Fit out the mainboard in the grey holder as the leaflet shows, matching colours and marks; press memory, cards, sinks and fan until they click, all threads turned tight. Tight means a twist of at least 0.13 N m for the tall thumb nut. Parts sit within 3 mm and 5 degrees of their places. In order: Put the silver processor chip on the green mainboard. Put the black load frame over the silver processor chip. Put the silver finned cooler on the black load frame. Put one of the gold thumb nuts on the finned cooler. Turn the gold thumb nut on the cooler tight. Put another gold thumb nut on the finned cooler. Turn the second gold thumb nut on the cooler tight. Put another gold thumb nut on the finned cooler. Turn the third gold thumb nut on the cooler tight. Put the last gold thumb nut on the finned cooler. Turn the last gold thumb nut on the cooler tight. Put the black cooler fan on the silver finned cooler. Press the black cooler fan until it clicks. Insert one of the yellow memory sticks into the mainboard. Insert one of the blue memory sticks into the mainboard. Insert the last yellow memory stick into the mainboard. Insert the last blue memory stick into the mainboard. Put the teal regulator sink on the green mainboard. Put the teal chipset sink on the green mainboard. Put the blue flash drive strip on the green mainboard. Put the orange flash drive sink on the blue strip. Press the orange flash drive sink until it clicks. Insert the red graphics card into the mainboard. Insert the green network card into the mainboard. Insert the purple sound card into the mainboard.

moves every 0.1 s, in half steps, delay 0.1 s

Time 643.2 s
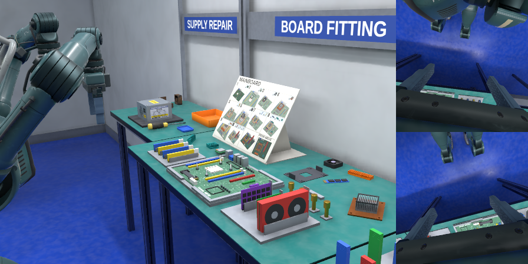C517 R424572528500600500462500592110e427531454 L386563561500600501462500593110e338529614

hold
R500494500 L500494500
R500482500e500482500 L500482500e500482500
R500466500e500464500 L500466500e500464500
R500454500e500456500 L500454500e500456500
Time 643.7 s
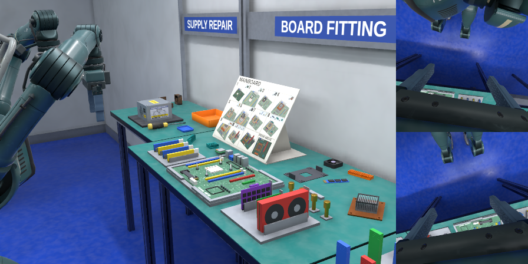C517 R425569528500600500462500592110e427530454 L387560561500600501462500593110e338528614

R500450500e498458501 L500450500e501456497
R500452500e498458501 L500452500e501458497
R500458500e500460500 L500458500e500460500
R500462500e500460500 L500462500e500460500
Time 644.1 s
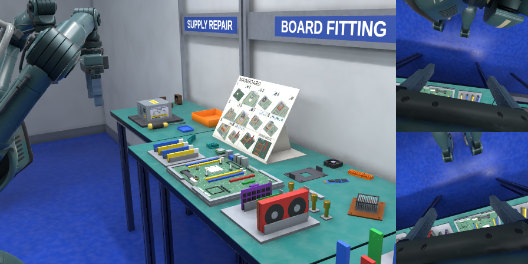C517 R425558528500600500462500592110e426520454 L386549561500600501462500593110e338518614

R500462500e500460500 L500462500e500460500
R500466500e502462499 L500466500e499462503
R500478500e504466499 L500478500e500466504
hold
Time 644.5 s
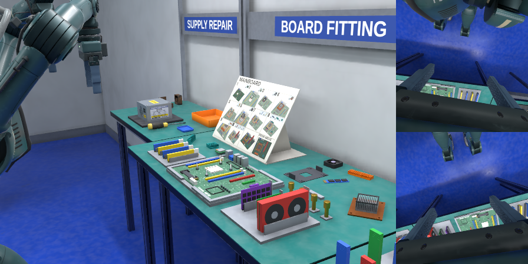C517 R424551528500600500462500592110e427511454 L387541561500600501462500593110e338509614

R500500500
hold
hold
hold
hold
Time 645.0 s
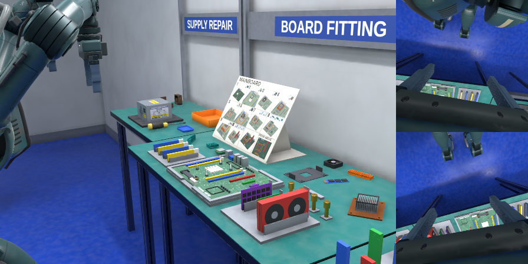C517 R424550528500600500462500593110e427509454 L386541561500600501462500593110e338507614

R508502499500506500500
R523512498503518501500e517518494
R543524495505532502500e532534488
R560536490503544503500e539546485
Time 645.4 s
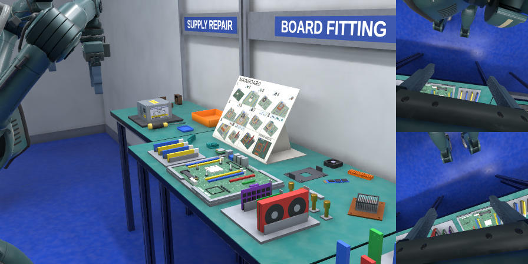C517 R428552528499600502471498596110e428511453 L386541561500600501462500593110e338507614

R574546486503556503500e544558481
R582560480503568503500e548572474
R590574471503578503500e548580467
R592584461501582504500e542586463
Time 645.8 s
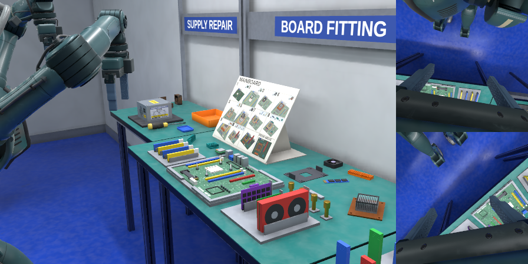C517 R444563524498600505516495599110e438523449 L386541561500600501462500593110e338508614

R590590454499584503500e533586462
R583594448496586501500e525584465
R570590446494578502500e517578464
R558586444494572500500e510572464
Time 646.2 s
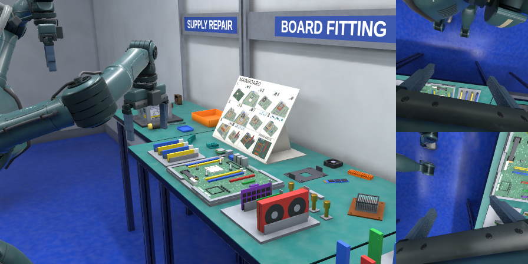C517 R463583514499600505572498570110e445542441 L387541561500600501462500593110e338508614

R545574449493560498500e503556469
R532556458493546498500e500540477
R520536473496530500500e499524485
R510516486497514499500e499512492
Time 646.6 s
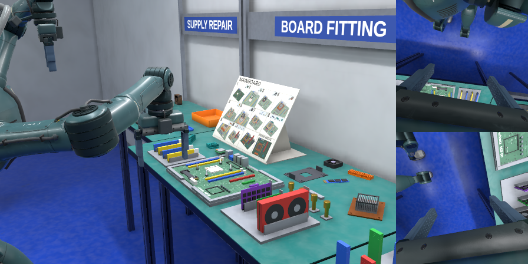C517 R472598504500600500594500535110e447555434 L387541561500600501462500593110e338508614

hold
hold
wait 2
L507502502
L520506508500502500500
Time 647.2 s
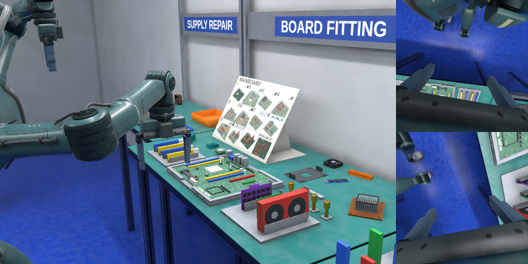C517 R473599503500600500595500532110e446556433 L387541561500600501462500593110e338508614

L533512513499504498500e525514510
L545520517497504499500e536522517
L554526520497506499500e543528518
L565534525497506497500e547534519
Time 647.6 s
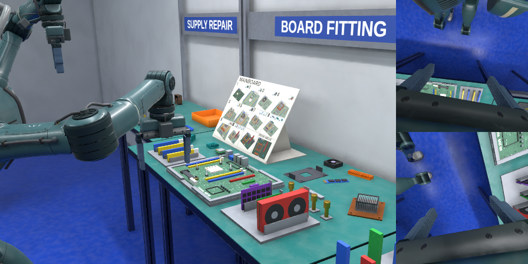C517 R473599503500600500595500532110e446556433 L393544564501600500464500593110e343510616

L573544530499506496500e553542521
L577554535499506496500e555550522
L580562537497506499500e554556520
L579572539497506499500e554564520
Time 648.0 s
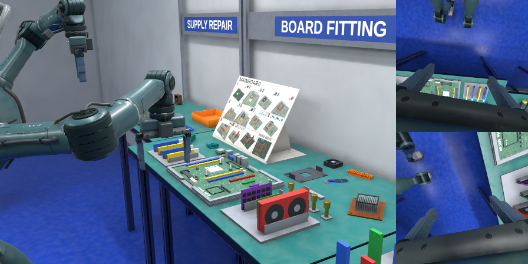C517 R473599503500600500595500532110e446556433 L408553570503600498469502595110e355519620

L574578539499504498500e551568517
L568584541e544572516
L562590541502502499500e540578515
L553590538502504499500e532572512
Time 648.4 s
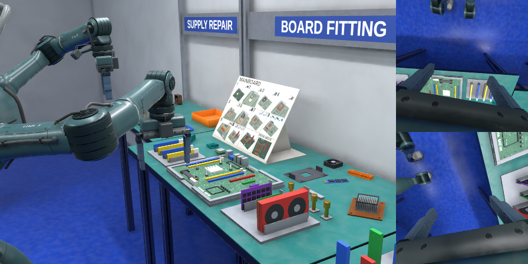C517 R473599503500600500595500532110e446556433 L423568578503600497472503596110e366534624

L543588535503502501500e524564508
L533580532e521560505
L526572529503502501500e515556505
L517564523503502501500e508550505
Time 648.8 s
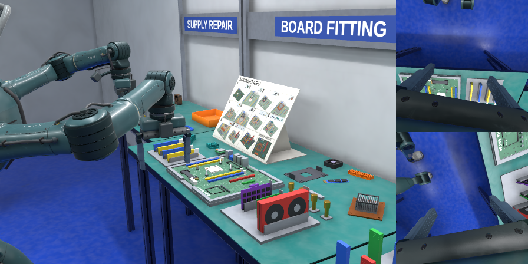C517 R473599503500600500595500532110e446556433 L434589586501600499474502597110e372549626

L513548517501500502500e505536502
L508530510e503522501
L504514505
L501504502502500499500
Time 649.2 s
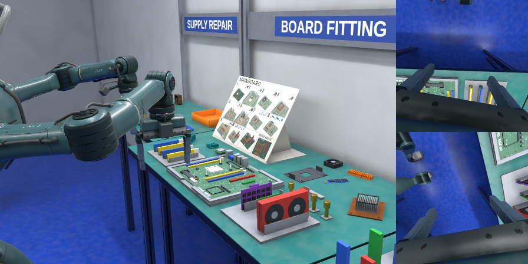C517 R473599503500600500595500532110e446556433 L437600590500600499475501597110e373557627

hold
hold
hold
B504499502
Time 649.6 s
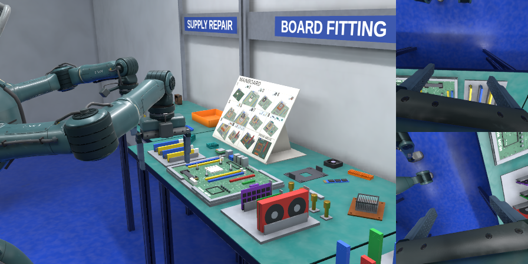C517 R473599503500600500595500532110e446556433 L437600591500600500475500597110e373558627

B513497505
R503502501 B523494509
B532492512
B541490516
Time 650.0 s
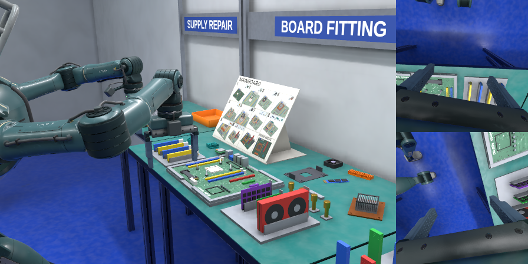C517 R480599506500600500594500534110e453556436 L443600593500600500473500596110e377558628

B548488519
B555487521
B560486523
B563485524
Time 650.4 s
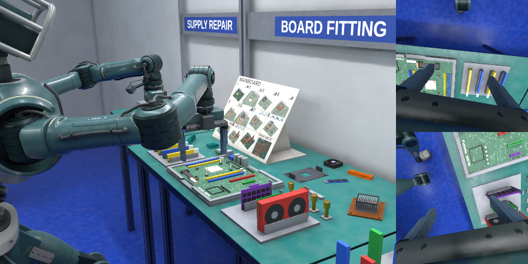C517 R499599516500600500592500539110e477556445 L457600601500600500468500595110e390558633

B565484525
B566484526
B565485526
B563485525
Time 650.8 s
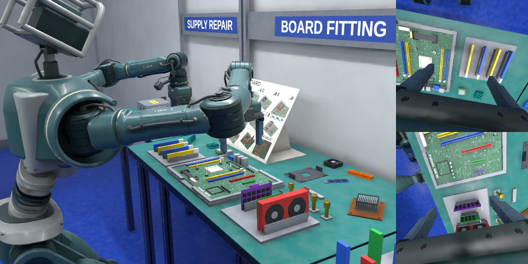C517 R530599536500600500589500546110e510556461 L481600617500600500460500592110e409558642

B559486522
B555487521
B547489518
B539490516
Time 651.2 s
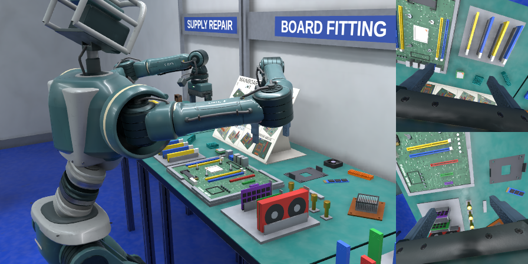C517 R553599553500600500585500552110e539556478 L499601631500600500454500589110e426558651

B531492512
B522494509
B513497505
hold
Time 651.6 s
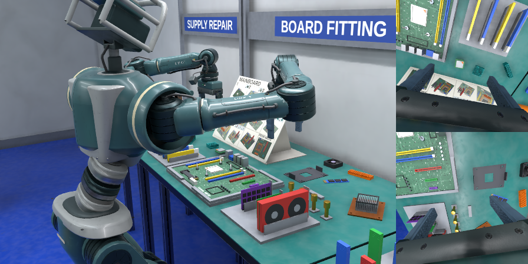C517 R564599561500600500584500555110e555556488 L507600637500600500451500587110e435558656

hold
hold
hold
hold
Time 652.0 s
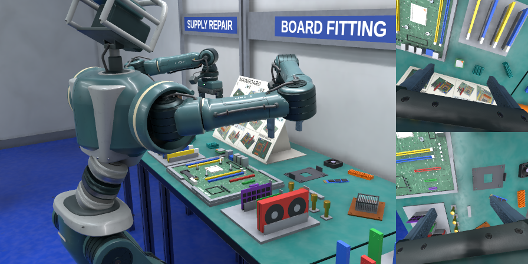C517 R564599562500600500583500555110e556556488 L507600638500600500451500587110e436558657

R504514505500502500460 L503514503500500500460
R508532510500504500460 L508530505500498500460
R515558518500506500460 L518556508500496500460
R520578525500508500460 L525578510500496500460
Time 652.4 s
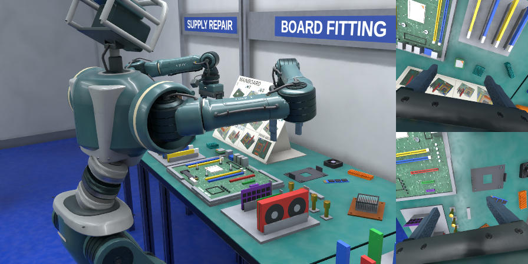C517 R565604564500600500584500553093e556558489 L508605639500600500450500587093e436559657

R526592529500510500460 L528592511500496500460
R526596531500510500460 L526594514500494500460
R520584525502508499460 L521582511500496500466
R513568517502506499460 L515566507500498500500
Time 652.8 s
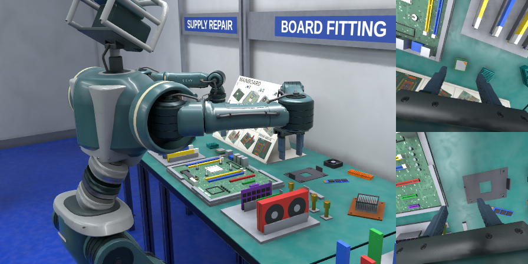C517 R571623570500600499588501547057e557566495 L514624641500600500447500585057e440567655

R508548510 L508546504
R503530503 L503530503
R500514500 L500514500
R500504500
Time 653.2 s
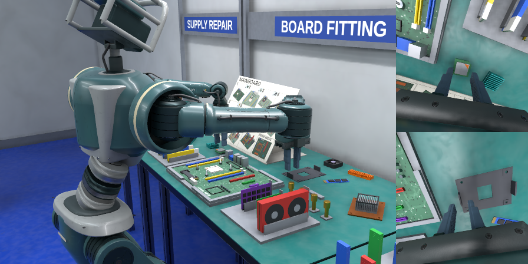C517 R572632572500600500589500546026e556571498 L516633642500600500446500584037e442572654

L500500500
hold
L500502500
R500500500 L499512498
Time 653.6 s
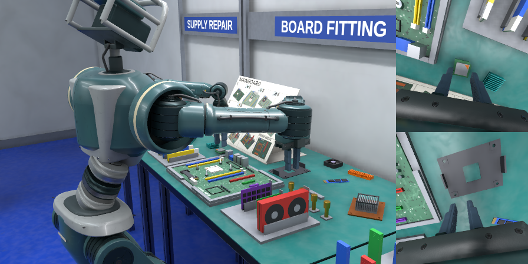C517 R572633572500600500589500546022e556571498 L516634642500600500447500584037e442573654

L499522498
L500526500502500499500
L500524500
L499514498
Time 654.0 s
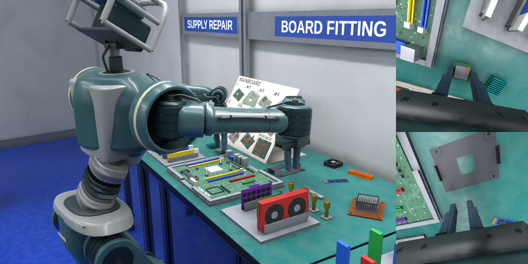C517 R572633572500600500589500546022e556571498 L515638642500600501447499585037e442574654

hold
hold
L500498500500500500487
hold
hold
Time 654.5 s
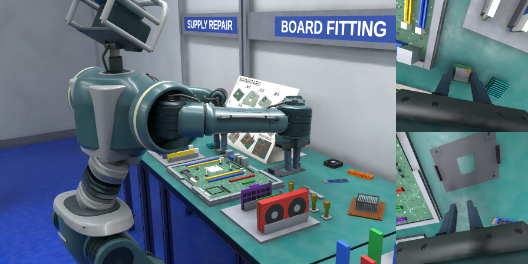C517 R572633572500600500589500546022e556571498 L515639642500600501447499585032e442575654

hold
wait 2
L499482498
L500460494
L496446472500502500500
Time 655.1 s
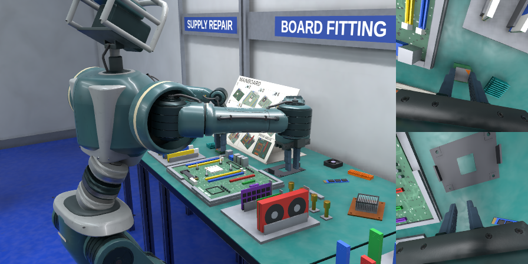C517 R572633572500600500589500546022e556571498 L515638642500600501447499585028e442575654

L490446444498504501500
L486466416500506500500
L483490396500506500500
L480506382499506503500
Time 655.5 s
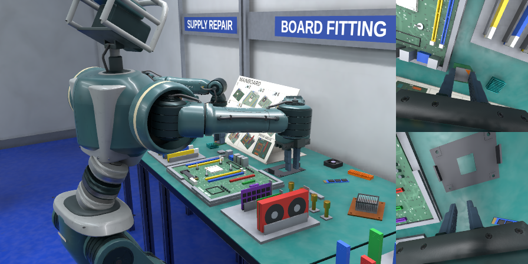C517 R572633572500600500589500546022e556571498 L514628630501600501449500586028e443570654

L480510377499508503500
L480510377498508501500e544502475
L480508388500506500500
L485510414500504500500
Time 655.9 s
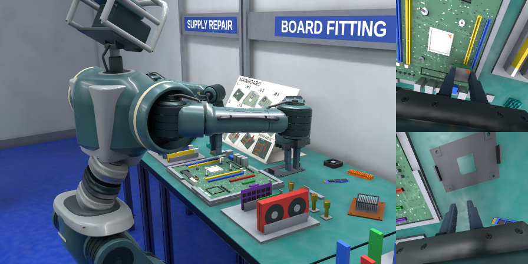C517 R572633572500600500589500546022e556571498 L509629604500600500453500589028e450571650

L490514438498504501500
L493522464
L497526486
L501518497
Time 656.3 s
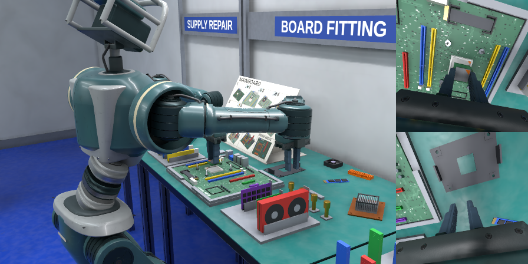C517 R572633572500600500589500546022e556571498 L506633590500600500456500590028e457574645

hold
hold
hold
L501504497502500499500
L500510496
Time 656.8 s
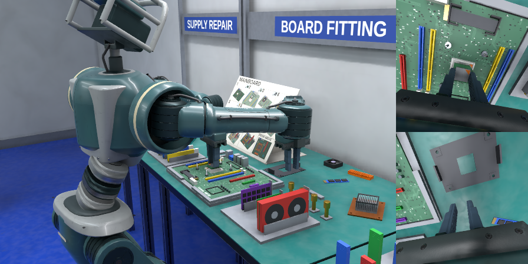C517 R572633572500600500589500546022e556571498 L507635589500600500456500590028e457575645

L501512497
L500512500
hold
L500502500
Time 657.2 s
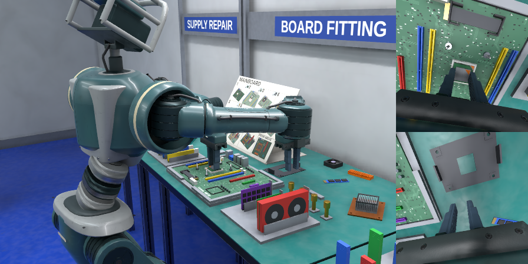C517 R572633572500600500589500546022e556571498 L507637589500600501456500590028e457576644

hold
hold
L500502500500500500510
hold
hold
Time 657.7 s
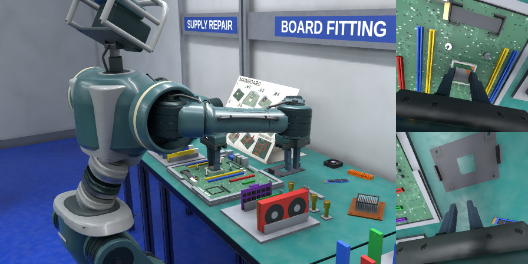C517 R572633572500600500589500546022e556571498 L507637589500600501456500590037e457576644

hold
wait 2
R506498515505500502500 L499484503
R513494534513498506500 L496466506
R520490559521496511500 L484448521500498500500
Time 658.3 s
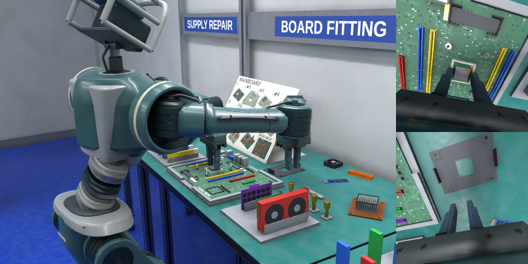C517 R573633574498600503589500546022e556571499 L507635589500600501456500590038e457575645

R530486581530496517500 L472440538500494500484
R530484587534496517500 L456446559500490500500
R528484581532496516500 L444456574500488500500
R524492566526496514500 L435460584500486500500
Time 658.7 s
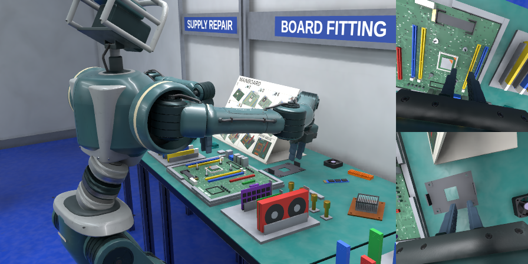C517 R579630591486596524587500549022e555574508 L499624599500600501451500587022e449569651

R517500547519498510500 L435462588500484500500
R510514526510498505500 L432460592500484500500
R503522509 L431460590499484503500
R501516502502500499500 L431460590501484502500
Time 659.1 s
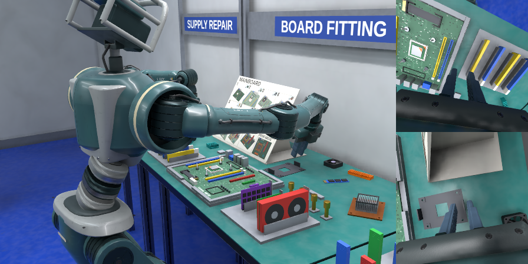C517 R582631599479592535586500551022e552577517 L484615618501600500441500581022e426565660

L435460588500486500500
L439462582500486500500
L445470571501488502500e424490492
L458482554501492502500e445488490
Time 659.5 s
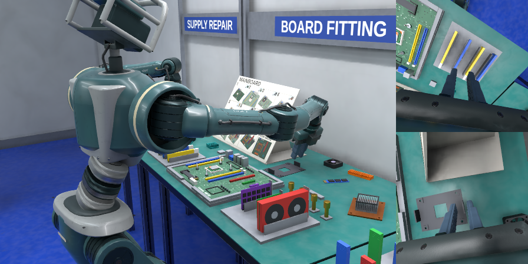C517 R582632599480591535586500550022e551578518 L471606637501600500432501574022e402563661

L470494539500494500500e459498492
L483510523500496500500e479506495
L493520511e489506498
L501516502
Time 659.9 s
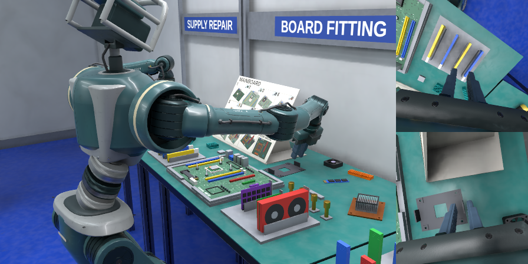C517 R582632599480591535586500550022e551578517 L465606644500600500430501571022e393563659

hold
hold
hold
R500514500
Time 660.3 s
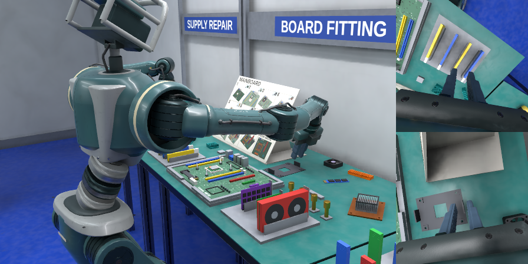C517 R582632599480591535586500550022e551578517 L465608644500600500430500571022e392563659

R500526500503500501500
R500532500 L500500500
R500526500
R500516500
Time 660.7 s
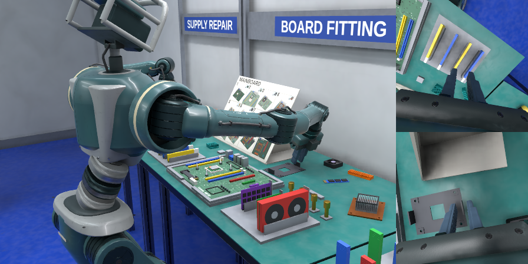C517 R582637599479591536586500550022e551580518 L465608644500600500430500571022e392563659

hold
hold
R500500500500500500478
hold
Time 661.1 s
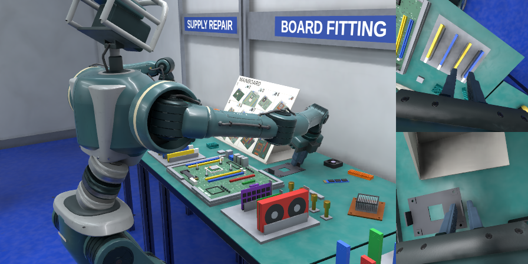C517 R582639599479591536586500550021e551581518 L465608644500600500430500571022e392563659

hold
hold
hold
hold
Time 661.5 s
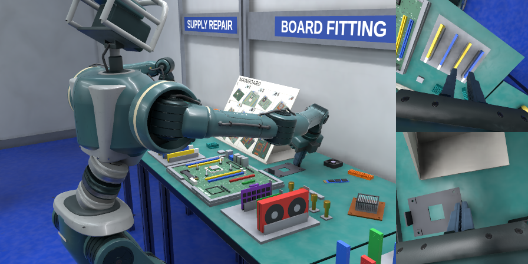C517 R582639599479591536587500550002e551581518 L465608644500600500430500571022e392563659

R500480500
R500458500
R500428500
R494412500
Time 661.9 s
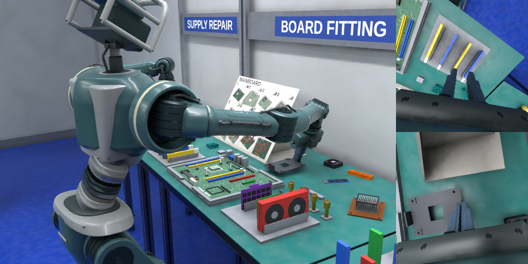C517 R582633599479591536586500550002e551579517 L465608644500600500430500571022e392563659

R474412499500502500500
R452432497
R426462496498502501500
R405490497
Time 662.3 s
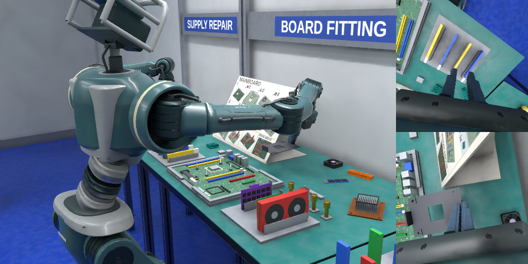C517 R575616599480591536587499549002e554572512 L465608644500600500430500571022e392563659

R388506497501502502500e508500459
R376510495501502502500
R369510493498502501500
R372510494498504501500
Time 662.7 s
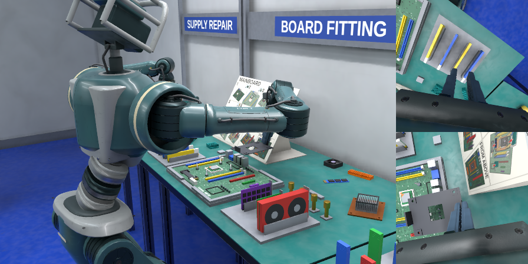C517 R550617598481591536588499547002e556571503 L465608644500600500430500571022e392563659

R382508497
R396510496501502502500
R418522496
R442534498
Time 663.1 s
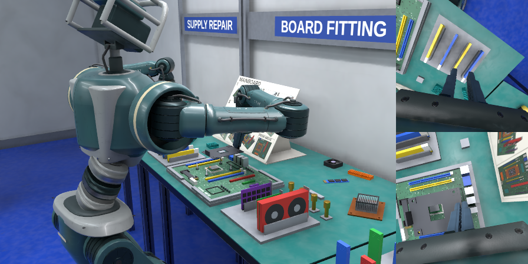C517 R528619597482591536589499545002e556572504 L465608644500600500430500571022e392563659

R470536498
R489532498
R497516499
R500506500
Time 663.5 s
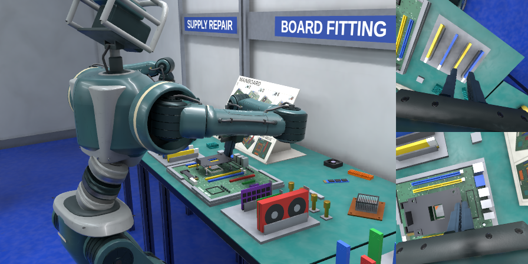C517 R520627597482591537589500545002e555576505 L465608644500600500430500571022e392563659

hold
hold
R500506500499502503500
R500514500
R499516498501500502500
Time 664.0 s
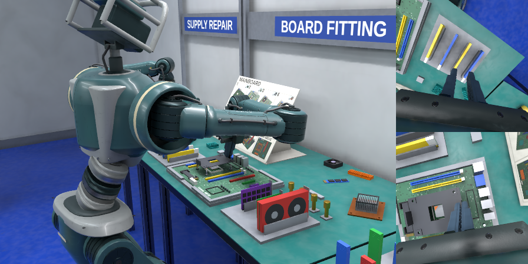C517 R520627597482591536589500545002e555576505 L465608644500600500430500571022e392563659

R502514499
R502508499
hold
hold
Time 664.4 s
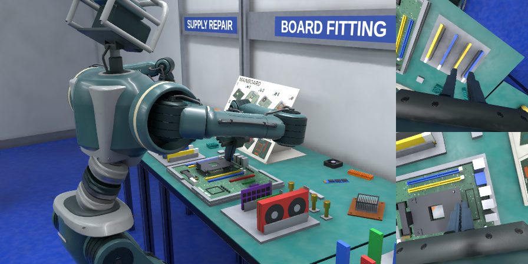C517 R520630597481591537589501545002e555578505 L465608644500600500430500571022e392563659

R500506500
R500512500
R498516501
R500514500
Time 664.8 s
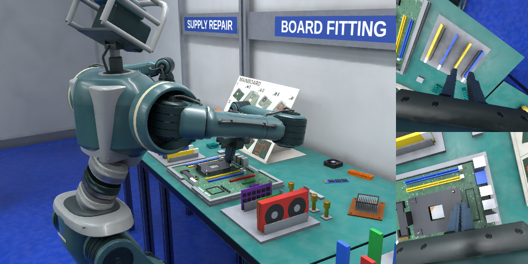C517 R520632597481591537589501545002e555579505 L465608644500600500430500571022e392563659

R500508500
R500502500500500500512
hold
hold
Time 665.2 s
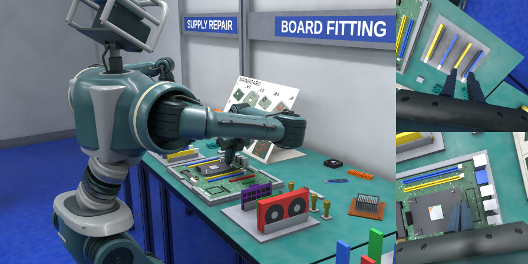C517 R520634597481591537589500545006e554580505 L465608644500600500430500571022e392563659

hold
hold
hold
R500482500
R501460497
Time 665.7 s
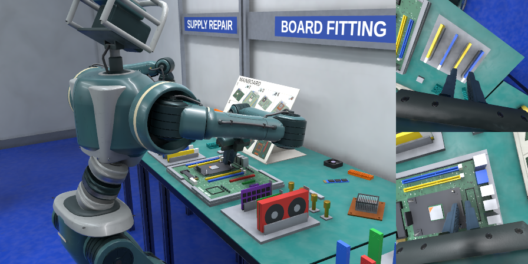C517 R520634597481591537589501545014e554580505 L465608644500600500430500571022e392563659

R512440491499504498500
R524434478497508499540
R546450462495514498540
R563476445492518496540
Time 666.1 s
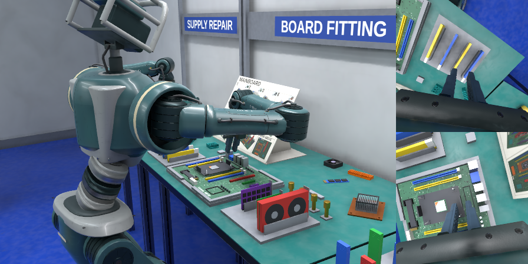C517 R524621593483592537591500541021e556574502 L465608644500600500430500571022e392563659

R577496431490522497540e504482430
R587504423489524498538e501480423
R590508420488526496500e496488427
R593508417486526497500
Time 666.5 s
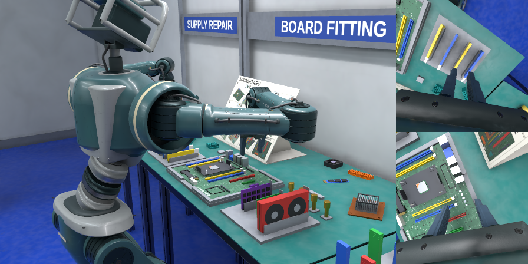C517 R541620578491594532597501525057e557570488 L465608644500600500430500571022e392563659

R593508417487526499500
R591508417487526499500
R591508417489526498500
R593506417489528498500
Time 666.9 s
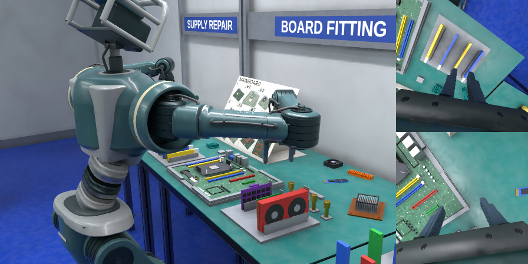C517 R561622560498597524600501505073e554569473 L465608644500600500430500571022e392563659

R590508415487528500500
R589508418487526500500
R589508418487526500500e492492479
R589506418485526501500e495490487
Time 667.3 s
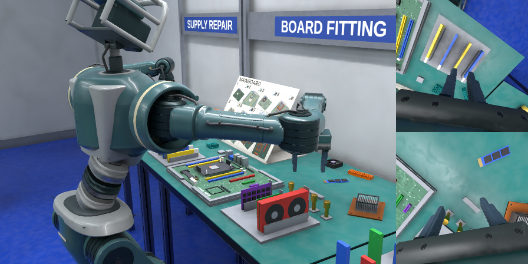C517 R581623541502599515599501485073e551569464 L465608644500600500430500571022e392563659

R589506418487526500500e497494492
R587506419488526502500
R580504423489524504500
R571504433491522503500
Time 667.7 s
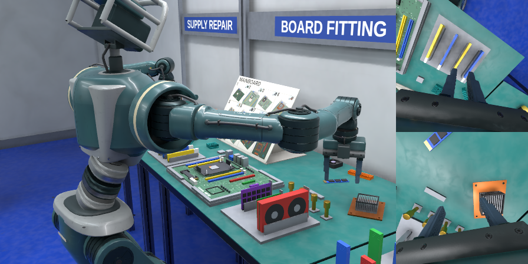C517 R600625523501600505594501465073e551567462 L465608644500600500430500571022e392563659

R556508449492516501500
R541514461494512500500
R522522479496508500500
R510526492
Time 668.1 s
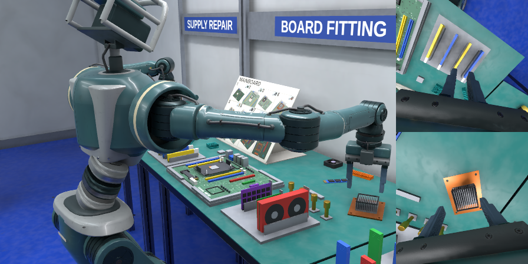C517 R611627513500600500589500455073e552568466 L465608644500600500430500571022e392563659

R502516499
R500506500
hold
hold
R503516501
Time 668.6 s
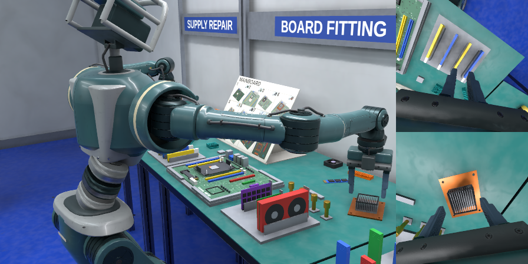C517 R612630512500600500589500454073e552569466 L465608644500600500430500571022e392563659

R505532502502498499500
R505536502
R503532501502500499500
R500520500
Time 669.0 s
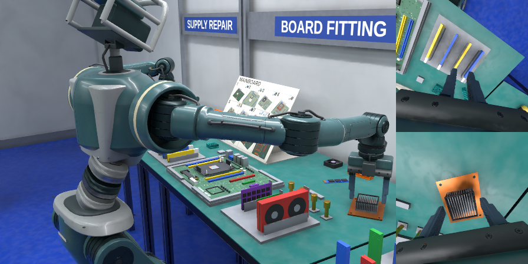C517 R613635513500600501589500455073e552571467 L465608644500600500430500571022e392563659

hold
hold
R499500498500500500475
hold
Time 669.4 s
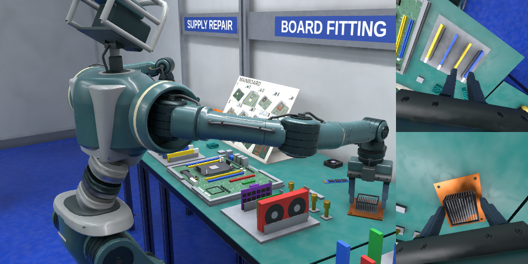C517 R613638513501600501589500455073e552572468 L465608644500600500430500571022e392563659

R500500500
hold
hold
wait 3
R500480500
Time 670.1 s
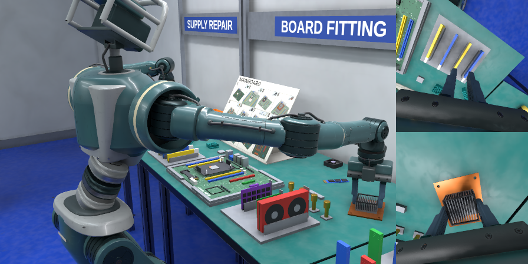C517 R613638512501600501589500455056e552572467 L465608644500600500430500571022e392563659

R499458503
R489436510500492500500
R475424520500484500500
R458442531500472500500
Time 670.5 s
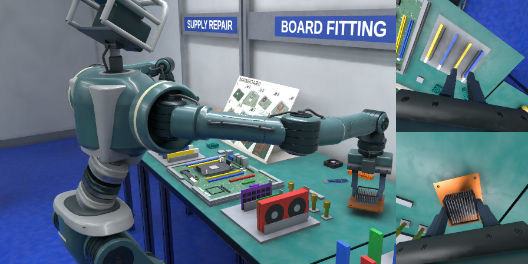C517 R612630513500600501590500457056e552569466 L465608644500600500430500571022e392563659

R441470541501460502500
R428490552501450502500e499490492
R420494560500446500500
R416496561500444500500
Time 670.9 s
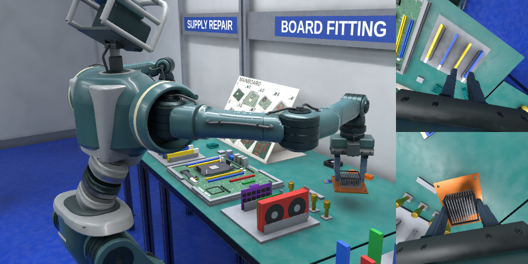C517 R600622522500600501599500484056e551566463 L465608644500600500430500571022e392563659

R414498562501442502500
R416498561499442503500
R416498561499442503500
R415498564501442502500
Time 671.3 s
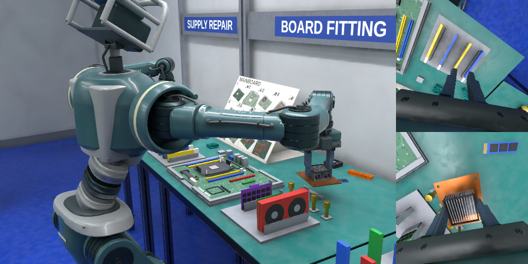C517 R581622535500600500596500527056e552566465 L465608644500600500430500571022e392563659

R414498562500442500500
R416496561500442500500e512496545
R414496562500442500500e512492551
R414496562501442502500
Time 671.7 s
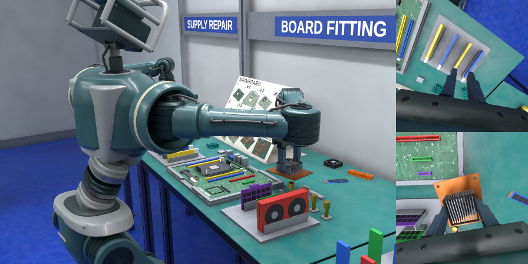C517 R563622549500600500575500566056e555567474 L465608644500600500430500571022e392563659

R414498562501442502500
R415498564500442500500
R417498563500444500500
R416496561500444500500
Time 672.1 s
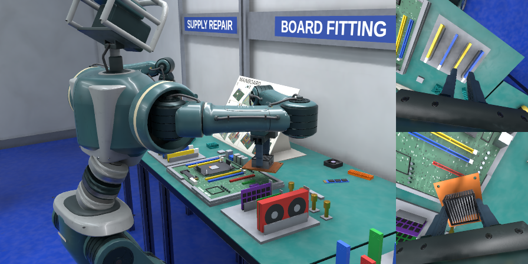C517 R544622563500600500540500592056e557566488 L465608644500600500430500571022e392563659

R416496561501442502500
R416498561501442502500
R418498560500444500500e482492590
R421498557502448499500
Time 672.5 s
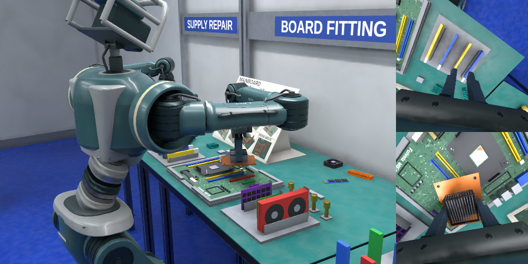C517 R525621576500600499497501600056e555567507 L465608644500600500430500571022e392563659

R431498551502454499500
R444500540501462502500
R460506530500472500500
R477516517500484500500
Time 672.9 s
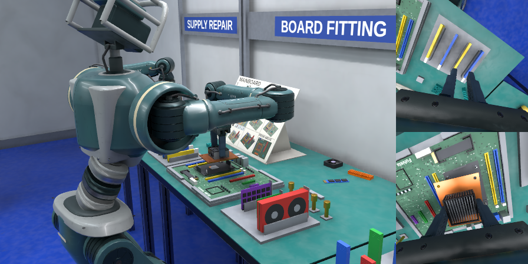C517 R510622587500600500462500593056e550566523 L465608644500600500430500571022e393563659

R492524507500494500500
R498516501
hold
hold
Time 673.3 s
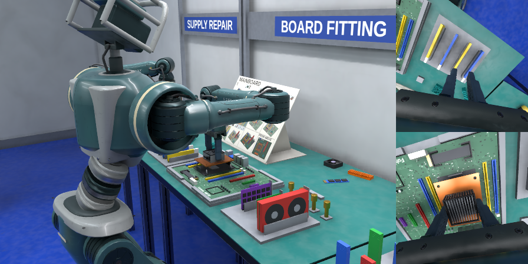C517 R507626589500600500455500589056e549568527 L465608644500600500430500571022e393563659

hold
R502508499501498502500
R499516498
R499518498
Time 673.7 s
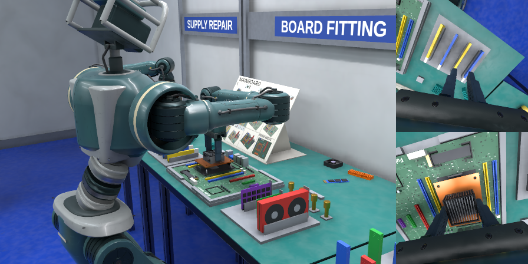C517 R507627589499600500455500589056e549569526 L465608644500600500430500571022e392563659

R499512498502500499500
R500508500
hold
hold
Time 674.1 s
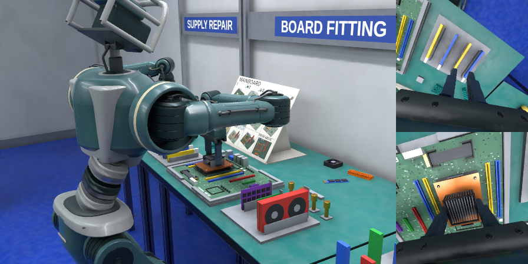C517 R507630589499600501455499589056e549571526 L465608644500600500430500571022e392563659

hold
R500506500
R500514500
R499512498
R499506498500500500510
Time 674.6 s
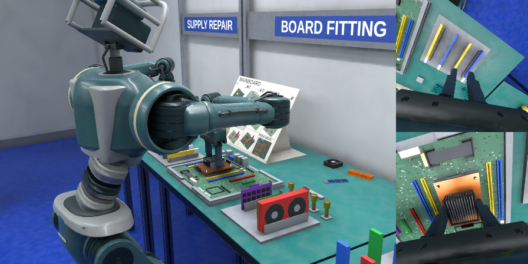C517 R507632589500600501455499589056e549572526 L465608644500600500430500571022e392563659

hold
R500502500
hold
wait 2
R500482500
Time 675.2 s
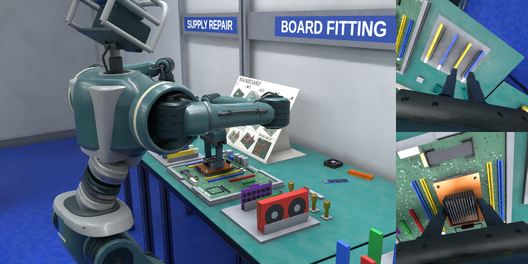C517 R507632589499600501455499589066e549572526 L465608644500600500430500571022e392563659

R502464499
R510444492500498500500
R521434482500494500466
R538448465500490500500
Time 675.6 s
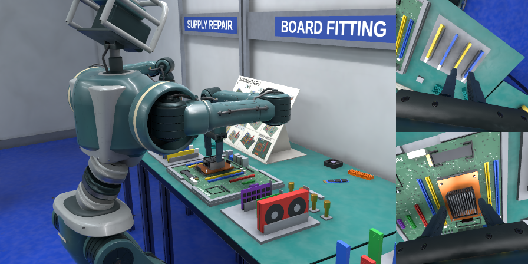C517 R508625588499600501454499589066e549568525 L465608644500600500430500571022e392563659

R553472448498486501500
R570492436498482501500
R580502428500480500500
R582508423500478500500
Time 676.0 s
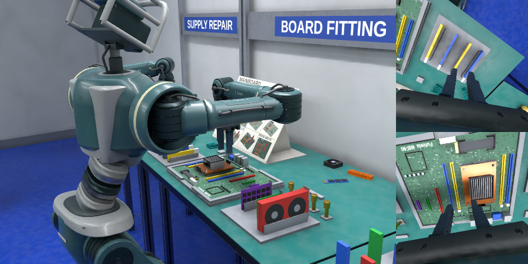C517 R519617578499600501445499584033e555565511 L465608644500600500430500571022e392563659

R585508419498478501500
R585508419497478499500
R585508419497478499500
R587508419500476500500e487494402
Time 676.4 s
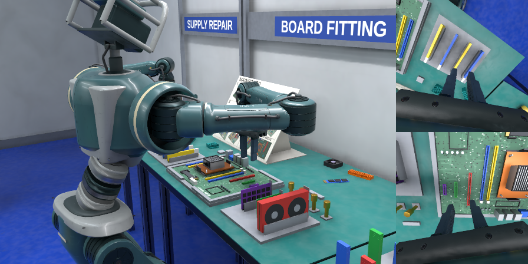C517 R537619561499600501432499574032e557566487 L465608644500600500430500571022e392563659

R585506419500478500500
R576506429499480498500
R566508437497482499500
R553510453498486501500
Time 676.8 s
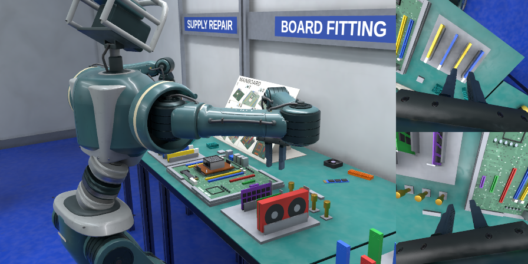C517 R555621544500600501421499562032e553566468 L465608644500600500430500571022e392563659

R538514465500490500500
R520520480499494498500
R508524493
R502516499
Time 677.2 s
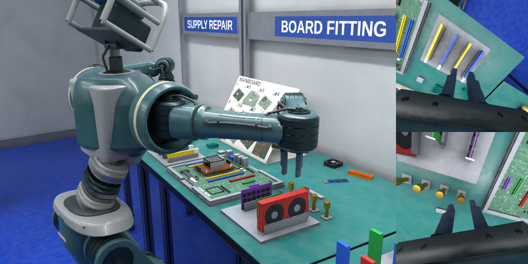C517 R564624536500600500416500555032e550567461 L465608644500600500430500571022e392563659

hold
hold
R497514499
R497526499502500499500
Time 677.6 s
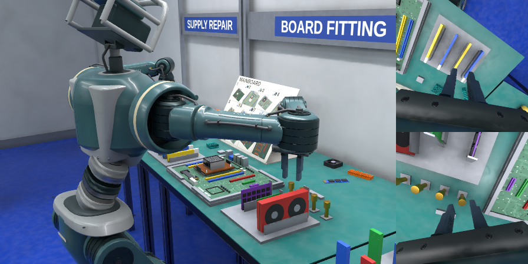C517 R564626535500600500416500555032e550568461 L465608644500600500430500571022e392563659

R499530498
R499526498
R500516500
R500506500
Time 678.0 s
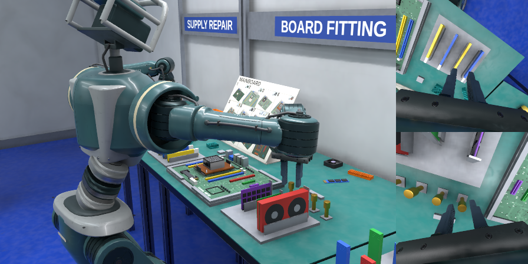C517 R564632535500600501416500555032e550570461 L465608644500600500430500571022e392563659

hold
R500500500501500502479
hold
R500500500500500500500
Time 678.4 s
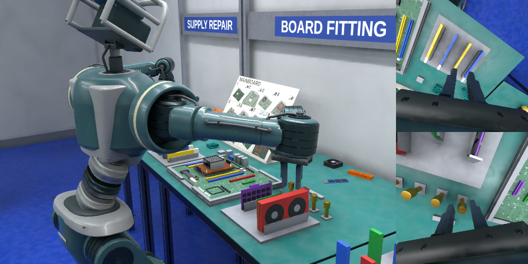C517 R564632535500600501416500555032e550570461 L465608644500600500430500571022e392563659

hold
hold
hold
hold
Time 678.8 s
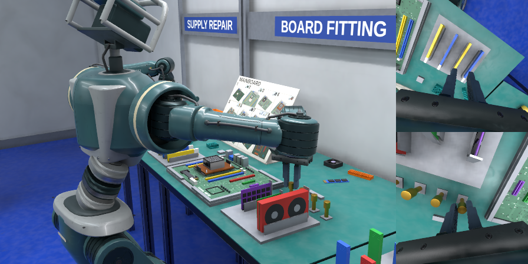C517 R564632535500600501416500555017e550570461 L465608644500600500430500571022e392563659

hold
R500500500500500500494
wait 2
R499482503
R495464508500498500500
R483454523500492500500
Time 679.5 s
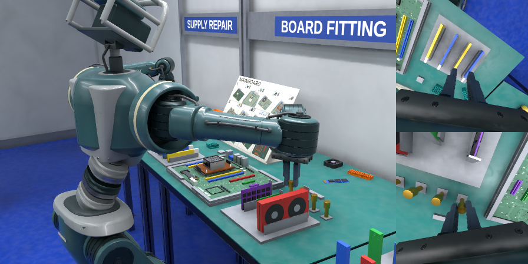C517 R564630535500600500416500555016e550569461 L465608644500600500430500571022e392563659

R467454544500486500500
R456468561500482500500
R444484574500476500500e522490571
R437492583500474500500e521488586
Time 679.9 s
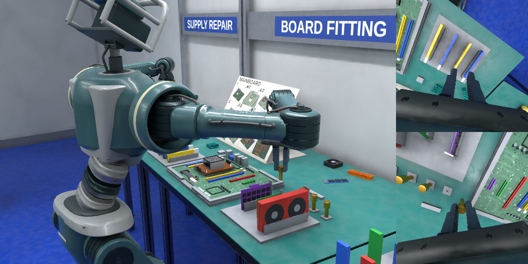C517 R558622544500600501412500547016e553567468 L465608644500600500430500571022e392563659

R433492591500472500500
R432492593500472500500
R430492594501470502500
R430492592501470502500
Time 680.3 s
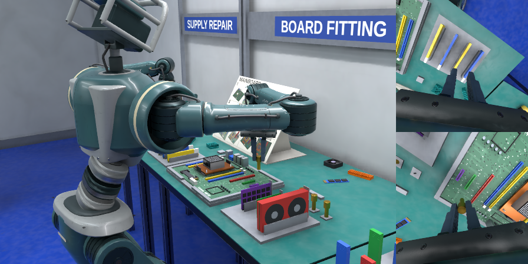C517 R541620566500600500403500525016e557566489 L465608644500600500430500571022e392563659

R429492595502470499500
R430492594502472499500
R433492591500472500500
R439492582500474500500
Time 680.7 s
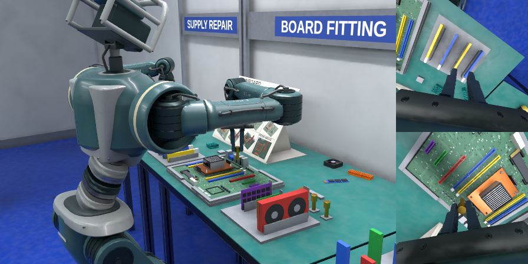C517 R526619586500600500400500503016e554566513 L465608644500600500430500571022e392563659

R444494574502478499500
R457502556502482499500
R470508541500486500500
R484518521
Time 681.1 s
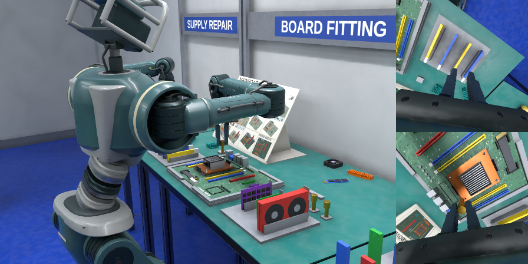C517 R515618601500600500401500487016e546565531 L465608644500600500430500571022e392563659

R495524508
R501516502
hold
hold
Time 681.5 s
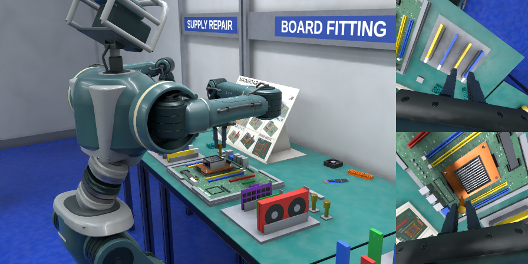C517 R513622603500600500401500485016e544567534 L465608644500600500430500571022e392563659

R499506498503500501500
R501512497
R502514499
R500514500
R498514501
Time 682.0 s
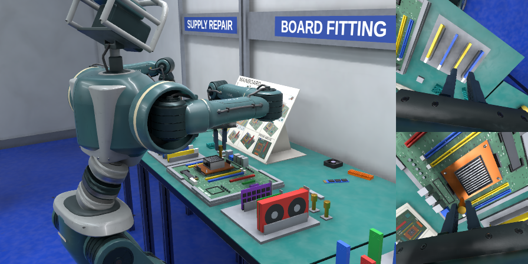C517 R514624602500600501401500485016e545568533 L465608644500600500430500571022e392563659

R500512500
hold
hold
R500504500
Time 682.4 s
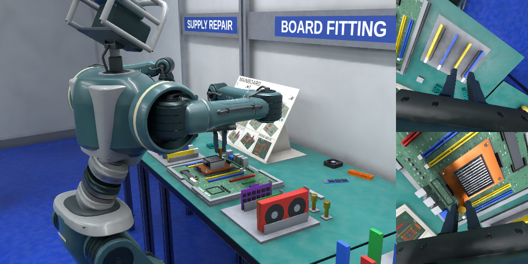C517 R513626602500600501401500485016e545569533 L465608644500600500430500571022e392563659

hold
R500504500500504500500
R500504500500528500500
R500504500500558500500
R500504500500586500500
R500504500500602500500
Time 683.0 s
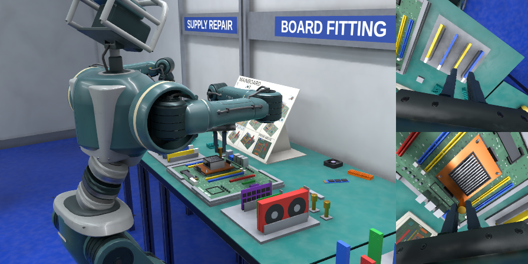C517 R513626602500600501400500507016e545570533 L465608644500600500430500571022e392563659

R500504500500610500500
R500504500500612500500
R500504500500610500500
R500504500500612500500
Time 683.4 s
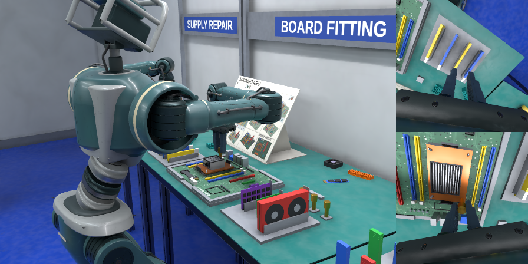C517 R513626602500600500434500575016e545570533 L465608644500600500430500571022e392563659

R500504500500612500500e501500497
R502504499500610500500
R502504499500612500500
R502504499500612500500
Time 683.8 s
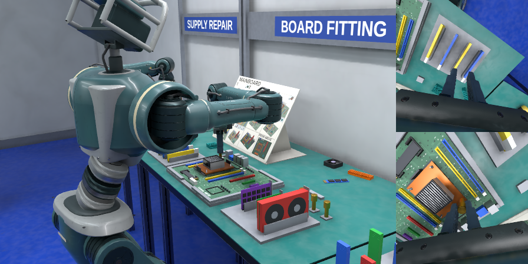C517 R513626602500600500510500599016e545570533 L465608644500600500430500571022e392563659

R502504499500610500500
R502504499500614500500
R500504500500614500500
R500504500500610500500
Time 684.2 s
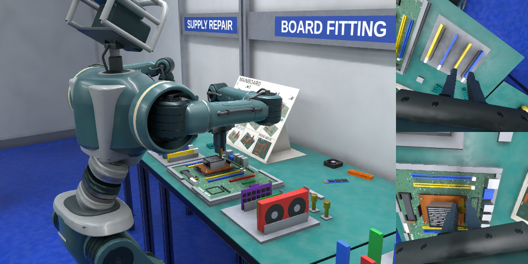C517 R513626603499600500581500559016e545571533 L465608644500600500430500571022e392563659

R499504498500610500500
R499504498500610500500
R499502498500610500500
R499502498500612500500
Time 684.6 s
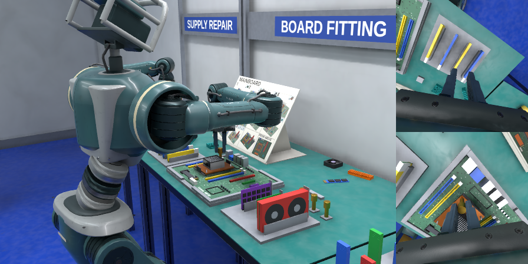C517 R513626603499600501598501481016e545573533 L465608644500600500430500571022e392563659

R499502498500612500500
R499502498500612500500
R499502498500610500500
R499502498500610500500
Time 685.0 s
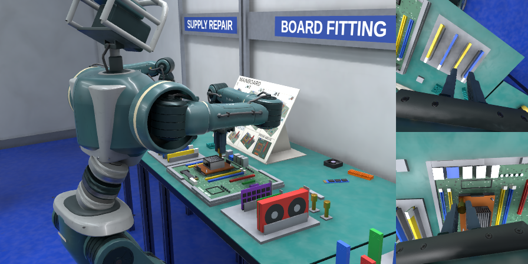C517 R514626602500600501552501415016e544574533 L465608644500600500430500571022e392563659

R499502498500612500500
R500502500500610500500
R500502500500608500500
R500502500500596500510
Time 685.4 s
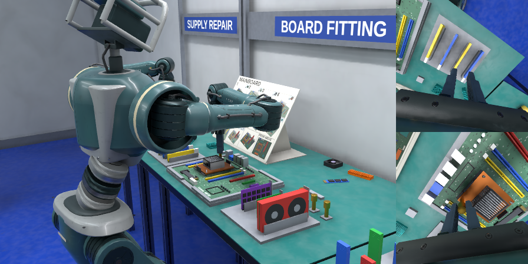C517 R514626602500600501472501404016e544576533 L465608644500600500430500571022e392563659

R500502500500536500507
R500502500500464500500
R500500500500418500500
R500500500500398500500
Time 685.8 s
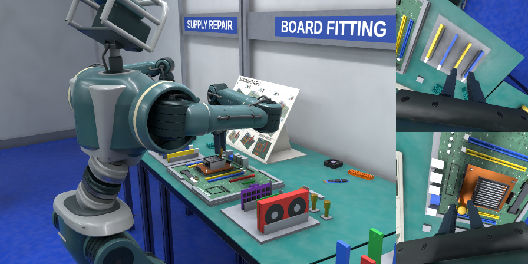C517 R514626602500600500449500414023e544577533 L465608644500600500430500571022e392563659

R500500500500392500500
R500500500500390500500
R500498500500388500500
R500500500500390500500
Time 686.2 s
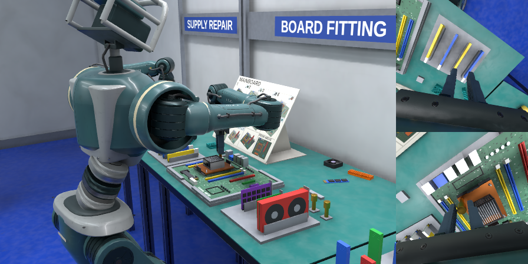C517 R513626602500600501525501403023e544575533 L465608644500600500430500571022e392563659

R500500500500390500500
R500500500500390500500
R500500500500388500500
R500500500500388500500
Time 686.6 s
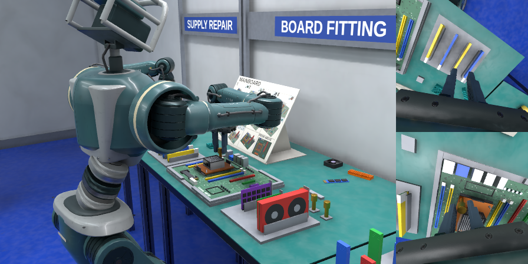C517 R513626602500600501583501444023e545573533 L465608644500600500430500571022e392563659

R500500500500390500500
R500500500500390500500
R500500500500388500500
R500500500500390500500
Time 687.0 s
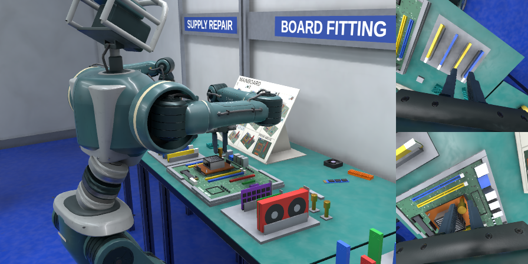C517 R513626602500600501594500534023e545572533 L465608644500600500430500571022e392563659

R500500500500388500500
R500500500500390500500
R500500500500390500500
R500500500500388500500
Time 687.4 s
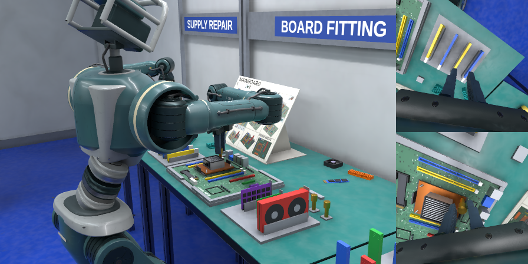C517 R513626602500600501538499592023e545571533 L465608644500600500430500571022e392563659

R500500500500388500500
R500500500500390500500
R500500500500388500500
R500500500500390500500
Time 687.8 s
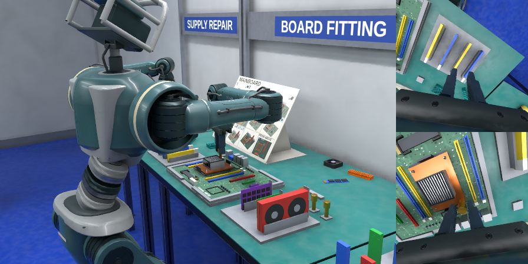C517 R513626602500600501457499590023e545570533 L465608644500600500430500571022e392563659

R500500500500388500500
R500500500500402500488
R500500500500464500500
R500500500499536498500
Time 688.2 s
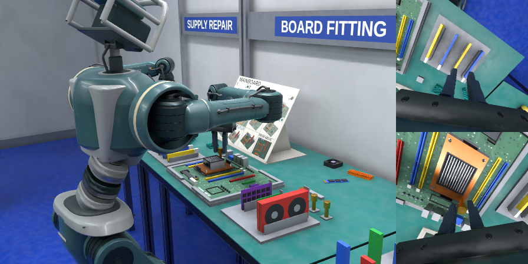C517 R513626602499600501405499532023e545569533 L465608644500600500430500571022e392563659

R500500500500582500500
R500500500500604500500
R500500500500610500494
R500500500500610500500
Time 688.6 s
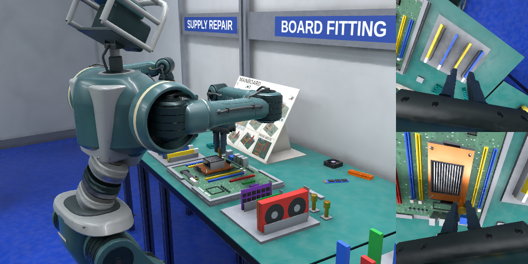C517 R513626602500600501432499573017e545570533 L465608644500600500430500571022e392563659

R502500499500610500500
R502500499500612500500
R502500499500610500500
R502500499500612500500
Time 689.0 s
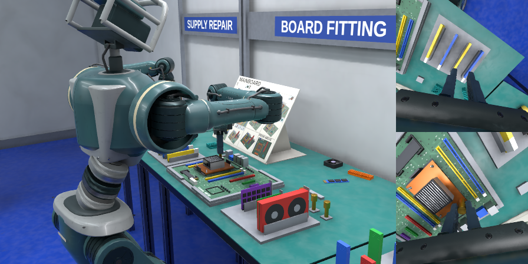C517 R513626602500600501508499600016e545570533 L465608644500600500430500571022e392563659

R502500499500612500500
R502500499500610500500
R502500499500610500500
R501500497500612500500
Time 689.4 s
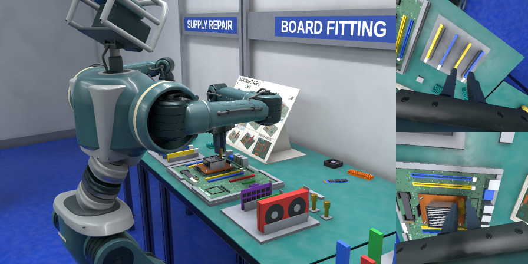C517 R513626603500600501579500561016e545571533 L465608644500600500430500571022e392563659

R501500497500612500500
R499500498500612500500
R500500500500612500500
R500500500500612500500
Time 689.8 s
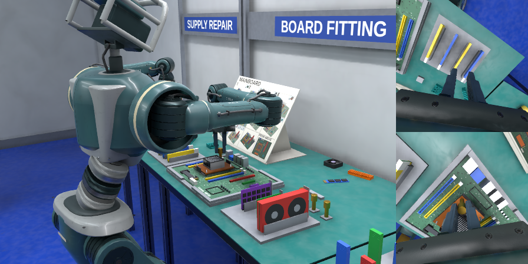C517 R514626602500600500599500483016e545572533 L465608644500600500430500571022e392563659

R499500498500612500500
R499500498500612500500
R500500500500610500500
R500498500500610500500
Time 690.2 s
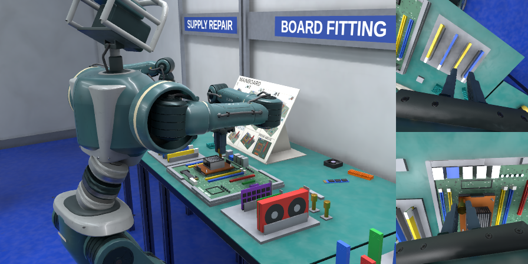C517 R514626602499600500553501415016e544574533 L465608644500600500430500571022e392563659

R500498500500612500500
R498498501500612500500
R498498501500612500500
R498498501500604500500
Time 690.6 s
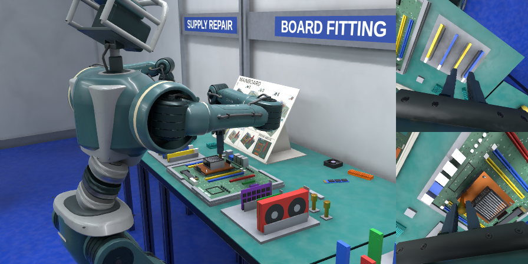C517 R514626602499600500473500404016e544576533 L465608644500600500430500571022e392563659

R498498501500564500500
R498498501500522500500
hold
hold
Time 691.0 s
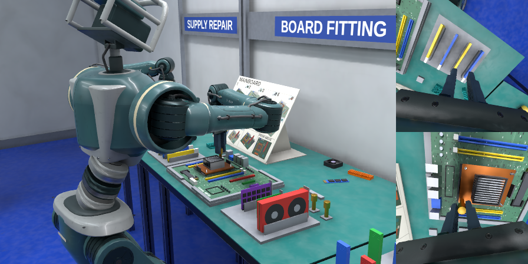C517 R514626602499600501431500428016e544577533 L465608644500600500430500571022e392563659

R498498501500470500510
R498498501500436500507
R500498500500412500500
R502502499500398500500
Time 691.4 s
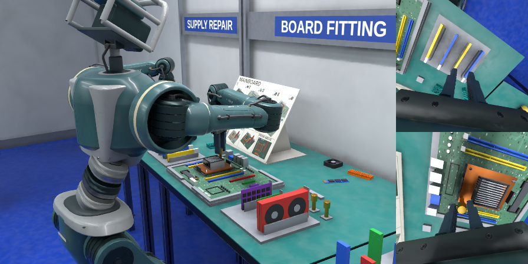C517 R513626602499600501449500414024e544576533 L465608644500600500430500571022e392563659

R502502499500392500500
R500500500500388500500
R500500500502390499500
R500500500502390499500
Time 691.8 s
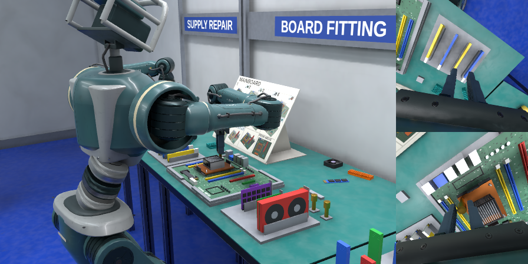C517 R513626602499600500515500401023e544574533 L465608644500600500430500571022e392563659

R500500500500390500500
R500500500500388500500
R500500500500388500500
R500500500500388500500
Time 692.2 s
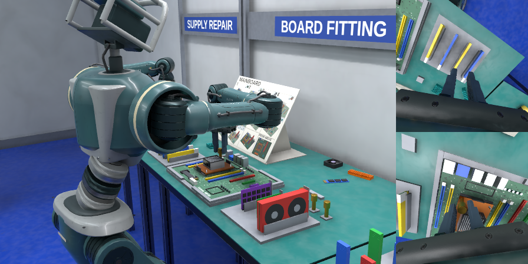C517 R513626602499600501588501453023e545573533 L465608644500600500430500571022e392563659

R500500500500388500500
R500500500500390500500
R500500500500390500500
R500500500500390500500
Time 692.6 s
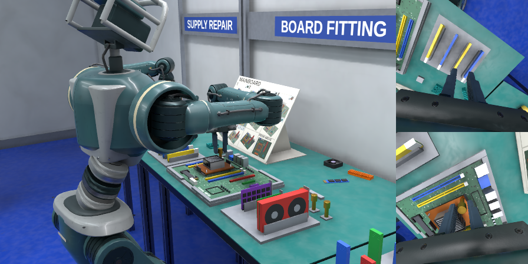C517 R513626602499600500597500525023e545572533 L465608644500600500430500571022e392563659

R500500500500390500500
R500498500500388500500
R500498500500390500500
R500500500500388500500
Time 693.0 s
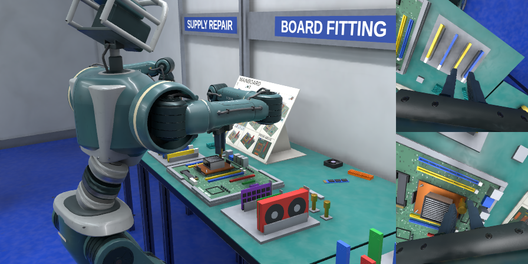C517 R513626602500600500538500592023e545571533 L465608644500600500430500571022e392563659

R500502500500388500500
R500500500500390500500
R500500500500390500500
R500500500500390500500
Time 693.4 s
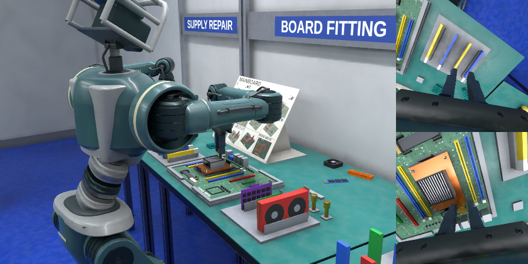C517 R513626602500600501457499590023e545570533 L465608644500600500430500571022e392563659

R500500500500390500500
R500500500500404500488
R500500500500466500500
R500500500500536500500
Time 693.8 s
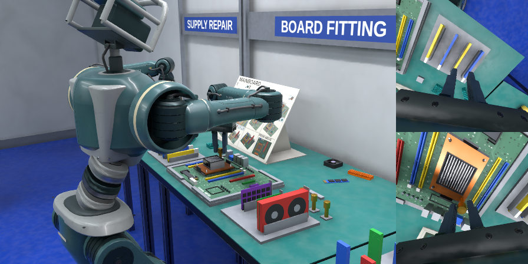C517 R513626602500600501405499532018e545569533 L465608644500600500430500571022e392563659

R500500500500582500500
R500500500500604500500
R500500500500610500494
R500500500500610500500
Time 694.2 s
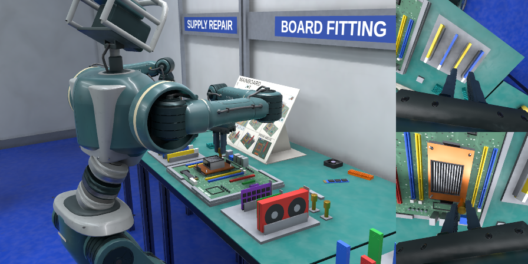C517 R513626602500600501432499573017e545569533 L465608644500600500430500571022e392563659

R500500500500610500500
R500500500500612500500
R500500500500612500500
R500500500500612500500
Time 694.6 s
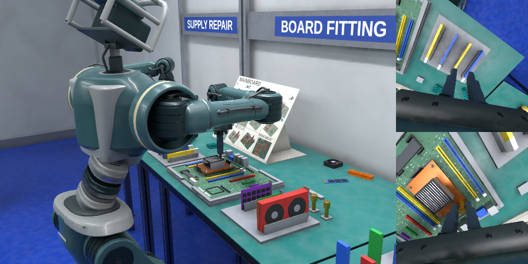C517 R513626602500600501508499600016e545570533 L465608644500600500430500571022e392563659

R500500500500612500500
R500500500500612500500
R500500500500612500500
R500500500500612500500
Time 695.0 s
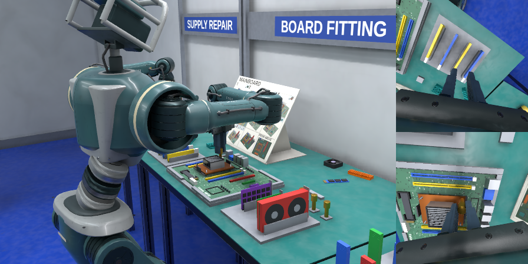C517 R513626602500600500579500561016e545571533 L465608644500600500430500571022e392563659

R500500500500612500500
R500500500500610500500
R500500500500610500500
R500498500500610500500
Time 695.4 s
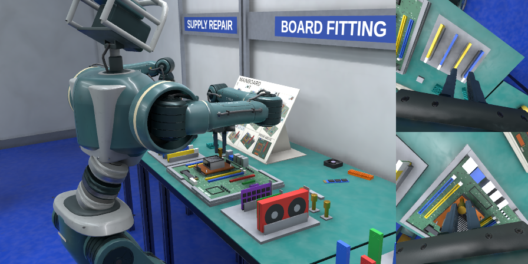C517 R513626602500600500598500482016e545572533 L465608644500600500430500571022e392563659

R500498500500610500500
R500498500500610500500
R500498500500612500500
R500498500500612500500
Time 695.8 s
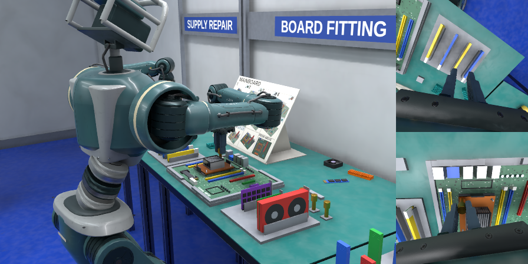C517 R514626602499600500554501416016e544574533 L465608644500600500430500571022e392563659

R500498500500612500500
R500498500500612500500
R500498500500612500500
R500498500500598500510
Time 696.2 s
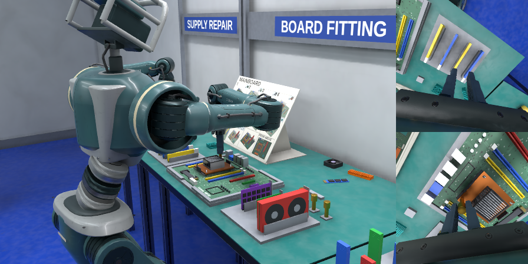C517 R514626602499600501473500404016e544575533 L465608644500600500430500571022e392563659

R500498500500534500507
R500500500500464500500
R500502500500418500500
R500500500500398500500
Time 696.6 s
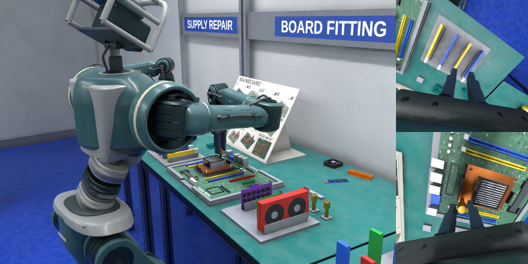C517 R514626602499600501448500414023e544576533 L465608644500600500430500571022e392563659

R500500500500392500500
R500500500500390500500
R500500500500388500500
R500500500500388500500
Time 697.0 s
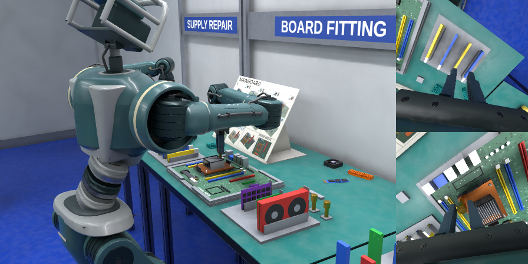C517 R514626602499600501524501403023e544574533 L465608644500600500430500571022e392563659

R500500500500388500500
R500500500500388500500
R500500500500388500500
R500500500500390500500
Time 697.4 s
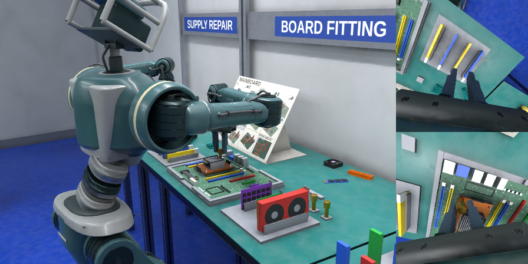C517 R514626602499600500589501454023e545573533 L465608644500600500430500571022e392563659

R500500500500390500500
R500500500500388500500
R500500500500390500500
R500500500501390502500
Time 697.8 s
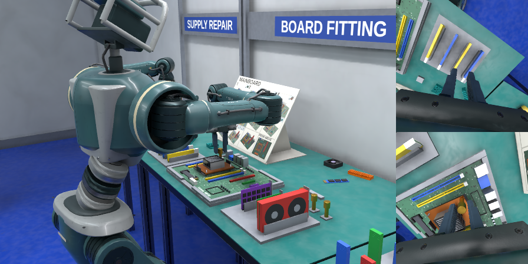C517 R514626602500600500594500535023e545571533 L465608644500600500430500571022e392563659

R500500500501388502500
R500500500500390500500
R500500500500390500500
R500500500500388500500
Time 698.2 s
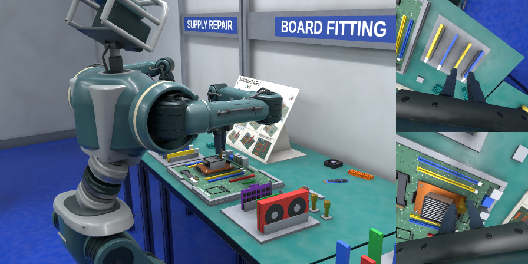C517 R514626602499600500538500592023e545571533 L465608644500600500430500571022e392563659

R500500500500388500500
R500500500500390500500
R500500500500388500500
R500500500500390500500
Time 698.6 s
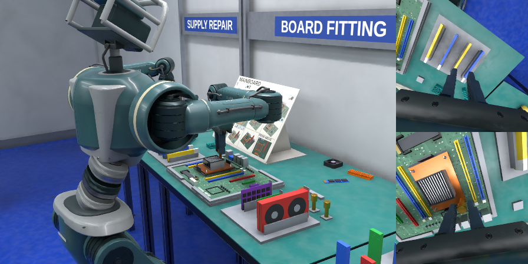C517 R514626602500600500457499590023e545570533 L465608644500600500430500571022e392563659

R500500500500388500500
R500500500500398500500
R500500500500434500500
hold
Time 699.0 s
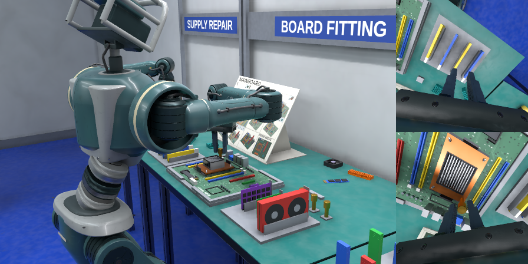C517 R513626602499600501405499532023e545569533 L465608644500600500430500571022e392563659

R500500500500496500500
hold
hold
R500500500500530500488
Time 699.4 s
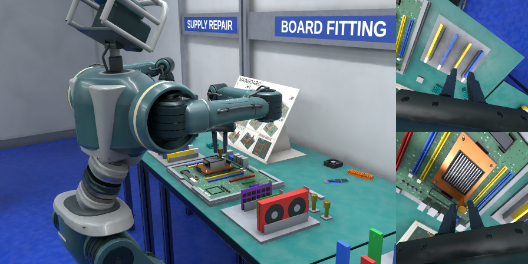C517 R513626602499600501402499521023e545569533 L465608644500600500430500571022e392563659

R500500500500564500500
R500500500500590500500
R500500500500602500500
R500500500500608500500
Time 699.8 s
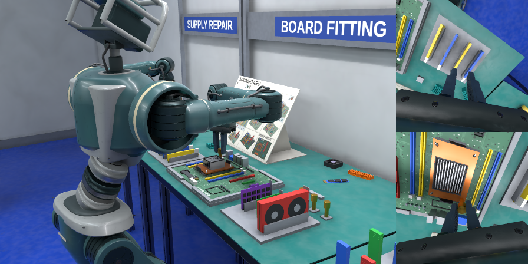C517 R513626602500600501419499558017e545569533 L465608644500600500430500571022e392563659

R500500500500612500494
R500500500500612500500
R500500500500612500500
R500500500500610500500
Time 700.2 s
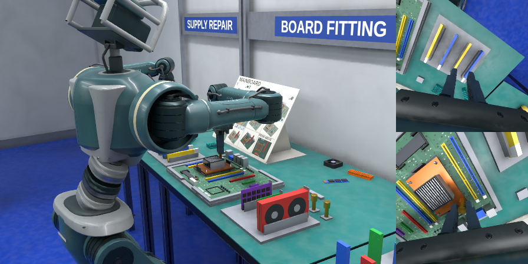C517 R514626602500600501498499600016e545570533 L465608644500600500430500571022e392563659

R500500500500612500500
R500500500500612500500
R500498500500612500500
R500498500500610500500
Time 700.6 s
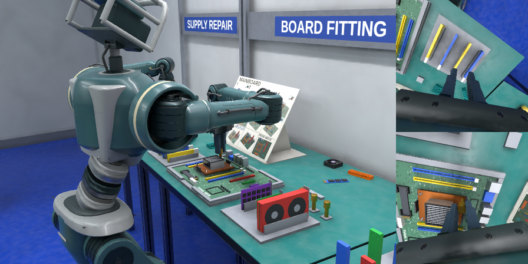C517 R513626602500600501573500569016e545571533 L465608644500600500430500571022e392563659

R500498500500610500500
R500498500500612500500
R500498500500612500500
R500498500500612500500
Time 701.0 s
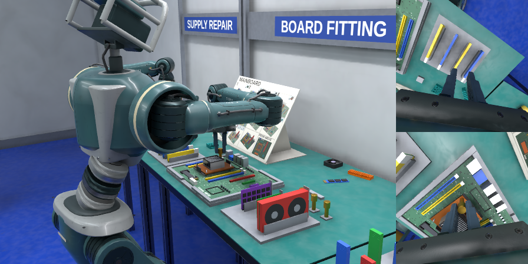C517 R513626602500600501600500493016e545572533 L465608644500600500430500571022e392563659

R500498500500610500500
R500498500500610500500
R500498500500612500500
R500498500500612500500
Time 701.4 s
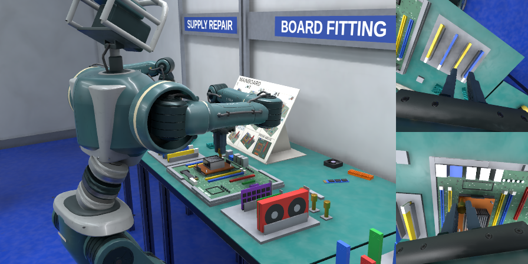C517 R513626602500600500562501421016e545573533 L465608644500600500430500571022e392563659

R500498500500610500500
R500498500500608500500
R500498500500612500500
R500498500500612500500
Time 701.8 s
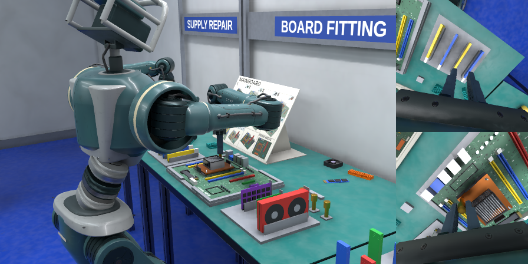C517 R513626602500600500484500401016e544575533 L465608644500600500430500571022e392563659

R500498500500598500510
R500498500500534500507
R500500500500464500500
R500502500500418500500
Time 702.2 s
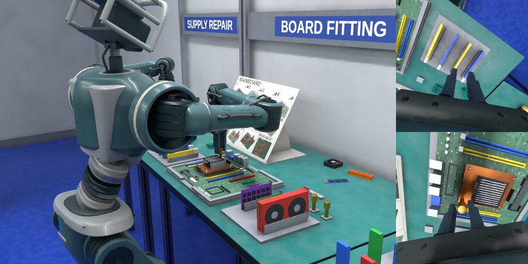C517 R513626602500600501443500418023e544576533 L465608644500600500430500571022e392563659

R500500500500398500500
R500500500500392500500
R500500500500388500500
R500500500500388500500
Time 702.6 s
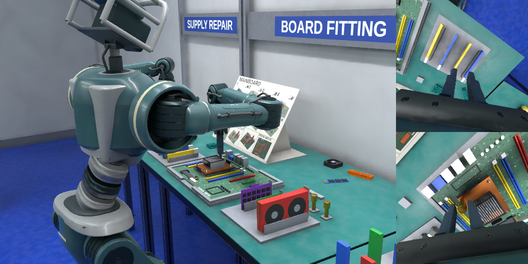C517 R513626602500600501515501401023e544574533 L465608644500600500430500571022e392563659

R500500500500390500500
R502500499500390500500
R502500499500388500500
R500500500500388500500
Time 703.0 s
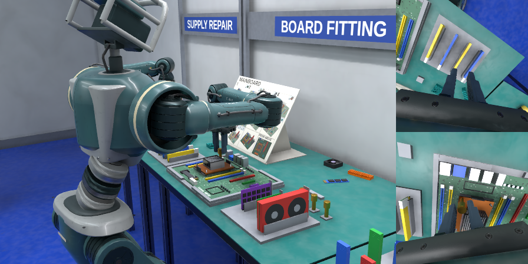C517 R514626602500600500583501444023e545573533 L465608644500600500430500571022e392563659

R498500501500390500500
R498500501500390500500
R500500500500390500500
R500500500500390500500
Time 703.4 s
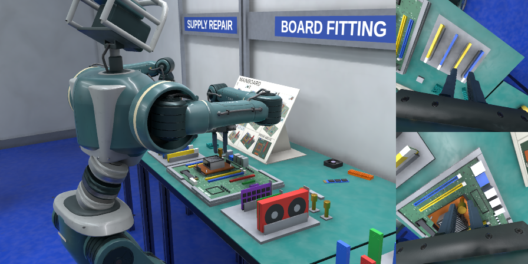C517 R513626602500600500597500524023e545572533 L465608644500600500430500571022e392563659

R500500500500390500500
R500500500500388500500
R502500499500388500500
R502500499500390500500
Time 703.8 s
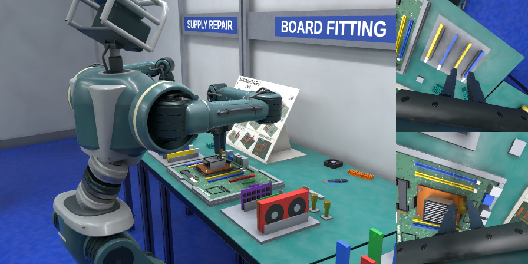C517 R513626602500600501547499588023e545571533 L465608644500600500430500571022e392563659

R500500500500390500500
R497500499500390500500
R499500498500390500500
R500500500500390500500
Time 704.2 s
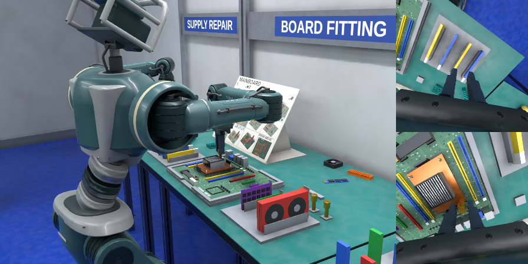C517 R513626602500600501467499594023e545570533 L465608644500600500430500571022e392563659

R500500500500388500500
R500500500500388500500
R500500500500400500485
R501500502500466500500
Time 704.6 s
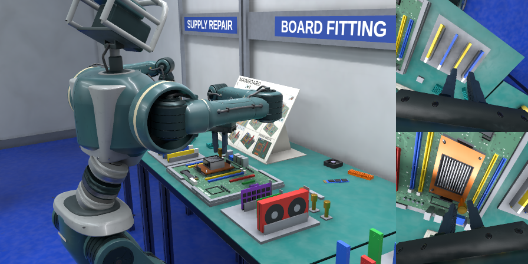C517 R513626602499600501408499540023e545569533 L465608644500600500430500571022e392563659

R500500500500536500500
R500500500500582500500
R500500500500602500500
R500500500500610500500
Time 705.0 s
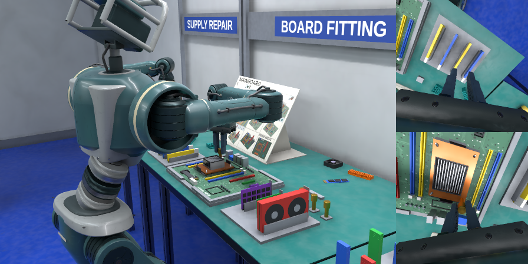C517 R513626602499600501425499566016e545569533 L465608644500600500430500571022e392563659

R500500500498610501500
R500500500498610501500
R500500500500612500500
R500500500500612500500
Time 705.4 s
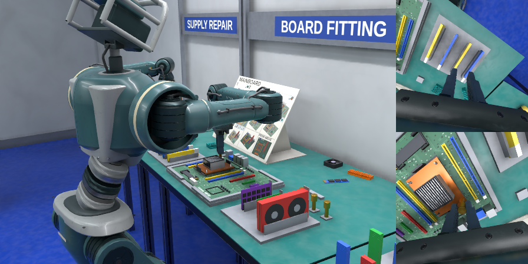C517 R513626602500600501498499600016e545570533 L465608644500600500430500571022e392563659

R500498500500610500500
R500498500500610500500
R500498500500612500500
R500498500500612500500
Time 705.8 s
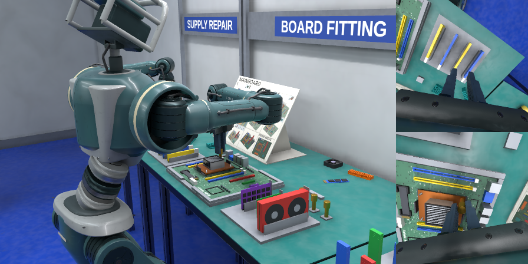C517 R513626602500600501572500569016e545571533 L465608644500600500430500571022e392563659

R500498500500612500500
R500498500500612500500
R500498500500612500500
R500498500500610500500
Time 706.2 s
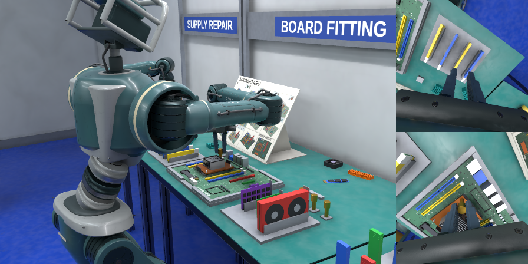C517 R513626602500600501600500492016e545572533 L465608644500600500430500571022e392563659

R500498500500610500500
R500498500500612500500
R500498500500610500500
R500498500500612500500
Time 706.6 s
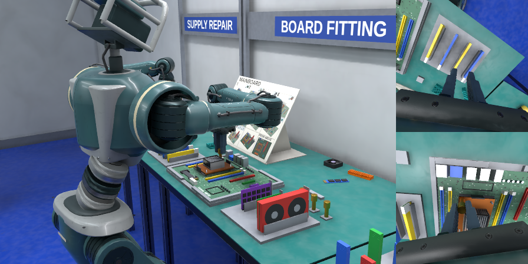C517 R514626602500600500562500421016e544573533 L465608644500600500430500571022e392563659

R500498500500612500500
R500498500500612500500
R500498500500608500500
R500498500500598500500
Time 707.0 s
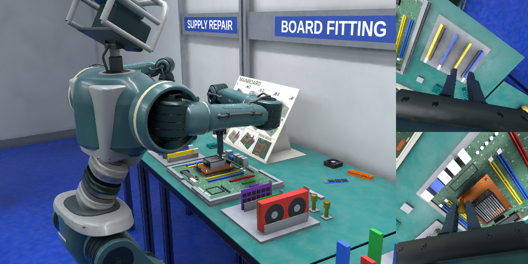C517 R514626602500600500484500401016e544575533 L465608644500600500430500571022e392563659

R500498500500584500500
R500498500500562500500
R500498500500540500500
R500498500500522500500
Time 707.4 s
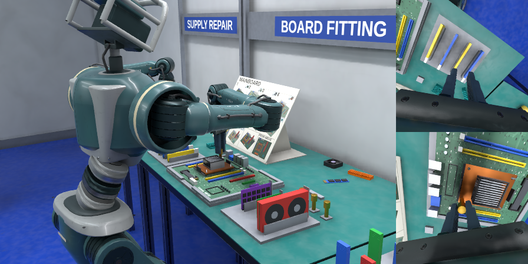C517 R514626602499600500435500424016e544576533 L465608644500600500430500571022e392563659

hold
hold
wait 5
R500496500500510500500
R500496500500518500500
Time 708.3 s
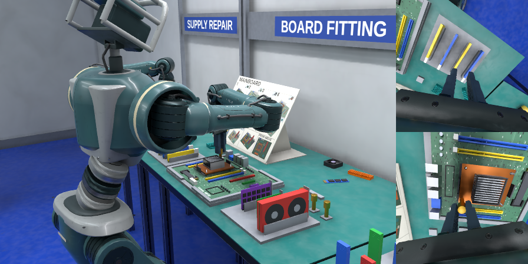C517 R514626602499600500431500428016e544576533 L465608644500600500430500571022e392563659

hold
hold
R498498501500502500500
hold
R498498501500502500510
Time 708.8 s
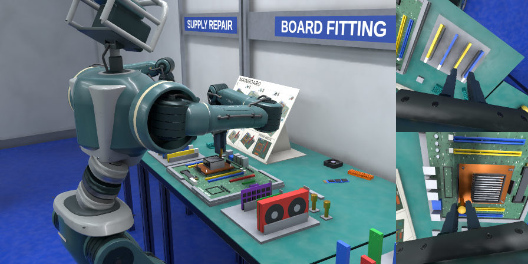C517 R514626602499600500425500433016e544576533 L465608644500600500430500571022e392563659

hold
hold
R501500497
hold
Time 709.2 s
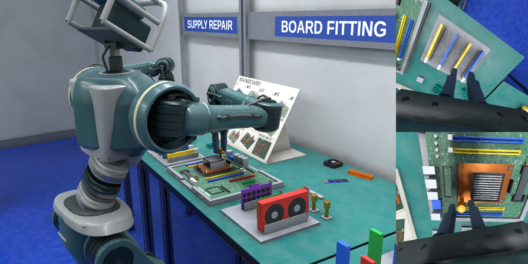C517 R513626603499600501425500434026e544576533 L465608644500600500430500571022e392563659

hold
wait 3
R500502500
hold
hold
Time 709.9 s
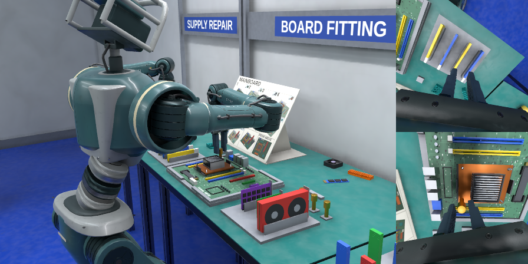C517 R513626602499600500425500434026e544576533 L465608644500600500430500571022e392563659

hold
R500482500
R500464500500498500500
R505456492500488500500
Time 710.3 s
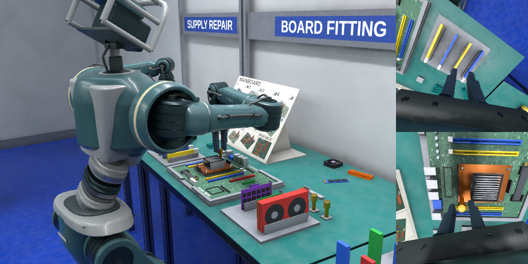C517 R514624602499600500425500434026e544576533 L465608644500600500430500571022e392563659

R512460481500476500506
R524476468500460500500
R531494457500446500500
R538502447500434500500
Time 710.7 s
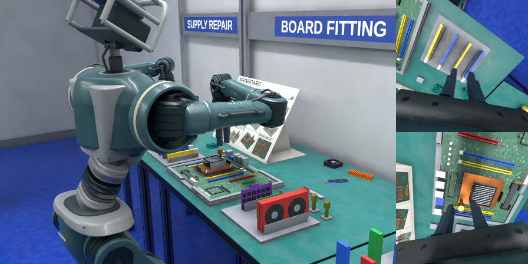C517 R517617597500600501442500418032e547572529 L465608644500600500430500571022e392563659

R542504442498426501500
R545504436498422501500
R547506436498420501500
R545504436500420500500
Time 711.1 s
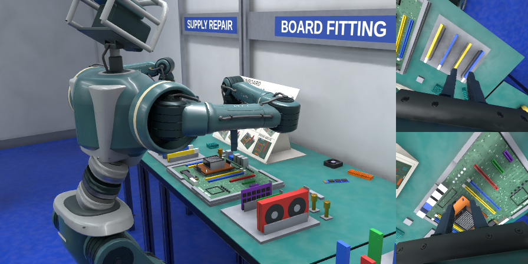C517 R526618584499600500494500400032e553572516 L465608644500600500430500571022e392563659

R543504437500420500500
R545504436498418501500
R545504438498420501500
R545502438500420500500
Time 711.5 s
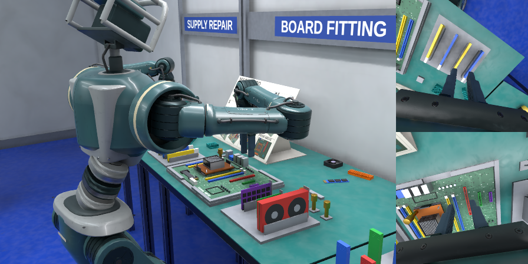C517 R536619570500600500551500414032e556572500 L465608644500600500430500571022e392563659

R547502436500420500500
R545504436500420500500
R545506436498418501500
R545504436498418501500
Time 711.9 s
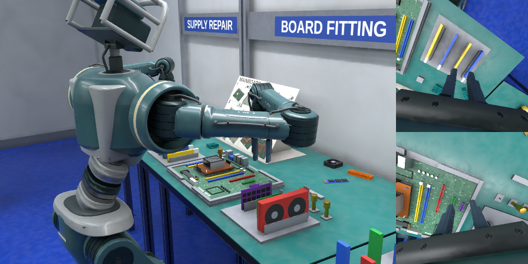C517 R546620557500600500591500458032e556571484 L465608644500600500430500571022e392563659

R545504436500420500500
R545504438500420500500
R547504438500420500500
R545502438500420500500
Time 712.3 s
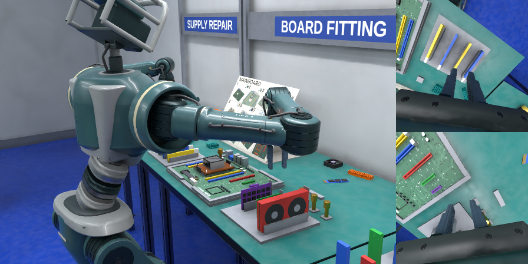C517 R556620543500600500599500517032e553571469 L465608644500600500430500571022e392563659

R543504437500420500500
R540504442498426501500
R536504448498434501500
R530506459500448500500
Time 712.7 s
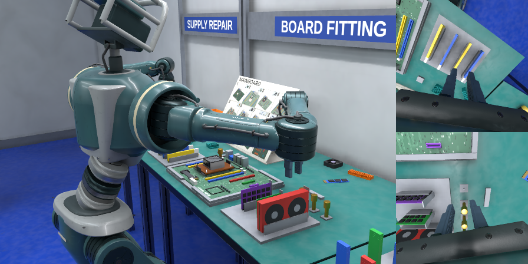C517 R565621530500600500574500567032e548570457 L465608644500600500430500571022e392563659

R522510468500460500500
R513520482500476500500
R504526494e499496498
R500518500e501498502
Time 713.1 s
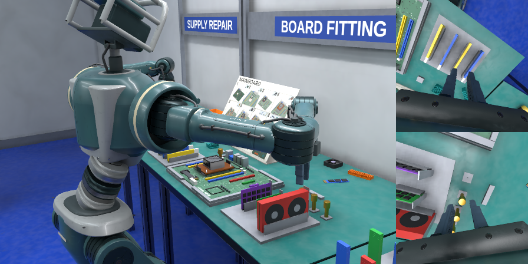C517 R569625524500600500555500584032e546570452 L465608644500600500430500571022e392563659

R500504500500500500500e501500502
hold
hold
R500514500
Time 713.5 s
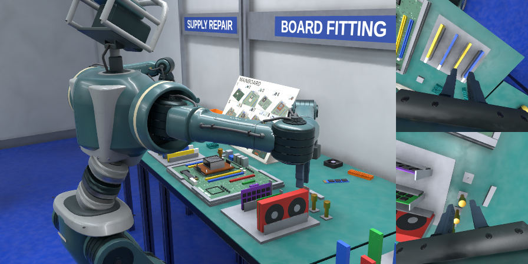C517 R569626524500600500555500584032e546570452 L465608644500600500430500571022e392563659

R500526500
R500530500
R500528500
R500516500
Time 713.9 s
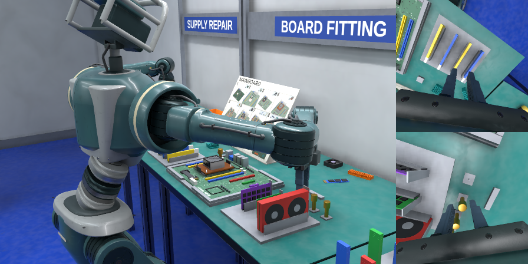C517 R569631524500600500555500584032e546571452 L465608644500600500430500571022e392563659

hold
hold
R500500500500500500479
hold
hold
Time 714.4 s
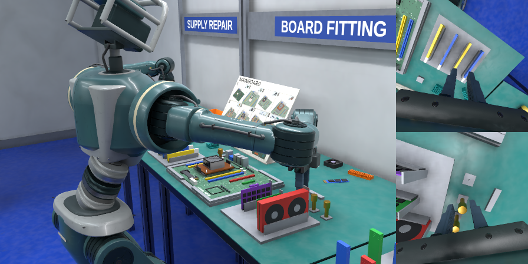C517 R569633524500600500555500584028e546571453 L465608644500600500430500571022e392563659

hold
hold
hold
R500482500500500500494
R497462503500496500500
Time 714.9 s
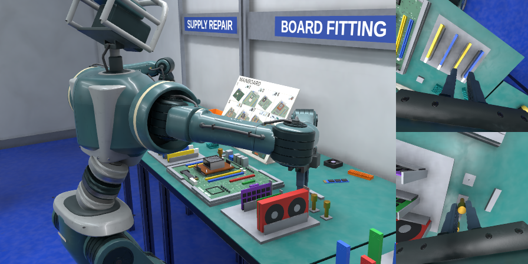C517 R569633524500600500555500584017e546571453 L465608644500600500430500571022e392563659

R487444511500484500500
R473440521500472500500
R460456530500458500500
R450480538500444500500
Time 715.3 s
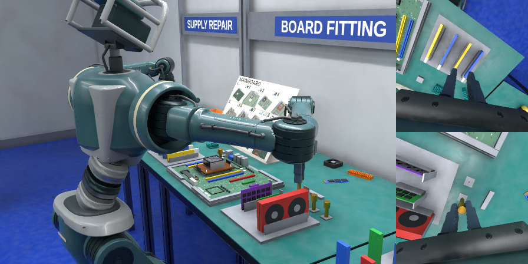C517 R566622526500600501545499589016e546569453 L465608644500600500430500571022e392563659

R440490546501434502500
R435494548501430502500
R433494550500428500500e520498544
R433494550500428500500e521494552
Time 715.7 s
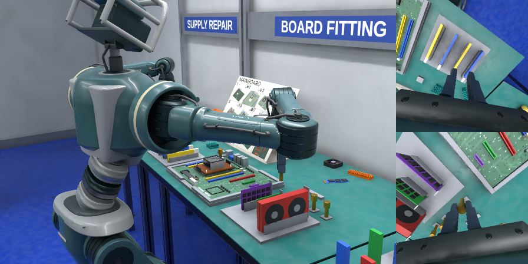C517 R554619535500600501499499600016e550570460 L465608644500600500430500571022e392563659

R435494550501428502500
R435494548499428503500
R433494548500428500500
R433494550500428500500
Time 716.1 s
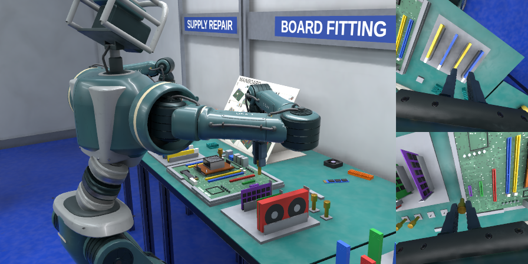C517 R539617546500600500447500585016e554569473 L465608644500600500430500571022e393564659

R433494550500428500500
R435494548501428502500
R433494548501428502500
R433494550500428500500
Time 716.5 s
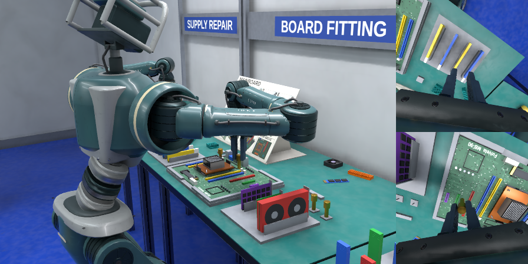C517 R525616557500600500410500544016e557570489 L465608644500600500430500571022e393564659

R433496550500428500500
R435496550500430500500e489492581
R442494545500434500500
R448498538501442502500
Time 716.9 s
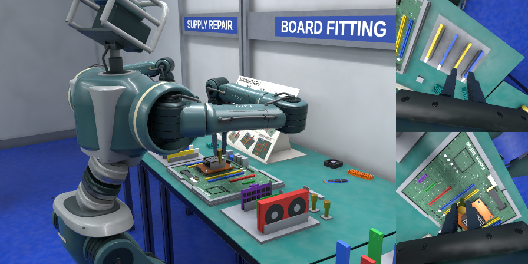C517 R510615568500600500400500491016e555569508 L465608644500600500430500571022e393563659

R460512530501456502500
R470526522502468499500
R483532513502482499500
R495532504
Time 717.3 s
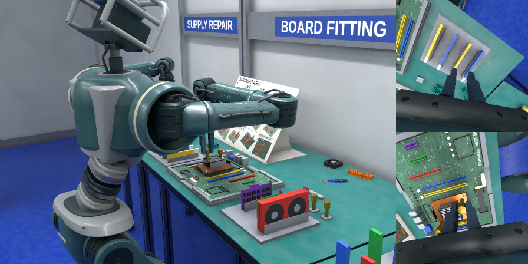C517 R501617575500600500410500457016e552570520 L465608644500600500430500571022e393563659

R499518498
R499506498
R500500500
hold
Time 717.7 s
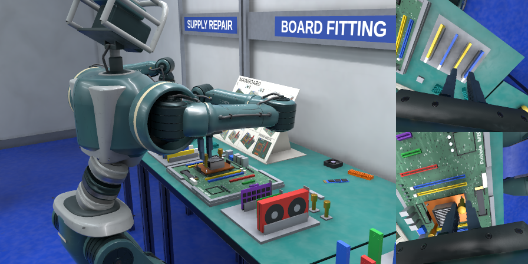C517 R500622575500600500411500454016e551572520 L465608644500600500430500571022e392563659

hold
hold
R500506500
R502512499
R502516499
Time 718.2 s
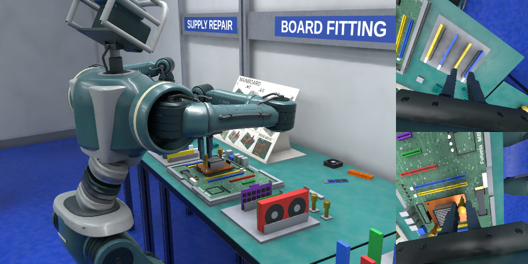C517 R500622575500600500411500455016e551573520 L465608644500600500430500571022e392563659

R500514500
R500512500
R500510500
R500506500
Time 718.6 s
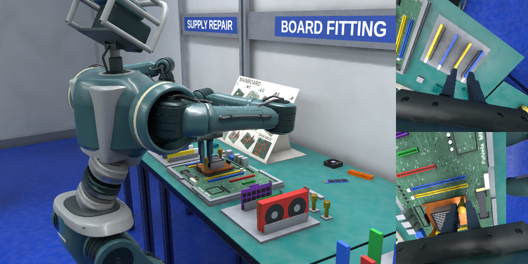C517 R500625575500600500411500455016e551574520 L465608644500600500430500571022e392563659

hold
hold
R500502500501530502500
R500502500500562500500
R500502500500586500500
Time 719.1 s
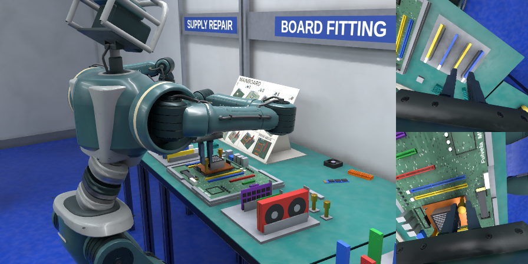C517 R500626575500600500407500463016e551575519 L465608644500600500430500571022e392563659

R500502500500602500500
R500502500500608500500
R500502500500612500500
R500502500500612500500
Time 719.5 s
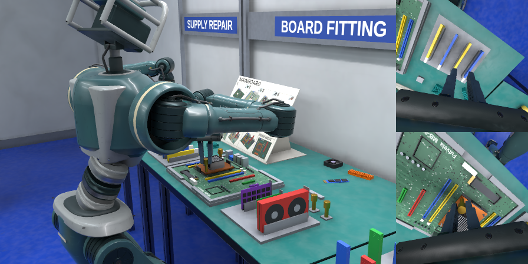C517 R500626575500600500405500532016e551576520 L465608644500600500430500571022e392563659

R500502500500612500500
R500502500500612500500
R500502500500610500500
R500502500500610500500
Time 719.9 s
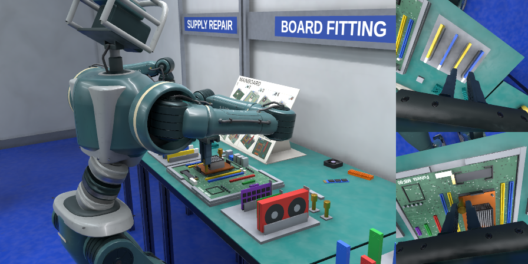C517 R500626575500600500460500592016e551579519 L465608644500600500430500571022e392563659

R500502500499612498500
R502502499499612498500
R502502499500610500500
R501502497500610500500
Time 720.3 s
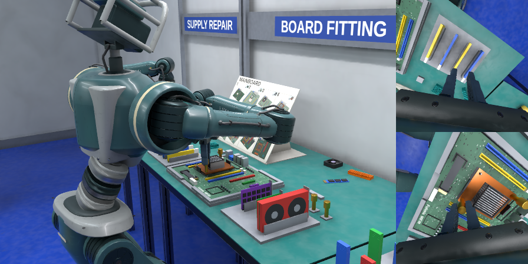C517 R500626575500600500540500592016e550581520 L465608644500600500430500571022e392563659

R499502498500610500500e502490499
R499502498500612500500
R499502498500610500500
R499502498499608498500
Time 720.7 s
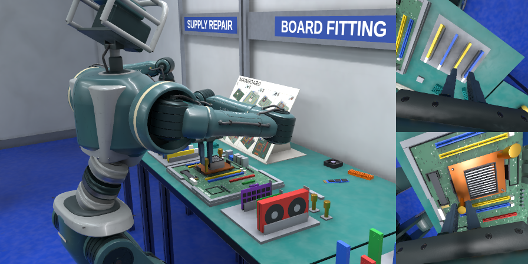C517 R500626576499600501595500532016e550581519 L465608644500600500430500571022e392563659

R499502498499608498500
R499502498500608500500e502490499
R499502498500610500500e506480498
R499502498500610500500
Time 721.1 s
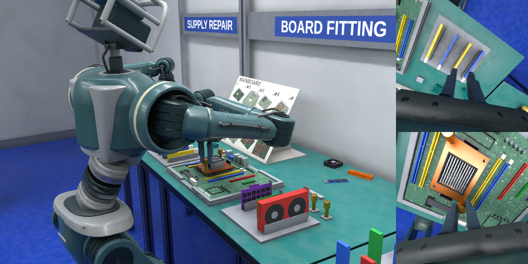C517 R500626576500600500588500453016e550582519 L465608644500600500430500571022e392563659

R499502498500610500500
R499502498500610500500
R499502498500610500500
R499502498500612500500
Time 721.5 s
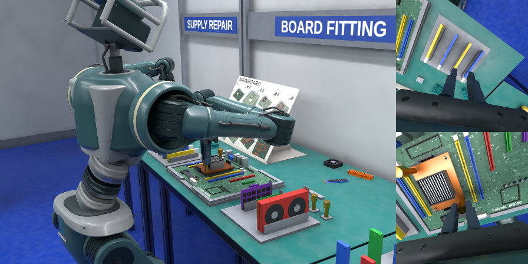C517 R500626575500600500525500403016e550582519 L465608644500600500430500571022e392563659

R497502499500598500510
R497502499500532500507
R500500500500464500500
R503500501500418500500
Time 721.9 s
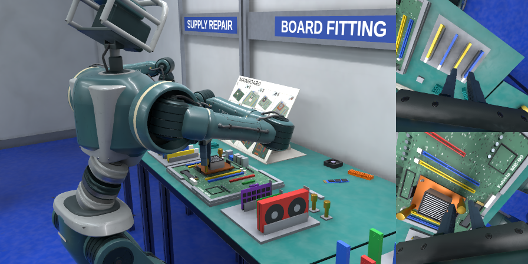C517 R500626575500600500467500406026e549585519 L465608644500600500430500571022e392563659

R500500500500398500500
R500500500500390500500
R500500500500388500500
R500500500500390500500
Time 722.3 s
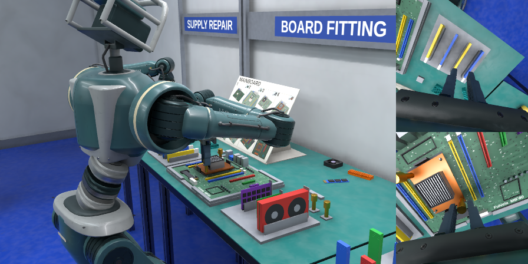C517 R500626575500600500536500407023e550582519 L465608644500600500430500571022e392563659

R500500500500390500500
R500500500500390500500
R500498500500390500500
R500498500500390500500
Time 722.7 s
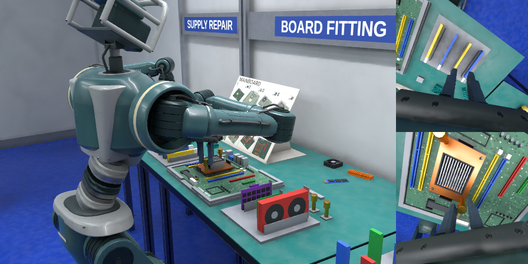C517 R500626575500600500593500464023e550580519 L465608644500600500430500571022e392563659

R500500500498390501500
R500500500498388501500
R500500500501388502500
R500500500501388502500
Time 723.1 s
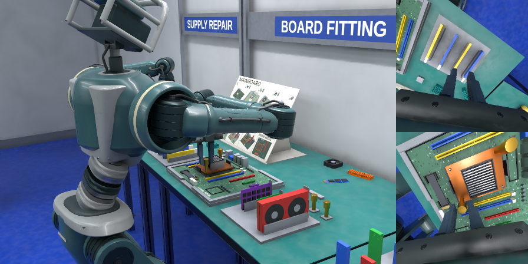C517 R500626575500600500590500544023e551577520 L465608644500600500430500571022e392563659

R500500500500390500500
R500500500500392500500
R500500500500390500500
R500500500500390500500
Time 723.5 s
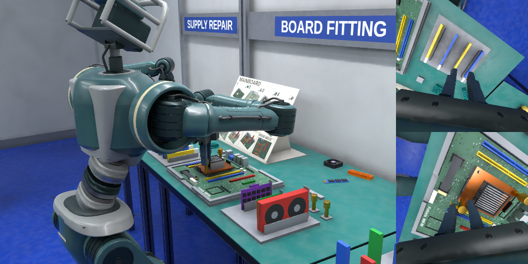C517 R500626575500600500527500596023e551575519 L465608644500600500430500571022e392563659

R500500500500390500500
R500500500500388500500
R500500500500390500500
R500500500500388500500
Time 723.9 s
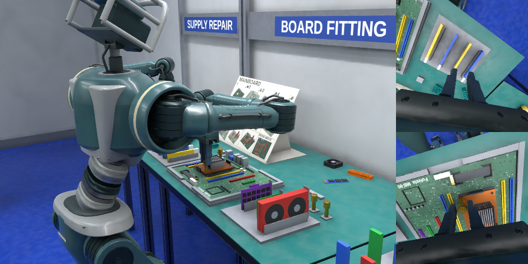C517 R500626575500600501448500585023e551573519 L465608644500600500430500571022e392563659

R500500500498390501500
R500500500498388501500
R500500500500402500488
R500500500500466500500
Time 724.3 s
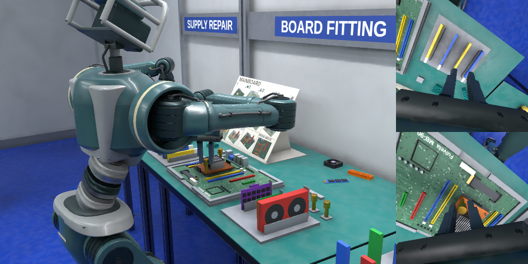C517 R500626575500600500402500518023e551572520 L465608644500600500430500571022e392563659

R500500500500536500500
R500500500500582500500
R500500500500604500500
R500500500500610500494
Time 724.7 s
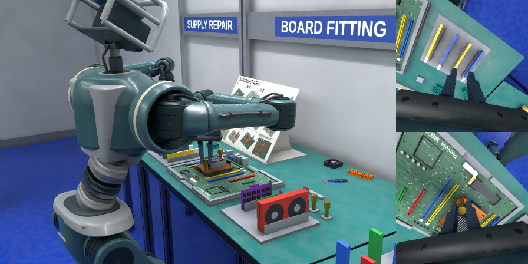C517 R500626575500600500404500529017e551572520 L465608644500600500430500571022e392563659

R500500500500612500500
R500500500500612500500
R502500499499612498500e500502500
R502500499499610498500
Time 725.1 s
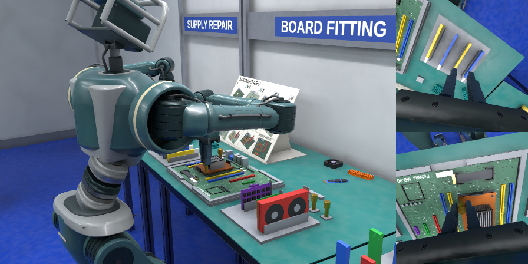C517 R500626575499600500457500590016e551574519 L465608644500600500430500571022e392563659

R502500499499610498500
R502500499499610498500
R502500499499610498500
R502500499499612498500
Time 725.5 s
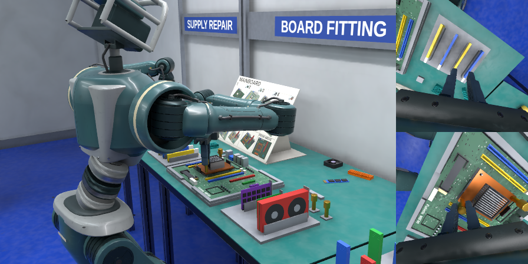C517 R500626575499600500537500593016e551575519 L465608644500600500430500571022e392563659

R501500497499610498500
R501500497499612498500
R501500497500612500500
R501500497500610500500
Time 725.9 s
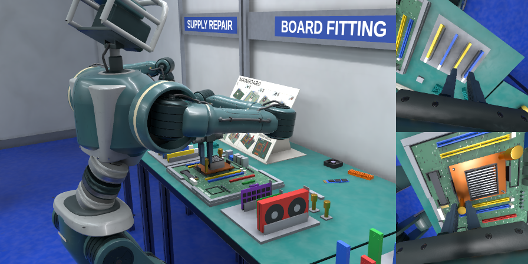C517 R500626576500600501594500534016e551578519 L465608644500600500430500571022e392563659

R499500498500610500500e498506501
R499500498500612500500
R499500498500610500500
R499500498498610501500
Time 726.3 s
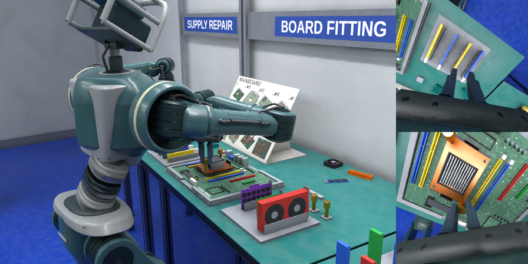C517 R500626575500600501588501453016e551580519 L465608644500600500430500571022e392563659

R497500499500610500500
R497500499500610500500
R497500499500612500500
R497500499500610500500
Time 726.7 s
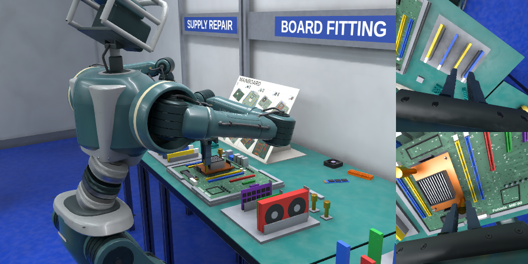C517 R501626575500600501535501406016e550583519 L465608644500600500430500571022e392563659

R497500499500602500500
R498500501500566500500
hold
hold
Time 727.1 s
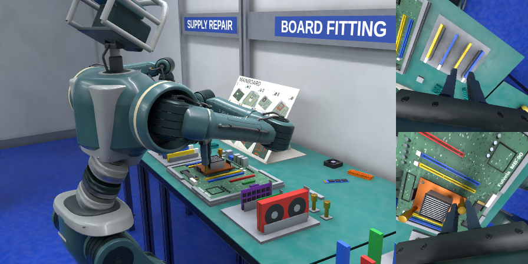C517 R501626575500600500458500409016e549586519 L465608644500600500430500571022e392563659

hold
R498500501500470500510
R498500501500436500507
R500498500500412500500
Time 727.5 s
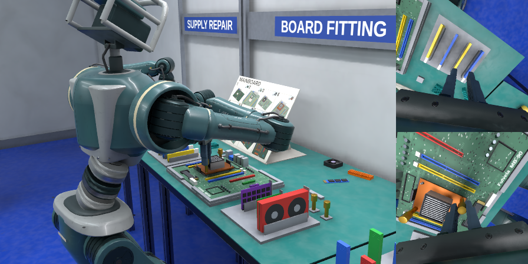C517 R500626575500600500464500407022e549586519 L465608644500600500430500571022e392563659

R500500500498398501500
R500500500498390501500
R500500500500388500500
R500500500501390502500
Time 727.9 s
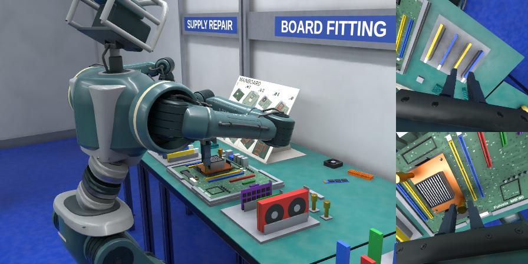C517 R500626575500600500536500407023e550582520 L465608644500600500430500571022e392563659

R500500500500390500500
R500500500500390500500
R500500500500388500500
R500500500500390500500
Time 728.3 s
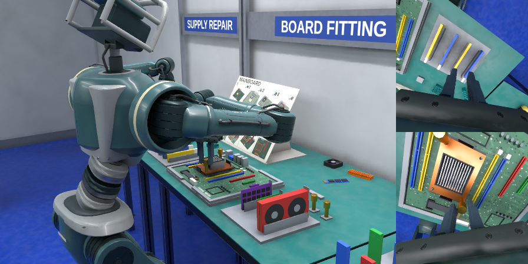C517 R500626575500600500589500454023e550580519 L465608644500600500430500571022e392563659

R500500500500390500500
R500500500501388502500
R500500500500390500500
R500500500500388500500
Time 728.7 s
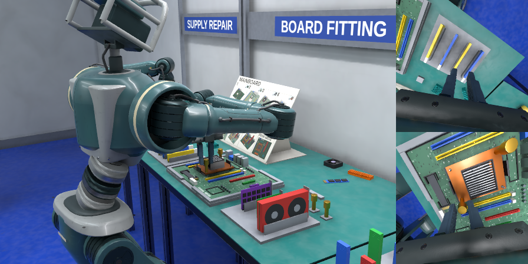C517 R500626575500600501590500544023e551577519 L465608644500600500430500571022e392563659

R500500500498388501500
R500500500498388501500
R500498500500388500500
R500498500500390500500
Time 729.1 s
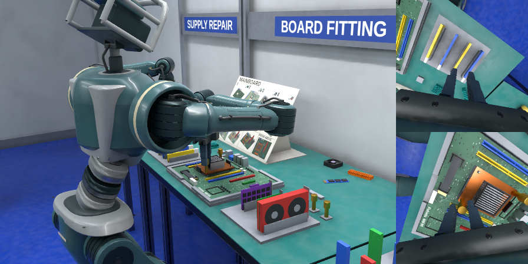C517 R500626575500600500527500596023e551575520 L465608644500600500430500571022e392563659

R500500500500390500500
R500502500501388502500
R500500500500388500500
R500500500500388500500
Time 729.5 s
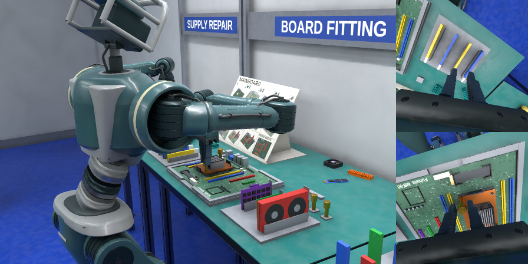C517 R500626575500600501447499585023e551573519 L465608644500600500430500571022e392563659

R500500500500390500500
R502500499500392500500
R500500500498400501488
R500500500498464501500
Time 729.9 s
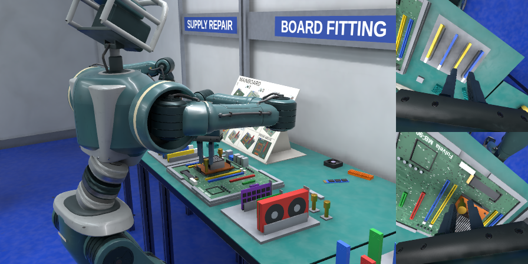C517 R500626575500600501402500519023e552572519 L465608644500600500430500571022e392563659

R500500500500536500500
R500500500502582499500
R500500500500602500500
R500500500500612500494
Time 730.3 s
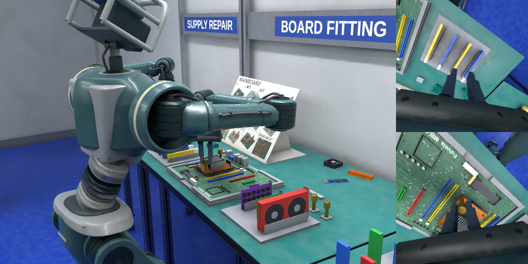C517 R500626575500600500404500529016e551572519 L465608644500600500430500571022e392563659

R500500500500612500500
R500500500499610498500
R500500500499610498500e499502503
R500500500500610500500
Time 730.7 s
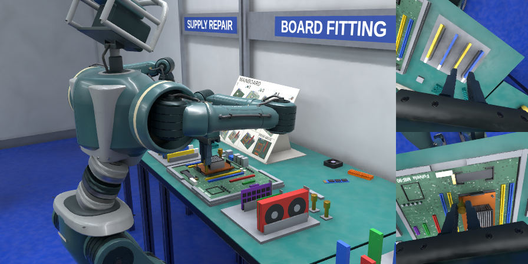C517 R500626575500600500457500590016e551574519 L465608644500600500430500571022e392563659

R500500500500610500500
R500500500500610500500
R500500500500612500500
R500500500500612500500
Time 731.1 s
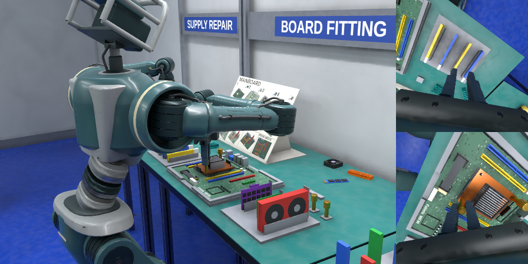C517 R500626575500600500538500593016e551575519 L465608644500600500430500571022e392563659

R500500500500610500500
R500498500499610498500
R500498500499612498500
R500498500500610500500e500504500
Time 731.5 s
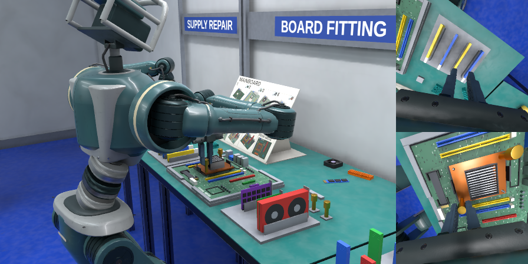C517 R500626575500600500594500534016e551578519 L465608644500600500430500571022e392563659

R499498498500610500500
R499498498500610500500
R499498498500610500500
R500498500500612500500
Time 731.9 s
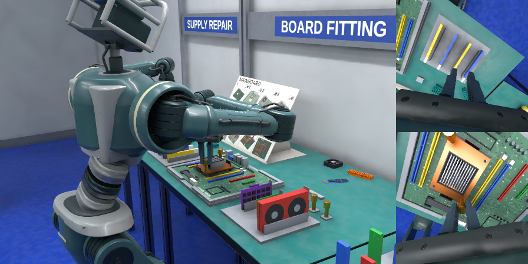C517 R500626575500600500589501454016e551580519 L465608644500600500430500571022e392563659

R500498500500612500500
R500498500500610500500
R498498501499610498500
R498498501499612498500
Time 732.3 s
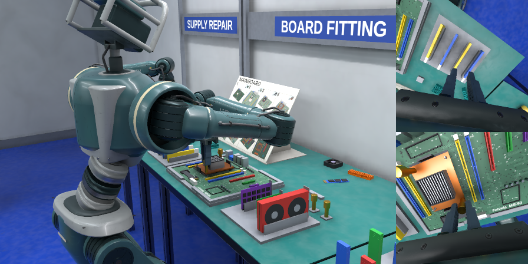C517 R500626575499600500526501403016e550583519 L465608644500600500430500571022e392563659

R498498501500600500510
R500498500500536500507
R500498500500464500500
R500500500500418500500
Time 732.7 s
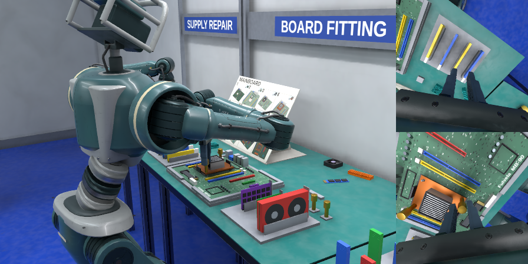C517 R500626575500600500466500406023e549585519 L465608644500600500430500571022e392563659

R499502498500398500500
R499502498500390500500
R500500500500388500500
R503500501500388500500
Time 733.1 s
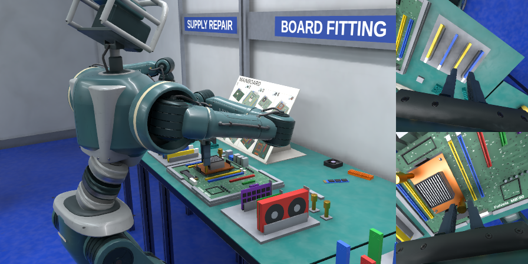C517 R500626575500600501535500406023e550582519 L465608644500600500430500571022e392563659

R500500500498388501500
R500500500498388501500
R500500500500390500500
R500500500500388500500
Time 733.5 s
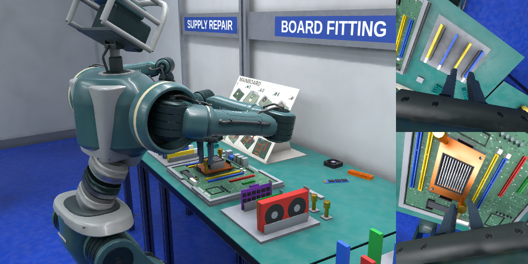C517 R500626575500600500593500463023e550579520 L465608644500600500430500571022e392563659

R500500500501388502500
R500498500501388502500
R500500500500390500500
R500500500500390500500
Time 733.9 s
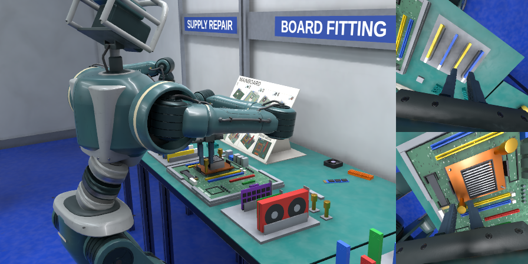C517 R500626575500600500590500544023e551577519 L465608644500600500430500571022e392563659

R500500500500390500500
R500500500500388500500
R500500500500388500500
R500500500500390500500
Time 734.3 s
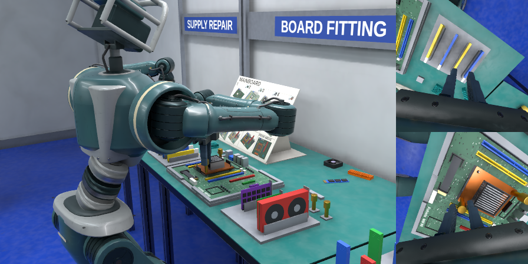C517 R500626575500600500527500596023e551575519 L465608644500600500430500571022e392563659

R500500500500388500500
R500500500498388501500
R500500500498390501500
R500500500500390500500
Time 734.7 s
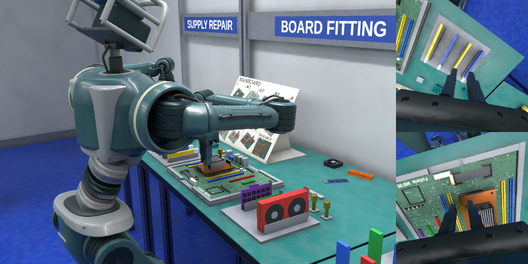C517 R500626575500600500447500585023e551573520 L465608644500600500430500571022e392563659

R500500500500390500500
R500500500500390500500
R500500500500396500500
R500500500500436500500
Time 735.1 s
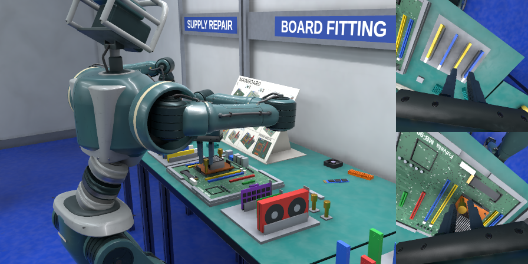C517 R500626575500600500402500518023e551572520 L465608644500600500430500571022e392563659

R500500500500476500500
hold
hold
R500498500500532500488
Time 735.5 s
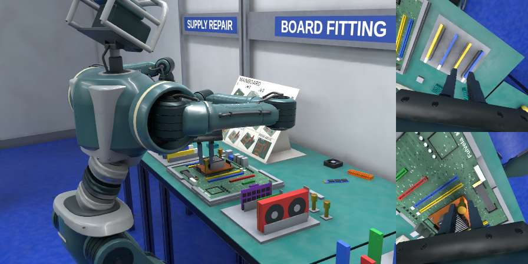C517 R500626575500600500401500489023e551571520 L465608644500600500430500571022e392563659

R500498500500564500500
R500500500500588500500
R500502500500602500500
R500502500500610500500e500500500
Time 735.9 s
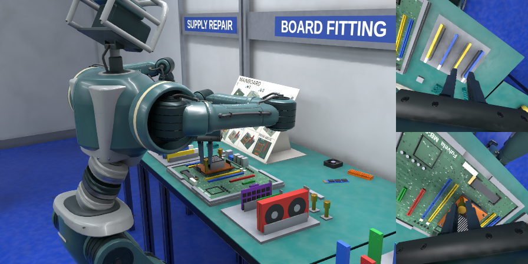C517 R500626575500600500404500529016e551572520 L465608644500600500430500571022e392563659

R500502500500612500494
R500500500500612500500
R500500500500612500500
R500500500500610500500
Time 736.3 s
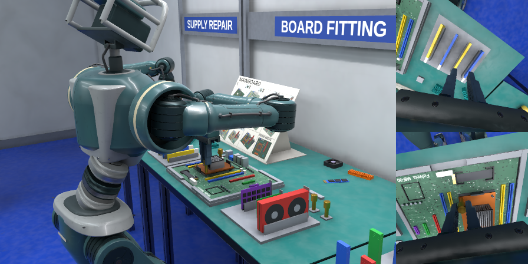C517 R500626575500600500457500590016e551573520 L465608644500600500430500571022e392563659

R502500499500610500500
R502500499500612500500
R502500499500612500500
R500500500499612498500
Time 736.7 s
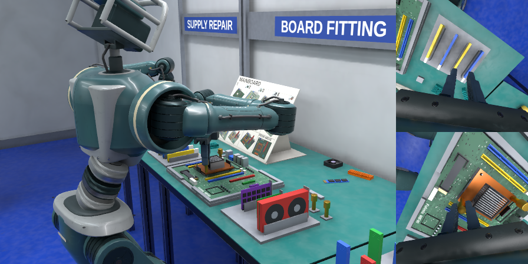C517 R500626575499600500537500593016e551575519 L465608644500600500430500571022e392563659

R500500500499610498500
R500500500500612500500
R500500500500610500500
R500500500500610500500
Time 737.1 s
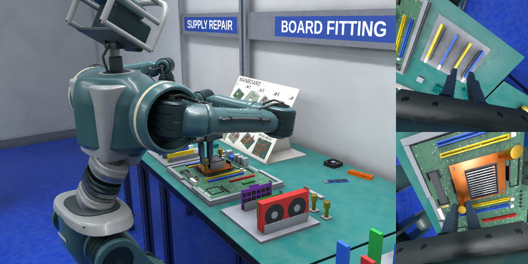C517 R500626575500600500594500534016e551577519 L465608644500600500430500571022e392563659

R500500500500610500500
R500500500500610500500
R499500498500610500500
R499500498499610498500
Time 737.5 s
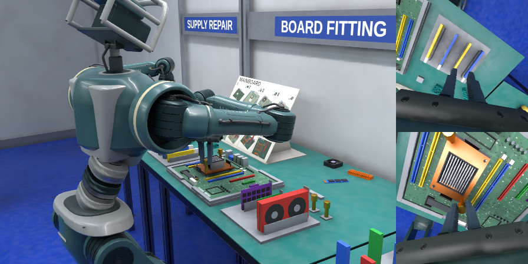C517 R500626575499600500589501453016e550580519 L465608644500600500430500571022e392563659

R500500500499610498500
R500500500500610500500
R500500500500610500500e498506501
R500500500500610500500
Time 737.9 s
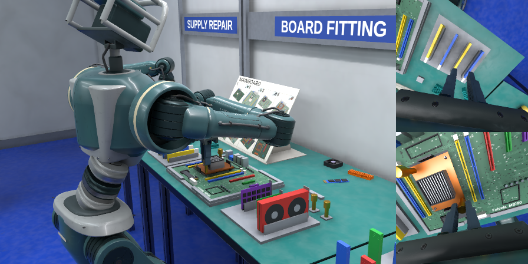C517 R500626575500600500525500403016e550583519 L465608644500600500430500571022e392563659

R500500500500598500510
R500500500500536500507
R500500500500464500500
R500500500500418500500
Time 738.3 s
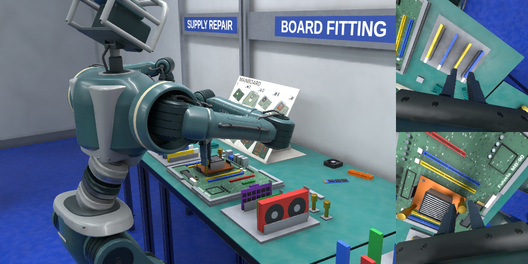C517 R500626575500600500466500406026e549584519 L465608644500600500430500571022e392563659

R500500500500396500500
R500500500500390500500
R500500500500390500500
R500500500500388500500
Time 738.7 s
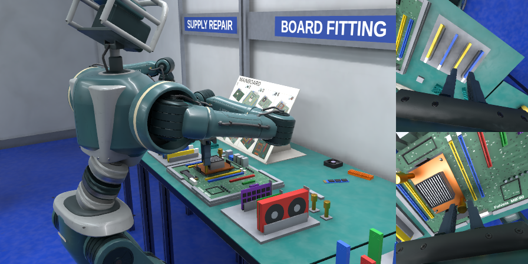C517 R500626575500600500535500406023e550582519 L465608644500600500430500571022e392563659

R500500500500390500500
R500500500500390500500
R500500500500390500500
R500500500500388500500
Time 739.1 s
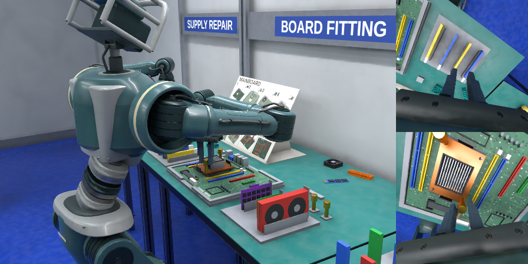C517 R500626575500600500593500463023e551579519 L465608644500600500430500571022e392563659

R500500500500390500500
R500500500500388500500
R500500500500390500500
R500500500498390501500
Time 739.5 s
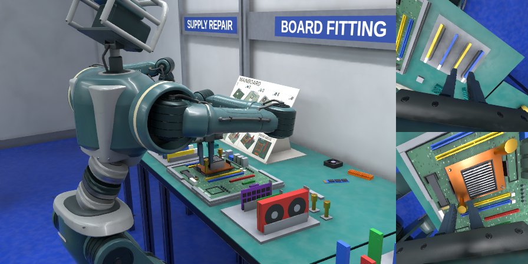C517 R500626575500600500590500544023e551577520 L465608644500600500430500571022e392563659

R500500500498390501500
R500500500501390502500
R500500500501388502500
R500500500500388500500
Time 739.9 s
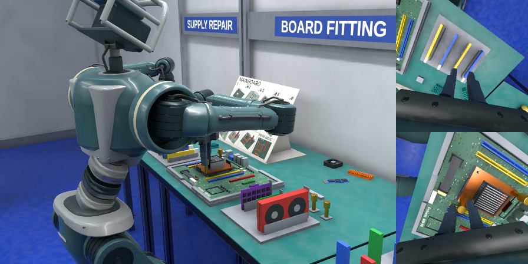C517 R500626575500600500538500593023e551575520 L465608644500600500430500571022e392563659

R500500500500388500500
R500500500500388500500
R500500500500390500500
R500500500500390500500
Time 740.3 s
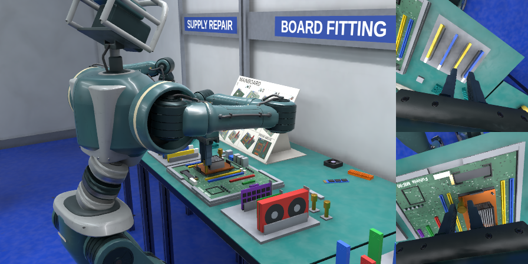C517 R500626575500600500447500585023e551573520 L465608644500600500430500571022e392563659

R500500500500390500500
R500500500500390500500
R500500500500402500485
R500500500500466500500
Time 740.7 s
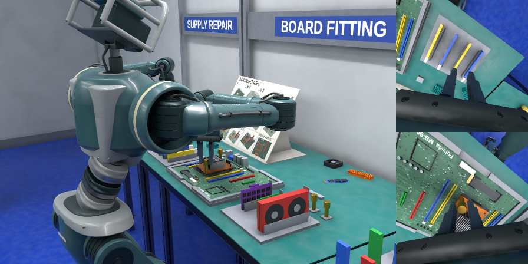C517 R500626575500600501402500518023e551571520 L465608644500600500430500571022e392563659

R500500500500538500500
R500500500500582500500
R500500500500602500500
R500498500500610500500
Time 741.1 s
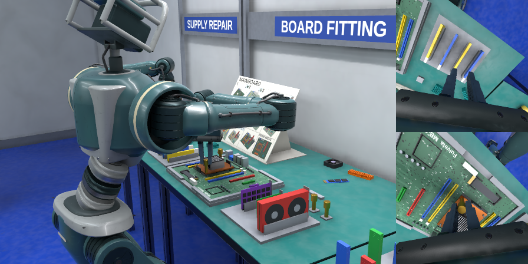C517 R500626575500600501404500529016e551572520 L465608644500600500430500571022e392563659

R500498500500612500500e500500500
R500498500500612500500
R500498500500610500500
R500498500500610500500
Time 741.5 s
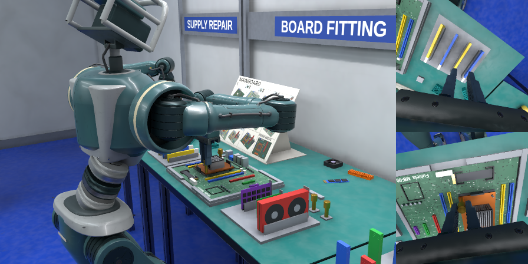C517 R500626575500600501457499590016e551573519 L465608644500600500430500571022e392563659

R500498500500610500500
R500498500500610500500
R500498500500610500500
R500498500500610500500
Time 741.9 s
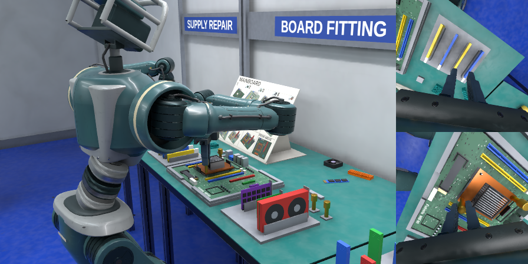C517 R500626575500600500538500593016e551575519 L465608644500600500430500571022e392563659

R500498500500610500500
R500498500500612500500
R500498500500612500500
R500498500500612500500
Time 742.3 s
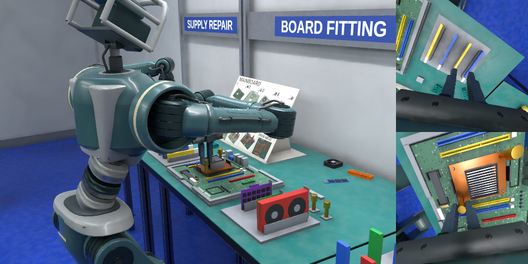C517 R500626575500600500594500535016e551577519 L465608644500600500430500571022e392563659

R500498500500612500500e500502500
R500498500500612500500
R500498500500612500500
R500498500500612500500
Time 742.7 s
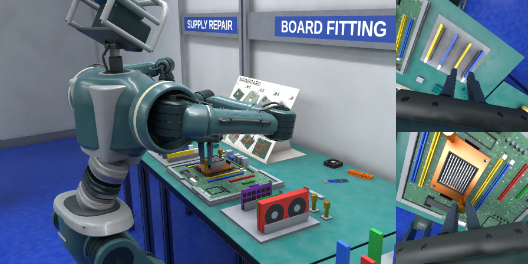C517 R500626575500600500589501454016e551579519 L465608644500600500430500571022e392563659

R500498500500610500500
R500498500500610500500
R500498500500610500500
R500498500500598500500
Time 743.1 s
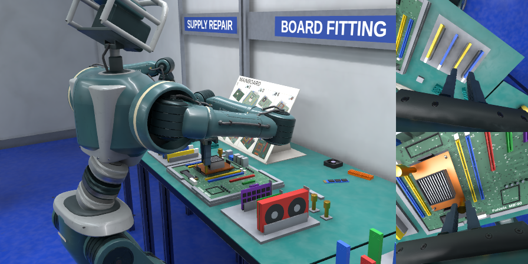C517 R500626575500600500526501403016e550582519 L465608644500600500430500571022e392563659

R500498500500584500500
R500498500500562500500
R500498500500542500500
R500498500500524500500
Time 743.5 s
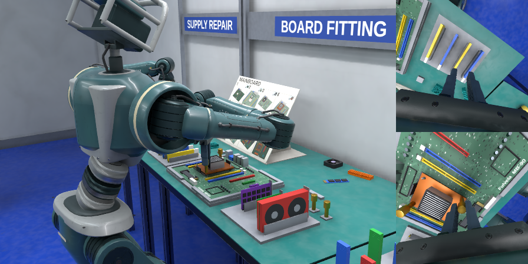C517 R500626575500600501466500406016e549584519 L465608644500600500430500571022e392563659

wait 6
R500496500
hold
hold
R500496500500508500500
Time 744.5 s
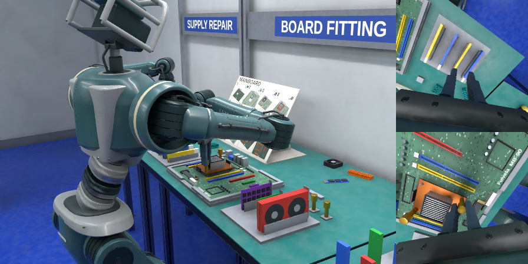C517 R500626575500600501456500410016e549585519 L465608644500600500430500571022e392563659

R500496500500516500500
R500496500500514500500
hold
hold
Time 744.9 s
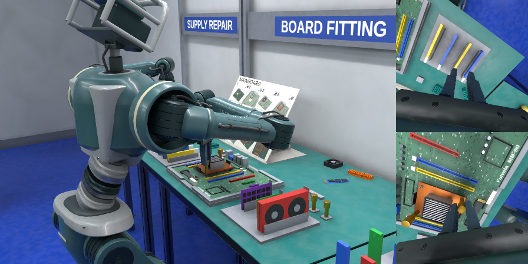C517 R500626575500600501450500413016e549585519 L465608644500600500430500571022e392563659

R500498500500502500510
hold
hold
hold
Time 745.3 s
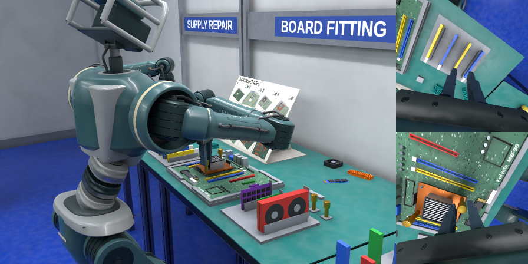C517 R500626575500600501449500414026e549585519 L465608644500600500430500571022e392563659

hold
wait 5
R500482500
R502462499500496500500e507462506
R510456492500488500500e513444495
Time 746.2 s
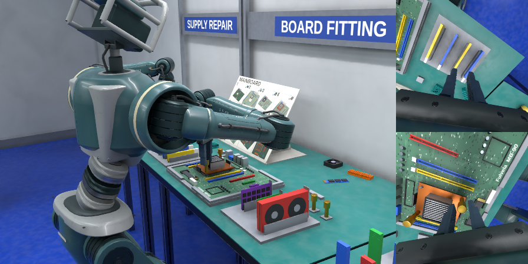C517 R500625575499600500449500414026e549584519 L465608644500600500430500571022e392563659

R521462482500476500506e514456480
R534478470500460500500
R546496462500446500500
R557504453498434501500
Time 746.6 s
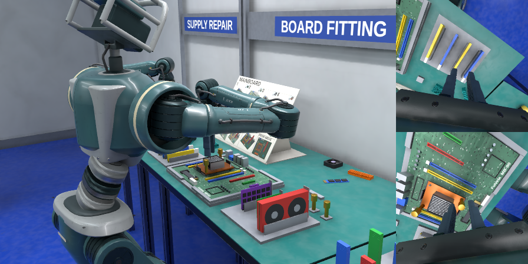C517 R505617572500600501466501406026e553576515 L465608644500600500430500571022e392563659

R562504449498426501500
R563504447500422500500
R565504446500420500500
R567504445500420500500
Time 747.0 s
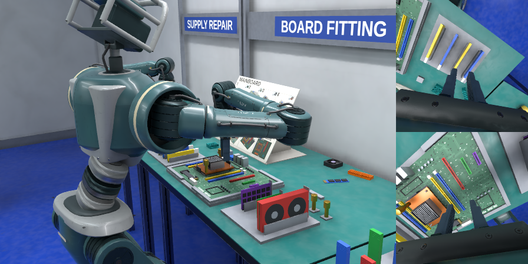C517 R518618561499600500518500402032e556575497 L465608644500600500430500571022e392563659

R565504446500420500500
R565504446500420500500
R565504446500420500500
R567504445500420500500
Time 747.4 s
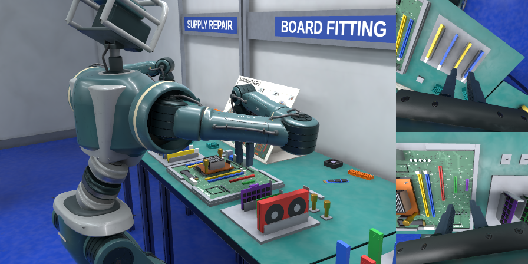C517 R532619549499600500570501429032e555574477 L465608644500600500430500571022e392563659

R566504443499420498500
R565506446499422498500
R563506447498422501500
R565504446498420501500
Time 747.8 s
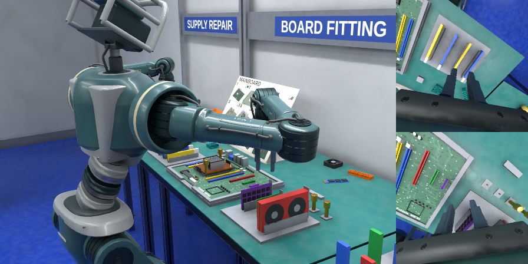C517 R545620538500600500596500473032e550573462 L465608644500600500430500571022e392563659

R565502446500420500500
R565504446500420500500
R563504447500422500500
R560504450500428500500
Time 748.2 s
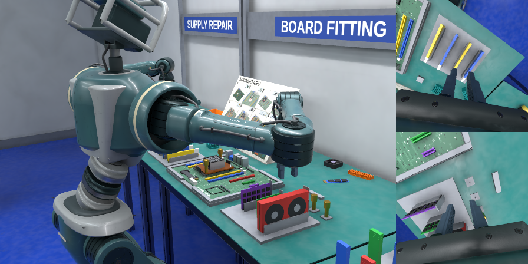C517 R561621525500600500592500538032e545571451 L465608644500600500430500571022e392563659

R555504454500434500500
R544506464500444500500
R533510473500458500500
R520520484500476500500e498492494
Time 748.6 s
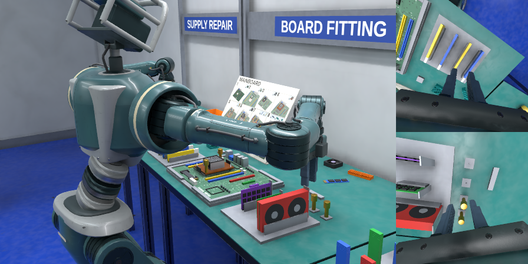C517 R573622515500600500564500577032e542570446 L465608644500600500430500571022e392563659

R506528493500490500500e500494500
R502516499e501500502
R500506500e501502502
Re501502502
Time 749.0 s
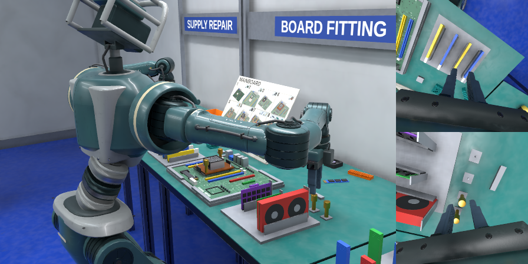C517 R575626513500600500555500584032e541569446 L465608644500600500430500571022e392563659

hold
hold
R498512501
R498526501
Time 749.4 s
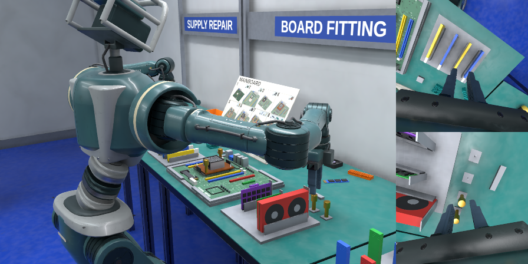C517 R575626513500600500555500584032e541570446 L465608644500600500430500571022e392563659

R499532498
R501528497
R500516500
hold
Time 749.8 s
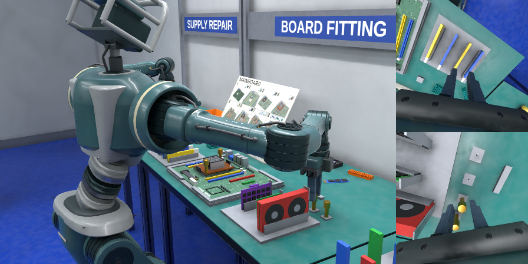C517 R575632513500600500555500584032e541571446 L465608644500600500430500571022e392563659

hold
R500498500502500499479
hold
hold
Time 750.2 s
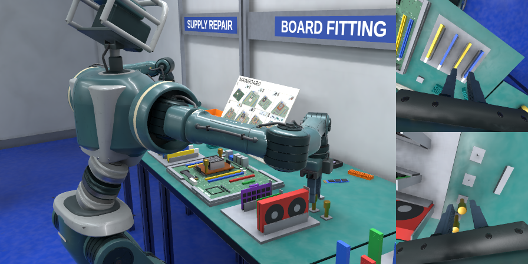C517 R575633513500600501555499584030e541571446 L465608644500600500430500571022e392563659

hold
hold
hold
R500500500500500500494
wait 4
R500480500
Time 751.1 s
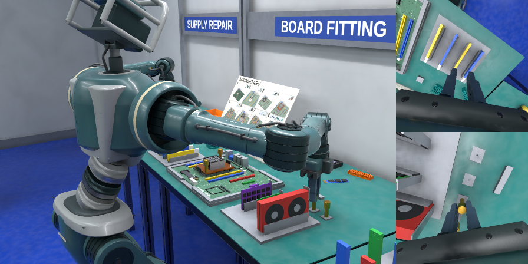C517 R575632513500600501555499584016e541571446 L465608644500600500430500571022e392563659

R498460505500496500500
R487444518500484500500
R476442534500470500500
R465460549498456501500
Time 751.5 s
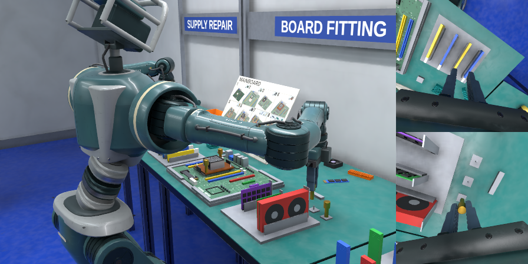C517 R573623516500600501548499588016e541570446 L465608644500600500430500571022e392563659

R456482561498446501500
R447496571500438500500
R446498573500434500500
R445498576501432502500
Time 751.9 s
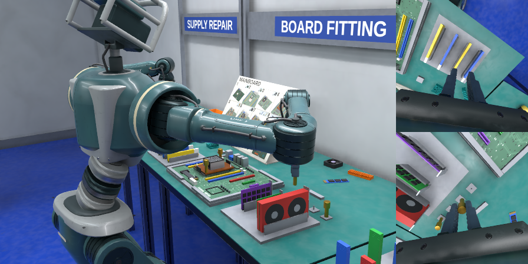C517 R563619529500600500507500600016e547571454 L465608644500600500430500571022e392563659

R444496578501430502500
R445496576500432500500e526498571
R445498576500432500500e523500579
R443498577501430502500e519504585
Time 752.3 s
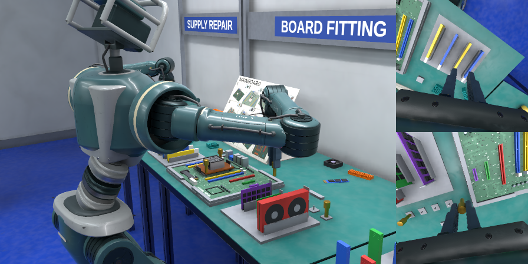C517 R551619546500600500456500590016e553572469 L465608644500600500430500571022e392563659

R445498576501432502500
R445496576502432499500
R444496578502430499500
R443496577500430500500
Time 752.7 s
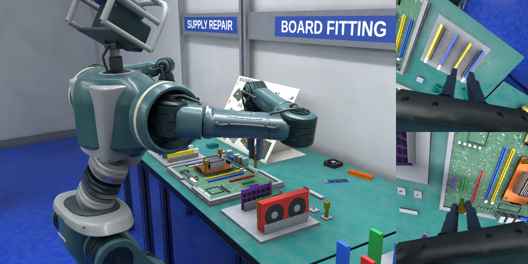C517 R539618563500600500416500555016e556573488 L465608644500600500430500571022e392563659

R445498576500432500500
R448498573500436500500
R453498564501442502500
R461500551501454502500
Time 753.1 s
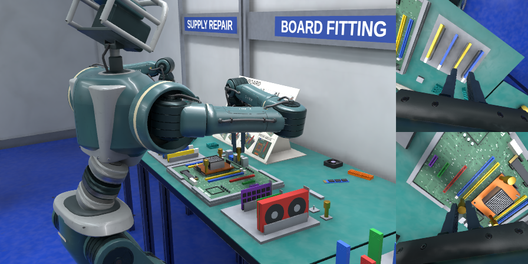C517 R527618579500600499400500508016e555573508 L465608644500600500430500571022e392563659

R472506538502466499500
R484518521502480499500
R495526508500492500500
R498518501
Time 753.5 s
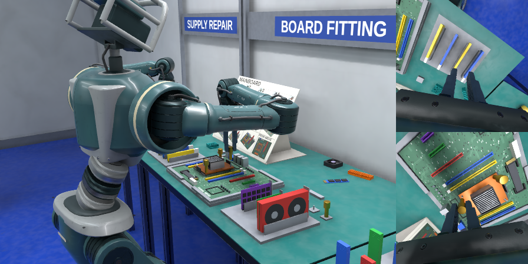C517 R522620586500600500401500486016e552573517 L465608644500600500430500571022e392563659

R500506500
hold
hold
R499506498
R499512498502500499500
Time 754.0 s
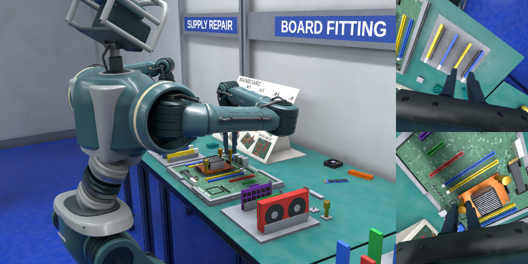C517 R522622586500600500401500486016e552575518 L465608644500600500430500571022e392563659

R500514500
R500512500
R500512500
R500512500
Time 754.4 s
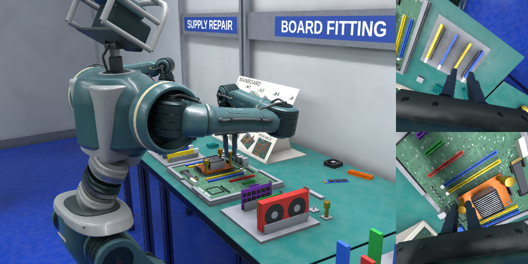C517 R522624586500600501401500486016e552576517 L465608644500600500430500571022e392563659

hold
hold
R500504500500530500500
R500504500500562500500
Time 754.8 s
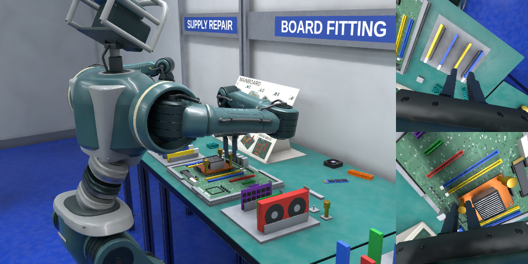C517 R522626586500600501401500486016e552576517 L465608644500600500430500571022e392563659

R500504500500588500500
R500504500500602500500
R500504500500610500500
R500502500500610500500
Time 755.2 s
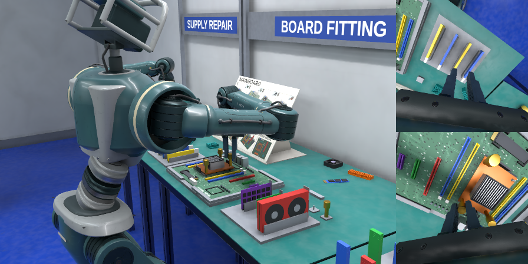C517 R522626586500600500410500544016e552578517 L465608644500600500430500571022e392563659

R500502500500612500500 L500500500
R500502500502612499500
R502502499502612499500
R502502499500610500500
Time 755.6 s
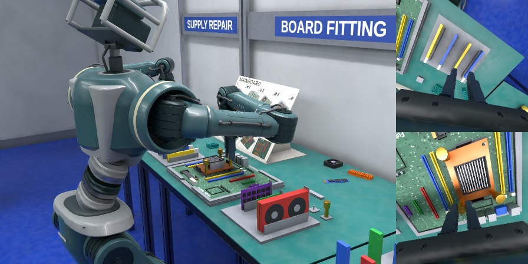C517 R521626586500600500472500596016e551580517 L465608644500600500430500571022e392563659

R502502499500610500500
R501502497500612500500
R501502497500610500500
R501502497500610500500
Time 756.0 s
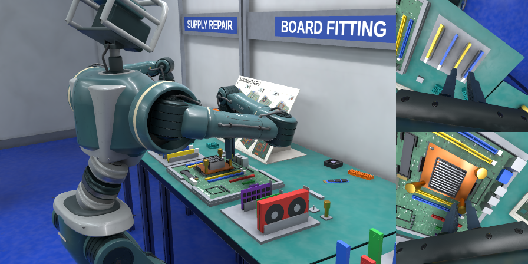C517 R521626586500600501551500586016e551582517 L465608644500600500430500571022e392563659

R501502497500612500500e503492497
R501502497500610500500
R501502497500612500500
R499502496500610500500
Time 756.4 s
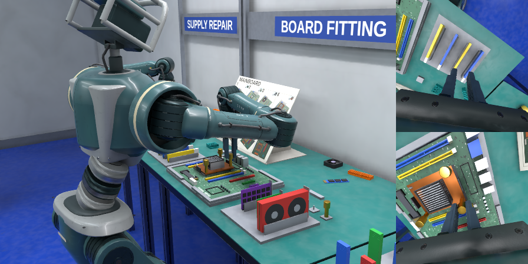C517 R522626586500600501598500521016e551582517 L465608644500600500430500571022e392563659

R499502496500610500500e499506498
R499502496500610500500e504488499
R499502496500610500500
R499502498500610500500
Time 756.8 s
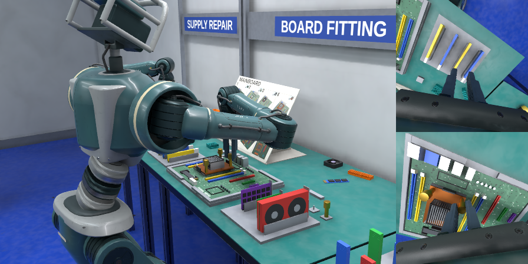C517 R522626586500600501581501442016e551583517 L465608644500600500430500571022e392563659

R497502499498610501500
R497502499500612500500e500498500
R497502499500610500500e504486499
R497502499501610502500
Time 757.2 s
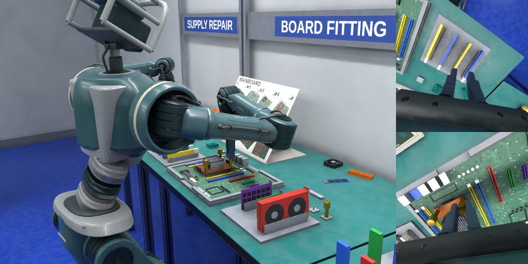C517 R522626586500600501512501401016e550583517 L465608644500600500430500571022e392563659

R497502499501610502500
R497502499500598500510
R497502499500534500507
R498502501501464502500
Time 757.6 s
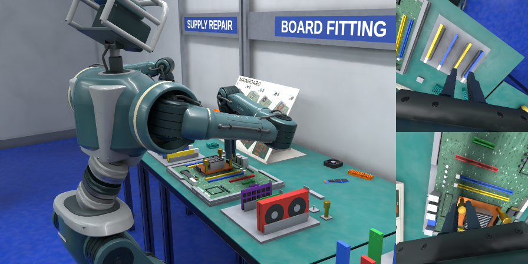C517 R522626586500600500438500422020e550584517 L465608644500600500430500571022e392563659

R500500500501418502500
R502498499500396500500
R500498500500390500500
R500500500500390500500
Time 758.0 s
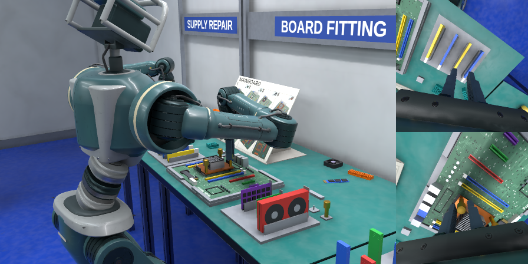C517 R521626586500600501473500404023e551582517 L465608644500600500430500571022e392563659

R500500500500390500500
R500500500500388500500
R500500500500390500500
R500500500500390500500
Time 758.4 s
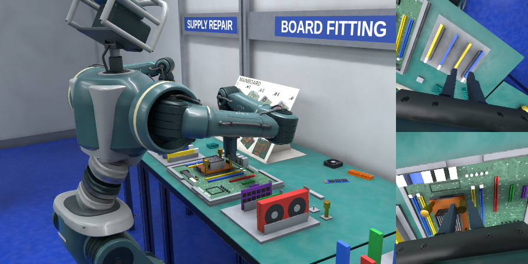C517 R521626586500600501561501421023e551580517 L465608644500600500430500571022e392563659

R500500500500390500500
R500500500500388500500
R500500500500390500500
R500500500500390500500
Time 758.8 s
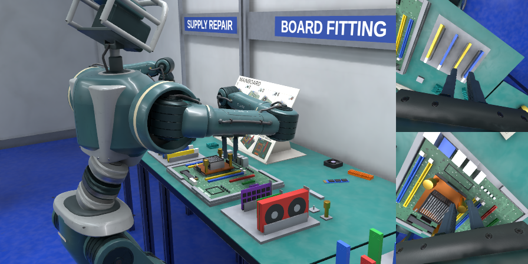C517 R521626586500600501600500492023e552578517 L465608644500600500430500571022e392563659

R501500502500388500500
R501500502500390500500
R500500500500390500500
R499500498500388500500
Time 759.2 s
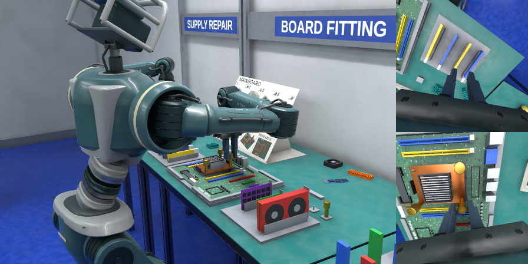C517 R522626586500600501573499568023e552576517 L465608644500600500430500571022e392563659

R500500500498390501500
R500500500500392500500
R500500500500390500500
R500500500500388500500
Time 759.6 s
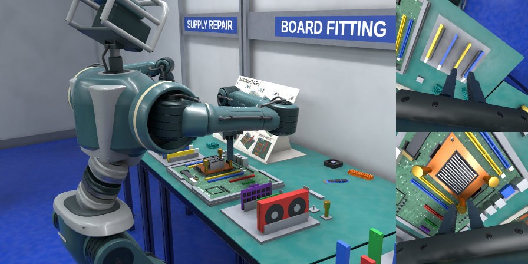C517 R522626586500600500510500600023e552574517 L465608644500600500430500571022e392563659

R500500500500388500500
R500500500500388500500
R500500500500388500500
R500500500500402500488
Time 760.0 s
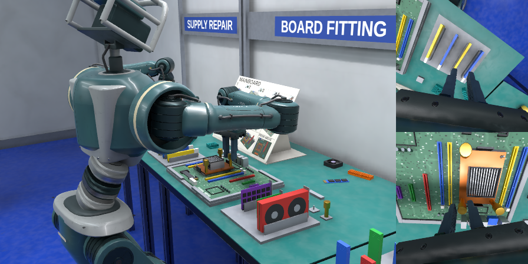C517 R521626586500600501425499566023e552573517 L465608644500600500430500571022e392563659

R500500500500466500500
R500500500500536500500
R500500500500582500500
R500500500500602500500
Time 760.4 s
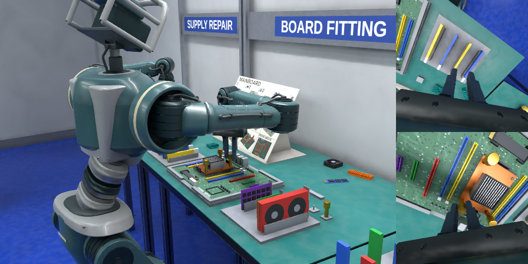C517 R521626586500600501410499544017e552572517 L465608644500600500430500571022e392563659

R500500500500610500494
R500500500500610500500
R502500499500612500500
R502500499500612500500
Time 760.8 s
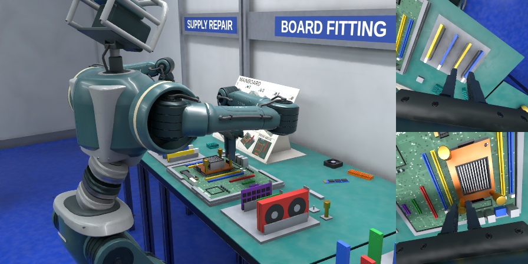C517 R521626586500600501468499595016e552574517 L465608644500600500430500571022e392563659

R502500499500610500500
R502500499500612500500
R501500497500610500500
R501500497500610500500e501498497
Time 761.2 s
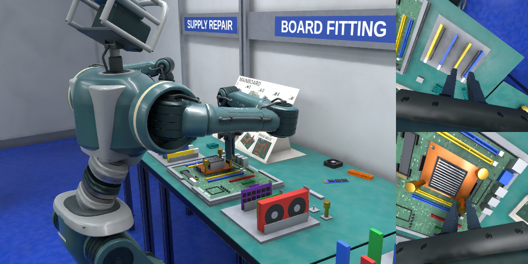C517 R521626586500600501549500587016e552576517 L465608644500600500430500571022e392563659

R501500497500610500500
R501500497500612500500
R499500498500610500500
R499500498500612500500
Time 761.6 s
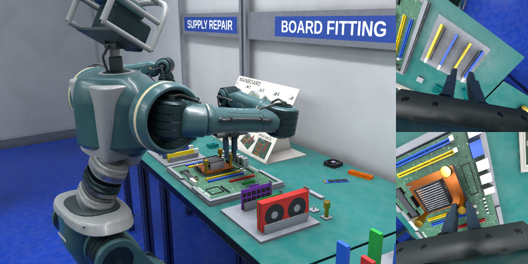C517 R522626586500600501597500523016e552576517 L465608644500600500430500571022e392563659

R499500498500612500500
R499500498500612500500
R499500498500610500500
R499500498500612500500
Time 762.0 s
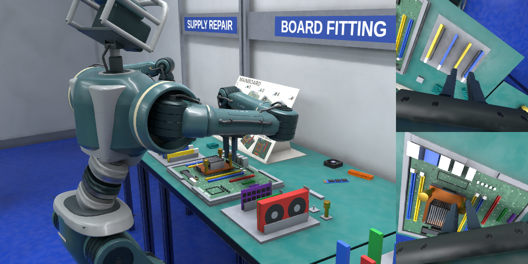C517 R522626586500600501582501443016e552578517 L465608644500600500430500571022e392563659

R499500498500612500500
R497500499500610500500
R497500499500610500500
R497498499500610500500
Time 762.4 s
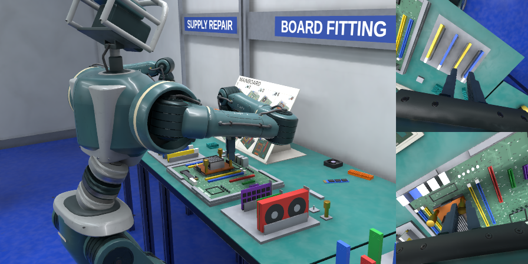C517 R522626586500600501513501401016e551581517 L465608644500600500430500571022e392563659

R497498499500612500500
R497498499500602500500
R498498501500564500500
R498498501500524500500
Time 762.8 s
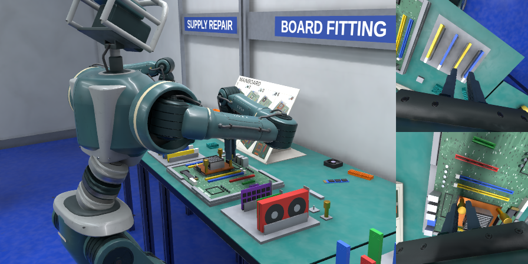C517 R522626586500600501437500422016e550584517 L465608644500600500430500571022e392563659

hold
hold
R498498501500470500510
R498498501500436500507
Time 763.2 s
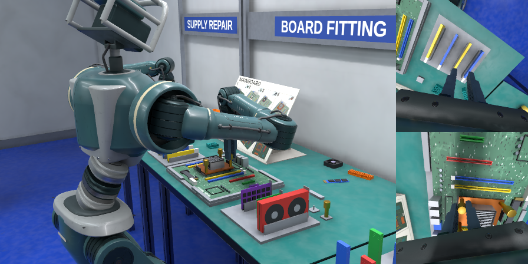C517 R522626586500600500429500429016e550584517 L465608644500600500430500571022e392563659

R498498501500410500500
R500500500500398500500
R502502499500392500500
R502500499500390500500
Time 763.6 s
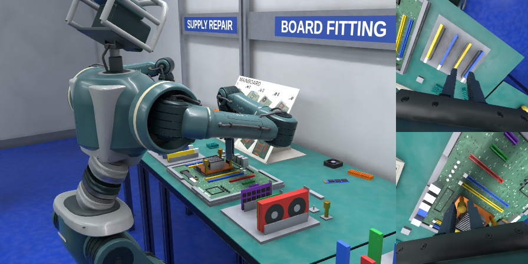C517 R521626586500600501483500401023e551582517 L465608644500600500430500571022e392563659

R500500500500388500500
R500500500500390500500
R500500500500390500500
R500500500500388500500
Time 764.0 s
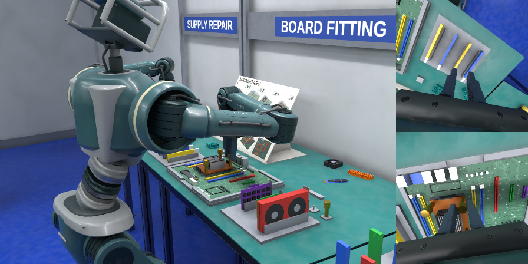C517 R522626586500600500561500420023e551579517 L465608644500600500430500571022e392563659

R500500500500388500500
R500500500500390500500
R500500500500390500500
R500500500500388500500
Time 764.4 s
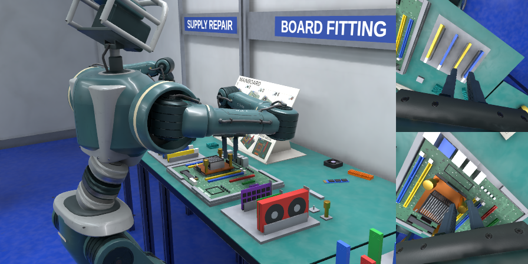C517 R522626586500600500600500491023e552577517 L465608644500600500430500571022e392563659

R500500500500390500500
R500500500500390500500
R500500500500390500500
R500500500500390500500
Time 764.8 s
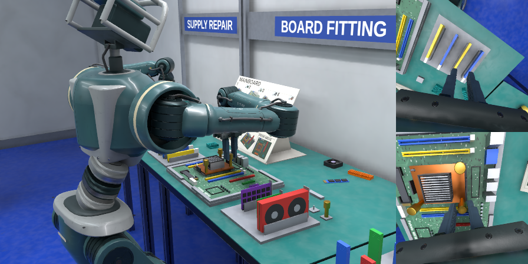C517 R522626586500600501573499568023e552575517 L465608644500600500430500571022e392563659

R500500500498388501500
R500500500498388501500
R500500500500390500500
R500500500500390500500
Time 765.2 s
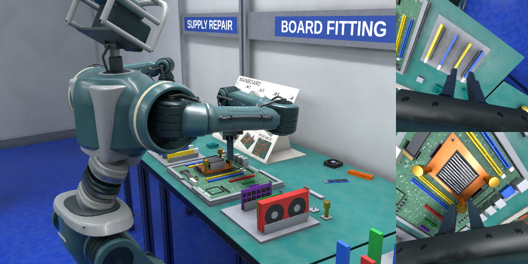C517 R522626586500600500509500600023e552574517 L465608644500600500430500571022e392563659

R500500500500390500500
R500500500500390500500
R500498500500388500500
R500500500500402500488
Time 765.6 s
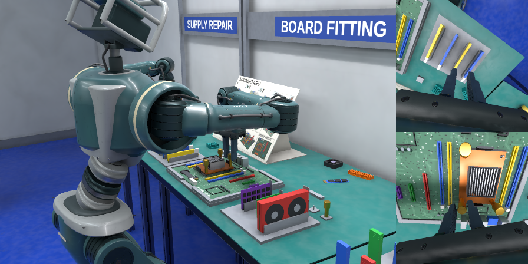C517 R522626586500600501425500566023e552573517 L465608644500600500430500571022e392563659

R500500500500466500500
R500500500500536500500
R500500500500582500500
R500500500500602500500
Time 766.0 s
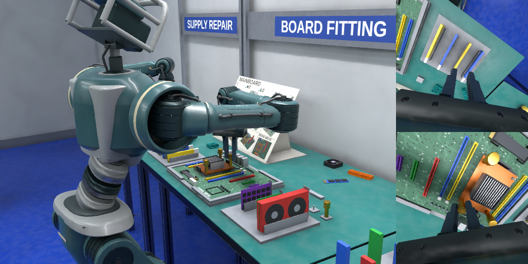C517 R522626586500600501407500538017e552572517 L465608644500600500430500571022e392563659

R500500500500608500494
R500500500500612500500
R500500500500612500500
R500500500500610500500
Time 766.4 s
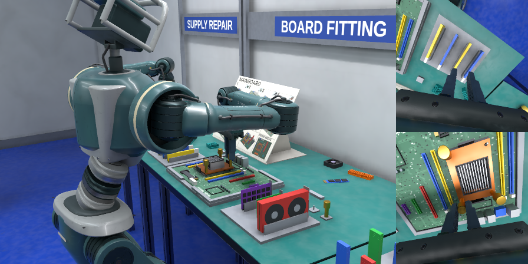C517 R522626586500600501468500595016e552574517 L465608644500600500430500571022e392563659

R500500500500610500500
R500500500500612500500
R499500498500610500500
R499500498502612499500
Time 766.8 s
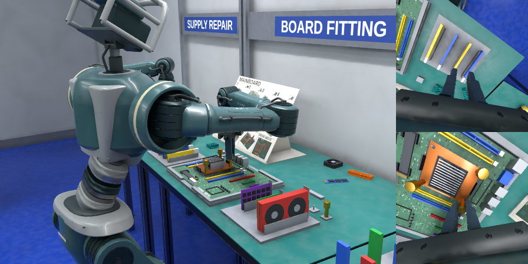C517 R522626586500600500549500587016e552575517 L465608644500600500430500571022e392563659

R499500498502610499500
R499500498500612500500
R499500498500612500500e500502500
R499498498500612500500
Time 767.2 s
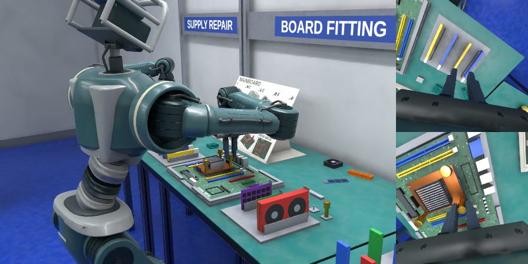C517 R522626586500600501597500523016e552577517 L465608644500600500430500571022e392563659

R499498498500610500500
R499498498500610500500
R499498498500612500500
R499498498500612500500
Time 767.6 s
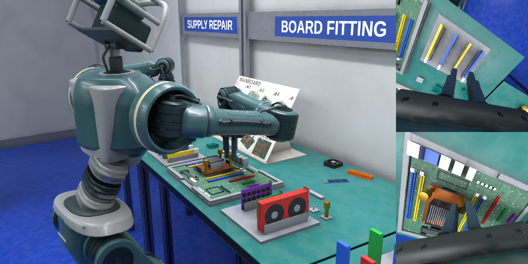C517 R522626586500600501582500443016e552578517 L465608644500600500430500571022e392563659

R499498498500610500500
R499498498500610500500
R499498498500610500500
R499498498500610500500
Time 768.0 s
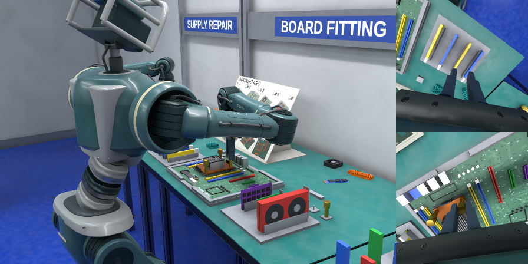C517 R522626586500600500513500401016e551581517 L465608644500600500430500571022e392563659

R497498499500612500500
R497498499500600500510
R498498501500534500507
R500498500500462500500
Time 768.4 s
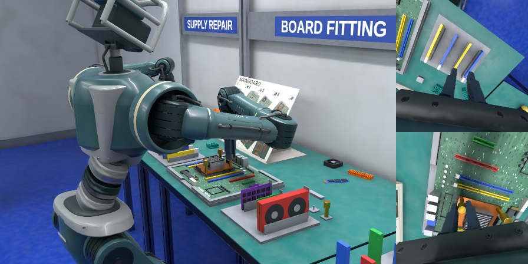C517 R522626586499600500438500422020e550584517 L465608644500600500430500571022e392563659

R502500499500418500500
R502502499500398500500
R500500500500392500500
R500500500500390500500
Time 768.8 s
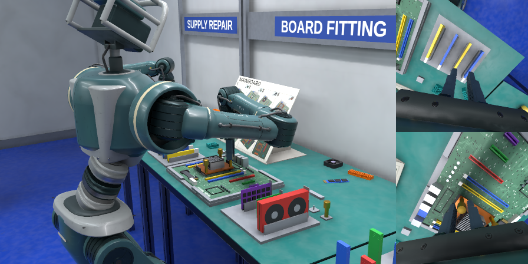C517 R522626586500600500483500401023e551582517 L465608644500600500430500571022e392563659

R500500500500388500500
R500500500500388500500
R500500500500388500500
R500500500500388500500
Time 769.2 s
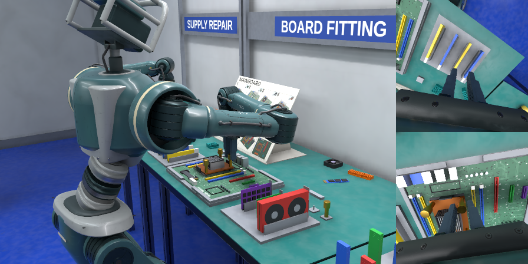C517 R522626586500600500561500421023e551579517 L465608644500600500430500571022e392563659

R500500500500388500500
R498500501500390500500
R500500500500390500500
R500498500500388500500
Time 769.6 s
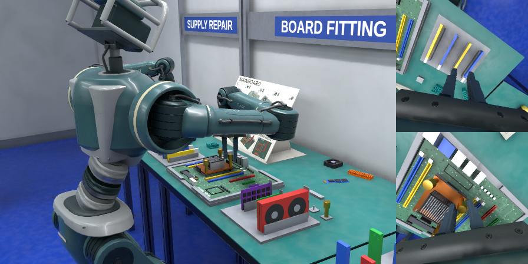C517 R522626586500600500600500492023e552577517 L465608644500600500430500571022e392563659

R500500500500388500500
R500500500500390500500
R500500500498388501500
R500500500498390501500
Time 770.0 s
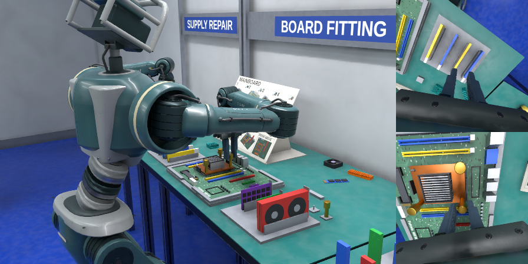C517 R522626586500600501573499568023e552575517 L465608644500600500430500571022e392563659

R500500500500390500500
R500500500500390500500
R500500500500390500500
R500500500500390500500
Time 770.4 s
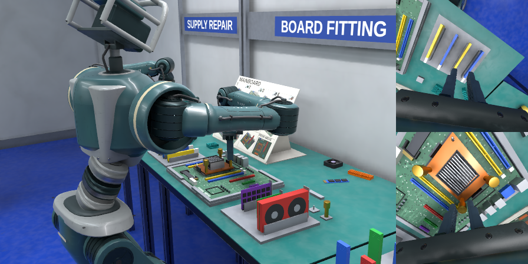C517 R522626586500600501498499600023e552574517 L465608644500600500430500571022e392563659

R500500500500390500500
R500500500498388501500
R500500500498388501500
R500500500500398500500
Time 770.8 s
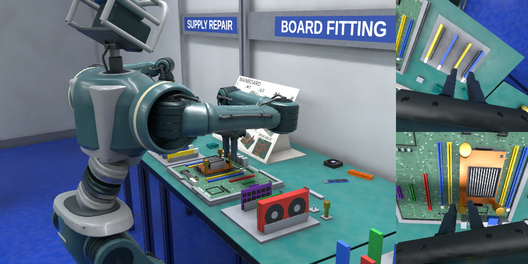C517 R522626586500600500425500566023e552573517 L465608644500600500430500571022e392563659

R500500500500436500500
R500500500500476500500
hold
hold
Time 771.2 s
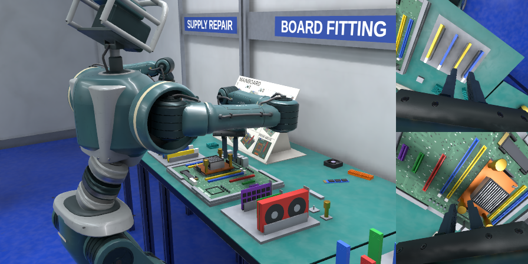C517 R521626586500600500402500522023e552572517 L465608644500600500430500571022e392563659

R500500500500532500488
R500500500500564500500
R500500500500588500500
R500500500500602500500
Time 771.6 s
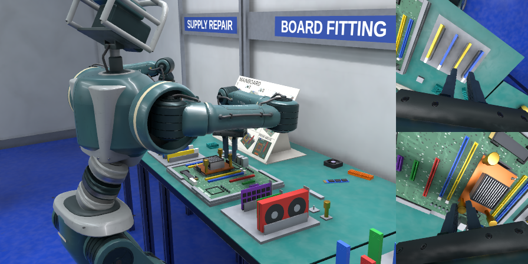C517 R522626586500600500410500544017e552572517 L465608644500600500430500571022e392563659

R500500500500610500500
R500500500500612500494
R500500500500610500500
R500500500500610500500
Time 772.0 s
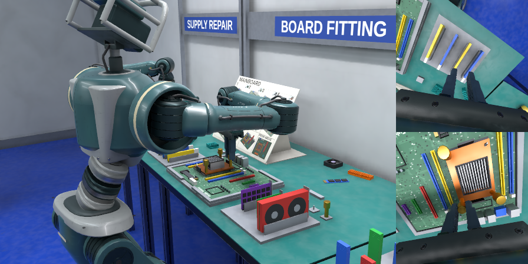C517 R522626586500600500469500595016e552574517 L465608644500600500430500571022e392563659

R500500500502610499500
R500500500502612499500
R499500498500612500500
R499500498500610500500e500500500
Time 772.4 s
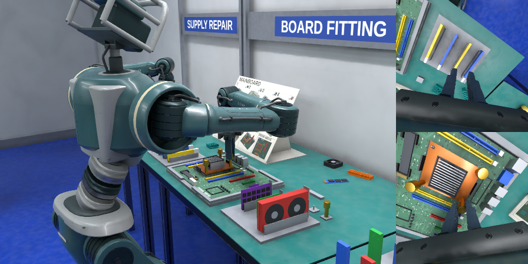C517 R522626586500600501549500587016e552575517 L465608644500600500430500571022e392563659

R499500498500610500500
R499500498500610500500
R499500498500612500500
R499500498500612500500
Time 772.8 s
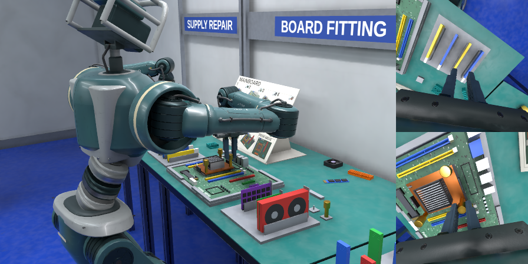C517 R522626586500600501597500523016e552576517 L465608644500600500430500571022e392563659

R499500498500612500500
R499500498500608500500
R499500498500610500500
R499500498500612500500
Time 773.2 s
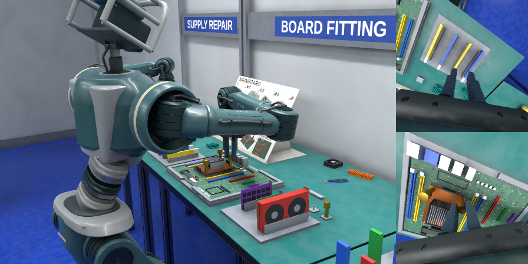C517 R522626586500600501582501443016e552578517 L465608644500600500430500571022e392563659

R499500498500612500500
R499500498500610500500
R499500498500612500500
R497500499500610500500
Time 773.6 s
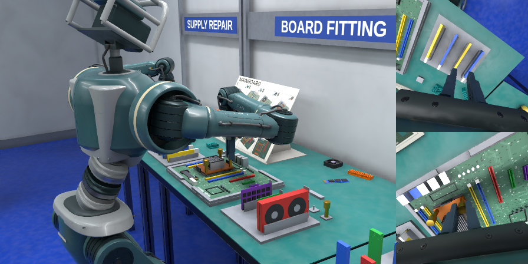C517 R522626586500600501513501401016e551581517 L465608644500600500430500571022e392563659

R497500499500612500500
R497498499500600500510
R499498498500536500507
R500500500500462500500
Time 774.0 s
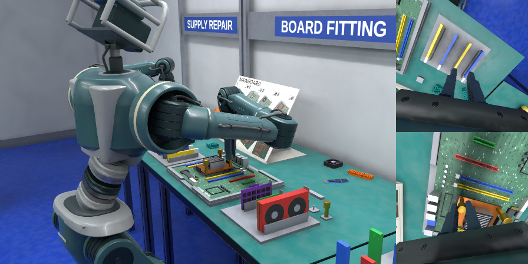C517 R522626586500600501438500422020e551583517 L465608644500600500430500571022e392563659

R501500502500418500500
R501500502500398500500
R500500500500390500500
R499500498500388500500
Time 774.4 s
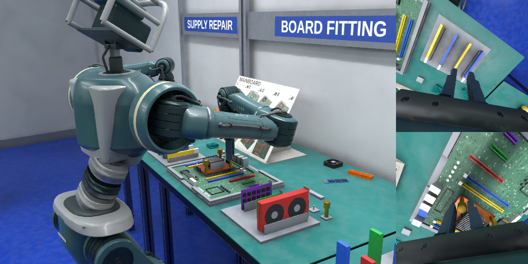C517 R522626586500600501482500402023e551582517 L465608644500600500430500571022e392563659

R500500500500388500500
R500500500500390500500
R500500500500390500500
R500500500500388500500
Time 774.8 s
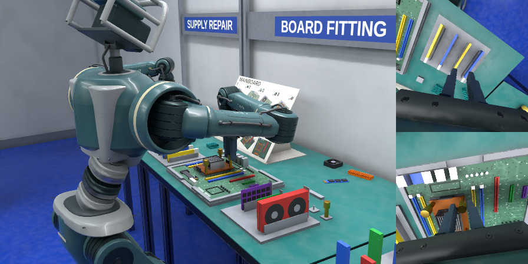C517 R522626586500600500561500421023e551579517 L465608644500600500430500571022e392563659

R500500500500390500500
R500500500500388500500
R500500500500390500500
R500500500500390500500
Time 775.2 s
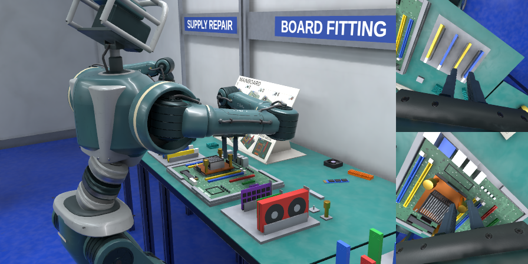C517 R521626586500600500600500492023e552577517 L465608644500600500430500571022e392563659

R500500500500388500500
R500500500500390500500
R500500500500388500500
R500500500500388500500
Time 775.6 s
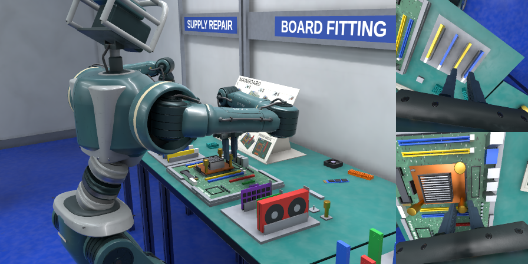C517 R521626586500600501573499568023e552575517 L465608644500600500430500571022e392563659

R500500500498390501500
R500500500498390501500
R500500500500388500500
R500500500500388500500
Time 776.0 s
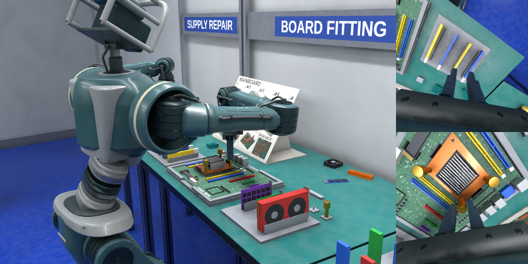C517 R521626586500600500499500600023e552574517 L465608644500600500430500571022e392563659

R500500500500390500500
R500500500500390500500
R500500500500390500500
R500500500500400500485
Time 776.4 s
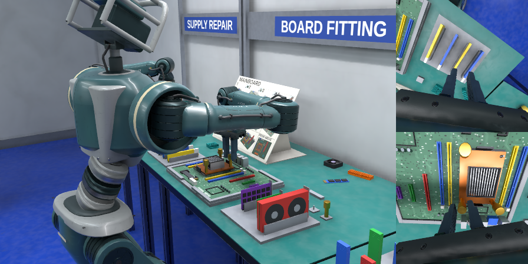C517 R521626586500600501425500567023e552573517 L465608644500600500430500571022e392563659

R500500500500464500500
R500500500500538500500
R500500500500582500500
R500500500500602500500
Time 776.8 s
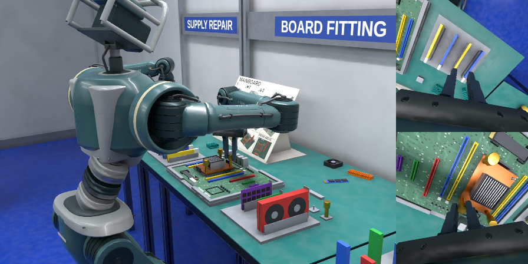C517 R522626586500600501407500538017e552572517 L465608644500600500430500571022e392563659

R500500500500612500500
R500500500500612500500
R500500500500610500500
R500500500500610500500
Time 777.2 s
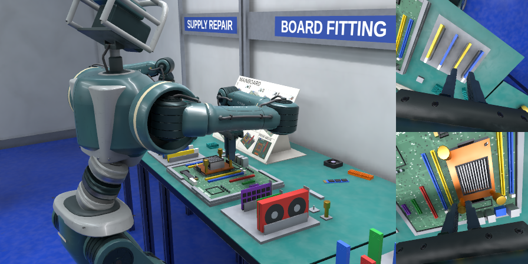C517 R521626586500600501468500595016e552574517 L465608644500600500430500571022e392563659

R500500500500610500500
R502500499500612500500e500498500
R501500497500612500500
R501500497500612500500
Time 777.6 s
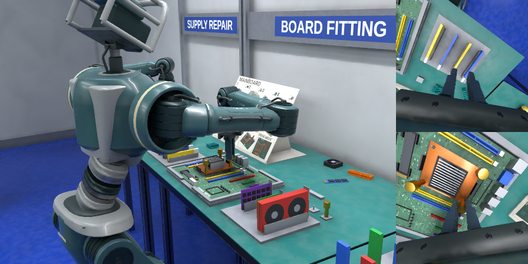C517 R521626586500600500549500587016e552575517 L465608644500600500430500571022e392563659

R499498498500610500500
R499498498502612499500
R499498498502612499500
R499498498500612500500
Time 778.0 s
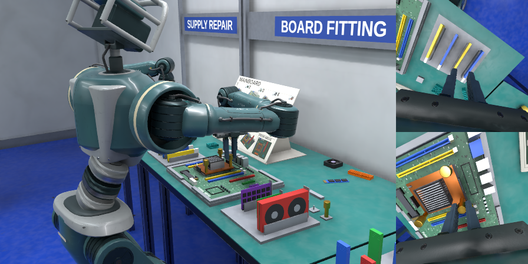C517 R522626586500600501597500523016e552576517 L465608644500600500430500571022e392563659

R499498498500610500500
R499498498500610500500
R499498498500610500500
R499498498500610500500
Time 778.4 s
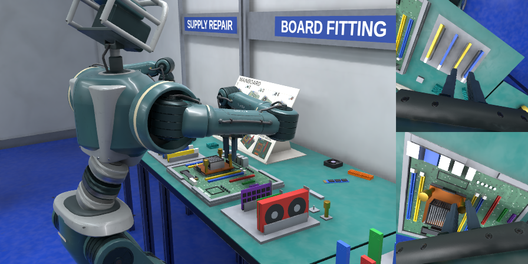C517 R522626586500600501582501443016e552578517 L465608644500600500430500571022e392563659

R499498498500612500500
R499498498500612500500
R497498499500610500500
R497498499500608500500
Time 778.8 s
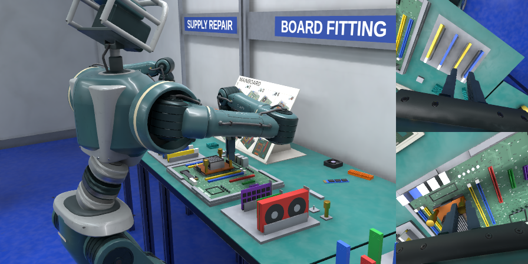C517 R522626586500600501513501401016e551580517 L465608644500600500430500571022e392563659

R497498499500596500500
R497498499500582500500
R500498500500562500500
R499498498500540500500
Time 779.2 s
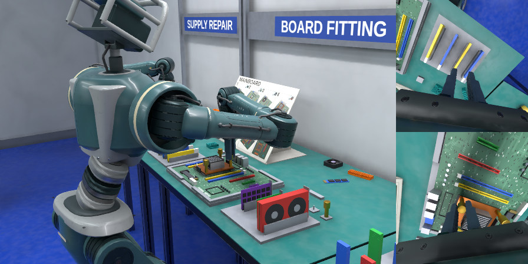C517 R522626586500600501444500417016e551583517 L465608644500600500430500571022e392563659

R499498498500522500500
hold
hold
R499498498500500500510
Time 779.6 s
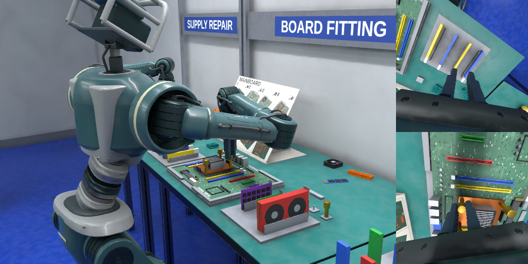C517 R522626586500600501430500429016e550584517 L465608644500600500430500571022e392563659

hold
hold
hold
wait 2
R501482502
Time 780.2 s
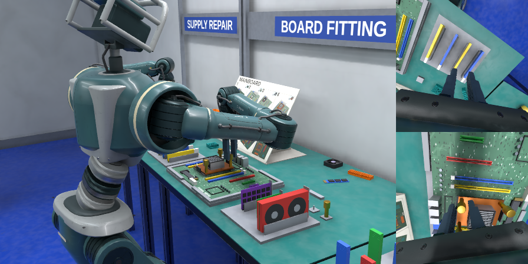C517 R522626586500600501430500429026e550583517 L465608644500600500430500571022e392563659

R502464499
R507456491500490500500
R515462477500478500506e513468478
R527478462500464500500e518472457
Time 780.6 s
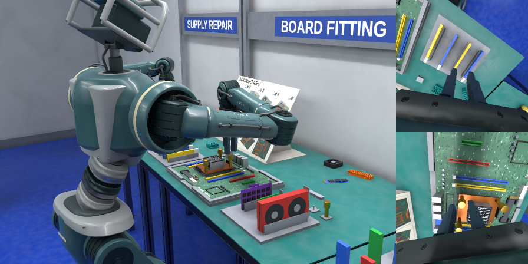C517 R522620585500600501432500427026e551580517 L465608644500600500430500571022e392563659

R536494448498450501500
R545504436498440501500
R551504430500432500500
R551504426501428502500
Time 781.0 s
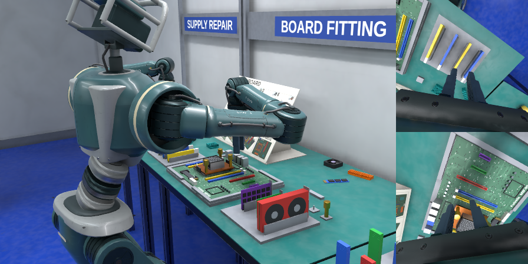C517 R530617575500600500461500408032e555577505 L465608644500600500430500571022e392563659

R549504426499428503500
R551506426498428501500
R552504427500428500500
R554504427500428500500
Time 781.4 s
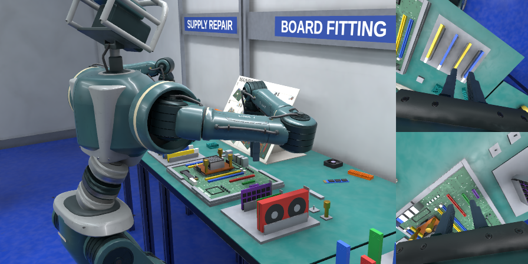C517 R541618558499600500514500401032e556576485 L465608644500600500430500571022e392563659

R551504426500428500500
R551504426498426501500
R552504427498428501500
R552504427500428500500
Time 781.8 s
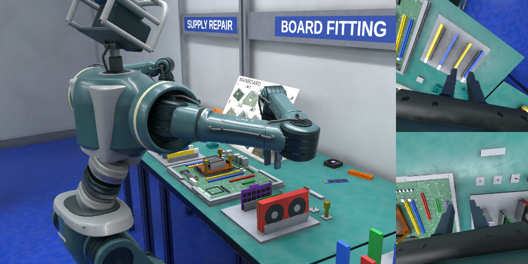C517 R552619542499600500563501423032e552574467 L465608644500600500430500571022e392563659

R552504427500428500500
R552504427500428500500
R552506427500428500500
R551506426500426500500
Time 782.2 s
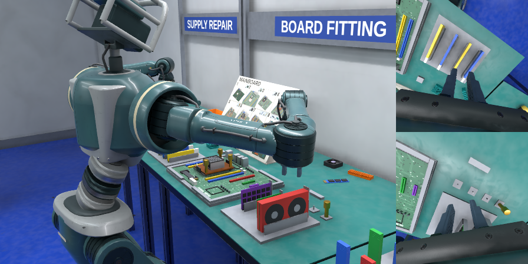C517 R564620526499600500594501466032e546572453 L465608644500600500430500571022e392563659

R551504426500428500500
R548504433500434500500
R542504440500440500500
R535506451500450500500
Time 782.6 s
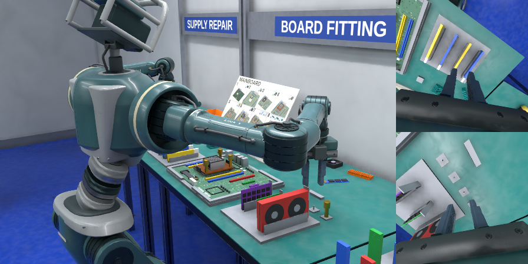C517 R575621510500600500598500517032e540570444 L465608644500600500430500571022e392563659

R527510464500464500500
R515520482500480500500
R505526492499490498500
R501518497
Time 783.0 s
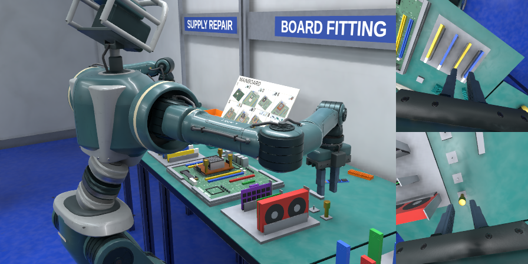C517 R581624502499600500590500544032e537569441 L465608644500600500430500571022e392563659

hold
hold
hold
R498514501501502502500
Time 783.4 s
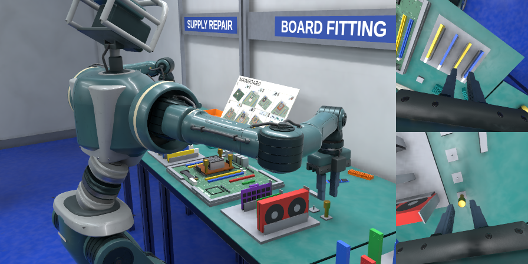C517 R581626502500600500589500545032e537569441 L465608644500600500430500571022e392563659

R498526501
R500530500
R500526500
R500516500
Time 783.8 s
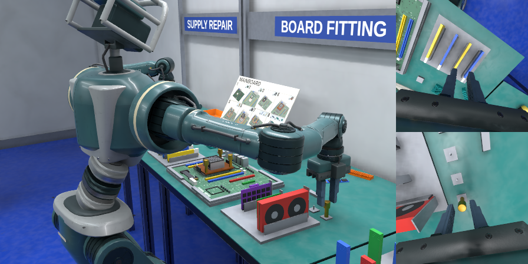C517 R581631502499600500589500545032e537570441 L465608644500600500430500571022e392563659

hold
hold
R500500500500500500479
hold
hold
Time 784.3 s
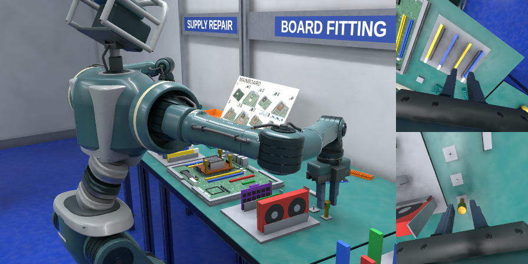C517 R581633502500600500589500545031e537570441 L465608644500600500430500571022e392563659

hold
hold
hold
R500500500500500500494
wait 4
R498482501
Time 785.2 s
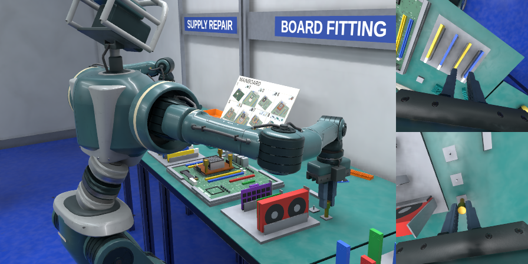C517 R581633502500600500589500545016e537570441 L465608644500600500430500571022e392563659

R497462503500496500500
R488444513500486500500
R474438527500474500500
R460456541500460500500
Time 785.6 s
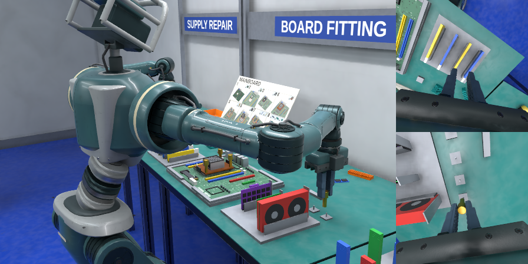C517 R579624504500600500586500551016e537569441 L465608644500600500430500571022e392563659

R450478550500448500500e514498516
R443490559501442502500e519498523
R436494564501436502500
R435496567501434502500
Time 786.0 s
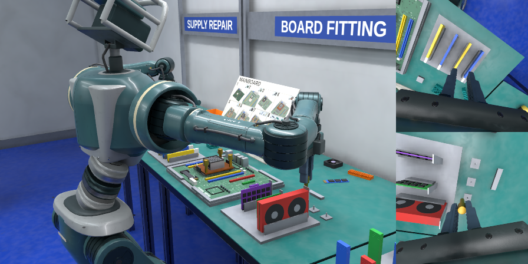C517 R568619515500600500559500580016e540569444 L465608644500600500430500571022e392563659

R433494567500434500500
R434492565500434500500
R434494565501434502500
R435494567501434502500
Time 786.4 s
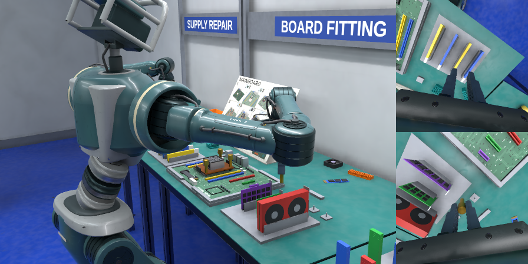C517 R553617530500600500512500599016e546571454 L465608644500600500430500571022e392563659

R435494567500434500500e531502572
R435492567500434500500
R434492565501434502500
R434494565501434502500
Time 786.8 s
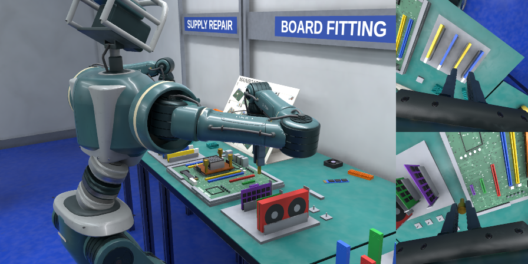C517 R539616544500600500463500593016e553572469 L465608644500600500430500571022e392563659

R435494567500434500500
R437494566500434500500
R435494567501434502500
R434494565501436502500e496494593
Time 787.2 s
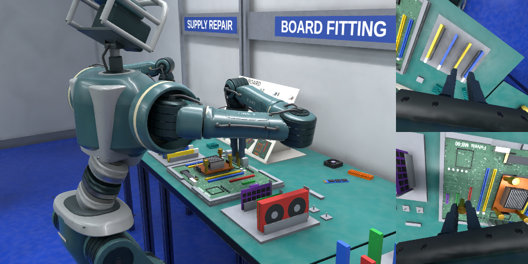C517 R524615559500600499422501563016e556574490 L465608644500600500430500571022e392563659

R435492567503434501500e493472590
R435492567502434499500e485468593
R434494565500434500500e477486594
R435492567500434500500e470494592
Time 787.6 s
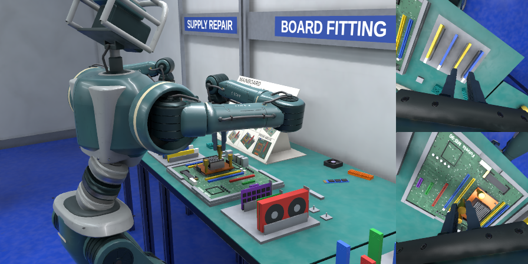C517 R510613573500600500402500518016e554570510 L465608644500600500430500571022e392563659

R436494564501436502500e466494585
R442498558501442502500
R450504550502448499500
R465524538502462499500
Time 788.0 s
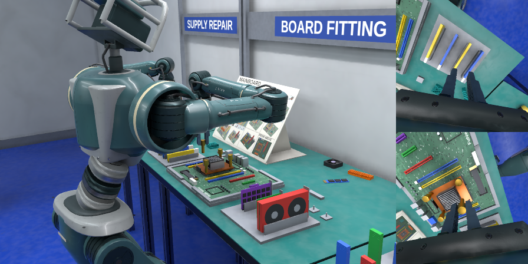C517 R497612586500600499404500472016e547568529 L465608644500600500430500571022e392563659

R476542526501474502500
R488544513501488502500
R495534504
R500518500
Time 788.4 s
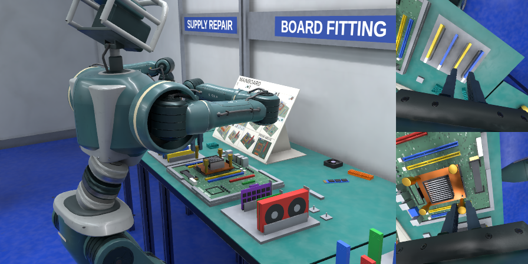C517 R492620591500600500410500457016e543572536 L465608644500600500430500571022e392563659

R499506498500500500500
hold
R500500500
hold
R500506500
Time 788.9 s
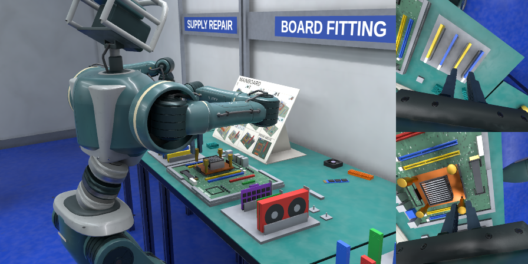C517 R492622591500600500410500457016e543573536 L465608644500600500430500571022e392563659

R499512498
R499514498
R500512500
R500512500
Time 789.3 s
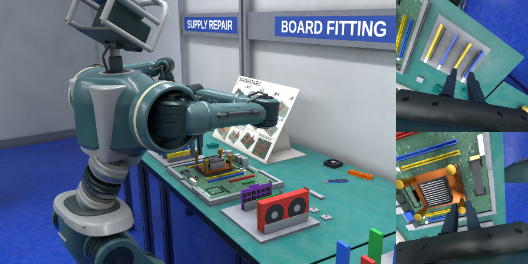C517 R492624591500600500410500457016e543574536 L465608644500600500430500571022e392563659

R500512500
hold
hold
hold
R500504500500530500500
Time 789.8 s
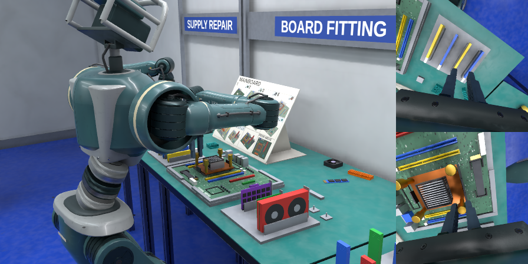C517 R492626591500600500410500457016e543575535 L465608644500600500430500571022e392563659

R500504500500562500500
R500504500500586500500
R500504500502602499500
R500504500501610497500
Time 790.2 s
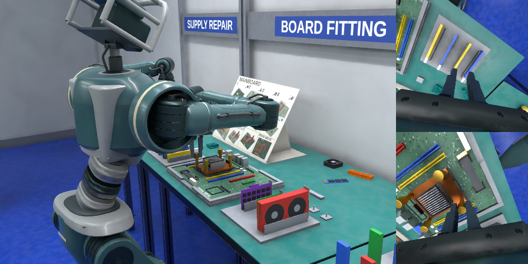C517 R492626591500600500400500494016e543576535 L465608644500600500430500571022e392563659

R500502500500612500500
R500502500500612500500
R502502499500612500500
R502502499500612500500e499520496
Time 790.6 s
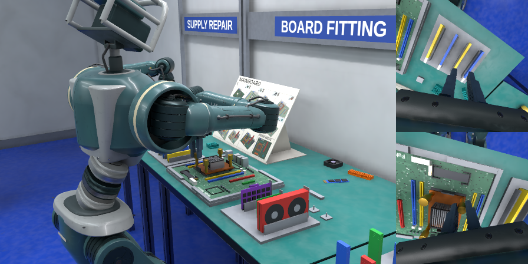C517 R492626591500600500427500569016e542578535 L465608644500600500430500571022e392563659

R502502499499612498500
R502502499499610498500
R502502499500612500500
R502502499500610500500e502494499
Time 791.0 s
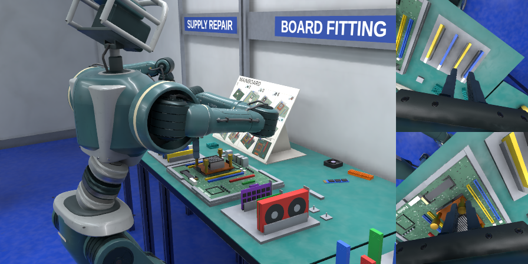C517 R492626591500600500492500600016e542581535 L465608644500600500430500571022e392563659

R501502497499610498500
R501502497499610498500
R501502497499610498500
R501502497499610498500
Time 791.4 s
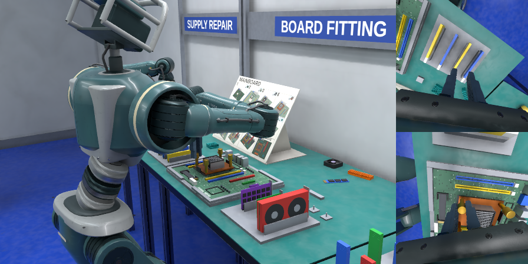C517 R492626591500600500575500566016e542581535 L465608644500600500430500571022e392563659

R501502497500610500500e504488499
R501502497500610500500
R501502497499612498500
R500502496499610498500
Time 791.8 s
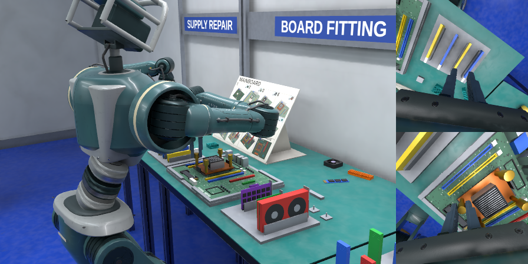C517 R492626591500600501599501490016e542581535 L465608644500600500430500571022e392563659

R499502496500608500500e500500500
R499502496500610500500e503486501
R499502496500610500500
R499502498500610500500
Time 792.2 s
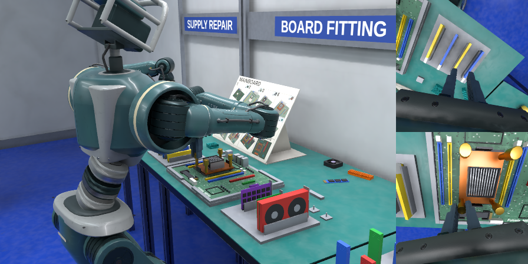C517 R492626591500600501560501420016e542581535 L465608644500600500430500571022e392563659

R499502498500610500500
R499502498500608500500
R497502499500596500510
R497502499500536500507
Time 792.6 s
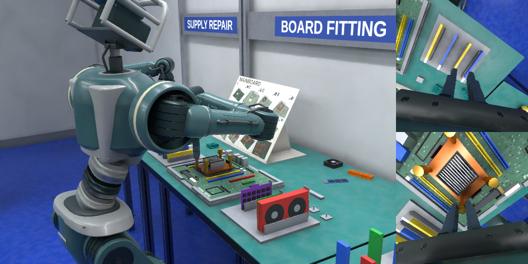C517 R492626591500600500482500402016e541583535 L465608644500600500430500571022e392563659

R497502499500464500500
R500500500500418500500
R500500500498398501500
R500500500500388500500
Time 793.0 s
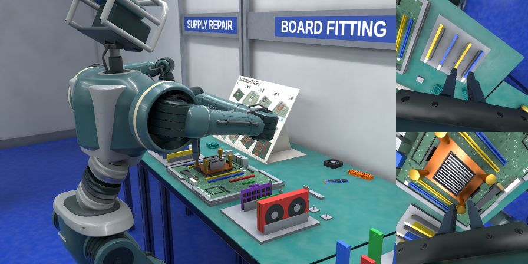C517 R492626591500600500493500400023e541583535 L465608644500600500430500571022e392563659

R500500500500390500500
R502498499500390500500
R501498502500388500500
R500500500498390501500
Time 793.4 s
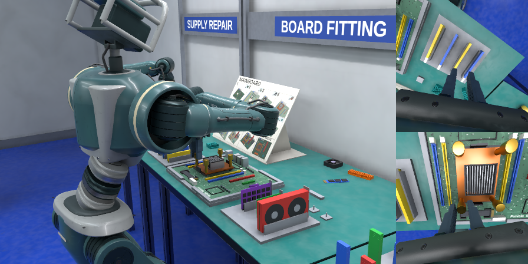C517 R492626591500600500569500428023e542579535 L465608644500600500430500571022e392563659

R500500500498388501500
R500500500500388500500
R500500500500388500500
R500500500500388500500
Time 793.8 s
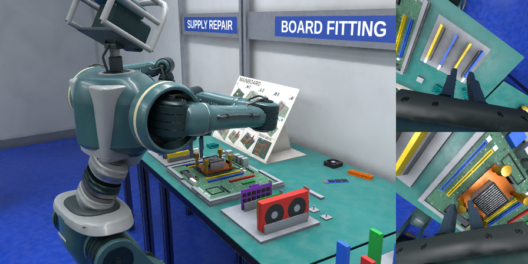C517 R492626591500600500600500502023e543576535 L465608644500600500430500571022e392563659

R500500500499390503500
R500500500498390501500
R500500500500390500500
R500500500500388500500
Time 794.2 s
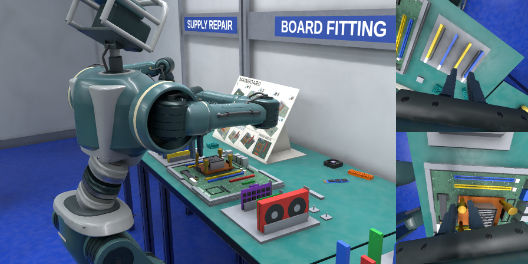C517 R492626591500600500566500575023e543574536 L465608644500600500430500571022e392563659

R502500499500388500500
R500500500498388501500
R500500500498390501500
R500500500500390500500
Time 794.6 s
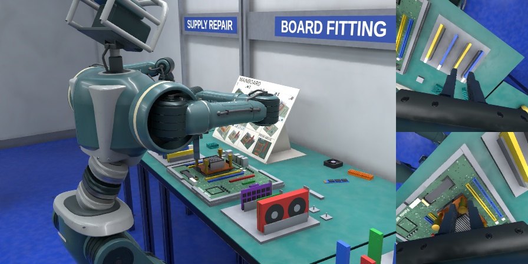C517 R492626591500600500488500599023e543572536 L465608644500600500430500571022e392563659

R500500500500390500500
R500500500498390501500
R500500500498390501500
R500500500500388500500
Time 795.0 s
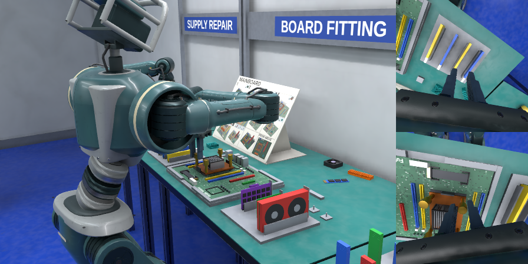C517 R492626591500600500419500558023e543570536 L465608644500600500430500571022e392563659

R500500500500400500488
R500500500500464500500
R500500500500536500500
R500500500500582500500
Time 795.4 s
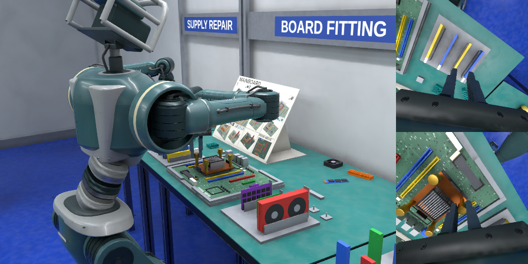C517 R492626591500600500400500502017e543569536 L465608644500600500430500571022e392563659

R500500500500604500500
R500500500500610500494
R502500499500610500500
R502500499500610500500
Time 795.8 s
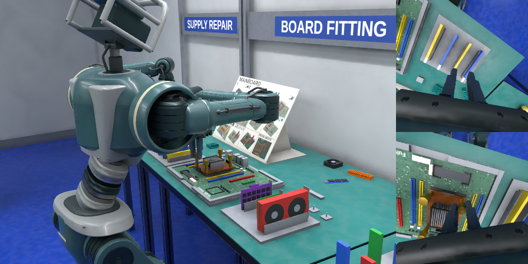C517 R492626591500600500426500567016e543571536 L465608644500600500430500571022e392563659

R502500499502610499500
R502500499502610499500
R502500499500612500500
R502500499500612500500
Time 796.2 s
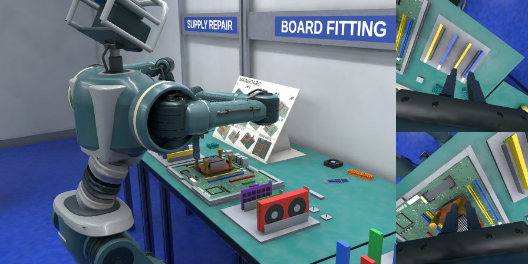C517 R492626591500600500499500600016e543572536 L465608644500600500430500571022e392563659

R501500497499612498500
R501500497499610498500
R501500497500612500500e499514498
R501500497500612500500
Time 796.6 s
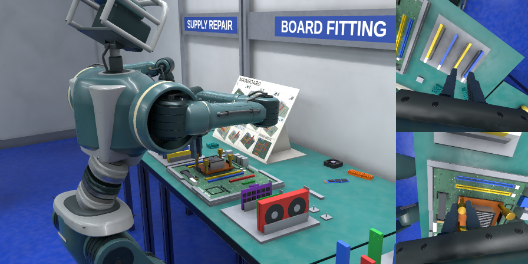C517 R492626591500600500566500575016e543574536 L465608644500600500430500571022e392563659

R501500497499612498500
R501500497499610498500
R501500497499610498500
R500500496500610500500
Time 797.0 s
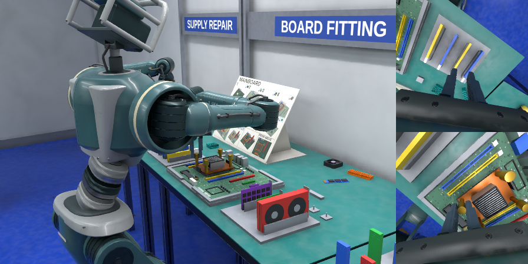C517 R492626591500600500600500491016e543576535 L465608644500600500430500571022e392563659

R499500496500610500500
R499500496499610498500
R499500498499610498500
R499500498500610500500
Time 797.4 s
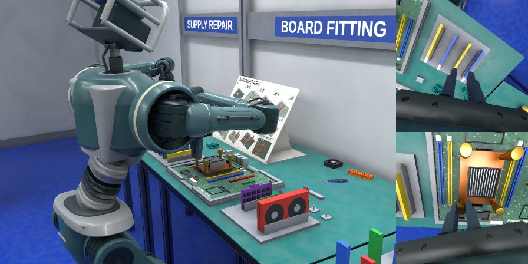C517 R492626591500600501560501420016e542579535 L465608644500600500430500571022e392563659

R499500498500612500500
R499500498500610500500
R497500499500602500500
R497500499500566500500
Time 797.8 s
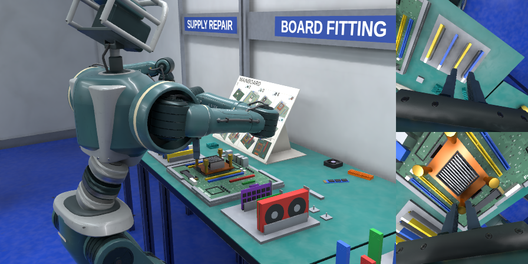C517 R492626591500600500482500402016e542581535 L465608644500600500430500571022e392563659

R497500499500524500500
hold
hold
R497500499500468500510
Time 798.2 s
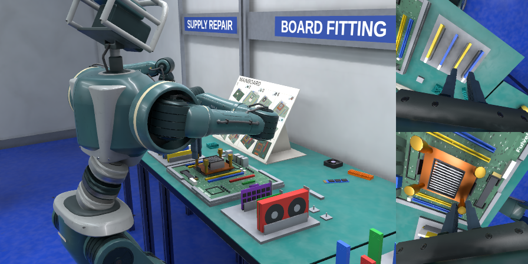C517 R492626591500600500454500411016e542583535 L465608644500600500430500571022e392563659

R497500499500436500507
R500500500500410500500
R502500499500396500500
R500500500500390500500
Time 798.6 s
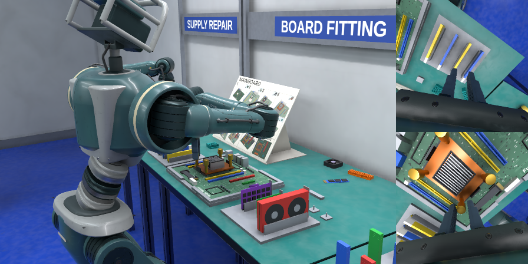C517 R492626591500600500493500400023e542581535 L465608644500600500430500571022e392563659

R500498500500390500500
R500500500498390501500
R500500500498388501500
R501500502500388500500
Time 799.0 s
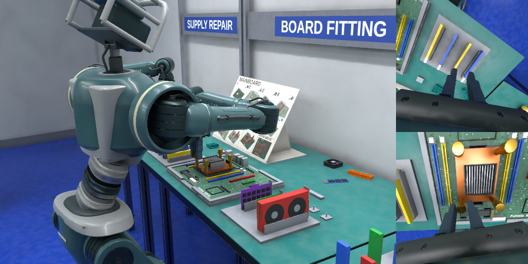C517 R492626591500600500568500427023e542578535 L465608644500600500430500571022e392563659

R500500500500388500500
R500500500500388500500
R500500500501390502500
R500500500498390501500
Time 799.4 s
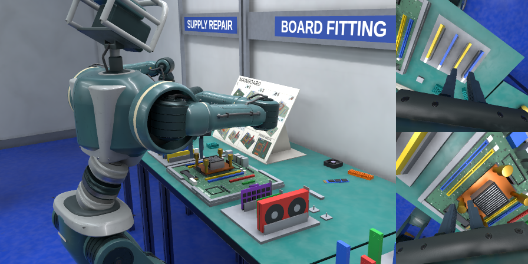C517 R492626591500600500600500503023e543575536 L465608644500600500430500571022e392563659

R500500500500390500500
R500500500500388500500
R502500499500390500500
R500498500498390501500
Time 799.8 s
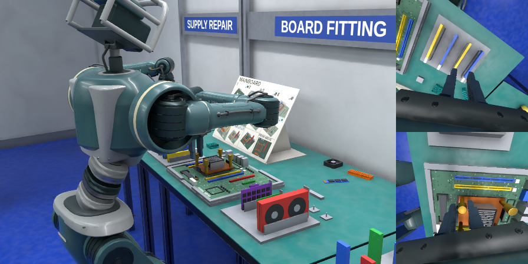C517 R492626591500600500566500576023e543573535 L465608644500600500430500571022e392563659

R500500500498390501500
R500500500500390500500
R500500500500390500500
R500500500498390501500
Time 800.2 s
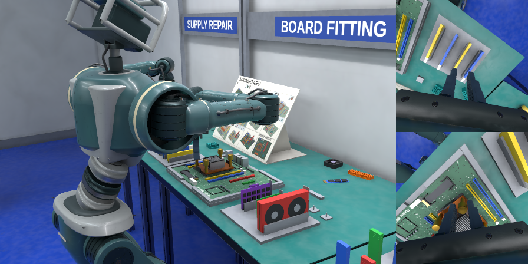C517 R492626591500600500488500599023e543571536 L465608644500600500430500571022e392563659

R500500500498388501500
R500500500500388500500
R500500500500388500500
R500500500498390501500
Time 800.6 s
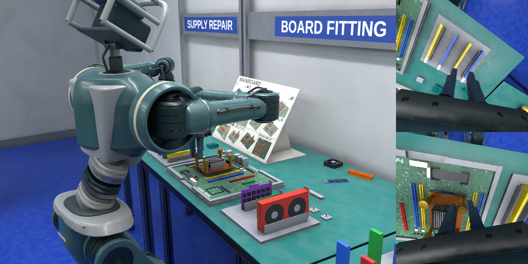C517 R492626591500600500419500558023e543570536 L465608644500600500430500571022e392563659

R500500500498402501488
R500500500500466500500
R500500500500536500500
R500500500500582500500
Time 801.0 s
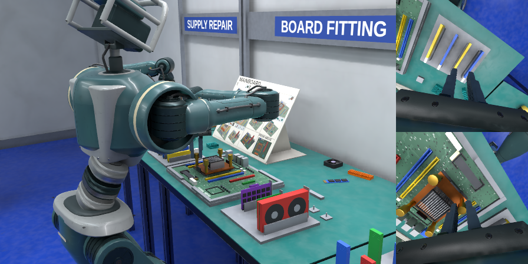C517 R492626591500600500400500503017e543569536 L465608644500600500430500571022e392563659

R500500500502602499500
R500500500502610499494e501510497
R502500499500612500500
R502500499500610500500
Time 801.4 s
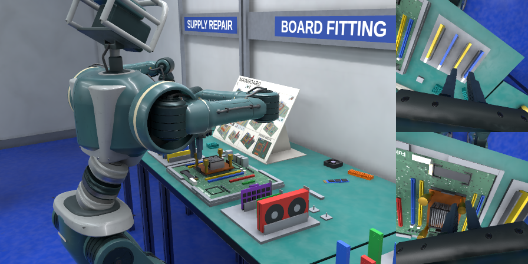C517 R492626591500600500425500567016e543570536 L465608644500600500430500571022e392563659

R502500499500612500500
R502500499500610500500
R502500499499612498500
R502500499499612498500
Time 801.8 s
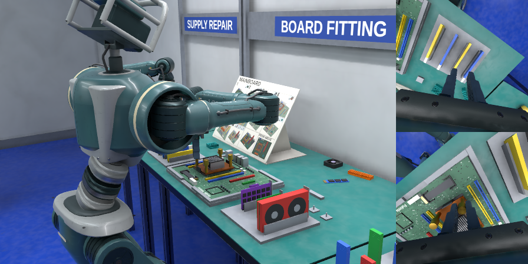C517 R492626591500600500498500600016e543572536 L465608644500600500430500571022e392563659

R501500497501612497500
R501500497501612497500
R501500497500612500500
R501500497500610500500
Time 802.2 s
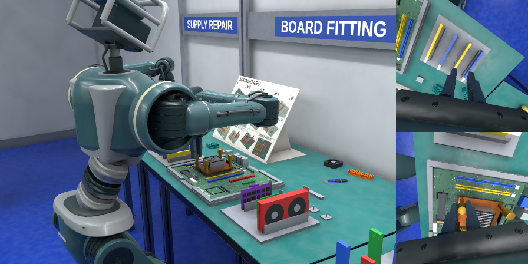C517 R492626591500600500573500568016e543574536 L465608644500600500430500571022e392563659

R501500497500610500500
R501500497500610500500e497518499
R500500496500612500500
R500500496500610500500
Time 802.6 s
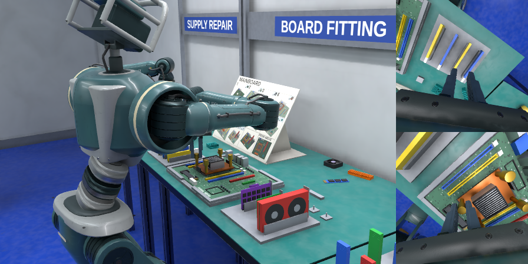C517 R492626591500600500600500491016e543576535 L465608644500600500430500571022e392563659

R499500496499612498500
R499500496500610500500
R499498496500608500500
R499498496500610500500
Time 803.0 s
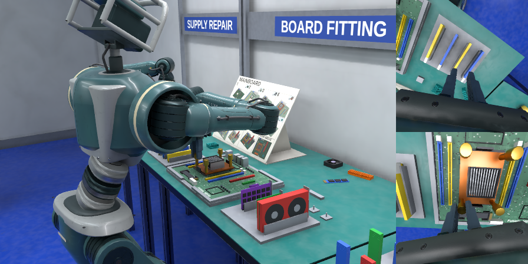C517 R492626591500600501560501420016e542579535 L465608644500600500430500571022e392563659

R499498498500612500500
R497498499500612500500
R497498499500598500510
R497498499500534500507
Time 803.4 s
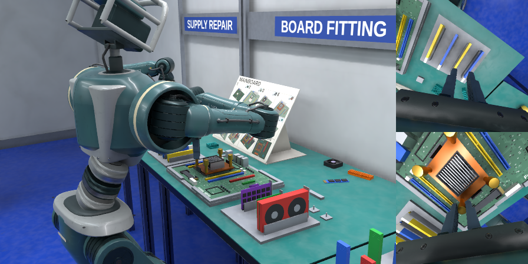C517 R492626591500600500492500400016e542582535 L465608644500600500430500571022e392563659

R499500498500464500500
R500500500500418500500
R500500500498398501500
R500500500498390501500
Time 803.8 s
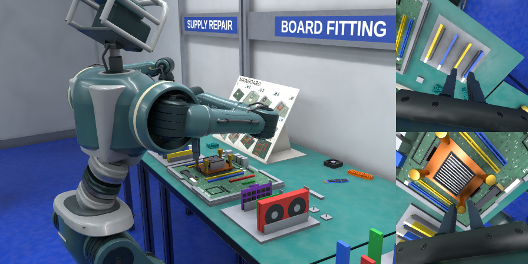C517 R492626591500600500493500400023e542581535 L465608644500600500430500571022e392563659

R500500500500390500500
R500500500500388500500
R500500500500388500500
R501500502501390502500
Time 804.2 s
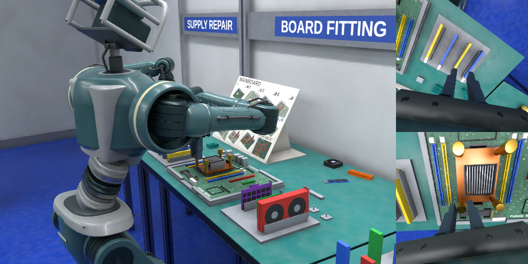C517 R492626591500600500569500427023e542578535 L465608644500600500430500571022e392563659

R502500499498388501500
R500500500498390501500
R498500501500390500500
R500500500500390500500
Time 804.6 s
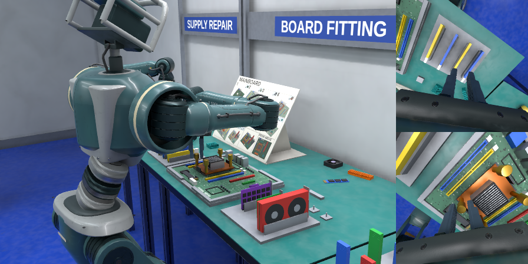C517 R492626591500600500600500492023e543576535 L465608644500600500430500571022e392563659

R502500499500388500500
R500500500499388503500
R500500500498390501500
R500500500500390500500
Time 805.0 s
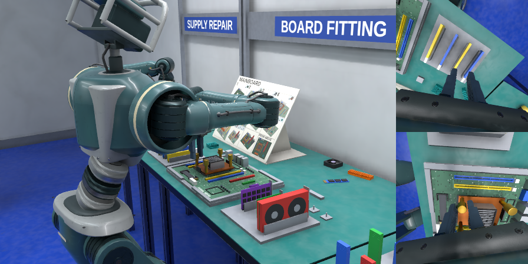C517 R492626591500600500565500576023e543573535 L465608644500600500430500571022e392563659

R500500500500388500500
R500500500500388500500
R500500500498390501500
R500500500498388501500
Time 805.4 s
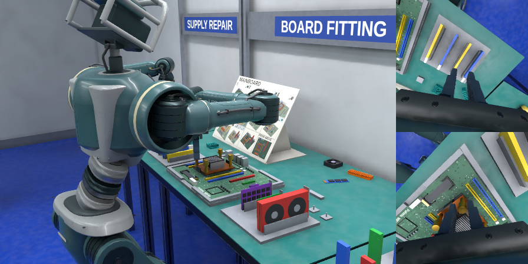C517 R492626591500600500489500599023e543572536 L465608644500600500430500571022e392563659

R500498500500388500500
R500498500500390500500
R500500500498390501500
R500502500498388501500
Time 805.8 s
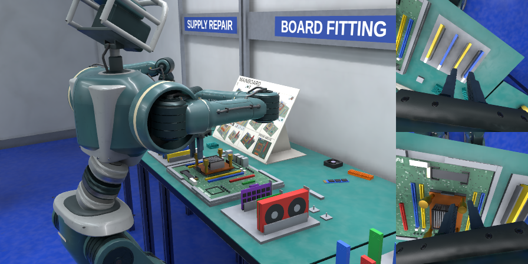C517 R492626591500600500419500558023e543570536 L465608644500600500430500571022e392563659

R500500500500396500500
R500500500500434500500
hold
hold
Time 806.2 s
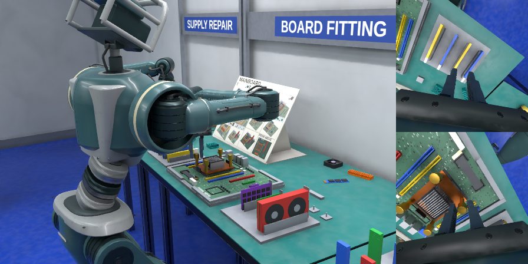C517 R492626591500600500400500493023e543569536 L465608644500600500430500571022e392563659

hold
R500500500500530500488
R500500500500562500500
R500500500500588500500
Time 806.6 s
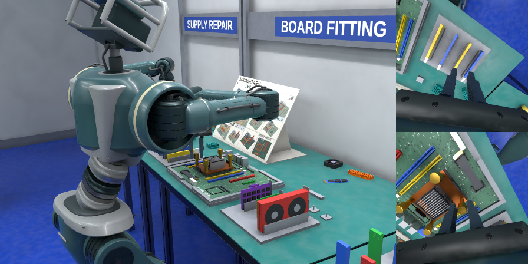C517 R492626591500600500400500500018e543569536 L465608644500600500430500571022e392563659

R500500500500602500500
R500500500502608499500
R502500499502610499494
R502500499500610500500
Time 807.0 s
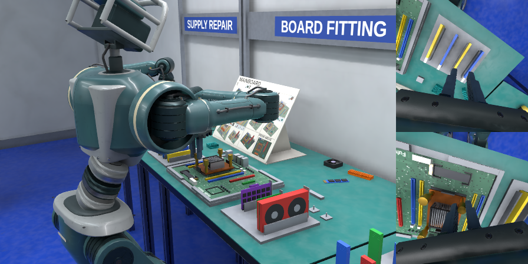C517 R492626591500600500425500567017e543570536 L465608644500600500430500571022e392563659

R502500499500612500500
R502500499500612500500
R502500499500612500500
R502500499502612499500e499514498
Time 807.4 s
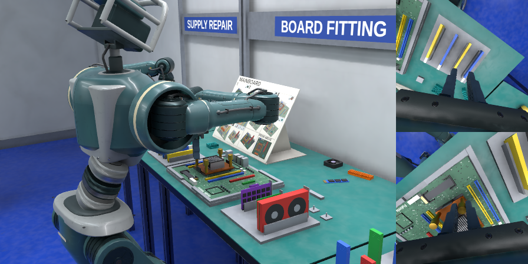C517 R492626591500600500499500600016e543572536 L465608644500600500430500571022e392563659

R501500497501612497500
R501500497499610498500
R501500497500610500500
R501500497500612500500
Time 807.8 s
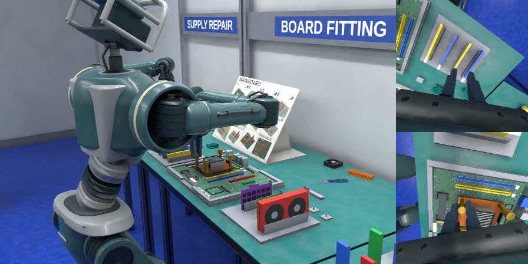C517 R492626591500600500573500568016e543574536 L465608644500600500430500571022e392563659

R501500497500612500500
R501498497499610498500
R501498497499610498500
R500498496500610500500
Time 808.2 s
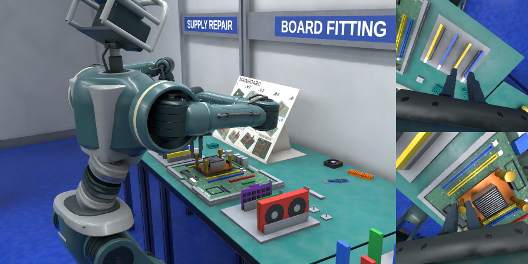C517 R492626591500600500600500491016e543576535 L465608644500600500430500571022e392563659

R499498496500612500500
R499498496500610500500
R499498498500610500500
R499498498500610500500
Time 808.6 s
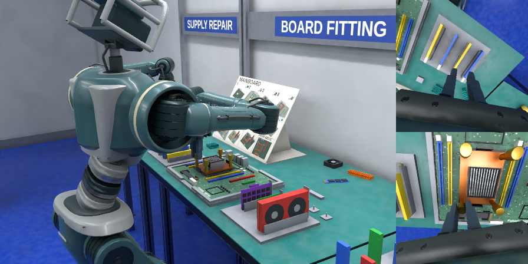C517 R492626591500600501560501420016e542579535 L465608644500600500430500571022e392563659

R499498498500610500500
R499498498500612500500
R497498499500600500510
R497498499500534500507
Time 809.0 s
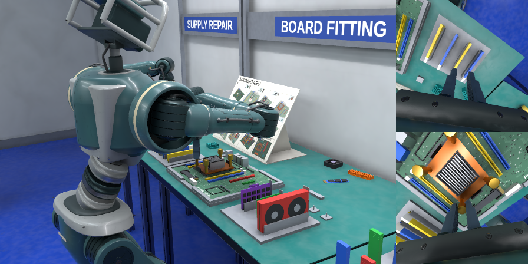C517 R492626591500600500482500402016e542582535 L465608644500600500430500571022e392563659

R499498498500464500500
R502500499500418500500
R500502500500396500500
R500500500500390500500
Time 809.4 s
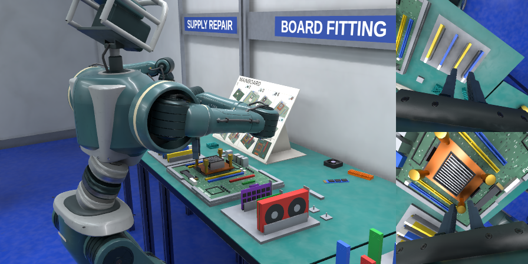C517 R492626591500600500493500400023e542581535 L465608644500600500430500571022e392563659

R500500500500390500500
R500500500500388500500
R500500500500388500500
R500500500500388500500
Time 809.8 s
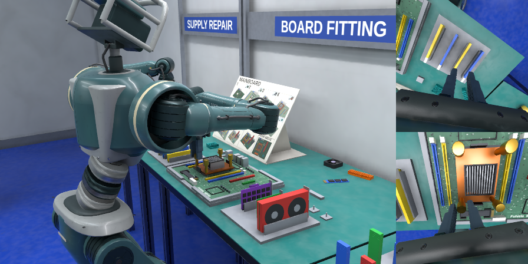C517 R492626591500600500569500427023e543578535 L465608644500600500430500571022e392563659

R500500500500390500500
R500500500500388500500
R500500500498390501500
R500500500498390501500
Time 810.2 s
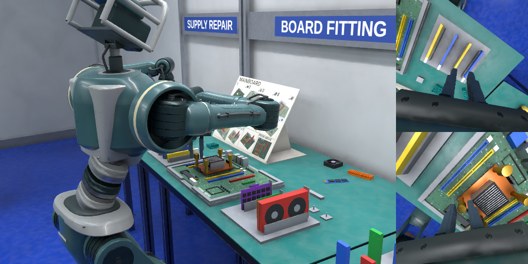C517 R492626591500600501600500503023e543575535 L465608644500600500430500571022e392563659

R500500500500390500500
R500500500500390500500
R500500500500390500500
R501500502500390500500
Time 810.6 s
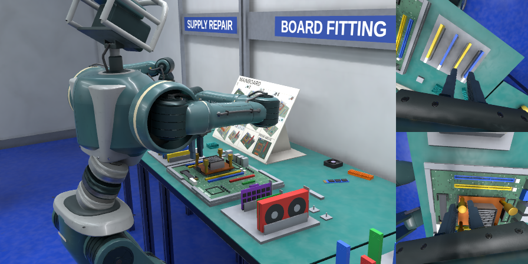C517 R492626591500600500573500568023e543573535 L465608644500600500430500571022e392563659

R500500500500390500500
R500500500498390501500
R500500500498388501500
R500498500500390500500
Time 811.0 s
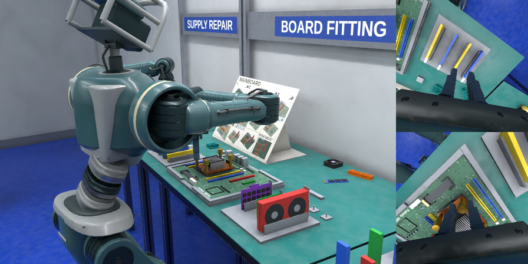C517 R492626591500600500488500599023e543571536 L465608644500600500430500571022e392563659

R500498500500390500500
R500500500498390501500
R500502500498388501500
R500500500500390500500
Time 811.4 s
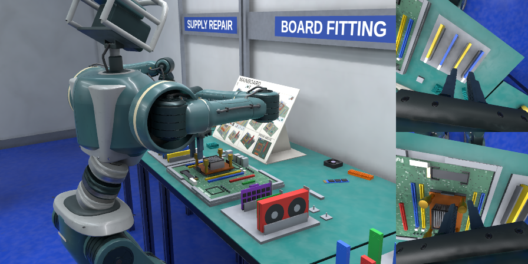C517 R492626591500600500418500558023e543570536 L465608644500600500430500571022e392563659

R500500500500402500485
R500500500500466500500
R500500500500536500500
R500500500500582500500
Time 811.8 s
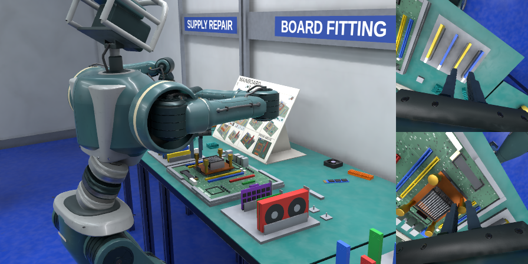C517 R492626591500600500400500502017e543569536 L465608644500600500430500571022e392563659

R500500500500604500500
R500500500500610500500
R502500499500612500500
R502500499502612499500
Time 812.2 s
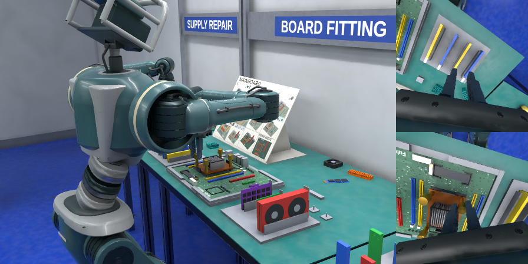C517 R492626591500600500425500567016e543570536 L465608644500600500430500571022e392563659

R502500499502612499500
R502500499500612500500e498514501
R502500499500610500500
R502500499500610500500
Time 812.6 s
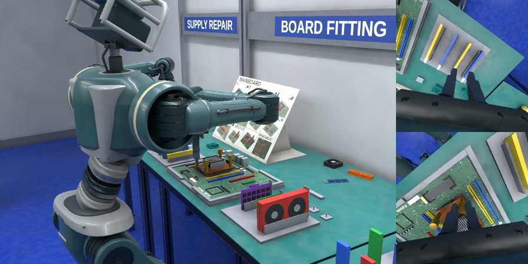C517 R492626591500600500500500600016e543572536 L465608644500600500430500571022e392563659

R501500497499612498500
R501500497499610498500
R501500497499610498500
R501500497499612498500
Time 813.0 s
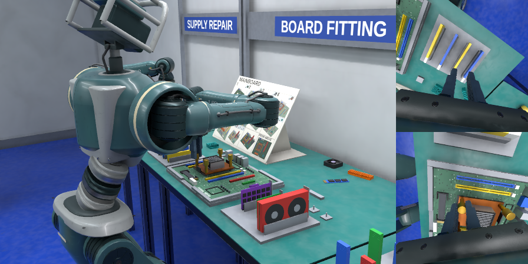C517 R492626591500600500573500568016e543574536 L465608644500600500430500571022e392563659

R501500497499612498500
R501500497499610498500
R501500497499610498500
R500500496499610498500
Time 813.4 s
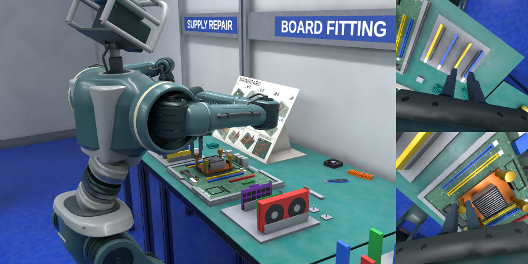C517 R492626591499600500600501491016e543575535 L465608644500600500430500571022e392563659

R499500496499612498500
R499500496499612498500
R499500498499612498500
R499500498499612498500e497516499
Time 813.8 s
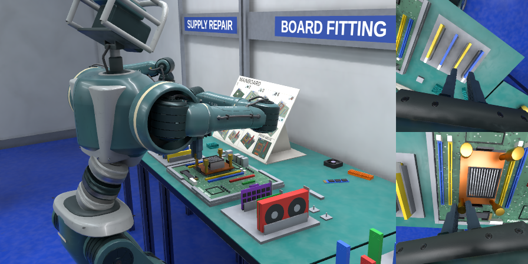C517 R492626591500600500561501421016e543578535 L465608644500600500430500571022e392563659

R499500498500608500500
R499500498500596500500
R497500499500582500500
R497500499500562500500
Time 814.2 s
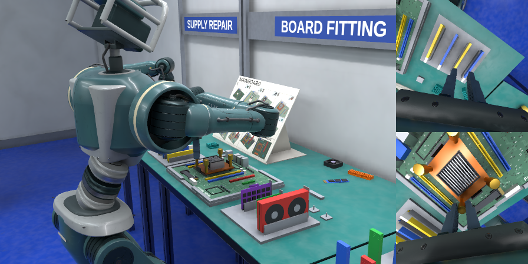C517 R492626591500600500487500401016e542581535 L465608644500600500430500571022e392563659

R499500498500542500500
R501500497500522500500
hold
hold
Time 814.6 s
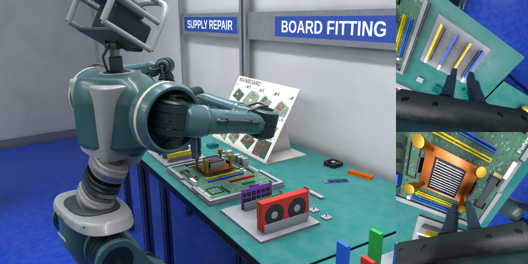C517 R492626591500600501456501410016e542582535 L465608644500600500430500571022e392563659

R499500498498502501510
hold
R500498500500500500500
hold
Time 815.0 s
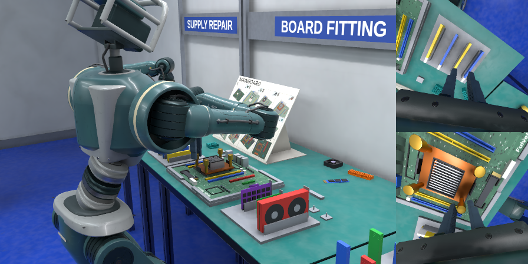C517 R492626591500600500454500411026e542582535 L465608644500600500430500571022e392563659

hold
hold
R502484499
R504466499
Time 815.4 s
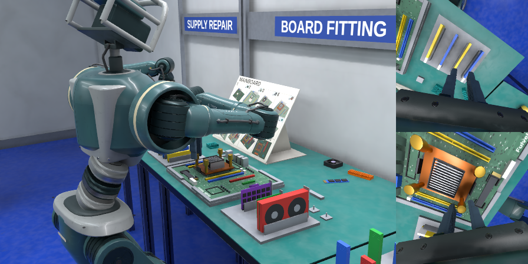C517 R492626591500600500454500411026e542582535 L465608644500600500430500571022e392563659

R517458500499496498500e508464499
R535462502498492494540e514450493
R558480502497486492500e517460483
R582498504495480491500
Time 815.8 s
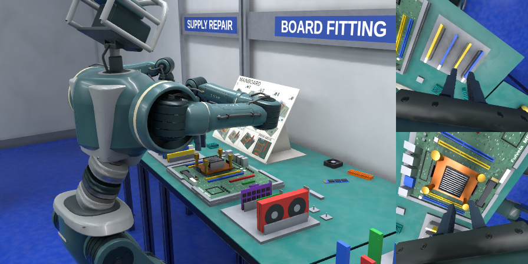C517 R496618591502600500457500410028e543575535 L465608644500600500430500571022e392563659

R603510502493476488500
R615512504496472484500
R622512506496470482500
R621510504496472482500
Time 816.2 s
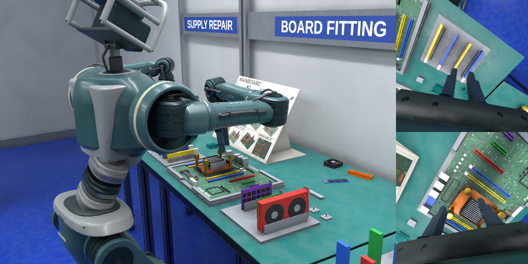C517 R517619592511599497474500403064e548571528 L465608644500600500430500571022e392563659

R624510505498472484500
R624512505500470483500
R624512507500470483500
R622510508500470483500
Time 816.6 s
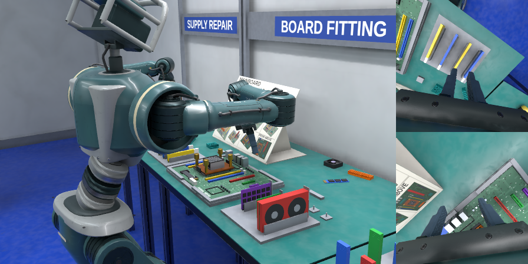C517 R547622593525597500498500400066e551569521 L465608644500600500430500571022e392563659

R621510509502470482500
R621510509504470482500
R621510509504470482500
R622510508504470482500
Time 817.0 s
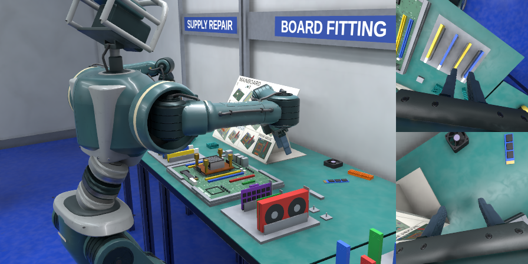C517 R574624595537593508520500402066e553569516 L465608644500600500430500571022e392563659

R619510511505470483500
R617512512507470485500
R607510512508472486500
R595508509508476486500
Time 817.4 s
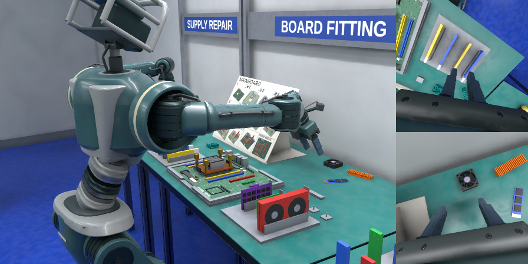C517 R600627597545587520541500409066e553571514 L465608644500600500430500571022e392563659

R576510508507482489500
R554516508505486492500
R529522509
R510526505502496499500
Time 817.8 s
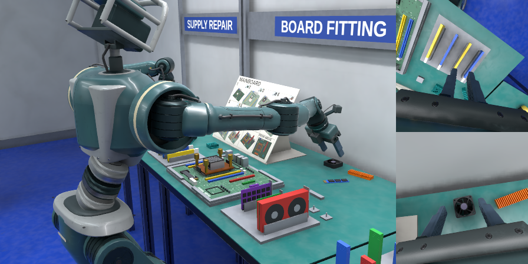C517 R615629598548583529552500415066e552574517 L465608644500600500430500571022e392563659

R501518502
hold
hold
hold
R498514501
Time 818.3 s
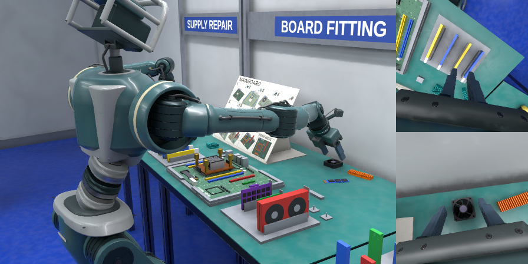C517 R616632598547583530553500415066e552576518 L465608644500600500430500571022e392563659

R496526501
R496532501
R500526500
R500514500
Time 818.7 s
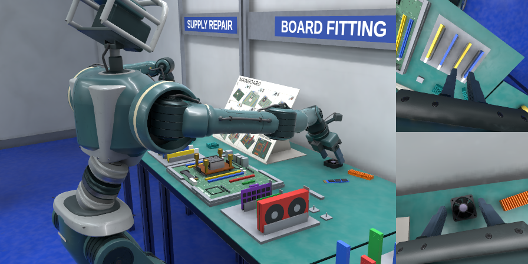C517 R615637598547583530553500415066e551578518 L465608644500600500430500571022e392563659

hold
hold
R500500500500500500474
hold
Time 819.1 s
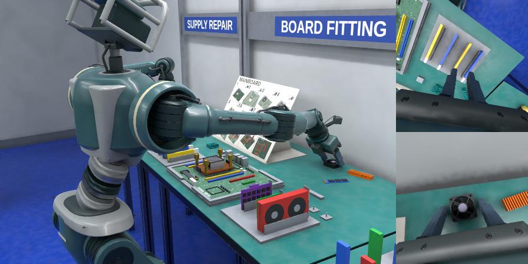C517 R615639598547583530553500415066e551579519 L465608644500600500430500571022e392563659

hold
hold
hold
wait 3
R498482501
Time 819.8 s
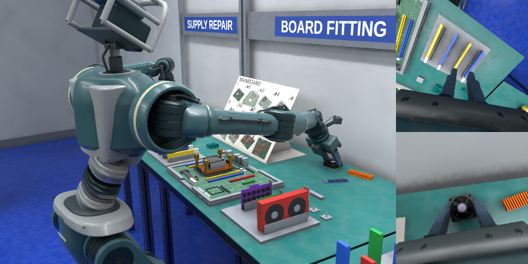C517 R616639598547583530553500415049e551579519 L465608644500600500430500571022e392563659

R492464501500498500500
R471452498500488500500
R449452495500478500500
R426464496500470500500e519472435
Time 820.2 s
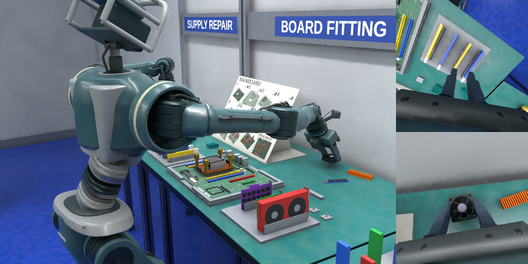C517 R614633598547583530554500416049e553576515 L465608644500600500430500571022e392563659

R407478496500464500500
R394488495499460503500
R385488494499454503500
R384486492501454502500
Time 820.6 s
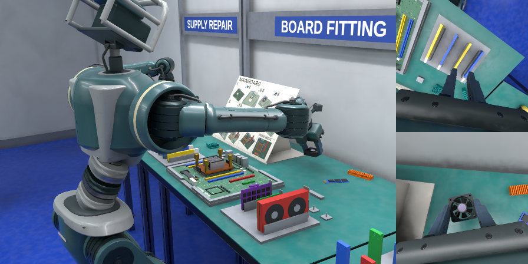C517 R593626597537583542575500434049e556572501 L465608644500600500430500571022e392563659

R381486491501454502500
R381486491499452503500
R382486493498452501500
R382486493500454500500e500492483
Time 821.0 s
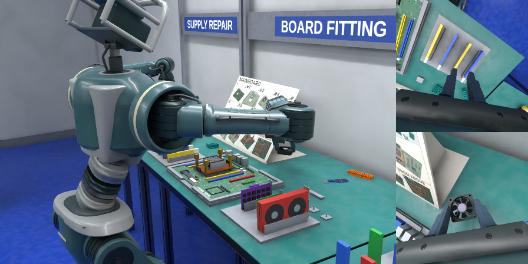C517 R568623595521583552593500463049e557571491 L465608644500600500430500571022e392563659

R383486490501454502500e500492487
R381486489499454503500e500492496
R381486491501454502500e501494502
R383486490500454500500e501496508
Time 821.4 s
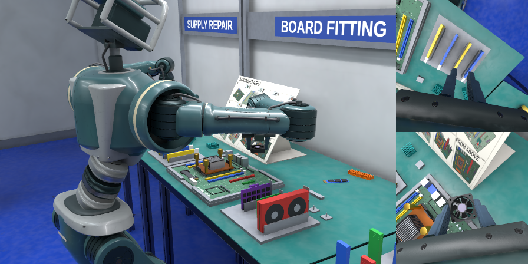C517 R546620593504583556600500493049e557569488 L465608644500600500430500571022e392563659

R387484489500454500500e501494515
R396486490499458503500
R407492490499464503500
R429506492500472500500
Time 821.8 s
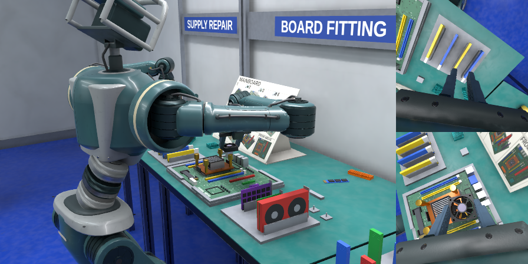C517 R518616591483583553595500530049e557568492 L465608644500600500430500571022e392563659

R450522493500480500500
R471530496501488502500
R489530500
R500520500
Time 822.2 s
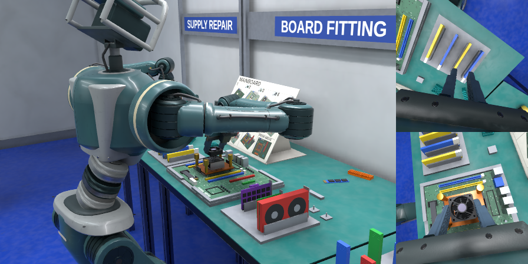C517 R507620589475583550589500545049e556571495 L465608644500600500430500571022e392563659

hold
hold
hold
R501506502
R501512502
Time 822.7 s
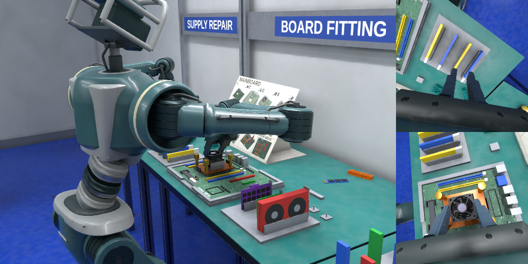C517 R507622589474583550589500545049e556572495 L465608644500600500430500571022e392563659

R498514501
R498512501
R500508500
hold
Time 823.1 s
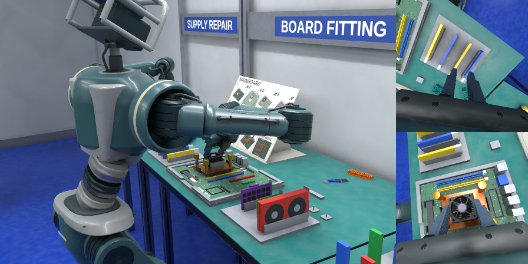C517 R507625590475583550589500545049e556574496 L465608644500600500430500571022e392563659

hold
R500506500500500500511
hold
hold
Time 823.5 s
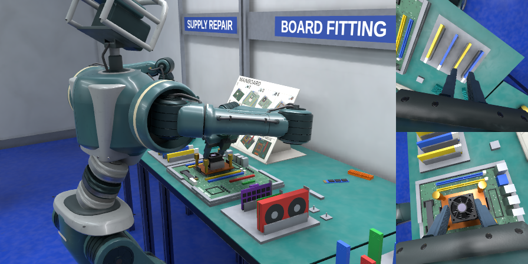C517 R507625589475582551589499545056e556574495 L465608644500600500430500571022e392563659

hold
R500500500492500496500
R502502499481500490500e498476541
R502502499471500485500
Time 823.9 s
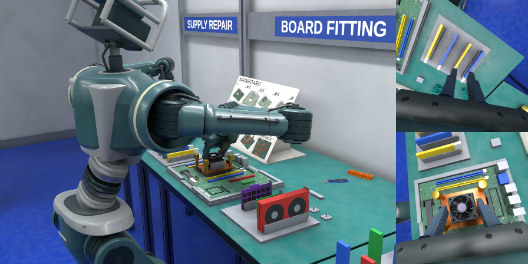C517 R507626589476585547589500545060e556574497 L465608644500600500430500571022e392563659

R502502499461500480500
R501502497457500477500
R501500497456500478500
R501498497461500480500
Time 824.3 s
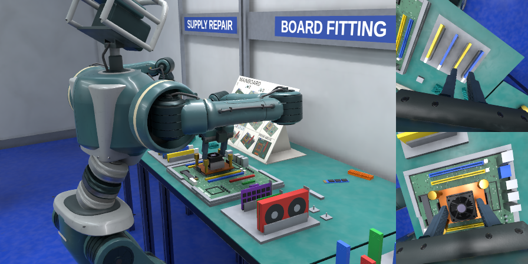C517 R507626589490597521589500546060e554566513 L465608644500600500430500571022e392563659

R502498499468500484500
R500500500481500488480
R500500500492500495500
hold
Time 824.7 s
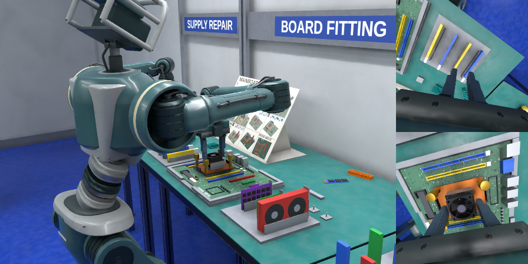C517 R507626589500600501589500545053e549561526 L465608644500600500430500571022e392563659

hold
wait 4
R500512500
R500522500
R500532500
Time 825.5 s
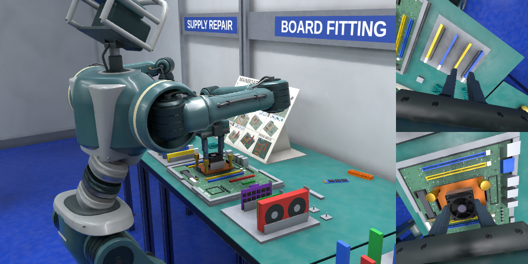C517 R507626589500600501589500545049e549561527 L465608644500600500430500571022e392563659

R500542500
R502542499
R502540499e499512503
R502528499
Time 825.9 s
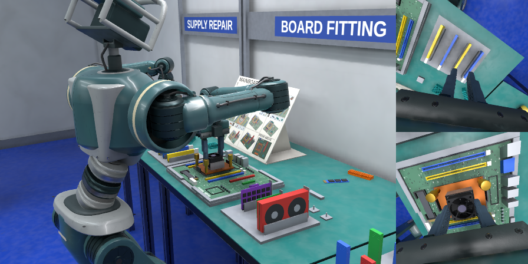C517 R507626589500600501589499545049e549561527 L465607643501600500430500571022e392563659

R502516499
R502506499
R502498499
R502496499
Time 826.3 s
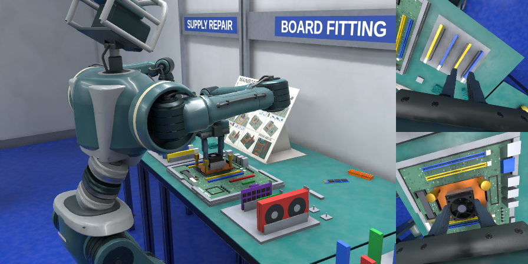C517 R507626589500600501589499545049e548560527 L465608644500600500430500571022e392563659

hold
hold
hold
R500496500500500500511
hold
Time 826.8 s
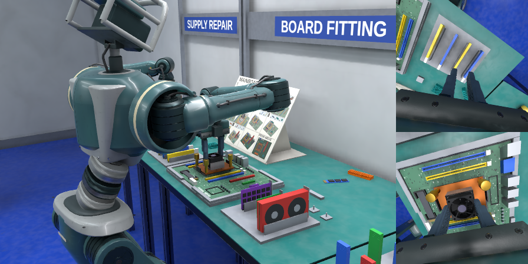C517 R507626589500600501589499545049e549560527 L465608644500600500430500571022e392563659

hold
R502500499498500501500
hold
hold
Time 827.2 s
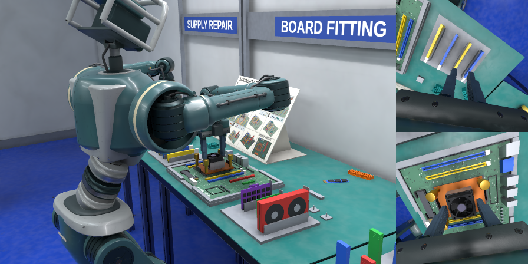C517 R507626589500600501589500545060e549560527 L465608644500600500430500571022e392563659

hold
R502482499500502500500 L507508489500504500500
R508462499500506500500 L515520477500510500500
R530458493500516500500 L527536458500520500500
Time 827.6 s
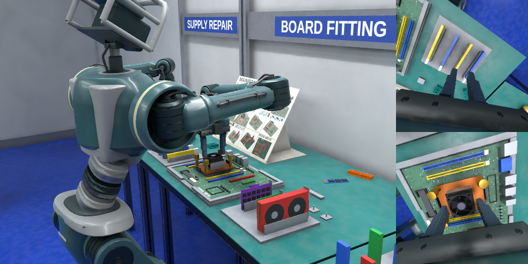C517 R507623589500600500590500544060e549559526 L466609642500600500431500573022e393563659

R553468487500530500476 L538548441500526500500
R574488481500542500500 L544552435500528500500
R585506477500550500500 L541550438500528500500
R595514473500554500500 L531548450500524500500
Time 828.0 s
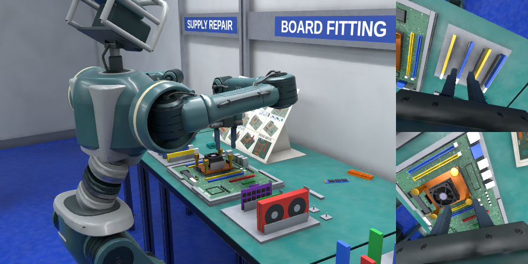C517 R520618586500600501598500521040e551556519 L474619630500600500446500584022e404566661

R598516472500558500500 L523542464500518500500
R601516473499558498500 L512534481
R604514474499560498500 L504528494
R601514473500560500500 L500516500
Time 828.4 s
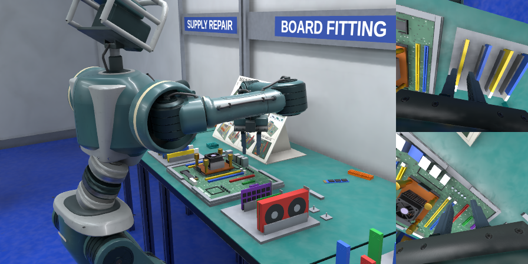C517 R539621580500600500598500482036e555558507 L478627623500600500456500590022e414570661

R603516473500560500500 L500506500
R603516473499558498500
R603514473499558498500e501500480
R601512473499558498500 Le500494500
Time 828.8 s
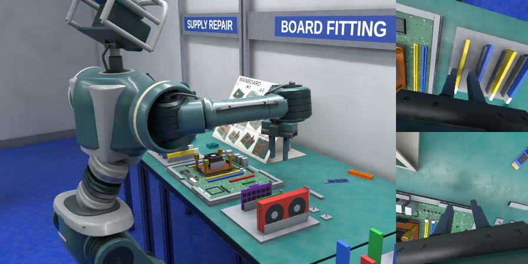C517 R564624574500600500578500437036e556561500 L478629623500600500456500590022e413571661

R605512472499560498500
R601516473500558500500
R599516474500558500500
R592512477499554498500
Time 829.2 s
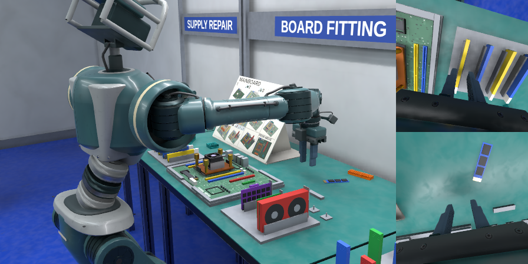C517 R587627568499600500542500409036e556561499 L478629623500600500456500590022e413571661

R586512479499550498500
R568514483501540497500
R551516488501530497500
R528522496499516498500
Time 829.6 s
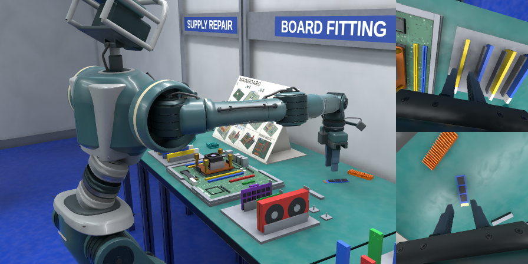C517 R604630563500600500508500400036e556565505 L478629624500600500456500590022e413571661

R511526500500506500500
R503518501
hold
hold
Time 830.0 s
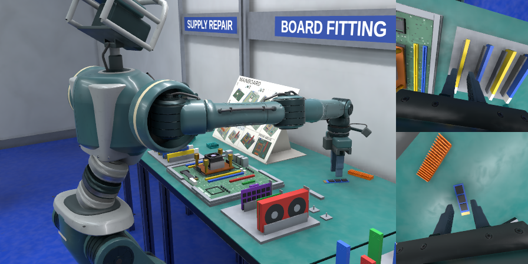C517 R606635563500600500503500400036e555568509 L478629624500600500456500590022e413571661

R500500500
L500502500
L500514496502502499500
L502526493
L500530496
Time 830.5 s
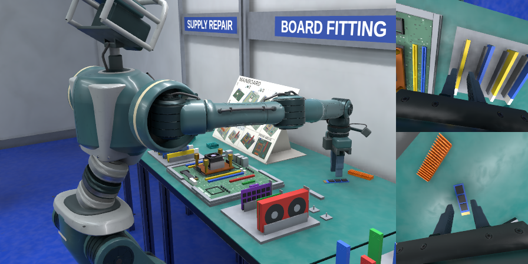C517 R606635563500600500503500400036e555568509 L478630623500600500456500590022e414571661

L499528498
L500516500
hold
L500500500
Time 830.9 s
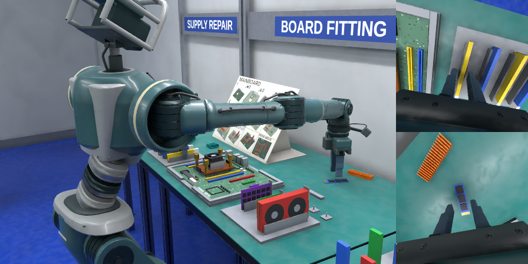C517 R606635563500600500503500400036e555568509 L478635623500600501457499590022e414574661

L500500500500500500478
hold
hold
hold
hold
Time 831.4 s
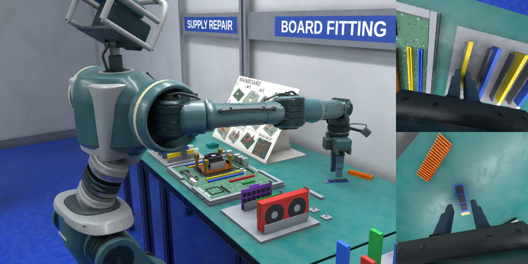C517 R606635563500600500503500400036e555568509 L478635623500600501457499590007e414574661

hold
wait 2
L500480500
L499458498
L504434492
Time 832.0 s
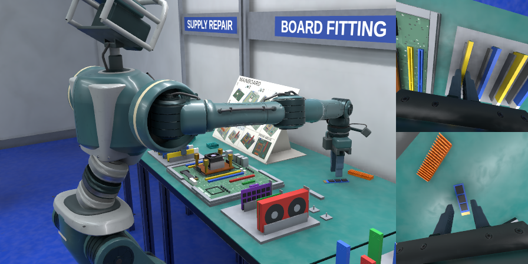C517 R606635563500600500503500400036e555568509 L478634623500600501457500590006e414573661

L513420482
L528430462e552466498
L545452438
L559472418
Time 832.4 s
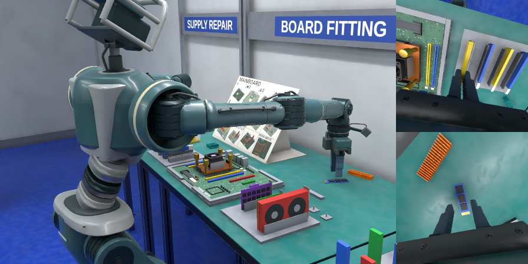C517 R606635563500600500504500400036e555569509 L481619618501600501456499590006e420567661

L571486403
L575492398498500501500
L577492397
L572494401
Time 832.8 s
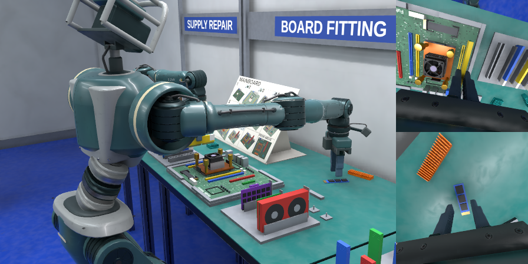C517 R606635563500600500503500400036e555569509 L496615599499600501456499590006e446565653

L566498407
L557514423
L546534440
L527554464
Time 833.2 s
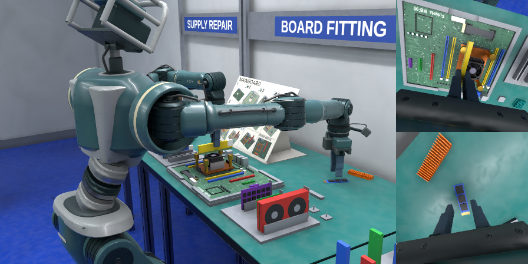C517 R606635563500600500503500400036e555569509 L510615579499600501456499590006e466564638

L512564485
L505554496
L502538499
L501520502
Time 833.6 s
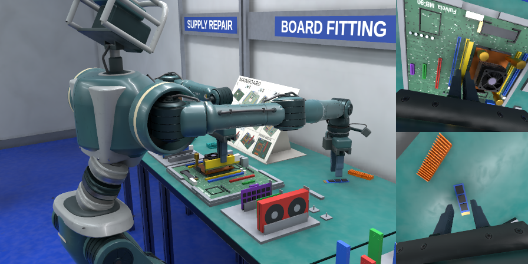C517 R606635563500600500503500400036e555569509 L514627574500600500456500590006e470570634

hold
hold
hold
L500506500
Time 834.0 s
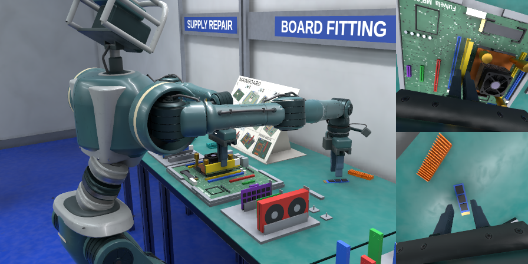C517 R606635563500600500503500400036e555569509 L514629574500600500456500590006e469572634

L502514499
L502516499502500499500
L500516500
L500514500
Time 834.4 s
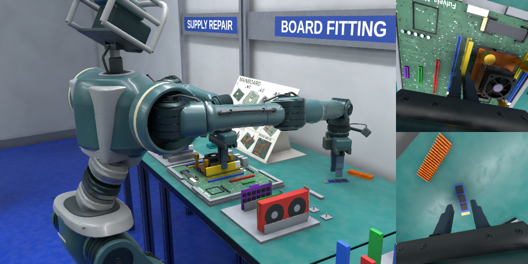C517 R606635563500600500503500400036e555569509 L514632574500600501456499590006e470573633

L500512500
hold
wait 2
L500514500
L500524500
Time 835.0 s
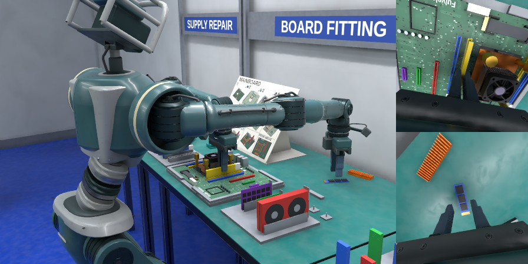C517 R606635563500600500503500400036e555569509 L514634574500600501456499590006e470574633

L500532500
L500538500
L501540502
L501538502
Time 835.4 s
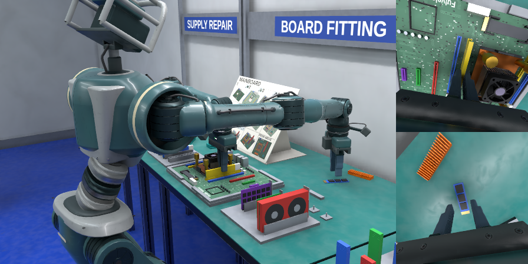C517 R606634563500600500503500400036e555569509 L514634574501600501456499590006e470574633

L501528502
L500516500
L500506500
L500498500
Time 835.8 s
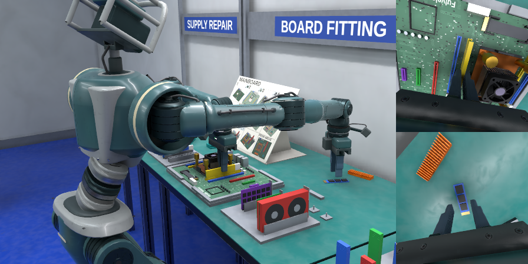C517 R606635563500600500503500400036e555569509 L514634574501600501456499590006e470574633

L500496500
hold
hold
L500494500500500500510
L500494500500500500505
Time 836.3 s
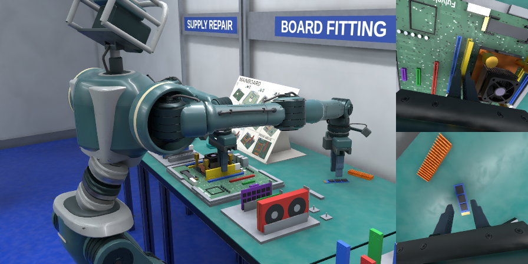C517 R606635563500600500503500400036e555569509 L514634574501600501456499590006e469574633

hold
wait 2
L500502500
hold
hold
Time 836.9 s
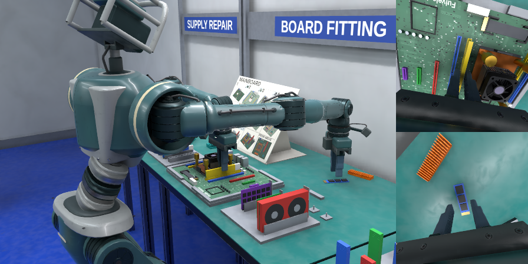C517 R606635563500600500503500400036e555569509 L514633574501600501456499590011e469573633

L500482500
L499462503
L490442512
L480434527500500500511
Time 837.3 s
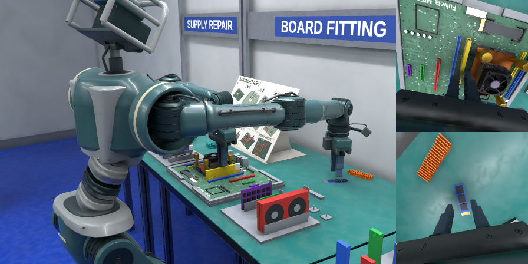C517 R606635563500600500503500400036e555569509 L514628575501600501456499590011e469571634

L467452549
L453480569
L439500589
L432508600
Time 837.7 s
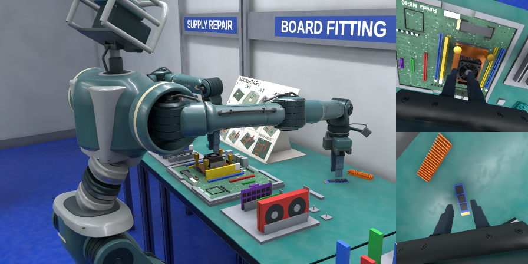C517 R606635563500600500503500400036e555569509 L506619587501600501456500590022e461566643

L429512603e388498565
L428512604
L428512604
L428512604
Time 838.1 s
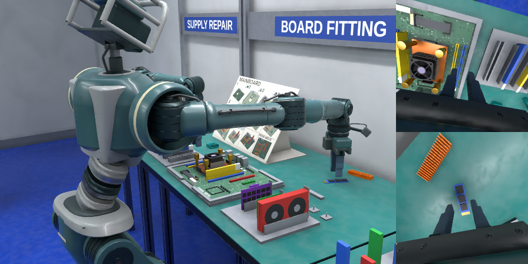C517 R606635563500600500503500400036e555569509 L490621609501600501456500590022e437567657

L435512595
L442510585
L455512568
L467516549
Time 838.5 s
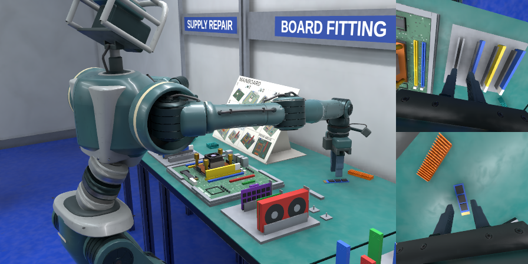C517 R606635563500600500503500400036e555569509 L476624629501600500456500590022e411568661

L482524526
L493526511
L499518503
L500506500498498501500
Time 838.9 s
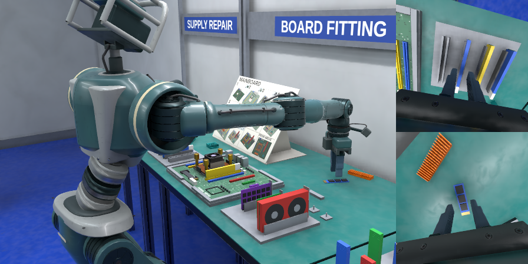C517 R606635563500600500503500400036e555569509 L473629633500600501457500590022e404569661

hold
L502498499500500500500
L502502499
L500514500
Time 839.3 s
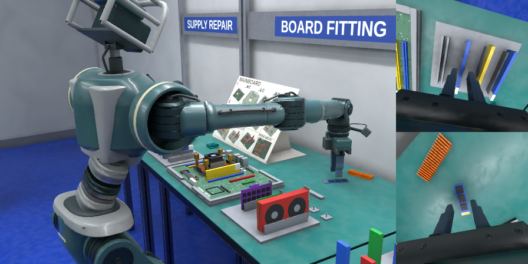C517 R606635563500600500503500400036e555569509 L473629633500600500456500590022e404570661

L499526498502500499500
L499530498e504504499
L500528500
L501516502
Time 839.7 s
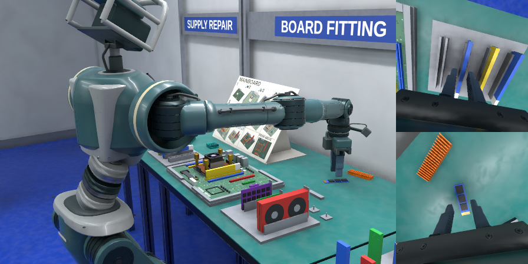C517 R606634563500600500503500400036e555568509 L473634633500600501456499590022e404571661

hold
hold
L500498500500500500478
hold
L500500500
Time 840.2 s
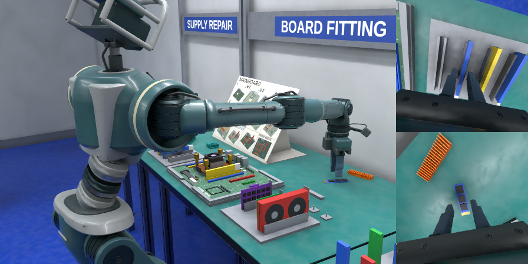C517 R606635563500600500503500400036e555568509 L473635633500600501456499590020e404571661

hold
hold
hold
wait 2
L500482500
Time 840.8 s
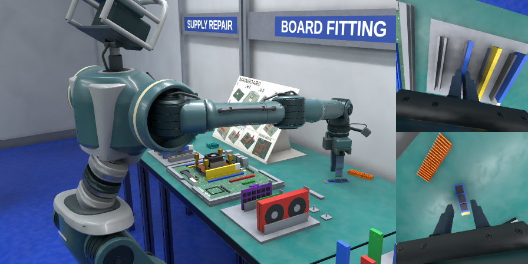C517 R606635563500600500503500400036e555568509 L473635633500600501456499590006e404571661

L499460498
L504434492
L511422483
L527434462
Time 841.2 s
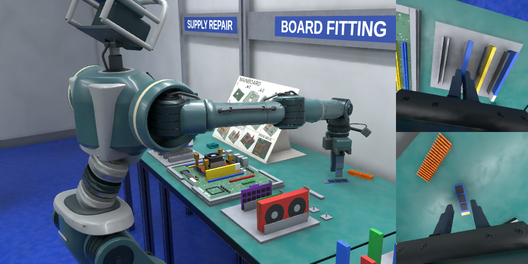C517 R606635563500600500503500400036e555568509 L473627633500600501456499590006e404569661

L542454440
L556478420
L565492405e615492487
L569498400
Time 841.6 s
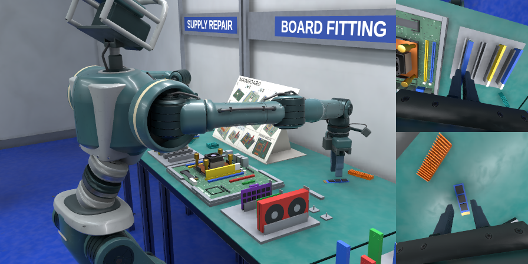C517 R606635563500600500503500400036e555568509 L482617621500600501456499590006e419566661

L570498395
L570498395498500501500
L572500394
L570500395
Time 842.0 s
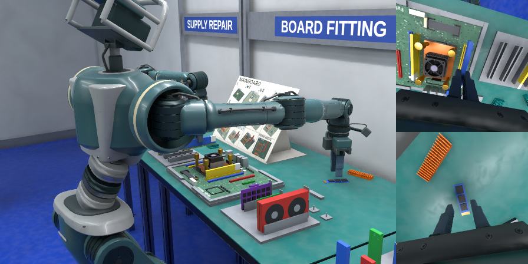C517 R606635563500600500503500400036e555568509 L497616598500600501456499590006e446565652

L569500398
L561510411
L550524428
L535542451
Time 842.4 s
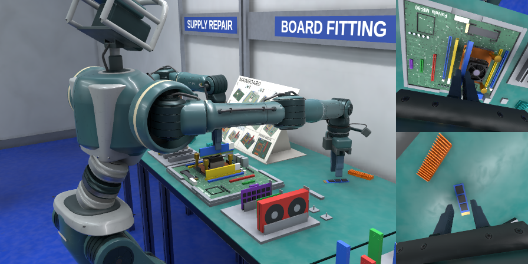C517 R606635563500600500503500400036e555568509 L511617577499600501456499590006e467565636

L520554473
L509552490
L503538497
L500518500
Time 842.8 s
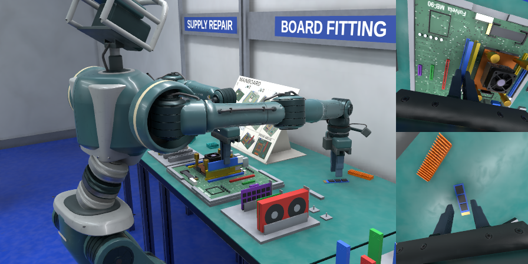C517 R606635563500600500503500400036e555568509 L517627570500600501456499590006e473570629

hold
hold
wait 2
L501508502
L501516502
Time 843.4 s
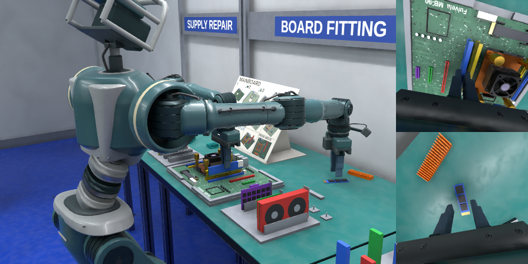C517 R606635563500600500503500400036e555568509 L517629569500600501456499590006e473571629

L500518500
L500514500
L502512499
L502512499
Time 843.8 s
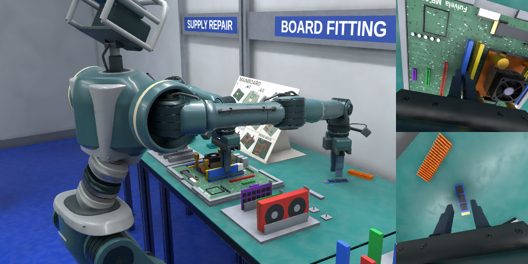C517 R606635563500600500503500400036e555568509 L517633570500600501456499590006e472573629

hold
hold
hold
L500514500
L500524500
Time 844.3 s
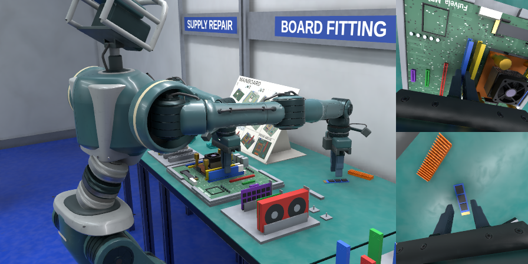C517 R606635563500600500503500400036e555568509 L517634570500600501456499590006e473574629

L500534500
L500540500500500500500
hold
hold
L500528500
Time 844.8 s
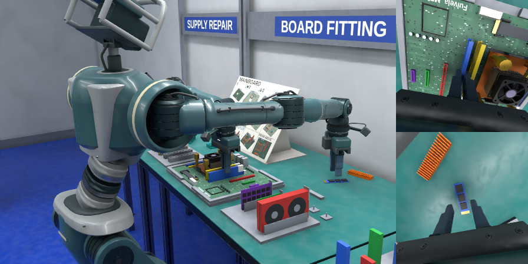C517 R606634563500600500503500400036e555568509 L517634570501600501456499590006e473574629

L500516500
L500506500
L500498500
L500496500
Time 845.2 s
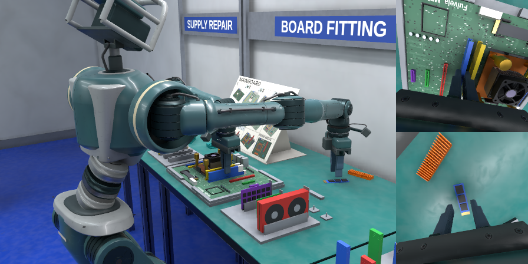C517 R606635563500600500503500400036e555568509 L517634570501600501456499590006e472574629

hold
hold
L500496500500500500510
L500496500500500500505
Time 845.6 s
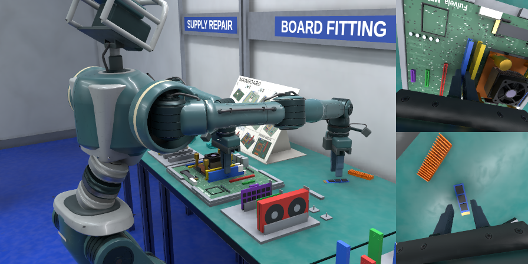C517 R606635563500600500503500400036e555568509 L517634570501600501456499590006e472574629

hold
hold
hold
hold
L500482500
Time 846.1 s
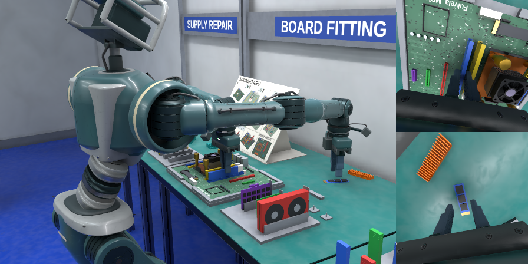C517 R606635563500600500503500400036e555568509 L517633570501600501456499590011e472573629

L498464505
L487448522
L470446541500500500511
L459462562
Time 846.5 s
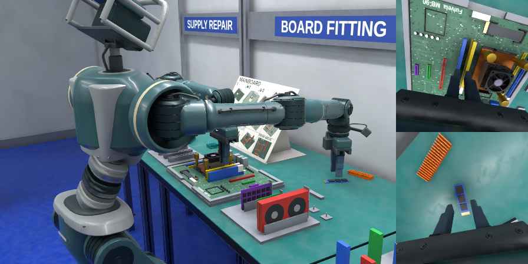C517 R606635563500600500503500400036e555568509 L515625573501600501456500590012e471570632

L448488579
L441500594
L435504601
L432506604
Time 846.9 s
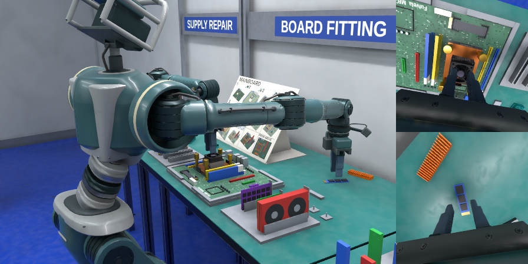C517 R606635563500600500503500400036e555568509 L503622591501600501456500590022e457567646

L432506604
L431506607e380492545
L431506607
L430506605
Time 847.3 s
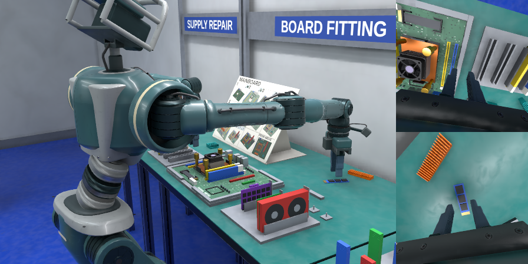C517 R606635563500600500503500400036e555568509 L488623614501600500456500590022e431567658

L433506602
L437504596
L445504587
L457508567
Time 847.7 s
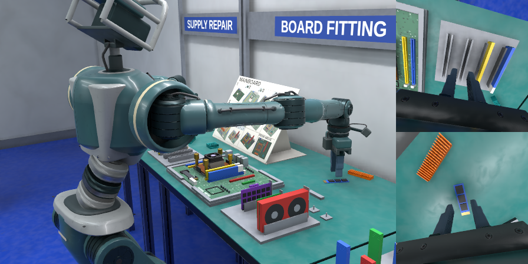C517 R606635563500600500503500400036e555568509 L473624635501600500456500590022e405567661

L469514548
L484520525
L493524511
L499518503
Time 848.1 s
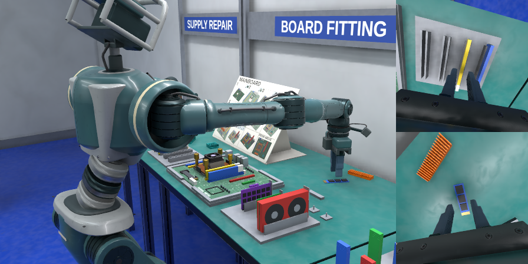C517 R606635563500600500503500400036e555568509 L468627644500600500456500590022e395567660

hold
hold
hold
L499514498
L499526498
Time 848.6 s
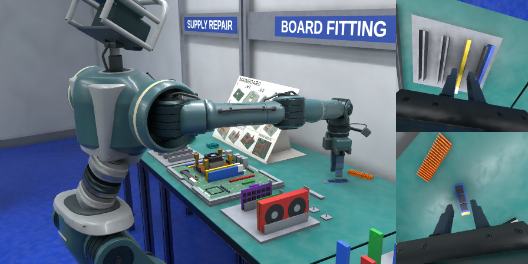C517 R606635563500600500503500400036e555568509 L468629644500600501456500590022e395568660

L499532498
L500528500
L500516500
hold
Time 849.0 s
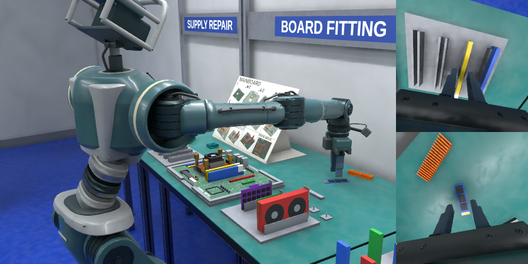C517 R606635563500600500503500400036e555568509 L467635644500600501456500590022e395570660

hold
L500500500500500500478
hold
hold
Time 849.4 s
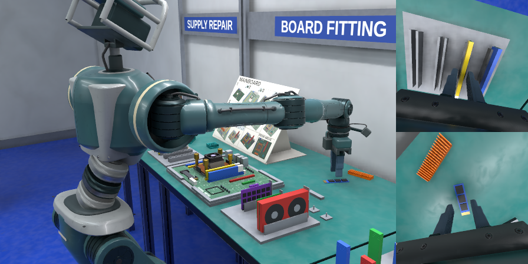C517 R606635563500600500503500400036e555568509 L468635644500600501456500590016e395570660

hold
hold
hold
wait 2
L500480500e498486501
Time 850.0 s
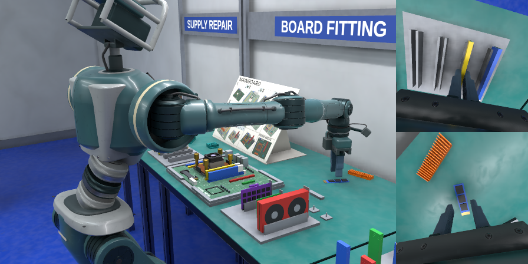C517 R606635563500600500503500400036e555568509 L468635644500600501456500590006e395570660

L503460497
L513454482
L528460466
L547476444
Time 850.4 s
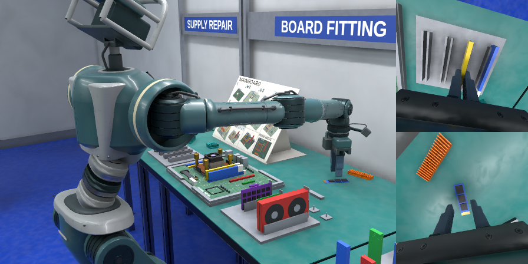C517 R606635563500600500503500400036e555568509 L469628641500600501456499590006e396567660

L563490423
L574498406
L582498399498500501500e625502492
L580498400e628500478
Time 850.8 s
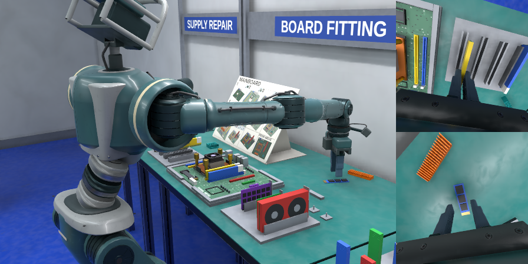C517 R606635563500600500503500400036e555568509 L484625624500600501456499590006e415568661

L574498411e611504472
L559502429e587506470
L541510449e559508476
L523518470e531508486
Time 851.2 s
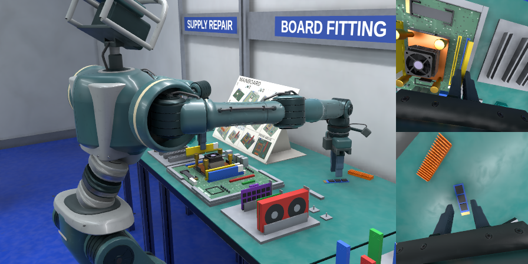C517 R606635563500600500503500400036e555568509 L498626606500600500456499590006e440569655

L508526488
L504518499
L500506500
hold
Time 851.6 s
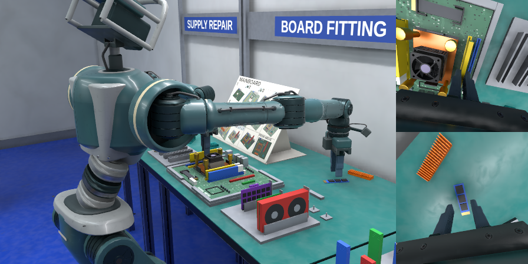C517 R606635563500600500503500400036e555568509 L500630604500600500456500590006e444571653

hold
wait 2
L497506499
L495512498
L495514498
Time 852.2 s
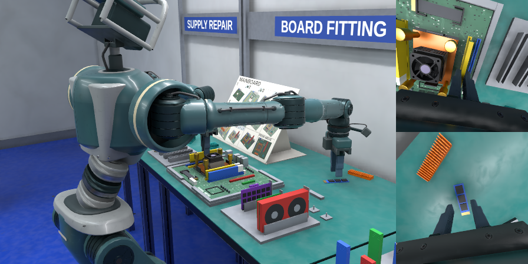C517 R606635563500600500503500400036e555568509 L500630604500600500456500590006e444571653

L497514499
L500514500
L500512500
hold
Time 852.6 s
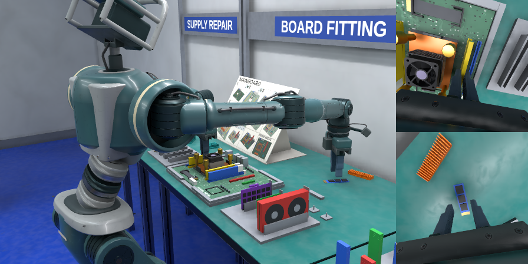C517 R606635563500600500503500400036e555568509 L499633603500600500456500590006e444573653

L500504500
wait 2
L500514500
L500522500
L500532500
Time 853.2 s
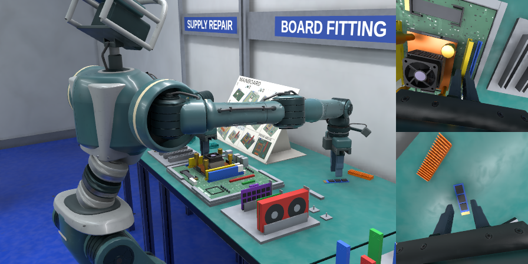C517 R606634563500600500503500400036e555568509 L499634603500600500456500590006e444573653

L501538502
L501540502
L501538502
L500528500
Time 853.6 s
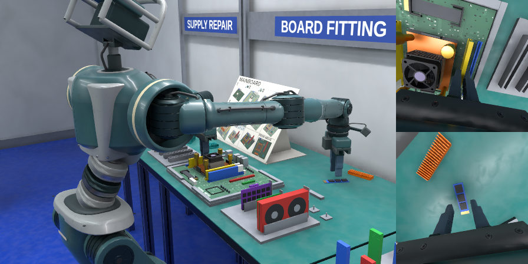C517 R606634562500600500503500400036e555568509 L499634603500600501456500590006e444573653

L500516500
L500506500
L500498500
L500496500
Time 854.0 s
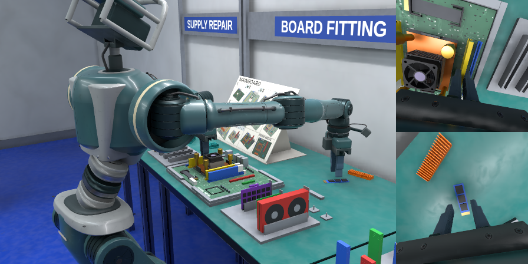C517 R606635563500600500503500400036e555568509 L499634603500600500456500590006e444573653

hold
hold
L500496500500500500510
L500496500500500500505
hold
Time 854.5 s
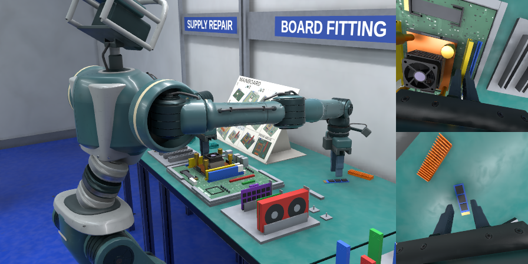C517 R606635563500600500503500400036e555568509 L499634603501600501456500590006e444573653

L500500500
hold
hold
L500482500
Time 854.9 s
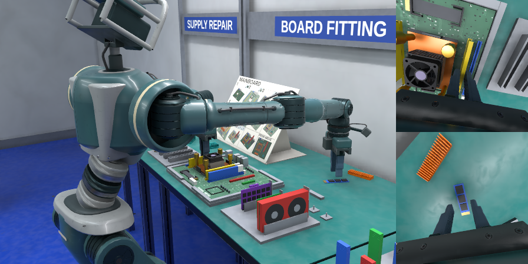C517 R606635563500600500503500400036e555568509 L499633603500600500456500590011e444573653

L499462503
L488456515
L476462532500500500511
L461478555
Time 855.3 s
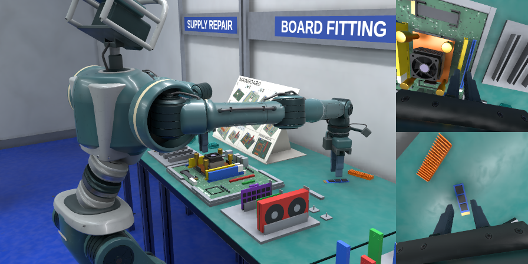C517 R606635563500600500503500400036e555568509 L498627605500600501456500590011e442570654

L447492575
L433500591
L425502602
L423502608
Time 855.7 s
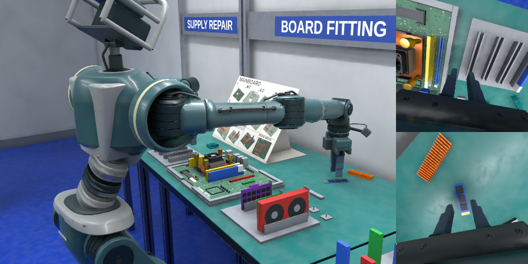C517 R606635563500600500503500400036e555568509 L485624623501600500456500590022e424568660

L424502605e382490499
L428502599e397488491
L437502589
L448504573
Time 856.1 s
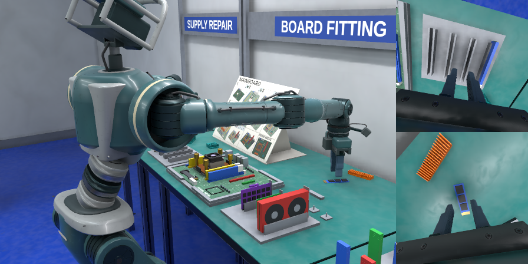C517 R606635563500600500503500400036e555568509 L469624645500600500456500590022e398566660

L462508553
L479520529
L493526511
L499518503
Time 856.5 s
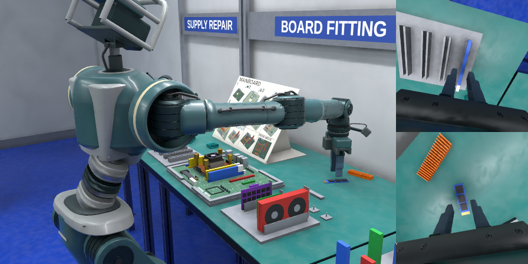C517 R606635563500600500503500400036e555568509 L462627654500600500456500590022e388567658

hold
hold
hold
L500514500
L500528500
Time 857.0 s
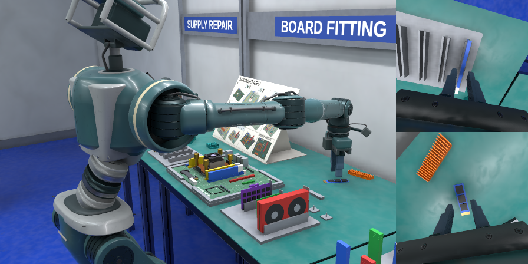C517 R606635563500600500503500400036e555568509 L462629655500600500456500590022e388567658

L500532500
L500526500
L500516500
hold
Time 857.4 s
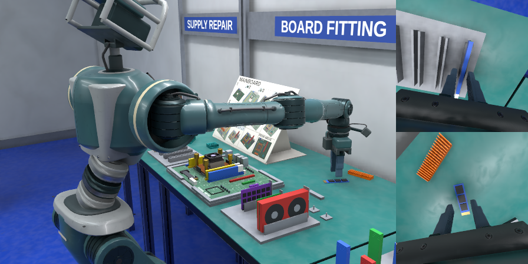C517 R606635563500600500503500400036e555568509 L462635654500600500456500590022e388569658

hold
L500500500500500500478
hold
hold
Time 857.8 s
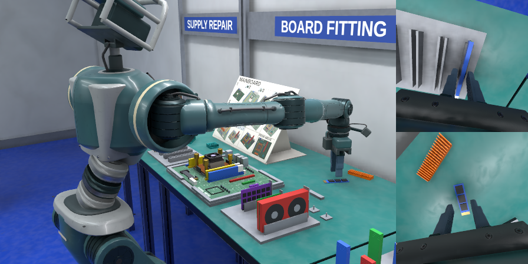C517 R606635563500600500503500400036e555568509 L462635655500600500456500590016e389569658

hold
hold
hold
L500480500
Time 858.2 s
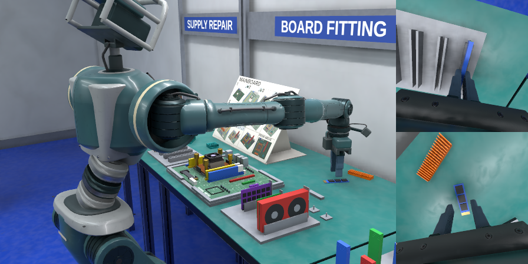C517 R606635563500600500503500400036e555568509 L462635655500600500456500590006e389569658

L501458497
L505446492
L513444482
L527464464
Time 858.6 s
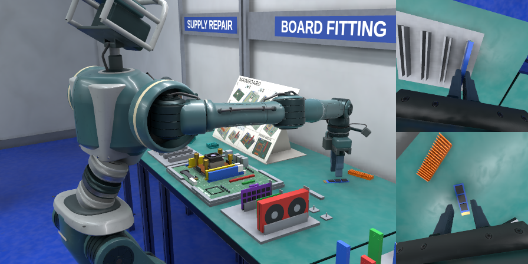C517 R606635563500600500503500400036e555568509 L463627653500600500456500590006e388567658

L544486441e556492513
L562500419
L573504405
L576506395
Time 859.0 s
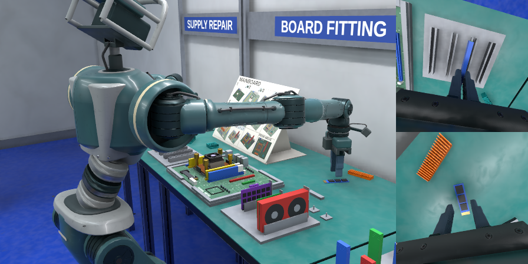C517 R606635563500600500503500400036e555568509 L474624639500600501456499590006e400566661

L577504397
L575504402
L565504412e607504477
L551506430e582498478
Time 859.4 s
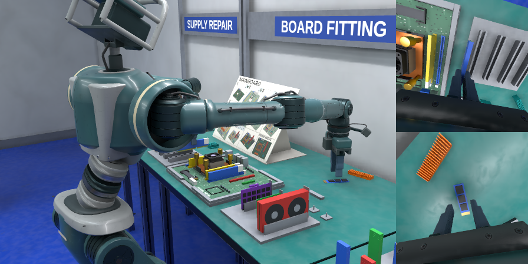C517 R606635563500600500503500400036e555568509 L490625617500600501456499590006e426568660

L537510450497502499500e555504482
L520520473
L507526491
L502518499
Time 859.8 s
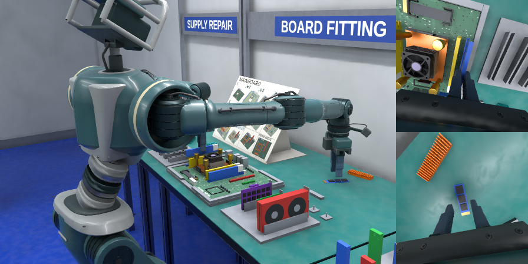C517 R606635563500600500503500400036e555568509 L497628608500600500457500590006e439569656

hold
hold
hold
L500508500503498501500
L499514498
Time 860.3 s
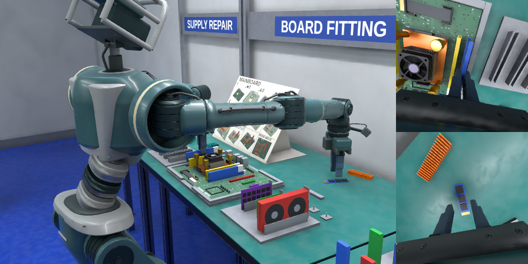C517 R606635563500600500503500400036e555568509 L497630608500600500457500590006e439571655

L499516498
L500514500
L501514502
L500512500
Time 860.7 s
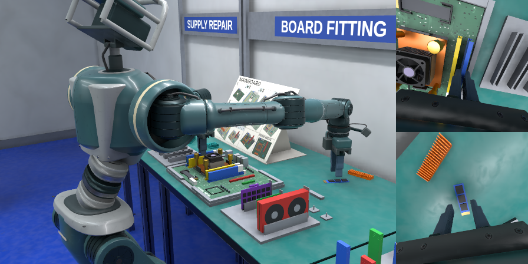C517 R606635563500600500503500400036e555568509 L497633608500600501456499590006e440572655

L500508500
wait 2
L500514500
L500524500
L500532500
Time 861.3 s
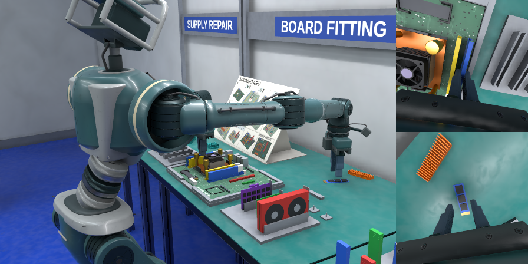C517 R606635563500600500503500400036e555568509 L497634608500600501456499590006e440573655

L500540500
hold
hold
L500528500
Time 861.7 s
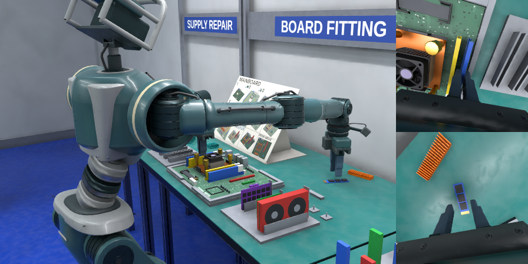C517 R606634562500600500503500400036e555568509 L497634608500600501456499590006e440573655

L500516500
L500506500
L500498500
L500496500
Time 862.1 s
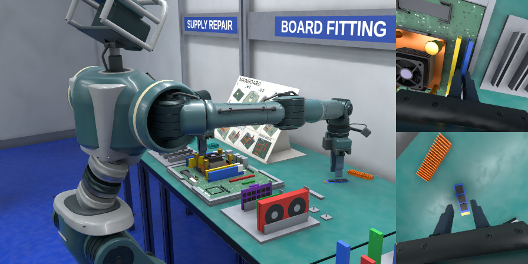C517 R606635563500600500503500400036e555568509 L497634608500600501456499590006e440573655

hold
hold
hold
L500496500500500500510
L500496500500500500505
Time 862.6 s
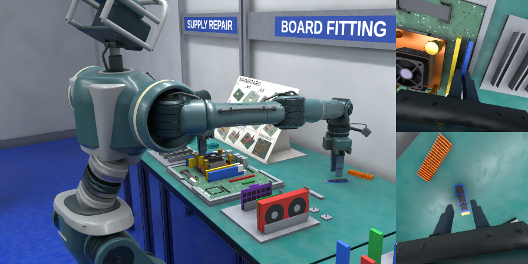C517 R606635563500600500503500400036e555568509 L497634608500600501456499590006e440573655

L500496500
hold
hold
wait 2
L500484500
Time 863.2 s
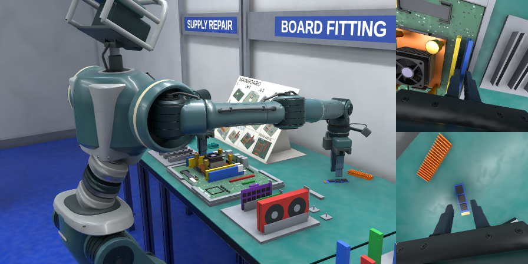C517 R606635563500600500503500400036e555568509 L497633608500600501456499590011e440572655

L500462500
L500442500500498500500
L500436504500496500500
L496450518500484500500
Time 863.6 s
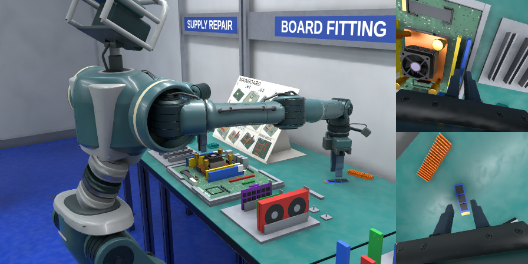C517 R606635563500600500503500400036e555568509 L497626608500600501456499590011e440569655

L494474534500470500540
L492494552500454500540
L491506563498444501540
L489512573498436501540
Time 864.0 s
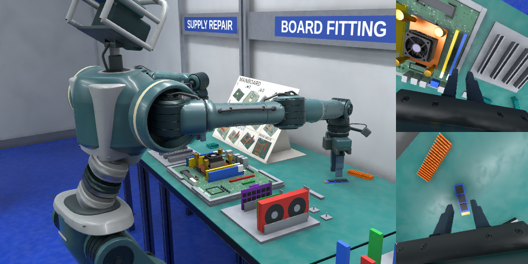C517 R606635563500600500503500400036e555568509 L496619615500600501437499578022e435566657

L489514579501430502540
L487512580501428502540e459496509
L487512580500428500537
L489512581502428499500
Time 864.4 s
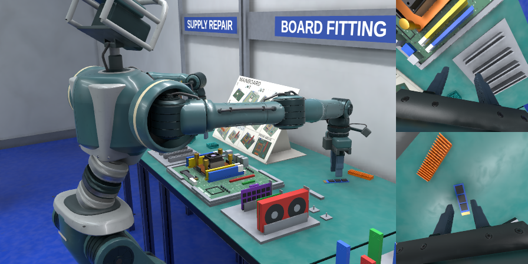C517 R606635563500600500503500400036e555568509 L493622631499600500407499537058e425567660

L488514581500428500500
L488512581500428500500
L487512580500428500500
L489512579500428500500
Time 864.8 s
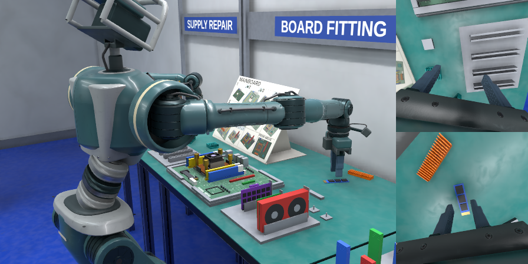C517 R606635563500600500503500400036e555568509 L491624649500600500401500483086e417567661

L489514579500428500500
L489512579501428502500
L488512577501430502500
L489512573500434500500
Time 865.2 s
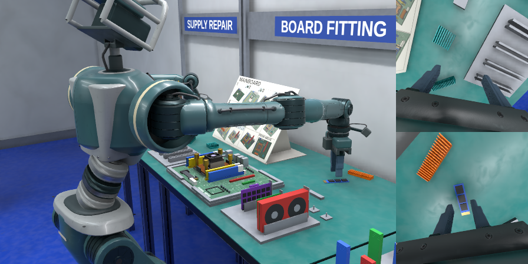C517 R606635563500600500503500400036e555568509 L488627667500600499425499434086e414569661

L489512564502444499500
L492512552502454499500
L496514536500468500500
L499522520500482500500
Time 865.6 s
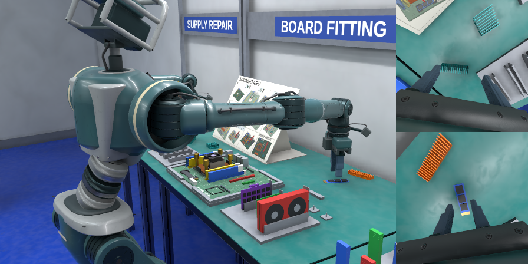C517 R606635563500600500503500400036e555568509 L486629681500600500460500408086e414570661

L499526509502492499500
L499518503
hold
hold
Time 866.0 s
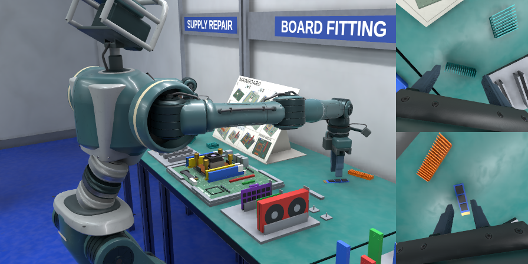C517 R606635563500600500503500400036e555568509 L486634684500600500469500405086e414572661

hold
L499514503501502502500
L498528505e504502499
L500532504
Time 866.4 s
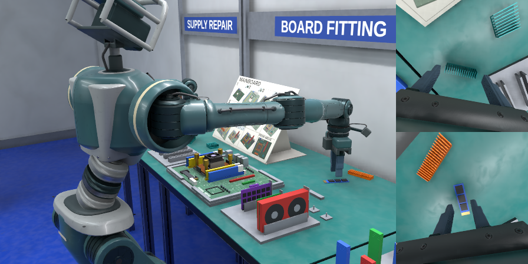C517 R606635563500600500503500400036e555568509 L485636684500600501468500405086e415572661

L501528502
L500518500
hold
hold
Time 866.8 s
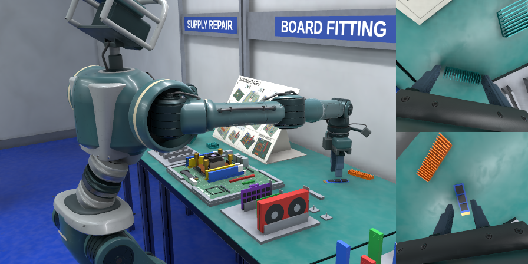C517 R606635563500600500503500400036e555568509 L485641684500600501468500405086e416573661

L500500500500500500474
hold
hold
hold
hold
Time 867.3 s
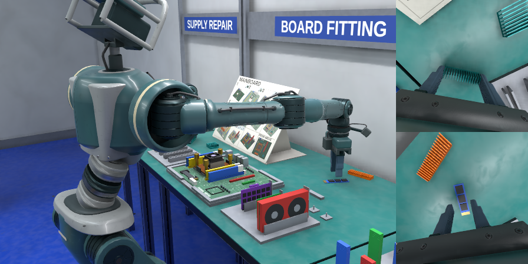C517 R606635563500600500503500400036e555568509 L485641684500600501468500405070e416573661

hold
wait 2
L501482497
L503464490500498500500
L511452472500492500500
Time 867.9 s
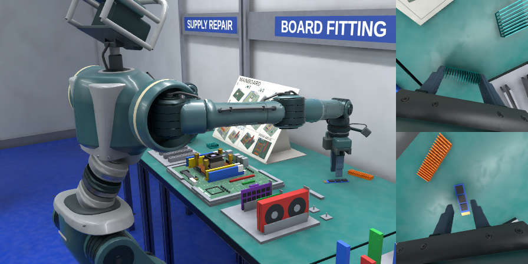C517 R606635563500600500503500400036e555568509 L485638684500600501468500405069e415573661

L521454454500488500500
L533466432500482500500
L539482415498478501500
L544490400498476501500
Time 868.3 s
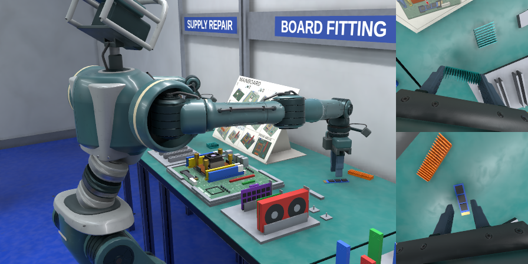C517 R606635563500600500503500400036e555568509 L491630672500600501479501402069e416570661

L547492397501474502500
L550490392500472500500
L550490392498472501500
L548490395498472501500e567492484
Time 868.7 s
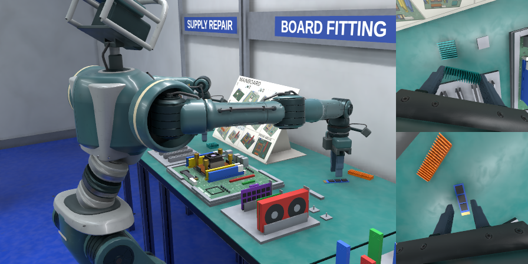C517 R606635563500600500503500400036e555568509 L501628649500600501499501400069e426570660

L550490394500472500500e567496479
L550490392500472500500e573500473
L547492391498472501500
L548492393498472501500
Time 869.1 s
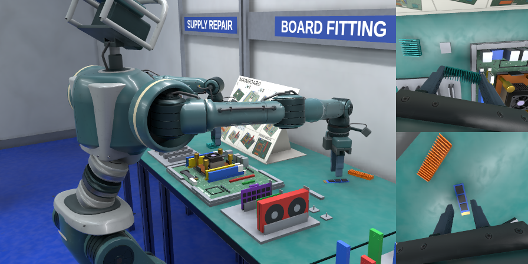C517 R606635563500600500503500400036e555568509 L512626626500600500519500402069e441570655

L547490397500472500500
L542494406500476500500
L537504420500480500500
L526524443499484498500
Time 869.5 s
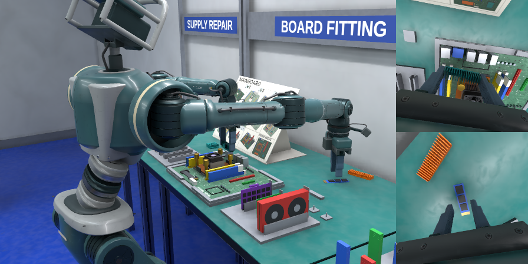C517 R606635563500600500503500400036e555568509 L521625605499600500537501407069e457570645

L518544461499488498500
L508544482
L504532494
L500518500500500500500
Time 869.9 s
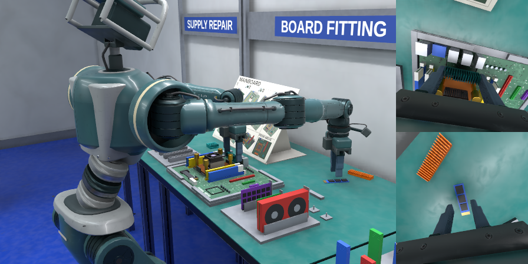C517 R606635563500600500503500400036e555568509 L525633597500600500544500410069e463574640

hold
L500500500
hold
L501500502
L501506504502500499500
L504512505503500497500
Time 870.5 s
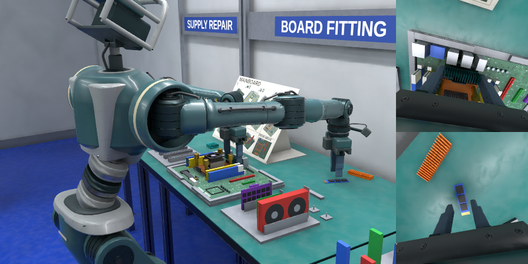C517 R606635563500600500503500400036e555568509 L525634597500600500544500410069e463575640

L503516503
L501514502
L500508500
L500504500
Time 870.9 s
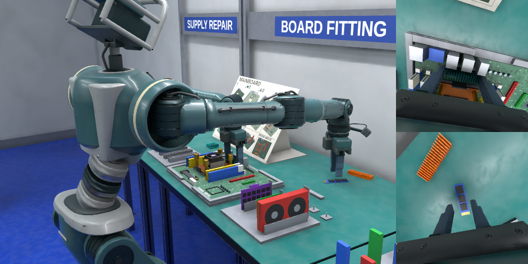C517 R606635563500600500503500400036e555568509 L525637598501600501544500410069e463576639

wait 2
L500514500
L500526500
L500536500
L500544500
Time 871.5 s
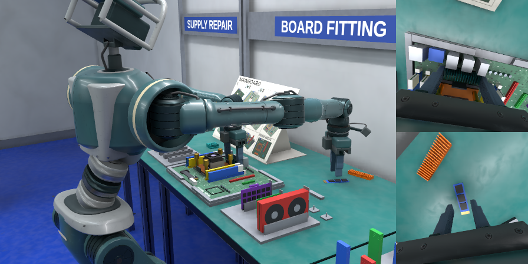C517 R606634562500600500503500400036e555568509 L525637598502600501544500410069e463576639

L500546500
L500542500
L498528501
L498514501
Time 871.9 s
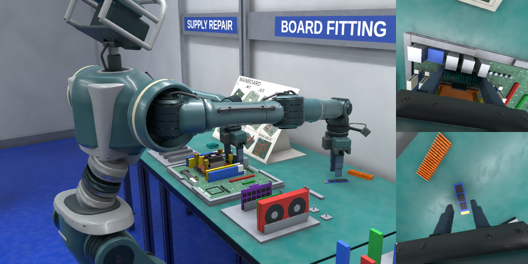C517 R606634562500600500503500400036e555568509 L525638598502600502544501410069e463577639

L498502501
L500494500
L500492500
hold
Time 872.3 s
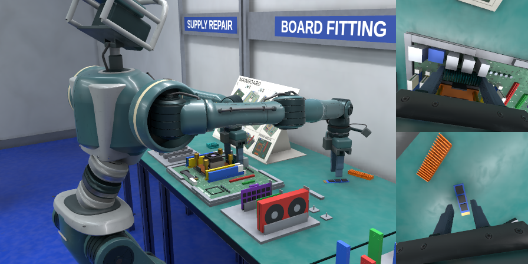C517 R606635563500600500503500400036e555568509 L525638598501600501544501410069e463577639

hold
hold
L500490500
L500484500
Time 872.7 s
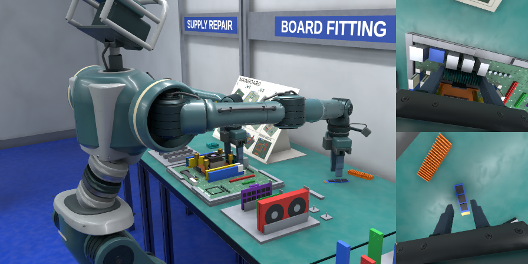C517 R606635563500600500503500400036e555568509 L525637598501600501544501410069e463576639

L500488500
hold
hold
L500508500502502499500
L500516500503502497500
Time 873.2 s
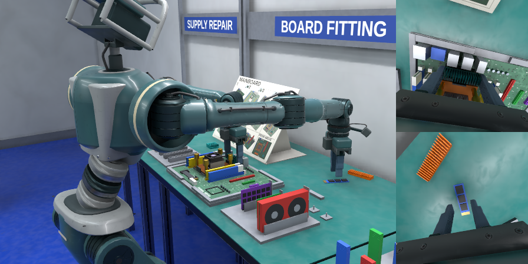C517 R606635563500600500503500400036e555568509 L525634598501600501544501410069e463575640

L500518500501500497500
L500516500
hold
L500504500
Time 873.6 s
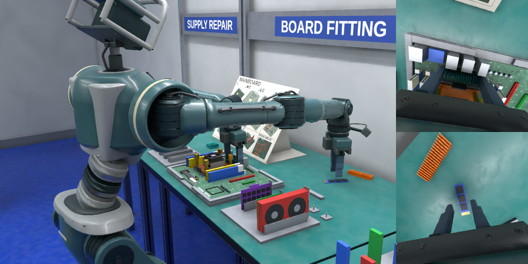C517 R606635563500600500503500400036e555568509 L525638598503600502543501410069e463577640

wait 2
L500516500
L500528500
L500538500
L500548500
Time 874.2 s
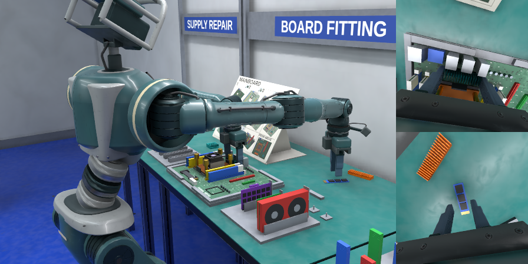C517 R606634562500600500503500400036e555568509 L525638598503600502543501410069e463577639

L501548502
L501546502
L501534502
L500520500
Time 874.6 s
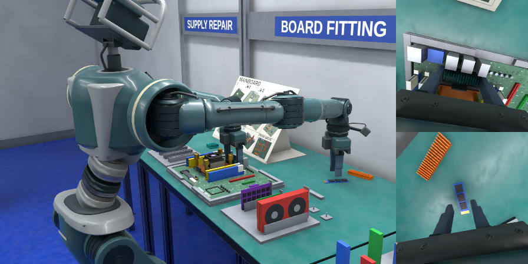C517 R606634562500600500503500400036e555568509 L525638598503600503543501410069e463577639

L500508500
L500498500
L500494500
hold
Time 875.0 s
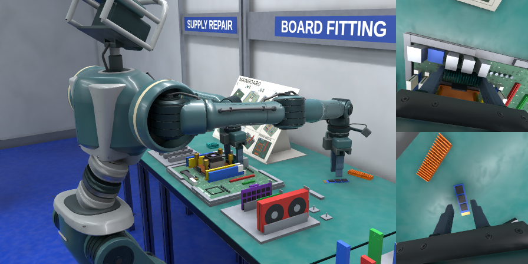C517 R606635563500600500503500400036e555568509 L525638598503600502543501410069e463577640

hold
L500494500500500500510
hold
hold
L500502500
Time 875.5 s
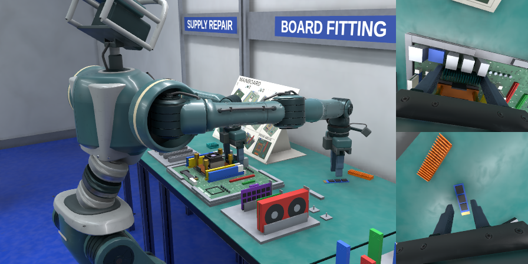C517 R606634563500600500503500400036e555568509 L525637598504600503543501410079e463576640

hold
hold
hold
hold
L500482500
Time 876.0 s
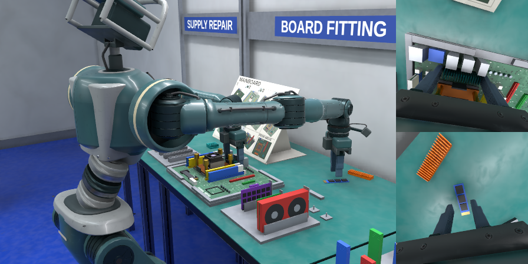C517 R606635563500600500503500400036e555568509 L525637598503600502543501410079e463576640

L500460500
L498446507500496500500
L495446517501488502477
L490466536499476503500
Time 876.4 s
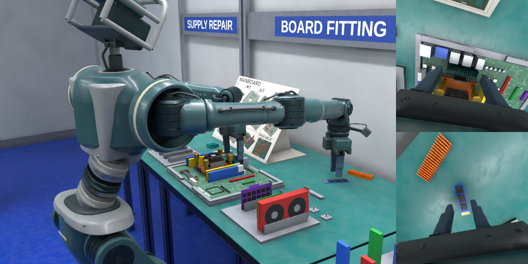C517 R606635563500600500503500400036e555568509 L525629599503600503545501411079e463573640

L483488553498466501500
L478504574498452501500
L475508588499442503500
L473508595499438503500
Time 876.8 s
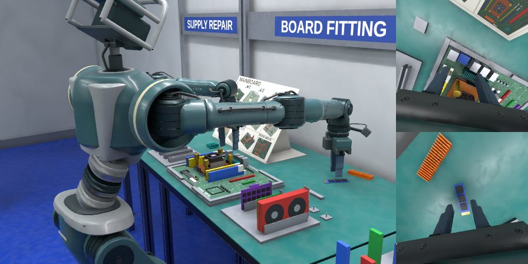C517 R606635563500600500503500400036e555568509 L521626612502600502570500429056e456571646

L474508597500436500500
L474510597500434500500
L472510598498436501500
L472510596498436501500
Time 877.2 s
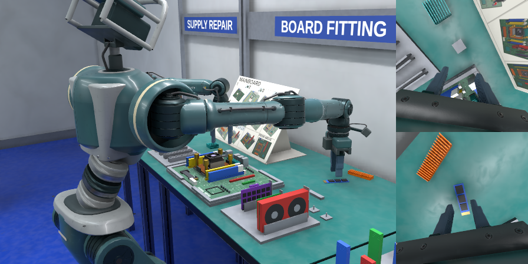C517 R606635563500600500503500400036e555568509 L516628633500600502595500470056e445572653

L473508595498436501500
L475506588498442501500
L477508581500446500500
L483510564500458500500e481494507
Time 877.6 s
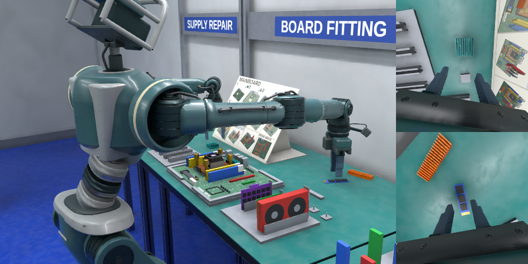C517 R606635563500600500503500400036e555568509 L510630653500600500599500516056e436573656

L489514545500470500500
L493520526501482502500
L498526511
L501518502
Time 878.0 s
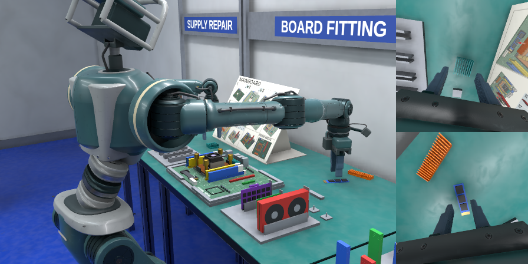C517 R606635563500600500503500400036e555568509 L507633662500600500594501535056e433573657

L499508498
hold
hold
L501514502
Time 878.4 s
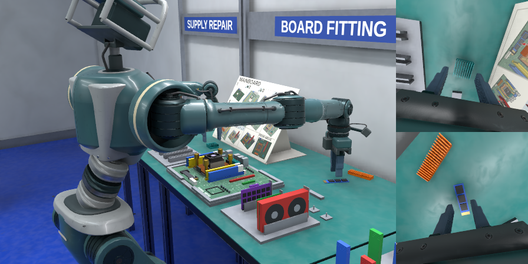C517 R606635563500600500503500400036e555568509 L507635662500600500594500535056e433574657

L503526503
L503530503
L501526502
L499516498
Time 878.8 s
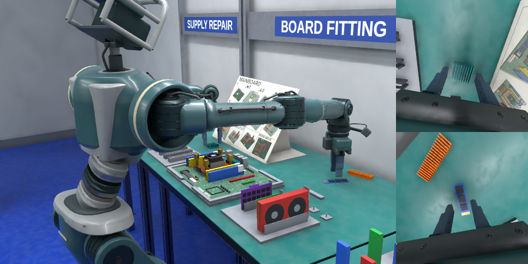C517 R606635563500600500503500400036e555568509 L508639662499600500594501535056e434576657

hold
L502500499
L500500500501500497474
hold
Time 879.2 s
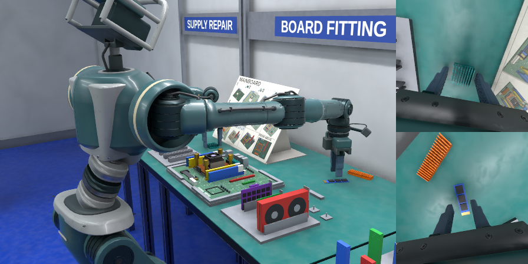C517 R606635563500600500503500400036e555568509 L508641662500600500594500535055e434577657

L500500500500500500500
hold
hold
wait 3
L500482500
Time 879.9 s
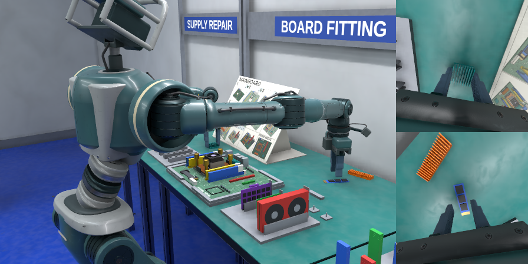C517 R606635563500600500503500400036e555568509 L508641662500600500594500535039e434577657

L500460500
L499432498500502500500
L499416492500504500500
L500422470500512500500
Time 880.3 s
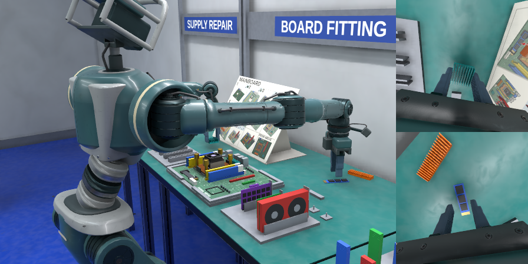C517 R606635563500600500503500400036e555568509 L508633662500600500594500534039e433573657

L499438445500520500500
L499466422501528502500
L497488405499534503500
L499500394498538501500
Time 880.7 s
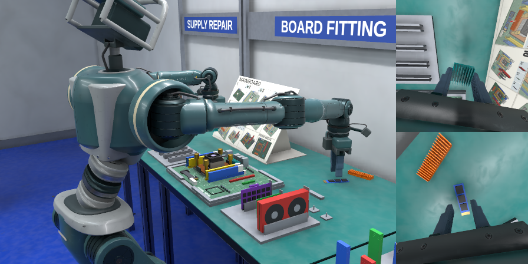C517 R606635563500600500503500400036e555568509 L508620651500600501598500521039e433568658

L499502387500540500500
L498500386500542500500
L497502384498542501500
L496502386498542501500
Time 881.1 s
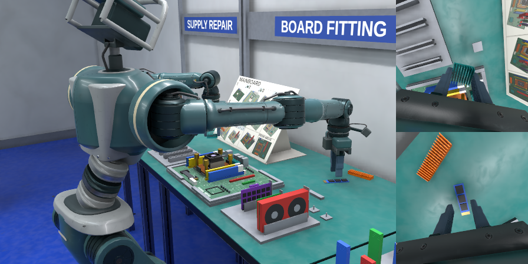C517 R606635563500600500503500400036e555568509 L507620627500600501600500491039e438569656

L496502386498542501500
L497500384500540500500
L497500384500540500500e565498461
L497500384498542501500e565496457
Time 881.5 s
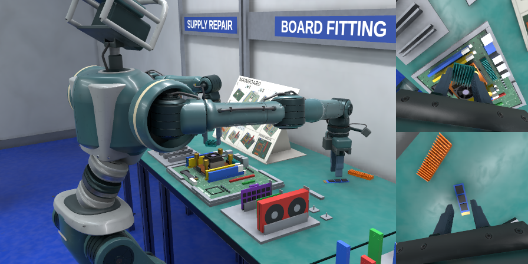C517 R606635563500600500503500400036e555568509 L506620602500600501592500460039e450570650

L498500386497542499500
L498500386499542498500
L497500384500542500500
L499500387500540500500
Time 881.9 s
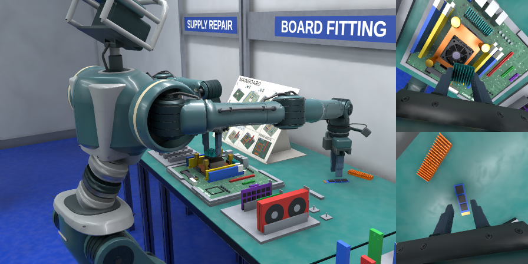C517 R606635563500600500503500400036e555568509 L506620577500600500574500433039e465570639

L498502392498538501500
L499512404498534501500
L498526420498528501500
L499542447499520498500
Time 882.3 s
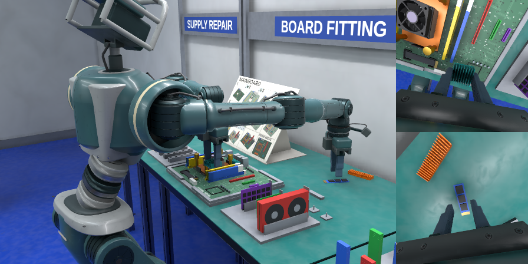C517 R606635563500600500503500400036e555568509 L505622553499600500552501415039e477570622

L500554470499510498500
L500550487
L499536496
L500518500500500500500
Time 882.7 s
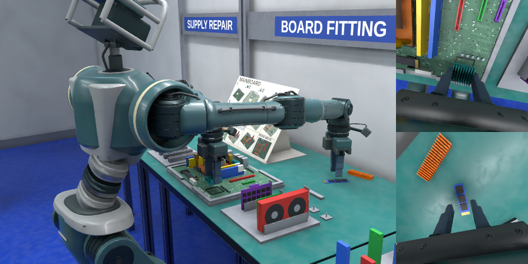C517 R606635563500600500503500400036e555568509 L505632545500600500544500410039e480575616

hold
hold
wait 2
L504508499
L508516497501500497500
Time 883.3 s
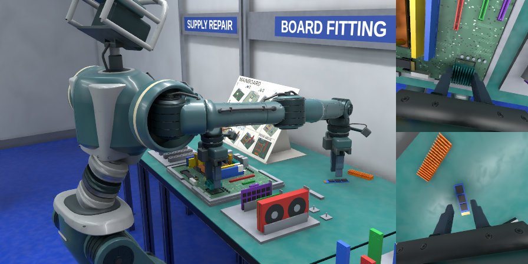C517 R606635563500600500503500400036e555568509 L505634545500600500544500410039e480576616

L506520498
L502516499
hold
L500504500
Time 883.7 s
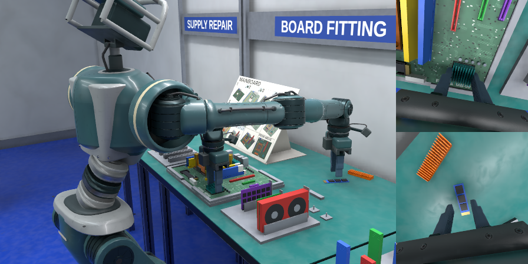C517 R606635563500600500503500400036e555568509 L506638545501600501544500410039e480578615

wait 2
L501512502
L501522502
L501530502500500500500
L501536502
L501538502
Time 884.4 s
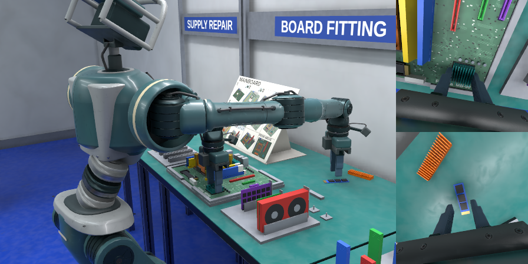C517 R606634563500600500503500400036e555568509 L506638545501600500543499410039e480578615

L500534500
L500524500
L500512500
L500502500
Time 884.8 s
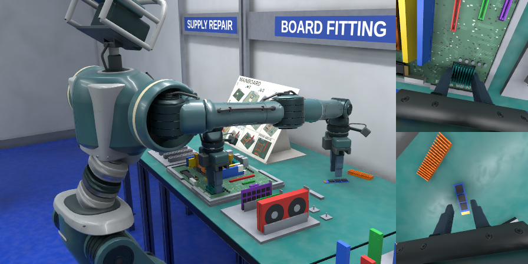C517 R606635563500600500503500400036e555568509 L506638545501600501543500410039e480578615

L500494500
hold
L500492500
hold
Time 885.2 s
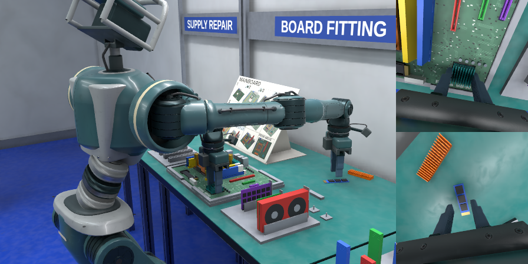C517 R606635563500600500503500400036e555568509 L506638545501600500544500410039e480578615

hold
hold
L500496500501500502511
hold
hold
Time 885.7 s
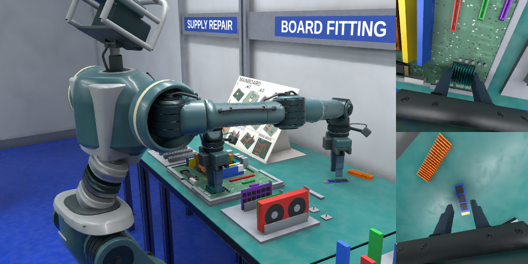C517 R606635563500600500503500400036e555568509 L506638545501600500543500410040e480578615

hold
hold
hold
hold
R500514500 L501480502
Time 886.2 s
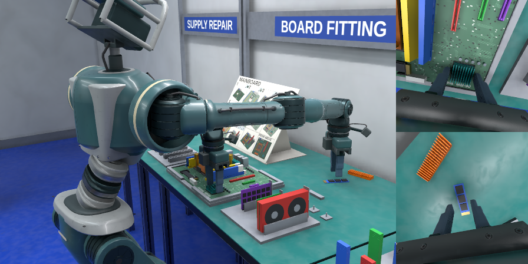C517 R606635563500600500503500400036e555568509 L506637545501600500544500410050e480577615

R502528499 L500458506500498500500
R502532499 L499440526500492500500
R500528500501500497480 L495432551500486500510
R500514500 L495444579500478500500
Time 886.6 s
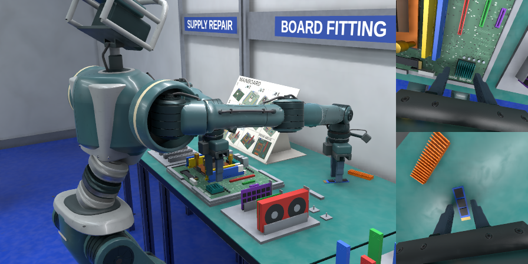C517 R606640562500600500503500400034e554571510 L506627549501600500547500412050e480573617

R500504500 L494460598500472500500
L494470611501470502500
L493472620501466502500
R500500500500500500494 L492472622500466500500
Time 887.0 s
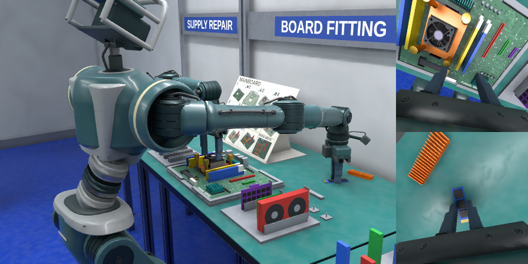C517 R606641563501600501503501400021e555571509 L505618571501600500565500424060e470568633

L492470622500466500500
L494470622501466502500
L494470622501466502500
L493472620500466500500
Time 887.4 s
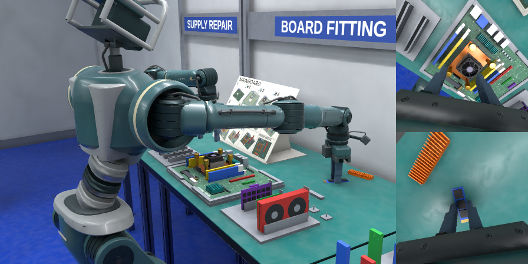C517 R606641563501600501503501400021e555571509 L503612597500600500582500443060e453565649

L493472618500466500500
L493472614501468502500
L494476600501472502500
L496486581500476500500
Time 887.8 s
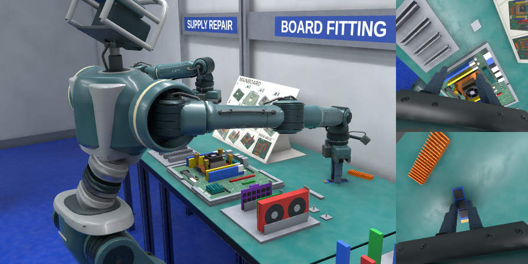C517 R606641563501600501503501400021e555571509 L502606623500600500594500466060e438563656

L496496559500484500500
L499510532502490499500
L500522513
L501518502
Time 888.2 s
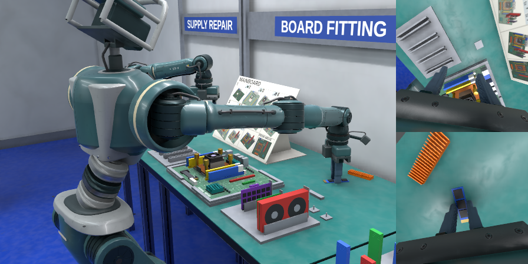C517 R606641563501600501503501400021e555571509 L501606633500600500597500476060e432563658

L500508500
hold
hold
R498484501500498500500
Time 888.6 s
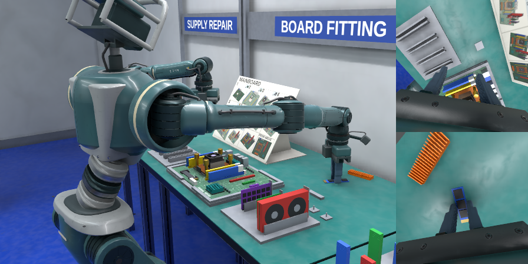C517 R606641563501600501503501400021e555571509 L501608634500600500597500476060e431564658

R492464501500496500500
R474452503500488500500
R451452505499478503500
R431464509499468503500
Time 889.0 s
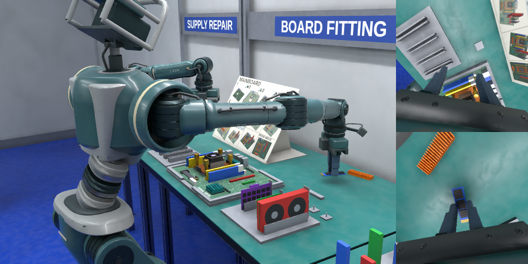C517 R602633563501600501510501401021e556567506 L501608633500600500597500476060e431564658

R414478510501460502500
R404486512501454502500
R396484513501450502500
R392484514498450501500
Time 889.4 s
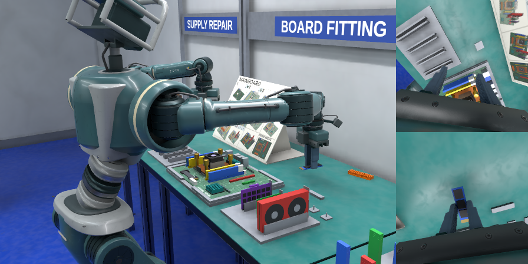C517 R586629565501600501536501407021e557563496 L501608633500600500597500476060e431564658

R394484514498450501500
R394486514499450503500
R394486514501450502500
R395484516501450502500e499484513
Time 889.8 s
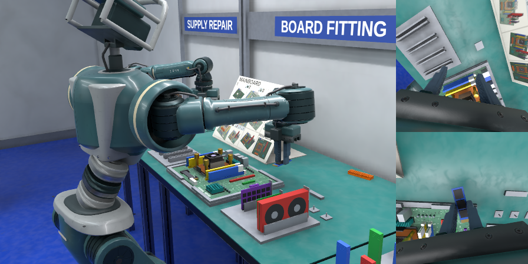C517 R560625568501600500571500430021e557560493 L501608634500600500597500476060e431564658

R392484514501448502500e498480522
R394486514499450503500e498488529
R392484514499450503500
R396486513500450500500
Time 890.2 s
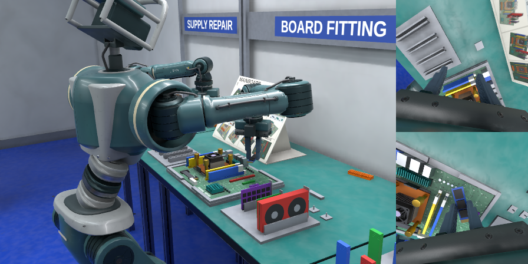C517 R537621571500600500593500462021e556557498 L501608633500600500597500476060e431564658

R394484514500450500500
R396484513499452503500
R396484513499450503500
R397484515500450500500
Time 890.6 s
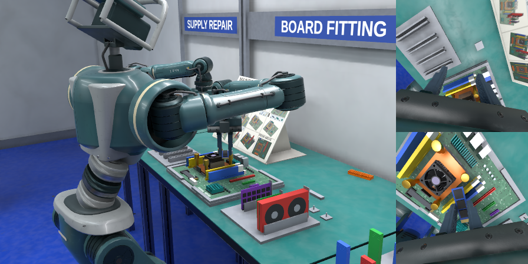C517 R514618574500600500600500499021e554555509 L501608634500600500597500476060e431564658

R399486514500452500500
R407492513501456502500
R421504510501462502500e469494561
R441528507500472500500 L500500500
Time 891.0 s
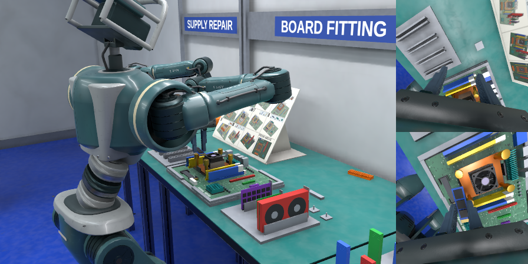C517 R492616577500600500594500534021e549554525 L501608634500600500597500476060e431564658

R461548504500482500500
R479562501501492502500
R492564501
R500552500500500500500
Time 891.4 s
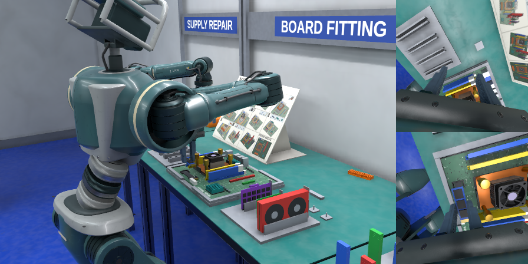C517 R485627578500600500589500545021e545557533 L501608634500600500597500476060e431564658

R502536499
R500518500
R500506500
hold
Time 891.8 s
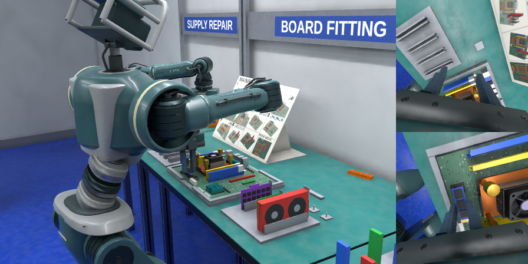C517 R485633578500600500589500545021e544562534 L501608634500600500597500476060e431564658

hold
R500508500502498499500
R500516500
R500518500
R500514500
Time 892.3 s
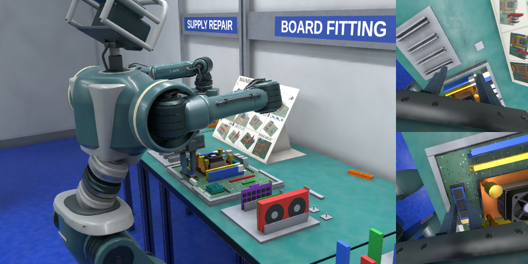C517 R485635578500600501589499546021e544563534 L501608634500600500597500476060e431564658

R500508500
hold
hold
R500502500500500500510
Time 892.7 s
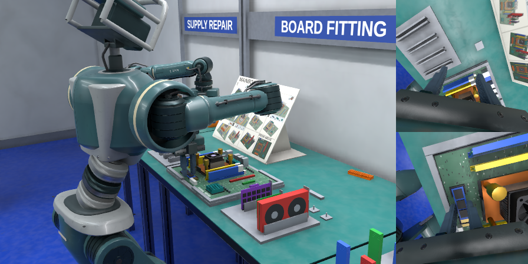C517 R485637578500600501589499545021e544564534 L501608634500600500597500476060e431564658

R500502500500500500507
hold
hold
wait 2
R500478500
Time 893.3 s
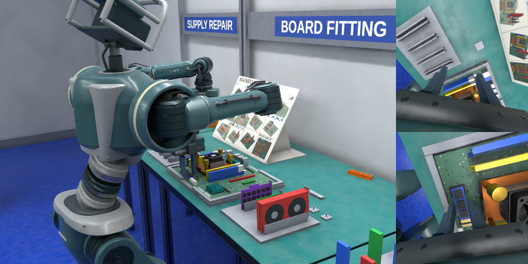C517 R485637578500600501589499545028e544565534 L501608634500600500597500476060e431564658

R500454500
R500430500
R500418500
R502430499
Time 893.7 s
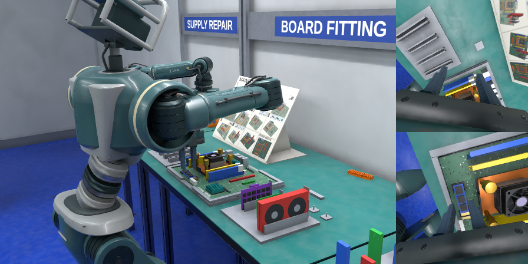C517 R485628578500600501589499545028e545560533 L501608634500600500597500476060e431564658

R500454500
R500478500
hold
hold
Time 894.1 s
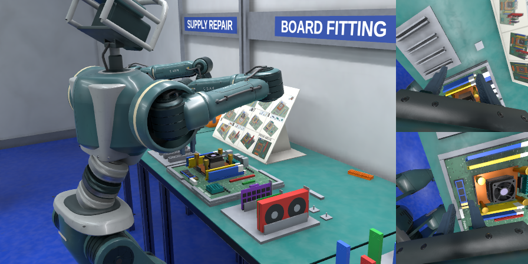C517 R485617577500600501589499546028e545554532 L501608634500600500597500476060e431564658

B499500501
B499501508
B500502520
B500503535
B499504549
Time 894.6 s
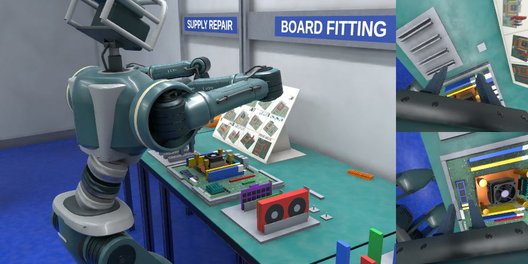C517 R483617579500600501588499548028e544554535 L498608635500600500598500479060e428564658

B499505559
B499506566
B499506571
B498506573
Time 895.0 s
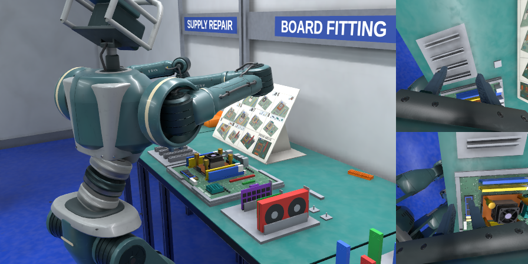C517 R473617588500600501578500562028e540554555 L477608646500600500600500495060e404564657

B498506571
B499505564
B499505555
B499504544
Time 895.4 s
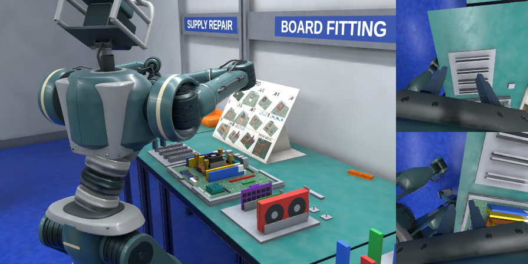C517 R457617596500600501563499577028e531554579 L450608654500600500599500517060e376564649

B500503532
B500501517
hold
hold
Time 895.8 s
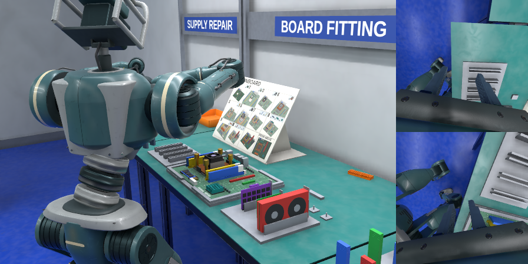C517 R450617599500600501555499583028e524554589 L436608656500600500596500526060e363564643

hold
hold
R506488500500504500500 L505498513500496500500
R516478498500508500512 L512494526500490500500
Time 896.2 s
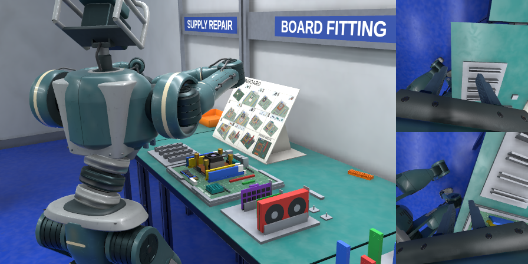C517 R450617599500600501555499583028e524554589 L436608656500600500596500526060e364564643

R535484496501520502500 L520488542500484500500
R554498491503530503500 L526488552500482500500
R577506489504542505500 L523494549500484500500
R589508488504550505500 L516504537500488500500
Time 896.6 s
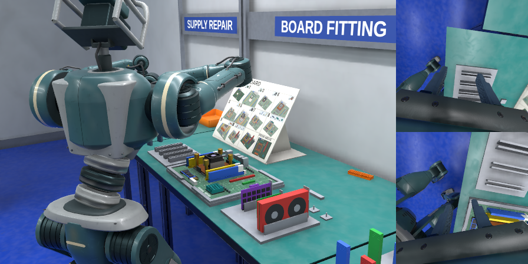C517 R457614598499600502566499575040e532552584 L440606664500600500593500536060e369563645

R598510487503554503500 L510514520500492500500
R598510487505554502500 L505522507
R600508487507556502500 L501516502
R601508486507558502500
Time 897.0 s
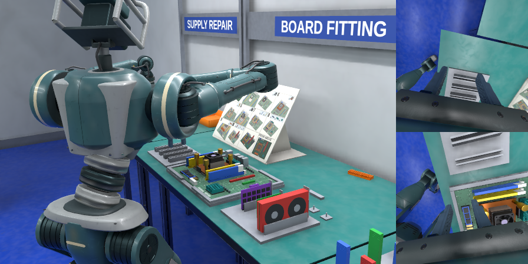C517 R478616596497600507590500543040e550555566 L443608669500600500591500542060e373564645

R601510486504556500500e550510394
R601510486504556500500e538508394
R602508488506556498500e528510398
R603508485508556497500e518514399
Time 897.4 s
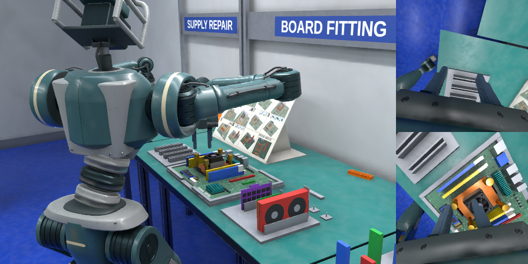C517 R500618593499599512600500501040e561557542 L443609670500600500591500542060e373564645

R604508487508556497500
R604508487505554496500
R603510485505556496500
R603510485507556495500
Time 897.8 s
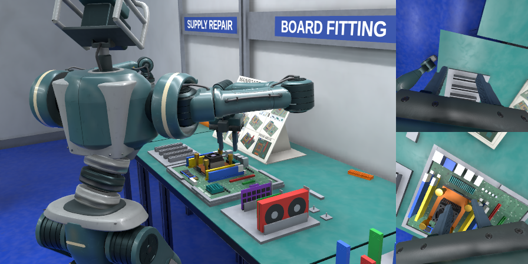C517 R523620590507599516591500459040e564561521 L443609669500600500591500542060e373564645

R603508485504556494500
R603508485504556494500
R605510484504556494500
R606510482504556492500
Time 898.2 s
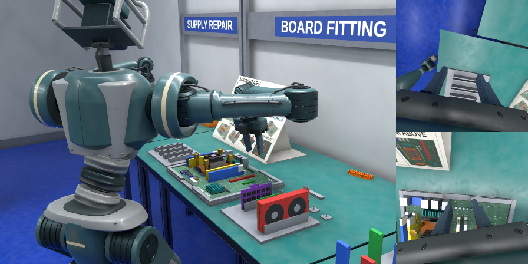C517 R546622586516598514566500425040e563563508 L443609670500600500591500542060e373564645

R604508483504556492500
R603508483502556493500
R604508483501556491500
R604508481501556491500
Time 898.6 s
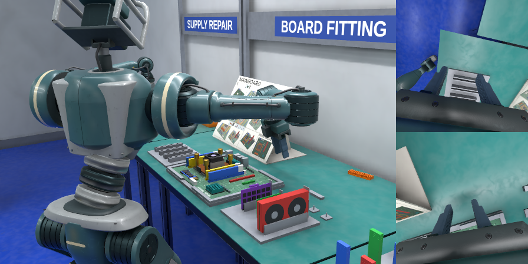C517 R569624582526596507529500404040e562564504 L443609669500600500591500542060e373564645

R604508481501556491500e504494516
R604508481499556492500e505494526
R602510481499556492500
R601510480497556492500
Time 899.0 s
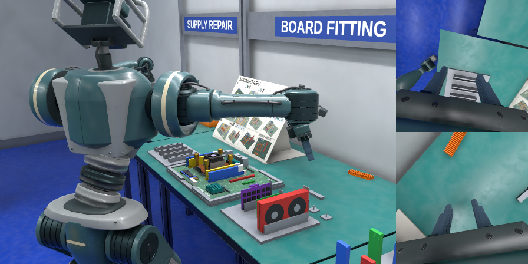C517 R592626578532595495486500401040e563564507 L443609669500600500591500542060e373563645

R599508480497556492500
R596506482497554492500
R590506484497550492500
R579506488495542493500e499498573
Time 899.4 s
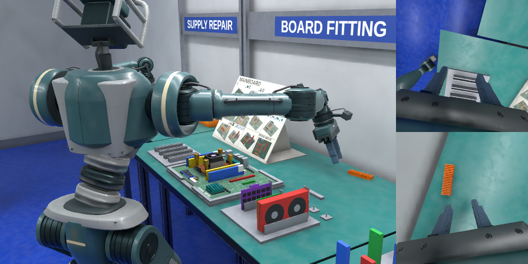C517 R614628573530593480446499416040e564565518 L443609669500600500591500542060e373564645

R562510490496534495500e497498572
R548510493499526496500
R528518496499516498500
R511524500499506498500
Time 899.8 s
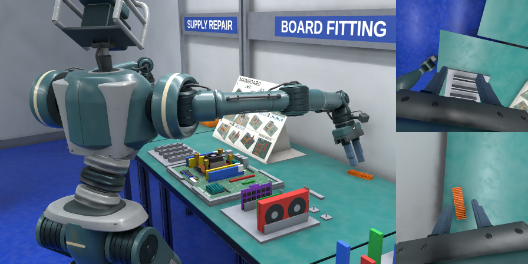C517 R628630570526592469425499434040e563566533 L443609670500600500591500542060e373564645

R503518501
hold
hold
hold
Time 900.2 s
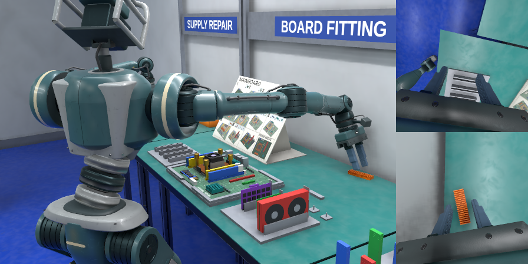C517 R629634570526591468423500436040e563568536 L443609670500600500591500542060e373564645

hold
hold
hold
R501500502
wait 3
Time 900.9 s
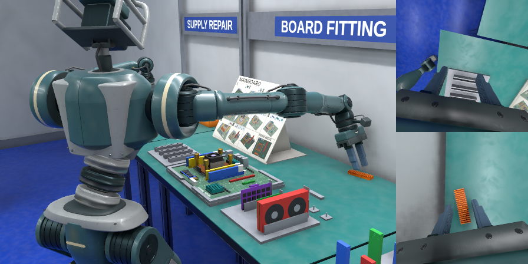C517 R630634571526591469423500436040e563568536 L443609670500600500591500542060e373564645

R503514501502500499500
R503526503
R503530503
R503526501
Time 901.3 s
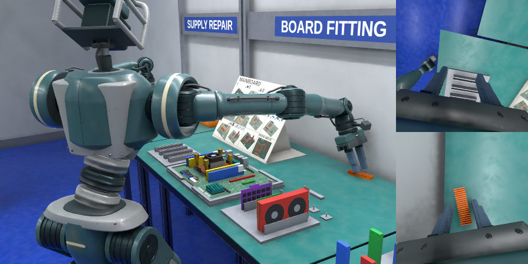C517 R630637571526592469423500436040e562569537 L443609669500600500591500542060e373564645

R500516500
hold
hold
R500498500500500500474
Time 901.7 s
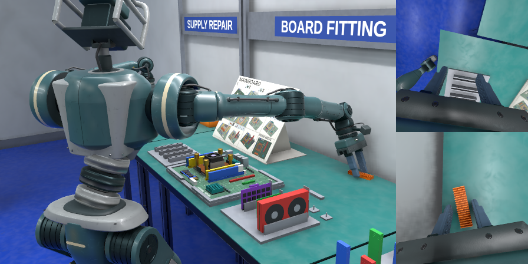C517 R630640571526592469423500436040e562571539 L443609669500600500591500542060e373564645

hold
hold
hold
hold
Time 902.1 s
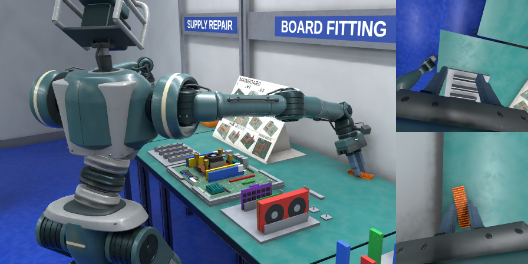C517 R630640571526592469423500436023e562571539 L443609669500600500591500542060e373564645

hold
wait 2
R500482500
R500460500
R500426500
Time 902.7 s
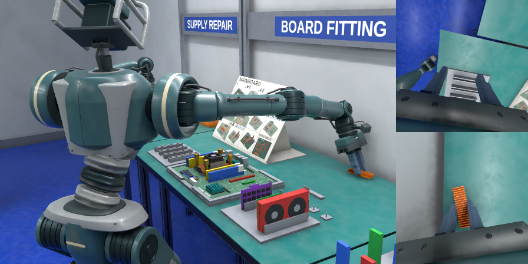C517 R630637571526592469423500436023e562570538 L443609670500600500591500542060e373564645

R501400502
R500382500
R500378500
R500380500
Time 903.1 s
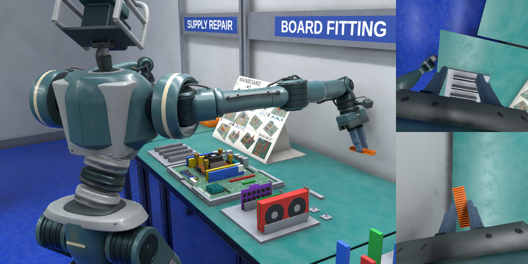C517 R630615571526592470423501436023e563562535 L443609670500600500591500542060e373564645

R500392500
R498412494
R492436484
R485464465
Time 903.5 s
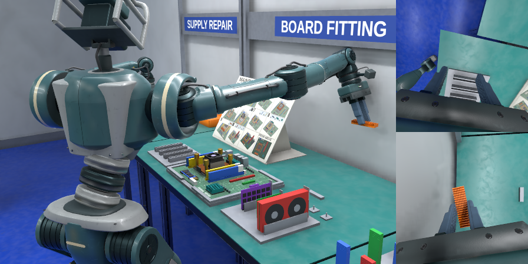C517 R630593570526592469423501436023e562554535 L443609670500600500591500542060e373564645

R479486450
R481498454
R486500469
R492500484
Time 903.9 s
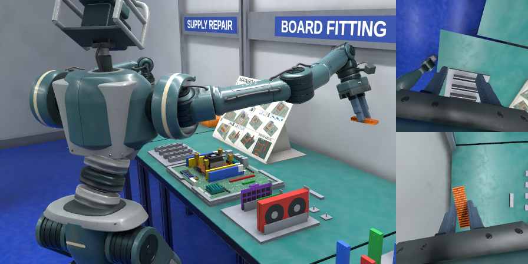C517 R626590561527591469423501436023e563553523 L443609669500600500591500542060e373564645

hold
hold
hold
B499500497
B498501489
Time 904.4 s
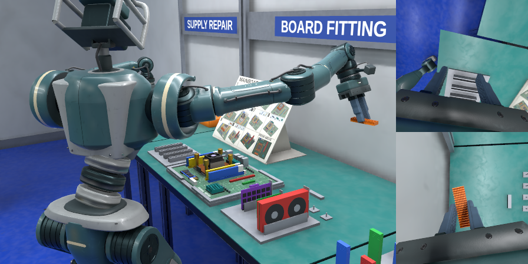C517 R625590560526591469423500436023e563554520 L443609670500600500591500542060e373564645

B495502476
B493503464
B490504453
B488505443
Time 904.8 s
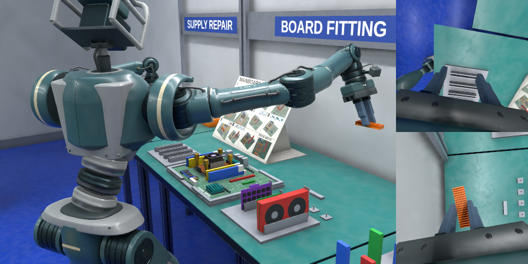C517 R625590546524591467419500441023e561554510 L450609667500600500593500536060e379564647

B487505436
B486506429
B485507426
R498500501 B485507424
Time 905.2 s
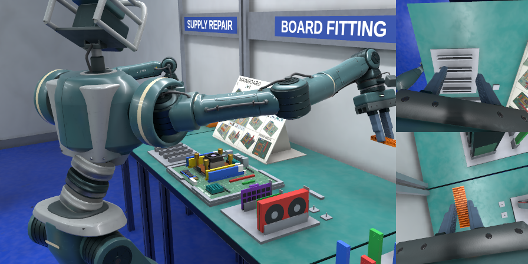C517 R619590504518591464409500458023e549554481 L471609656500600500598500518060e397564651

B485507424
R500500500 B485506426
B486506431
B487505438
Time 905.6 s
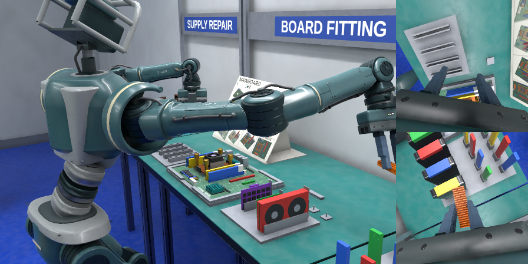C517 R602590457509591461402500479023e528554450 L492609639500600500600500495060e419564650

B489505447
B491504456
B494503468
B496501479
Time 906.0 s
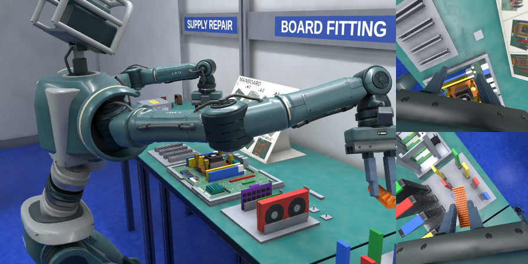C517 R584590428503592460400501495023e509554431 L504609625500600500598500479060e434564647

hold
hold
hold
hold
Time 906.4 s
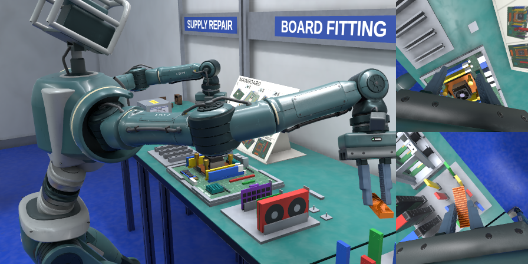C517 R578590419501591460400501500023e505554428 L507609620500600500597500474060e438564646

hold
R491504516500488500500
R482508537500476500500
R472510551500466500500
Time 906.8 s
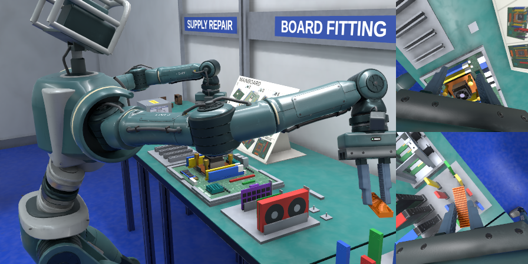C517 R577591421502591459400500496023e504555426 L507609620500600500597500475060e438564646

R467512561501460502500
R459516575501450502500
R455518585501444502500
R454518588503442501500
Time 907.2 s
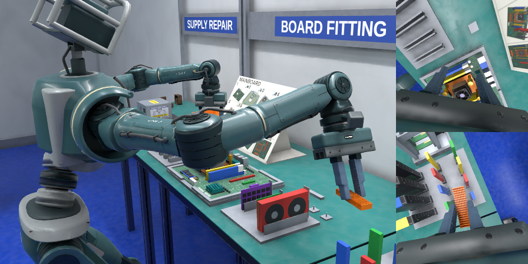C517 R570593434514591461406500466023e497558420 L507609620500600500597500475060e438564646

R454518588503442503500
R452520590501442502500
R451520593501442502500
R451518593501440502500
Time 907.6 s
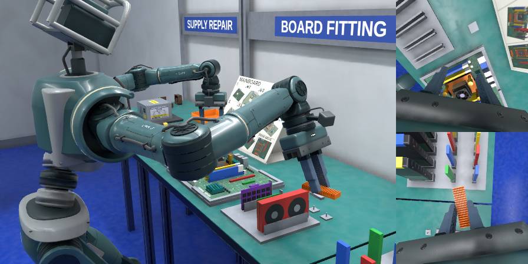C517 R561596450527591470426500433023e493561416 L507609620500600500597500475060e438564646

R452518590501440502500
R451518591501442502500
R451518593501442502500
R451518591501442502500e510490509
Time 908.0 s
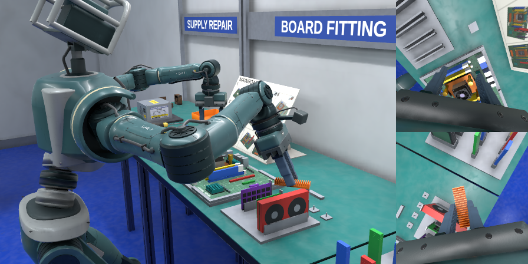C517 R549601473538591486467499406023e492562415 L507609620500600500597500475060e438564646

R449518592503442501500
R449516592503442501500
R449520592501442502500
R449518592500442500500
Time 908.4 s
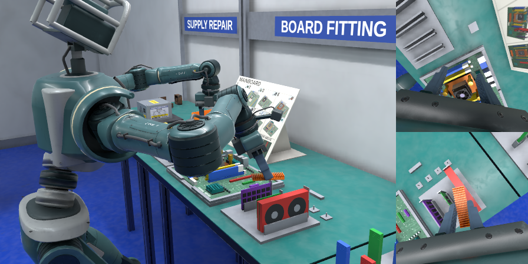C517 R538605493540592504511500401023e496560418 L507609620500600500597500475060e438564646

R445518593500440500500
R444518591503440501500e536486540
R444518591503442501500e540482549
R445516589501442502500e542486557
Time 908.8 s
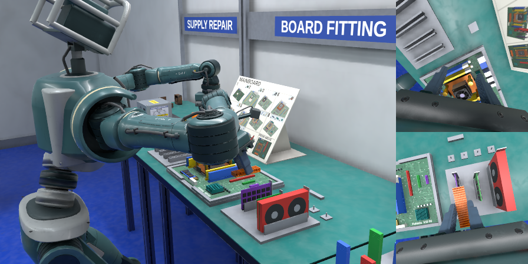C517 R526609513534592521553499415023e504557427 L507609620500600500597500475060e438564646

R444518589501440502500e543492565
R445516589502442499500e541490570
R444516589502442499500
R445518587501442502500
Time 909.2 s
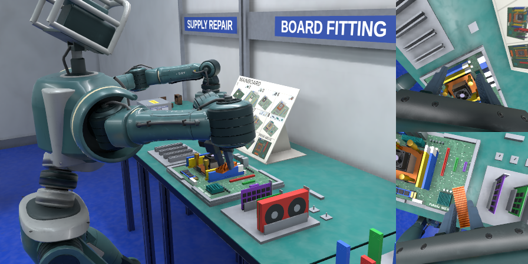C517 R514613533522592534584500446023e514554441 L507609620500600500597500475060e438564646

R444518589501442502500
R445516587500442500500
R442518585502442499500e522504594
R444518585503444501500
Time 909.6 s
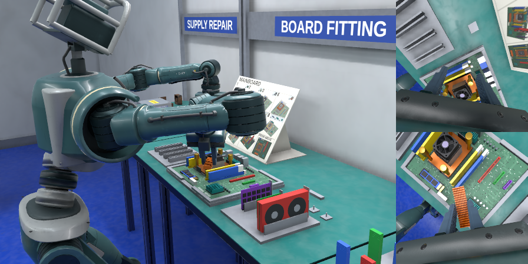C517 R501617552505592539599500487023e522555460 L507609620500600500597500475060e438564646

R446518580501444502500
R450518572500448500500
R455522564502456499500
R467538549502468499500
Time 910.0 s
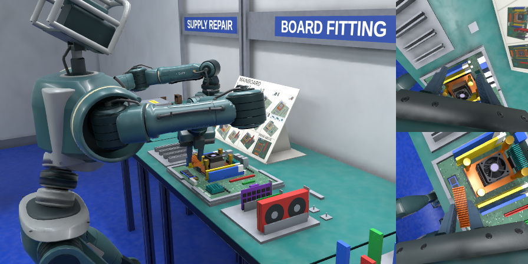C517 R489621570488592538596501529023e524558480 L507609620500600500597500475060e438564646

R481552528500478500500
R492548512
R497534503e499514509
R500518500500500500500e500504504
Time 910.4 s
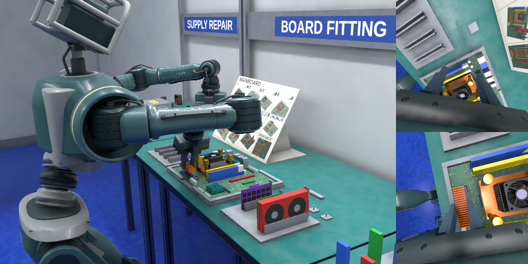C517 R484630577482592535589500545023e524564490 L507609620500600500597500475060e438564646

hold
hold
hold
R503504501503500501500
R503510503504500500500
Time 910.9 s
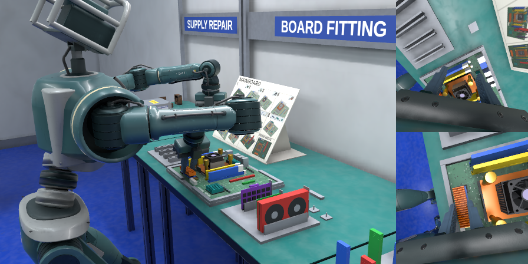C517 R484632577482592535589500545023e524565490 L507609620500600500597500475060e438564646

R503512503
R501512502
R500508500
hold
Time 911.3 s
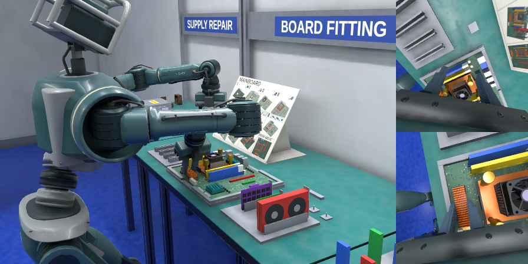C517 R485634578482591538589499545023e524566490 L507609620500600500597500475060e438564646

hold
R499508498498500501510
hold
hold
hold
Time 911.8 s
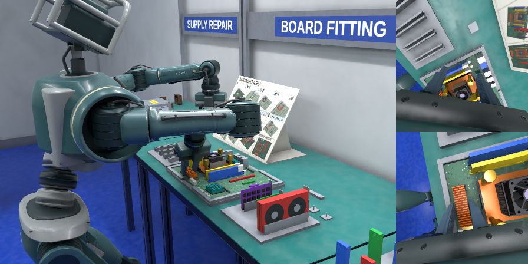C517 R485635578482591537589500545033e524567490 L507609620500600500597500475060e438564646

R500500500494500496500
R500500500481500490500
R500500500468500484500
R500502500461500480500
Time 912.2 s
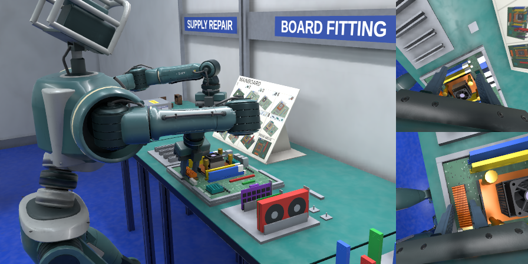C517 R485635578485594531589499545033e523565494 L507609620500600500597500475060e438564646

R502500499461500480500
R502498499468500484500
R499500498479500491481
hold
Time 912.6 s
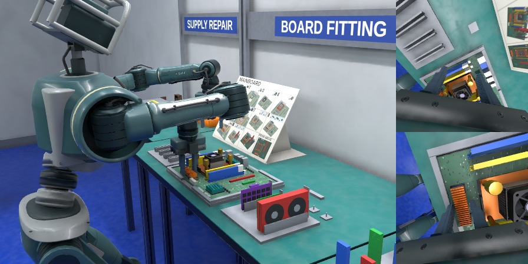C517 R485635578498600505589500545033e518559510 L507609620500600500597500475060e438564646

R500500500
R500500500500500500500
hold
hold
hold
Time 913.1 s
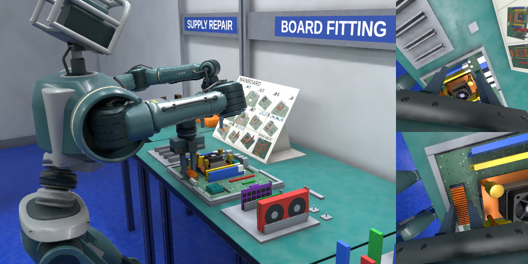C517 R485635578500600501589500545023e516559512 L507609620500600500597500475060e438564646

hold
R500510500
R500522500
R499532498
R499538498
R499540498
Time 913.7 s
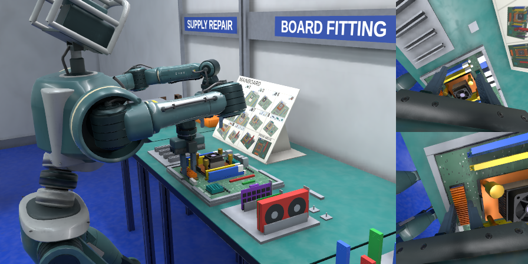C517 R485636578500600501589500545023e516559512 L507608620500600500597500475060e438564646

R499538498
R499526498
R499516498
R499506498
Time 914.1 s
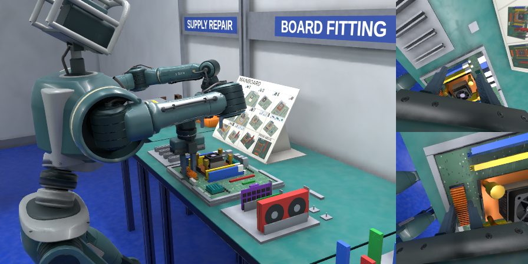C517 R485636578500600501589500545023e517560512 L507609620500600500597500475060e438564646

R499498498
R499496498
hold
hold
hold
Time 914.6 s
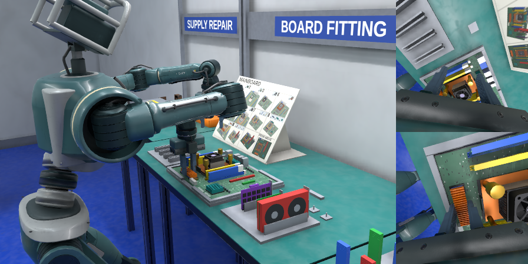C517 R485636578500600501589500545023e517559512 L507609620500600500597500475060e438564646

R499496498498500501510
hold
hold
hold
hold
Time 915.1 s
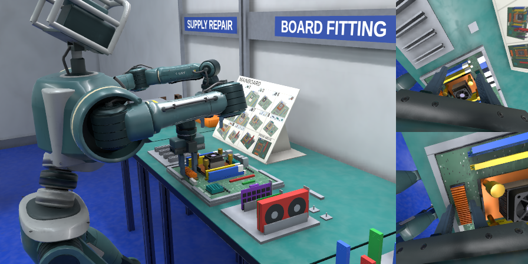C517 R485636577500600501589500545033e517559512 L507609620500600500597500475060e438564646

hold
R500482500e498484501
R502462499500498500500
R505440492500494500500
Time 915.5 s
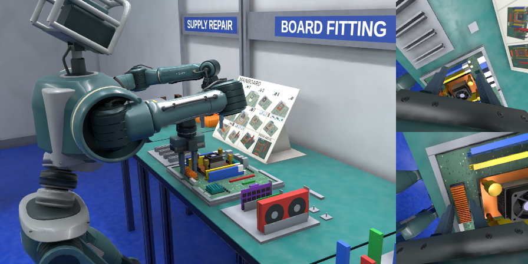C517 R485633577499600501589500545033e516558512 L507609620500600500597500475060e438564646

R516430479500490500505
R528442462500480500500
R540464442500470500500
R552480427500464500500
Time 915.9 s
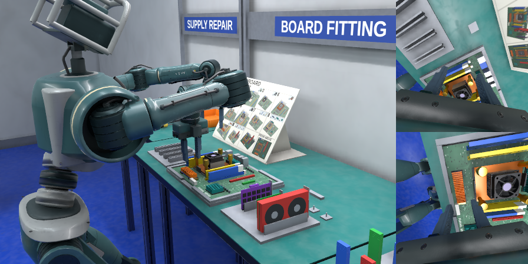C517 R489620571500600501583500556038e518551505 L507609620500600500597500475060e438564646

R560486420498460501500
R562488415498456501500
R562490413498454501500
R564490412500454500500e500500396
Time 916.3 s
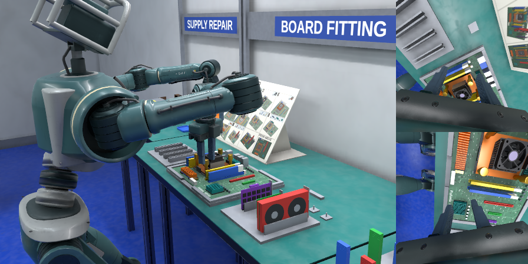C517 R502617553499600501562500578038e523550484 L507609620500600500597500475060e438564646

R564490414500454500500e492500398
R564490412497454499500e486504405
R564490412497456499500e481508409
R564490412498454501500e476510413
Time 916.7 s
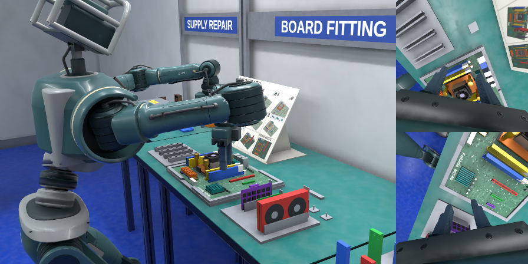C517 R517615534500600500532500595038e521551462 L507609620500600500597500475060e438564646

R562490415498454501500
R562490415500454500500
R564488414500454500500
R565488412499454498500
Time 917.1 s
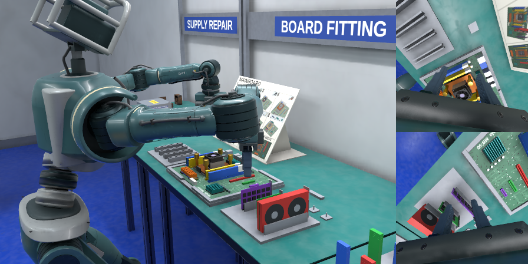C517 R529613518499600501503499600038e515554443 L507609620500600500597500475060e438564646

R563490417499456498500
R557492423498458501500
R548494433498464501500e479500472
R540498447499472498500
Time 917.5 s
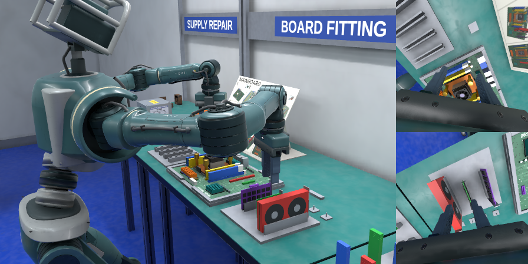C517 R543610498499600500467500594038e509557432 L507609620500600500597500475060e438564646

R530504461499478498500
R518516479
R505524492500496500500
R499518498
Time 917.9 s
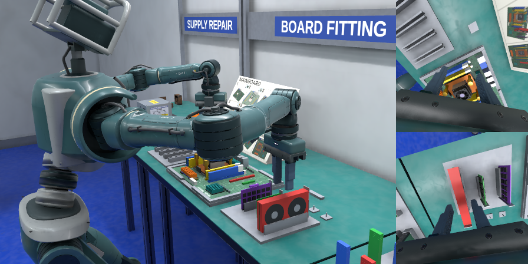C517 R549612490500600500455500589038e506557428 L507609620500600500597500475060e438564646

hold
R501500502
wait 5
R501500502
hold
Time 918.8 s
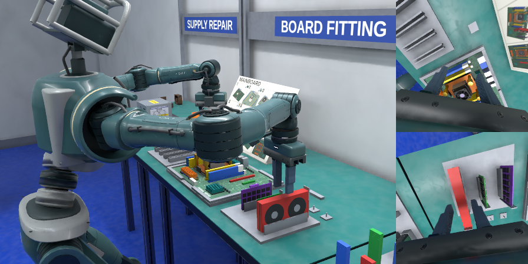C517 R549614490500600500455500589038e506558428 L507609620500600500597500475060e438564646

hold
hold
R499514498
R500528496497500499500
R500538496
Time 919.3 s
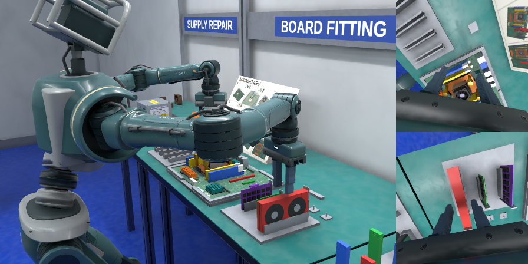C517 R549615490500600500455500589038e506558428 L507609620500600500597500475060e438564646

R499540498
R500536500
R500528500
R500516500
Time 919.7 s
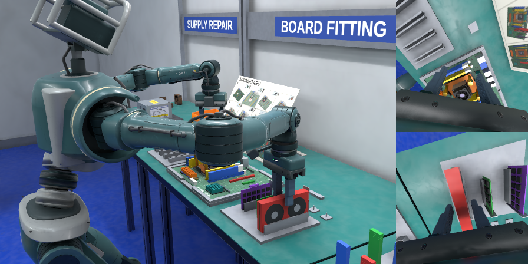C517 R549622490501600499455501589038e506560429 L507609620500600500597500475060e438564646

R500506500
R500500500
R500500500500500500472
hold
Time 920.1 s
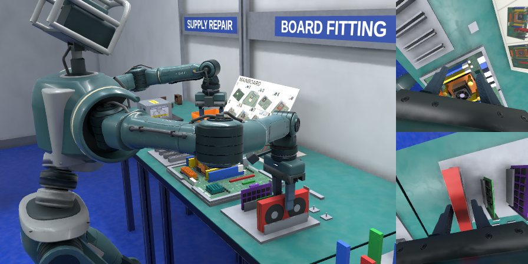C517 R549625490501600499455501589038e506561429 L507609620500600500597500475060e438564646

hold
hold
hold
hold
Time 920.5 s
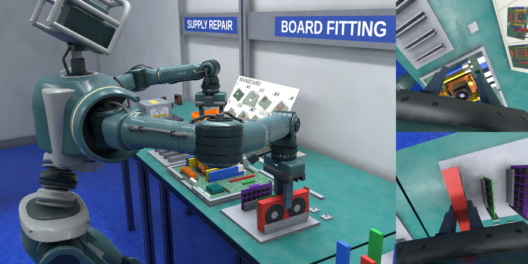C517 R549625490501600499455501589022e506561429 L507609620500600500597500475060e438564646

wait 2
R500480500
R500454500
R501422502
R500400504
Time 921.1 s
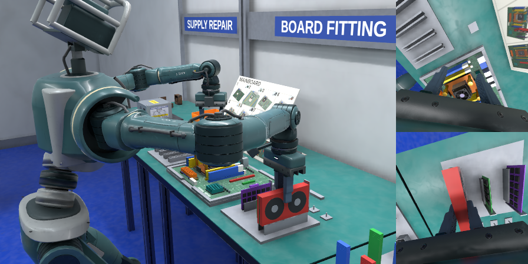C517 R549619490501600499455501589022e506560428 L507609620500600500597500475060e438564646

R495400521e507468514
R490422542e517466528
R483460570e526470542
R477494594
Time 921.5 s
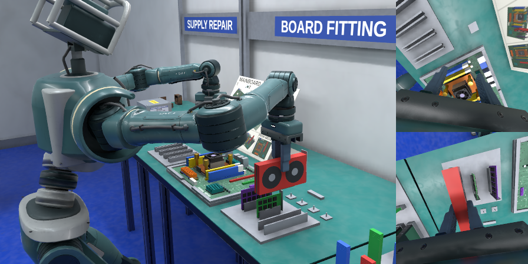C517 R548600496501600499455501589022e508554431 L507609620500600500597500475060e438564646

R471514611
R469520623
R469522629
R467524630e535494605
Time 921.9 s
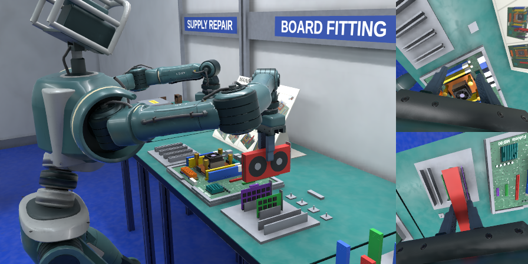C517 R541603521500600499455501589022e517551447 L507609620500600500597500475060e438564646

R467524630502500499500e526494610
R468522627e517496615
R471522622
R474520608
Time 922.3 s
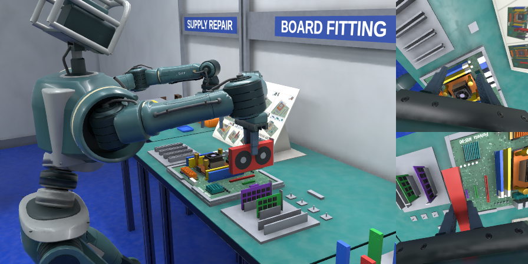C517 R534609549500600499455501589022e523550472 L507609620500600500597500475060e438564646

R480528584
R486538559
R493540533
R498532511
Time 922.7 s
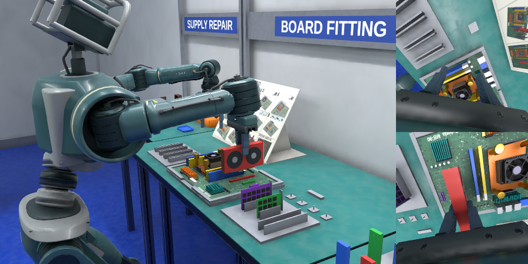C517 R530616566500600499455501589022e523553490 L507609620500600500597500475060e438564646

R500518500
hold
hold
hold
hold
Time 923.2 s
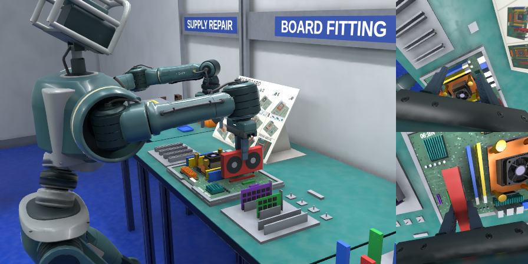C517 R530619566500600499455501589022e523556492 L507609620500600500597500475060e438564646

hold
hold
R502496499
hold
R500498500
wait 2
R497506499503500501500
R497512499
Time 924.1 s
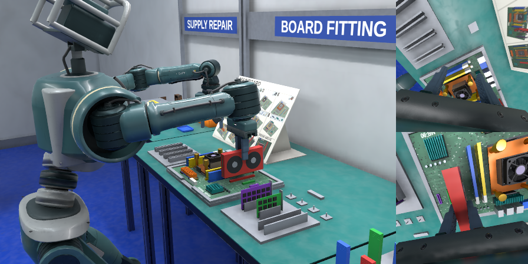C517 R530619566500600499455501589022e523555492 L507609620500600500597500475060e438564646

R499512498
R500512500
R500512500
R500510500
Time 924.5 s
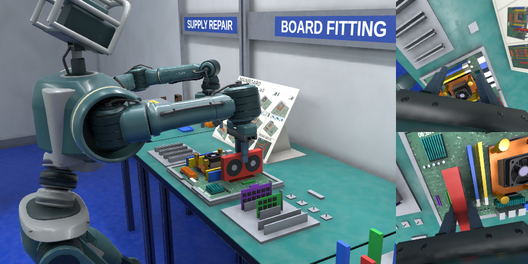C517 R529622566500600500455499589022e523557491 L507609620500600500597500475060e438564646

hold
hold
R500514500
R500526500
R499538498
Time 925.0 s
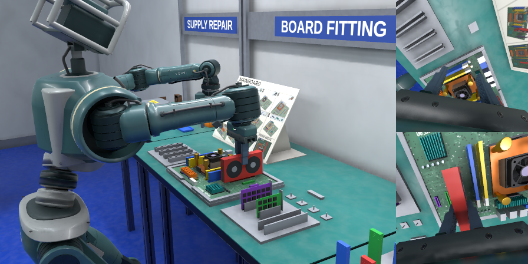C517 R530623566500600501455499589022e523558491 L507609620500600500597500475060e438564646

R499548498
hold
hold
R499532498
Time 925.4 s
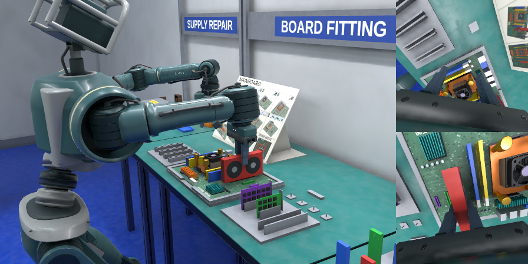C517 R530623566500600501455499589022e523558492 L507609620500600500597500474060e438564646

R499518498
R499506498
R497496499
R497494499
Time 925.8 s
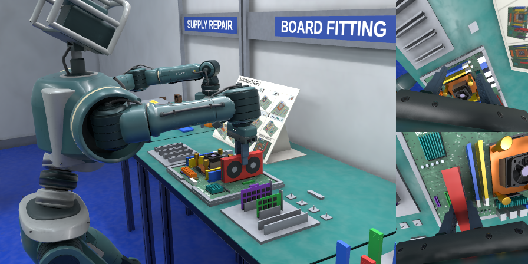C517 R530623566500600501455499589022e523558491 L507609620500600500597500475060e438564646

hold
hold
hold
R497496499501498502510
hold
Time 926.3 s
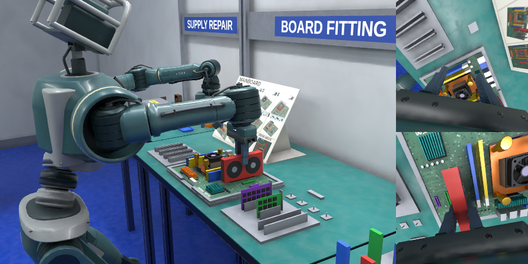C517 R530623566500600501455499589022e523558491 L507609620500600500597500475060e438564646

R499496498
R502500499498500501500
hold
hold
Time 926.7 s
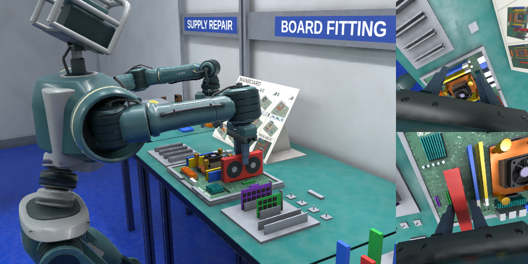C517 R529623566500600501455499589032e523558491 L507609620500600500597500475060e438564646

hold
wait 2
R499502503
hold
hold
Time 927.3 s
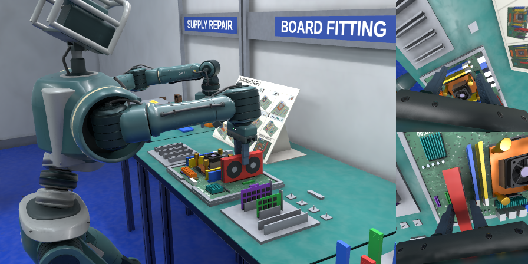C517 R529623566500600501455499589032e523558491 L507609620500600500597500475060e438564646

hold
R500482500
R499464498
R502450493e498470488
R505446483500500500490e498466484
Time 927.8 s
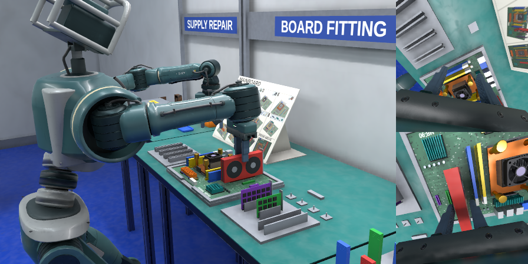C517 R529619566500600501455499589032e523556491 L507609620500600500597500475060e438564646

R508460465
R511484443
R516500417
R521506396
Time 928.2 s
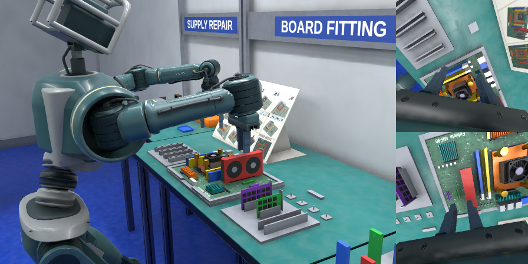C517 R531611560500600501454499589022e523551483 L507609620500600500597500475060e438564646

R523508385
R524510380
R524510380
R525510382498502501500e468506401
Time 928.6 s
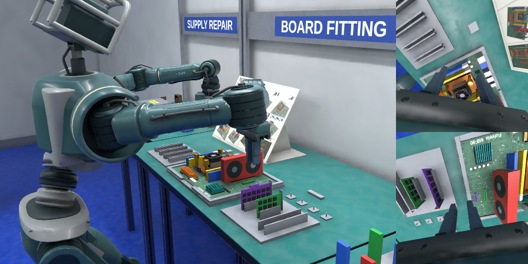C517 R536613534500600501455499589022e521553460 L507609620500600500597500475060e438564646

R522508394
R519506408
R514510429
R510516447
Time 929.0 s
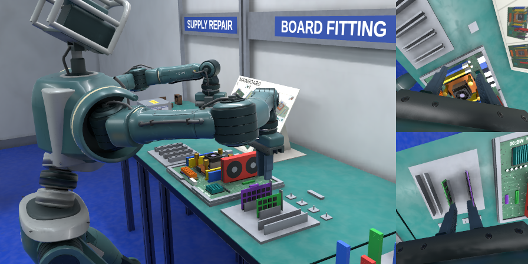C517 R540614513500600501455499589022e514556440 L507609620500600500597500475060e438564646

R507522472
R502524489
R501516497
R500506500
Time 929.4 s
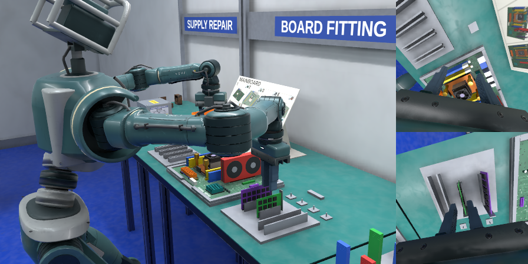C517 R542619503500600501455499589022e511558435 L507609620500600500597500475060e438564646

hold
hold
R499512503499500498500
R499526503
R498534501497498499500
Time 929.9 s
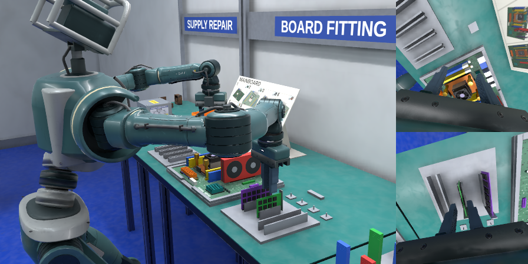C517 R542620504500600500455500589022e511559435 L507609620500600500597500475060e438564646

R500536500
R500532500
R500526500
R500514500
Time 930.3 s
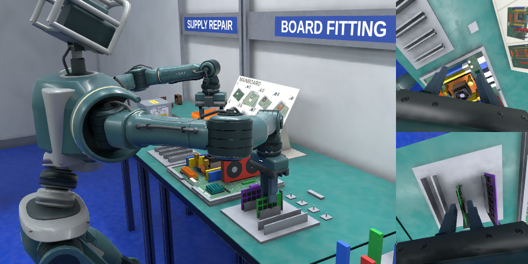C517 R542628504501600499455501589022e512561436 L507609620500600500597500475060e438564646

hold
R500500500
R500500500500500500478
hold
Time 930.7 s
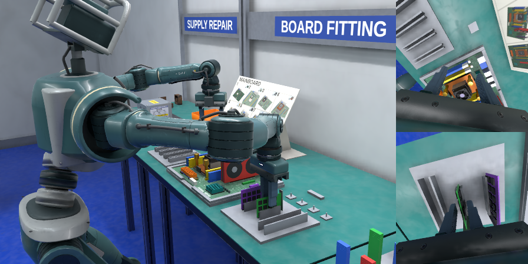C517 R542630504501600499455501589022e512561436 L507609620500600500597500475060e438564646

hold
hold
hold
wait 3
R500484500
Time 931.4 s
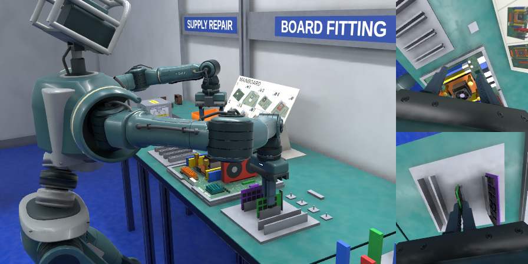C517 R542630504501600499455501589006e512561436 L507609620500600500597500475060e438564646

R500462500
R499436503e497476499
R499420509e499470503
R496424529e509472518
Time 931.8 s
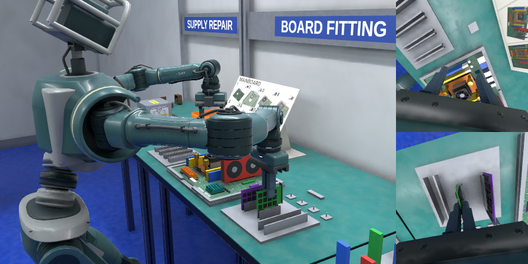C517 R542624504501600499455501589006e511559436 L507609620500600500597500475060e438564646

R492440552e518472538
R490464576
R485490593
R485502610
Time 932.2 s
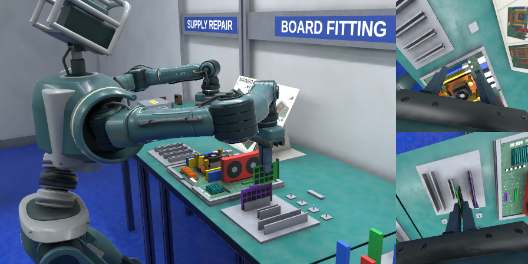C517 R540609514501600499455501589006e515553444 L507609620500600500597500475060e438565646

R484508617503500501500
R482506618
R482508611e515494599
R485518597e509500593
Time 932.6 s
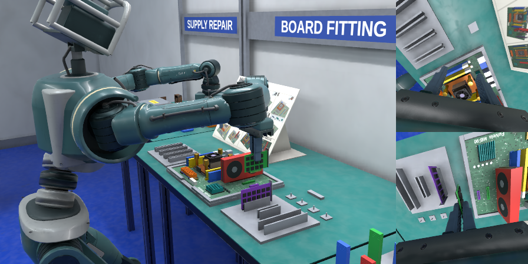C517 R537610539500600499455501589006e522552465 L507609620500600500597500475060e438564646

R489534579e504512575
R493548551
R497554527
R499546509
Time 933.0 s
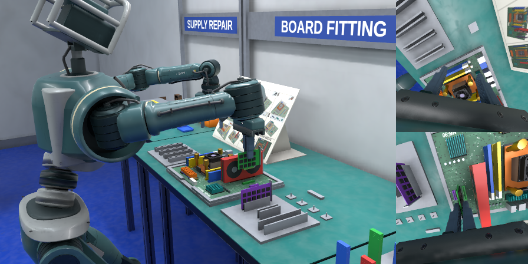C517 R534617556500600499454501589006e524554482 L507609620500600500597500475060e438564646

R501534502
R500518500
hold
hold
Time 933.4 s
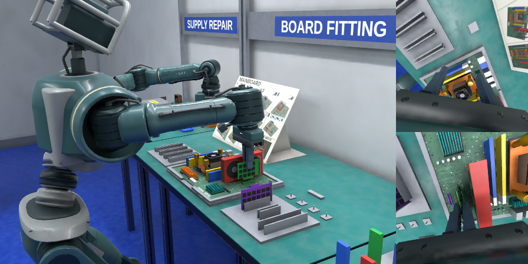C517 R534624558500600500455500589006e524558484 L507609620500600500597500475060e438564646

hold
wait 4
R501508497
R501516497
R499520498503502501500
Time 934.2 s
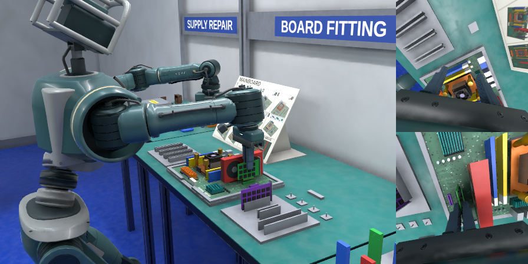C517 R534625557500600500455500589006e524558484 L507609620500600500597500475060e438564646

R500518500
R500510500500500500500
hold
hold
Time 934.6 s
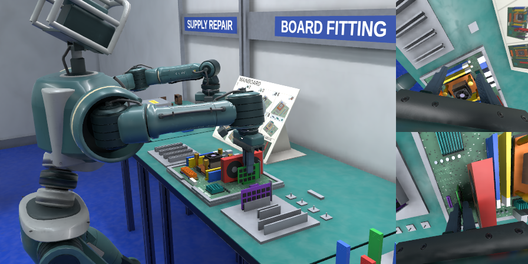C517 R534628557500600501455499589006e524560483 L507609620500600500597500475060e438564646

hold
R500516500
R499528498
R499538498
R499548498
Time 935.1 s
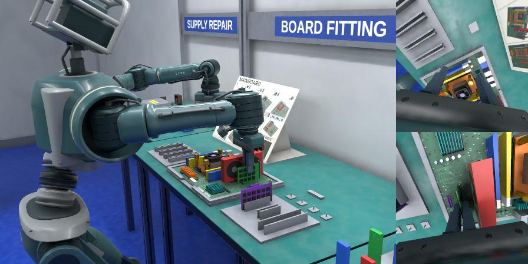C517 R534628557500600501455499589006e524560484 L507608620500600500597500475060e438564646

R499548498
R499546498
R499534498
R499520498
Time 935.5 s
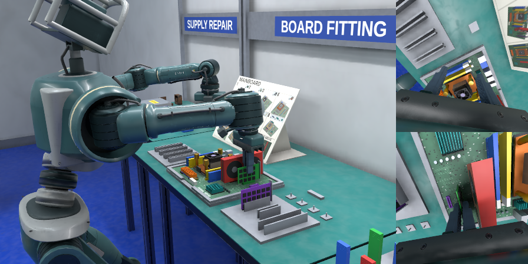C517 R534628558500600501455499589006e524560484 L507609620500600500597500474060e438564646

R499508498
R499498498
R499494498
hold
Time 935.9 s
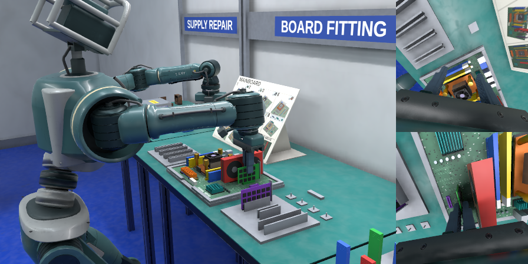C517 R534628558500600501455499589006e524560483 L507609620500600500597500475060e438564646

hold
R500494500498500501510
R500494500498500501508
hold
hold
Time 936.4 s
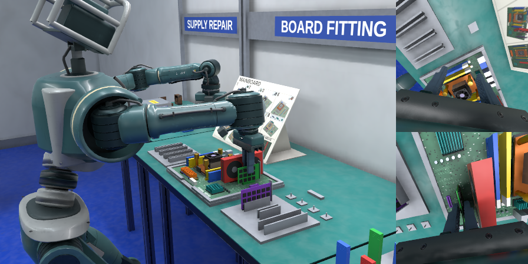C517 R534627557500600500455500590014e524560483 L507609620500600500597500475060e438564646

R500502500
hold
hold
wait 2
R500484500
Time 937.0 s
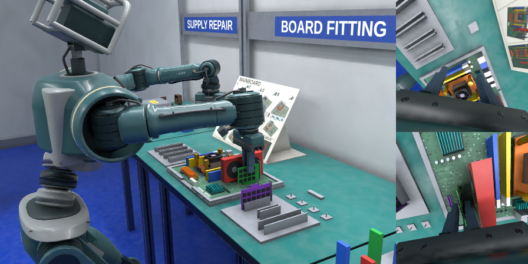C517 R534627557500600500455500589014e524560484 L507609620500600500597500475060e438564646

R500464500
R500442500
R501430497e495462493
R501436487e496464482
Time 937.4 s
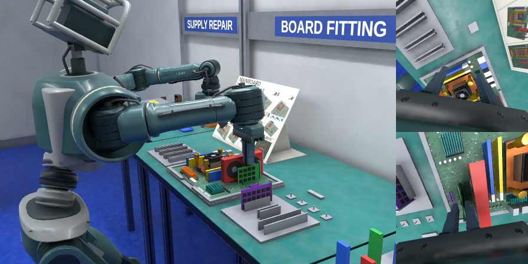C517 R534618557500600500455500589014e524556483 L507609620500600500597500475060e438564646

R500452470500500500508
R500478449
R503498428
R504510407
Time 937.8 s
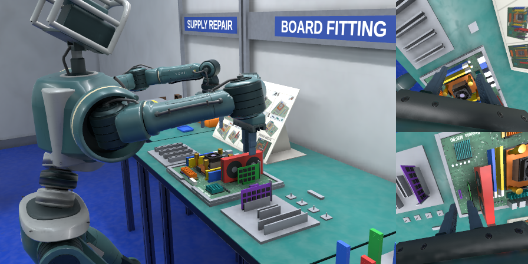C517 R534610549500600500455500589022e523551476 L507609620500600500597500475060e438564646

R503512392
R502512395
R502512408
R501516429e478504440
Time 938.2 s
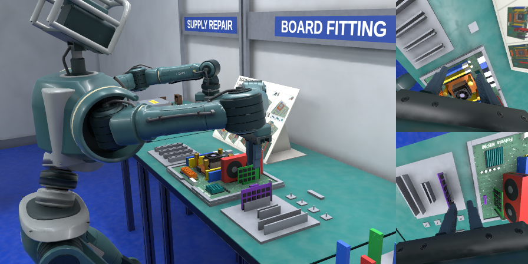C517 R535612527500600501455499589022e520553455 L507609620500600500597500475060e438564646

R502520448
R500522472
R501524491
R502516499
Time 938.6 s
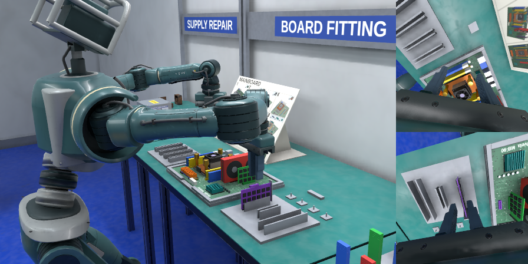C517 R535617517500600501455500589022e516555445 L507609620500600500597500475060e438564646

R500506500
hold
hold
R500514500
R498528501
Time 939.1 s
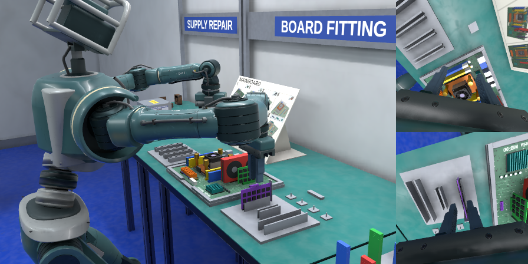C517 R535618517500600500455500589022e516556445 L507609620500600500597500475060e438564646

R498538501499498498500
R500540500
R500538500500500500500
R500530500
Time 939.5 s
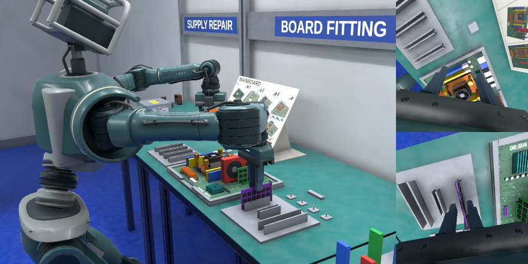C517 R535625517501600500454501589022e517558445 L507609620500600500597500475060e438564646

R500516500
hold
hold
R500500500500500500478
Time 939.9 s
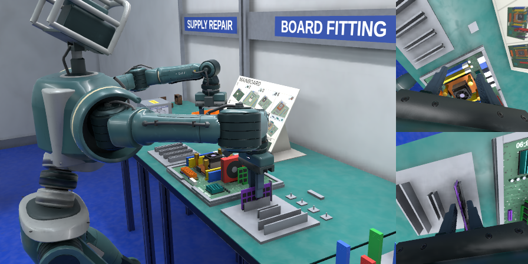C517 R535630518501600500455500589022e517560446 L507609620500600500597500475060e438564646

hold
hold
hold
hold
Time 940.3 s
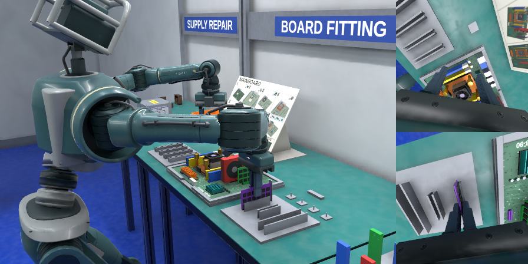C517 R535630518501600500455500589006e517560446 L507609620500600500597500475060e438564646

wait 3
R500484500
R500468500
R501452504
R502444512
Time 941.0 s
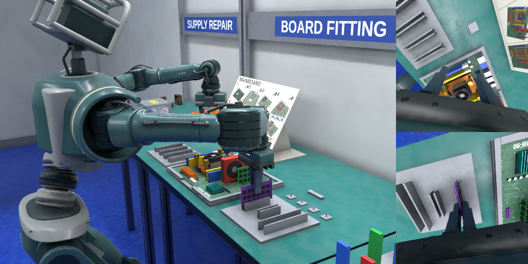C517 R535627517501600500455500589006e517559445 L507609620500600500597500475060e438564646

R503460531
R505480554
R505496577e525490574
R506504592e524490589
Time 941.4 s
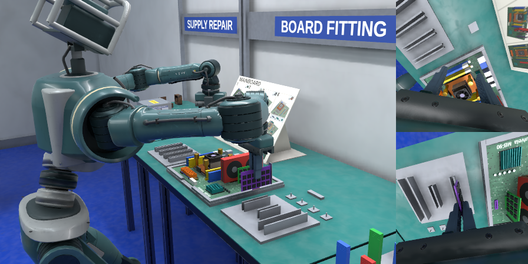C517 R536618524500600500455500589006e519556451 L507609620500600500597500475060e438564646

R507508593
R506508585
R505510566
R503514548
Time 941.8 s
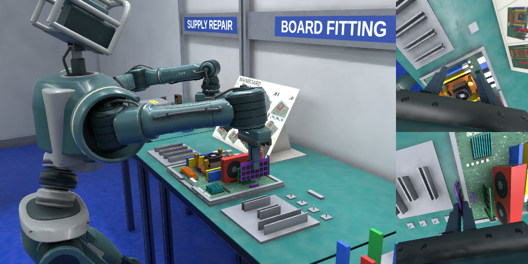C517 R537619543500600499455501589006e523555470 L507609620500600500597500475060e438564646

R503520525
R502522510
R501516502
hold
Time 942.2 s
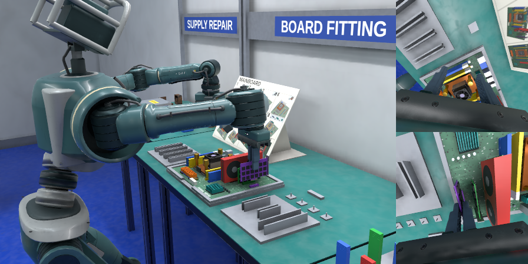C517 R537622550500600500455500589006e524557477 L507609620500600500597500475060e438564646

hold
hold
R501508497
R501518497501502502500
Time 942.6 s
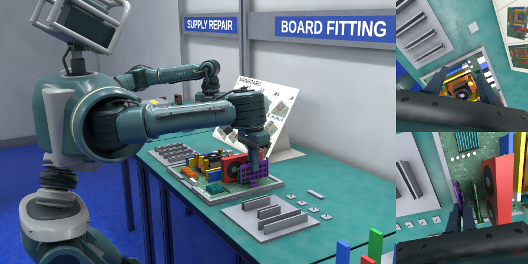C517 R537624550500600500455500589006e524558477 L507609620500600500597500475060e438564646

R499520498
R500516500
R498510501
hold
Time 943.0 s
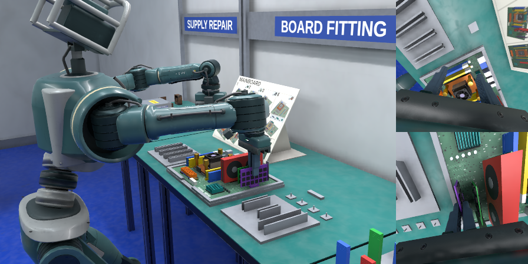C517 R537628550500600500455499590006e524560477 L507609620500600500597500475060e438564646

hold
R499516498
R499526498
R499538498
R499548498
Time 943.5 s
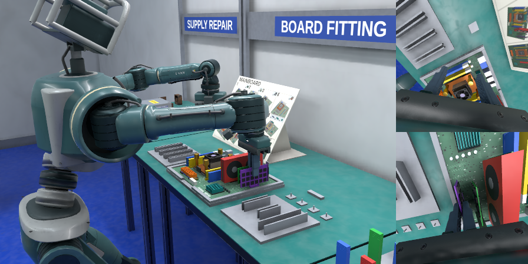C517 R537628550500600501456499590006e524560477 L507608620500600500597500475060e438564646

R499548498
R499546498
R499534498
R499520498
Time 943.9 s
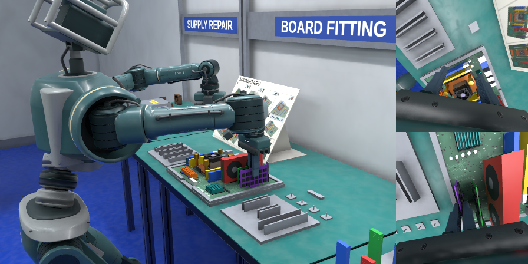C517 R537628550500600501456499590006e524560477 L507609620500600500597500474060e438564646

R499506498
R499496498
R499494498500498500500
hold
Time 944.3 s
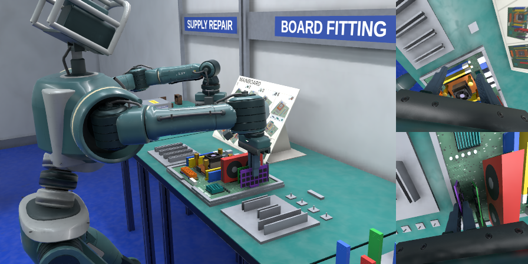C517 R538628550500600501456499590006e524560477 L507609620500600500597500475060e438564646

hold
hold
R499494498500500500510
R499494498500500500508
hold
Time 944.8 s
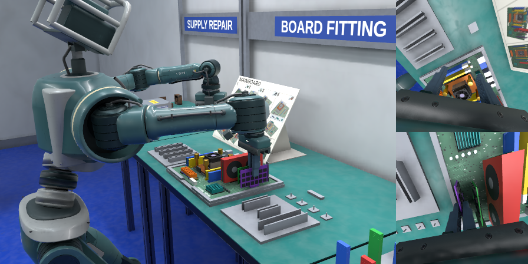C517 R537628550500600501456499590008e524560477 L507609620500600500597500475060e438564646

hold
hold
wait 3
R501502502
hold
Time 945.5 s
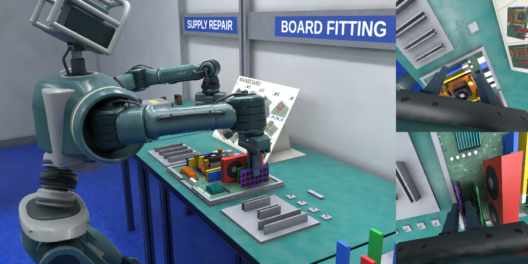C517 R537627550500600501456499590014e524560476 L507609620500600500597500475060e438564646

hold
hold
R500482500 L483496506
R499460498e498472501 L462492514500502500500
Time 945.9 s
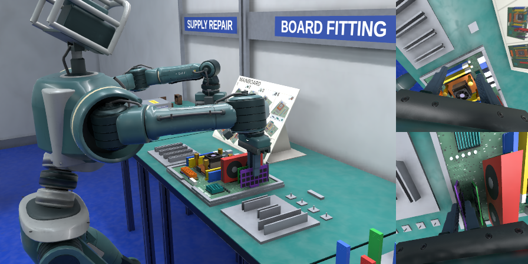C517 R537627550500600501455499590014e524560477 L507609620500600500597500474060e438564646

R496434489e496462482 L437486521
R493420470500500500540 L422482527500504500500
R489428442498500501540 L428488525
R485444420498500501540 L445498518500502500500
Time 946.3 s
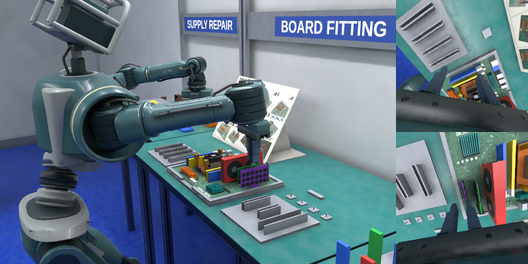C517 R537612546500600501455499590022e523553473 L493606625500600500596500472060e426564652

R484460410500502500533 L469512509
R483468408 L487522505
R485480425 L498518501
R489492447
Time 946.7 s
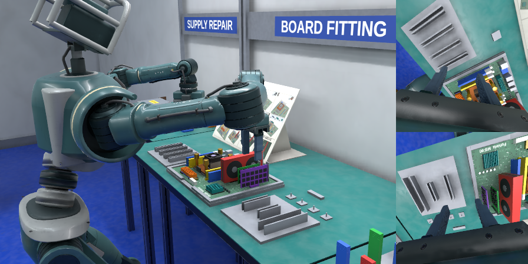C517 R533604526501600501456499590058e519550454 L487608627500600500596500472060e418565655

R493508469
R498520488
R501518497
R500508500498500501500
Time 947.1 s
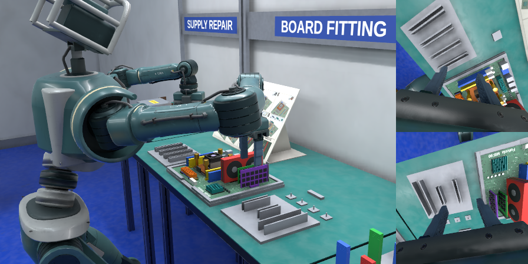C517 R532606521500600501456500590060e517552447 L487609627500600500596500472060e418565655

hold
R500500500
hold
hold
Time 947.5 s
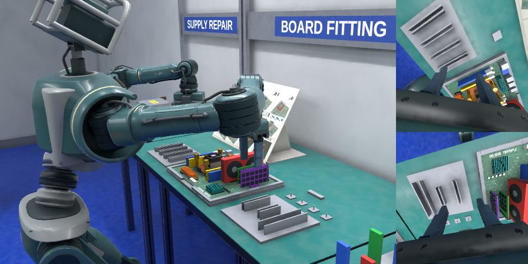C517 R532606521500600500456500590060e517552447 L487609627500600500596500472060e419565655

hold
hold
hold
hold
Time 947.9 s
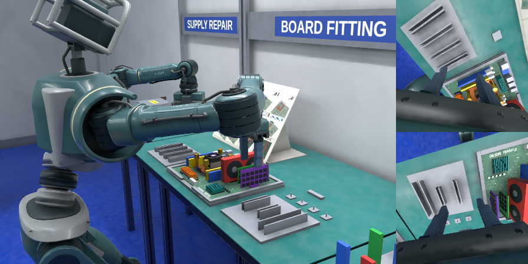C517 R532606521500600500456500590060e517552447 L487609627500600500596500472060e419565655

hold
hold
hold
hold
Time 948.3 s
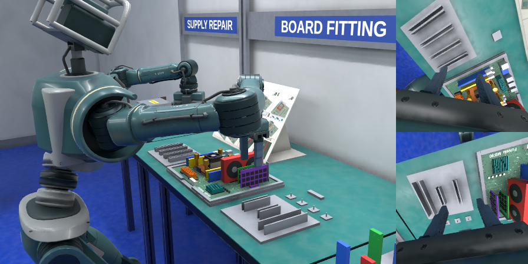C517 R532606521500600500456500590060e517552447 L487609627500600500596500472060e419565655

done
